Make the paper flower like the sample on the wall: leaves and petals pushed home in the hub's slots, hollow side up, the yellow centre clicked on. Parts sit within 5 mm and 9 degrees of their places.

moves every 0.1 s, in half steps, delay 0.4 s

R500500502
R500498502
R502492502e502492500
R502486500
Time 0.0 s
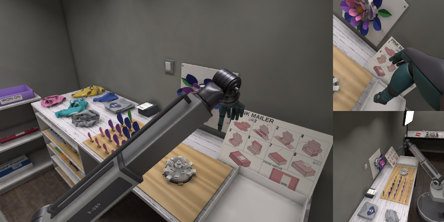C528 R563599414500600500559500581093t515490622i521603619m504605623r487605619l472601598e531564382

R500478500e500478500
R500470502e500470500
R502464502e500462500
R502460502e500458502
R500452502e500452500
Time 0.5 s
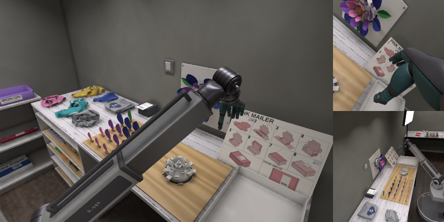C528 R563597414500600500559500581093t515490622i521603619m504605623r487605619l472601598e531561382

R500446502e500446500
R500446500e500446500
R502450500e500450500
R502456502e502456502
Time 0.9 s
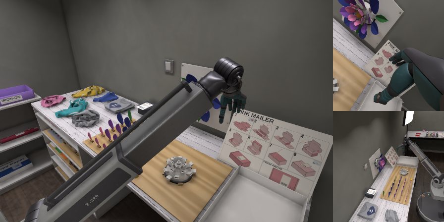C528 R563586414500600500559500581093t515490622i521603619m504605623r487605619l472601598e531551382

R500458502e500458500
R500458502e500458500
R502454502e500454500
R502464502e502464502
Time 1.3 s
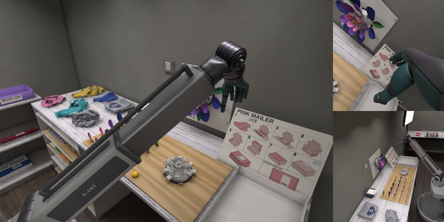C528 R563576414500600500559500581093t515490622i521603619m504605623r487605619l472601598e531540382

R500466500e500464500
R500458500e498458500
R500458502e500458500
R502458502e502458502
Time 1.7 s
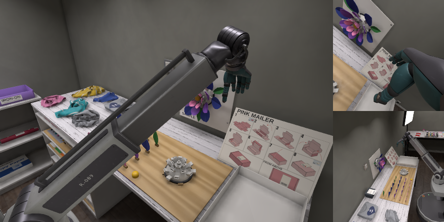C528 R564566414500600500559500581093t515490622i521603619m504605623r487605619l472601598e531531382

R502458502e500456500
R500456502e500456500
R500456502e500456500
R502456502e502456498
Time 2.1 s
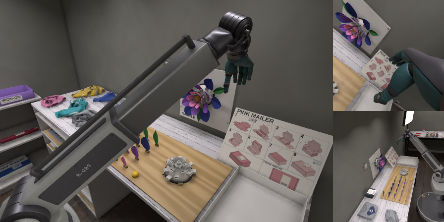C528 R563557414500600500559500581093t515490622i521603619m504605623r487605619l472601598e531521382

R502458502e502458498
R500458500e500458500
R500456500e500456500
R502458502e500456500
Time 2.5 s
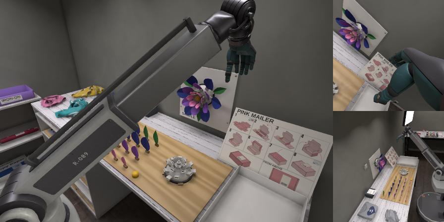C528 R563548414500600500559500581093t515490622i521603619m504605623r487605619l472601598e531511382

R502456502e500456502
R500460502e500458500
R500460502e500460500
R502456502e500456500
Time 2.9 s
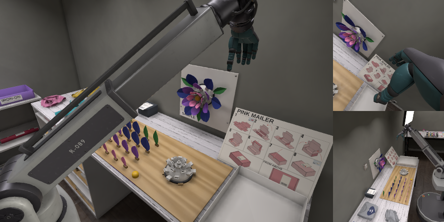C528 R563537414500600500559500581093t515490622i521603619m504605623r487605619l472601598e531502382

R502462502e502462500
R500466502e500464500
R500466502e498464500
R502470502e500468500
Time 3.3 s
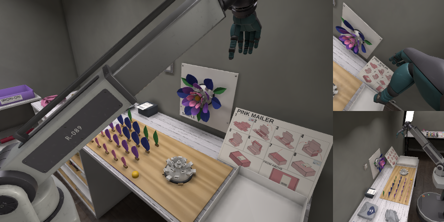C528 R563527414500600500559500581093t515490622i521603619m504605623r487605619l472601598e531492382

R502476502e502476498
R500484502
Re500492498
hold
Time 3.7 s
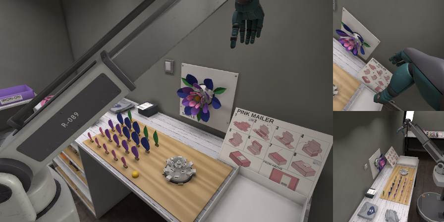C528 R563520414500600500559500581093t515490622i521603619m504605623r487605619l472601598e531484382

hold
hold
hold
hold
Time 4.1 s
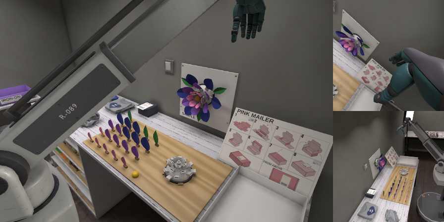C528 R563517414500600500559500581093t515490622i521603619m504605623r487605619l472601598e531482382

Rr500498501
Ri501500500m501500500r500479503l501492504
Ri502500500m502500500r500454495l502470507
Rr503435471l507443493
Ri502500500r504449461l509441473
Rr503471463l507461470
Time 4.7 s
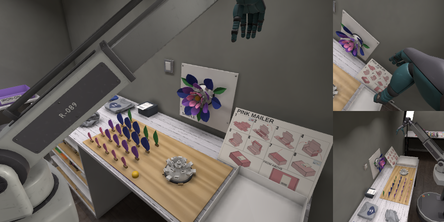C528 R563518414500600500559500581093t515490622i521603619m504605623r487601621l472600599e531482382

Rr502491480l504485478
Rl502497492
Rr500499497 B500501500
Rr500499498l502499497 B500506500
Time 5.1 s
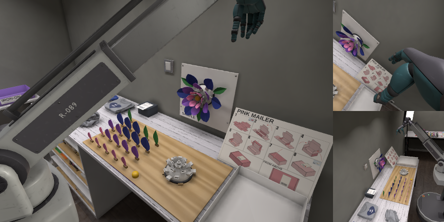C528 R563518414500600500559500581093t515490622i524603619m506605623r491535587l480536583e531482382

B501514500
R498498504r500500499 B501524500
Rl501500498 B502533500
B502541500
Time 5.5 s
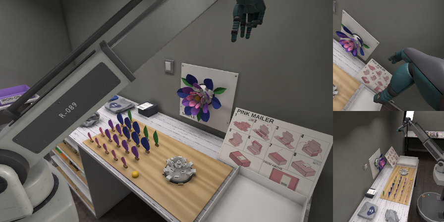C528 R563518414500600500559500581093t515490622i524603619m506605623r491532579l481533575e530482382

B503549500
Rl501500499 B503555500
B503560500
B503563499
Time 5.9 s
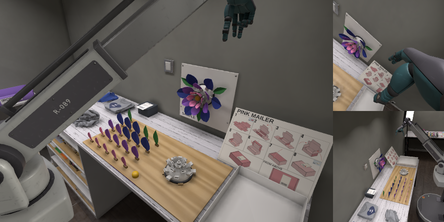C528 R552518423500600500559500581093t515490622i524603619m506605623r492531578l481532572e519482391

B503566499
B503567500
R498500504 B504566500
B504564500
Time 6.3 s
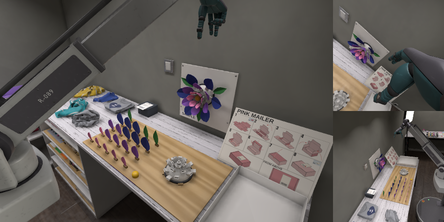C528 R532518440500600500559500581093t515490622i524603619m506605623r491531578l481532571e499482408

B503561500
B502556500
B502550499
B502543499
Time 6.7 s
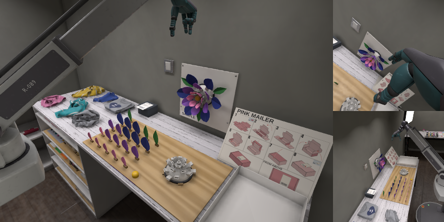C528 R511518457500600500559500581093t515490622i524603619m506605623r491531578l481532571e477482427

B502534500
B502526500
B501516500
B500507500
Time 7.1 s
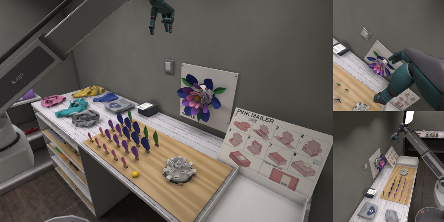C528 R492517472500600500559500581093t515490622i524603619m506605623r491531578l481532571e459482441

hold
hold
hold
hold
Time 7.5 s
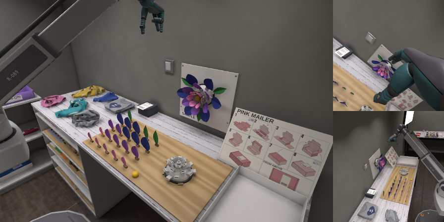C528 R485518479500600500559500581093t515490622i524603619m506605623r491531578l481532571e453482446

R500516502t500503500i500498501m500497500
R502538500t500507500i500495502m500493500
R502562500498498498500t500510500i500492503m500490500
R502580500498498494500t500511500i500490503m500489500
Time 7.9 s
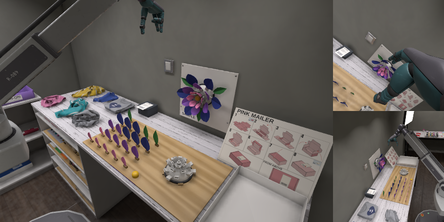C528 R485518478500600500559500581093t515490622i524603619m506605623r491531578l481532571e453482446

R502602498496498492500t500511500i500489502m500489500
R502618498494496492500t500511500i500489502m500489500
R500624498494496492500t500510500i500489501m501489500
R500622498494496490500t500508500i500489500m501489500
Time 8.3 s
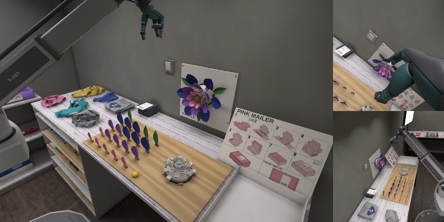C528 R486528478502600500559499581084t515498622i524597621m506597623r491531578l481532571e452494446

R500622498494496490500t500506500i500491500m500489500
R502624498494496490500t500505500i500492500m500488500
R502624498494496490500t500506500i500492500m500488500
R500624496492496490500t500507500i500492500m500489500
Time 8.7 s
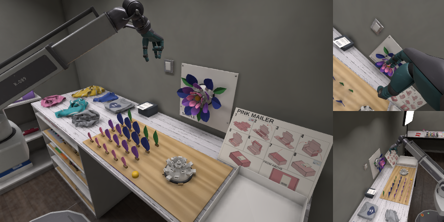C528 R486554477508600496557499583058t515511622i524584623m506584623r491531578l481532571e448518446

R500624496492496490500t500508500i500491500m500495500
R500624498494496490500t500508500i500493500m500496500
R500622498492496492500t500508500
R498622498492496492500t500505500
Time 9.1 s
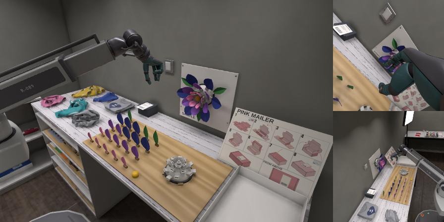C528 R486585476517598491553499585036t515519622i524571623m506568623r491531578l481532571e444543446

R498622500494496490500t500505500i500499500
R500620498494496492500t500504498i499497499m500498499
R500606498494498494500t500503500i500499500m500501500
R500590500494498494500m500501500
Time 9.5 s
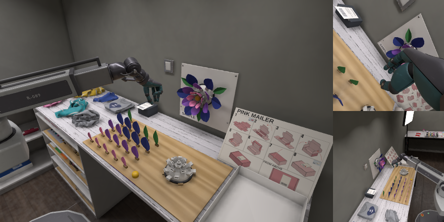C528 R486613475524596486551500586022t515527622i524565623m506564623r491532578l481532571e441566446

R500566502m500501500
R502544502
R502522502
hold
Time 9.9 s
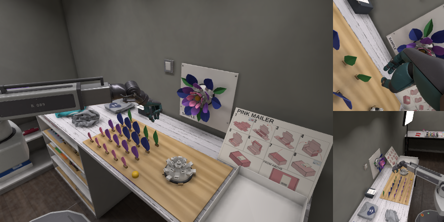C528 R486637474529594482549501587018t516531622i524563623m506564623r491532578l481532571e439587447

hold
hold
R500500500
R502508498
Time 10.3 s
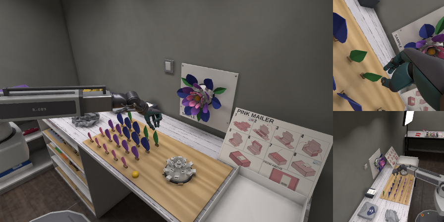C528 R487643474530594482549501587018t516531622i524564623m506564623r491532578l481532571e439592447

R506522496498498500500
R508532496498498502500
R506538500
R504534502
R502522502
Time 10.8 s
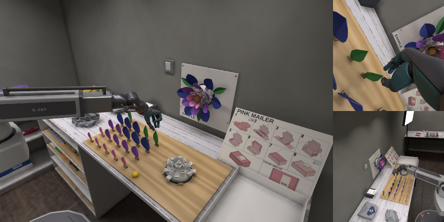C528 R487645474530594482548502588018t516531622i524564623m506564623r491532578l481532571e439593447

R502512502
hold
hold
hold
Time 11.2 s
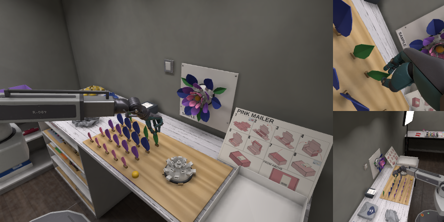C528 R488652473529594481548503588018t516531622i524564623m506564623r491532578l481532571e441599447

R500500500t501510498i498494498m499497500
hold
Rt501510498i498494498m499497500
Rt501508498i499494498m499496499
Ri499494498m499496499
Rt500505499i499494498m499496499
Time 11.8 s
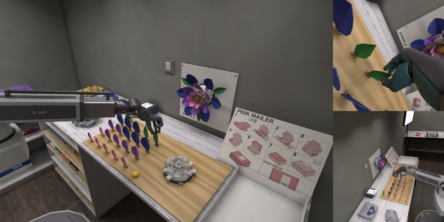C528 R488653473529594481548503588008t516537621i522559622m506562623r491532578l481532571e441599447

Rt500507499i499494498m499496499
Rt500509498i499494498m500496499
Rt501510497m500496499
Rt501511495m500496498
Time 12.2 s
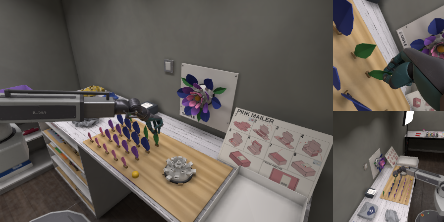C528 R488653473529594481548503588000t517542620i521556621m505558622r491532578l481532571e441599447

Rm500495498
Rt501510494
R500498502
R500486502
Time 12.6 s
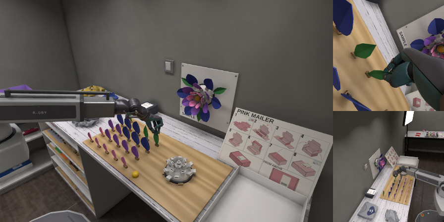C528 R488653473529594481548503588000t516545621i521557621m504554621r491532578l481532571e441599447

R500474500498500500500
R502468500494496500500
R502466502490492500500
R506476506480488500500
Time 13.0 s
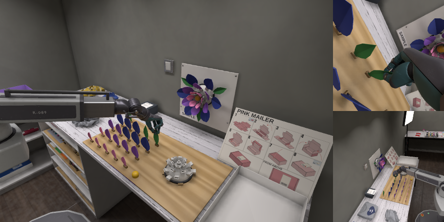C528 R488650474529594481548503588000t516544620i521556621m504553621r491532578l481532571e441598447

R508494508470482500500
R512508512462476500500
R512518512454472499500
R514524512450470501500
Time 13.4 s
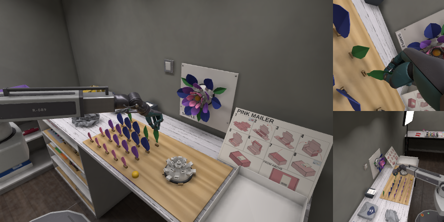C528 R489645474531591473541513590000t516544620i521556621m504553621r491532578l481532571e442592449

R514528512450468503500
R514528510450470503500
R512528508448472505500
R512530506448472507500
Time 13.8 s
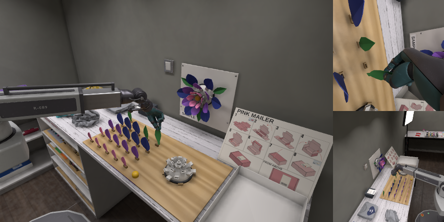C528 R492648475539578450521545587000t516544620i521556621m504553621r491532578l481532571e447592462

R512532504448474509500
R514530502448474509500
R514530500448476511500
R514530498450478513500
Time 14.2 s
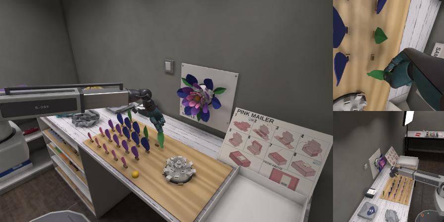C528 R495654476549556434501576565000t516544620i521556621m504553621r491532578l481532571e452599477

R514528494454480513500
R514524484460482511500
R514520474468486510500
R514516470482492506500
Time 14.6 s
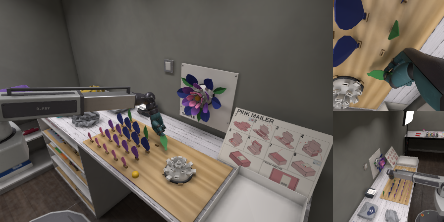C528 R498659475557536426485593534000t516544620i521556621m504553621r491532578l481532571e457610490

R512512470
R506506480498500500500
hold
hold
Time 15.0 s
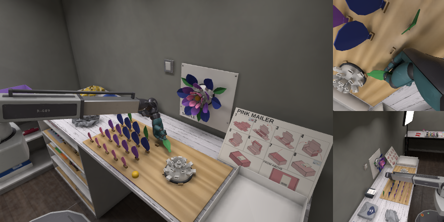C528 R501664469563522426476597508000t516544620i521556621m504553621r491532578l481532571e460620493

hold
R504500490506502496500
R508500478510504494500
R506502478508504496500
R504504486
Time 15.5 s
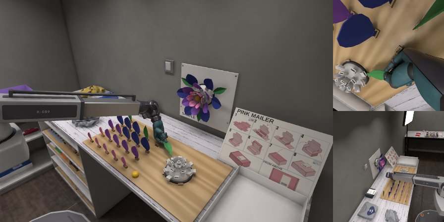C528 R502664468563521426476597508000t516544620i521556621m504553621r491532578l481532571e460621491

R506504488
R506504486
R506504486
R506502486
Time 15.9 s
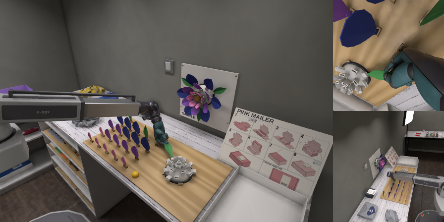C528 R503665464562524425479597513000t516544620i521556621m504553621r491532578l481532571e461620486

R504502488
R502502492
hold
hold
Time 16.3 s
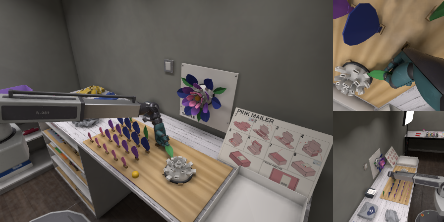C528 R504666461562524425479597513000t516544620i521556621m504553621r491532578l481532571e462621483

R502500500t499501499i500495498m500498499
Rt500501500i500498500m500499500
Rt500501500i500501500m500501500
Rt500501499
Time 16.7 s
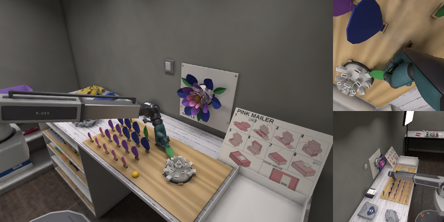C528 R504666459562524425479597513000t516544620i521556621m504553621r491532578l481532571e462621482

Rt500500499i500502500m500502500
hold
Rt500497500i500504500m500503500
R500500502t500496500m500503500
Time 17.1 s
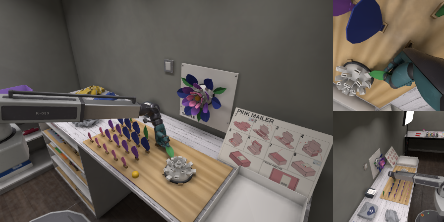C528 R505666459562524425479597513000t516543620i521557621m504554621r491532578l481532571e462621482

R498498510t500495501i500504501m500504501
R494496518t500493501i501505501m501505501
R490492526t499493502i502505502m502505502
R488490532i502504501m502504501
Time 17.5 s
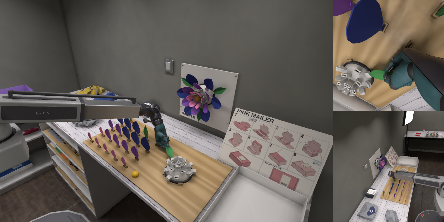C528 R504666460562524425479597513004t516540620i521561621m504557621r491532578l481532571e462621482

R490492530t499496501m501503501
R494496524t500498500i501500500
R498498512i501499500
Ri501498500
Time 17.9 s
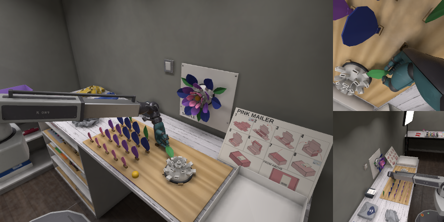C528 R502664466562524425479597513017t515533622i523566623m506562623r491532578l481532571e460619487

R500500500i500498500
hold
R500498500t500497500i500501500m501503500
R500486502504502500500t500494500i500505500m501506500
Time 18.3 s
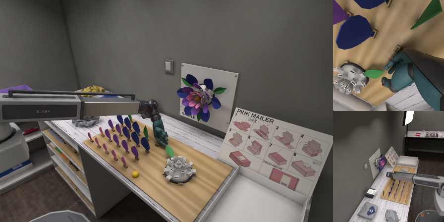C528 R502664468562524425479597513018t515532622i524565623m506564623r491532578l481532571e460619490

R502470504508504502500t500491500i500509500m500509500
R506462494518510504500t500489500i500511500m500511500
R512460480528516506500t500488500i500512500m500511500
R516460464538522508500t500488500i500511500m500512500
R521464452544528509500t500488500i500511500m500511500
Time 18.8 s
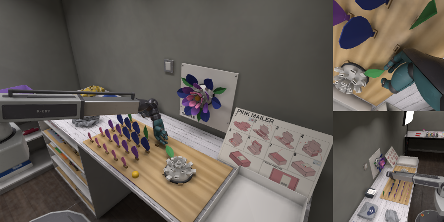C528 R502660468561526425479596517028t515526622i524569623m507569623r491532578l481532571e460615489

R523470444544530511500t500488500i500511500m500511500
R523476438544530513500t500488500i500511499m500511500
R525484436544530511500t500488500i500511498m500512500
R527490434544530509500t500489500i500510498m500511500
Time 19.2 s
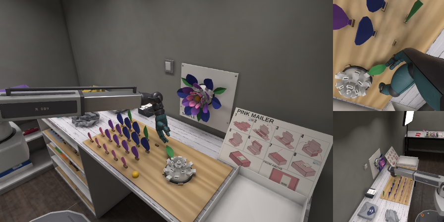C528 R505652460544553428480584550059t515511622i524585623m506585623r491532578l481532571e469600475

R527494432542528509500
R525494432542528509500
R525496434544530509500
R525498434544530509500
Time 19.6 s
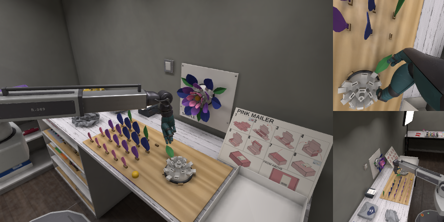C528 R509650446523579443489561579087t515497622i524598621m507599623r491532578l481532571e480591449

R525500434544530509500
R523502440546528507500
R517508452542526507500
R512514462534522506500
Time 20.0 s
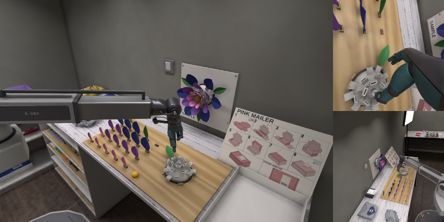C528 R514649433509593465503535594091t515495622i524600620m507601623r491532578l481532571e487591421

R510524476522514502500
R506528488512506500500
R500518498
hold
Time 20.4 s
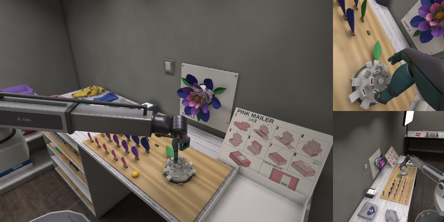C528 R518652422500600497523503597091t515494622i524600620m507601623r491532578l481532571e490597397

R500500502
R500500502
hold
hold
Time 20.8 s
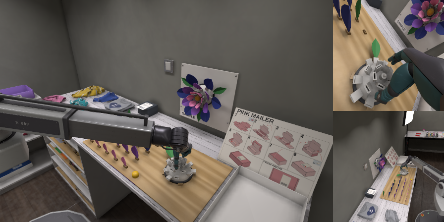C528 R518655421500600501524499597091t515494622i524600620m507601623r491532578l481532571e490601393

R500500504
hold
R500498504
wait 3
R500518502500502500500
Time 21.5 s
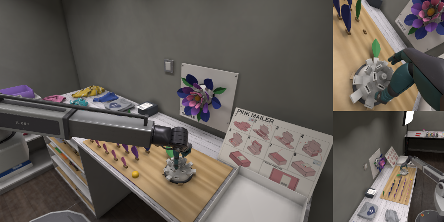C528 R518655421500600501524499597091t515494622i524600620m507601623r491532578l481532571e490601394

R498534502
R498538502
R500532502
R500518502500506498500
R498506504500512498500
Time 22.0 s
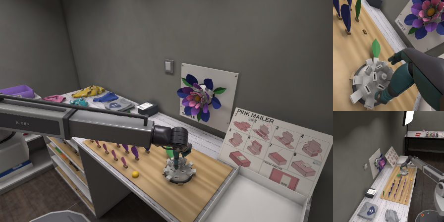C528 R518659422500600501525499597091t515494622i524600620m507601623r491532578l481532571e490605394

R496502504500514500500
R498502504500514500500
R498500504500516500500
R498500504500518500500t503500500m499500500
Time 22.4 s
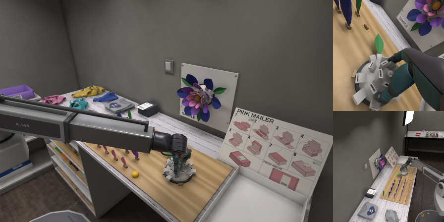C528 R518663422500600501529499596091t515494622i524600620m507601623r491532578l481532571e488609394

R498500504500520500500
R500500504500524500500t506500501
R500500504498530500500
R500500504498532500500t509501501m497499500
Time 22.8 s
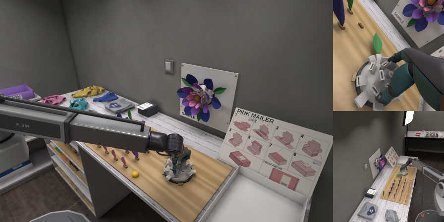C528 R517663422500600501540499592092t511494622i524600620m507601623r491532578l481532571e485609395

R502500502500528500500t511501501m496499500
R502500502500522500500t510501501i500499500
Rt507506502i500497501m497496501r500499499l501500499
Rt506511502i500495501m497494501r500499496l502499496
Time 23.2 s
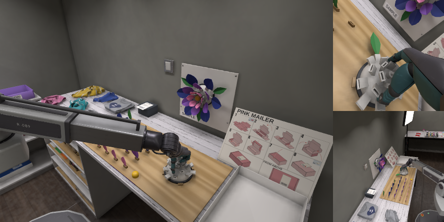C528 R517663422500600501557499582093t508493622i524600620m509602623r491532578l481532571e480608397

Rt505515502i500494502m498492501
Rm498492501r500499496l502499496
R500500502500504500500t505510501i500499500m498494501r500499496l502500496
R500500504500510500500t505506500i500498500m498493500r500499496l502500496
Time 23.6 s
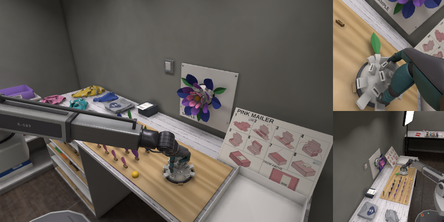C528 R517663422500600501563499577090t510495622i524597621m509601623r492531577l482532570e478608398

R500502504500516500500t504503500i500499500m498495500r500499496l501500496
R500500502500522500500t504500500i500503499m499499500r500499496
R500500502500528500500t505499501i500505499r500500497l500501500
R500500502500536500500t506499501i500505499m498500500r500501499l500500502
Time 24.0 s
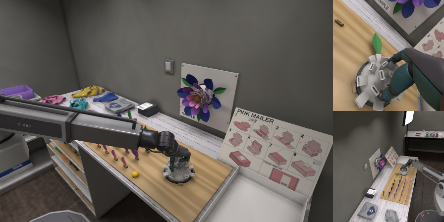C528 R517663422500600501565499576082t511500623i524594622m508599623r492530573l483531565e477608398

R502500504498542500500r500501501l500500504
R502500504498546500500t509499501r500501502l500500504
R502500504500548500500r499500503l500501504
R502500502500548500500m496500501l500501503
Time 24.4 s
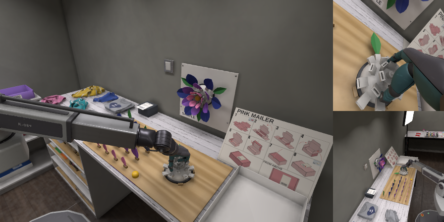C528 R517663423500600501577499564086t507498622i524597621m510600623r492529570l483531562e473608401

R502500502500546500500t509499501r500500502l500501503
R502500502500542500500i500501500
R502500502498538500500
R502500502498532502500t509503501i500499500m496498500
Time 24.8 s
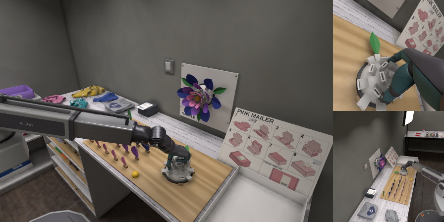C528 R518663423500600501593499537088t506497622i524599621m510600622r492530573l482531566e468608408

R502500502500526502500t509506501i500497501m496496500r500499497l501500498
R502500502500520500500t509509501i500496501m496495500r500499496l501499496
R502500502500516500500t509509502r500499496l502500496
Rt509505501i500499500m496497500r500499496l501500496
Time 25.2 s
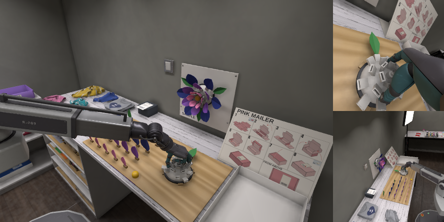C528 R518663423500600501599499510089t506496622i524599621m510600623r492530575l482532567e466608414

Rt508502502i500501500m497498501r500499496l501500496
R500500502498504500500t508501501i500502500l500500498
Rt507500501i500503500m498499501r499501498l500500501
Rt506499500m498499500r499501501l500500503
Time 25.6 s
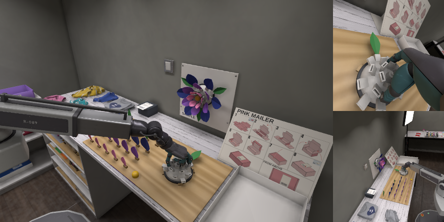C528 R518663423500600501600500499084t507499622i524595622m509600623r492529571l483531563e466608416

R500500502500504500500r499501502l500500504
R500500502500508500500i500501500m499500500r500501503l500500505
R500500502500512502500t504499500r500501503
R500500500500518502500l500501504
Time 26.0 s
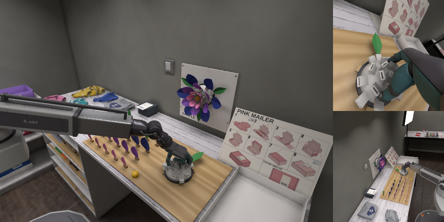C528 R518663423501600501600499498086t511498622i524597621m507600623r492529569l483531561e466608416

R502500500500526500500t505498500i500501500r500500501
R502502500500536500500r500500501
R502502500500542500500t506504500i500495501m497493499
R502500500500550502500t508504501m496493500l501500502
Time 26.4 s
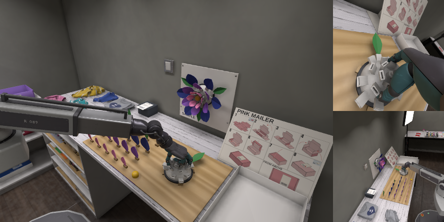C528 R518663423500600501599500490087t510498622i524598621m508601623r492531574l482531566e466608418

R502500500500558502500
R502500502498558500500t508498501i500504499m496500501
R502500500498554500500
R502500502500546500500
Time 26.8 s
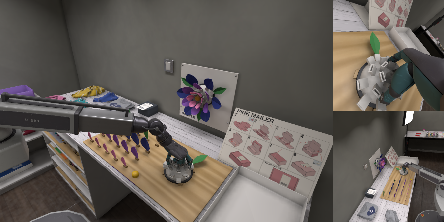C528 R519663423500600501592501461085t507498621i524595622m510600622r492531575l482532567e468608424

R502500502500538502500t509504501i500496501m496493500
R502500502500530502500t509506501i500494502
R502500502500520500500t509507501m496492500r500500498l500500499
R500498502500502500500t509501501i500503499m497499500r500499497
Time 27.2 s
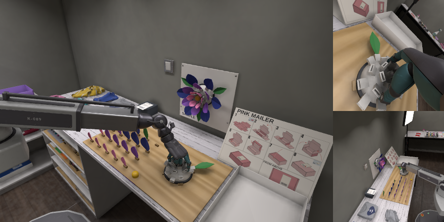C528 R519663422501600501574500433088t506496621i524598621m510601623r492531576l482531568e472608433

R498496500500488502500t508499501i500505499m497500501
R500486500500490500500i500505499
R500474502500496500500r500500499
R500464502t503500500
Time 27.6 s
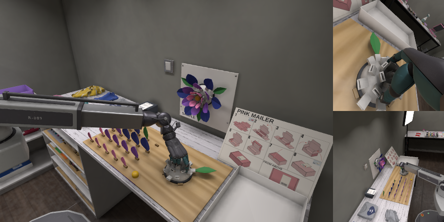C528 R519663422501600501563500422084t507498621i524593622m509600622r492531575l482531568e475608435

R500460502r500500501l501501501
R500474502t501498500i500501500m500501500r500501503l500501502
hold
Rt500498500i500501500r499501503l500501502
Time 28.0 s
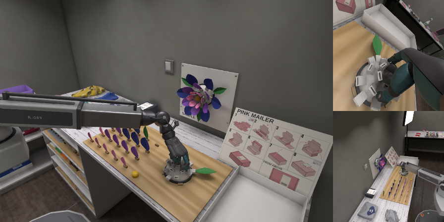C528 R519659422500600501568501427088t513497622i524598621m506600623r492530574l482531567e474604434

Rl500500503
Ri500501500l500500502
R500496502t500502500i500498501m500499500
R498482506500496502500t500505500i500494502m500495500
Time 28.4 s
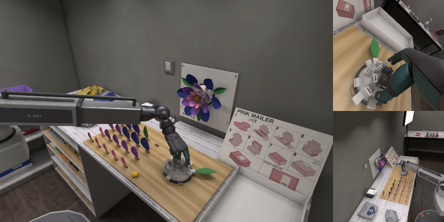C528 R519655422500600501568501426090t515495622i524599621m506601623r491531578l482532570e473601434

R492470512500488502500t500509500i500491502m500492500
R484468524502476504500t500511500i500490502m500490500
R476474536502464508500t500511500i500489501m500489500
R467480548502454510500t500510500i500489501m500489500
R459482557502446508500t500508500i500489500m500489500
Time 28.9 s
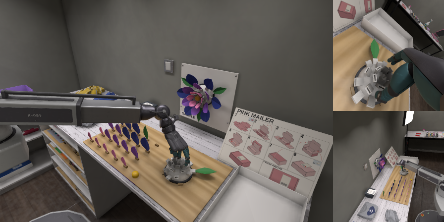C528 R518650424499600501573502431078t515501622i524593622m506595623r491531579l481532570e472597434

R455484563502442506500t500506500i500489500m500489500
R453486567500442506500t500505500i500491500m500489500
R453488567500440504500t500506500i500491500m500489500
R453488567500440502500t500507500i500493500m500489500
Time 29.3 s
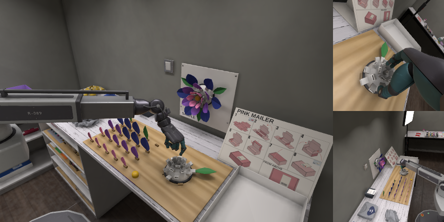C528 R511646433493600501590507457056t515511622i524581623m506583623r491531579l481532570e464592435

R451488569500440500500t500508500i500493500m500494500
R449488573500442498500t500507500i500494500m500494500
R447488573498442496500t500508500
R445488575498440494500t500505500
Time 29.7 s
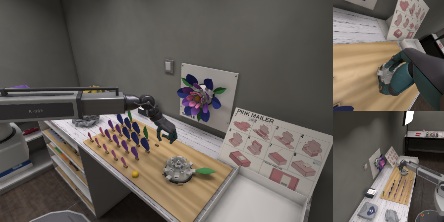C528 R499643450491599495599509507034t515520622i524569623m506568623r491531579l481532570e454589438

R445488575500440492500t500505500
R445490573500442490500i500501500m500501500
R445492571498444488500t500503500i499500500m500500499
R447496567498448488500
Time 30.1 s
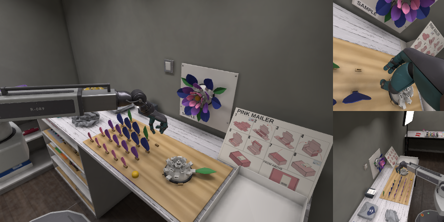C528 R489640464497600490589507545022t515527622i524564623m506564623r491531579l481532570e444587444

R453502557500456490500
R465512544502468492500
R478524530500478496500i501500500
R490526516500488498500
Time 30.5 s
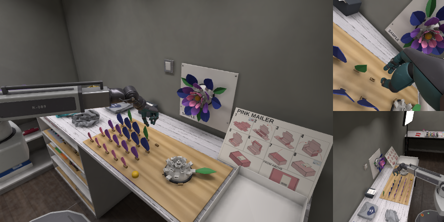C528 R476638481512599490560500580019t516530622i523564623m506564623r491531579l481532570e435586449

R498516506
R500506502
hold
hold
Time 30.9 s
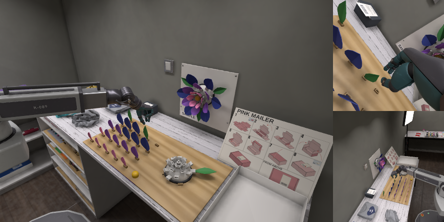C528 R472643487517598493548498588018t516531622i524564623m506564622r491531579l481532570e431590452

hold
R502500500
R502502498
hold
R502500500
hold
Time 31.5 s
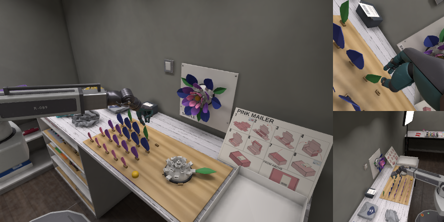C528 R472643487517598493548498588018t516531622i524564623m506564622r491531579l481532570e431591452

hold
R500516500502500498500
R498532500504500496500
R498538502
R500540502
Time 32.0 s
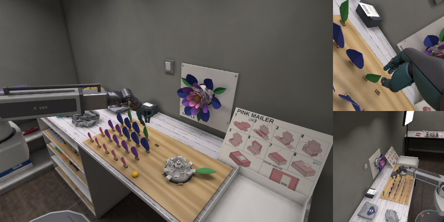C528 R472643486517598493548498588018t516531622i524564623m506564622r491531579l481532570e431591452

R502530502
R502516502
R502506502
hold
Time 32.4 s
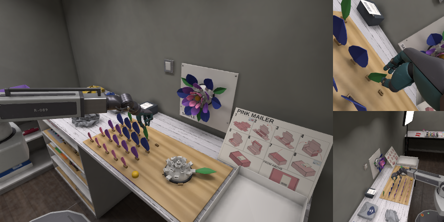C528 R472651486519598495548496588018t516531622i524564623m506564622r491531579l481532570e430598451

hold
Rt500508499i498495499m499497500
Rt501510498i498494498
Rt501510498i498494498m499497500
Rt501510498i499493498m499496499
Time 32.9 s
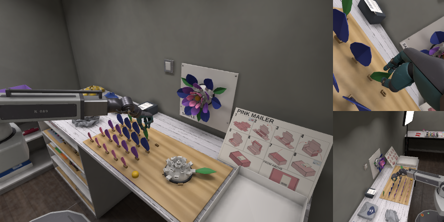C528 R472653486519598495548496588018t516531622i524564623m506564622r491531579l481532570e431600451

Ri499494498m499496499
Ri499494498m499496499
Rt501506498i499494498m500496499
Rt501508497m500496499
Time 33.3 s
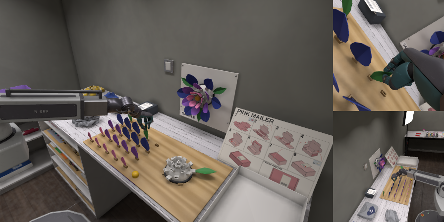C528 R472653486519598495548496588002t517541621i522557621m505560622r491531579l481532570e431600451

Rt501511496m500496499
Rt501512495m500496499
Rt502513494m500496499
Rt502513493m500495498
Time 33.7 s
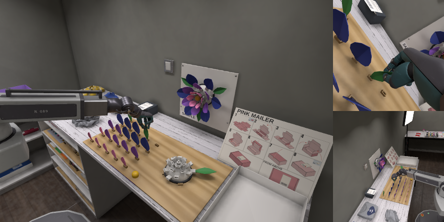C528 R472653486519598495548496588000t516543621i521556621m504555621r491531579l481532570e431600451

R500498500
R500486500
R502474498
R506466490504506504500
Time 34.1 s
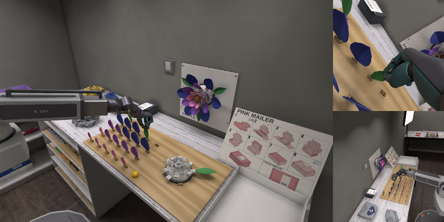C528 R472653486519598495548496588000t516545620i521556621m504553621r491531579l481532570e431600451

R510464478508516508500
R518472462514526514500
R529482446520536518500
R535492434524546522500
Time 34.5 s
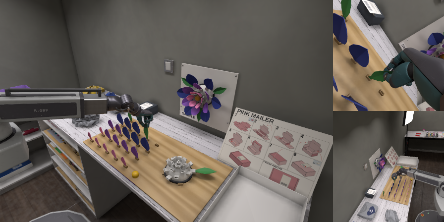C528 R472647485517599496551495586000t517545620i521557621m504553621r491531579l481532570e431595450

R537498426526550524500
R539502423528550524500
R537502422528552522500
R535504418528552522500
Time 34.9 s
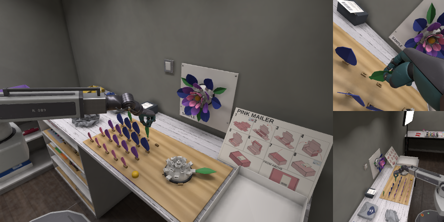C528 R478643472502600510575492566000t517545620i521557621m504553621r491531579l481532570e435592440

R531508416528550524500
R523512414528550526500
R515516412526548528500
R507520412526548530500
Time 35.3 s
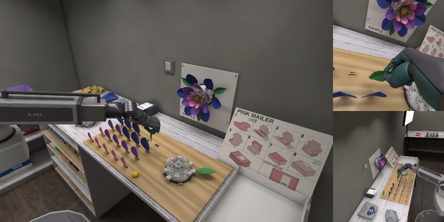C528 R485644455493594533595497530000t517545620i521557621m504553621r491531579l481532570e439594424

R501522412526546530500
R495524414526546532500
R489526414526546534500
R487526418526546532500
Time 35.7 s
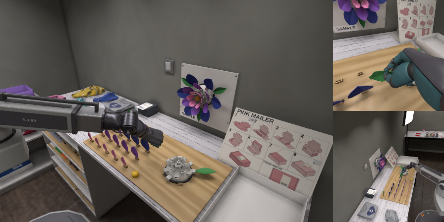C528 R488646438489584554599514498000t517545620i521557621m504553621r491531579l481532570e441598407

R487526420526546532500
R485528422526546532500
R485528422528546532500
R487526426528546530500
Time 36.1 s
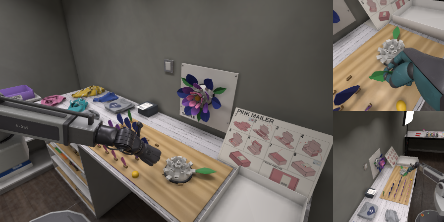C528 R486651419494567574586541470000t517545620i521557621m504553621r491531579l481532570e439603390

R489526428528546530500
R491524432528546530500
R493522436530546530500
R497520444530544528500
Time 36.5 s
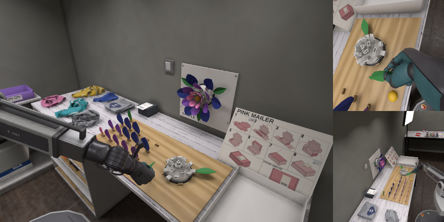C528 R483657400511547588555570455000t517545620i521557621m504553621r491531579l481532570e436609375

R501518450528544526500
R504516466524536522500
R508514482520528518500
R516512500514518512500
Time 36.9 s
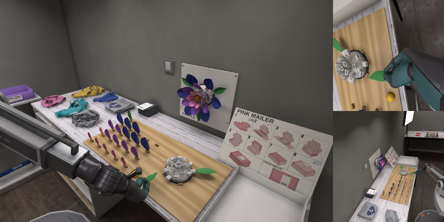C528 R482661387531532590526588460000t517545620i521557621m504553621r491531579l481532570e434614362

R522510516506510506500
R516506516502504502500
hold
hold
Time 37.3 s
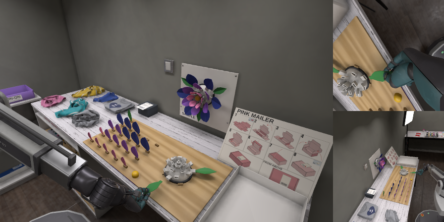C528 R485664382548523585504596472000t517545620i521557621m504553621r491531579l481532570e434618358

hold
hold
hold
hold
hold
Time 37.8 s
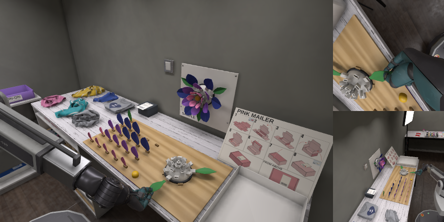C528 R487665384548523585504596472000t517545620i521557621m504553621r491531579l481532570e436619359

R506496514496502506500
R512494524494504510500
R512496520496502508500
R510500514
R510504512
R510504514
R510504514
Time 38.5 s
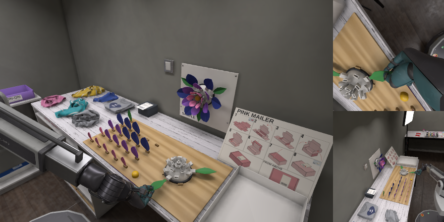C528 R488664386549527583499595470000t517545620i521557621m504553621r491531579l481532570e439616363

R510504512
R508502510
R506500508
hold
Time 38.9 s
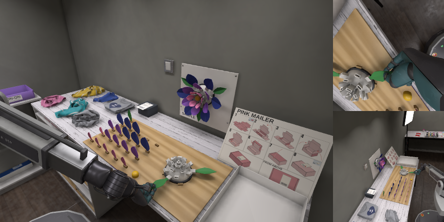C528 R491665389548528583498595469000t517545620i521557621m504553621r491531579l481532570e441617365

R500500504
hold
hold
R502500502t499500500i500495499m501498499
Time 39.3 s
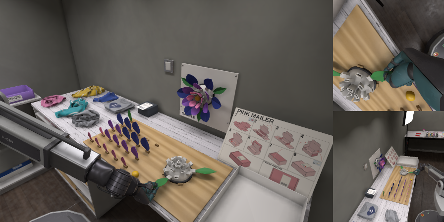C528 R492665391548528583498595469000t517545620i521557621m504553621r491531579l481532570e442618366

Rt499500500i500498500m500499500
Rt500501500i500501500m500501500
Rt500501499i500502500
Rt500500499i500502500m500502500
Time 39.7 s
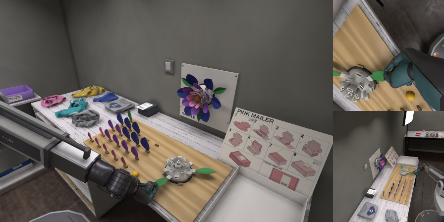C528 R492666391548528583498595469000t516545620i521557621m504553621r491531579l481532570e442618366

Ri500502500
Rt500497500i500504500m499503500
R498500500t500496500m499504500
R488496488t500494500i500504500m500505500
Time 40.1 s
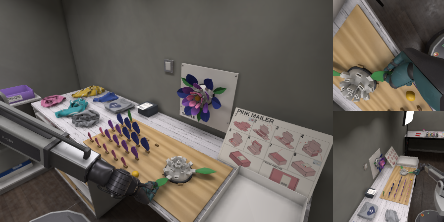C528 R492666391548528583498595469000t516543620i521558622m504555621r491531579l481532570e442618366

R478490478t500492501i501505500m501505501
R470486474496496498500t499493502i502504501m502505502
R466484478492492496500t499494502
R470480502488484494500m502502501
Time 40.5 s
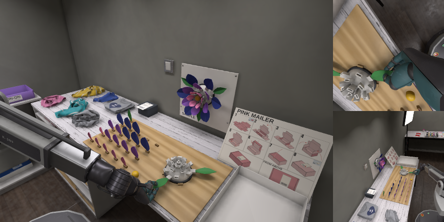C528 R491665389548528583498595469006t516540620i521562622m503558621r491531579l481532570e441617365

R478478530482474492500i500499500m501501500
R483476556474464488500i500498500m501501500
R485472574468458484500
R487470586468454480500
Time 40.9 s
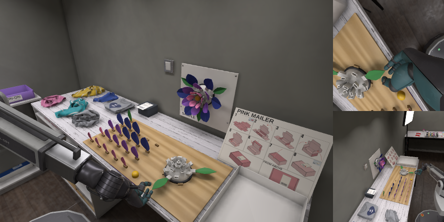C528 R484662386543531585503593464018t515532622i523566623m505563623r491531579l481532570e435613363

R491468592468452480500
R495468598468450478500
R497468602472450476500
R497468604474450476500
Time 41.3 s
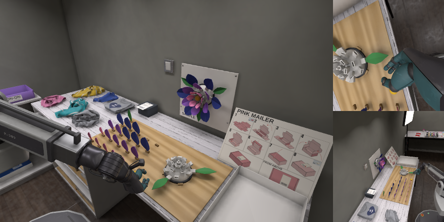C528 R479656401521546586528582449018t515532622i523564623m506564623r491531579l481532570e434605377

R497468608474450474500
R495470608474450474500
R493470608474450476500
R489472610474450476500
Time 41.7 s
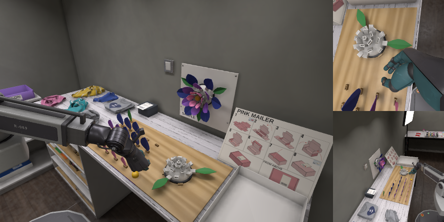C528 R477649425497566575565558451018t515532622i523564623m506564623r491531579l481532570e434598397

R487474612476450476500
R478476616476448478500
R472480620476448478500
R464484624476448478500
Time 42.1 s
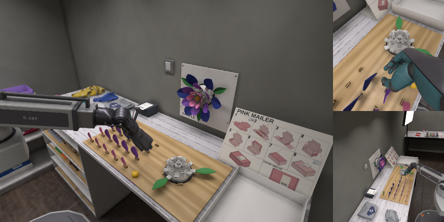C528 R475644446487580558587538468018t515532622i523564623m506564623r491531579l481532570e432592418

R458488623476448480500
R452490625476450482500
R448494623476450482500
R444496623478448482500
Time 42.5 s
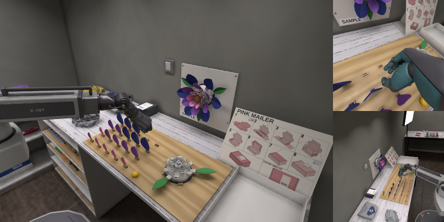C528 R468639475483594531599516505018t515532622i523564623m506564623r491531579l481532570e427587441

R442498621478448480500
R442500619478448478500
R444500615478450476500
R445502613478450476500
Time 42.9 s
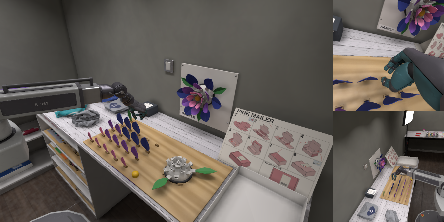C528 R458638498489599509593507537018t515532622i523564623m506564623r491531579l481532570e419585465

R447504607478452476500
R453510595480456476500
R461516575484464478500
R473522552490476486500
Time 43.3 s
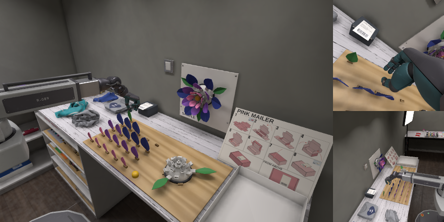C528 R446638523508599490572501569018t515532622i523564623m506564623r491531579l481532570e408586488

R488526530496486494500
R498518512498494498500
R500506502
hold
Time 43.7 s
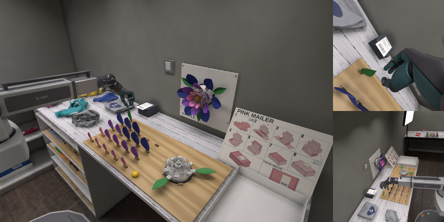C528 R437641541528594482551502586018t515532622i523564623m506564623r491531579l481532570e399589503

hold
hold
hold
R504500498
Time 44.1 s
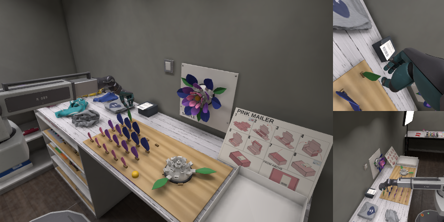C528 R437643542529594482548502587018t515532622i523564623m506564623r491531579l481532570e398592504

hold
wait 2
R500516498504500496500
R498532496506498494500
R500538496
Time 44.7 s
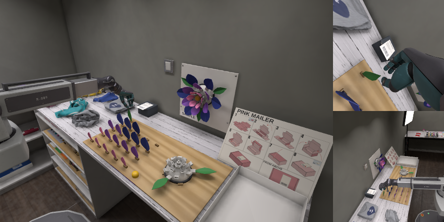C528 R437643542529594482549502587018t515532622i523564623m506564623r491531579l481532570e399591504

R502540500502500500500
R502530502502500500500
R502516502
R502506500
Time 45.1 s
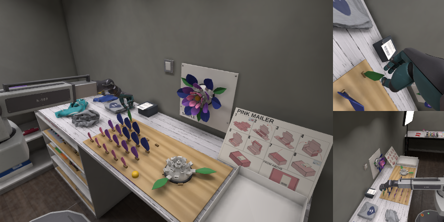C528 R437649541532593485548498588018t515532622i523564623m506564623r491531579l481532570e397597502

hold
hold
Rt501507500i498497500m499497500
Rt501509499i498493499m499496500
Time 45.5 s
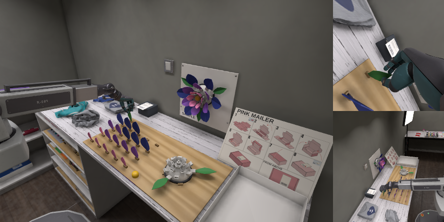C528 R437653542532594485548497588018t515532622i523564623m506564623r491531579l481532570e397601502

Rt501510498
Rt501509498i499493499m499495499
Rm499495498
Rm499495498
Rt501506498m500495498
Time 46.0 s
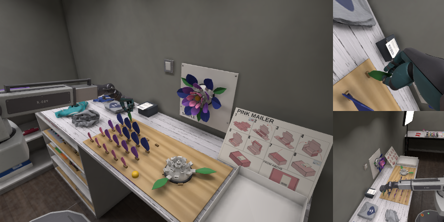C528 R437653542532594485548497588004t516540621i521558622m505560623r491531579l481532570e397601502

Rt501508497m500496499
R502500500t501510496m500496499
Rt501511495m500496499
Rt501511494m500495498
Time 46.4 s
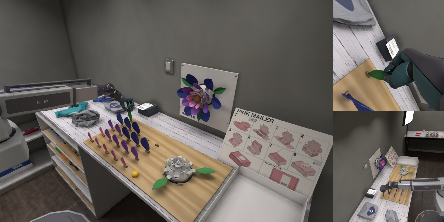C528 R437653542532594485548497588000t517543621i521557622m504555621r491531579l481532570e397601502

Ri500497499m500495498
R502498500
R502486500
R502474498498500500500
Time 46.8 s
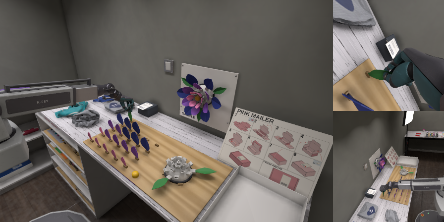C528 R437653542532594485548497588000t517546620i521558622m504553621r491531579l481532570e397601502

R506466492494498498500
R512464486488496498500
R526476474478492496500
R542492463468486494500
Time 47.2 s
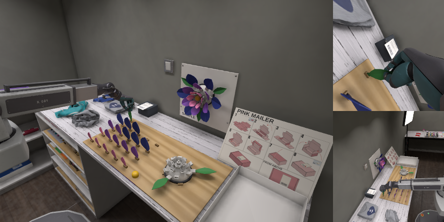C528 R437650541532593485548498588000t517546619i521559622m504553621r491531579l481532570e398598502

R561506447456482493500
R573514435448478493500
R581520425444476495500
R583526421444478497500
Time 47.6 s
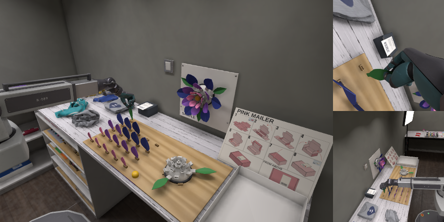C528 R442645535537589473542510590000t517546619i521559622m504553621r491531579l481532570e402593502

R583528421444478501500
R583530419442478505500
R581532419442478507500
R579534421444478511500
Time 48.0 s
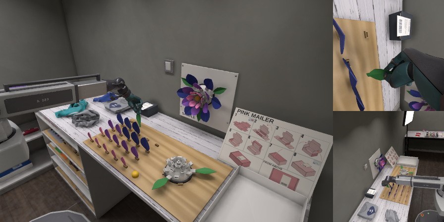C528 R460648518547571447527545585000t517546619i521559622m504553621r491531579l481532570e416595502

R577534419444476517500
R575534419446478519500
R571534419448478521500
R565532421450480525500
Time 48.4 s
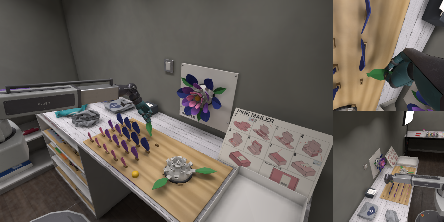C528 R478654499554547430510579561000t517546619i521559622m504553621r491531579l481532570e434603501

R555528427458482523500
R545524435468486520500
R531516448480492512500
R519512460
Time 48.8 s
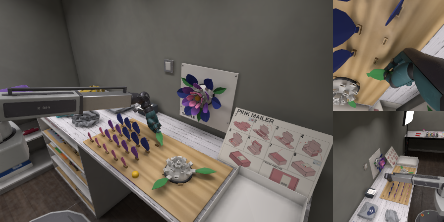C528 R493661481560528425487596525000t517546619i521559622m504553621r491531579l481532570e451614498

R508508478
R502502494500500500500
hold
R500500502
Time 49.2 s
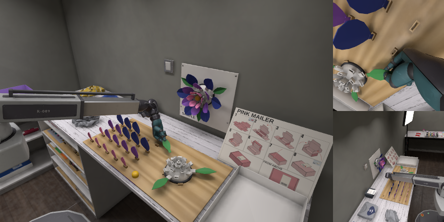C528 R501664469563522426476597508000t517546619i521559622m504553621r491531579l481532570e459621492

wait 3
R500500502
hold
hold
R500500500
hold
R502500496502500504500
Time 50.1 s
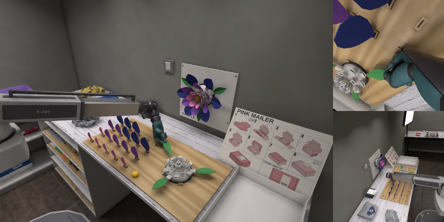C528 R501665468563522426476597508000t517546619i521559622m504553621r491531579l481532570e459621491

R508498488504500512500
R510496482504500516500
R510496484504498516500
R508498486504498512500
R506500488
R506502488
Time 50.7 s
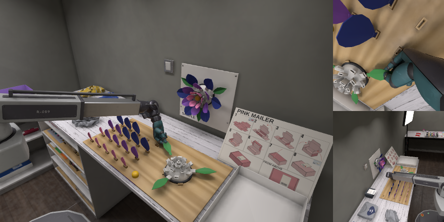C528 R502665467562526426471595510000t517546619i521559622m504553621r491531579l481532570e463619489

R506504486
R506504486
R506504486
R504504488
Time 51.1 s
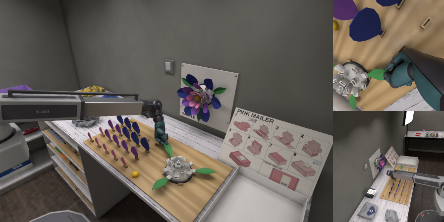C528 R503665463561532427464593511000t517546619i521559622m504553621r491531579l481532570e466617485

R502502492
R502502496
hold
hold
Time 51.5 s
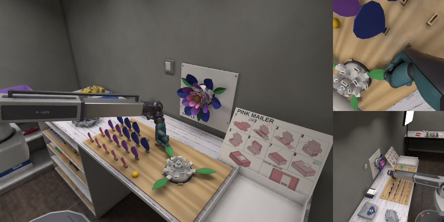C528 R505665460561532427464593511000t517546619i521559622m504553621r491531579l481532570e467618483

hold
Rt499500500i500498499m500499499
Rt500500501i500501500m500501500
Rt500499500
Ri500501500m500501500
Rt500499499i500501500m500501500
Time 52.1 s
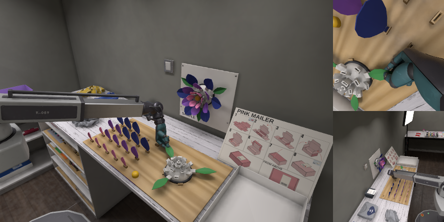C528 R505666460561532427464593511000t517546619i521559622m504553621r491531579l481532570e467618482

Ri500502500m500501500
Rt500495500i500504500m499504500
R500498502t500496500
R494494518t499493501i500503500m500505500
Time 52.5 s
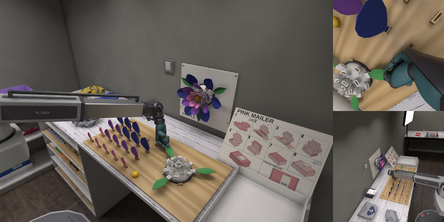C528 R505666459561532427464593511000t517544619i521561622m504555621r491531579l481532570e467618482

R488490536t499492502i501502501m502505501
R479486552504502498500t499493502i502502501m502505502
R469480564510506492500t499494502i502501501m502504502
R453472569522516482500i501499500
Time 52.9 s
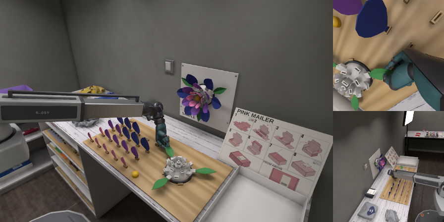C528 R504665462561532427464593511008t517539620i522564622m503559621r491531579l481532570e466618483

R439468565536524474500m501501500
R431466563544526471500i500498500
R429462561548528471500
R427462557550528473500
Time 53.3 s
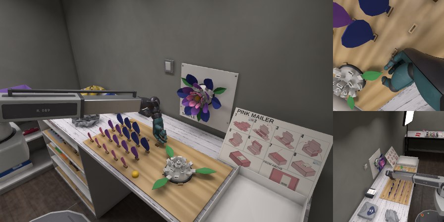C528 R497661474558535427472594522018t515532622i523566623m505564623r491531579l481532570e459613492

R427462553550528475500
R427464549552528477500
R425464547554528481500
R421464547556528483500
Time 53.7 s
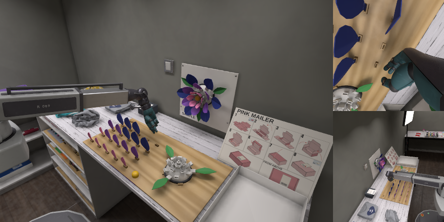C528 R479652490552550431504579561018t515532622i523564623m506564623r491531579l481532570e439601493

R417466547556528485500
R411468545554526489500
R411474543554524493500
R428486535546520495500
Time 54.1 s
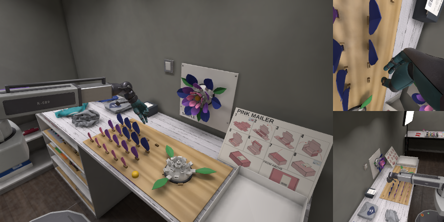C528 R464646500547567443527551582018t515531622i523564623m506564623r491531579l481532570e418593488

R444498527538516496500
R466514520526510498500
R482526512516504500500
R496520506
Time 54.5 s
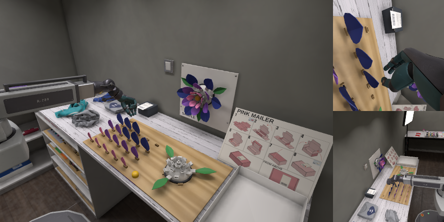C528 R445640510544582464546514588018t515531622i523564623m506564623r491531579l481532570e398590483

hold
R502502500
hold
hold
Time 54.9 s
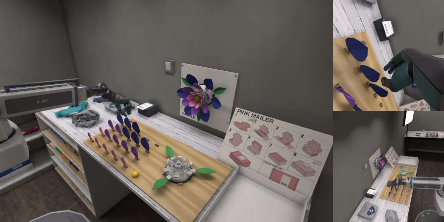C528 R439644513543586474550502587018t515531622i523564623m506564623r491531579l481532570e392595481

hold
hold
R504500498
hold
R502502500
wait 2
R500516500502500498500
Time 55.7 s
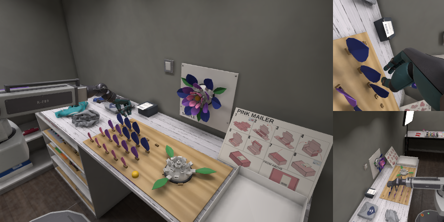C528 R439644513543586473550502587018t515531622i523564623m506564623r491531579l481532570e392595481

R500532500
R502538502502500498500
R504538502
R504528502
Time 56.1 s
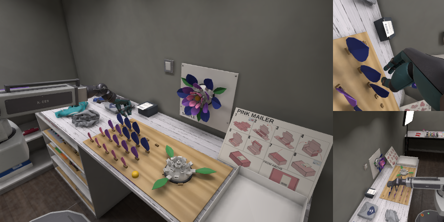C528 R439645513543586474550502587018t515531622i523564623m506564623r491531579l481532570e392596481

R502516502
R502506502
hold
hold
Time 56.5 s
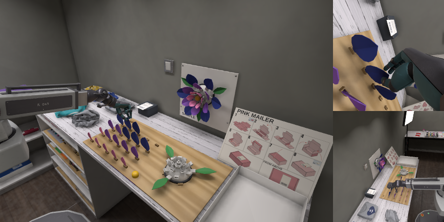C528 R440653513544586475550500587018t515531622i523564623m506564623r491531579l481532570e392603481

Rt500507500i498497499m499497500
Rt501509499i498493499
Rt501510499m499496500
Rt502509497i499493498m499496499
Rt501506498i499495498m499495499
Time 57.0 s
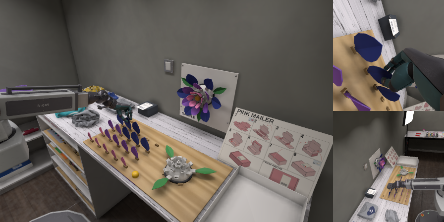C528 R440654513544586475550500587017t515532622i523564623m506564623r491531579l481532570e392603481

Rt501505499i500496499m499495499
Rt501507498i500493498m500495499
Rt501510497m500495498
Rt501511496m501495498
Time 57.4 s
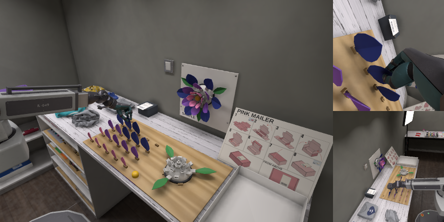C528 R440654513544586475550500587001t517542621i521557621m504559622r491531579l481532570e392603481

Rt501512494
Rt500512494m501495498
Rm500494497
hold
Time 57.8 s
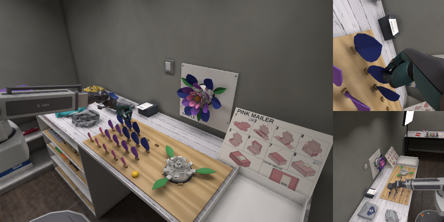C528 R440654513544586475550500587000t517544621i522556621m504553621r491531579l481532570e392603481

R500488500
R500474498
R504464494506506504500
R508458488512514510500
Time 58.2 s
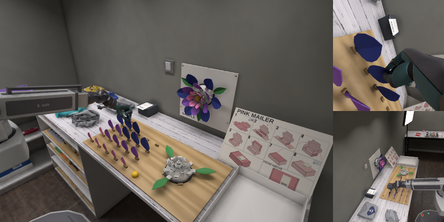C528 R440654513544586475550500587000t517545620i522557622m504553621r491531579l481532570e392603481

R514458480522524516500
R520464476530530522500
R526468472534536526500
R530468468538540528500
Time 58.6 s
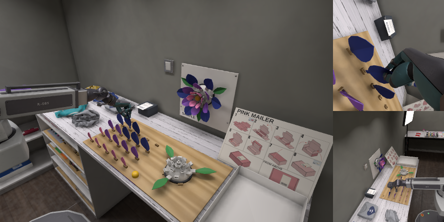C528 R440645511538590478556497583000t517545620i522557622m504553621r491531579l481532570e393597479

R534470462538542528500
R539468459536542526500
R545470453536542526500
R551474443534544526500
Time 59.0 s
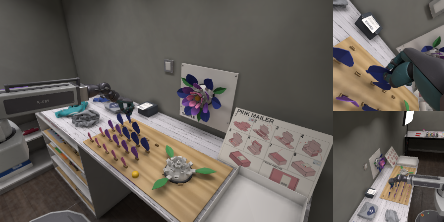C528 R445638505514599497579491561000t517545620i522557622m504553621r491531579l481532570e400589471

R553482433532546528500
R549488429530546528500
R545496425526548528500
R537504424524548530500
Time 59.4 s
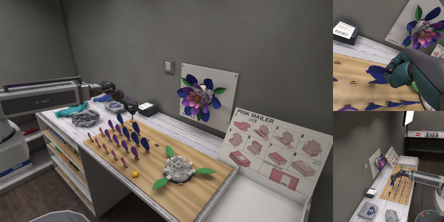C528 R454632494496597522595497530000t517545620i522557622m504553621r491531579l481532570e409584459

R531510426524548530500
R527512426522550530500
R521514426520550530500
R517516428520548530500
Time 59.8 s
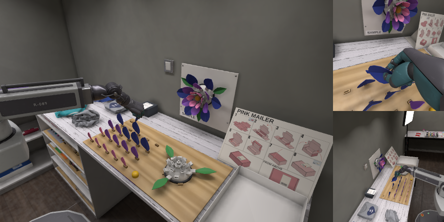C528 R462631480488589543599514499000t517545620i522557622m504553621r491531579l481532570e419583444

R515516428520548530500
R515516426520550530500
R513518424520550530500
R509518424520550530500
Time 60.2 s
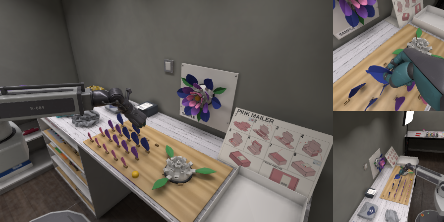C528 R467633464488577563586540468000t517545620i522557622m504553621r491531579l481532570e424584431

R507520422520550530500
R505524420520550530500
R503526418520550528500
R501528418520552528500
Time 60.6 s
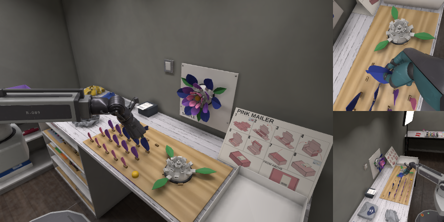C528 R470637445501562579552567447000t517545620i522557622m504553621r491531579l481532570e427587417

R499530420518552526500
R499532422518552524500
R503532424520552522500
R507532432520550520500
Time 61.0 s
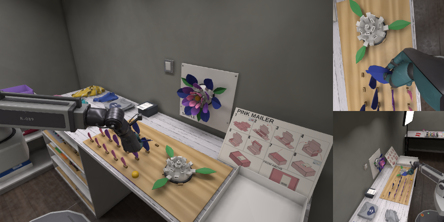C528 R471642427521550584514583446000t517545620i522557622m504553621r491531579l481532570e428591402

R513530446516544516500
R518528462514536512500
R526524482510522508500
R528520498502510504500
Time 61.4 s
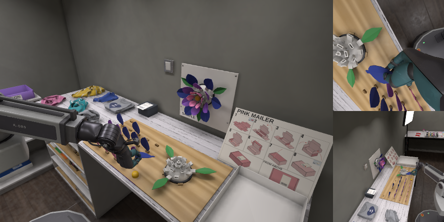C528 R472648412543543579484590459000t517545620i522557622m504553621r491531579l481532570e427597388

R518512502500504502500
R506504502
hold
hold
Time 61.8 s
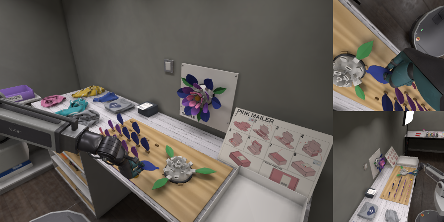C528 R478654406555541573471591471000t517545620i522557622m504553621r491531579l481532570e431602384

hold
hold
R500498504
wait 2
R500500502
hold
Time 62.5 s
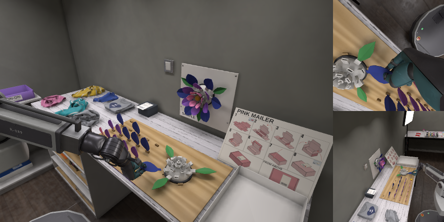C528 R478654407555541573471591471000t517545620i522557622m504553621r491531579l481532570e432603384

hold
R510502508500506504500
R518504512500510508500
R518504510500506506500
R514506508
R512508506
R514508506
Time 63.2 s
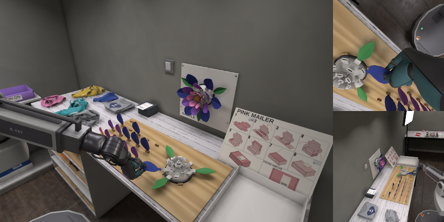C528 R480655408556542571467590472000t517545620i522557622m504553621r491531579l481532570e434602386

R514508506
R512506506
R510504506
R508504504
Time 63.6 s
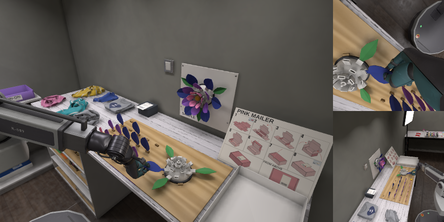C528 R483656409556543571466590472000t517545620i522557622m504553621r491531579l481532570e437604387

hold
hold
Rt499501499i499495498m500498499
Rt499500500i500498500m500499500
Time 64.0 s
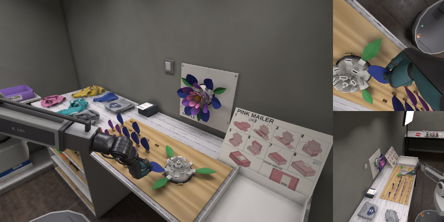C528 R485657410556543571466590472000t517545620i522557622m504553621r491531579l481532570e439605387

Rt500501500i500501500m500501500
Rt500501500
Rt500500499i500502500m500501500
Rm500501500
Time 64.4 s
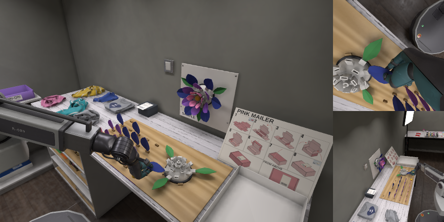C528 R485658410556543571466590472000t516543621i522556621m504553621r491531579l481532570e439605387

Rt500497500i500504500m500503500
Rt500491500i501507500m500507500
R492496500t499490501i501508500m501507501
R484490496i501506501m502506502
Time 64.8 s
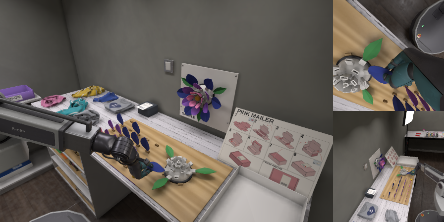C528 R485658410556543571466590472000t516542620i522558622m504554621r491531579l481532570e439605387

R474486492t499495501i501503501
R470486492i501500501m501502501
R474488492
R480490494i500498500
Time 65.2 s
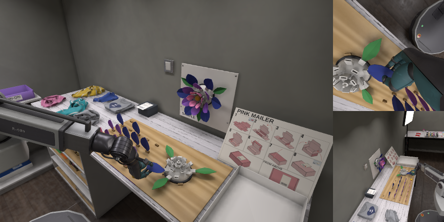C528 R483657409556543571466590472015t516534621i523566622m505561622r491531579l481532570e438604387

Ri500498500m500501500
R498498502i500498500
R500500502
hold
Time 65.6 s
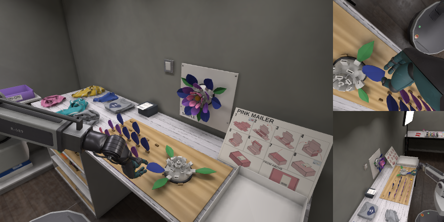C528 R477654407557543570467590472019t515531622i524566623m506563623r491531579l481532570e432601385

R500498502t500498500i500501500m500502500
R498486500498496500500t500495500i500505500m500505500
R498472500492492498500t500491500i500508500m500508500
R506468500484484492500t500489500i500511500m500510500
R516472500476476490500t500488500i500511499m500511500
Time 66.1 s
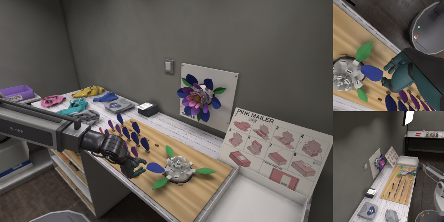C528 R477654407557543571466590472018t515531622i524564623m506564623r491531579l481532570e431601385

R526476500470468488500t500488500i500512499m500512500
R534480502464464486500t500488500i500512499m500512500
R540482507460460485500t500488500i500512500m500511500
R542486511460460487500t500489500i500511499m500511500
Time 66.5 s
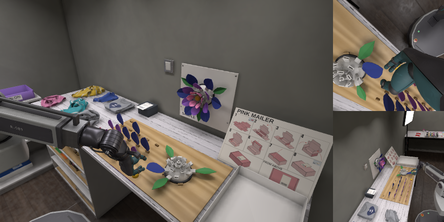C528 R477648406551547572473588461037t515522622i524573624m506573623r491531579l481532570e433595387

R548492517460458487500t500489500i500510499m500511500
R552498521462456490500t500489500i500510498m500512500
R554502527462458492500
R554506531460458491500t500495500
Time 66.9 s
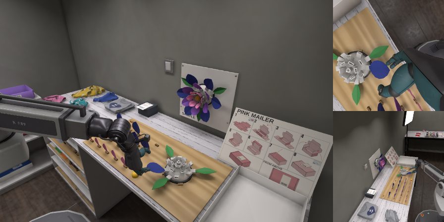C528 R485644407536563569497575434066t515507622i524588623m506588623r491531579l481532570e440590394

R554508531462456494500
R554508531460456493500
R552508531460458495500
R550510531460460497500
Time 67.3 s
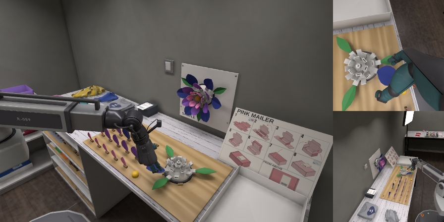C528 R497645412518582554531548418090t515495622i524599620m506601623r491531579l481532570e451589405

R548510529460460497500
R544510527462460500500
R536514522466466500500
R528518518472474500500
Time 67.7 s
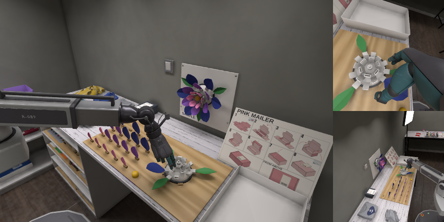C528 R507647416506594534556525421091t515494622i524600620m506601623r491531579l481532570e461592418

R518524512480482500500
R510530508488490500500
R504520504
hold
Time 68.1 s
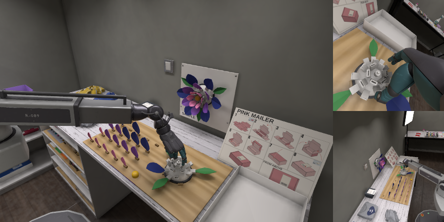C528 R516650420500600508577505436091t515494622i524600620m506601623r491531579l481532570e468597427

hold
R500500502
R500502502
R500518500
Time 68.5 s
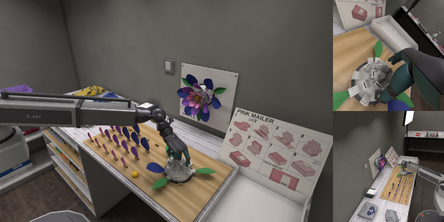C528 R517655421500600500581500441091t515494622i524600620m506601623r491531579l481532570e469601429

R500534498
R500538498
R500532500500498500500
R500520500500494500500
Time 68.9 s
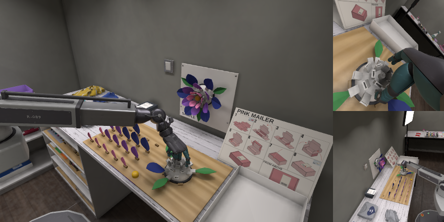C528 R517656421500600500581500441091t515494622i524600620m506601623r491531579l481532570e469602429

R500506500500488498500
R498500500500486500500
R498500500500484500500
R500500498500484500500t498500500
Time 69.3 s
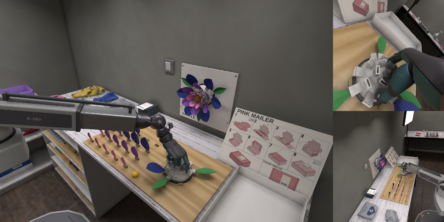C528 R517663420500600500583500444091t515494622i524600620m506601623r491531579l481532570e469608428

R500500498500482500500
R500500500500478500500t496500500
R500500500500472500500t494500500
R502500500500470500500t492501500i502499501
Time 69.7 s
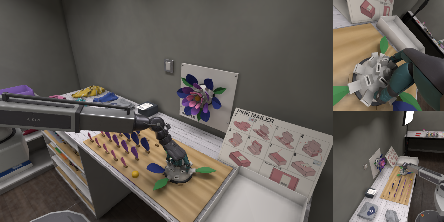C528 R517663420500600500589500454092t519494622i523600620m506601623r491531579l481532570e467608425

R502500500500470500500t489501500
R500500500500474500500t492504500m500499500r500500499l501500500
R500500500500482500500t496510501i502496501m500496500r501499496l501500498
R500500502500488500500t496515502i502494502m500493501l502499496
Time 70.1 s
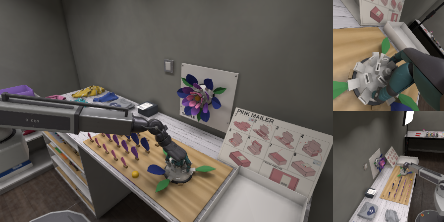C528 R517663420500600500596500471093t521493622i521600620m506601623r491531579l481532570e466608421

Rt495514501r500499496
Rt495510500m500497500r500499496l502499496
Rt495505500i501496501m500500499r500499496l501499496
Rt495502500m500501499r500499496l501499496
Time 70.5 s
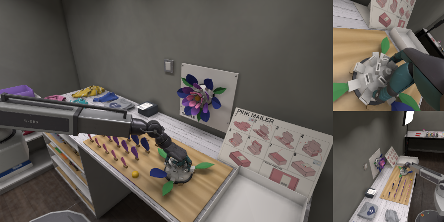C528 R517663420500600500598500481088t520496623i522600620m506598623r492531576l482532568e465608418

R502500502500494500500r500499496l500500498
R502502502500488500500t495502500r500500497l500501500
R502502502500482500500i502497501m500501500r500500499l500501502
R502500502500476500500t495502500r500501501l500501504
R502500502500470500500r500501502l500501504
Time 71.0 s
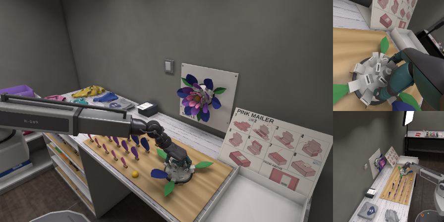C528 R517663420500600500598500482084t520498623i522599620m506595623r492529572l483530562e465608417

R504502502500464500500t493502500m500501500r500501502l500501504
R502502502500458500500i504498501r500500502
R502500502498456500500t491499500i504500500m500504500l500500503
R502500502498452500500t490502500i504498501m500501500
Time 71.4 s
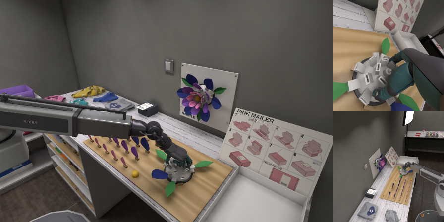C528 R518663420501600500600499495086t523497622i520599620m506596623r492530572l483531564e465608413

R502502502500450502500t491499500i504500500m500503500
R502502502500452502500r499500500
R502500504500454500500
R502500502500458500500t490503500i504497501m500498500l500501501
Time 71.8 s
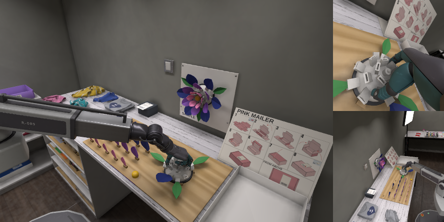C528 R518663420501600500596499528088t525496622i520599620m506599623r492530575l482531567e468608407

R502502502500462500500
R502500502500470500500
R502500502500478500500t490502500
Rt490499500i504500500m500502500l501500501
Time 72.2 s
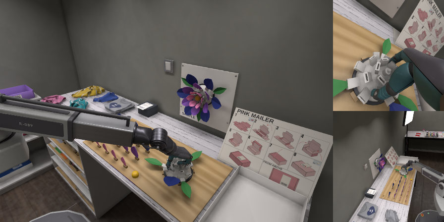C528 R519663420501600500585499553089t525496622i519600620m506600623r491530576l482531568e473608401

hold
hold
hold
R500500502498490500500t494502500
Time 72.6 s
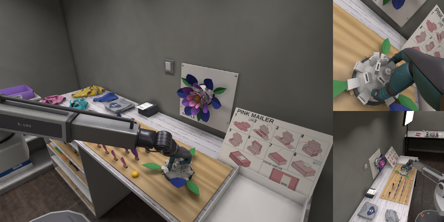C528 R519663420501600501574499567087t524496622i520599620m506598623r491531576l482532568e476608398

R500500502498482500500t495503500i502499500m500499500r500500498l501500499
R502500504500476502500r500500497l501500498
R502500504500470502500
R500500504500460500500t493501500
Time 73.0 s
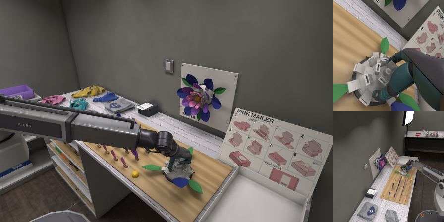C528 R519663420501600500572499569089t520496622i522599620m506600623r491531576l482532568e477608398

R500500504500452500500i503500501
R502500504500446500500t492500500m500501500l501500501
R502500504500442500500t491505500i504494502m500495500r500499500
R500500504498444502500i504494502l501500502
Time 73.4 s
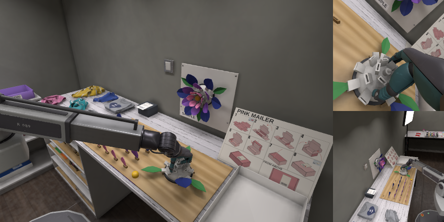C528 R519663420500600500560500580088t523497622i521599620m506599623r491531574l482531566e482608395

R500500504498448502500r500500501
R500500504500456500500t492502500i504497501m500499500
R500500502500464500500t492504500i504495502
R500500502498472500500l500501501
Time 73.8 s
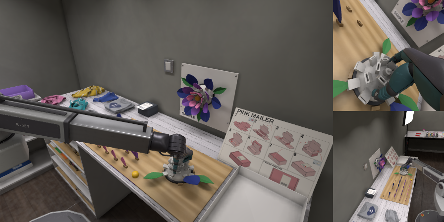C528 R520663421500600500520500598086t523497622i520599620m506596623r491530575l482531567e493609393

R500500502498480500500
R498500502500498502500
R498496500500514500500
R500486500498512500500
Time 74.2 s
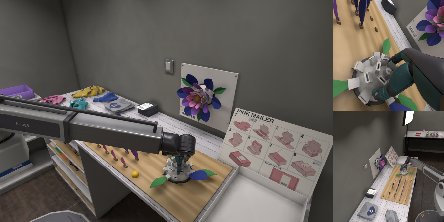C528 R520663421501600500495500600085t524498622i520599620m506595623r491531576l482531568e500609394

R500474502l501500501
R500462502
R500460502t498495500i500504499m500505500
R500476502t499498500i500501500m500501500r500501502l500501502
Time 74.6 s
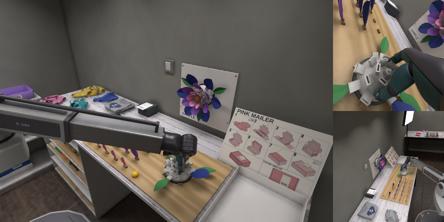C528 R519662421500600500500500600082t517500622i523597621m506595623r491531576l482532568e498608394

Rt499495500i500504499m500504500
Rt500496500i500503499m500503500l500501502
hold
Rt500498500
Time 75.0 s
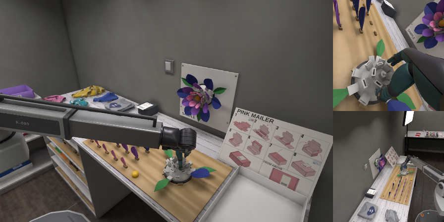C528 R519655421500600500500500600085t515498622i524597621m506598623r491531576l482532568e498601394

R498494502t500503500i500497501m500498500
R496480506500502500500t500507500i500494502m500494500
R490468512498504498500t500510500i500491502m500491500
R476466524498508498500t500511500i500489502m500489500
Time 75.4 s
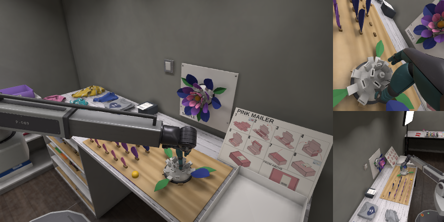C528 R519655421500600500500500600091t515494622i524600620m506601623r491532578l482532570e498601394

R460470535498514496500t500511500i500489501m500489500
R443472549496520494500t500510500i500490501m500489500
R431476557496524494500t500507500i500490500m500489500
R425478561496524494500t500506500i500490500m500489500
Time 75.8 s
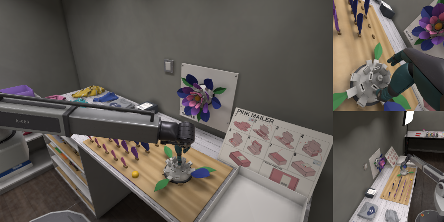C528 R516648424501600499505501600070t515505622i524589623m506590623r491532578l482532570e494596396

R425480563498524492500t500505500i500491500m500488500
R423482567498524490500t500506500i500491500m500488500
R421482567498524490500t500507500i500490500
R419484567500524490500t500507500i500493500m500494500
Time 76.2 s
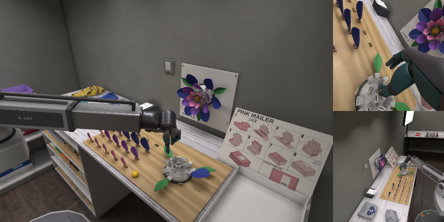C528 R503644435505600495520503598050t515514622i524578623m506578623r491532578l482532570e473590408

R427490561502520490500t500508500i500494500m500496500
R441500549502516492500t500508500
R456510537502512494500t500505500
R476522524502506496500t499505500
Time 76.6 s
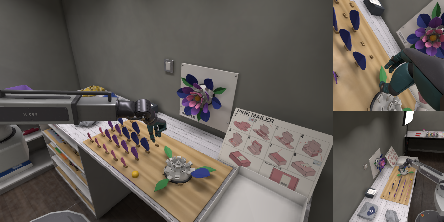C528 R483639451513599493540502591029t515522622i524566623m506566623r491532578l482532570e448587421

R490528514m500501500
R496518506500500498500m500500499
R500506502
hold
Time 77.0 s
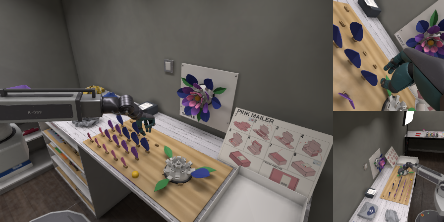C528 R475642458516598493547498588020t515529622i524564623m506564623r491532578l482532570e433589428

hold
R500516496504500498500
R498532494508500496500m500500501
R498540496
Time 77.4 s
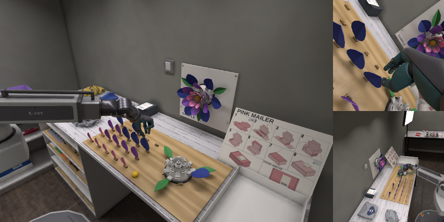C528 R475644458517598493547498588019t515530622i524564623m506564622r491532578l482532570e432592429

R500538502
R502528504502500500500
R502516502
R502506500
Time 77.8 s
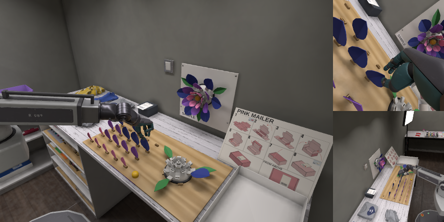C528 R474650458519598496547494588019t515530622i524564623m506564623r491532578l482532570e431597427

hold
hold
Rt501508500i498495499m499497500
Rt501510498i498493498m499495499
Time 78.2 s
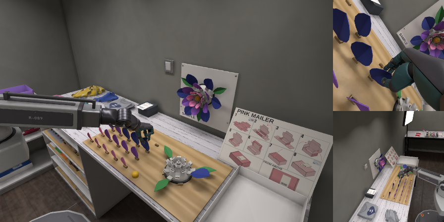C528 R475654458519598497547493588019t515531622i524564623m506564623r491532578l482532570e432601426

Rt502511498m499495499
Rt502510497i499493498m499495498
Ri499494498m499495499
Ri499494498m499495499
Rt501507498i500494498m500496499
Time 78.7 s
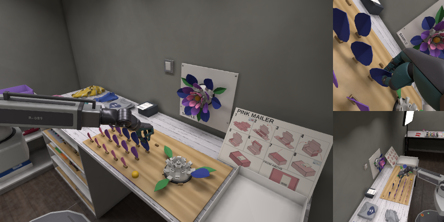C528 R475654458519598497547493588005t516539621i522558621m505560623r491532578l482532570e432601426

Rt501510497m500495498
hold
Rt501512496i499494498
R500502502t501512495m501495498
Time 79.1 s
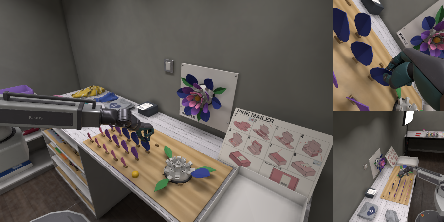C528 R475654458519598497547493588000t517543621i521555621m504554621r491532578l482532570e432601426

Rt501513493
hold
Rt499501499m500496498
R502502502t498501498m500495497
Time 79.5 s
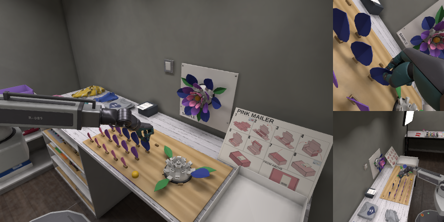C528 R475654458519598497547493588000t517545621i521557621m504553621r491532578l482532570e432601426

Rm500494497
R502502500t499505497m500494496
R502502500t499509497
Rt499510497
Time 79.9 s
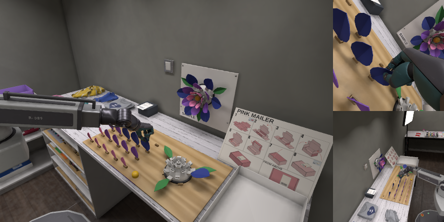C528 R475654458519598497547493588000t516542621i521555621m504551620r491532578l482532570e432601426

hold
R500494502
R500482500
R502472496500504502500
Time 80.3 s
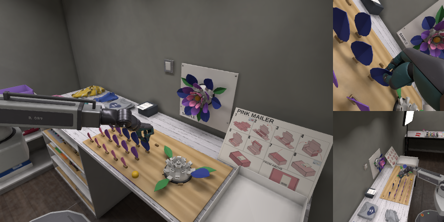C528 R475654458519598497547493588000t516542621i521555621m504550619r491532578l482532570e432601426

R506464488502508506500
R512468476506514510500
R520482462510524516500
R527494450514534524500
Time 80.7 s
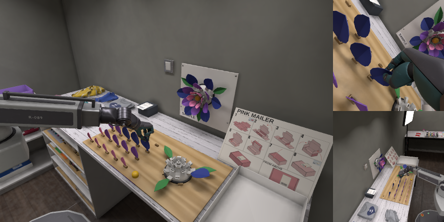C528 R475649457518598497549493587000t516543621i521555621m504550619r491532578l482532570e432598426

R533500436516542530500
R535504430518544532500
R535506426518546532500
R533508426516546532500
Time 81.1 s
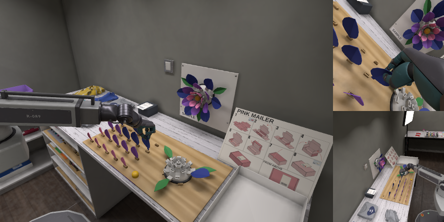C528 R478646449506600503564494577000t516543621i521555621m504550619r491532578l482532570e436594419

R533510424514548532500
R535510424514548532500
R535510424514548532500
R533510424514548532500
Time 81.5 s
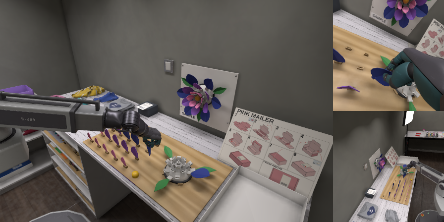C528 R485647431482596521589507546000t516543621i521555621m504550619r491532578l482532570e445594405

R531510426514546532500
R531510426514546532500
R531510428514548532500
R529508430512548534500
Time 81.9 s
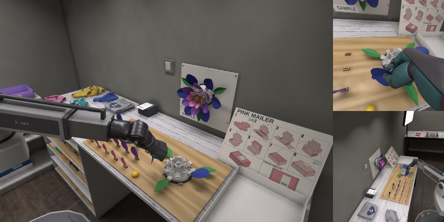C528 R492649414470586541595527513000t516543621i521555621m504550619r491532578l482532570e455596391

R529508432512546534500
R531508434512546534500
R531506434512546534500
R529504438512546534500
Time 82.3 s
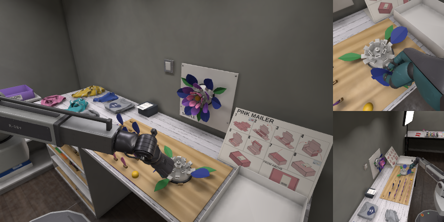C528 R498651400468574559587548487000t516543621i521555621m504550619r491532578l482532570e464598376

R529504442510546536500
R529504448510544536500
R527504454510542534500
R522504466506538530500
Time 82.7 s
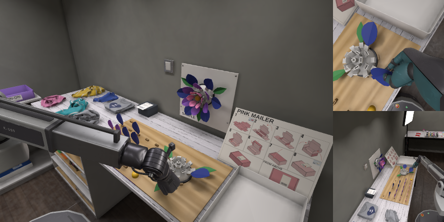C528 R505651386475559577562571466000t516543621i521555621m504550619r491532578l482532570e473600361

R518506482504530526500
R514510500504520518500
R510514520502512510500
R504512524
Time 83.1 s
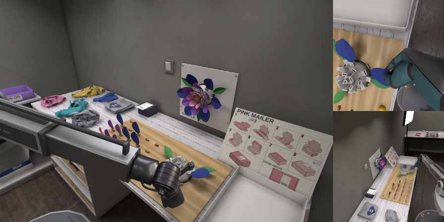C528 R511652376488548587528585457000t516543621i521555621m504550619r491532578l482532570e482601351

R502506514
hold
hold
hold
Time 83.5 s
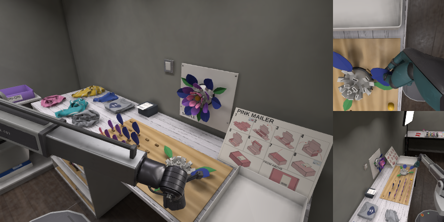C528 R513655378493546589516588456000t516543621i521555621m504550619r491532578l482532570e485604352

hold
R498498504
R498496504
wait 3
R500500508500504500500
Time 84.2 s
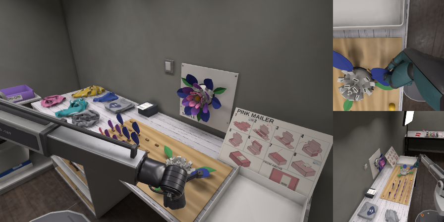C528 R513655378492546589516588456000t516543621i521555621m504550619r491532578l482532570e485604353

R498502516502508498500
R498504518502508496500
R500504514502508496500
R502502512
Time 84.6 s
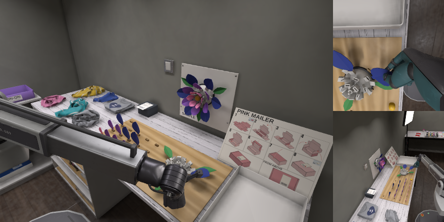C528 R513655379493546589515588456000t516543621i521555621m504550619r491532578l482532570e485604353

R502504512
R500506514
R500506516
R502506518
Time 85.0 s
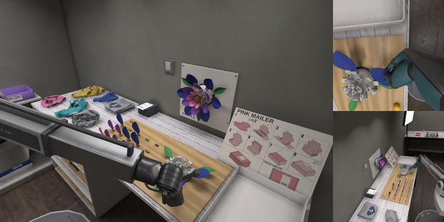C528 R514656382499544590515589457000t516543621i521555621m504550619r491532578l482532570e482605355

R502506516
R502506514
R502504510
hold
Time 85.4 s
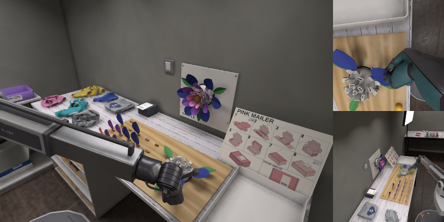C528 R514657385499544590515589457000t516543621i521555621m504550619r491532578l482532570e482606358

hold
Rt499507497i500496498m501500500
Rt500502499i500499499m501500500
Rt500499500i500501500m499500500
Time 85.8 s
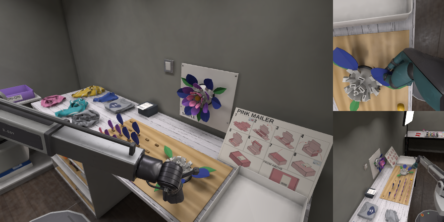C528 R514658386499544590515589457000t516543621i521555621m504550619r491532578l482532570e483607359

Rm499500499
Rt500499500i500501500
Rt500499500i500501500m500501500
Rt500497500i500503500m500503500
R498498500t500495500i500503501m500504501
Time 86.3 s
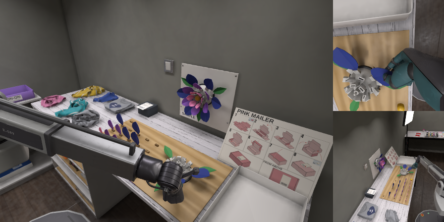C528 R514658386499544590515589457000t516541621i521557621m503551619r491532578l482532570e483607359

R498492486t500495500i500504501m500505501
R496482470t499494500i501505501m501506502
R493474460498496498500t499495501i502505501m502507502
R488472462498492494500t499496501m502506502
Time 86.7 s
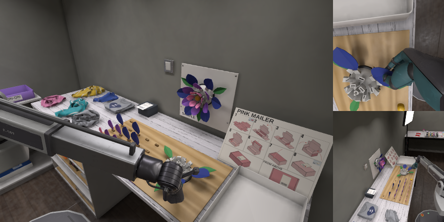C528 R514658386499544590515589457003t516539621i521559621m503554619r491532578l482532570e483607359

R480472482496482488500m502504502
R474474510492472480500t500498500
R468476534488462474500t500499500i501499500
R461478551488456470500m500501500
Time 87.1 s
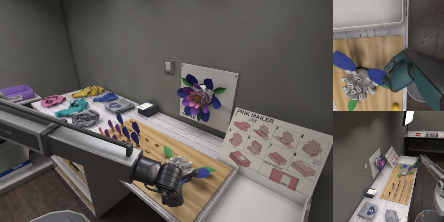C528 R512653378497545589518588456015t515533622i523564622m505561622r491532578l482532570e481603352

R459482567488452468500
R457484577488448466500
R455488585488446466500
R455488591488446468500
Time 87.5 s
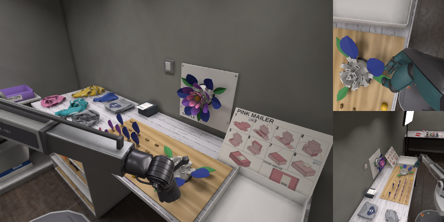C528 R505648383483553583546579459018t515531622i524564622m506563623r491532578l482532570e473597359

R455488595490446470500
R455488595490446470500
R455488595490446468500
R455488597490448468500
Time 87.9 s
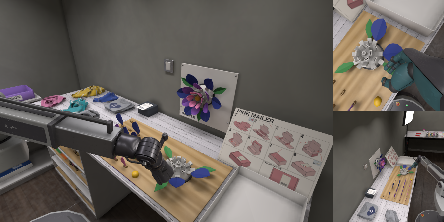C528 R494646401468567566578559478018t515531622i524564622m506564623r491532578l482532570e462594376

R453486599490448468500
R453486599490446470500
R453488599492446470500
R453490599492446468500
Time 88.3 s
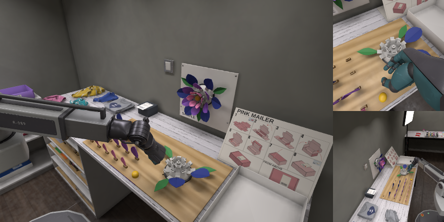C528 R484644422462581545592537510018t515531622i524564622m506564623r491532578l482532570e452592394

R453490593492448466500
R451490591492448466500
R453492589492450466500
R457494585492452466500
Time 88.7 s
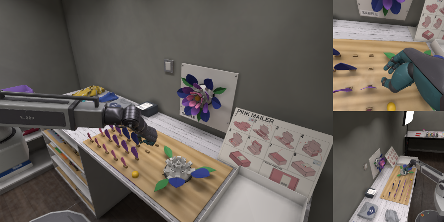C528 R472641445472594521585514550018t515531622i524564622m506564623r491532578l482532570e441589412

R461500573494456470500
R469508560494464476500
R479520542496476482500
R488526524500486490500
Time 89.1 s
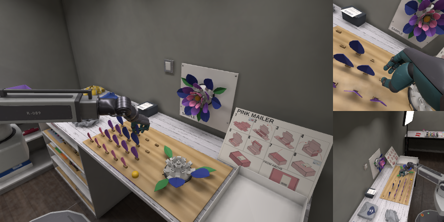C528 R463639464493599507562499579018t515531622i524564622m506564623r491532578l482532570e430588427

R496518510500494496500
hold
R502500502
hold
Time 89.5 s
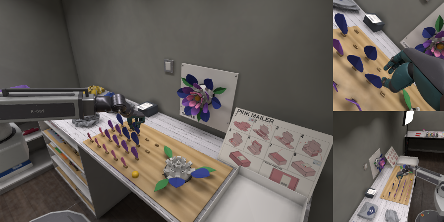C528 R459643471503600504548495588018t515531622i524564622m506564623r491532578l482532570e424591434

hold
hold
R502502500
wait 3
R500516498504500498500
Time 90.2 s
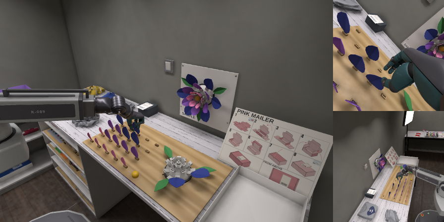C528 R459644472504600504547495588018t515531622i524564622m506564623r491532578l482532570e424592435

R498534494508500496500
R500540496506500496500
R502540502
R502530504
R502516504
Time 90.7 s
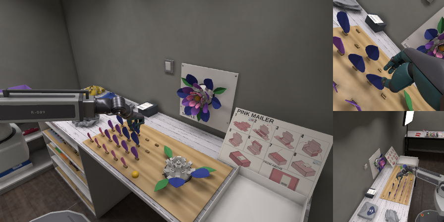C528 R459647471505600507547491588018t515531622i524564622m506564623r491532578l482532570e423596433

hold
hold
hold
Rt501508499i498494498m499497500
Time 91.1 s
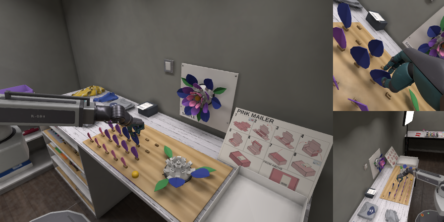C528 R459654471506599508547490588018t515531622i524564622m506564623r491532578l482532570e423601433

hold
Rt501508499i498494498m499496500
Rt501509499i499496499m499496499
Rt501507499i499497499m499495499
Ri499497499m499495499
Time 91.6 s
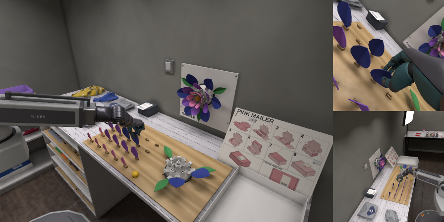C528 R459654471506599508547490588008t516538621i522559621m505562623r491532578l482532570e423601433

Rt501505498i500497499m500495498
Rt501507497m500495498
Rt501509496m501495498
Rt501510496
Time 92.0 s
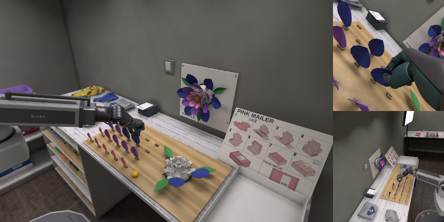C528 R459654471506599508547490588000t517543621i521557620m504557622r491532578l482532570e423601433

Rt501511496m500496499
Rt500512495
hold
hold
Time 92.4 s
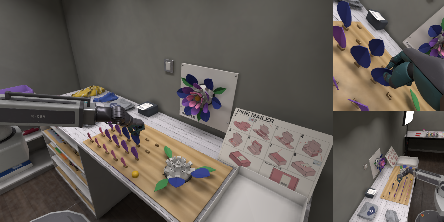C528 R459654471506599508547490588000t517545620i522557620m505553621r491532578l482532570e423601433

R500488500
R500474500
R502464498496496498500
R504460498492490496500
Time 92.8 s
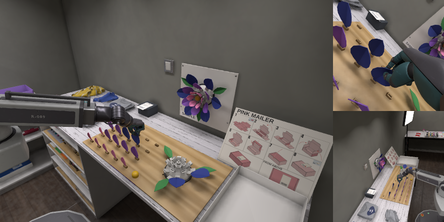C528 R459654471506599508547490588000t517546620i522558621m504553621r491532578l482532570e423601433

R506472496484482492500
R510484496476476488500
R516494494468468486500
R518500490462462486500
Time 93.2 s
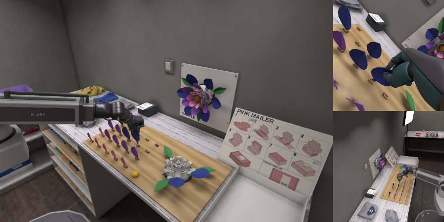C528 R459647471508600505544492589000t517546620i522558621m504553621r491532578l482532570e424595433

R518504490460460487500
R518506488458460487500
R518508488456460489500
R516510486456458491500
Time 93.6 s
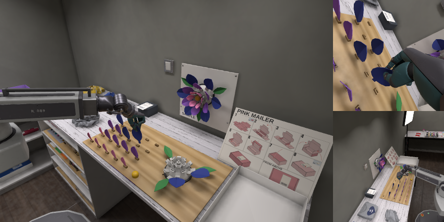C528 R462645468519597485521510597000t517546620i522558621m504553621r491532578l482532570e428590438

R516512484458460491500
R516512484456460493500
R518512484454460495500
R518512482456460497500
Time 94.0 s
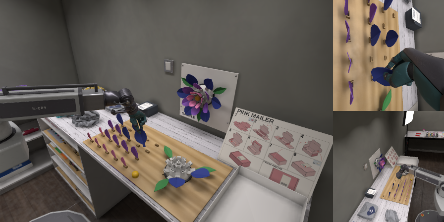C528 R467646463537585462490545589000t517546620i522558621m504553621r491532578l482532570e432588447

R518514478456462499500
R518514478454462501500
R520512476454462501500
R522514474458466503500
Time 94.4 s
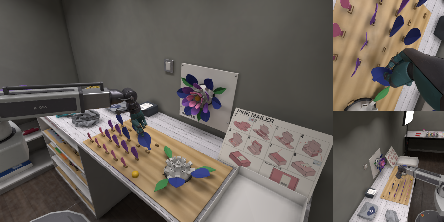C528 R471648459552570451470569566000t517546620i522558621m504553621r491532578l482532570e435591455

R526518472464470504500
R528518470470476504500
R528518474482488502500
R526516480492496500500
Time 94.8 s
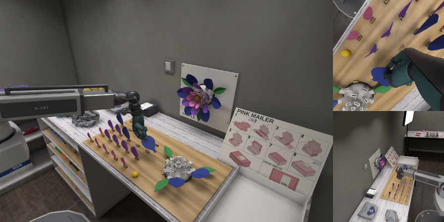C528 R476651453566553447455585528000t517546620i522558621m504553621r491532578l482532570e437597462

R516510490
hold
R500502500
hold
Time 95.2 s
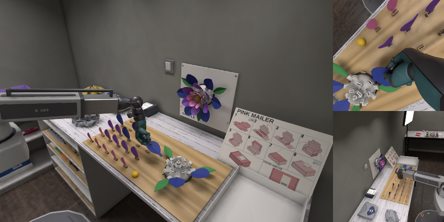C528 R483654447572546448451587510000t517546620i522558621m504553621r491532578l482532570e441603462

hold
hold
R514498494506500506500
R524498488510502510500
R522502488
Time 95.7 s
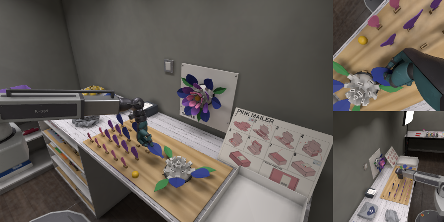C528 R483655447572546448451587510000t517546620i522558621m504553621r491532578l482532570e441603461

R514504492502500502500
R510506494
R512508494
R512508492
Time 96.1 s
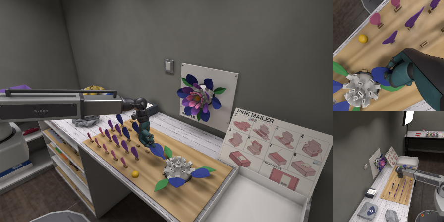C528 R487655445569552449447584514000t517546620i522558621m504553621r491532578l482532570e447602458

R510508492
R508506496
R508504498
hold
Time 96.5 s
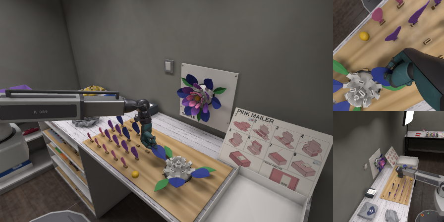C528 R489657443569552449447584514000t517546620i522558621m504553621r491532578l482532570e449603457

hold
Rt499500500i500497499m501497499
Ri500499500m500499500
Rt500500499i500501500m500501500
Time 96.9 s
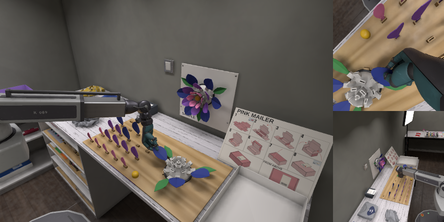C528 R490657442569552449447584514000t517546620i522558621m504553621r491532578l482532570e450604456

Rt500501499
Rt500500499i500501500m500502500
Rt500499500i500501500
Rt500497500i500503500m499503500
R498500502t500496500i500504500m499503500
R488494510t500494501i500505501m500505500
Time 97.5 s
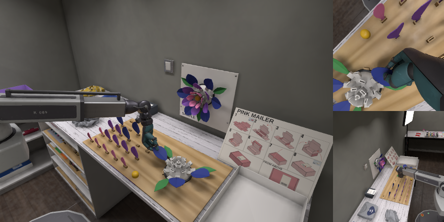C528 R490657442569552449447584514000t517544620i522559621m504555621r491532578l482532570e450604456

R476486520t499491502i501507502m502505501
R464478530502502498500t499492502i501506502m502505501
R453474541504506496500t499494501m502504501
R445472559514518488500t499496500
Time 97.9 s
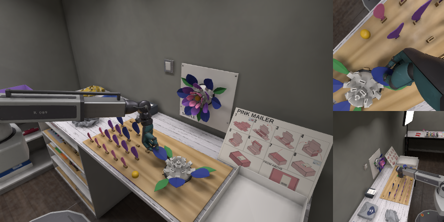C528 R488656444569552449447584514007t517539620i522564621m503559622r491532578l482532570e449603457

R443472577524530480500
R443476585532538476500i501499500
R441476589536540476500i501498500m501500500
R439476591540540479500i500497500
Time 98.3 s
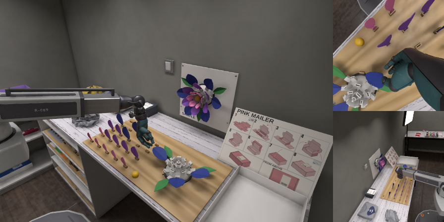C528 R479651453568551448453585522019t515533622i523569623m505564623r491532578l482532570e439598463

R437476593542540481500
R435476597544540483500i500497500
R435478595546538487500
R433480595548536491500i500498500
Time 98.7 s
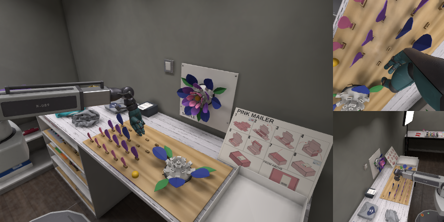C528 R463645474559556442483579559019t515531622i524567623m506564623r491532578l482532570e424592472

R431482595550536493500
R431484595550536497500
R431488593550536501500
R433492587550534503500
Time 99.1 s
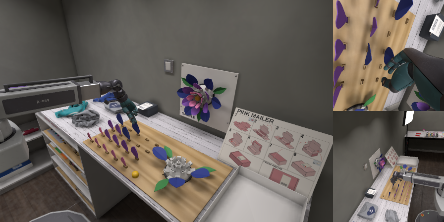C528 R448641496549570448511554583018t515531622i524564623m507564623r491532578l482532570e409587480

R437496579548532505500
R449504565542528507500
R463512552536522506500
R480522534524514504500
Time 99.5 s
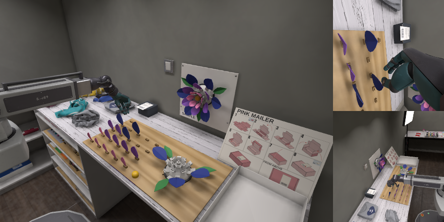C528 R432639516537586466535521591018t515531622i523564623m507564623r491532578l482532570e394586486

R490530518512508502500
R498520506506502502500
R500506502
R502502500
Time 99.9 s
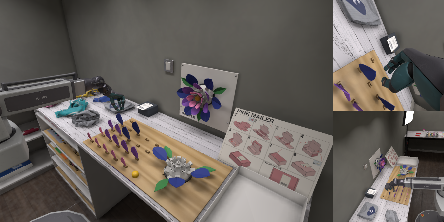C528 R424641526530593480547504588018t515531622i523564623m507564623r491532578l482532570e387590489

hold
hold
hold
R502500498
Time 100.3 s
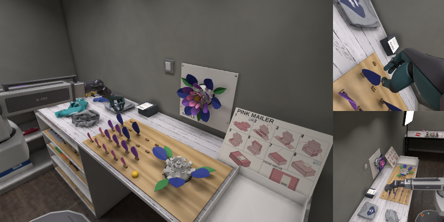C528 R424644527529594482548502588018t515531622i523564623m507564623r491532578l482532570e386592489

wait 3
R500516498504500496500
R498534494506500494500
R500540496504500496500
R504540500502500498500
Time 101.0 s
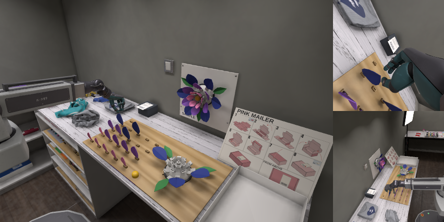C528 R424644527530594483548501588018t515531622i523564623m507564623r491532578l482532570e386592489

R504530502
R502516502
R502506502
hold
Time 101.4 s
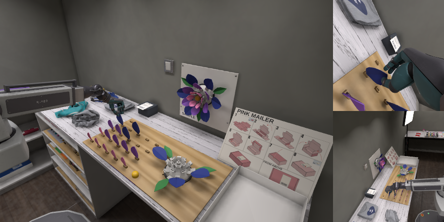C528 R424653526533593485548497588018t515531622i523564623m507564623r491532578l482532570e385600487

hold
hold
Rt501508500i498494499m499497500
hold
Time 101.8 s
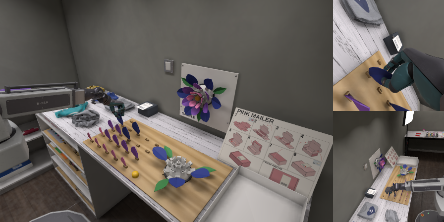C528 R424654527533593485548497588018t515531622i523564623m507564623r491532578l482532570e385601487

Rt501508499i498493498m499496500
Rt501509498i499494498m499496499
Ri500495499m499495499
Ri500494498m499495499
Rt501508498m499495499
Rt501511496i499494498m500495498
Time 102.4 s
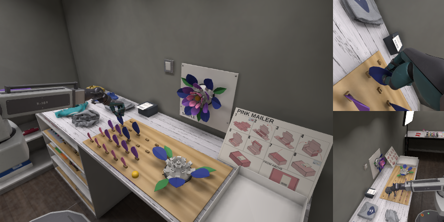C528 R424654527533593485548497588003t516540621i521556621m505560623r491532578l482532570e385601487

Rt501512495m500495498
Rt501513494
Rt501514494m500495498
Rt501514493m500494497
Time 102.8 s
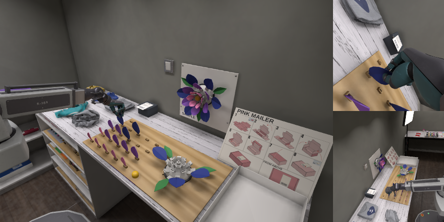C528 R424654527533593485548497588000t517543621i522556621m504554621r491532578l482532570e385601487

R502498500
R502488500
R502474498
R508464490504506504500
R518458482510514508500
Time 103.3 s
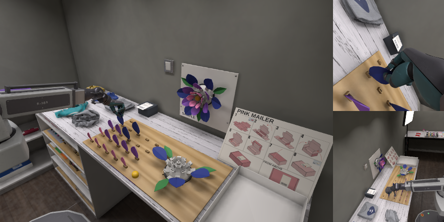C528 R424654527533593485548497588000t516545620i521557621m504553621r491532578l482532570e385601487

R532460470514526514500
R545464461520536518500
R555468453526544520500
R559470447528548522500
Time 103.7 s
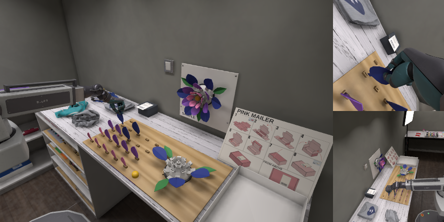C528 R426645524527595488555495583000t516545620i521557622m504553621r491532578l482532570e386595485

R561470443528548522500
R563470443528550522500
R563472441530550520500
R563474437530548520500
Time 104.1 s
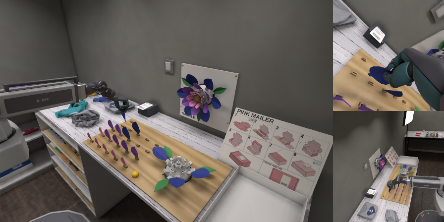C528 R436639515511599499578492563000t516545620i521557622m504553621r491532578l482532570e395589476

R563480433528548520500
R561484429528550520500
R559492423526552520500
R553500419524550522500
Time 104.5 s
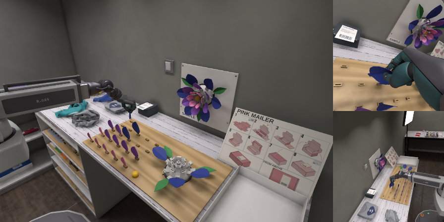C528 R450632500496597524597498523000t516545620i521557622m504553621r491532578l482532570e406584464

R547508417524550522500
R545514413524550524500
R541518409524550524500
R535520408522550522500
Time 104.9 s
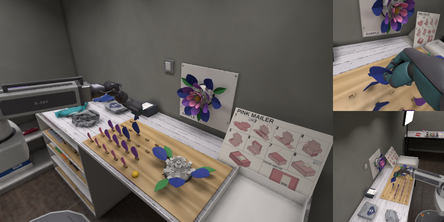C528 R462630483494589545598514486000t516545620i521557622m504553621r491532578l482532570e415582450

R529520406522550522500
R525522406522550524500
R523524406522552522500
R519524406524552522500
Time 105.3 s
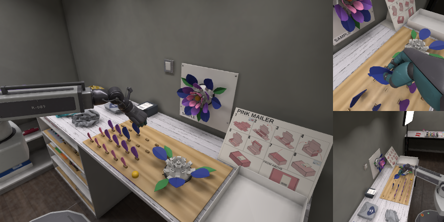C528 R470633465498579562584534458000t516545620i521557622m504553621r491532578l482532570e423585435

R515524410524552522500
R511526412524552522500
R507526414524550522500
R503528416524550522500
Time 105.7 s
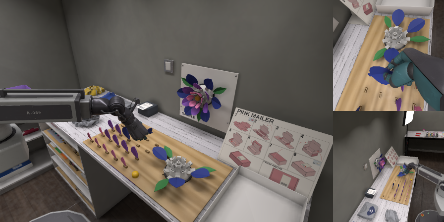C528 R476638442515565575551560438000t516545620i521557622m504553621r491532578l482532570e427588418

R497528420524550520500
R491528426524550520500
R489528432524550520500
R489528436524548520500
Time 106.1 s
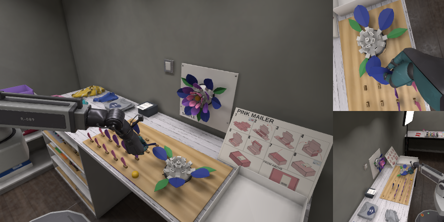C528 R478644422535554577514578439000t516545620i521557622m504553621r491532578l482532570e428592403

R493526450520540516500
R500524466516532512500
R512522484510520508500
R520520500504510504500
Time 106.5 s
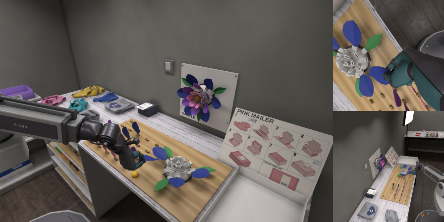C528 R476649408553546571485587454000t516545620i521557622m504553621r491532578l482532570e426597390

R516512504502504502500
R506504504
hold
hold
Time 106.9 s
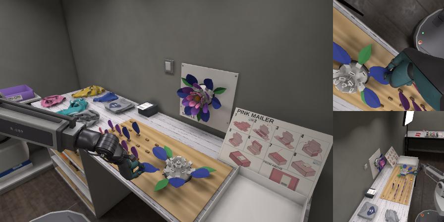C528 R478654403562544565472590466000t516545620i521557622m504553621r491532578l482532570e428601386

hold
hold
hold
R500498502
hold
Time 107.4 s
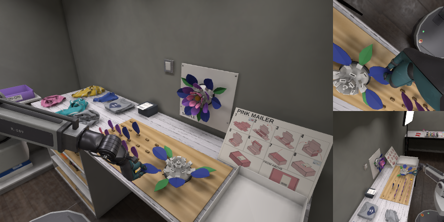C528 R479655404562544565472590466000t516545620i521557622m504553621r491532578l482532570e429602386

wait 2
R510502510498506504500
R520502516496510508500
R520504514498508506500
R514506508
R512506506
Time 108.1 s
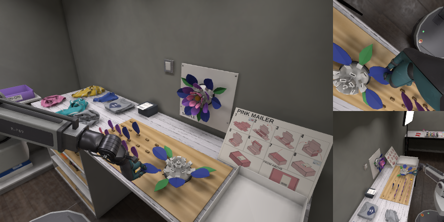C528 R479654404562544565471590466000t516545620i521557622m504553621r491532578l482532570e430602387

R512508506
R514508508
R514506508
R510506506
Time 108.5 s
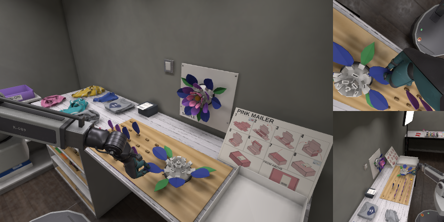C528 R483656406564547561467588467000t516545620i521557622m504553621r491532578l482532570e434602390

R506504504
hold
Rt499501499m501497498
Rm501495498
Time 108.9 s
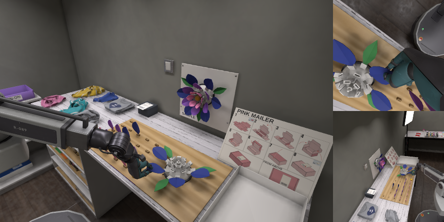C528 R486657407564547561467588467000t516545620i521557622m504553621r491532578l482532570e436603391

hold
Ri500496498m501496498
Rt500502500i500499500m500500499
Rt500501500i500502500m499502500
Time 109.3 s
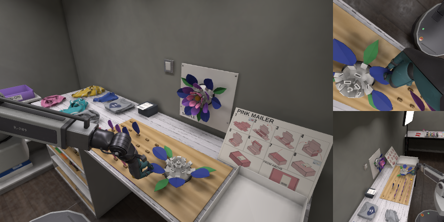C528 R486657407564547561467588467000t516543621i521556621m504552620r491532578l482532570e437604391

Rm499502500
Rt500500499i500502500m500502500
Rt500499500
Rt500497499i500505500m500503500
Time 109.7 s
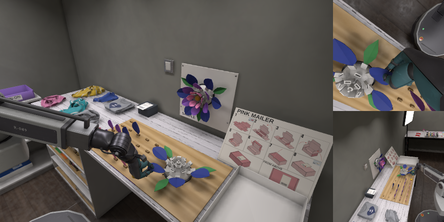C528 R486657408564547561467588467000t516542621i521556621m504552620r491532578l482532570e437604391

Rt500495500m499504501
Rt500494500i500505500m500505501
R490494496t499493501i501505501m501506502
R476488490t499494501i502504501m502505502
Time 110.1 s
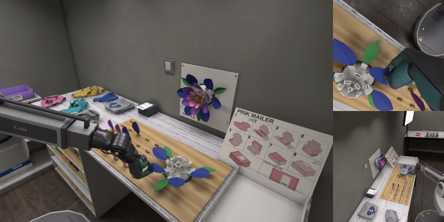C528 R486658408564547561467588467000t516541621i521558622m504554620r491532578l482532570e437604391

R464480486m502504501
R462472484m501503501
R474456488498498502500i501499500
R490442496
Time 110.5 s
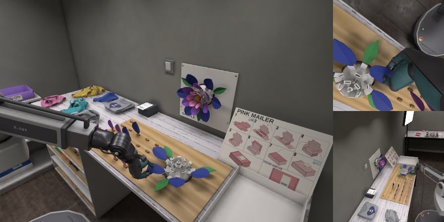C528 R484657407564547561467588467013t516535621i522564622m504560622r491532578l482532570e434602390

R502436502
R506434506
R506444506502502500500
R504460504
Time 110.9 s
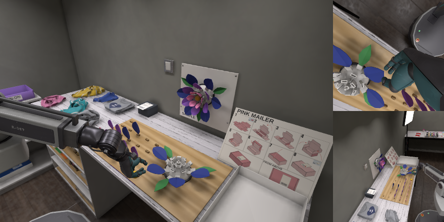C528 R478648403563548561466588466018t515532622i523565623m506564623r491532578l482532570e428594388

R502480504500500498500
hold
hold
hold
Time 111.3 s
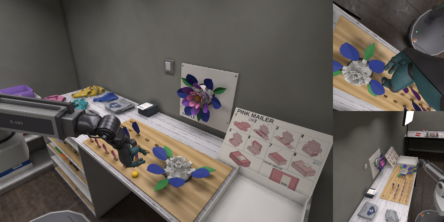C528 R478635404563548561466588466018t515532622i524564623m506564623r491532578l482532570e429584388

B500498500
B500494500
B500487500
B500479500
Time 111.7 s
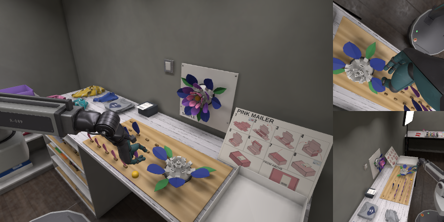C528 R479634404563548561467588466018t515532622i524564623m506564623r491532578l482532570e429584388

B500472500
B500466500
B500461500
B501455500
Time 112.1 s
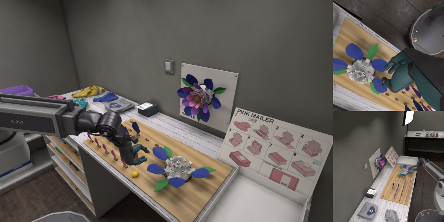C528 R484634400564548561467588466018t515532622i524564623m506564623r491532578l482532570e433584385

B501450500
R504502500 B500446500
B500442500
B501439500
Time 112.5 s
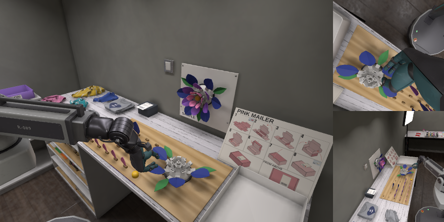C528 R496634391564547561467588466018t515532622i524564623m506564623r491532578l482532570e447584375

B501436500
B500435500
B500433500
B500434500
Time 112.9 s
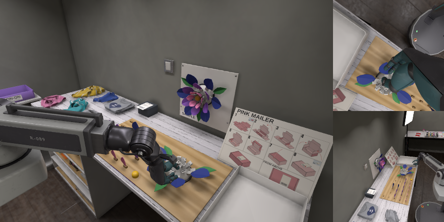C528 R520634373563548561467588466018t515532622i524564623m506564623r491532578l482532570e468584360

B501435500
B501437500
B500438500
B500441500
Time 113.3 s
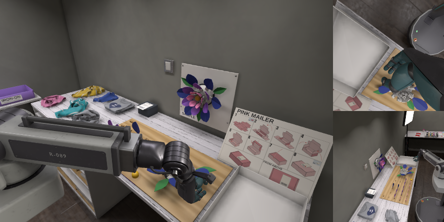C528 R544634355563548561467588466018t515532622i524564623m506564623r491532578l482532570e491584342

B500445500
B500449500
B501454500
B501459500
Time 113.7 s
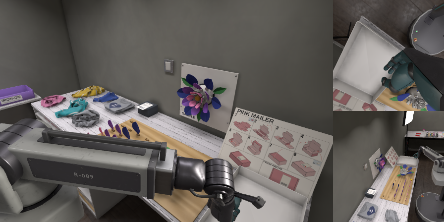C528 R563634341563548561467588466018t515532622i524564623m506564623r491532578l482532570e514584326

B500466500
B500472500
B500478500
B500485500
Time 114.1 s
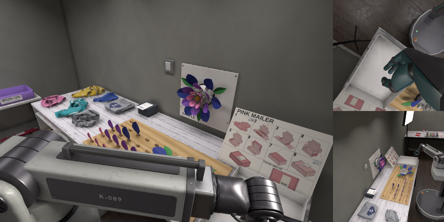C528 R581634329563548561466588466018t515532622i524564623m506564623r491532578l482532570e530584314

B500492500
hold
hold
hold
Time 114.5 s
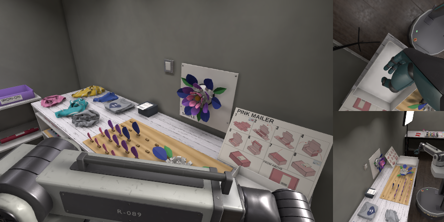C528 R589634323563548561466588466018t515532622i524564623m506564623r491532578l482532570e538584307

hold
R492502516498496502500
R480502532496492506500
R467502548490484514500
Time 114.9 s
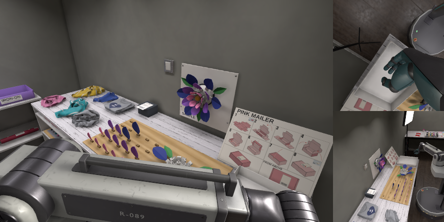C528 R589634323563548561467588466018t515532622i524564623m506564623r491532578l482532570e539584307

R455504559486474520500
R443504569480464524500
R433502575478458528500
R431500577478452530500
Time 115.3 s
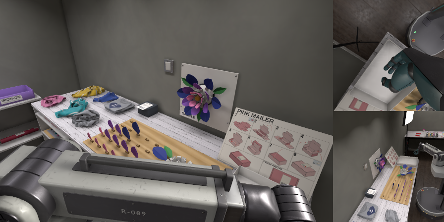C528 R583635331554555564464583458018t515532622i524564623m506564623r491532578l482532570e538583312

R429498577478448528500
R429498577482444524500
R429498579486442520500
R431500583490442518500
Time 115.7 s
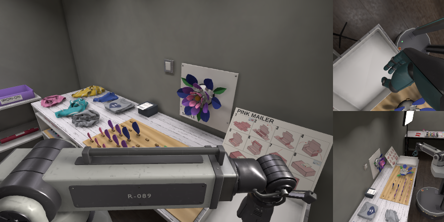C528 R569636345524572565465569437018t515532622i524564623m506564623r491532578l482532570e538580328

R431500583496442516500
R431502583500440514500
R431502585500438514500
R431502587504438512500
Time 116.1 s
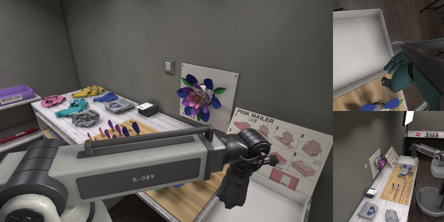C528 R549636364482580557491556418018t515532622i524564623m506564623r491532578l482532570e535579348

R431504589508440508500
R429504589510440506500
R429504589512440506500
R427506591514440504500
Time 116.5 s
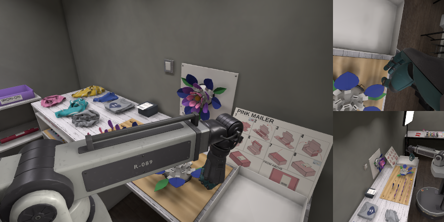C528 R533636382452577541524557422018t515532622i524564623m506564623r491532578l482532570e527580367

R429506593516442500500
R427506595518442498500
R425508595522442496500
R425508593524444494500
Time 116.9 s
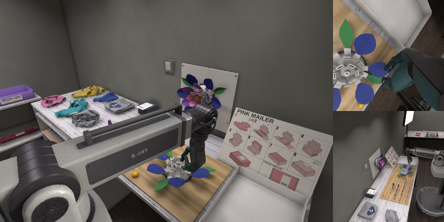C528 R518637399437574523551563441018t515532622i524564623m506564623r491532578l482532570e515581384

R425508595526444492500
R423508595528448488500
R421508595530450486500
R419506595530450484500
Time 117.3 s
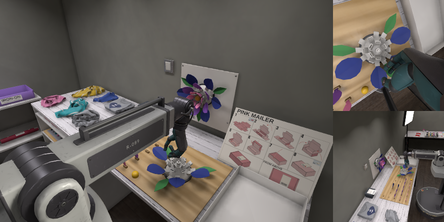C528 R501638419433574504572566478018t515532622i524564623m506564623r491532578l482532570e499582399

R417504595532452482500
R417502595534454478500
R417500595534454476500
R419500593534458472500
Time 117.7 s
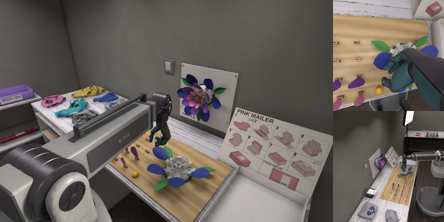C528 R481641442444583493579556527018t515532622i524564623m506564623r491532578l482532570e481583410

R421498591534460468500
R421496587532460466500
R425496581532462466500
R431500571530468470500
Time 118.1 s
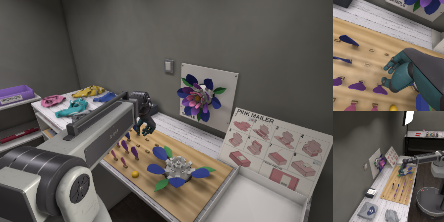C528 R465641460461592497573533560018t515532622i524564623m506564623r491532578l482532570e462585417

R441506559524474476500
R459514541516480482500
R478520524510488490500
R492514512
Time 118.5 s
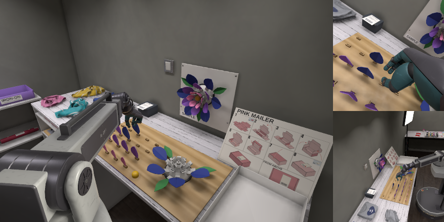C528 R449641478485598510557500582018t515532622i524564623m506564623r491532578l482532570e444590423

R500504504504498500500
hold
hold
hold
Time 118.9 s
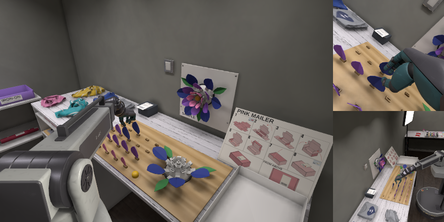C528 R443644485493598517547489587018t515532622i524564623m506564623r491532578l482532570e438595425

hold
R504500500
R506500500
hold
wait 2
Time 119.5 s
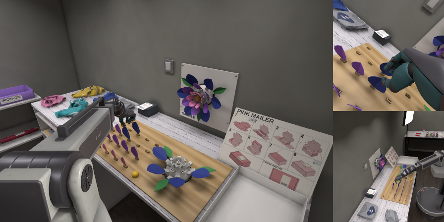C528 R443644484492598518547488587018t515532622i524564623m506564623r491532578l482532570e438595425

R498516496
R496532494502500500500
R500538498
R504538502
R504528502
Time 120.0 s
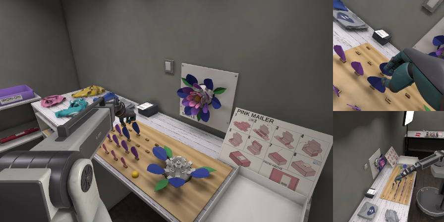C528 R443645484492598518547488587018t515532622i524564623m506564623r491532578l482532570e438596425

R504516500
R502506500
R502502500500500498500
hold
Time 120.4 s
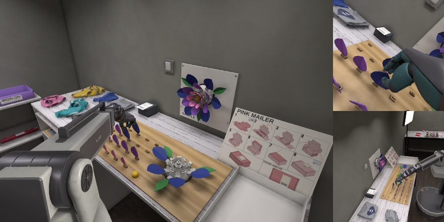C528 R443654484492598519547487587018t515532622i524564623m506564623r491532578l482532570e438603424

hold
Rt501506501i498497500m499497501
Rt501508500i498494499m499496500
Rt501509499i498494498m499495499
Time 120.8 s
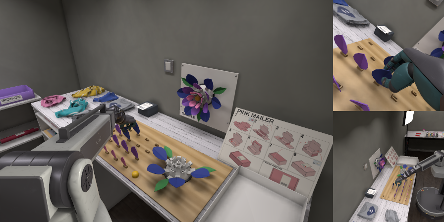C528 R443655484493598519547487587018t515532622i524564623m506564623r491532578l482532570e438604424

Rt501510498i499493499m499494498
Rt501507498i499493498m499494498
Ri500494498m500495498
Rt501505498i500493498m500495498
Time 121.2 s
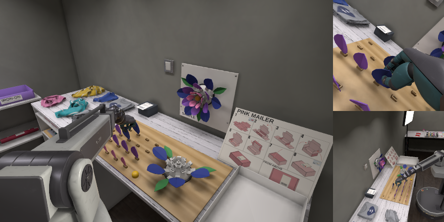C528 R443655484493598519547487587007t516538622i522559622m505560623r491532578l482532570e438604424

Rt501508496m500495498
Rt501510495
Rt501512494m500497499
Rt501514494m501496499
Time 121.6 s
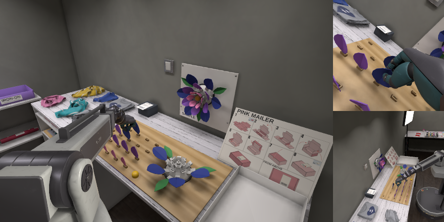C528 R443655484493598519547487587000t517543621i522556621m504554621r491532578l482532570e438604424

hold
R502496500
R502484500
R504472500500500502500
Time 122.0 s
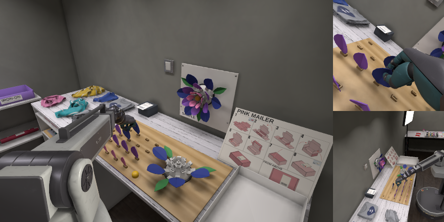C528 R443655484493598519547487587000t517544620i522556621m504552620r491532578l482532570e438604424

R514466494498502504500t498502499m500497498
R528464488494506508500t498503498
R554474481488510514500t498504498m500496497
R582486471482516520500t498507497m500495497
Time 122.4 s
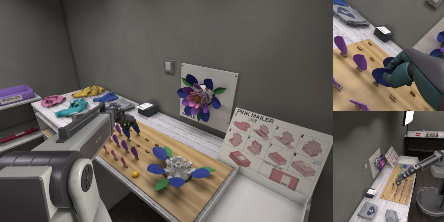C528 R443651484493598519547487587000t517544620i522556621m505552621r491532578l482532570e438601424

R604494463478518526500t499510496m500494496
R621498460476520528500t499511496m500494497
R629500458474520528500
R627502458474520526500
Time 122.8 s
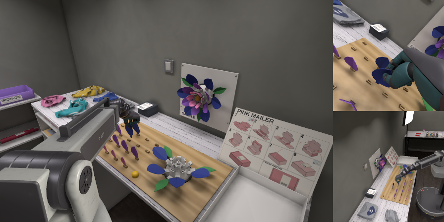C528 R454646479484598511555499584000t516542621i522554621m505551620r491532578l482532570e449594424

R625502458476518526500
R621502458476516526500
R621504458476514526500
R619504462478512528500
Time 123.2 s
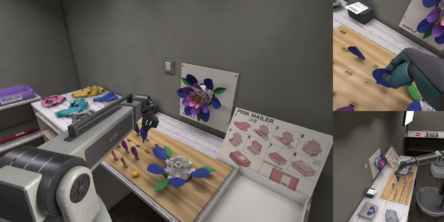C528 R480645469464593497564527572000t516543621i522555621m504551620r491532578l482532570e476590424

R617506462482510528500
R617508460484512526500
R617508458486516522500
R619510456490520520500
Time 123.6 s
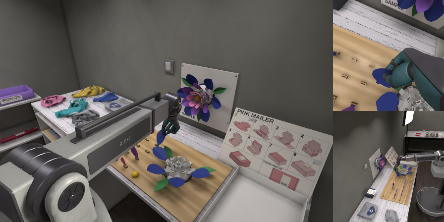C528 R505646459444582487562552559000t516543621i522555621m504551620r491532578l482532570e505589425

R619514454492520520500
R615516455494518520500
R604518467492506520500
R590520479492494522500
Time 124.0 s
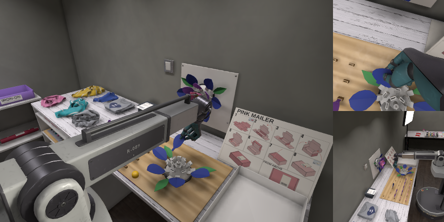C528 R530647450428568488557568546000t516543621i522555621m504551620r491532578l482532570e536592421

R568520487492490520500
R546518489494488516500
R516518488496490510500
R494520486498494506500
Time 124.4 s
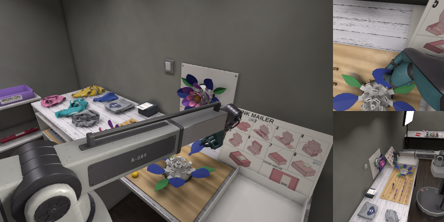C528 R553650442417555489547579539000t516543621i522555621m504551620r491532578l482532570e564599417

R488512490
hold
hold
hold
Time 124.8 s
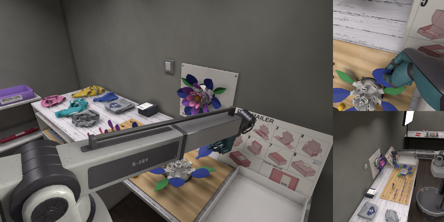C528 R558654439413546481537585539000t516543621i522555621m504551620r491532578l482532570e573605418

hold
hold
R498502502
hold
R500500500
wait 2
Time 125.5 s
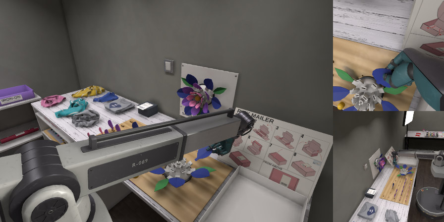C528 R557655438413546481537585539000t516543621i522555621m504551620r491532578l482532570e572605418

R490502492500504500500
R480504486500506500500
R482506488500504500500
R488506494
R490506496
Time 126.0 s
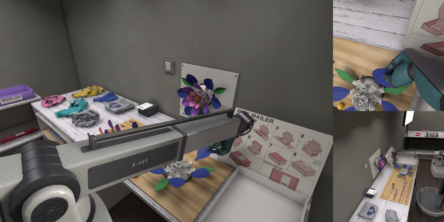C528 R555655437413546483537585538000t516543621i522555621m504551620r491532578l482532570e571605417

R488508494
R488508494
R488506496
R490506496
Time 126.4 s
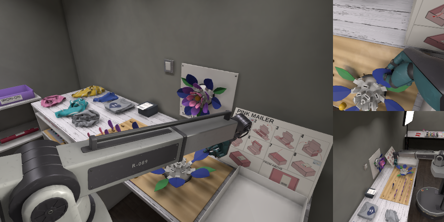C528 R552656436413546484538585538000t516543621i522555621m504551620r491532578l482532570e567606415

R494504498
hold
hold
Rt499502499i500497499m500499500
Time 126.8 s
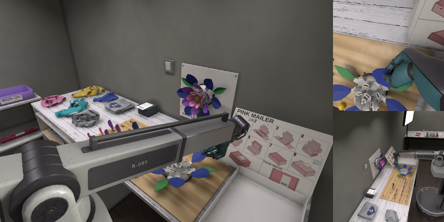C528 R550658435413546484538585538000t516543621i522555621m504551620r491532578l482532570e565608413

Rt500501500i500499500m500500499
Rt500499500i500501500m500501500
hold
Rt500499499i500501500m500501500
Rt500499500i500501500m500501500
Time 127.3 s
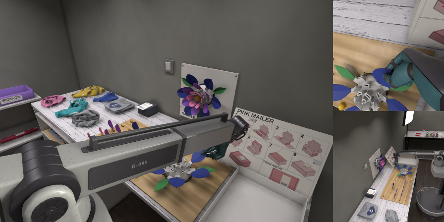C528 R550658435413546484538585538000t516542621i522555621m504551620r491532578l482532570e565608413

Rt500494500i500505501m499506501
R502500500t499491501i501508501m500509502
R514494506i501507501m501509502
R530484512m502506502
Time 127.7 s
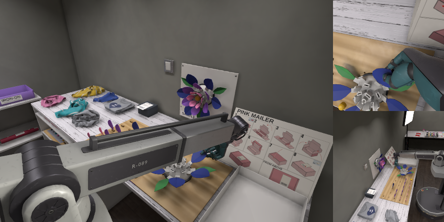C528 R549658435413546484538585538000t516541621i522557622m504553620r491532578l482532570e565608413

R538478520498500498500t499497500i501501500m502503501
R536476526498498496500
R512476530498494492500m501501500
R482480532496492486500
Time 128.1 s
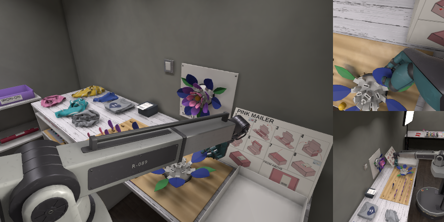C528 R552657436413546484538585538016t515533622i523564623m505562622r491532578l482532570e568606415

R454482537496490480500
R433484543496486476500
R419486547498484474500
R411486551500484474500
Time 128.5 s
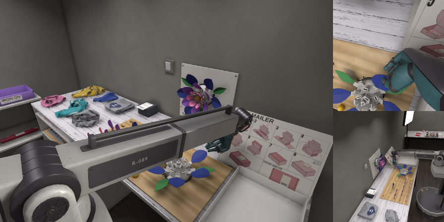C528 R555652442417551479542583537018t515531622i524564623m506563623r491532578l482532570e568600422

R409486553502484474500
R409488551502484474500
R407488549504484472500
R407488549506486472500
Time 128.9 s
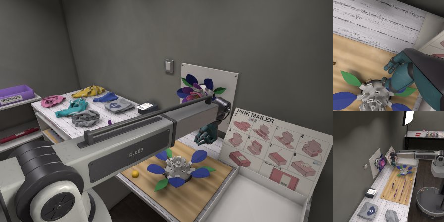C528 R536649454434568469554573542018t515531622i524564623m506564623r491532578l482532570e544593434

R405488549508486472500
R407488549508484472500
R407488549508482472500
R407488551510482472500
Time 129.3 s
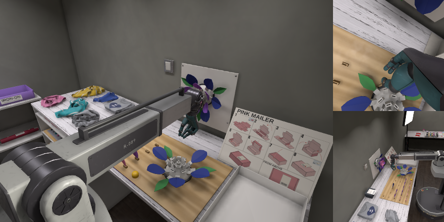C528 R516647465454581464563558551018t515531622i524564623m506564623r491532578l482532570e516588442

R403486551510480472500
R399486553510478474500
R399488555510476474500
R397488555510476472500
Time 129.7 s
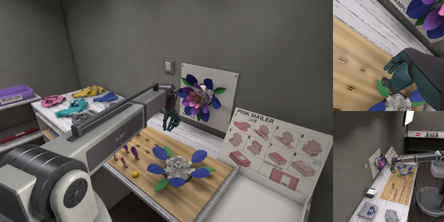C528 R496644476479591465566540564018t515531622i524564623m506564623r491532578l482532570e487586448

R399488553510476472500
R403490553512476472500
R417498545510480474500
R434506537510484478500
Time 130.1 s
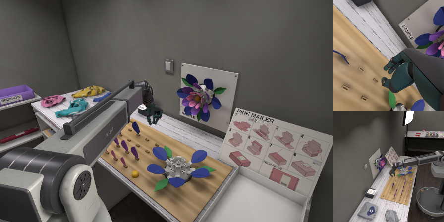C528 R473641489505595471559520578018t515531622i524564623m506564623r491532578l482532570e459585454

R456516525508490486500
R478524514504494492500
R494518506
R500506500
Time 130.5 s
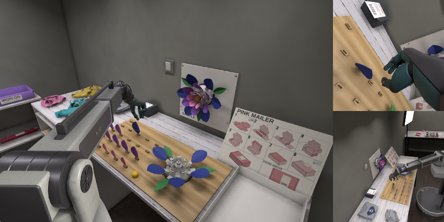C528 R458641498526594479551505586018t515531622i524564623m506564623r491532578l482532570e436589457

hold
hold
hold
hold
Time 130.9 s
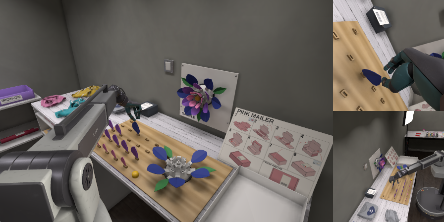C528 R455644500530594482549502587018t515531622i524564623m506564623r491532578l482532570e432593458

R504500500
R506498500
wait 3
R500516496504500498500
R498532494506500496500
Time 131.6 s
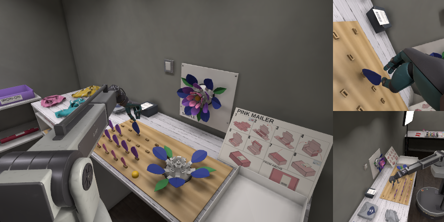C528 R455644500529594482549502587018t515531622i524564623m506564623r491532578l482532570e432593458

R500540496504500496500
R504540500
R504528500502500500500
R504516500
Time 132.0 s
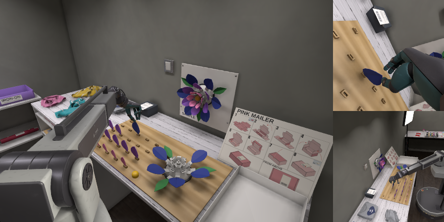C528 R455649499531594484549498587018t515531622i524564623m506564623r491532578l482532570e431596456

hold
hold
R502500500
hold
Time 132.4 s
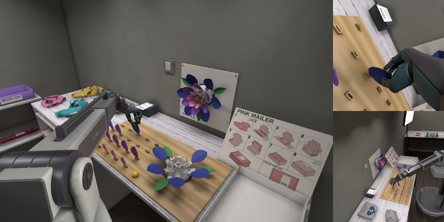C528 R455654499532594485548497587018t515531622i524564623m506564623r491532578l482532570e431602456

Rt501506500i498497499m499497500
Rt501508500i498494499
Rt501508500i498494499m499496500
Rt501510498i499493498m499496499
Rt501508498i499493498m499495499
Rm499495498
Rt501507498i500494498m500495499
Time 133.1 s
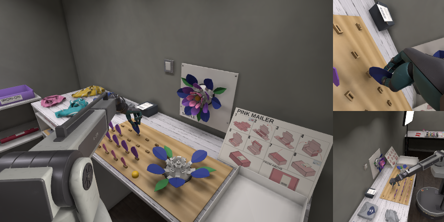C528 R455654499532594485549497587009t516536622i522560622m505561623r491532578l482532570e431602456

Rt501510497m500495499
Rt502512495i500494498m500496499
Rt501513494m500496499
Rm500494497
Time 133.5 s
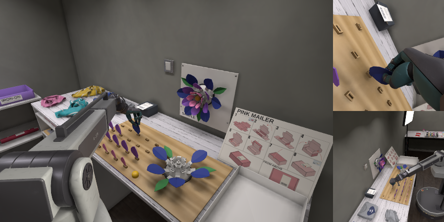C528 R455654499532594485549497587000t516542621i521556621m504555621r491532578l482532570e431602456

Rt501513493
hold
R502496500
R502486500
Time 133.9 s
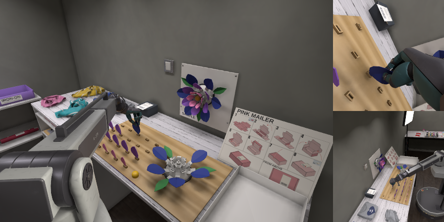C528 R455654499532594485549497587000t517545621i522557621m504553621r491532578l482532570e431602456

R502474498
R508466496496498500500
R516462494490498500500
R536470486482496500500
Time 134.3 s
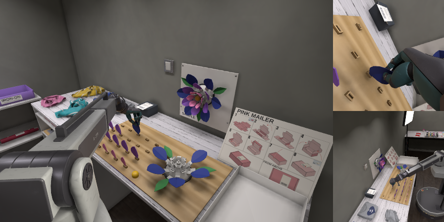C528 R455654499532594485549497587000t517545620i522557621m504552621r491532578l482532570e431601456

R556484479472494502500
R580492473462490504500
R600498467454488505500
R611504461450486507500
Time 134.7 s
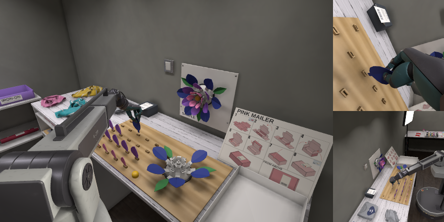C528 R459646497532592479547504588000t517545620i522557621m504552621r491532578l482532570e435594457

R613508461448484509500
R613510459448482513500
R613512459450480517500
R611516457456480521500
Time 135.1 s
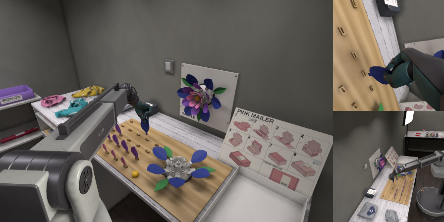C528 R476645490532584456540531587000t517545620i522557621m504552621r491532578l482532570e455590463

R605518455460482525500
R589518459462484532500
R570520467462486534500
R552520469466488530500
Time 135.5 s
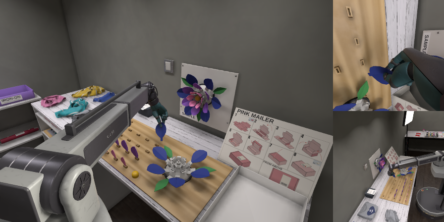C528 R501647480531566432522565573000t517545620i522557621m504552621r491532578l482532570e481593470

R534518470474490524500
R518518468484494516500
R506516468
R502508480498500502500
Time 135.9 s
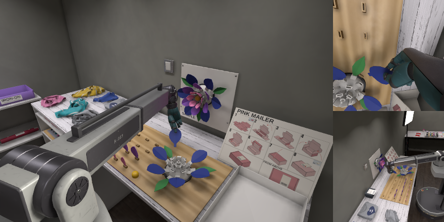C528 R519651470526551418496586551000t517545620i522557621m504552621r491532578l482532570e504599475

R502502494
hold
hold
R504504488504504498500
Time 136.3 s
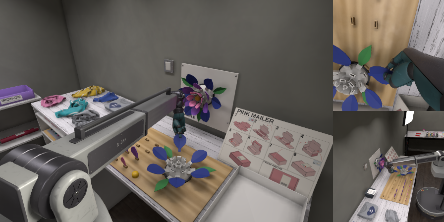C528 R522654463525544414485590542000t517545620i522557621m504552621r491532578l482532570e508603473

R506506476508506496500
R504506478506506496500
R500506486
R500506488500500500500
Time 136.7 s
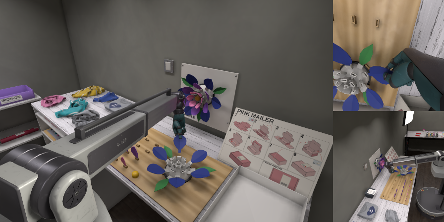C528 R522654463525544414486590542000t517545620i522557621m504552621r491532578l482532570e508604472

R500508484
R500508484
R500508486
R500506490
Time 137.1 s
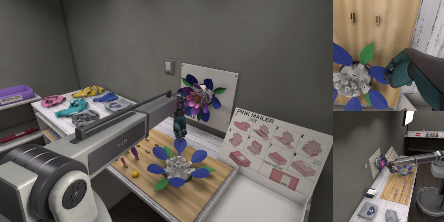C528 R522656459523547415489588546000t517545620i522557621m504552621r491532578l482532570e508604467

R500502492
hold
R502500498
hold
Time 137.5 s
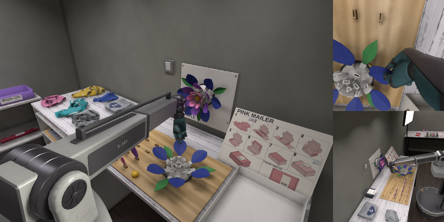C528 R522658456523547415489588545000t517545620i522557621m504552621r491532578l482532570e508606464

hold
Rt499501500i499495499m501498499
Ri500498500m500499500
Rt500500499i500501500m500501500
Rt500501499
Rt500500499i500502500m500501500
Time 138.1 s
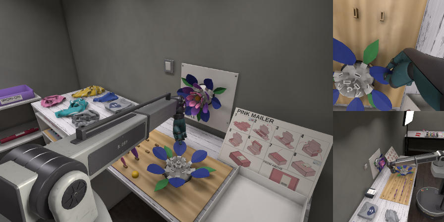C528 R522658455523547415489588545000t517545620i522557621m504552621r491532578l482532570e507606464

Ri500502500m500501500
Rt500497500i500505500m499503500
R502500502t500491501i501507500m500507501
R504492514t499490501i501508500m501508501
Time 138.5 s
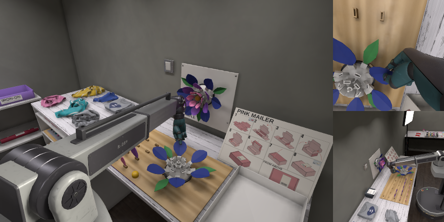C528 R522658455523547415489588545000t516543620i522558622m504554621r491532578l482532570e507606464

R504484530t499492501i501506501
R503480544502500500500i501503501m502504501
R497476548504502498500t499498501i501500501
R477476540510508492500
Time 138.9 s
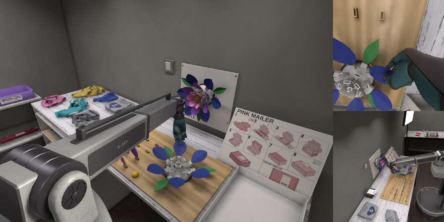C528 R522658456523547415489588545008t516538621i522563622m503558622r491532578l482532570e508605465

R454480525518512486500i500498500m501501500
R428482511526516484500i500498500
R408482507534518482500i500497500
R396482503536520482500i500498500
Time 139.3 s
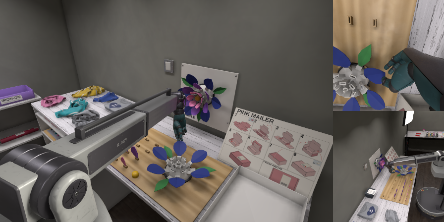C528 R521653465522549415491587548019t515532622i524567623m506563623r491532578l482532570e506600472

R390484499538520484500
R388484497538520486500
R388484497538518488500
R388484497540518491500
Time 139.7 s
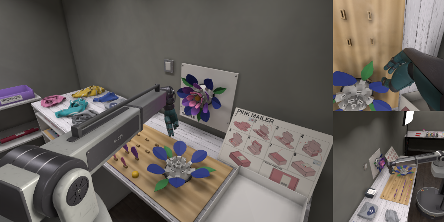C528 R500649469519566427511573568018t515531622i524564623m506564623r491532578l482532570e485593463

R388484495540518491500
R386486495540516493500
R384488494538514496500
R384490494538512498500
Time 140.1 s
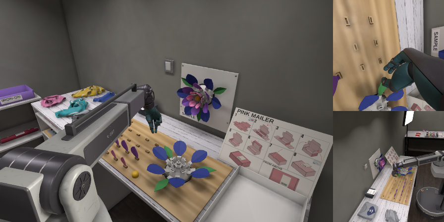C528 R474646470517583447529547583018t515531622i524564623m506564623r491532578l482532570e459588447

R390494495538512498500
R408500497534510500500
R432510499526506500500
R458522499518502500500
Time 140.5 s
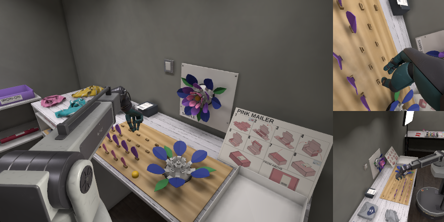C528 R448644469517594472540519590018t515531622i524564623m506564623r491532578l482532570e434588432

R480526500510500502500
R494518500504500502500
hold
hold
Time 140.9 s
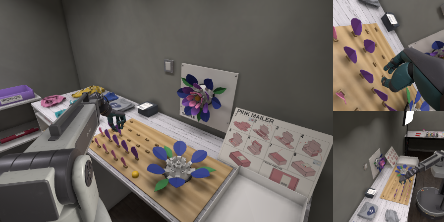C528 R432645470517598490544501590018t515531622i524564623m506564623r491532578l482532570e419593423

hold
R502516498502500498500
R500532498506500496500
R500538498506500496500
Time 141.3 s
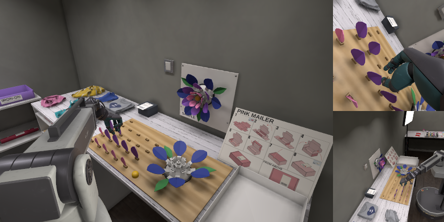C528 R430648470517598493545499590018t515531622i524564623m506564623r491532578l482532570e419595422

R502536500
R504526502
R504516502
hold
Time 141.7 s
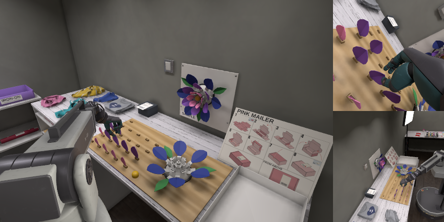C528 R430654469519598496544495589018t515531622i524564623m506564623r491532578l482532570e417600421

hold
hold
Rt501510499i498493499m499497501
Rm499497501
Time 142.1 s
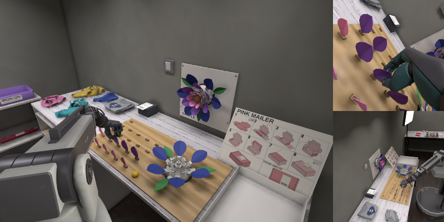C528 R430658470519598496544494589018t515531622i524564623m506564623r491532578l482532570e417604421

Rt502510499i498493499m499496500
Rt502508498i499496499m499495498
Rm499494498
Rt501506497m499495498
Rt501508497m499495499
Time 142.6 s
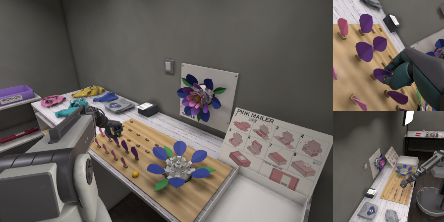C528 R430658470519598496544494589003t516541621i522557622m505561623r491532578l482532570e417604421

Rt501509496m500495498
Rt501510496
Rt500510496m501495498
Rt500510495
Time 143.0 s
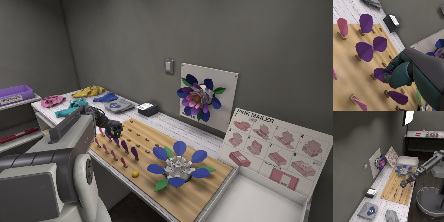C528 R430658470519598496544494589000t517545620i521557622m504554621r491532578l482532570e417604421

hold
R502498500
R502486500
R504472500
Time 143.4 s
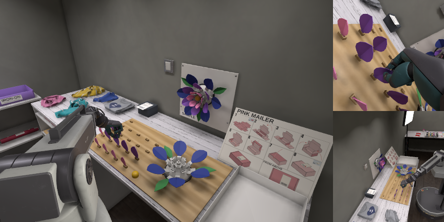C528 R430658470519598496544494589000t517546620i521558622m505553621r491532578l482532570e417604421

R512462500496502500500
R526458498492502500500
R552464499486504502500
R578470499480508502500
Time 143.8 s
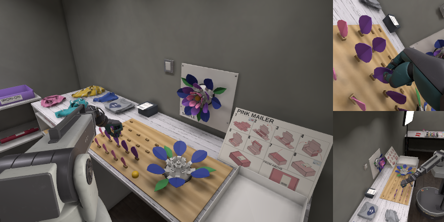C528 R430654469519598496545495589000t517546620i521558622m505553621r491532578l482532570e417601421

R604476495474508504500
R622478492470508506500
R630484490472510508500
R630488488474510510500
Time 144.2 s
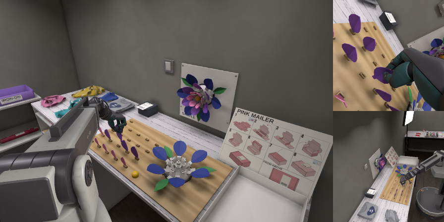C528 R443646468518597483548506587000t517546620i521558622m505553621r491532578l482532570e426593425

R628488484476506510500
R628490482476506512500
R626492482478504516500
R624492480482502516500
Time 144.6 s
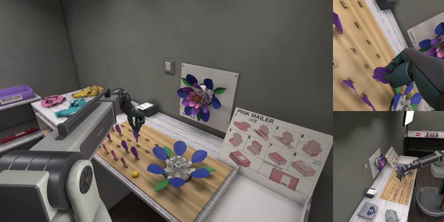C528 R468643465510593464552526581000t517546620i521558622m505553621r491532578l482532570e450586434

R620494476484502518500
R616496476486500520500
R616498474488498520500
R610498471490496522500
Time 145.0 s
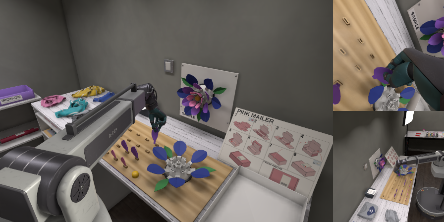C528 R495641460498586450550544574000t517546620i521558622m505553621r491532578l482532570e478583439

R602500471492492524500
R592504473494490524500
R570510473496490522500
R548514475498490518500
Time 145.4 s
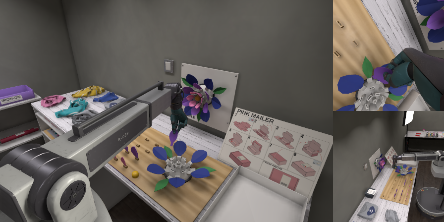C528 R519640454485580442541559570000t517546620i521558622m505553621r491532578l482532570e508582440

R522520476498494512500
R502526478498498506500
R496516486500498502500
hold
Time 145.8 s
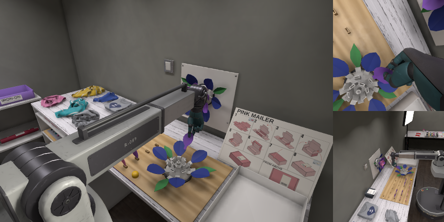C528 R536642447476574437523567570000t517546620i521558622m505553621r491532578l482532570e529585438

hold
hold
hold
hold
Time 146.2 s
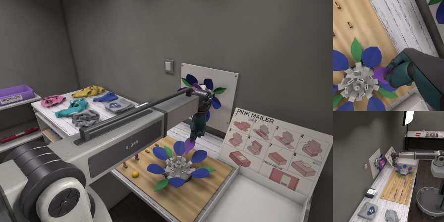C528 R535645445475574437522568570000t517546620i521558622m505553621r491532578l482532570e530588435

R500502500
hold
R500500500
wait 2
R496506490510498500500
R492510480520498500500
R492510480514498500500
R496510490
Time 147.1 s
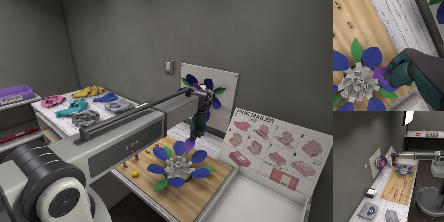C528 R535645445475574437522568570000t517546620i521558622m505553621r491532578l482532570e530588435

R496512494
R494512492
R494512490
R496510492
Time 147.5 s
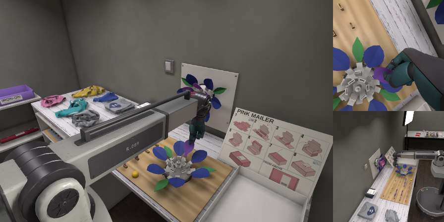C528 R533647442476579444521561577000t517546620i521558622m505553621r491532578l482532570e528589427

R498508494
R498508496
hold
hold
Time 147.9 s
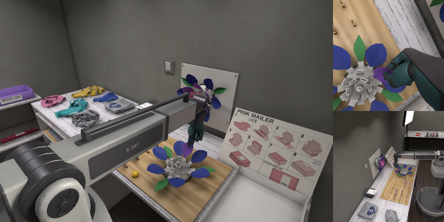C528 R532650440476579444521561577000t517546620i521558622m505553621r491532578l482532570e527591426

Rt499500500i500498499m500498499
Ri500499500m500499500
Rt500500499i500501500m500501500
Rt500500499
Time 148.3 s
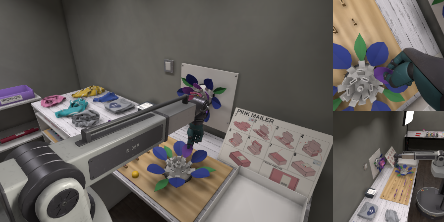C528 R531651439476579444521561577000t517546619i521558622m505553621r491532578l482532570e526592425

Ri500501500m500501500
Rt500499500i500501500m500501500
Rt500497500i500503500m500503500
R502498502t499490501i500506500m500508500
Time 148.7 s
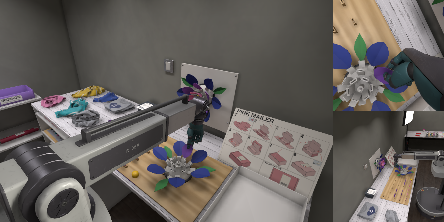C528 R531651439476579444521561577000t517545620i522559622m505554621r491532578l482532570e526592425

R508488510t499489502i501505500m501508501
R514476518t499491502
R516468528t499495502i502500501
R512464536500502498500t499497501m501502501
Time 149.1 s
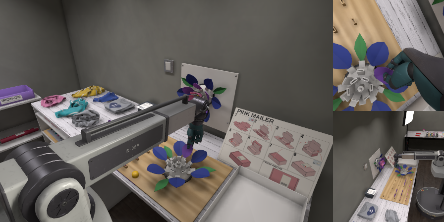C528 R531651439476579444521561577004t517541619i522562622m505557621r491532578l482532570e526592425

R490470538502502492500
R462480538502504488500i500499500
R433490539504504484500
R413496543504502482500
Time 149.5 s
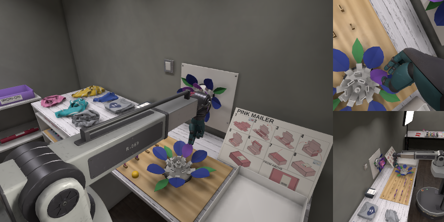C528 R534644446477579444522560577018t515532622i524565623m506563622r491532578l482532570e529587431

R401498547504502480500
R397498551506500480500
R395498549506498482500
R393500549506500482500
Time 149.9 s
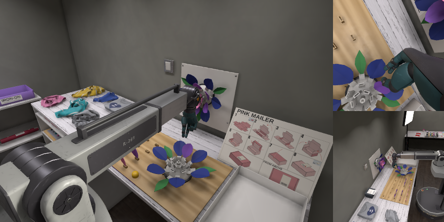C528 R518642456486583446531555577018t515531622i523564623m507564623r491532578l482532570e511583437

R393500547506500480500
R393500547508500480500
R393500547508498480500
R393500547508498480500
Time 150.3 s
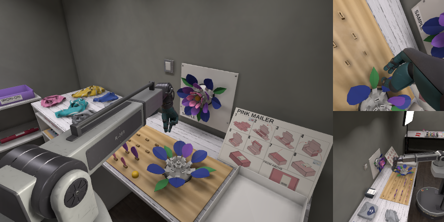C528 R497641466498586450538547579018t515531622i523564623m507564623r491532578l482532570e484583444

R393500549510498482500
R393502549510496482500
R391504547510496482500
R389504547510498482500
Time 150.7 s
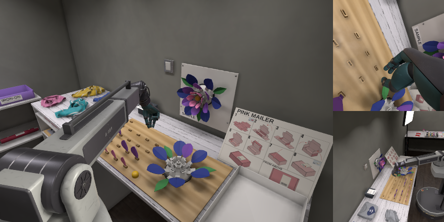C528 R470642478515588456545534583018t515531622i523564623m507564623r491532578l482532570e456585450

R389504547510498482500
R397506547512498482500
R411512541512498484500
R434516531510498486500
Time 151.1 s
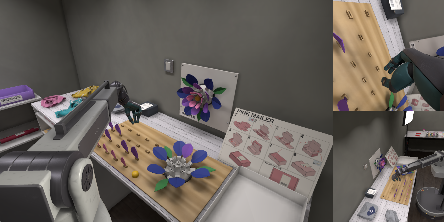C528 R449642488527588462547523586018t515531622i523564623m507564623r491532578l482532570e429588457

R460524519506498490500
R480528510504498496500
R494518504
hold
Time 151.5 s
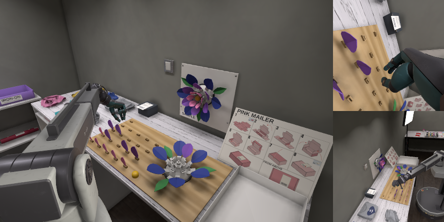C528 R429644497539587469548509587018t515531622i523564623m507564623r491532578l482532570e406594462

R504500500
hold
hold
hold
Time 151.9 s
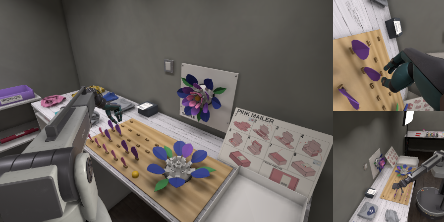C528 R426648499541586471547507588018t515531622i523564623m507564623r491532578l482532570e403598463

hold
R504500500
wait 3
R500514498502500496500
R500530496506500494500
R500536498
R502536500502500498500
R504526500
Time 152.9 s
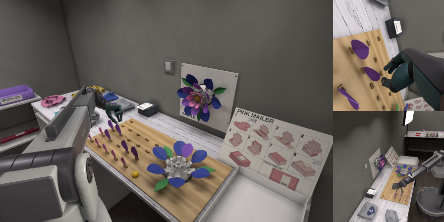C528 R426650498542586472547506588018t515531622i523564623m507564623r491532578l482532570e403599463

R504514500
R502506502
R502502502
R502500500
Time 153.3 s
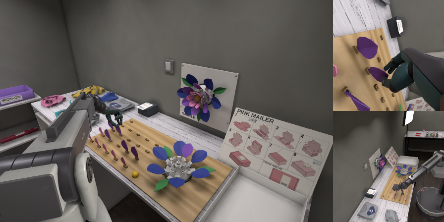C528 R427657498544586474547502588018t515531622i523564623m507564623r491532578l482532570e402607461

hold
Rt500506500i498495499m499497500
Rt501509499i498493499
Rt501509499m499496500
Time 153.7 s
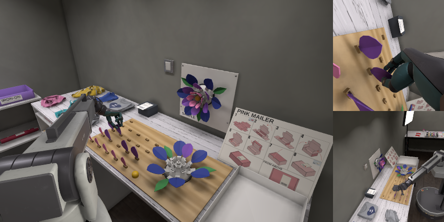C528 R427658498544586474547502588018t515531622i523564623m507564623r491532578l482532570e402607462

Rt502510498i499493498m499496499
Ri500496499m499495499
Ri500496499m499495499
Rt501507498i500493498m499495499
Rt501509497i499493498m500495498
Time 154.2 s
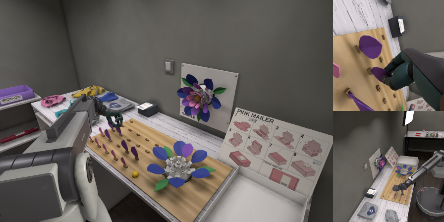C528 R427658498544586474547502588005t516540621i522558622m506561623r491532578l482532570e402607462

Rt501511495i499494498m500495498
Rt501513494
Rm500495498
Rt501514493
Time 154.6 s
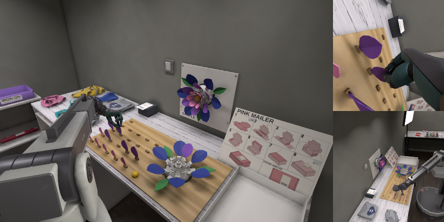C528 R427658498544586474547502588000t517543621i522556621m504555621r491532578l482532570e402607462

hold
R502498500
R502486500
R502472498500498500500
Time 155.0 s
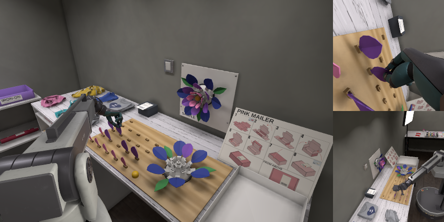C528 R427658498544586474547502588000t517545620i521557622m504553621r491532578l482532570e402607462

R508462494496496500500
R520456488492494502500
R542462479484486502500
R566472467474478504500
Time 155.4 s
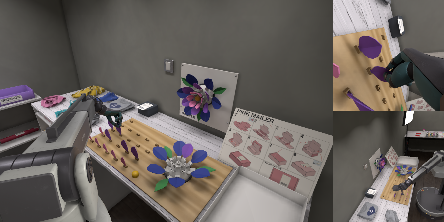C528 R426656498544586474547502588000t517545620i521557622m504553621r491532578l482532570e402605461

R589476457468470504500
R603478447464464504500
R609480443464462504500
R611482441462460504500
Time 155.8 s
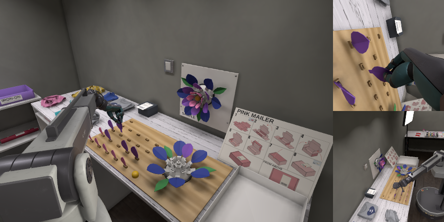C528 R435647493546583469537514592000t517545620i521557622m504553621r491532578l482532570e411596458

R613486439462458504500
R613488439464456506500
R611488437466456506500
R611490433466456506500
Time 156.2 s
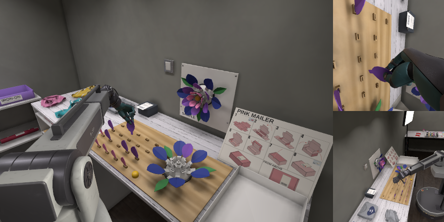C528 R459642480554575461509541591000t517545620i521557622m504553621r491532578l482532570e434589450

R605496431466458508500
R603502429468460508500
R589510435474466508500
R567520443480476508500
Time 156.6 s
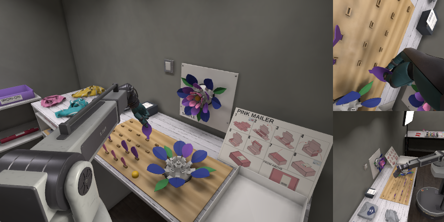C528 R480640468563568462482560578000t517545620i521557622m504553621r491532578l482532570e458585441

R543526457488486504500
R524524470
R510514484
R504504496500500500500
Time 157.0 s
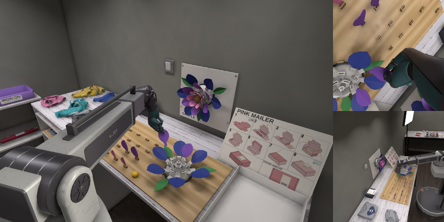C528 R502642451569565467457573553000t517545620i521557622m504553621r491532578l482532570e476586432

hold
hold
R506506494504502502500
R512512486510502504500
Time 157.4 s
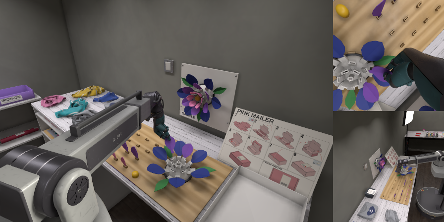C528 R505645447569564467455574551000t517545620i521557622m504553621r491532578l482532570e478589429

R512512486508502504500
R508510490
R506510492
R506512490
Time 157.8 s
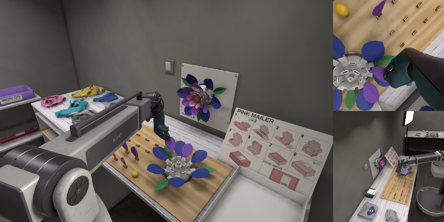C528 R506646446568566468455572553000t517545620i521557622m504553621r491532578l482532570e479590426

R506512490
R506512490
R506510492
R504506496
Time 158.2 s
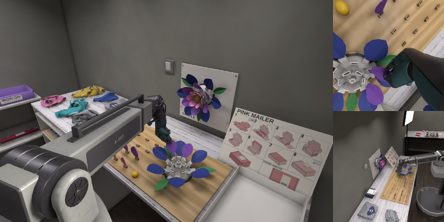C528 R507648444567567470455570555000t517545620i521557622m504553621r491532578l482532570e480592423

R502502498
hold
hold
hold
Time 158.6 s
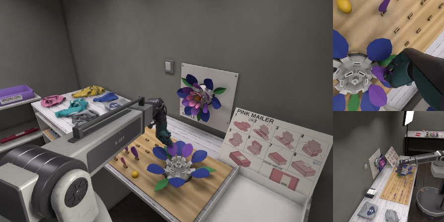C528 R508651442567567470454570555000t517545620i521557622m504553621r491532578l482532570e481593422

Rt499500500i500497499m500499499
Rt501500500i500501500m500501500
Rt500499500
Ri500501500m500501500
Ri500501500m500501500
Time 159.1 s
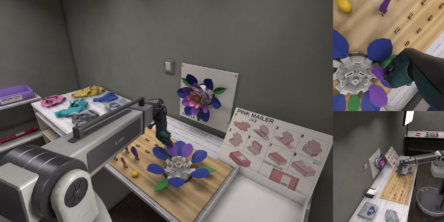C528 R508651442567567470455570555000t517545620i521557622m504553621r491532578l482532570e481593422

Rt500499500i500501500m500501500
Rt500495500i500505500m499505500
Rt499489501i501507501m501507501
R500492508i502507501m502507501
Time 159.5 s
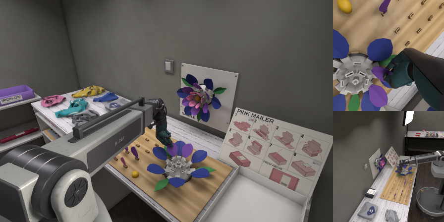C528 R508651442567567470455570555000t517543620i521559622m504554621r491532578l482532570e481593422

R494480518m502505502
R488470526502500502500t499497501
R486464530502500504500i501500501m501502501
R490458520t500499500i500498500
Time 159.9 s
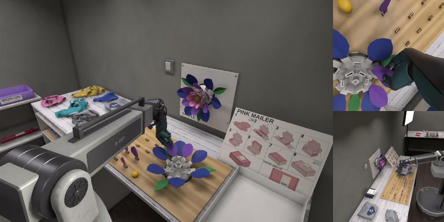C528 R508650443567567470455570555015t516534621i523566623m505562622r491532578l482532570e481593422

R500458506498498498500t500499500
R506462500i500498500
R508470498i500499500
R506484498500502500500
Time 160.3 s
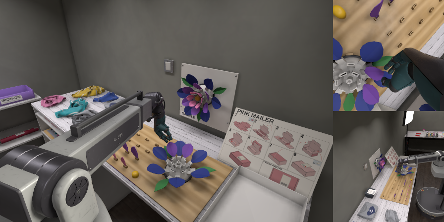C528 R505642448566569470453569555019t515532622i524566623m506564623r491532578l482532570e479586427

hold
R502500500
hold
B499500500
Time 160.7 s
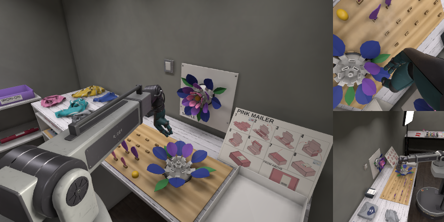C528 R506636448567568470454570555018t515531622i523564623m506564623r491532578l482532570e479581427

B492500500
B479501500
B465502500
B453502500
B446503500
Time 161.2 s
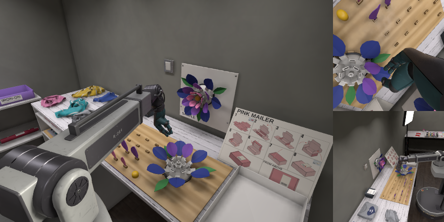C528 R505636448567568470454570555018t515531622i523564623m506564623r491532578l482532570e478581426

B444503500
B445503500
B452502500
B462502500
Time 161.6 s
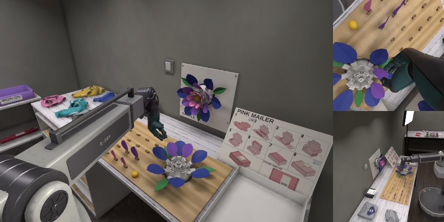C528 R495636434567568470454570555018t515531622i523564623m506564623r491532578l482532570e466581411

B476501500
B489500500
hold
hold
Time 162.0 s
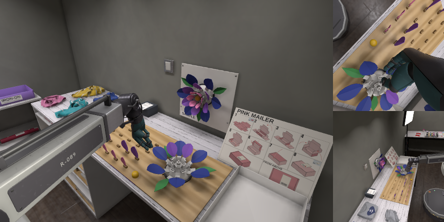C528 R479635415567568470454570555018t515531622i523564623m506564623r491532578l482532570e453581395

hold
hold
R494500514502502500500
R488500532506506502500
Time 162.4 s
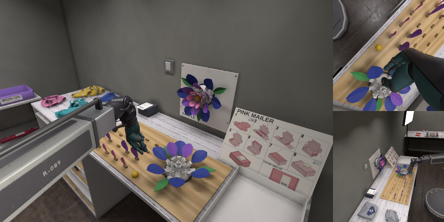C528 R478636414567568470454570555018t515531622i523564623m506564623r491532578l482532570e451581393

R485500540514516504500
R485500540522528506500
R486500538530538508500
R488500538534542510500
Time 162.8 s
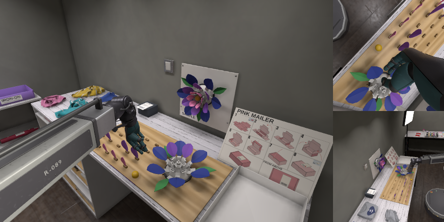C528 R476636417566569470455569557018t515531622i523564623m506564623r491532578l482532570e450581395

R488502536536544514500
R490504532538546514500
R490504530538546514500
R490504528536546516500
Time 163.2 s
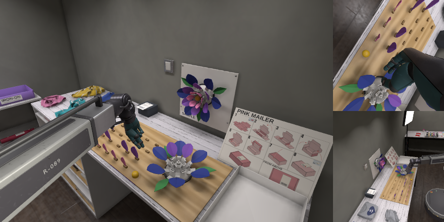C528 R471636425553579469470552580018t515531622i523564623m506564623r491532578l482532570e449581397

R488506526536546520500
R488508526536546520500
R488510526534544520500
R486514526532542522500
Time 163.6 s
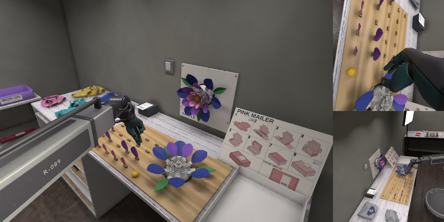C528 R468637432536590475494528596018t515531622i523564623m506564623r491532578l482532570e448583394

R488522522528536520500
R492524518524528516500
R496530510514518510500
R500534506508510504500
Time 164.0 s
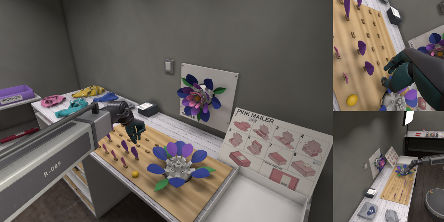C528 R464640439515598491526505597018t515531622i523564623m506564623r491532578l482532570e446587391

R500522502
R502506500
hold
hold
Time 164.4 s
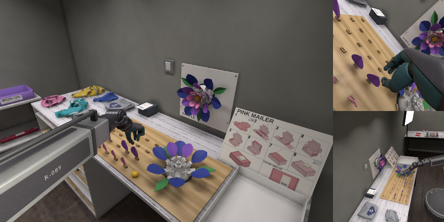C528 R462646442504600504543495590018t515531622i523564623m506564623r491532578l482532570e444595390

R500516498504500498500
R498532496506500496500
R498538498504500496500
R502538500502500498500
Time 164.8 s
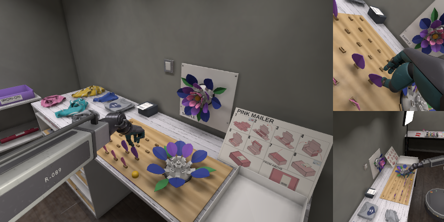C528 R462648443504600505544493590018t515531622i523564623m506564623r491532578l482532570e444595390

R504528502
R504516502
R504506500
hold
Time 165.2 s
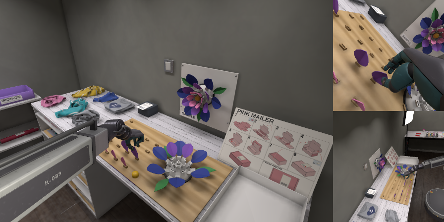C528 R461656442507599508544490589018t515531622i523564623m506564623r491532578l482532570e443603388

hold
hold
Rt501509499i498494498m499496499
hold
Rt501509499i498493498
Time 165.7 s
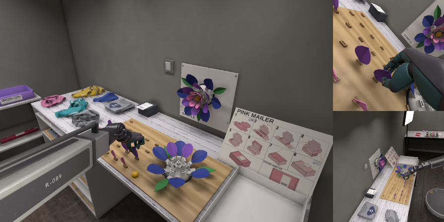C528 R461657443507599508544490589018t515531622i523564623m506564623r491532578l482532570e443605389

Rt501509498i499494498m499496499
Ri500494498m499496500
Ri500494498m499496500
Rt501507498i500494498m499496499
Rt501510497i499494498m500495498
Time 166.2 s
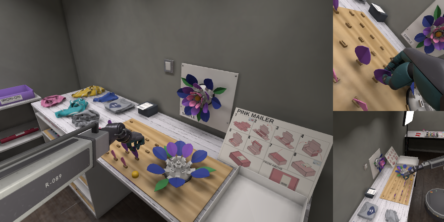C528 R461657443507599508544490589003t516541621i521557621m505560622r491532578l482532570e443604389

Rt501511497m500495498
Rt501512495m500495498
Rt501513494
Rt501512493m501495498
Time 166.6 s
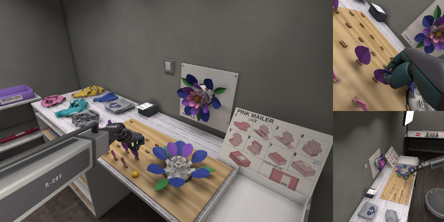C528 R461657443507599508544490589000t517543621i522556620m504555621r491532578l482532570e443604389

R502498500
R502488500
R502474498t499501499m500497498
R508464492500504504500t499502499m500495497
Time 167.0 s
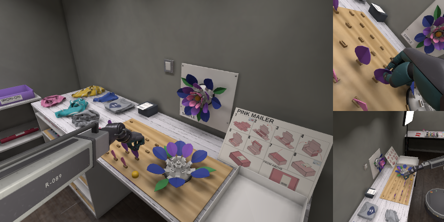C528 R461657443507599508544490589000t517545620i521557621m504552621r491532578l482532570e443604389

R516460488502510508500m500494497
R530466480502520514500t499507498m500494497
R546474469500530520500t499510497
R563480461502540526500
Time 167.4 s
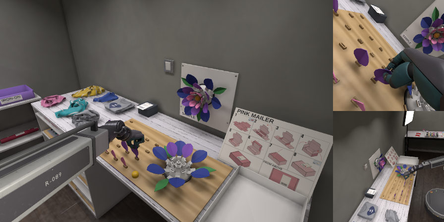C528 R462652442506600508545490589000t516542621i521555620m505551620r491532578l482532570e444600388

R573484455502546528500
R577484451504550528500
R579484449504552528500
R581484447504552528500
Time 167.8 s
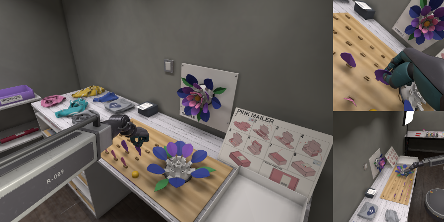C528 R473646434490599510568499573000t516543621i521555620m504550620r491532578l482532570e451594384

R581486447504552528500
R579490445504552526500
R577492445504552526500
R575494445502552526500
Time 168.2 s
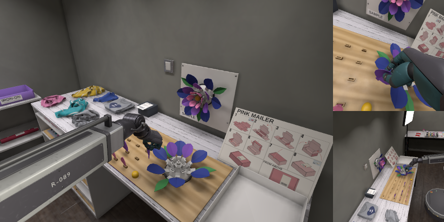C528 R487642424476595519588513547000t516543621i521555620m504550620r491532578l482532570e464589377

R575498443500552528500
R571500441500552528500
R569502441500552526500
R565504445498552526500
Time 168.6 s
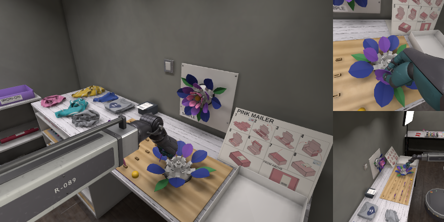C528 R505640411466587536594534505000t516543621i521555620m504550620r491532578l482532570e479586369

R561504451498552526500
R555504457500550524500
R548504465500544522500
R536508476500536518500
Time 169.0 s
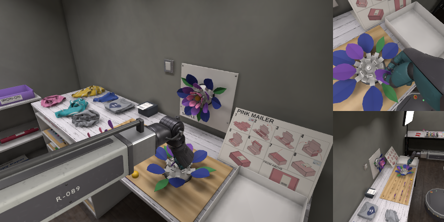C528 R520640399466580550579553470000t516543621i521555620m504550620r491532578l482532570e494585362

R524514490498528514500
R510522506498518508500
R500526516500508504500
R496518512
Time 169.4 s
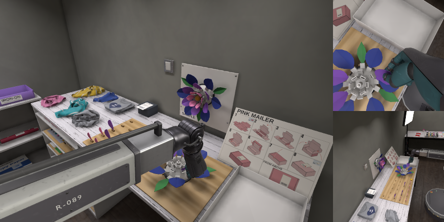C528 R529641392471575560559564450000t516543621i521555620m504550620r491532578l482532570e505585358

hold
hold
hold
hold
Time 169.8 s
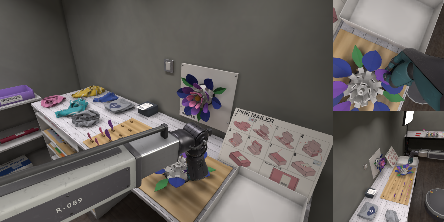C528 R529645394472573562551566445000t516543621i521555620m504550620r491532578l482532570e507589360

hold
R500500502
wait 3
R498504504504504500500
R496508506508506500500
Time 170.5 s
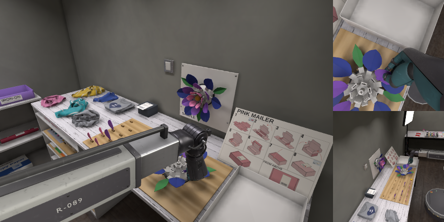C528 R529645394472574562551566445000t516543621i521555620m504550620r491532578l482532570e507589360

R496510506508506500500
R498508506508504500500
R498508506504502500500
R498508506
R496510510
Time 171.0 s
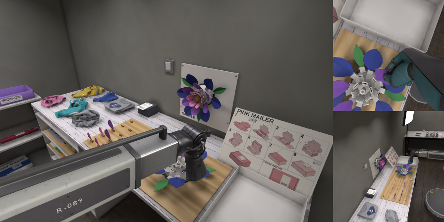C528 R529646395475571566549568446000t516543621i521555620m504550620r491532578l482532570e505590359

R496512512
R498514510
R498512508
R498508508
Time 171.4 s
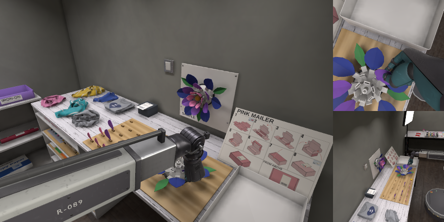C528 R528648397476569568549569447000t516543621i521555620m504550620r491532578l482532570e504592360

R500506506
R500504502
hold
R500502502
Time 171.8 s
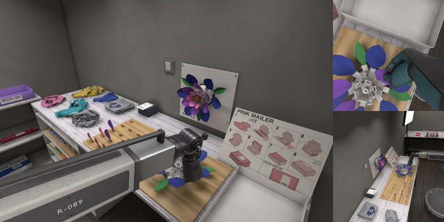C528 R527650399475570568549569447000t516543621i521555620m504550620r491532578l482532570e504594362

hold
Rt499502499i500496499m500499500
Rt500501500i500499500m500499500
Rt500499500i500501500m500501500
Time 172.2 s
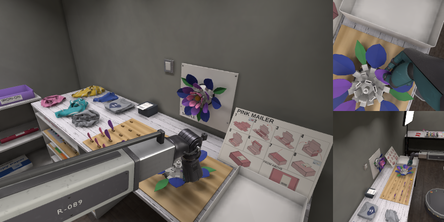C528 R527651399476570568549569447000t516543621i521555620m504550620r491532578l482532570e504594362

hold
Ri500501500m500501500
Rt500499500i500501500m500501500
Rt500497500i500503500m500503500
Rt499492500i500508501m500508501
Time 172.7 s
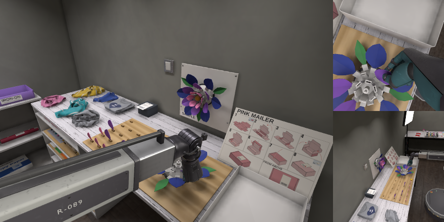C528 R527651399475570568549569447000t516541622i521556621m504551620r491532578l482532570e504594362

R502498500t499491500i501510502m501509502
R506488490i502509502m501508502
R510476478i502506501m502505501
R512466472500498500500m501503501
R508460472500492496500i501500500m501502501
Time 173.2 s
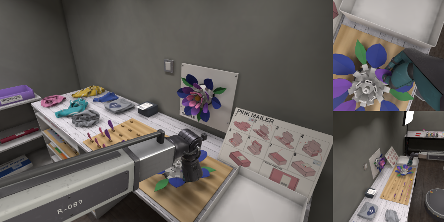C528 R527651399475570568549569447007t516537622i521561621m504556621r491532578l482532570e504594362

R492466488500484490500
R476476506498476486500i500498500
R458484525498464480500i500497500
R441490539498456476500
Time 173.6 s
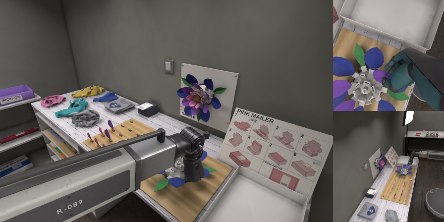C528 R528645394475570567550569447020t515532622i523569623m506563622r491532578l482532570e505588357

R431494551498450472500i500497500
R425498559498448472500
R423502563498448472500
R421502565498446472500
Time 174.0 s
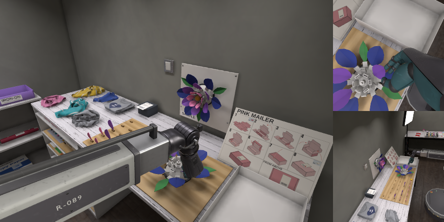C528 R519640398469575558572558463019t515531622i524566623m506564623r491532578l482532570e494586359

R421500565498448474500
R419500567496448474500
R417502569496448474500
R417502569496448474500
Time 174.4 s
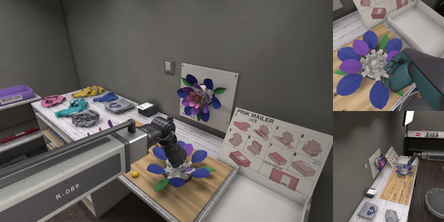C528 R504640409466583545591542492018t515531622i523564623m506564623r491532578l482532570e478587367

R417500571496448472500
R415500573494446472500
R413502573494446474500
R413504571494448474500
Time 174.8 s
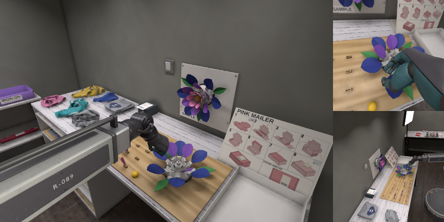C528 R485641424470591528593522529018t515531622i523564623m506564623r491532578l482532570e462588377

R415506571494450474500
R417508569494452474500
R427512559494458476500
R443516547496468480500
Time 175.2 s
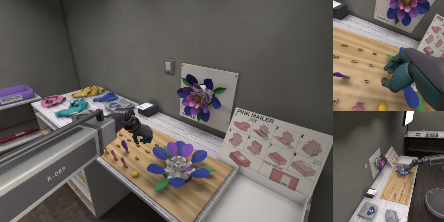C528 R464641441484598512574503568018t515531622i523564623m506564623r491532578l482532570e447589390

R466524532498480488500
R484528516500490494500
R494520506
hold
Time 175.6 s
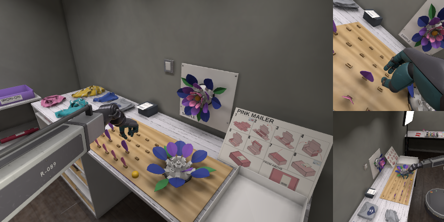C528 R448644454501600505548495587018t515531622i523564623m506564623r491532578l482532570e434592401

hold
hold
hold
hold
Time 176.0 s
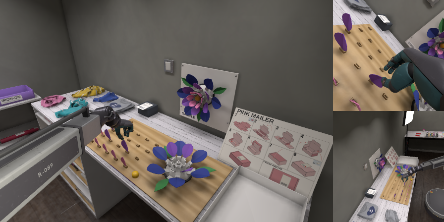C528 R445648456504600505544494590018t515531622i523564623m506564623r491532578l482532570e431596403

R504498500
hold
R504500500
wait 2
R500516496504500498500
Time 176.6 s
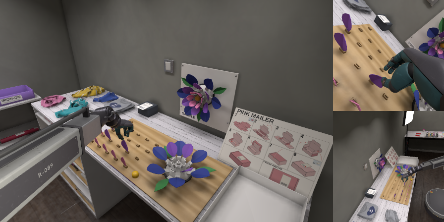C528 R446648456504600505544494589018t515531622i523564623m506564623r491532578l482532570e432596403

R498532494506500496500
R500538498504500496500
R504538502
R504528502502500500500
R504516500
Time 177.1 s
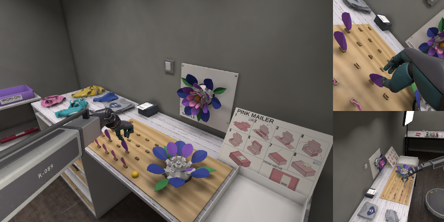C528 R445652456506600507544491589018t515531622i523564623m506564623r491532578l482532570e431599401

hold
hold
hold
Rt501508499i498494498m499496499
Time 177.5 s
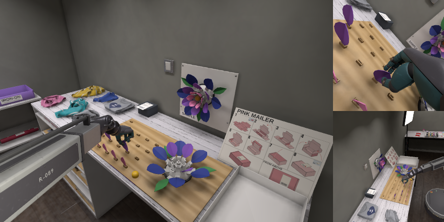C528 R446658456506599508544490589018t515531622i523564623m506564623r491532578l482532570e431605401

hold
Rt501508499i498494498
Rt501509499i499495499m499496500
Rt501507499i500496499m499496500
Ri500496499m499496499
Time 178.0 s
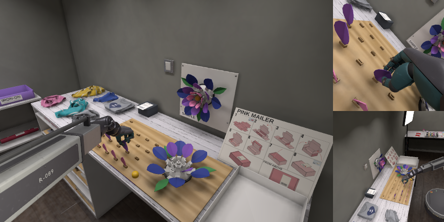C528 R446658456506599508544490589008t516538621i522559621m505561622r491532578l482532570e431605401

Rt500506498i500494498m500495498
Rt500508497m500495498
Rt501510496i500494498m500495499
Rt501512495m500496499
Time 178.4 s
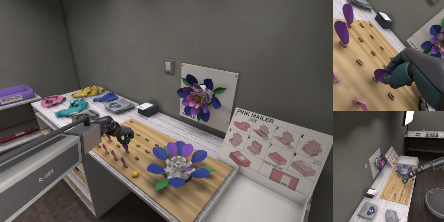C528 R446658456506599508544490589000t517543621i521557620m504557622r491532578l482532570e431605401

Rt501513494m500495498
Rt501513493m500494497
R502498500
R502486500
R502472500
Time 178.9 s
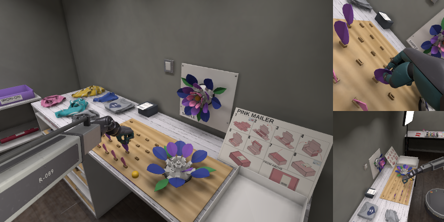C528 R446658456506599508544490589000t517545620i522556621m504552621r491532578l482532570e431605401

R512460496500502502500
R526452494498508506500
R554450491498516512500
R582450489498522516500
R606450485498528520500
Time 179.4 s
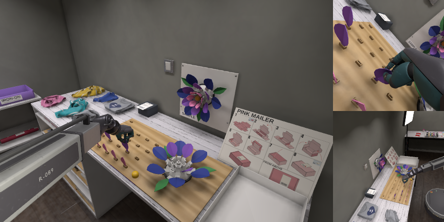C528 R447652456506599508545490589000t517545620i522556621m504552620r491532578l482532570e431600401

R620452484500530522500
R624454484502530520500
R624454484504530518500
R624456482504530520500
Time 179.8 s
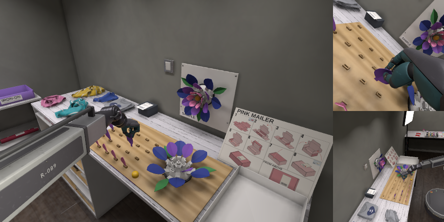C528 R463641453495600507559498580000t517545620i522556621m504552620r491532578l482532570e446590401

R624462478504528522500
R628474474502528522500
R628490466500528524500
R625508458496528526500
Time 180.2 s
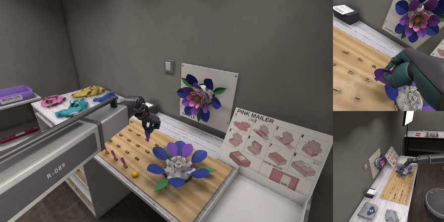C528 R489631449481597512576507565000t517545620i522556621m504552620r491532578l482532570e470580400

R619524450490526528500
R611534439482524532500
R605540433478520534500
R595538433478518534500
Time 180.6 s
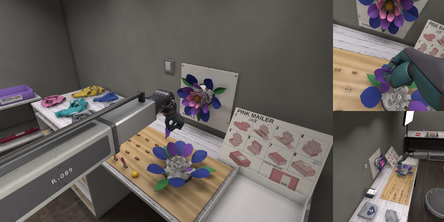C528 R514627443467593517584520550000t517545620i522556621m504552620r491532578l482532570e497577396

R585536437478516530500
R565532449482510524500
R543530461486508518500
R514532478490504512500
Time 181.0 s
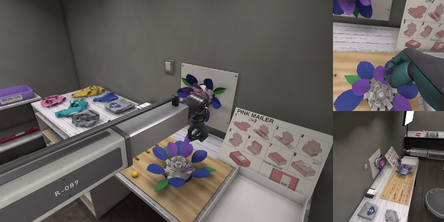C528 R539636427445583512582550528000t517545620i522556621m504552620r491532578l482532570e527581392

R494530492
R490518498498500500500
hold
hold
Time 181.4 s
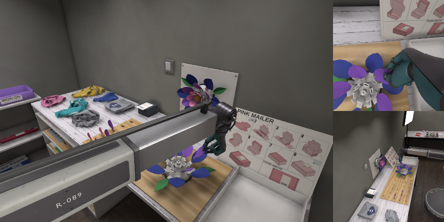C528 R548643418433574507574565517000t517545620i522556621m504552620r491532578l482532570e542587390

hold
hold
hold
R498500502
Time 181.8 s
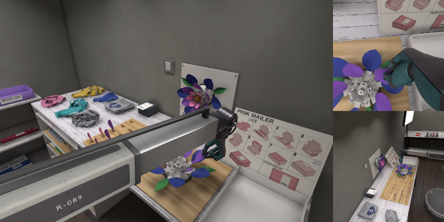C528 R547645418433574507574565516000t517545620i522556621m504552620r491532578l482532570e541589390

hold
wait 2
R492506498500504496500
R482512496500508492500
R482512498
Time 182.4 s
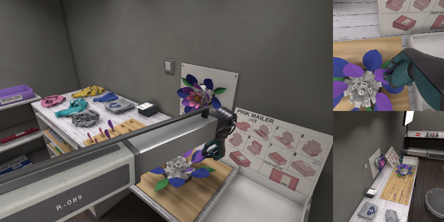C528 R546645418433574507574565516000t517545620i522556621m504552620r491532578l482532570e541589390

R490510502
R492510502
R490512502
R488512502500502500500
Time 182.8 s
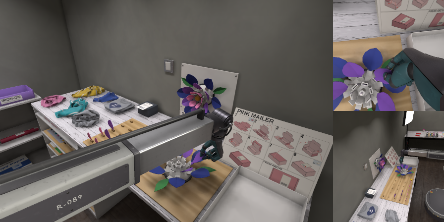C528 R544647418436577509577562514000t517545620i522556621m504552620r491532578l482532570e536590389

R490512502
R494508500
R496506500
hold
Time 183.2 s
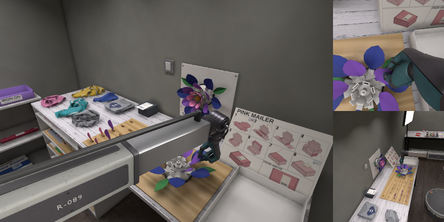C528 R541650418436577509577562513000t517545620i522556621m504552620r491532578l482532570e534592389

hold
Rt499501500i499495498m501498499
Ri500498500m500499500
Rt500500499i500501500m500501500
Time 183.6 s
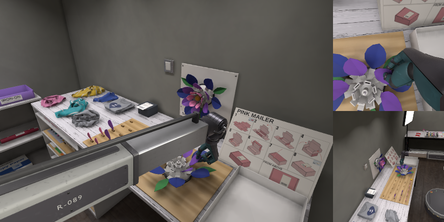C528 R540651418437577510577562513000t517545620i522556621m504552620r491532578l482532570e533593389

Rt500501499
Rt500500499i500502500m500501500
Rt500499500m500501500
Rt500497500i500503500m499503500
R502498500t500496500i500503500m499504500
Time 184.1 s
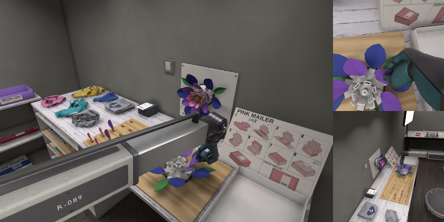C528 R540651418437577510577562513000t517543620i522558621m504553621r491532578l482532570e533593389

R512488498t500496500i500503500m499504500
R524476498t499493501i501505501m501506501
R530468500500498500500t499493502i501506502m502506502
R526464506500496498500t499494502m502505502
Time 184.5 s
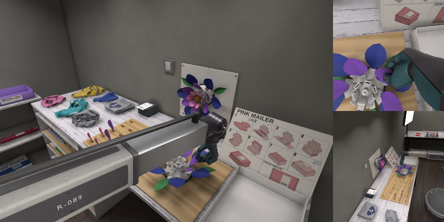C528 R540651418437577509577562513003t517540620i522561621m503556621r491532578l482532570e532593389

R504468520504492492500t499496501m502503501
R478476536508486488500
R449480549508482486500i500499500m501501500
R429486559510480484500t500499500i500498500m501501500
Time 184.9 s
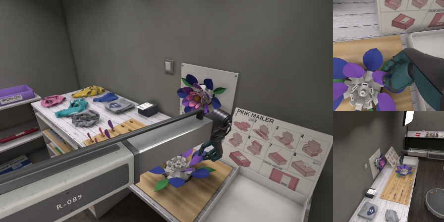C528 R546644418437577509577562514016t516534621i523567623m504562622r491532578l482532570e537588390

R411492567512480484500
R401496571510480486500i500498500
R397498571510482488500
R399500567510484490500
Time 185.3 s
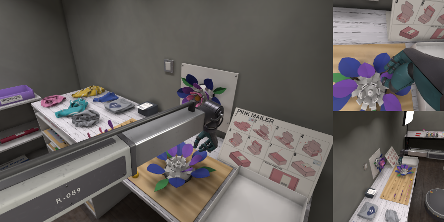C528 R534640431446584506581550530018t515532622i523566623m506564623r491532578l482532570e525584396

R397502567510484490500
R395502567510484490500
R395502567508482490500
R397502567508482488500
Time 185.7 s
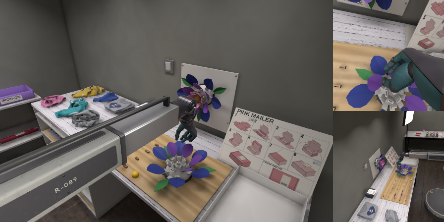C528 R511640446454588505580540545018t515532622i523564623m506564623r491532578l482532570e502584406

R397500567510482488500
R397500567510482490500
R397500567510482490500
R397502567510482488500
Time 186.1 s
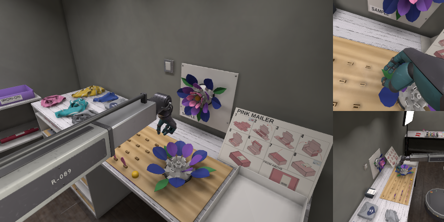C528 R488641461461592504576529557018t515532622i523564623m506564623r491532578l482532570e480586416

R397502565510482488500
R397502565508482488500
R399502565508482490500
R399502565510482490500
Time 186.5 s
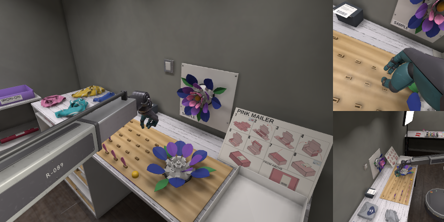C528 R464641477469595506570518570018t515532622i523564623m506564623r491532578l482532570e459587426

R397502565510480488500
R397504565510480488500
R399504563510482488500
R403504561510484486500
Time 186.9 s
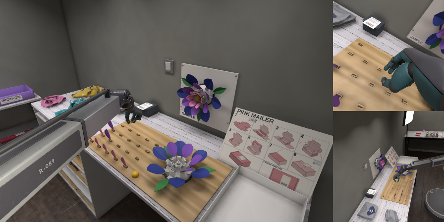C528 R444642490476597508561509578018t515532622i523564623m506564623r491532578l482532570e439590437

R415510555510486488500
R433516543508490490500
R458522527506492494500
R480526516504496496500
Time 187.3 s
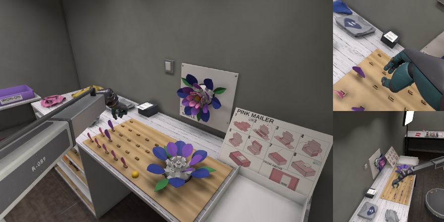C528 R422643504486598512550497587018t515532622i523564623m506564623r491532578l482532570e418593447

R494516506
hold
hold
hold
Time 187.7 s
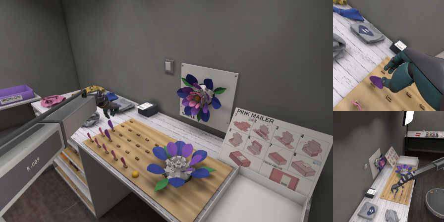C528 R411648512491598515544490589018t515532622i523564623m506564623r491532578l482532570e408598452

hold
R502500500
hold
R504500500
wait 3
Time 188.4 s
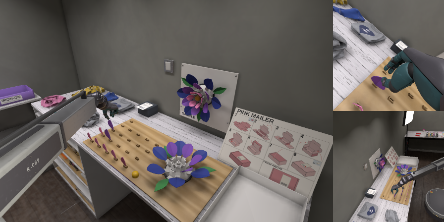C528 R411648512491598516544490589018t515532622i523564623m506564623r491532578l482532570e408599452

R500514496504500498500
R498530494506500496500
R500536498506500496500
R504536500
R504528500
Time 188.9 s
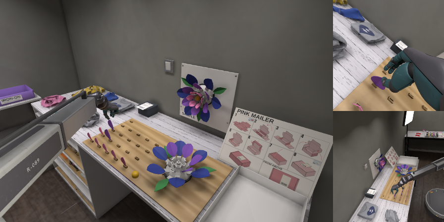C528 R411649512491598516544490589018t515532622i523564623m506564623r491532578l482532570e408601452

R504514502
hold
hold
hold
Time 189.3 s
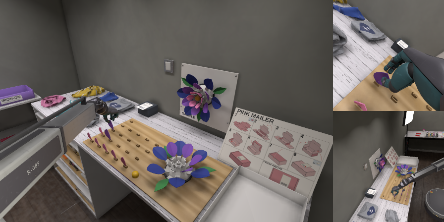C528 R411657511493598519544486589018t515532622i523564623m506564623r491532578l482532570e407608450

hold
Rt500506500i498497499m499497500
Rt501508499i498493498
Rt501508499m499497500
Rt501509498i500493498m499496499
Rt501507499i500494498m499496499
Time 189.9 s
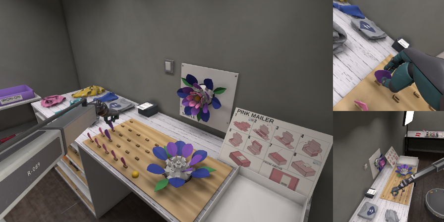C528 R411658511493598519544486589018t515532622i523564623m506564623r491532578l482532570e407609451

Ri500494498m499496499
Rt501506499i499494498m499496499
Rt501508498m500496499
Rt501511496m500496499
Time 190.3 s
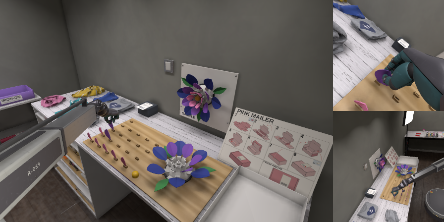C528 R411658511493598519544486589002t516541620i522557621m505560622r491532578l482532570e407609451

Rt501512495m500496499
Rt501512494m500496499
Rm500495499
R502498500
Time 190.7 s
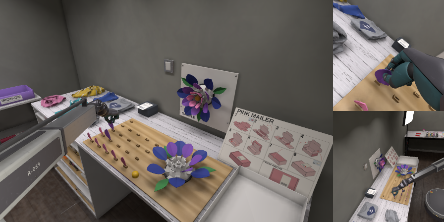C528 R411658511493598519544486589000t517544621i521556620m504555621r491532578l482532570e407608451

R502486498
R502474496
R506464492498496498500
R514458486494492494500
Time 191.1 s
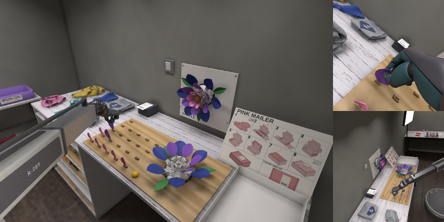C528 R411658511493598519544486589000t516545620i521557621m504553621r491532578l482532570e407608451

R528464472488484488500
R541470461484476484500
R555476447478466478500
R565480437474460474500
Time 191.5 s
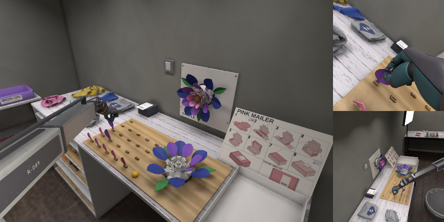C528 R412652510494598518542486590000t516545620i521557621m504552621r491532578l482532570e409602449

R565482435472456474500
R567484433470454472500
R567486433470454474500
R565490433470452476500
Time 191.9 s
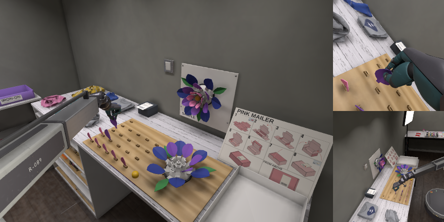C528 R422645500507600504521494598000t516545620i521557621m504552621r491532578l482532570e418593443

R563494433470452478500
R561494435470452480500
R561494433468452480500
R561494431468450482500
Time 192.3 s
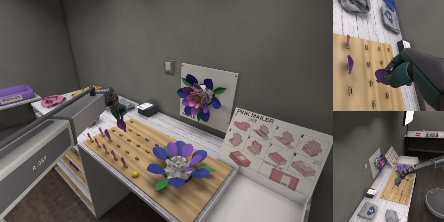C528 R439642482531594488482518597000t516545620i521557621m504552621r491532578l482532570e430587437

R559496431468450484500
R559498431468450486500
R557500429466450488500
R557500431466452490500
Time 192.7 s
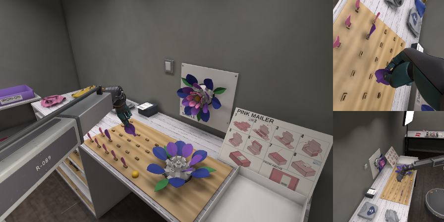C528 R451641469548586483456540581000t516545620i521557621m504552621r491532578l482532570e440584431

R557500429466452492500
R559502425462452496500
R559504421458460503500
R563506419454468509500
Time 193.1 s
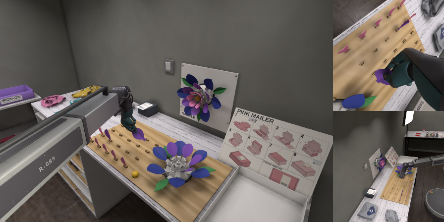C528 R465640451564576487435562542000t516545620i521557621m504552621r491532578l482532570e448583425

R561510427456480509500
R557516443464490510500
R546522465478496506500
R532524484490500502500
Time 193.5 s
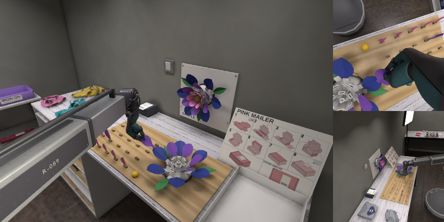C528 R476640436567573487427568505000t516545620i521557621m504552621r491532578l482532570e458584421

R518514494
hold
R502500500
hold
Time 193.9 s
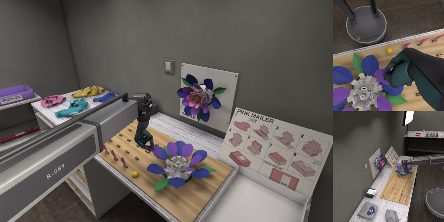C528 R487645425564573476423562485000t516545620i521557621m504552621r491532578l482532570e468590421

R504502500
R512506500504500504500
R522510498508502508500
R520510498
R512510498
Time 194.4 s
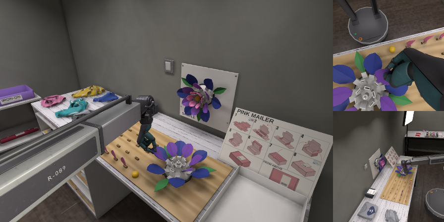C528 R488645424564573476423562485000t516545620i521557621m504552621r491532578l482532570e469590421

R510510498
R512512498
R514514498
R514512498
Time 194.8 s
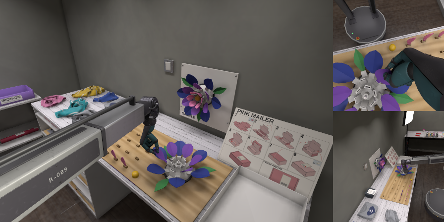C528 R491648424561576478421560487000t516545620i521557621m504552621r491532578l482532570e473592420

R510508500
R506506500
hold
Rt499501499m501498498
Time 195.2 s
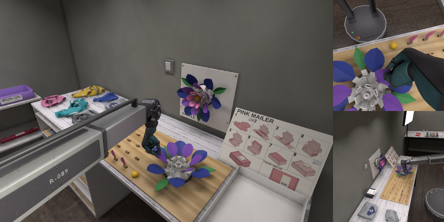C528 R494650424561576478421560487000t516545620i521557621m504552621r491532578l482532570e476594419

hold
Rt499502498m501497498
Ri500496499
Rt500502500i500499500m500499500
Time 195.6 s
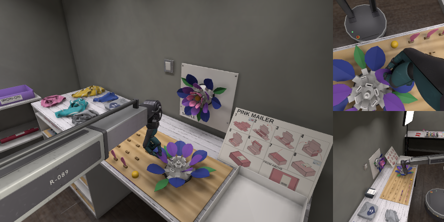C528 R494651424561576478421560487000t516545620i521557621m504552621r491532578l482532570e476594420

Rt500501500i500501500m499501500
Rt500500501i500502500
Ri500502500m500502500
Rt500499500i500502500
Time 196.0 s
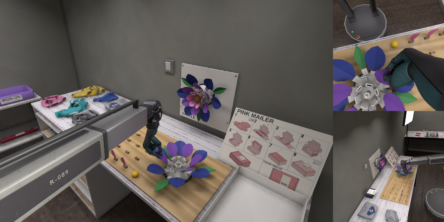C528 R494651424561576478421560487000t516542620i521555620m505552620r491532578l482532570e476595419

Rt500497499i500503500m500504500
Rt500496499i500503500
R500498500t500493500i501506501m500506501
R492488500t499492501i501507502m501506502
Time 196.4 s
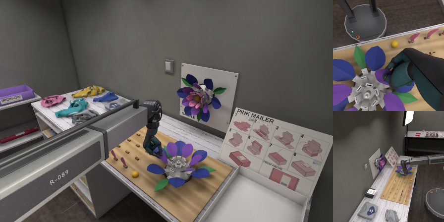C528 R494651424561576478421560487000t516542621i521558621m504554621r491532578l482532570e476595419

R480476502i502507502m502506502
R466468508504502498500t499496501
R456464513508504496500i501501501
R452470525518512492500m501501500
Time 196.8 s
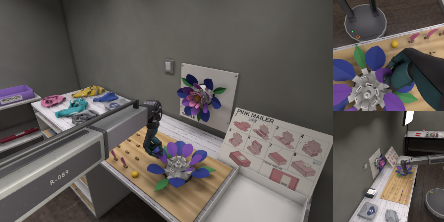C528 R494651424561576478421560487009t516537621i522562621m504558621r491532578l482532570e475594419

R451482541530522488500i500498500
R445488555538530486500m500501500
R439490563542536487500i500497500
R431494569538542488500
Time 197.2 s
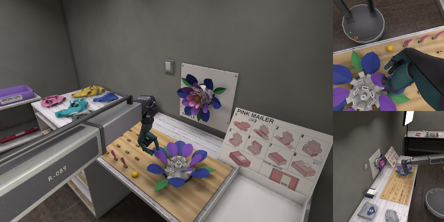C528 R486643427562576480422562493019t515532622i523568623m506563623r491532578l482532570e466587419

R423496571534548494500
R425496567530552498500
R433496561526552500500
R437496555526554502500
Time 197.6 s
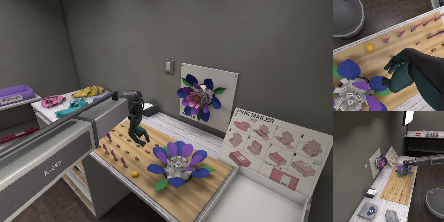C528 R470641442566573484434567534018t515531622i523565623m506564623r491532578l482532570e451584419

R441498551528552504500
R441498549530552504500
R439498547530552506500
R437500547530550508500
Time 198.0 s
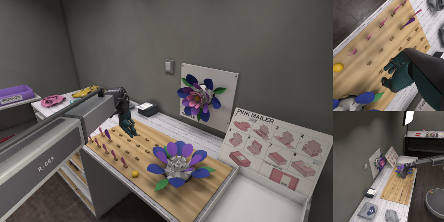C528 R454640455558577474457556570018t515531622i523564623m506564623r491532578l482532570e437583426

R439500545530550508500
R437502545532550510500
R435506545532548510500
R435508543532548510500
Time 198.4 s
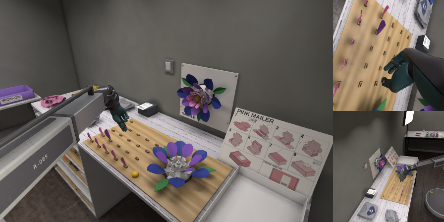C528 R440640466543586472487537592018t515531622i523564623m506564623r491532578l482532570e424584430

R439508539532546512500
R450514533530538510500
R462520528524528508500
R476526518516518506500
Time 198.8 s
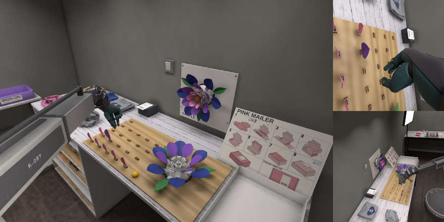C528 R425641476527594479522515596018t515531622i523564623m506564623r491532578l482532570e410587434

R488528510510510504500
R496518504
hold
hold
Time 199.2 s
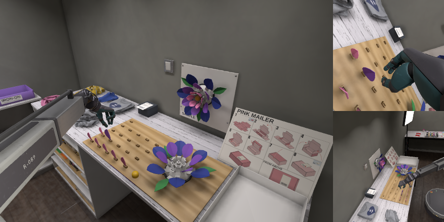C528 R415645483518598491542501591018t515531622i523564623m506564623r491532578l482532570e401593435

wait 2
R502516496504500498500
R500532494506500496500
R500538496504500496500
R502536500
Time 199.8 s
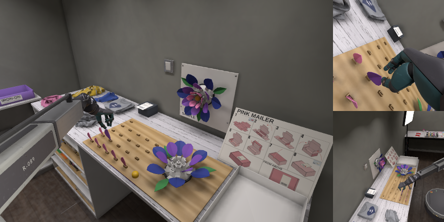C528 R414648484517598493544499590018t515531622i523564623m506564623r491532578l482532570e400595435

R504528502502500500500
R504516502
R504506500
hold
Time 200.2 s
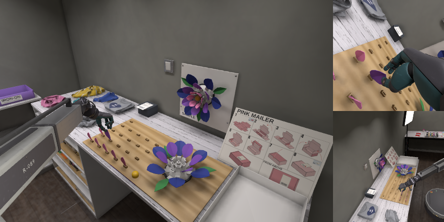C528 R414655483519598496544495590018t515531622i523564623m506564623r491532578l482532570e399603434

hold
R502498500
hold
hold
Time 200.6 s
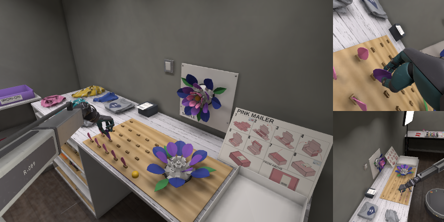C528 R414658483519598497544494590018t515531622i523564623m506564623r491532578l482532570e399605434

Rt501509499i498493499m499497500
hold
Rt501509499i499493499m499496500
Rt501508498i500496499m499496499
Rt501506499m499495499
Rt501506498i499498499m499495498
Rt501509498i499497499m500495499
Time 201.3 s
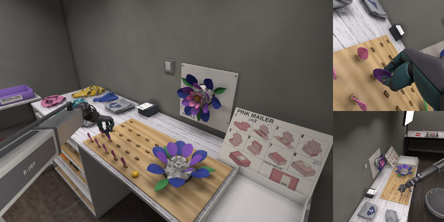C528 R414658483519598497544494590005t516540621i521557622m505561623r491532578l482532570e399605434

Rt501510497m500495499
Rt501510497m500496499
Rt501510496m500495498
Rt501509495m501494497
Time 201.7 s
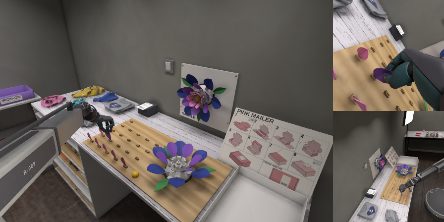C528 R414658483519598497544494590000t517544620i521558622m504555621r491532578l482532570e399605434

hold
R502498500
R502486500
R502472498500502500500
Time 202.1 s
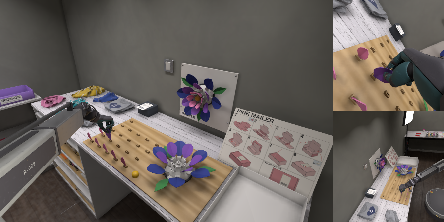C528 R414658483519598497544494590000t517546620i521559622m504554621r491532578l482532570e399605434

R510462488502506504500
R520460478504512508500
R536468462508524514500
R551478447512536520500
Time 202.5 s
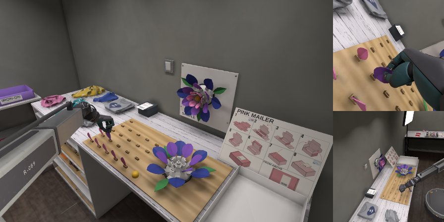C528 R414655483519598497545494589000t517546620i521559622m505553621r491532578l482532570e399602433

R561486433514546526500
R567490427516552528500
R569494425516554526500
R565494427514554526500
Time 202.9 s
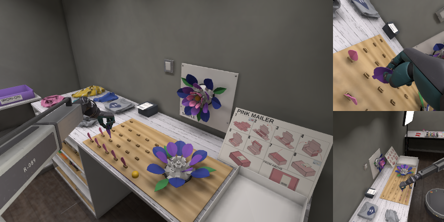C528 R421648475509600501560494580000t517546620i521559622m505553621r491532578l482532570e405596425

R565494425514556526500
R565494425512558524500
R563494427512556524500
R561496429512556524500
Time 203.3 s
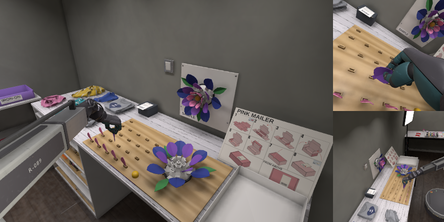C528 R433646461492599512585501553000t517546620i521559622m505553621r491532578l482532570e417594410

R561496429512556524500
R559496433510556524500
R557494435510558524500
R557494435510558522500
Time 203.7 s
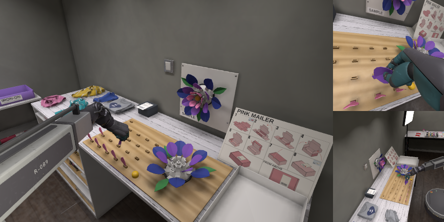C528 R448645443480593530598518508000t517546620i521559622m505553621r491532578l482532570e428591397

R557494437510558522500
R555494441510558522500
R555494443508558522500
R553494445506558522500
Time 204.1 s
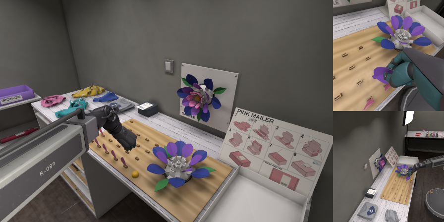C528 R458643430480587546590535473000t517546620i521559622m505553621r491532578l482532570e438589386

R553494447506558522500
R555494449506558520500
R555496449506558520500
R557496449506558520500
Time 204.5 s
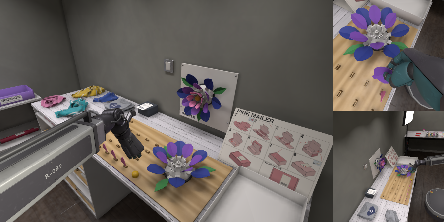C528 R470642417489580559563551442000t517546620i521559622m505553621r491532578l482532570e449586377

R559498451508558520500
R561502455508556518500
R556508465508546512500
R550514479506536508500
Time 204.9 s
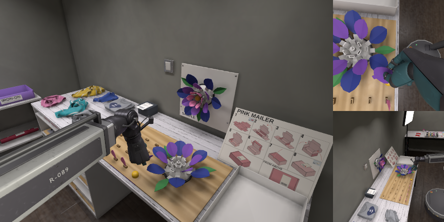C528 R483640405505576565522562425000t517546620i521559622m505553621r491532578l482532570e461584370

R538522494504522506500
R526526508502510504500
R514516510500504500500
hold
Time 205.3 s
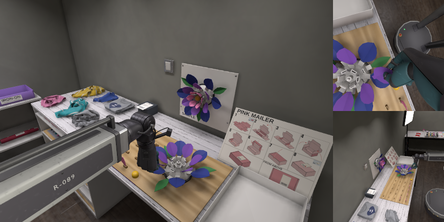C528 R495641396521573565485568428000t517546620i521559622m505553621r491532578l482532570e472585365

hold
hold
R504504508494500500500
R508506514488500502500
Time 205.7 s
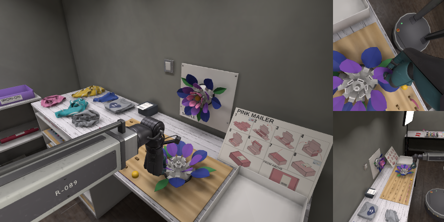C528 R500645397525573564478568430000t517546620i521559622m505553621r491532578l482532570e476587366

R508506516486500502500
R506504514488500500500
R506506510
R506508508
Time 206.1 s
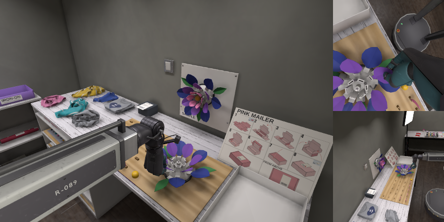C528 R501646398525576560478565427000t517546620i521559622m505553621r491532578l482532570e477588370

R506512508
R508514508
R508512508
R508510508
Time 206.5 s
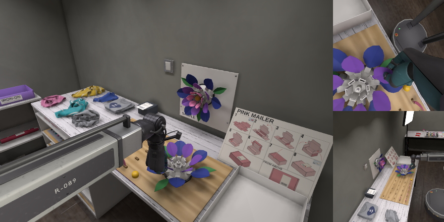C528 R502647401525579556478561424000t517546620i521559622m505553621r491532578l482532570e478589375

R506510506
R506506504
R504502502
hold
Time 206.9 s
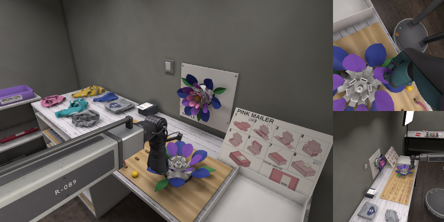C528 R503650403525579556478561424000t517546620i521559622m505553621r491532578l482532570e479591377

R502502502
hold
Rt499500500i500496499m500498499
Ri500499500m500499500
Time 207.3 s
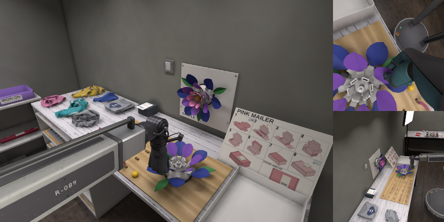C528 R503651403525579556478561424000t517546620i521559622m505553621r491532578l482532570e480592377

Rt500500499i500501500m500501500
Rt500501499
Rt500500499i500501500m500501500
Rt500499500i500501500m500501500
Rt500497501i500504500m500503500
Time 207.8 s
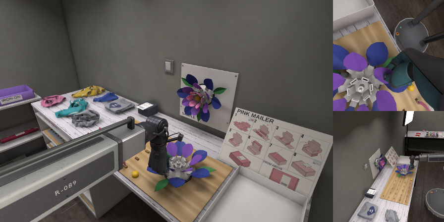C528 R503651403525579556478561424000t517544620i521560622m505554621r491532578l482532570e480592377

Rt499490501i500506500m500508500
R500498498t499489501i501507500m501507501
R494488490t499491501i502505500m501506501
R486476480t499495501i502502500m501503501
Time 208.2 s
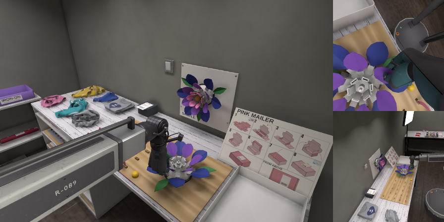C528 R504651403525579556478561424001t517543620i521562622m505556621r491532578l482532570e480592377

R478466472498494500500t499497501i501500501m501502501
R472464472496486498500i501498501
R470476482494472494500
R472490494492460492500i500497500
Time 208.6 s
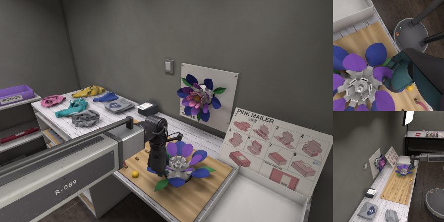C528 R502648401525579556478561424017t516533621i523568622m506563622r491532578l482532570e478589375

R472498504490450490500
R470502508488442488500
R470506512486440488500
R472506514486440490500
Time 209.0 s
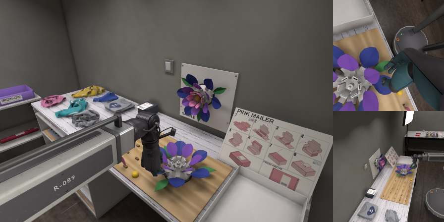C528 R494643397515581557501557418019t515531622i524565623m506564623r491532578l482532570e470585370

R470504516486440490500
R472504518486440490500
R474504520486440490500
R472504522486440490500
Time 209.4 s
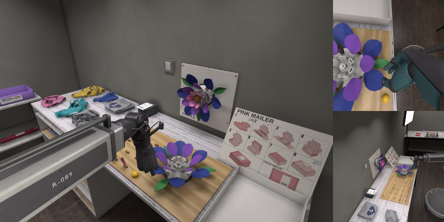C528 R486644399496586551544547423018t515531622i523564623m506564623r491532578l482532570e462586371

R472506524486440490500
R472506526486440490500
R472504526486440488500
R472504528486440488500
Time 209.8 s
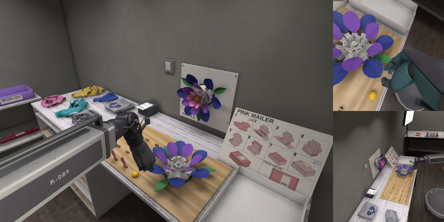C528 R480645403484591538575536444018t515531622i523564623m506564623r491532578l482532570e454587374

R470504530488440488500
R470502530488438486500
R470502530488440484500
R468504532488440484500
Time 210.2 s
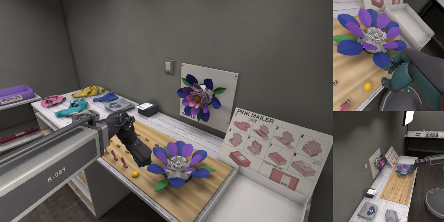C528 R472646409480597516597522486018t515531622i523564623m506564623r491532578l482532570e447589377

R468504532488442484500
R466504534488442484500
R466504534486442484500
R464504534486442482500
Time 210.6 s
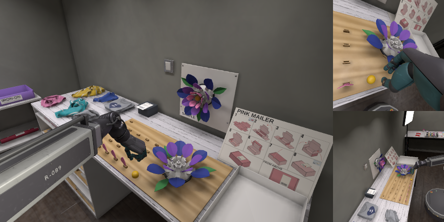C528 R465647415489599498594511531018t515531622i523564623m506564623r491532578l482532570e440591379

R462506534486442480500
R464508532484444480500
R466510528486452482500
R472516524488460484500
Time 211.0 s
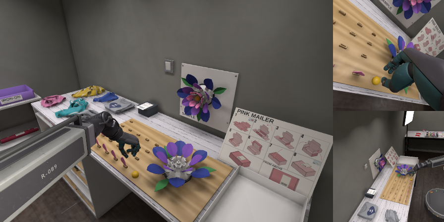C528 R457648422507599486573504569018t515531622i523564623m506564623r491532578l482532570e432593382

R482526518492472488500
R490528512496484494500
R498518504
R502506500500498500500
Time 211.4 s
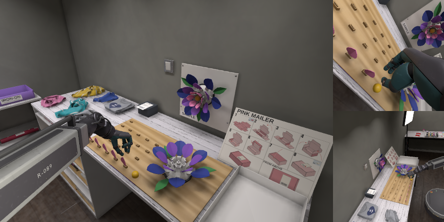C528 R451650427526595482548504588018t515531622i523564623m506564623r491532578l482532570e425596386

hold
hold
R500514498504500498500
R498526496506500496500
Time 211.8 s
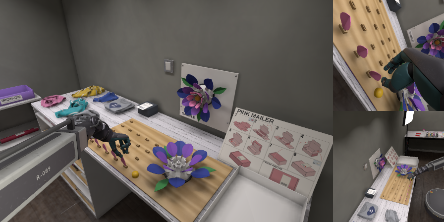C528 R449654429530594482541504591018t515531622i523564623m506564623r491532578l482532570e424599387

R498532496504500496500
R502534500
R504524502
R504512502
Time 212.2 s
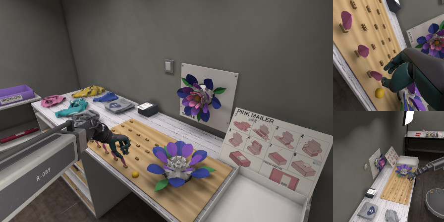C528 R449657428532594484541501591018t515531622i523564623m506564623r491532578l482532570e423602385

R502504500
R502502500
hold
R502500500
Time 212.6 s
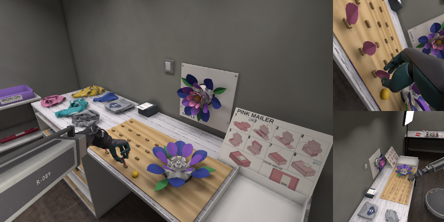C528 R449662429533593485541500591018t515531622i523564623m506564623r491532578l482532570e423607385

Rt501506500i498495499m499497500
Rt501509499i498493499
Rt501509499m499496500
Rt501510498i499493498m499496499
Ri500496499m499495499
Ri500496499m499495499
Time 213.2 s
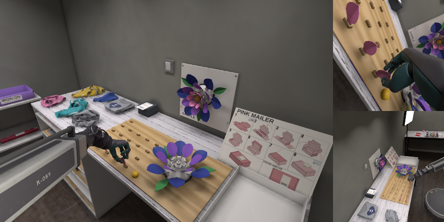C528 R449662429533593485541500591014t515534622i522562623m506563623r491532578l482532570e423607385

Rt501507498i500493498m499495499
Rt501509497i499493498m500495498
Rt501511496i499494498m500495498
Rt501513494
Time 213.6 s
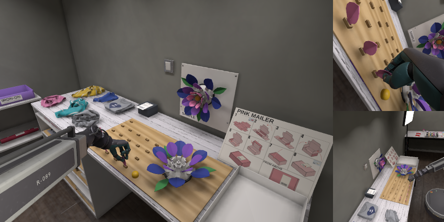C528 R449662429533593485541500591000t517543621i522557622m505557622r491532578l482532570e423607385

Rt501513493m500495498
Rt501513493
hold
R502498500
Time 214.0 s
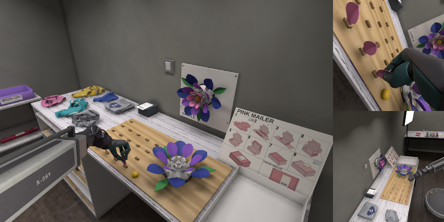C528 R449662429533593485541500591000t517545621i521557622m504553621r491532578l482532570e423607385

R502488500
R502474500
R508460500502504502500
R520454500502510504500
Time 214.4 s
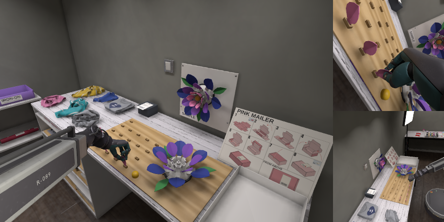C528 R449662429533593485541500591000t517545620i521557622m504552621r491532578l482532570e423607385

R546448505502522508500
R572444511502536512500
R594442513504546516500
R608442511506550518500
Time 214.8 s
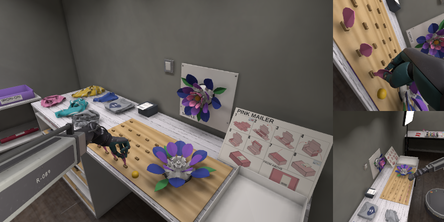C528 R450654428531594485544500590000t517545620i521557622m504552621r491532578l482532570e424600385

R616446508506552518500
R618452504506550516500
R620460496504550516500
R622468486500552518500
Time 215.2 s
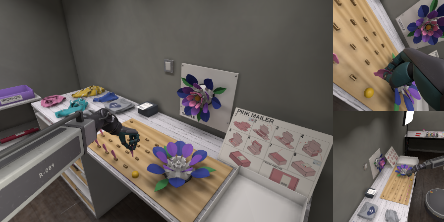C528 R469641431513597481570505571000t517545620i521557622m504552621r491532578l482532570e440588394

R618480472498552520500
R617494462496550520500
R611504453494548520500
R603510449492548522500
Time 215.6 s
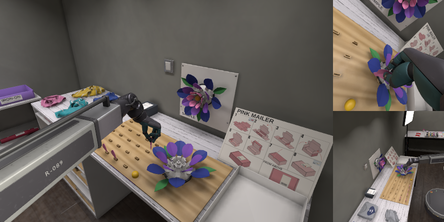C528 R494632429491598482591515539000t517545620i521557622m504552621r491532578l482532570e465578401

R591512453492546522500
R579516457492542520500
R558524467492534518500
R538530480494526514500
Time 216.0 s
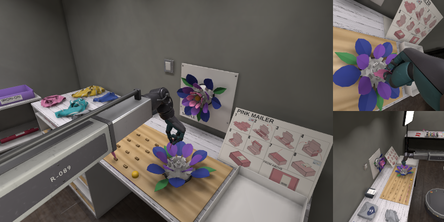C528 R517632420469594486595532502000t517545620i521557622m504552621r491532578l482532570e493576401

R518534492496516508500
R500532500498506504500
R498518502
R500506502
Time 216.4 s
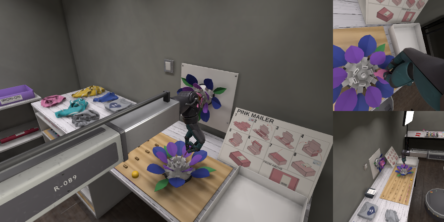C528 R530637412453588492586544475000t517545620i521557622m504552621r491532578l482532570e513580400

hold
hold
R494508502496502492500
R488516506494504486500
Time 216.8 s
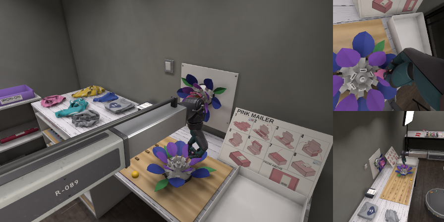C528 R530641413451587493584546472000t517545620i521557622m504552621r491532578l482532570e515584401

R488516506
R494512504
R498512502
R496516502
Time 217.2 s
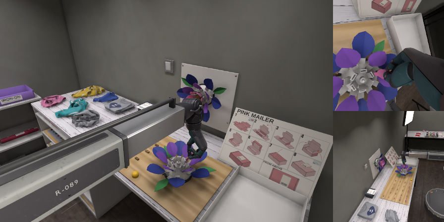C528 R528644413456589492587540469000t517545620i521557622m504552621r491532578l482532570e511586403

R496516504
R496514504
R498512502
R498508502
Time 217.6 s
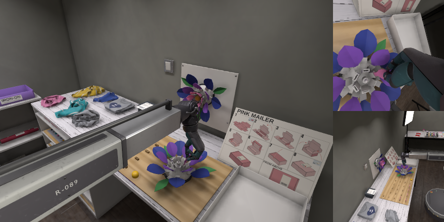C528 R527647414456589492587540469000t517545620i521557622m504552621r491532578l482532570e509588403

hold
hold
Rt499500500i500495499m501498499
Ri500498500m500499500
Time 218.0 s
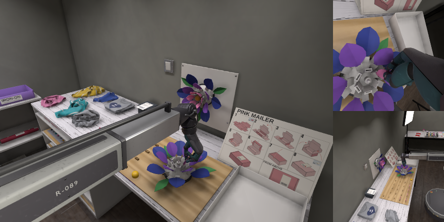C528 R527649414456589492587540469000t516545620i521557622m504552621r491532578l482532570e509590404

Rt500501500i500501500m500501500
Rt500501499
Rt500500499i500502500m500501500
Ri500502500m500501500
Rt500497500i500504500m499503500
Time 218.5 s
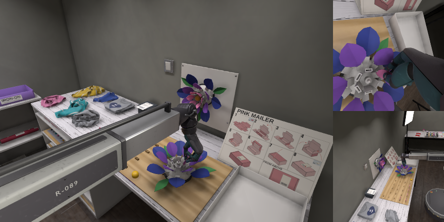C528 R527649415456590492587539469000t516543621i521557622m504553621r491532578l482532570e509590404

R502498498t500491501i500507500m500507501
R508486496t499490501i501507500m501508501
R512470492t499491501i502505500
R510460492500498500500t499495501m502504501
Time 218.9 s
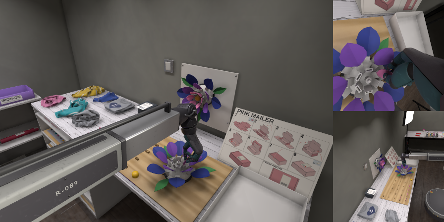C528 R526649415456589492587540469000t516543620i521560622m504555621r491532578l482532570e508591404

R502460494500496500500i501500500
R480470504504488498500i501499500
R454484517508482498500i500498500m501501500
R426496529510476498500i500498500
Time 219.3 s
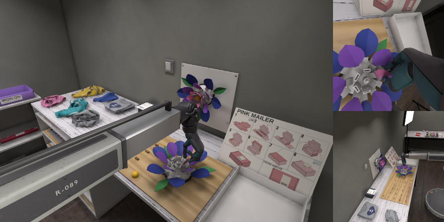C528 R528645413456589491587540470016t515533621i523566623m505562622r491532578l482532570e510586403

R408502537510470498500
R397506545512466498500
R389508549514464498500
R387508551514464496500
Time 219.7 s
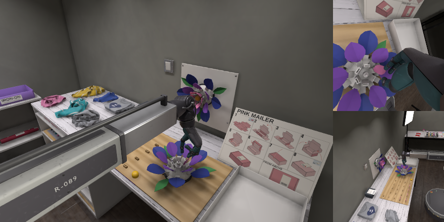C528 R518639417459591490591539484018t515531622i523565623m506564623r491532578l482532570e499582402

R387508551514464496500
R387510549512464496500
R387510549512464494500
R389508549514464494500
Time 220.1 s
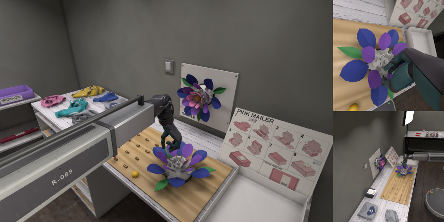C528 R494641427465593488592537512018t515531622i523564623m506564623r491532578l482532570e476583404

R389506551514464494500
R389506551512466492500
R387508551512466492500
R389508551512464492500
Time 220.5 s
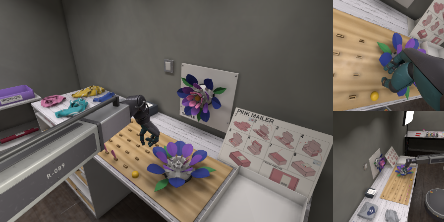C528 R472643437472595488588531537018t515531622i523564623m506564623r491532578l482532570e453585406

R389508551510464492500
R387508551510464492500
R389510549512466490500
R391510549512466488500
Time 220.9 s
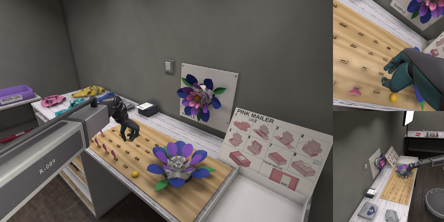C528 R444645450483598490574519565018t515531622i523564623m506564623r491532578l482532570e432588409

R395510549512468488500
R411514541512474490500
R430520533510478492500
R456526521508486494500
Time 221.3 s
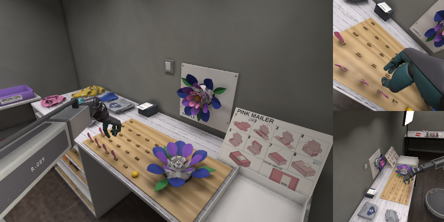C528 R419647461494600495554508584018t515531622i523564623m506564623r491532578l482532570e411592413

R478528512504494498500
R494518504502498500500
hold
R502500500
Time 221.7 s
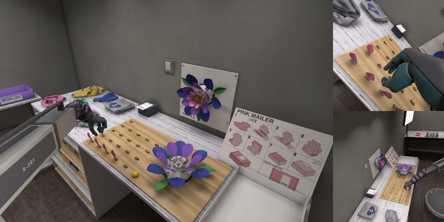C528 R404650468501600501541499591018t515531622i523564623m506564623r491532578l482532570e398598416

hold
R502502500
R500512498506500496500
R498524496510498494500
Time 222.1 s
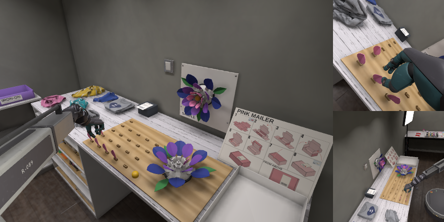C528 R402653469502600502539497592018t515531622i523564623m506564623r491532578l482532570e397600416

R500532496508498494500
R502534498
R504524502
R504512502
R504504500
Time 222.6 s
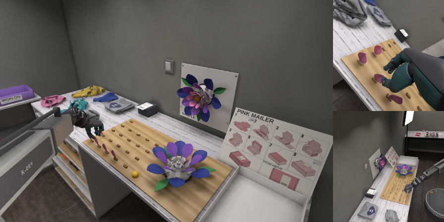C528 R401658468506600507538491592018t515531622i523564623m506564623r491532578l482532570e395606413

hold
R502500500
hold
Rt501506500i498495499m499497500
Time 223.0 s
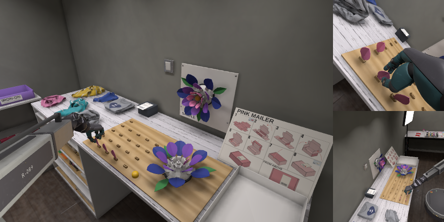C528 R402662469506600508538491592018t515531622i523564623m506564623r491532578l482532570e395609413

Rt501508499i498493498
Rt501508499m499497500
Rt501509498i499493498m499496499
Rt501507499i500494498m499496499
Ri500494498m499496499
Rt501508498i500494498m499496499
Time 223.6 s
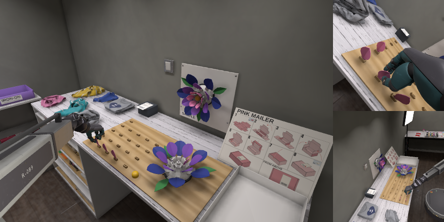C528 R402662468506600508538491592009t516537621i522559622m506562623r491532578l482532570e395609413

Rt501510497i499494498m500496499
Rt501511496m500496499
Rt501513495m500496499
Rt501513494m500496499
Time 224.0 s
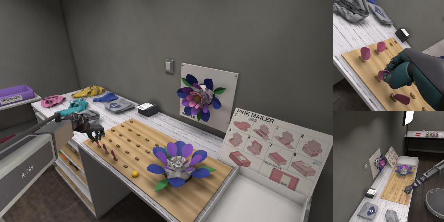C528 R402662468506600508538491592000t517542621i522555621m504557622r491532578l482532570e395609413

Rm500496498
hold
R502498500
R502486500t499501499
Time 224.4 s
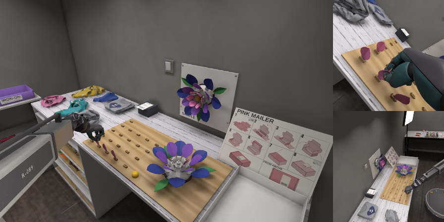C528 R402662469506600508539491592000t517545621i521557621m504553621r491532578l482532570e395609413

R502474500t499501498m501495498
R510462498t499501498
R524456500496500498500t499504497
R548456503490500498500t500507496m500495498
R574458503484498496500t500511495
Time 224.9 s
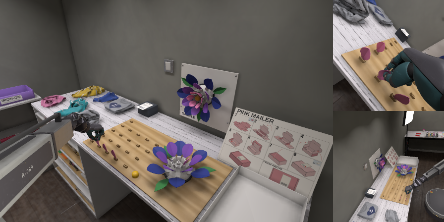C528 R402660469506600508538491592000t516544621i521556621m504552620r491532578l482532570e395606413

R598460503480496496500
R612460503480494498500
R618464502480494500500
R622468498480494500500
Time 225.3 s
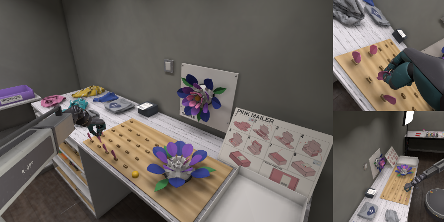C528 R409651468507600503538495592000t516542620i521554620m504550620r491532578l482532570e403597416

R622470494482494502500
R620472488484492502500
R622474484484490504500
R622478480484490506500
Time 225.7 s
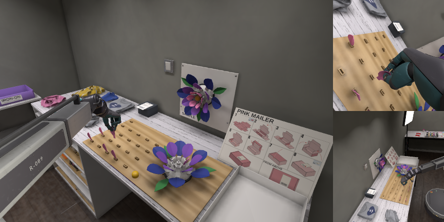C528 R437641468509599486533510594000t516542620i521554620m504550620r491532578l482532570e425587423

R620480474486488506500
R618482468488488508500
R617486462488486510500
R615488455488484510500
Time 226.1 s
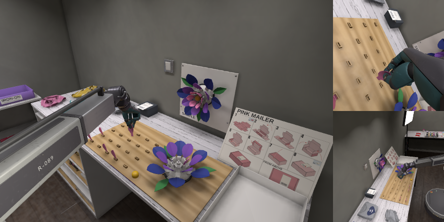C528 R460636464507597476527522594000t516542620i521554620m504550620r491532578l482532570e451580425

R613492451490482512500
R609498449492478514500
R603506447496476516500
R593514449498474518500
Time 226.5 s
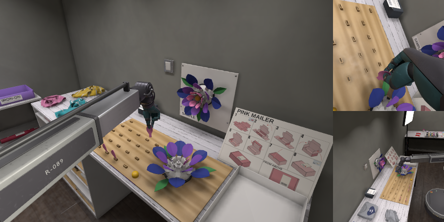C528 R486633456504594467515532593000t516542620i521554620m504550620r491532578l482532570e478576422

R575524453498476516500
R555532461500482512500
R530534472500488508500
R512530482
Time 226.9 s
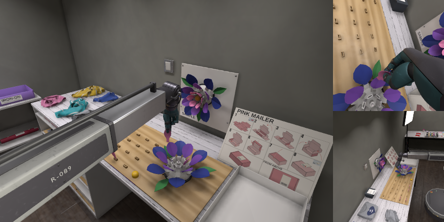C528 R509633445499593463495537593000t516542620i521554620m504550620r491532578l482532570e505577415

R502518490
R500506496
hold
hold
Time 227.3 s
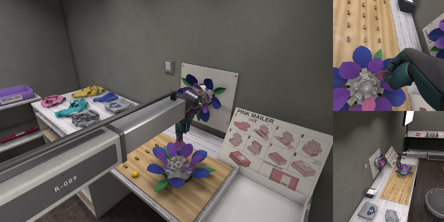C528 R519640437496593463480536591000t516542620i521554620m504550620r491532578l482532570e515584411

R502508496502508498500
R502516490504516496500
R500514490504512496500
R500510494
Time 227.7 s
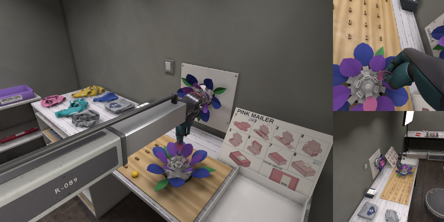C528 R519641436496593462481536591000t516542620i521554620m504550620r491532578l482532570e515584410

R500512496
R500516494
R502516492
R502514494
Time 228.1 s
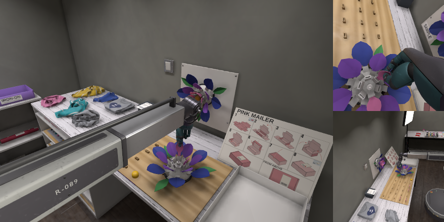C528 R519645435495594465489534593000t516542620i521554620m504550620r491532578l482532570e513587407

R500512496
R500508498
hold
R502500498
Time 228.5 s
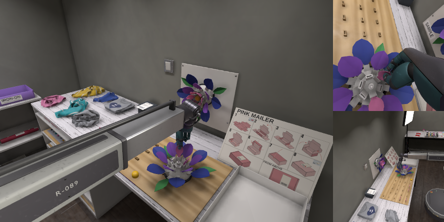C528 R519648433495593465489534593000t516542620i521554620m504550620r491532578l482532570e513590406

hold
hold
Rt500508497i500496499m500500499
Rt500503499i500499500m500500499
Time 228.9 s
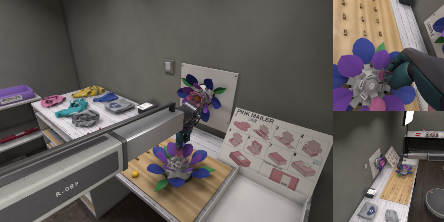C528 R519649433495594465489534593000t516542620i521554620m504550620r491532578l482532570e513591405

Rt500499500i500501500m500501500
hold
Rt500499500
Rt500499500i500501500m500501500
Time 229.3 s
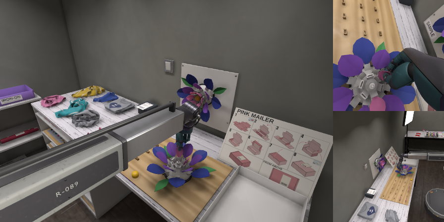C528 R519649433495594465489534593000t516542620i521555621m504551620r491532578l482532570e513591405

Rt500497500i500503500m499503500
R502498502t500496500
R502484508t500495501i500504501m500504501
R502468514t499494501i501506502m501507502
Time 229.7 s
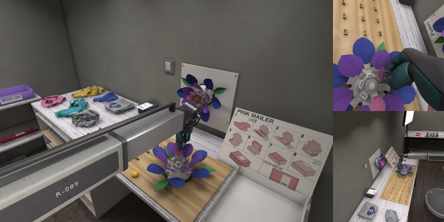C528 R519649433495594465489534593000t516540620i521556621m504552620r491532578l482532570e513591405

R496458520500504500500t499495501i502506502m502508502
R486456522502506498500t499496501m502507502
R464470516504512496500m502504501
R438486509506518494500i501500500
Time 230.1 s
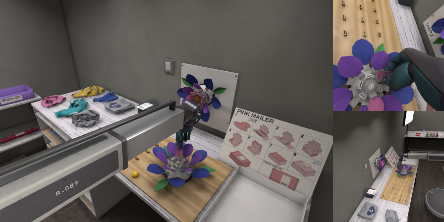C528 R519645435495594465489534593008t516536621i521561622m504557621r491532578l482532570e513588407

R414498505508522492500t500499500i501499500
R394504505510524492500
R384508502514524492500
R380510500514524492500
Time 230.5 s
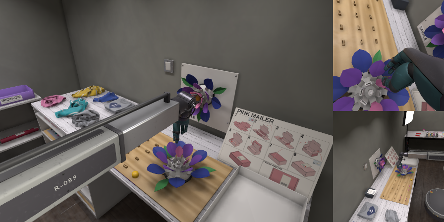C528 R511639438495595468498532595017t515532622i523565623m506563623r491532578l482532570e503582408

R380512500514524494500
R382514500516522494500
R380514500516518494500
R376516502516516494500
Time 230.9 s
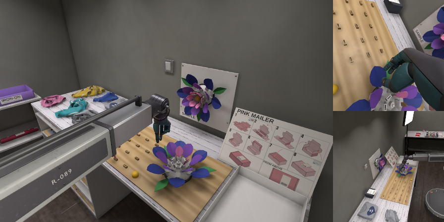C528 R485640439496597478518523596018t515531622i524564623m506564623r491532578l482532570e475584401

R380518502518512494500
R384520502518510494500
R402524503516508496500
R426526503514504498500
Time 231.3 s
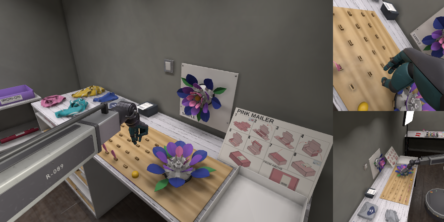C528 R455644441500600492534508594018t515531622i524564623m506564623r491532578l482532570e446589394

R456532503510502498500
R480534502
R496520502
R502506500
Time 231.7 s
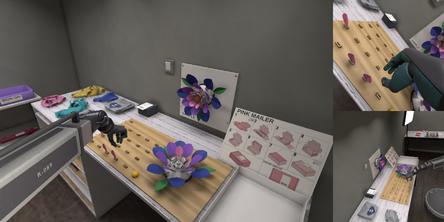C528 R436649442503600502539497592018t515531622i524564623m506564623r491532578l482532570e425595389

hold
hold
R502512498504500498500
R500526496508500496500
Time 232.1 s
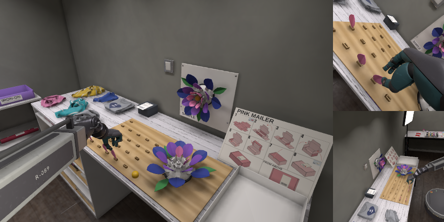C528 R433653442504600504539495592018t515531622i524564623m506564623r491532578l482532570e422600388

R500534496506500496500
R502534500
R504524502
R504512502
R504506500
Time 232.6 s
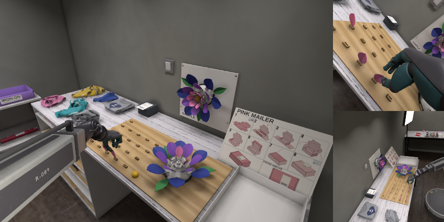C528 R433658441506599508539490592018t515531622i524564623m506564623r491532578l482532570e421605386

hold
R502500500
hold
Rt501506500i498497499m499497500
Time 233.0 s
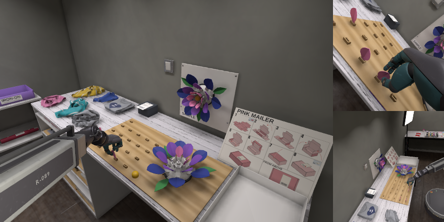C528 R433662442506599508539490592018t515531622i524564623m506564623r491532578l482532570e421608387

Rt501508500i498494499m499496500
Rt501508499i498494498
Rt501510498i499493498m499495499
Rt501508498i499493498m499495498
Ri499494498m499495498
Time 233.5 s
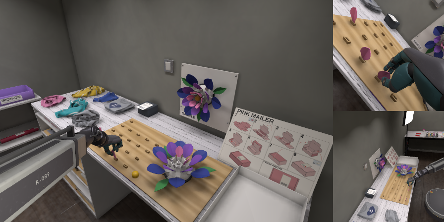C528 R433662442506599508539490592009t516537622i522560622m505561623r491532578l482532570e421608387

Rt501507498i499494498m500495498
Rt501510497m500496499
Rt502512496m500496499
Rt502513495m500497499
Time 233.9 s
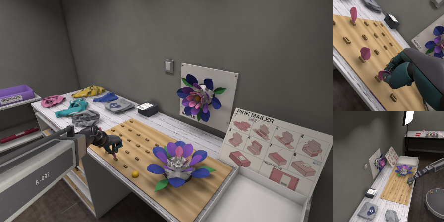C528 R433662442506599508539490592000t516542621i521556621m504556621r491532578l482532570e421608387

Rt502513494m500495499
Rt502513493m500495498
hold
R502498500
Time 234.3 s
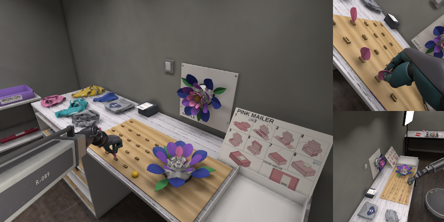C528 R433662442506599508539490592000t516545621i521557621m504553621r491532578l482532570e421608387

R502486500
R504472498
R510460494500506504500
R520456490500516508500
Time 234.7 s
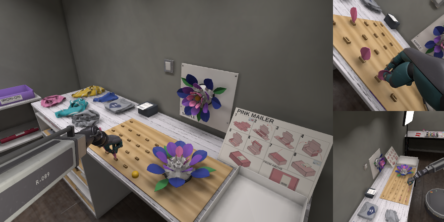C528 R433662442506599508539490592000t517545620i521557621m504552621r491532578l482532570e421608387

R536460484498528514500
R550470481498540520500
R562474477498550524500
R570474471498554524500
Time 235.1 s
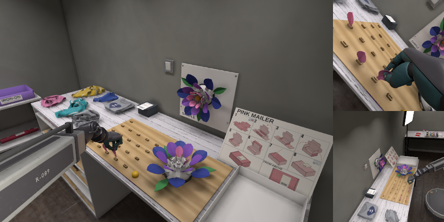C528 R435654440504600508545491589000t517545620i521557621m504552621r491532578l482532570e422601386

R574474471500558522500
R576474469500560522500
R576472469502560522500
R574474469502560520500
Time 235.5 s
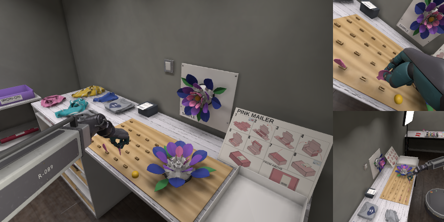C528 R447647435489599508573503568000t517545620i521557621m504552621r491532578l482532570e431594385

R574474469502558518500
R576474469504560518500
R574476469504560516500
R572476469504560516500
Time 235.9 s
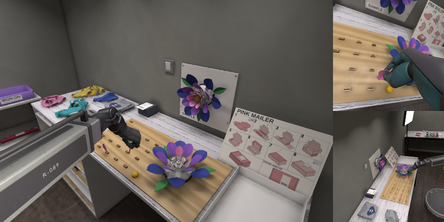C528 R463641428477596517594517529000t517545620i521557621m504552621r491532578l482532570e442587384

R572478469504562516500
R570482467502560514500
R572486465500560514500
R572494465498562512500
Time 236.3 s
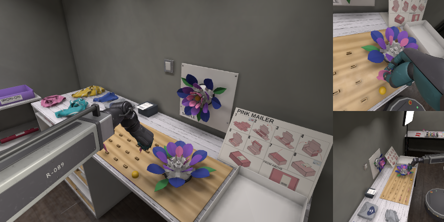C528 R481635421476591533593532480000t517545620i521557621m504552621r491532578l482532570e455581383

R572502465494562510500
R570506465492562510500
R566510467490560508500
R562514471490556506500
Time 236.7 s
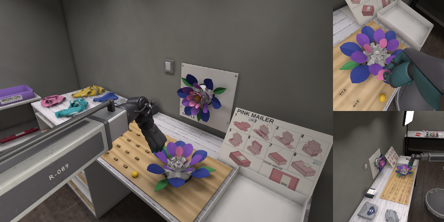C528 R496632413485589543570541441000t518546620i521558621m504552621r491532578l482532570e468577383

R552518481490548504500
R540524489492540502500
R526532498494524502500
R514534506498510502500
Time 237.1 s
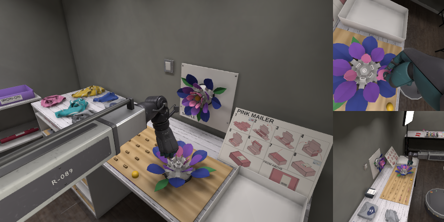C528 R511635406498591541534539415000t518546620i521558621m504552621r491532578l482532570e483578387

R506522506498504500500
hold
hold
hold
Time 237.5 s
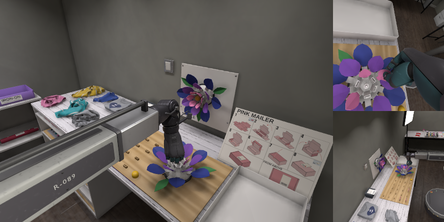C528 R516641406503592538520537409000t518546620i521558621m504552621r491532578l482532570e491583391

hold
R500506510492500498500
R500514518484498496500
R500514516488498496500
R500512508
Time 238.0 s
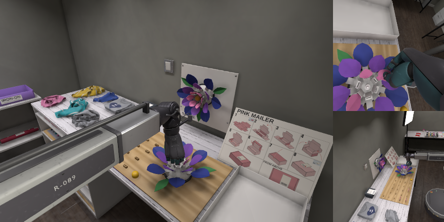C528 R516641406504593537519536409000t518546620i521558621m504552621r491532578l482532570e491584391

R502514504
R502516504
R502516506
R502514506
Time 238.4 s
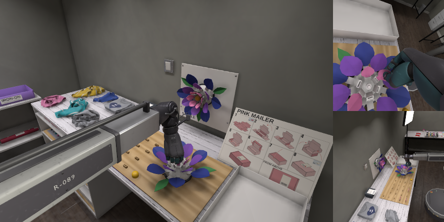C528 R515644408506595530521528406000t518546620i521558621m504552621r491532578l482532570e490587398

R502510504
R502506502
R502504502
hold
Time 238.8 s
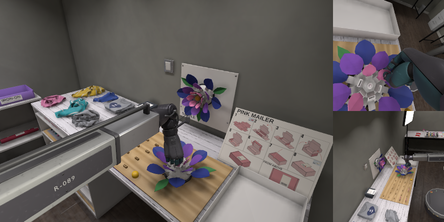C528 R516648410506595530521528406000t518546620i521558621m504552621r491532578l482532570e490590399

hold
Rt499500500i500494498m501499499
Ri500498500m500499500
Rt500500499i500501500m500501500
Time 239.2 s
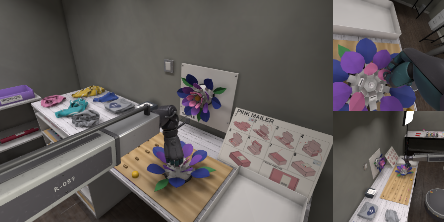C528 R516649410506595530521528406000t518546620i521558621m504552621r491532578l482532570e490591399

Rt500501499
Rt500500499i500501500m500501500
Rt500499500i500501500m500501500
Rt500497500i500503500m499503500
R502498498t500495500i500504500m499505500
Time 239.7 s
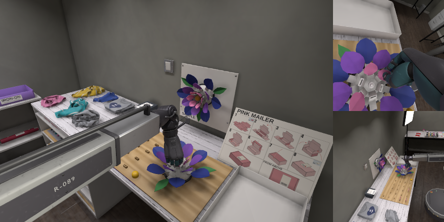C528 R516649410506595530521528406000t518544620i521559622m504553621r491532578l482532570e490591399

R502486492t499495500i500504500m499505500
R500472486t498492502i501505501m501506502
R494460486500496500500t498492502i502504501m502505502
R486458490502490500500m503505502
R470470504502480502500t499496501
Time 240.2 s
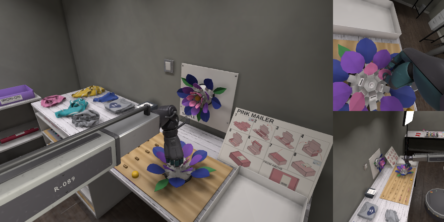C528 R516647409506595530521528406005t518540619i521563622m503557621r491532578l482532570e490590399

R456484521502470500500i501500500
R437496539504458500500i501499500
R425502551504448500500i500498500
R419504559504442498500i500498500
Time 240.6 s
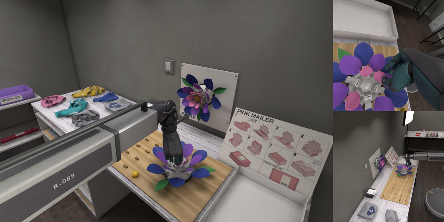C528 R513640407504595531526529408017t516533621i523567623m505563623r491532578l482532570e485583395

R415506565504440498500
R415506567504440498500
R417506567502442496500
R417508569502442496500
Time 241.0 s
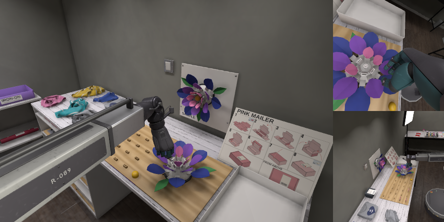C528 R495639419492594533560531426018t516531622i524565623m506563623r491532578l482532570e469583398

R415508573502440496500
R413508573502440496500
R411508575502442494500
R411508579502442492500
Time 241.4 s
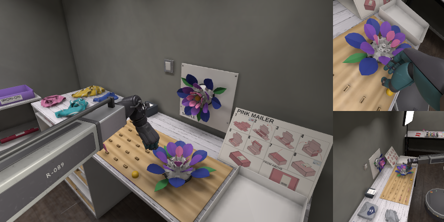C528 R478640432482594528585529456018t516531622i524565623m506563623r491532578l482532570e452585404

R409508579502442490500
R407508581502442490500
R409506581502442490500
R409506581502442488500
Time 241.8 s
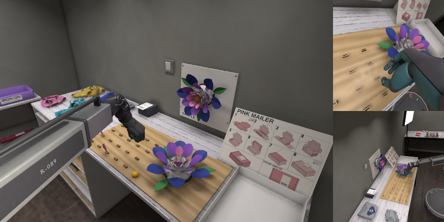C528 R455643450476596517597523504018t516531622i524564623m506563623r491532578l482532570e437587412

R407508581502444486500
R407508581502446486500
R405508581502446484500
R407510579502446484500
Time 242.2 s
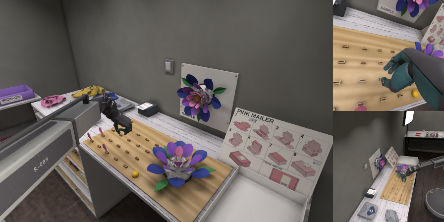C528 R434644468480598507587514546018t516531622i524564623m506563623r491532578l482532570e421590423

R409510575502450484500
R425514563504460484500
R439520551504468486500
R462526534502480492500
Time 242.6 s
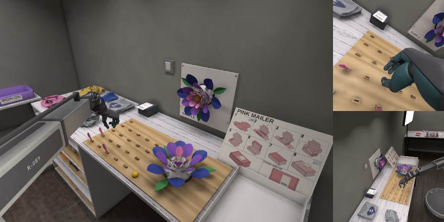C528 R416646483490599502566506575018t516531622i524564623m506563623r491532578l482532570e405593435

R482526518502490498500
R494518508502496500500
hold
hold
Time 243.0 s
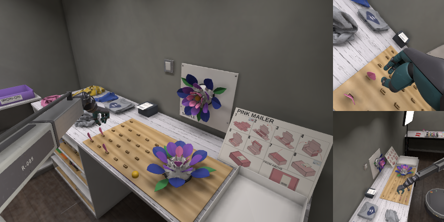C528 R400651496502600501541498591018t516531622i524564623m506563623r491532578l482532570e395598444

hold
hold
R500512496506498496500
R498526492510498492500
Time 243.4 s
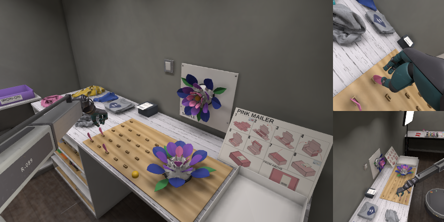C528 R398653497502600502539497592018t516531622i524564623m506563623r491532578l482532570e394600445

R498532494508500494500
R502532498504500498500
R504522500
R504512502
hold
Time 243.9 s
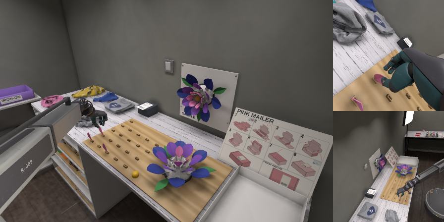C528 R398658497506600507538491592018t516531622i524564623m506564623r491532578l482532570e392606441

hold
hold
Rt501509499i498494498m499496499
hold
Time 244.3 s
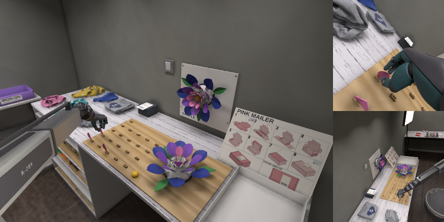C528 R398661497506599508538490592018t516531622i524564623m506564623r491532578l482532570e392609441

Rt501509499i498494498m499496499
Rt501508498i499495498m499496499
Rm499496499
Rt500504499i500497499m499496499
Rt500505499m500496499
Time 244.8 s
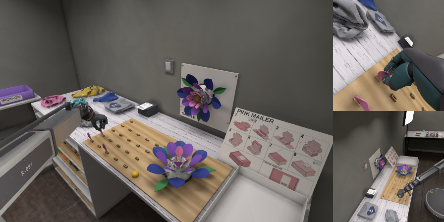C528 R398661497506600508538490592004t517540621i522558621m505560622r491532578l482532570e392609441

Rt500507498m500496499
Rt500509498m501496499
Rt500510497m500496499
Rt500510496m501495498
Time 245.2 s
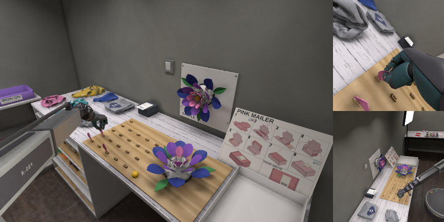C528 R398661497506600508538490592000t517544620i522557620m504555621r491532578l482532570e392609441

Rt500509495
R504498500
R502488498
R502474498
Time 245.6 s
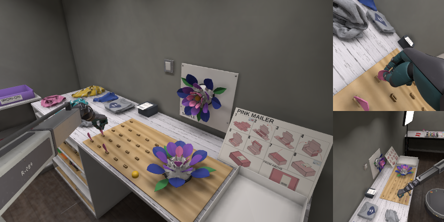C528 R398661497506600508538490592000t517546621i522559621m504553621r491532578l482532570e392609441

R508462494496496498500
R518458488492492494500
R534462478486484492500
R550470471480474488500
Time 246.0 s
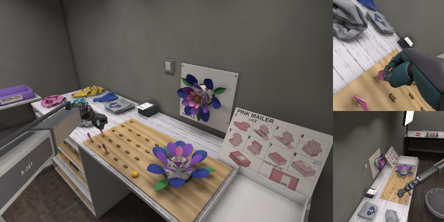C528 R398658496506600508538491592000t517546620i522559621m505553621r491532578l482532570e392607441

R562474463476466484500
R573476457472460482500
R579476453470456480500
R581478451470454480500
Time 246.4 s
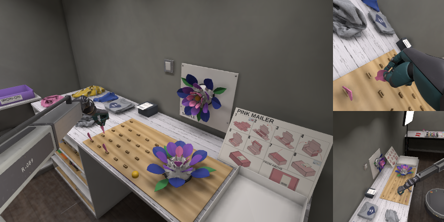C528 R405650492512599499526498597000t517547620i522559621m505553621r491532578l482532570e399598439

R583482449470454482500
R585482447470452482500
R583484445470450484500
R581486445468450486500
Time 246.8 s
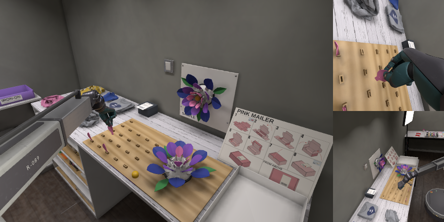C528 R425645479532593484490520597000t517547620i522559621m505553621r491532578l482532570e413590436

R581488445470448488500
R581488443470448490500
R581488439470448492500
R579488439470448492500
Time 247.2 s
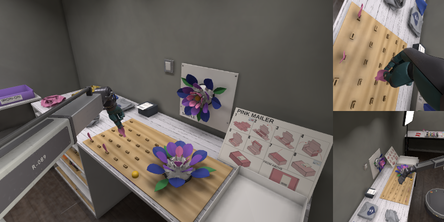C528 R443641467550584480459543580000t517547620i522559621m505553621r491532578l482532570e429585432

R581490437472446494500
R581490437472446498500
R579490435472446500500
R575490435474446502500
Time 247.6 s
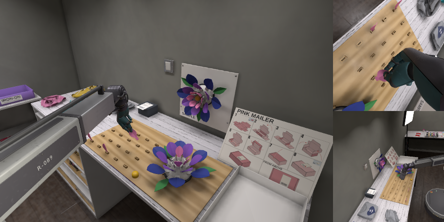C528 R459639455561578485438559552000t517547620i522559621m505553621r491532578l482532570e443582427

R571492435474446504500
R569494435474446508500
R569494435476448514500
R567496435478448518500
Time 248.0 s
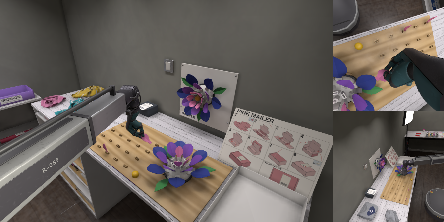C528 R478636439565576498424565505000t517547620i522559621m505553621r491532578l482532570e457580420

R565498437482450522500
R561500441484454524500
R553508451486462522500
R546516463490472520500
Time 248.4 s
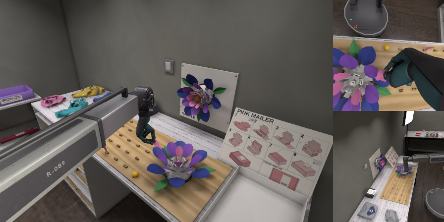C528 R492635425554584511424553463000t517547620i522559621m505553621r491532578l482532570e472579412

R536526478494482514500
R522528494
R512518500498498500500
R504506500
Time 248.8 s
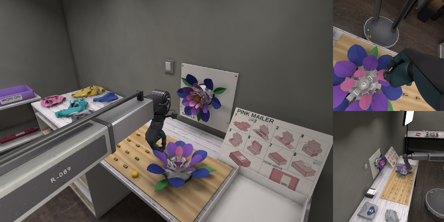C528 R501637416537592515429538441000t517547620i522559621m505553621r491532578l482532570e487581406

hold
hold
R506506502496496508500
R510510506492492514500
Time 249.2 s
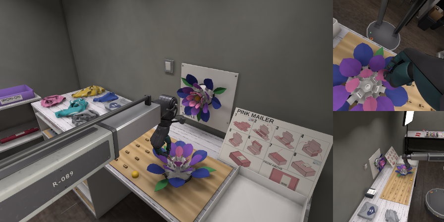C528 R503641415534593515431536437000t517547620i522559621m505553621r491532578l482532570e491584406

R512510508492492514500
R508508506494494512500
R506510504498498508500
R506510502
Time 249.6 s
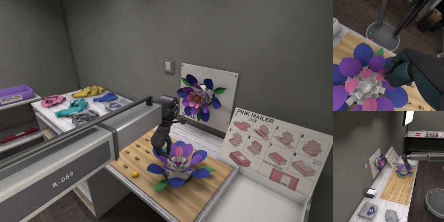C528 R504643416527595513431529434000t517547620i522559621m505553621r491532578l482532570e494586409

R506512500
R506516500
R508516502
R508514502
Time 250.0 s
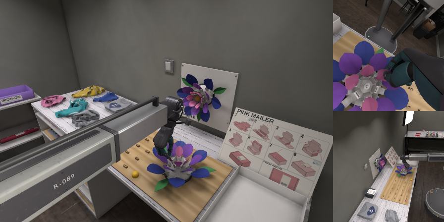C528 R505645417523597512431524432000t517547620i522559621m505553621r491532578l482532570e497588411

R506510502
R504506502
R502504500
hold
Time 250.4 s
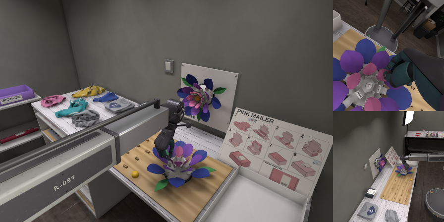C528 R507648417523597512431524432000t518547619i522559621m505553621r491532578l482532570e498591412

hold
R502500500
hold
R504502502498500504500
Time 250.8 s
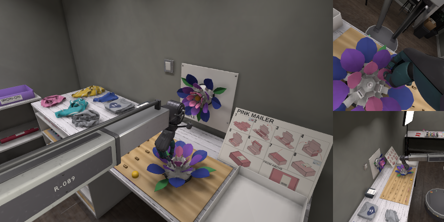C528 R507649417523597512431525432000t518547619i522559621m505553621r491532578l482532570e499592412

R506504502496500508500
hold
hold
hold
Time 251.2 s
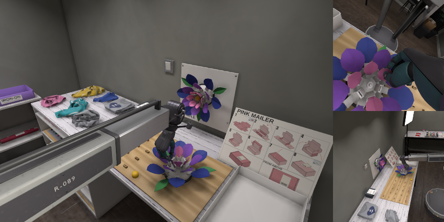C528 R507649417522597511431523432000t518547619i522559621m505553621r491532578l482532570e499592412

hold
Rt498499500i500496499m500498499
Rt499500500i500499500m500499500
Rt500501500i500501500m500501500
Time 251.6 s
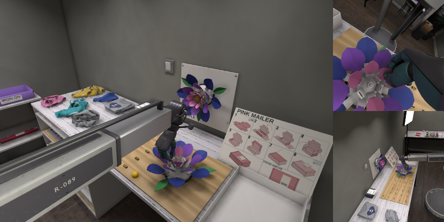C528 R507650417520598510430521432000t518547619i522560621m505553621r491532578l482532570e501593413

Rt500501500
Rt500500499i500501500m500501500
Rt500499500i500501500m500501500
Rt500497500i500503500m500503500
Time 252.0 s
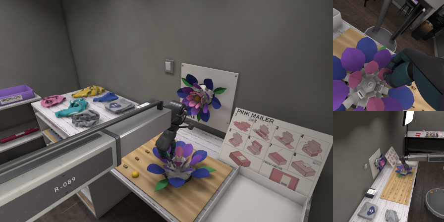C528 R507650417520598510430521432000t517545620i522560621m505553621r491532578l482532570e501593413

R502498500t500496500m500504500
R496486496m500503500
R488472494500502500500t499492501i501504501m500505501
R478460500504506498500t498491502i501505502m501505501
R470458506506512494500t498491502
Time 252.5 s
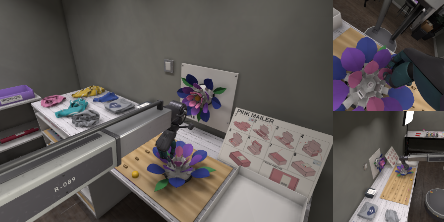C528 R507650417520598510430521432000t518544620i522563621m505556621r491532578l482532570e501593413

R460474515506524492500m501503501
R450488527508536488500
R444498535508546486500i501499500
R440504537510552488500t499499500
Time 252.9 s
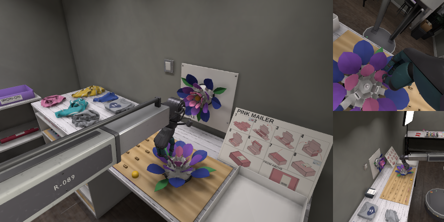C528 R503643417521597511428523434014t517536621i523568623m505562622r491532578l482532570e496586411

R440506537510556490500i501498500
R442504537510558490500i500498500
R444504535512558492500i500497500
R444506535512558494500i500497500
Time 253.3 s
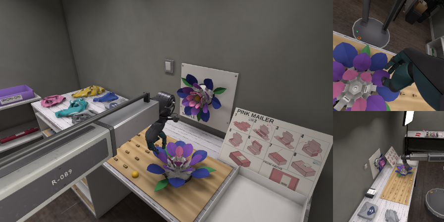C528 R490641425535593507413535465019t516532622i524568623m506564623r491532578l482532570e484583412

R446506533512558496500
R446504531514558498500
R444504529516558498500
R446504529516558498500
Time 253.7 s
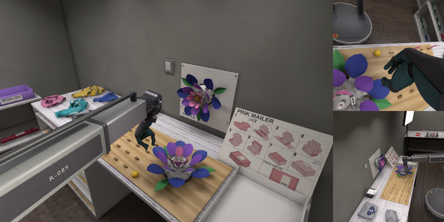C528 R479641431542591498409542503019t515531622i524566623m506564623r491532578l482532570e472583413

R446504527514558500500
R446504525514558502500
R446504523516558504500
R444504523518558504500
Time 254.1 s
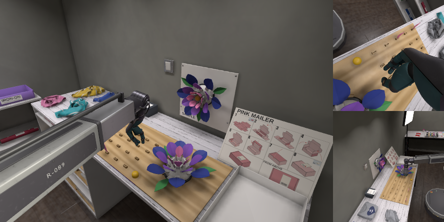C528 R465642439541590487424541551018t515531622i524564623m506564623r491532578l482532570e459584411

R442502521518556506500
R442504519520556508500
R442506519520556508500
R440506517520554510500
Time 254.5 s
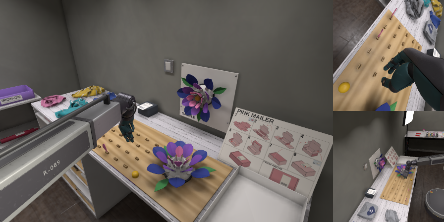C528 R453643444532593481450534579018t515531622i524564623m506564623r491532578l482532570e446586409

R442508515520550510500
R444508515520548510500
R444510515520544510500
R446512513522540508500
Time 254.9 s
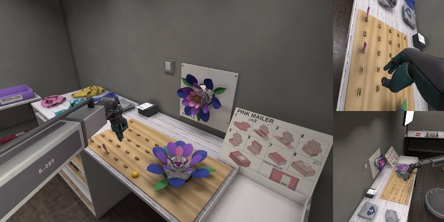C528 R439644449519597483487519597018t515531622i524564623m506564623r491532578l482532570e431588405

R454514513520534506500
R462520512516528506500
R476526508512518504500
R488526506508508504500
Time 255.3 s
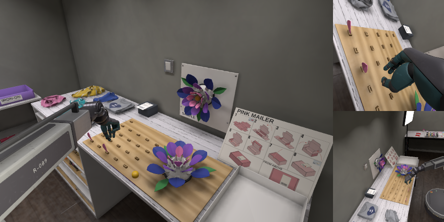C528 R426647452508599493521505598018t515531622i524564623m506564623r491532578l482532570e417593402

R498518502504504502500
hold
R502500500
hold
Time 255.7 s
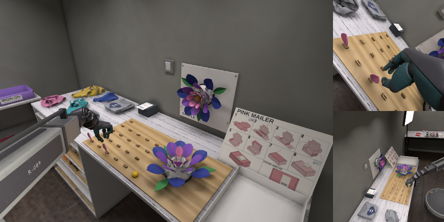C528 R418651455504600504538495592018t515531622i524564623m506564623r491532578l482532570e410599401

R502502500
R500514498502500498500
R500528496506500496500
R502536498
R504534500502500498500
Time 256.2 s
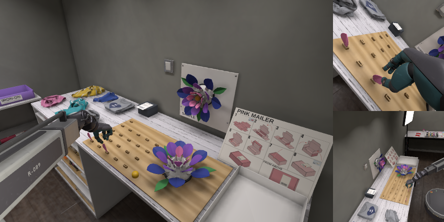C528 R417653455504600505540494592018t515531622i524564623m506564623r491532578l482532570e409600401

R504526502
R504514502
hold
hold
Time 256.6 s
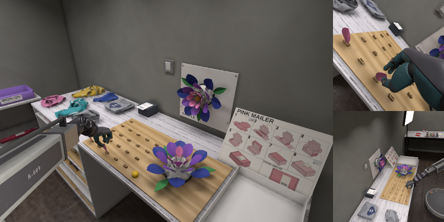C528 R417661455506600508539490591018t515531622i524564623m506564623r491532578l482532570e408607400

R502500500
hold
Rt501506500i498496499m499497500
Rt501509500i498494499m499496500
Rt501509499i498494498m499496499
Rt501510498i499493498m499495499
Rt501507498i499493498m499495498
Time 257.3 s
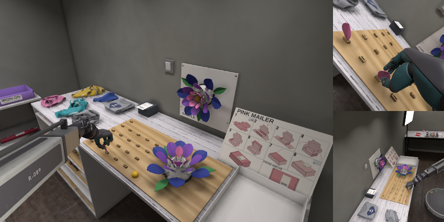C528 R417662455506599508539490591018t515531622i524564623m506564623r491532578l482532570e408608400

Ri499494498m499495499
Rt501507498i499494498m500495499
Rt501510496m500496499
Rt502513494m500495498
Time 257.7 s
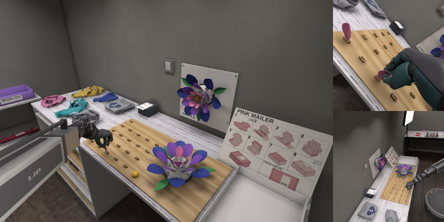C528 R417662455506599508539490591000t516542621i522556621m505557622r491532578l482532570e408608400

Rt502514494
Rt502514493m500496498
Rt502514493m501494497
hold
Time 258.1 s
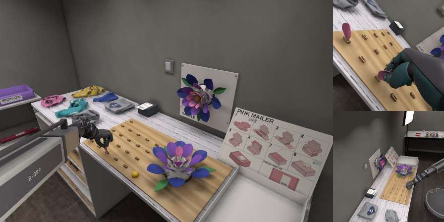C528 R417662455506599508539490591000t516544621i521556621m504553621r491532578l482532570e408608400

R502498500
R502486500t499501500m500497499
R504472498t499501499m500496498
R512462496498502500500m500494497
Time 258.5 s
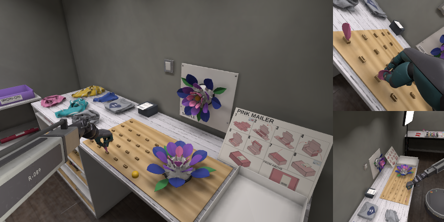C528 R417662455506599508539490591000t517545620i521557621m505552620r491532578l482532570e408608400

R526456492496504502500t499505497
R554458489494508506500t499508497m500495497
R584462483490514508500t500511495
R608466477488518508500
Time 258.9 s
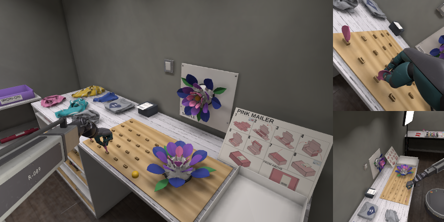C528 R418658455506600508540491591000t516542621i521555621m505551620r491532578l482532570e409604400

R620468476488518508500
R628470476490518508500
R628472476490518508500
R628472474490518510500
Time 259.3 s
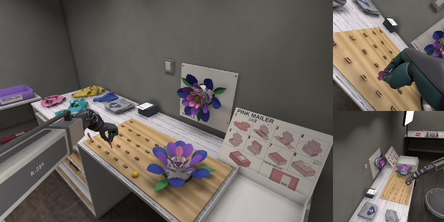C528 R431649451502600501547498588000t516543620i521555621m504550620r491532578l482532570e422595399

R626476474492518510500
R628476474492518510500
R628478472494516510500
R630478470494514510500
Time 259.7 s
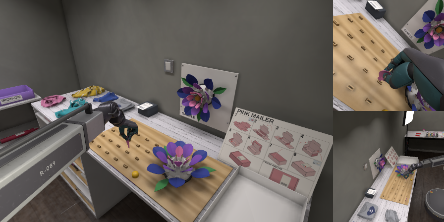C528 R462642444493599493560510579000t516543620i521555621m504550619r491532578l482532570e446587399

R628480470494512510500
R630484470494512512500
R628486468494510514500
R622494472494508514500
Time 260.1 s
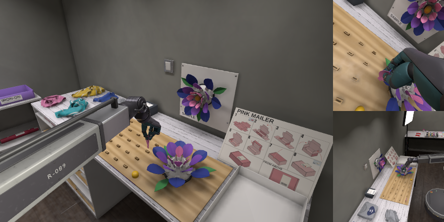C528 R487637439485598490567518572000t516543620i521555621m504550619r491532578l482532570e472581398

R612504477494506512500
R586516485496502510500
R560528489498502508500
R530534490498502504500
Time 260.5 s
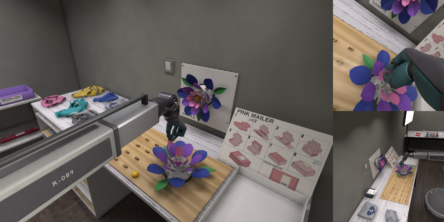C528 R515633431473596487570528565000t516543620i521555621m504550619r491532578l482532570e500578397

R506534494500500502500
R498522496500500500500
hold
hold
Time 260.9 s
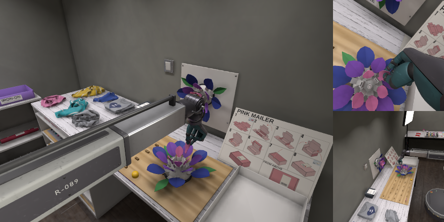C528 R532639428465593485569536563000t516543620i521555621m504550619r491532578l482532570e516582396

hold
hold
R498504500504500502500
R496508498508500504500
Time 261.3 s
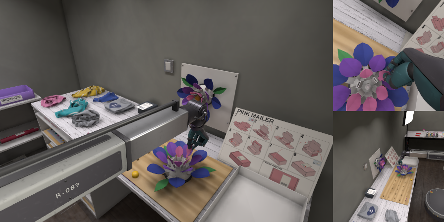C528 R531642427465593485569536563000t516543620i521555621m504550619r491532578l482532570e516585396

R498510496510502504500
R498508496508502504500
R496508498
R498510498
R496514498
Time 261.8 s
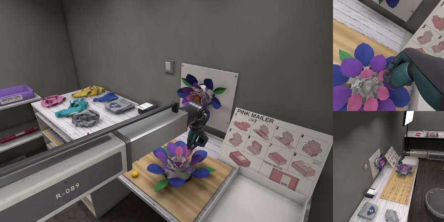C528 R531643427463592490569534564000t516543620i521555621m504550619r491532578l482532570e516586393

R496516498
R496516498
R496514498
R496512498
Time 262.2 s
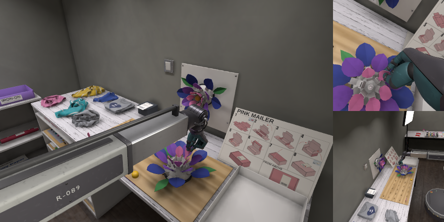C528 R530645426462592491569534564000t516543620i521555621m504550619r491532578l482532570e515589392

R498508498
hold
hold
R500504500502498502500t499505499m500501500
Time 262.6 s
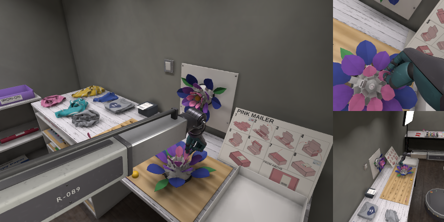C528 R529648426462592491569534564000t516543620i521555621m504550619r491532578l482532570e514591391

R500506500502496502500t499507498
Rt499508498
R500506498t499509497m501500500
Rt499510497m501499500
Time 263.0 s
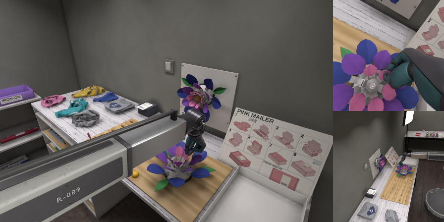C528 R528649426462592492568534565000t516543621i521555621m504550619r491532578l482532570e514592391

R500506500m501497500
Rt499503499i500496499m500499500
Rt499501499i500498499
Rt500499500i500500499m500500499
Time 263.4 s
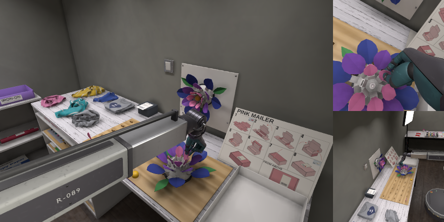C528 R528649426462592492567534566000t516544621i521556621m505551620r491532578l482532570e515592391

Ri500501500m500501500
Rt500500499m500502500
Rt500499500i500501501
Rt500497499i500503500m499504499
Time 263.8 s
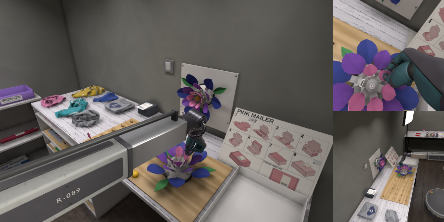C528 R528649426462592492567534566000t517543621i521556621m505551620r491532578l482532570e515592391

Rt500495500i500504500m499504500
R502498500t499494500i500505500m500505501
R508486502t499493501i501506501m501506502
R512470506t499494501i502505501m502506502
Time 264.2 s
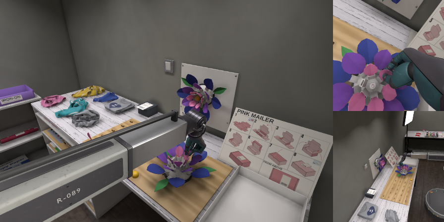C528 R528650426462592491567534566001t517541621i521559621m505555620r491532578l482532570e514592391

R510460510500500498500i502503501m501505502
R502456514500498498500m501503501
R478466520498496496500i501499501
R450478525498496492500t500499500
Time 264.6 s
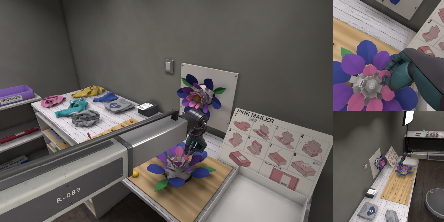C528 R530647426462592491567534566014t516534622i522565622m505561621r491532578l482532570e516590391

R420486531498494490500i500498500
R400492537498492490500
R389498543498490490500
R387502545498490490500
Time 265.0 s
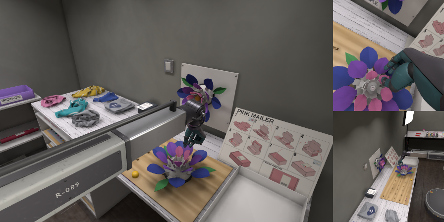C528 R522639432467594489567531567018t515532622i524565623m506563622r491532578l482532570e510583395

R383504544498490492500m500501500
R383504542498488492500
R383506542498488492500
R385508541500488492500
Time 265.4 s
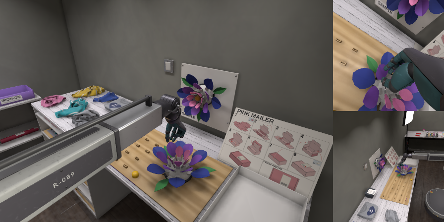C528 R501638440475596486565528571017t515531622i524564623m506563622r491532578l482532570e486582403

R383508540500488492500
R385508541500488492500
R385508543502488490500
R385508543502488490500
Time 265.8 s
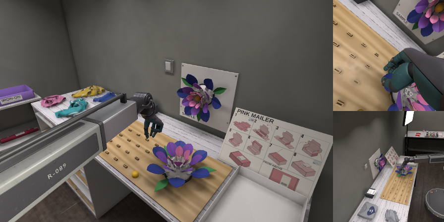C528 R472640450484597483559524577018t515531622i524564623m506564622r491532578l482532570e461583411

R385508543502488492500
R385508543502488492500
R385510543502488492500
R383512542504490492500
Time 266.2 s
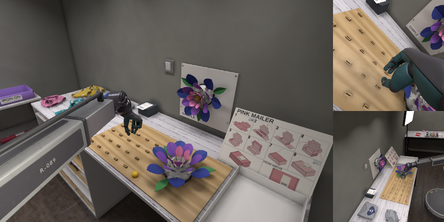C528 R446642460494598482554518582018t515531622i524564623m506564622r491532578l482532570e437586418

R385512541504490492500
R385512541504490492500
R389512541506490492500
R393514541506490490500
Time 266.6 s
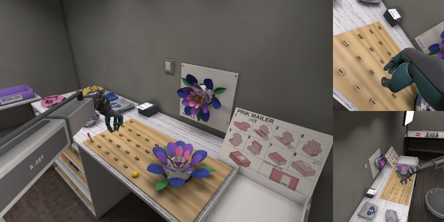C528 R423644469501599483549514586018t515531622i524564623m506564622r491532578l482532570e413588426

R408518535506492490500
R426522527506494492500
R454526517504496496500
R476528510
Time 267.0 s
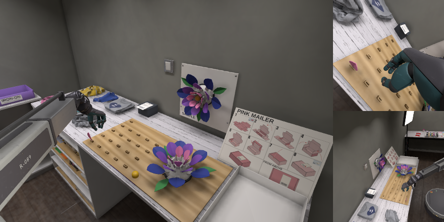C528 R398647478510599487543507590018t515531622i524564623m506564622r491532578l482532570e389592433

R492518504502500500500
hold
hold
hold
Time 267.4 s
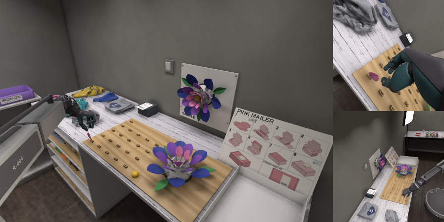C528 R386653482515598490540503592018t515531622i524564623m506564622r491532578l482532570e377598436

hold
R502512496504498496500
R500528494510498494500
R498534496508500496500
R500534500504500498500
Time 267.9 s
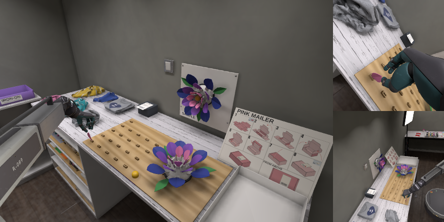C528 R386654483516598492540501592018t515531622i524564623m506564622r491532578l482532570e377599436

R504524502
R504514500
hold
hold
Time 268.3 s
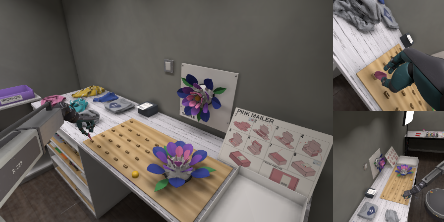C528 R385661482519598496539496592018t515531622i524564623m506564622r491532578l482532570e375607433

hold
Rt501509499i498494498m499497500
hold
Rt501509499i498494498m499497500
Rt501508499i499494498m499496500
Ri500494498
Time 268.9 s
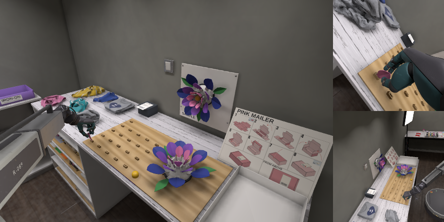C528 R386662482519598496539496592016t516533622i523563623m506564622r491532578l482532570e376608433

Rt500505499i500494498m499496499
Rt500507498i500494498m500495499
Rt501509496m500495498
Rt501511495i499494498m500495498
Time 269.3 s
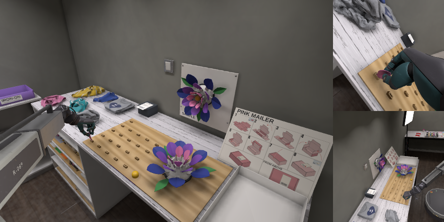C528 R386662482519598496539496592002t517542621i521557620m505560623r491532578l482532570e376608433

Rt500511495m500495498
Rt500512494
Rm500496499
R502498500
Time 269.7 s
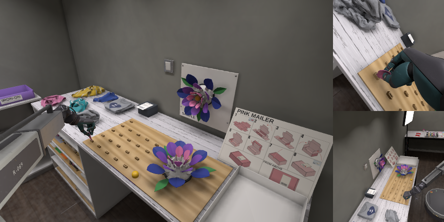C528 R386662482519598496539496592000t517544621i522556620m504554621r491532578l482532570e376608433

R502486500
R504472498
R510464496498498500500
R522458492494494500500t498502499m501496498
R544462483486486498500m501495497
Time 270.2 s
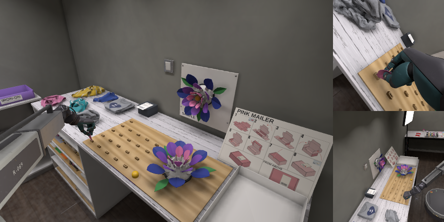C528 R386661482519598496539496592000t516545620i521557621m504552621r491532578l482532570e376607433

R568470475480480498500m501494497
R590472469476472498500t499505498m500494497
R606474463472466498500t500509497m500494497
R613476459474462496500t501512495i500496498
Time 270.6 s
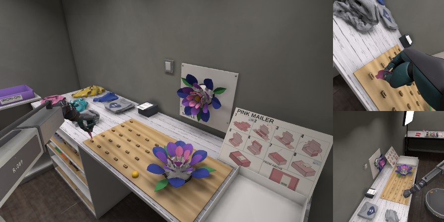C528 R391653480520598492534501594000t516543621i521555620m505552621r491532578l482532570e381599432

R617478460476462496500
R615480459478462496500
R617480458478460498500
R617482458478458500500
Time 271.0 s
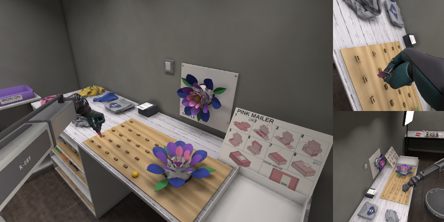C528 R413647471526594480510518598000t515541621i521554620m505549619r491532578l482532570e403591429

R615482457480456500500
R615482455482456500500
R617482454484454502500
R617484454486454502500
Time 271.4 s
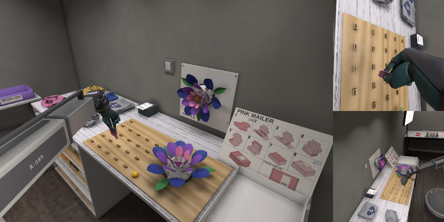C528 R438643461534590474481534592000t516542621i521554620m505549619r491532578l482532570e428586425

R615486451490454504500
R615486449492454506500
R615486447492454506500
R611490445490454508500
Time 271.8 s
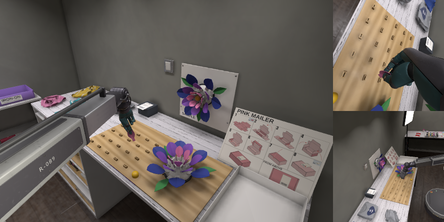C528 R464639451542588477451543575000t516542621i522554620m505549619r491532578l482532570e453581420

R605496445490454510500
R589506451490460510500
R569516461492470508500
R544524473494482506500
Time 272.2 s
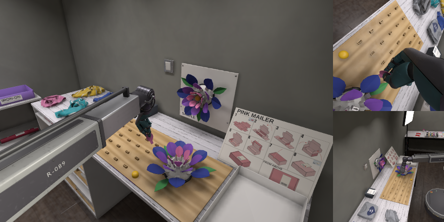C528 R486636441544589486428544554000t516542621i522554620m505549619r491532578l482532570e479579413

R524528484496492502500
R512518494
R504506498
hold
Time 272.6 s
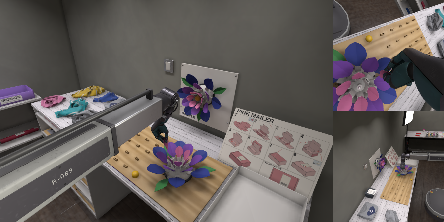C528 R504639431540592493413540529000t516542621i522554620m505549619r491532578l482532570e496581409

hold
R502504500490504498500
R504510500482506494500
R504512502480506494500
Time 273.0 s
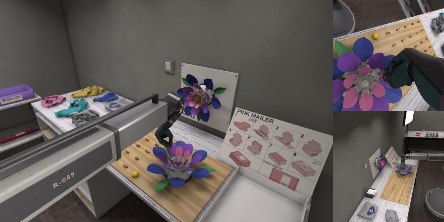C528 R505641430540591492413540528000t516542621i522554620m505549619r491532578l482532570e497583409

R504510500482506494500
R504508500484504494500
R504506500488504496500
R504508500494502498500
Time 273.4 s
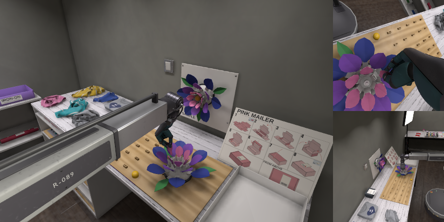C528 R506643430542589483415545527000t516542621i522554620m505549619r491532578l482532570e496585414

R504510498
R504512496
R506514494
R508516496
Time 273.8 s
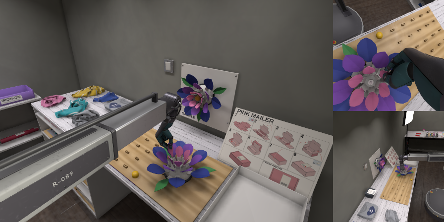C528 R506645429545585473417551524000t516542621i522554620m505549619r491532578l482532570e496587418

R506516496
R504510496
R504506498
hold
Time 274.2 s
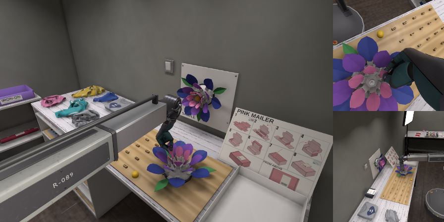C528 R507648429545585472417551524000t516542621i522554620m505549619r491532578l482532570e497590418

hold
R502500500
Rt499507497m499501500
Rt499506497i500496498m500501500
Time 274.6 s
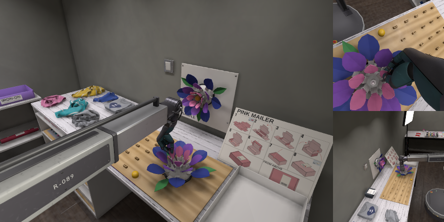C528 R508650428545585472417551524000t516542621i522554620m505549619r491532578l482532570e497591417

Rt500502499i500499500
Rt501500500i500501500m500499500
Rt500499500m500499500
Ri500501500m500500499
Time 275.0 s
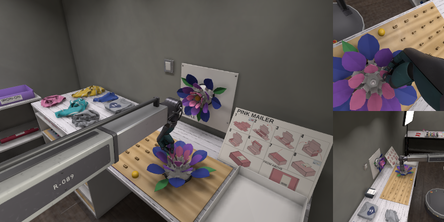C528 R508650428545585472417551524000t516542621i522554619m504551620r491532578l482532570e497591417

Rt500499500i500501500m500501500
Rt500497500i500503501m500503500
Rt500496500i500504501m500504501
R500498500t500496500i500505501m500505501
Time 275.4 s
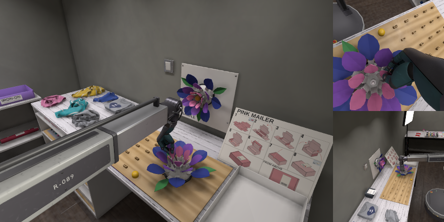C528 R508650428545585472417551524000t517540621i522555620m504550620r491532578l482532570e497591417

R496484504t499494500i501508502m501508502
R490470510i501508502m501508502
R488460520506502498500t499496501i502507502
R486458526514506496500m501504501
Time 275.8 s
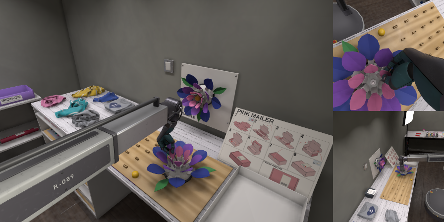C528 R508650428545585472417551524004t516537621i522559621m504554620r491532578l482532570e497591417

R478468518522510500500i501501500
R466486504526514504500i500499500
R450498485528520510500i500498500
R432508471528524518500i500498500
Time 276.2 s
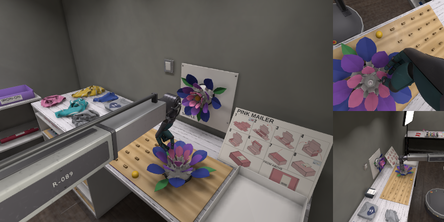C528 R505642432546586476419551528019t515532622i523568623m506562622r491532578l482532570e494584418

R421520461526528524500i500498500
R413532453522532528500i500497500
R413546447518534530500i500498500
R419556447516534532500
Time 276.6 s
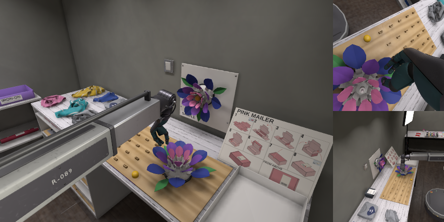C528 R493641431536592488421537549019t515531622i524567623m506564623r491532578l482532570e486583404

R435558455514532530500
R452556465510530524500
R474548480506518516500
R490540492502508508500
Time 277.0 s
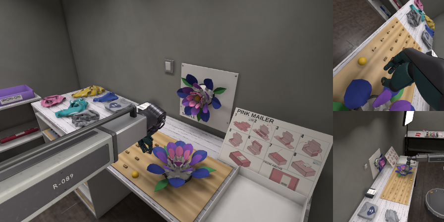C528 R475649422516599495430515570018t515531622i524564623m506564623r491532578l482532570e475594384

R498522498
R500506500
hold
hold
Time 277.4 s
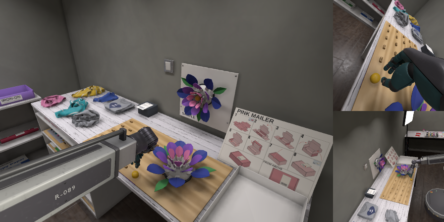C528 R465661415500600500443500582018t515531622i524564623m506564623r491532578l482532570e471605374

hold
Rt500495501i500506501m500498499
Rt499483502i498519501m499491495
Rt499469501i497531498m499479479
Rt500465499i495532495m500477471
Rt501473498i495523495m501483474
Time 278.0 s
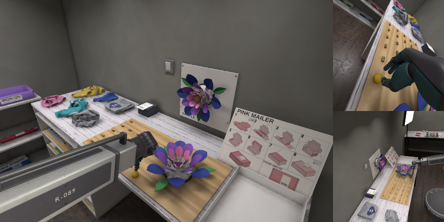C528 R465662415500600500443500582021t515529623i524567623m506563622r491532578l482532570e471606374

Ri495511496m501492485
Rm501497494
Rt500498499m500499495
R502502500t499501499i499499500
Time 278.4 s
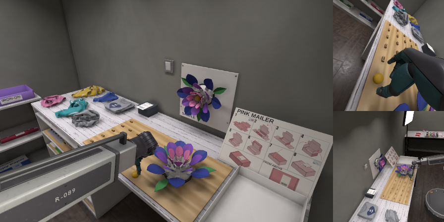C528 R465662415500600500443500582059t515496623i519600620m506539596r491532578l482532570e471606374

R502512500t500505500i500496502
R502522502t500508500i500493503
R502530502t500510500i500491503
R502536500t500511500i500492502
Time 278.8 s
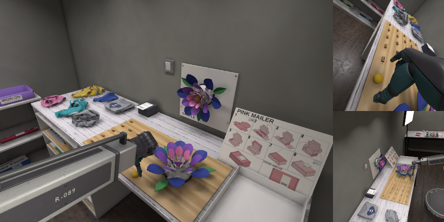C528 R465662415500600500443500582064t515490622i516603618m506536588r491532578l482532570e471606374

R502536500t499511500i499492502
R502528500t500511500i499491502
R502518500t500510500i499490501
R502510500i500489501
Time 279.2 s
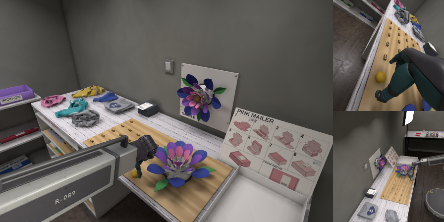C528 R465669415500600500443500582050t515501622i516594621m506536587r491532578l482532570e471611375

R502504500t500505500i500489500
Rt500504500i500489500
Rt500504500i500490500
Rt500506500i500490500
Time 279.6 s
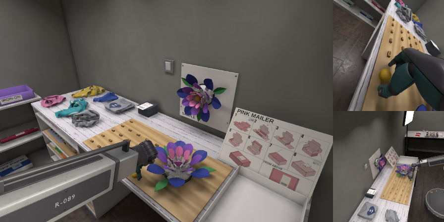C528 R465673415500600500443500582032t515513622i515583623m506536587r491532578l482532570e472615375

Rt500507500i500495500
Rt500508500i500495500
Rt500508500i500496500
Rt500505499i501493499
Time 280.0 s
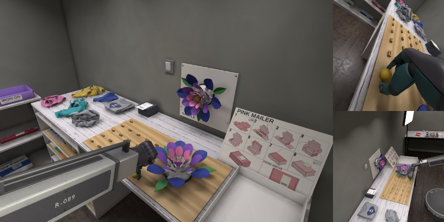C528 R465673415500600500443500582019t515519622i515569623m506536587r491532578l482532570e472615375

Rt501518494i503479495m500499496r500499496l501499498
Rt503531487i506466488m500498496l501499496
Rt504536484i507463485m501498496r500499496l502499496
Rt505537483i507463484m501498496r500499496l502500496
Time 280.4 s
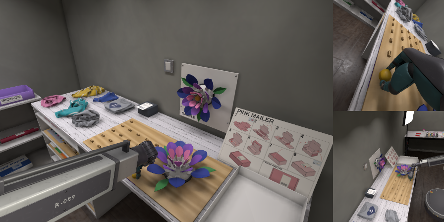C528 R465673415500600500443500582014t515523623i515567623m506536587r491532578l482532570e472615375

R502498500m501498496r500499496l502500496
R502482500m500499496r500499496l501499496
R504464500m500499496r500499496l501499496
R516444502502502500500m500499496r500499496l500499496
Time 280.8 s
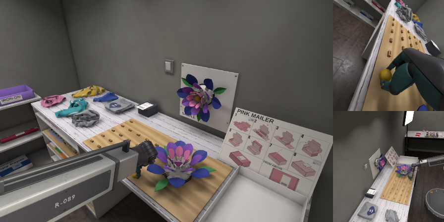C528 R465673415500600500443500582011t515524622i515565623m507534582r492531574l483531566e472615375

R532424504506506500500t505536484m500499496r500499496
R554412505508508500500t505535485i507463485m500499496r500499496l500500498
R576410507510510498500i507464485m500499496r500500496l500501498
R594420511506510498500
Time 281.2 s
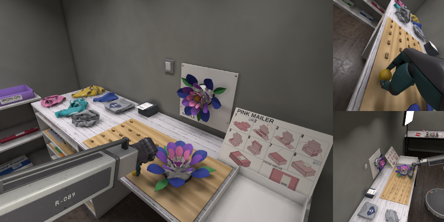C528 R466666416500600501443500582010t515524622i516565623m507533577r492529570l484530560e472609374

R606434513500510500500t503531487i506468488m500500497r500500496
R618450516496510500500t502528489i505472490
R620466516494512500500t502525491i504474492m500501498
R610478515494510502500t502524492i504476493
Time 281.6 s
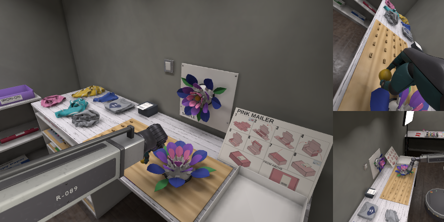C528 R481646417501600506449495586009t516524622i515564623m507532573r492529566l483531557e483594373

R592488513496508502500t503526491i505475492m500500499
R566506509496508500500t503525492i504477493
R544524507496506500500t503523493i500479494
R522536502t506522493i493479493
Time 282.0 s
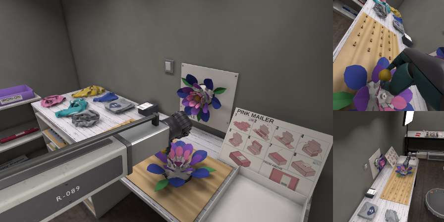C528 R506638420500600502456498590011t515523622i515564622m507533571r492529564l483531557e505587378

R508542500t507523493i499479493
R502540500i502480494
R500534500t503526491i503479493
R500520500t503532488i505473491
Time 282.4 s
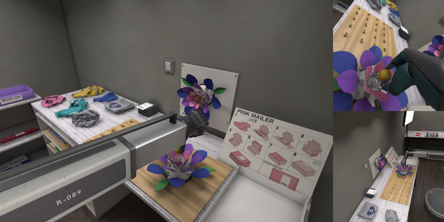C528 R517642422500600500460500592011t514522622i517563622m507532570r492529564l483531557e514590380

Rt503537484i506467487
Rt503538483i507465485
Rt503537484
R502502500t502534486i506467487
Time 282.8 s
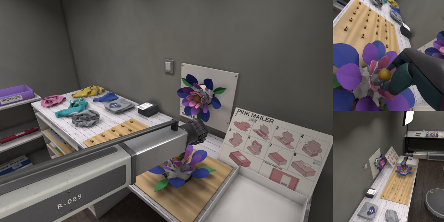C528 R517649422500600500460500592010t517523622i515564622m507532570r492529564l483531557e514596380

R502510502t502532487i505470488
R504516502502500500500t502530488i505472490
R504516502t502528490i504475491
R504516502t503534486i504469488
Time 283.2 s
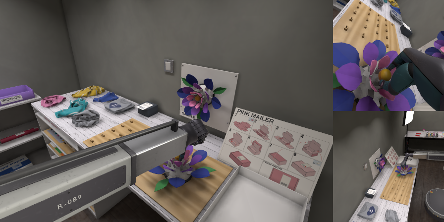C528 R517649422500600500460500592010t517523622i516563622m507532570r492529564l483531557e514596380

R502514502i506468487
R502512502t504537483i507465485
R500512500t504538483i506464485
R500512500
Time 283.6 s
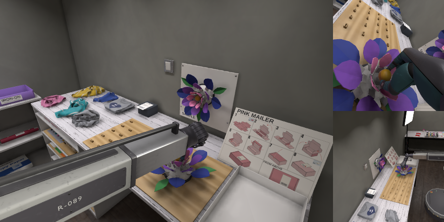C528 R518653422500600501460499592010t516523622i516564622m507532570r492529564l483531557e515600380

R502510500
R502508500t503535485i506466486
R502506500t503530489i505471490
Rt502526491i504475492
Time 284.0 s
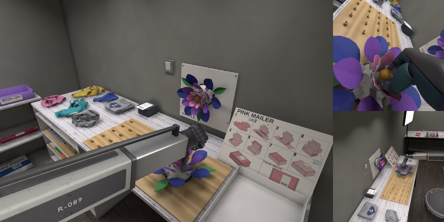C528 R518656422500600501460499592010t516524622i516564622m507532570r492529564l483531557e515602381

Rt502524492i504477493
Rt501522493i503479494
Rt502521494i500480494
R502508500t503523493i502477493
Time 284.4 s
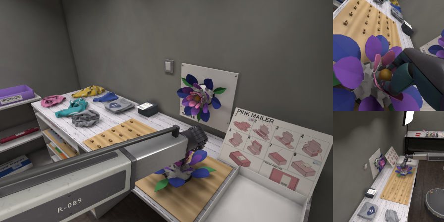C528 R518656422500600501460499592010t516523622i517564623m507532570r492529564l483531557e515602381

R502512500t503528490i504473491
R502514502t504533487i506468488
R502516502t504536485i505464485
R502518500t505537484i503463484
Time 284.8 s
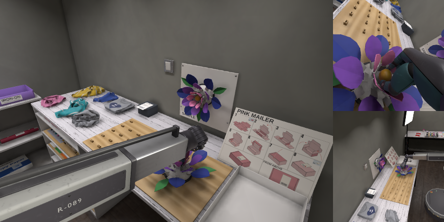C528 R517657422500600501460499592010t516523622i515564623m507532570r492529564l483531557e515603381

R502520500t506537484
Rt505535485
Rt505534486i506465486
R502518502t504532487i505467487
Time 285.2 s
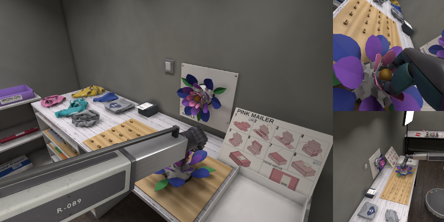C528 R517657422500600501460499592009t515524621i516564623m507532570r492529564l483531557e515603381

Rt504530489i505469489
Rt504528490i505473490
R504520500t503527491i504474491
R504524500t503526492i504476492
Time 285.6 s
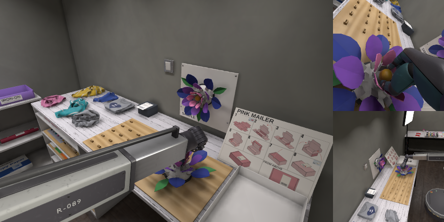C528 R517657422500600501460499592010t514523621i516563622m507532570r492529564l483531557e515603381

R504526500t504528490i505473490
R504528500t504535486i506466486
R504528500t505537485i507464485
R504528500i507464484
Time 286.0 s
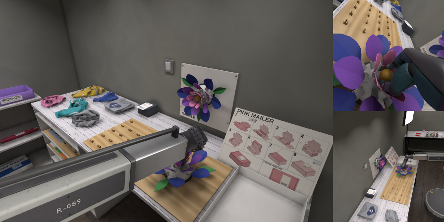C528 R517658422500600501460499592010t514523621i516563622m507532570r492529564l483531557e515604381

Rt505537484
Rt504535486i506466486
Rt504533488i506469488
Rt503531489i505470489
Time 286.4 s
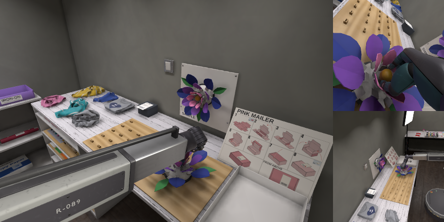C528 R517658422501600501460500592010t515523621i516563622m507532570r492529564l483531557e515604381

Rt503530490i505471490
R504520500t503528491i505473491
R504508500t503527491i504475491
R504502498t503526492i504477492
R504498498t502525493i503478493
R502498498t501525492i501476492
R502498500t503534487i506467487
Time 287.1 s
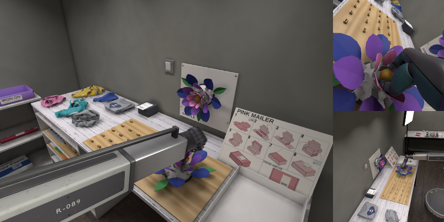C528 R517658422500600501460500592010t515522622i516562622m507532570r492529564l483531557e515603381

Rt504536485i507464484
Rt505535486i507466486
Rt504531488i506470488
Rt502521494i503480494
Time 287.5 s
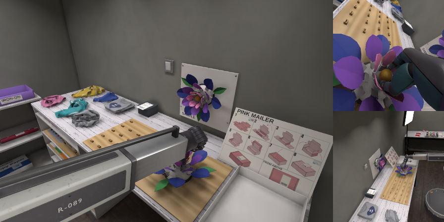C528 R517657422500600501460499592010t515523622i515564622m507532570r492529564l483531557e515603381

R502500500t501505499i501495499r500500499
R502502498t500500499i500501500r500500499
Rt500499500r499500500
R502502496i499500500r499500500
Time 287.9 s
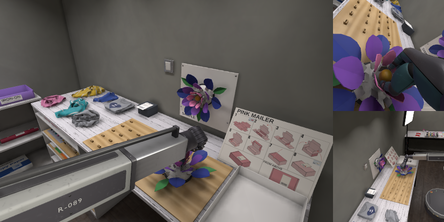C528 R517657422500600501460500592010t515522622i516563622m507532570r492529564l483531557e515603381

Rt500498500i500499500r500500499
R504498494t500494500i500502500r500500499
R504482494t500490500i500509500m500501507r500500503l500499504
R502462494t500489500i500511500r500501507l500500504
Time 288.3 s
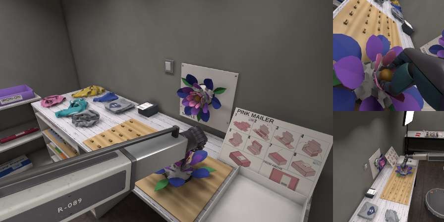C528 R517657422500600501460499592011t515523622i515566623m507532570r492528565l483531557e515603381

R502444496t500491500m499503511r500501506l500501507
R502432498i500503500m499502508l500501505
R500416500t500502500i500499500m499502505r499502507l500501509
R498402498t500506500m500501503r500501503l500500506
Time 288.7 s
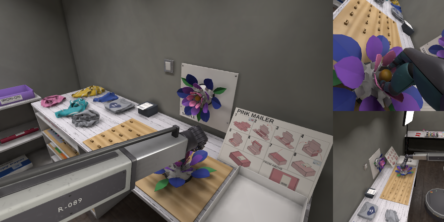C528 R518654422500600501460499592018t515519622i515571623m507533573r492528566l483531558e515599380

R492394490t500507500m500501503r500501503l500501505
R486398480m500501503r500501502
R478418470m500501503l500501502
R472448466l500501502
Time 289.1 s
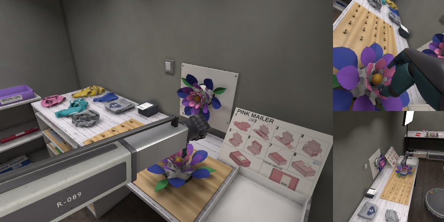C528 R518637421500600501460499592027t515513622i515577623m506535582r492530574l482531566e514583379

R474472468
R480488474m500500501l500500501
hold
R500502498
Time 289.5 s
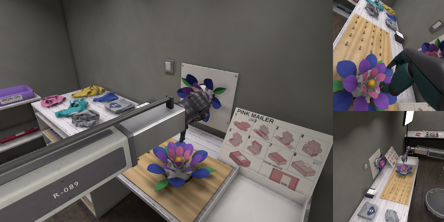C528 R514617416500600501460499592022t515519622i515576623m506536585r492531578l482532569e509568373

R502502500
hold
hold
hold
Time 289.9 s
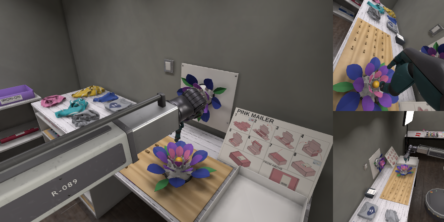C528 R510615411500600501460499592022t515520622i515576623m506536587r492532578l482532570e507567370

hold
hold
hold
hold
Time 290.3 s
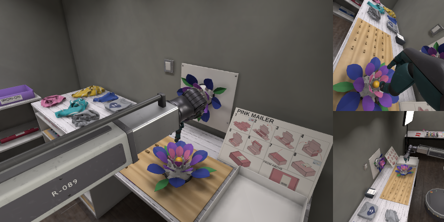C528 R510615411500600501460499591022t515520622i515576623m506536587r492532578l482532570e507567370

hold
hold
hold
hold
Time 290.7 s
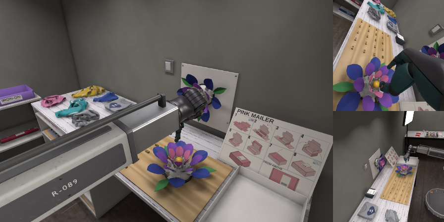C528 R510615411500600501460499591022t515520622i515576623m506536587r492532578l482532570e507567370

done
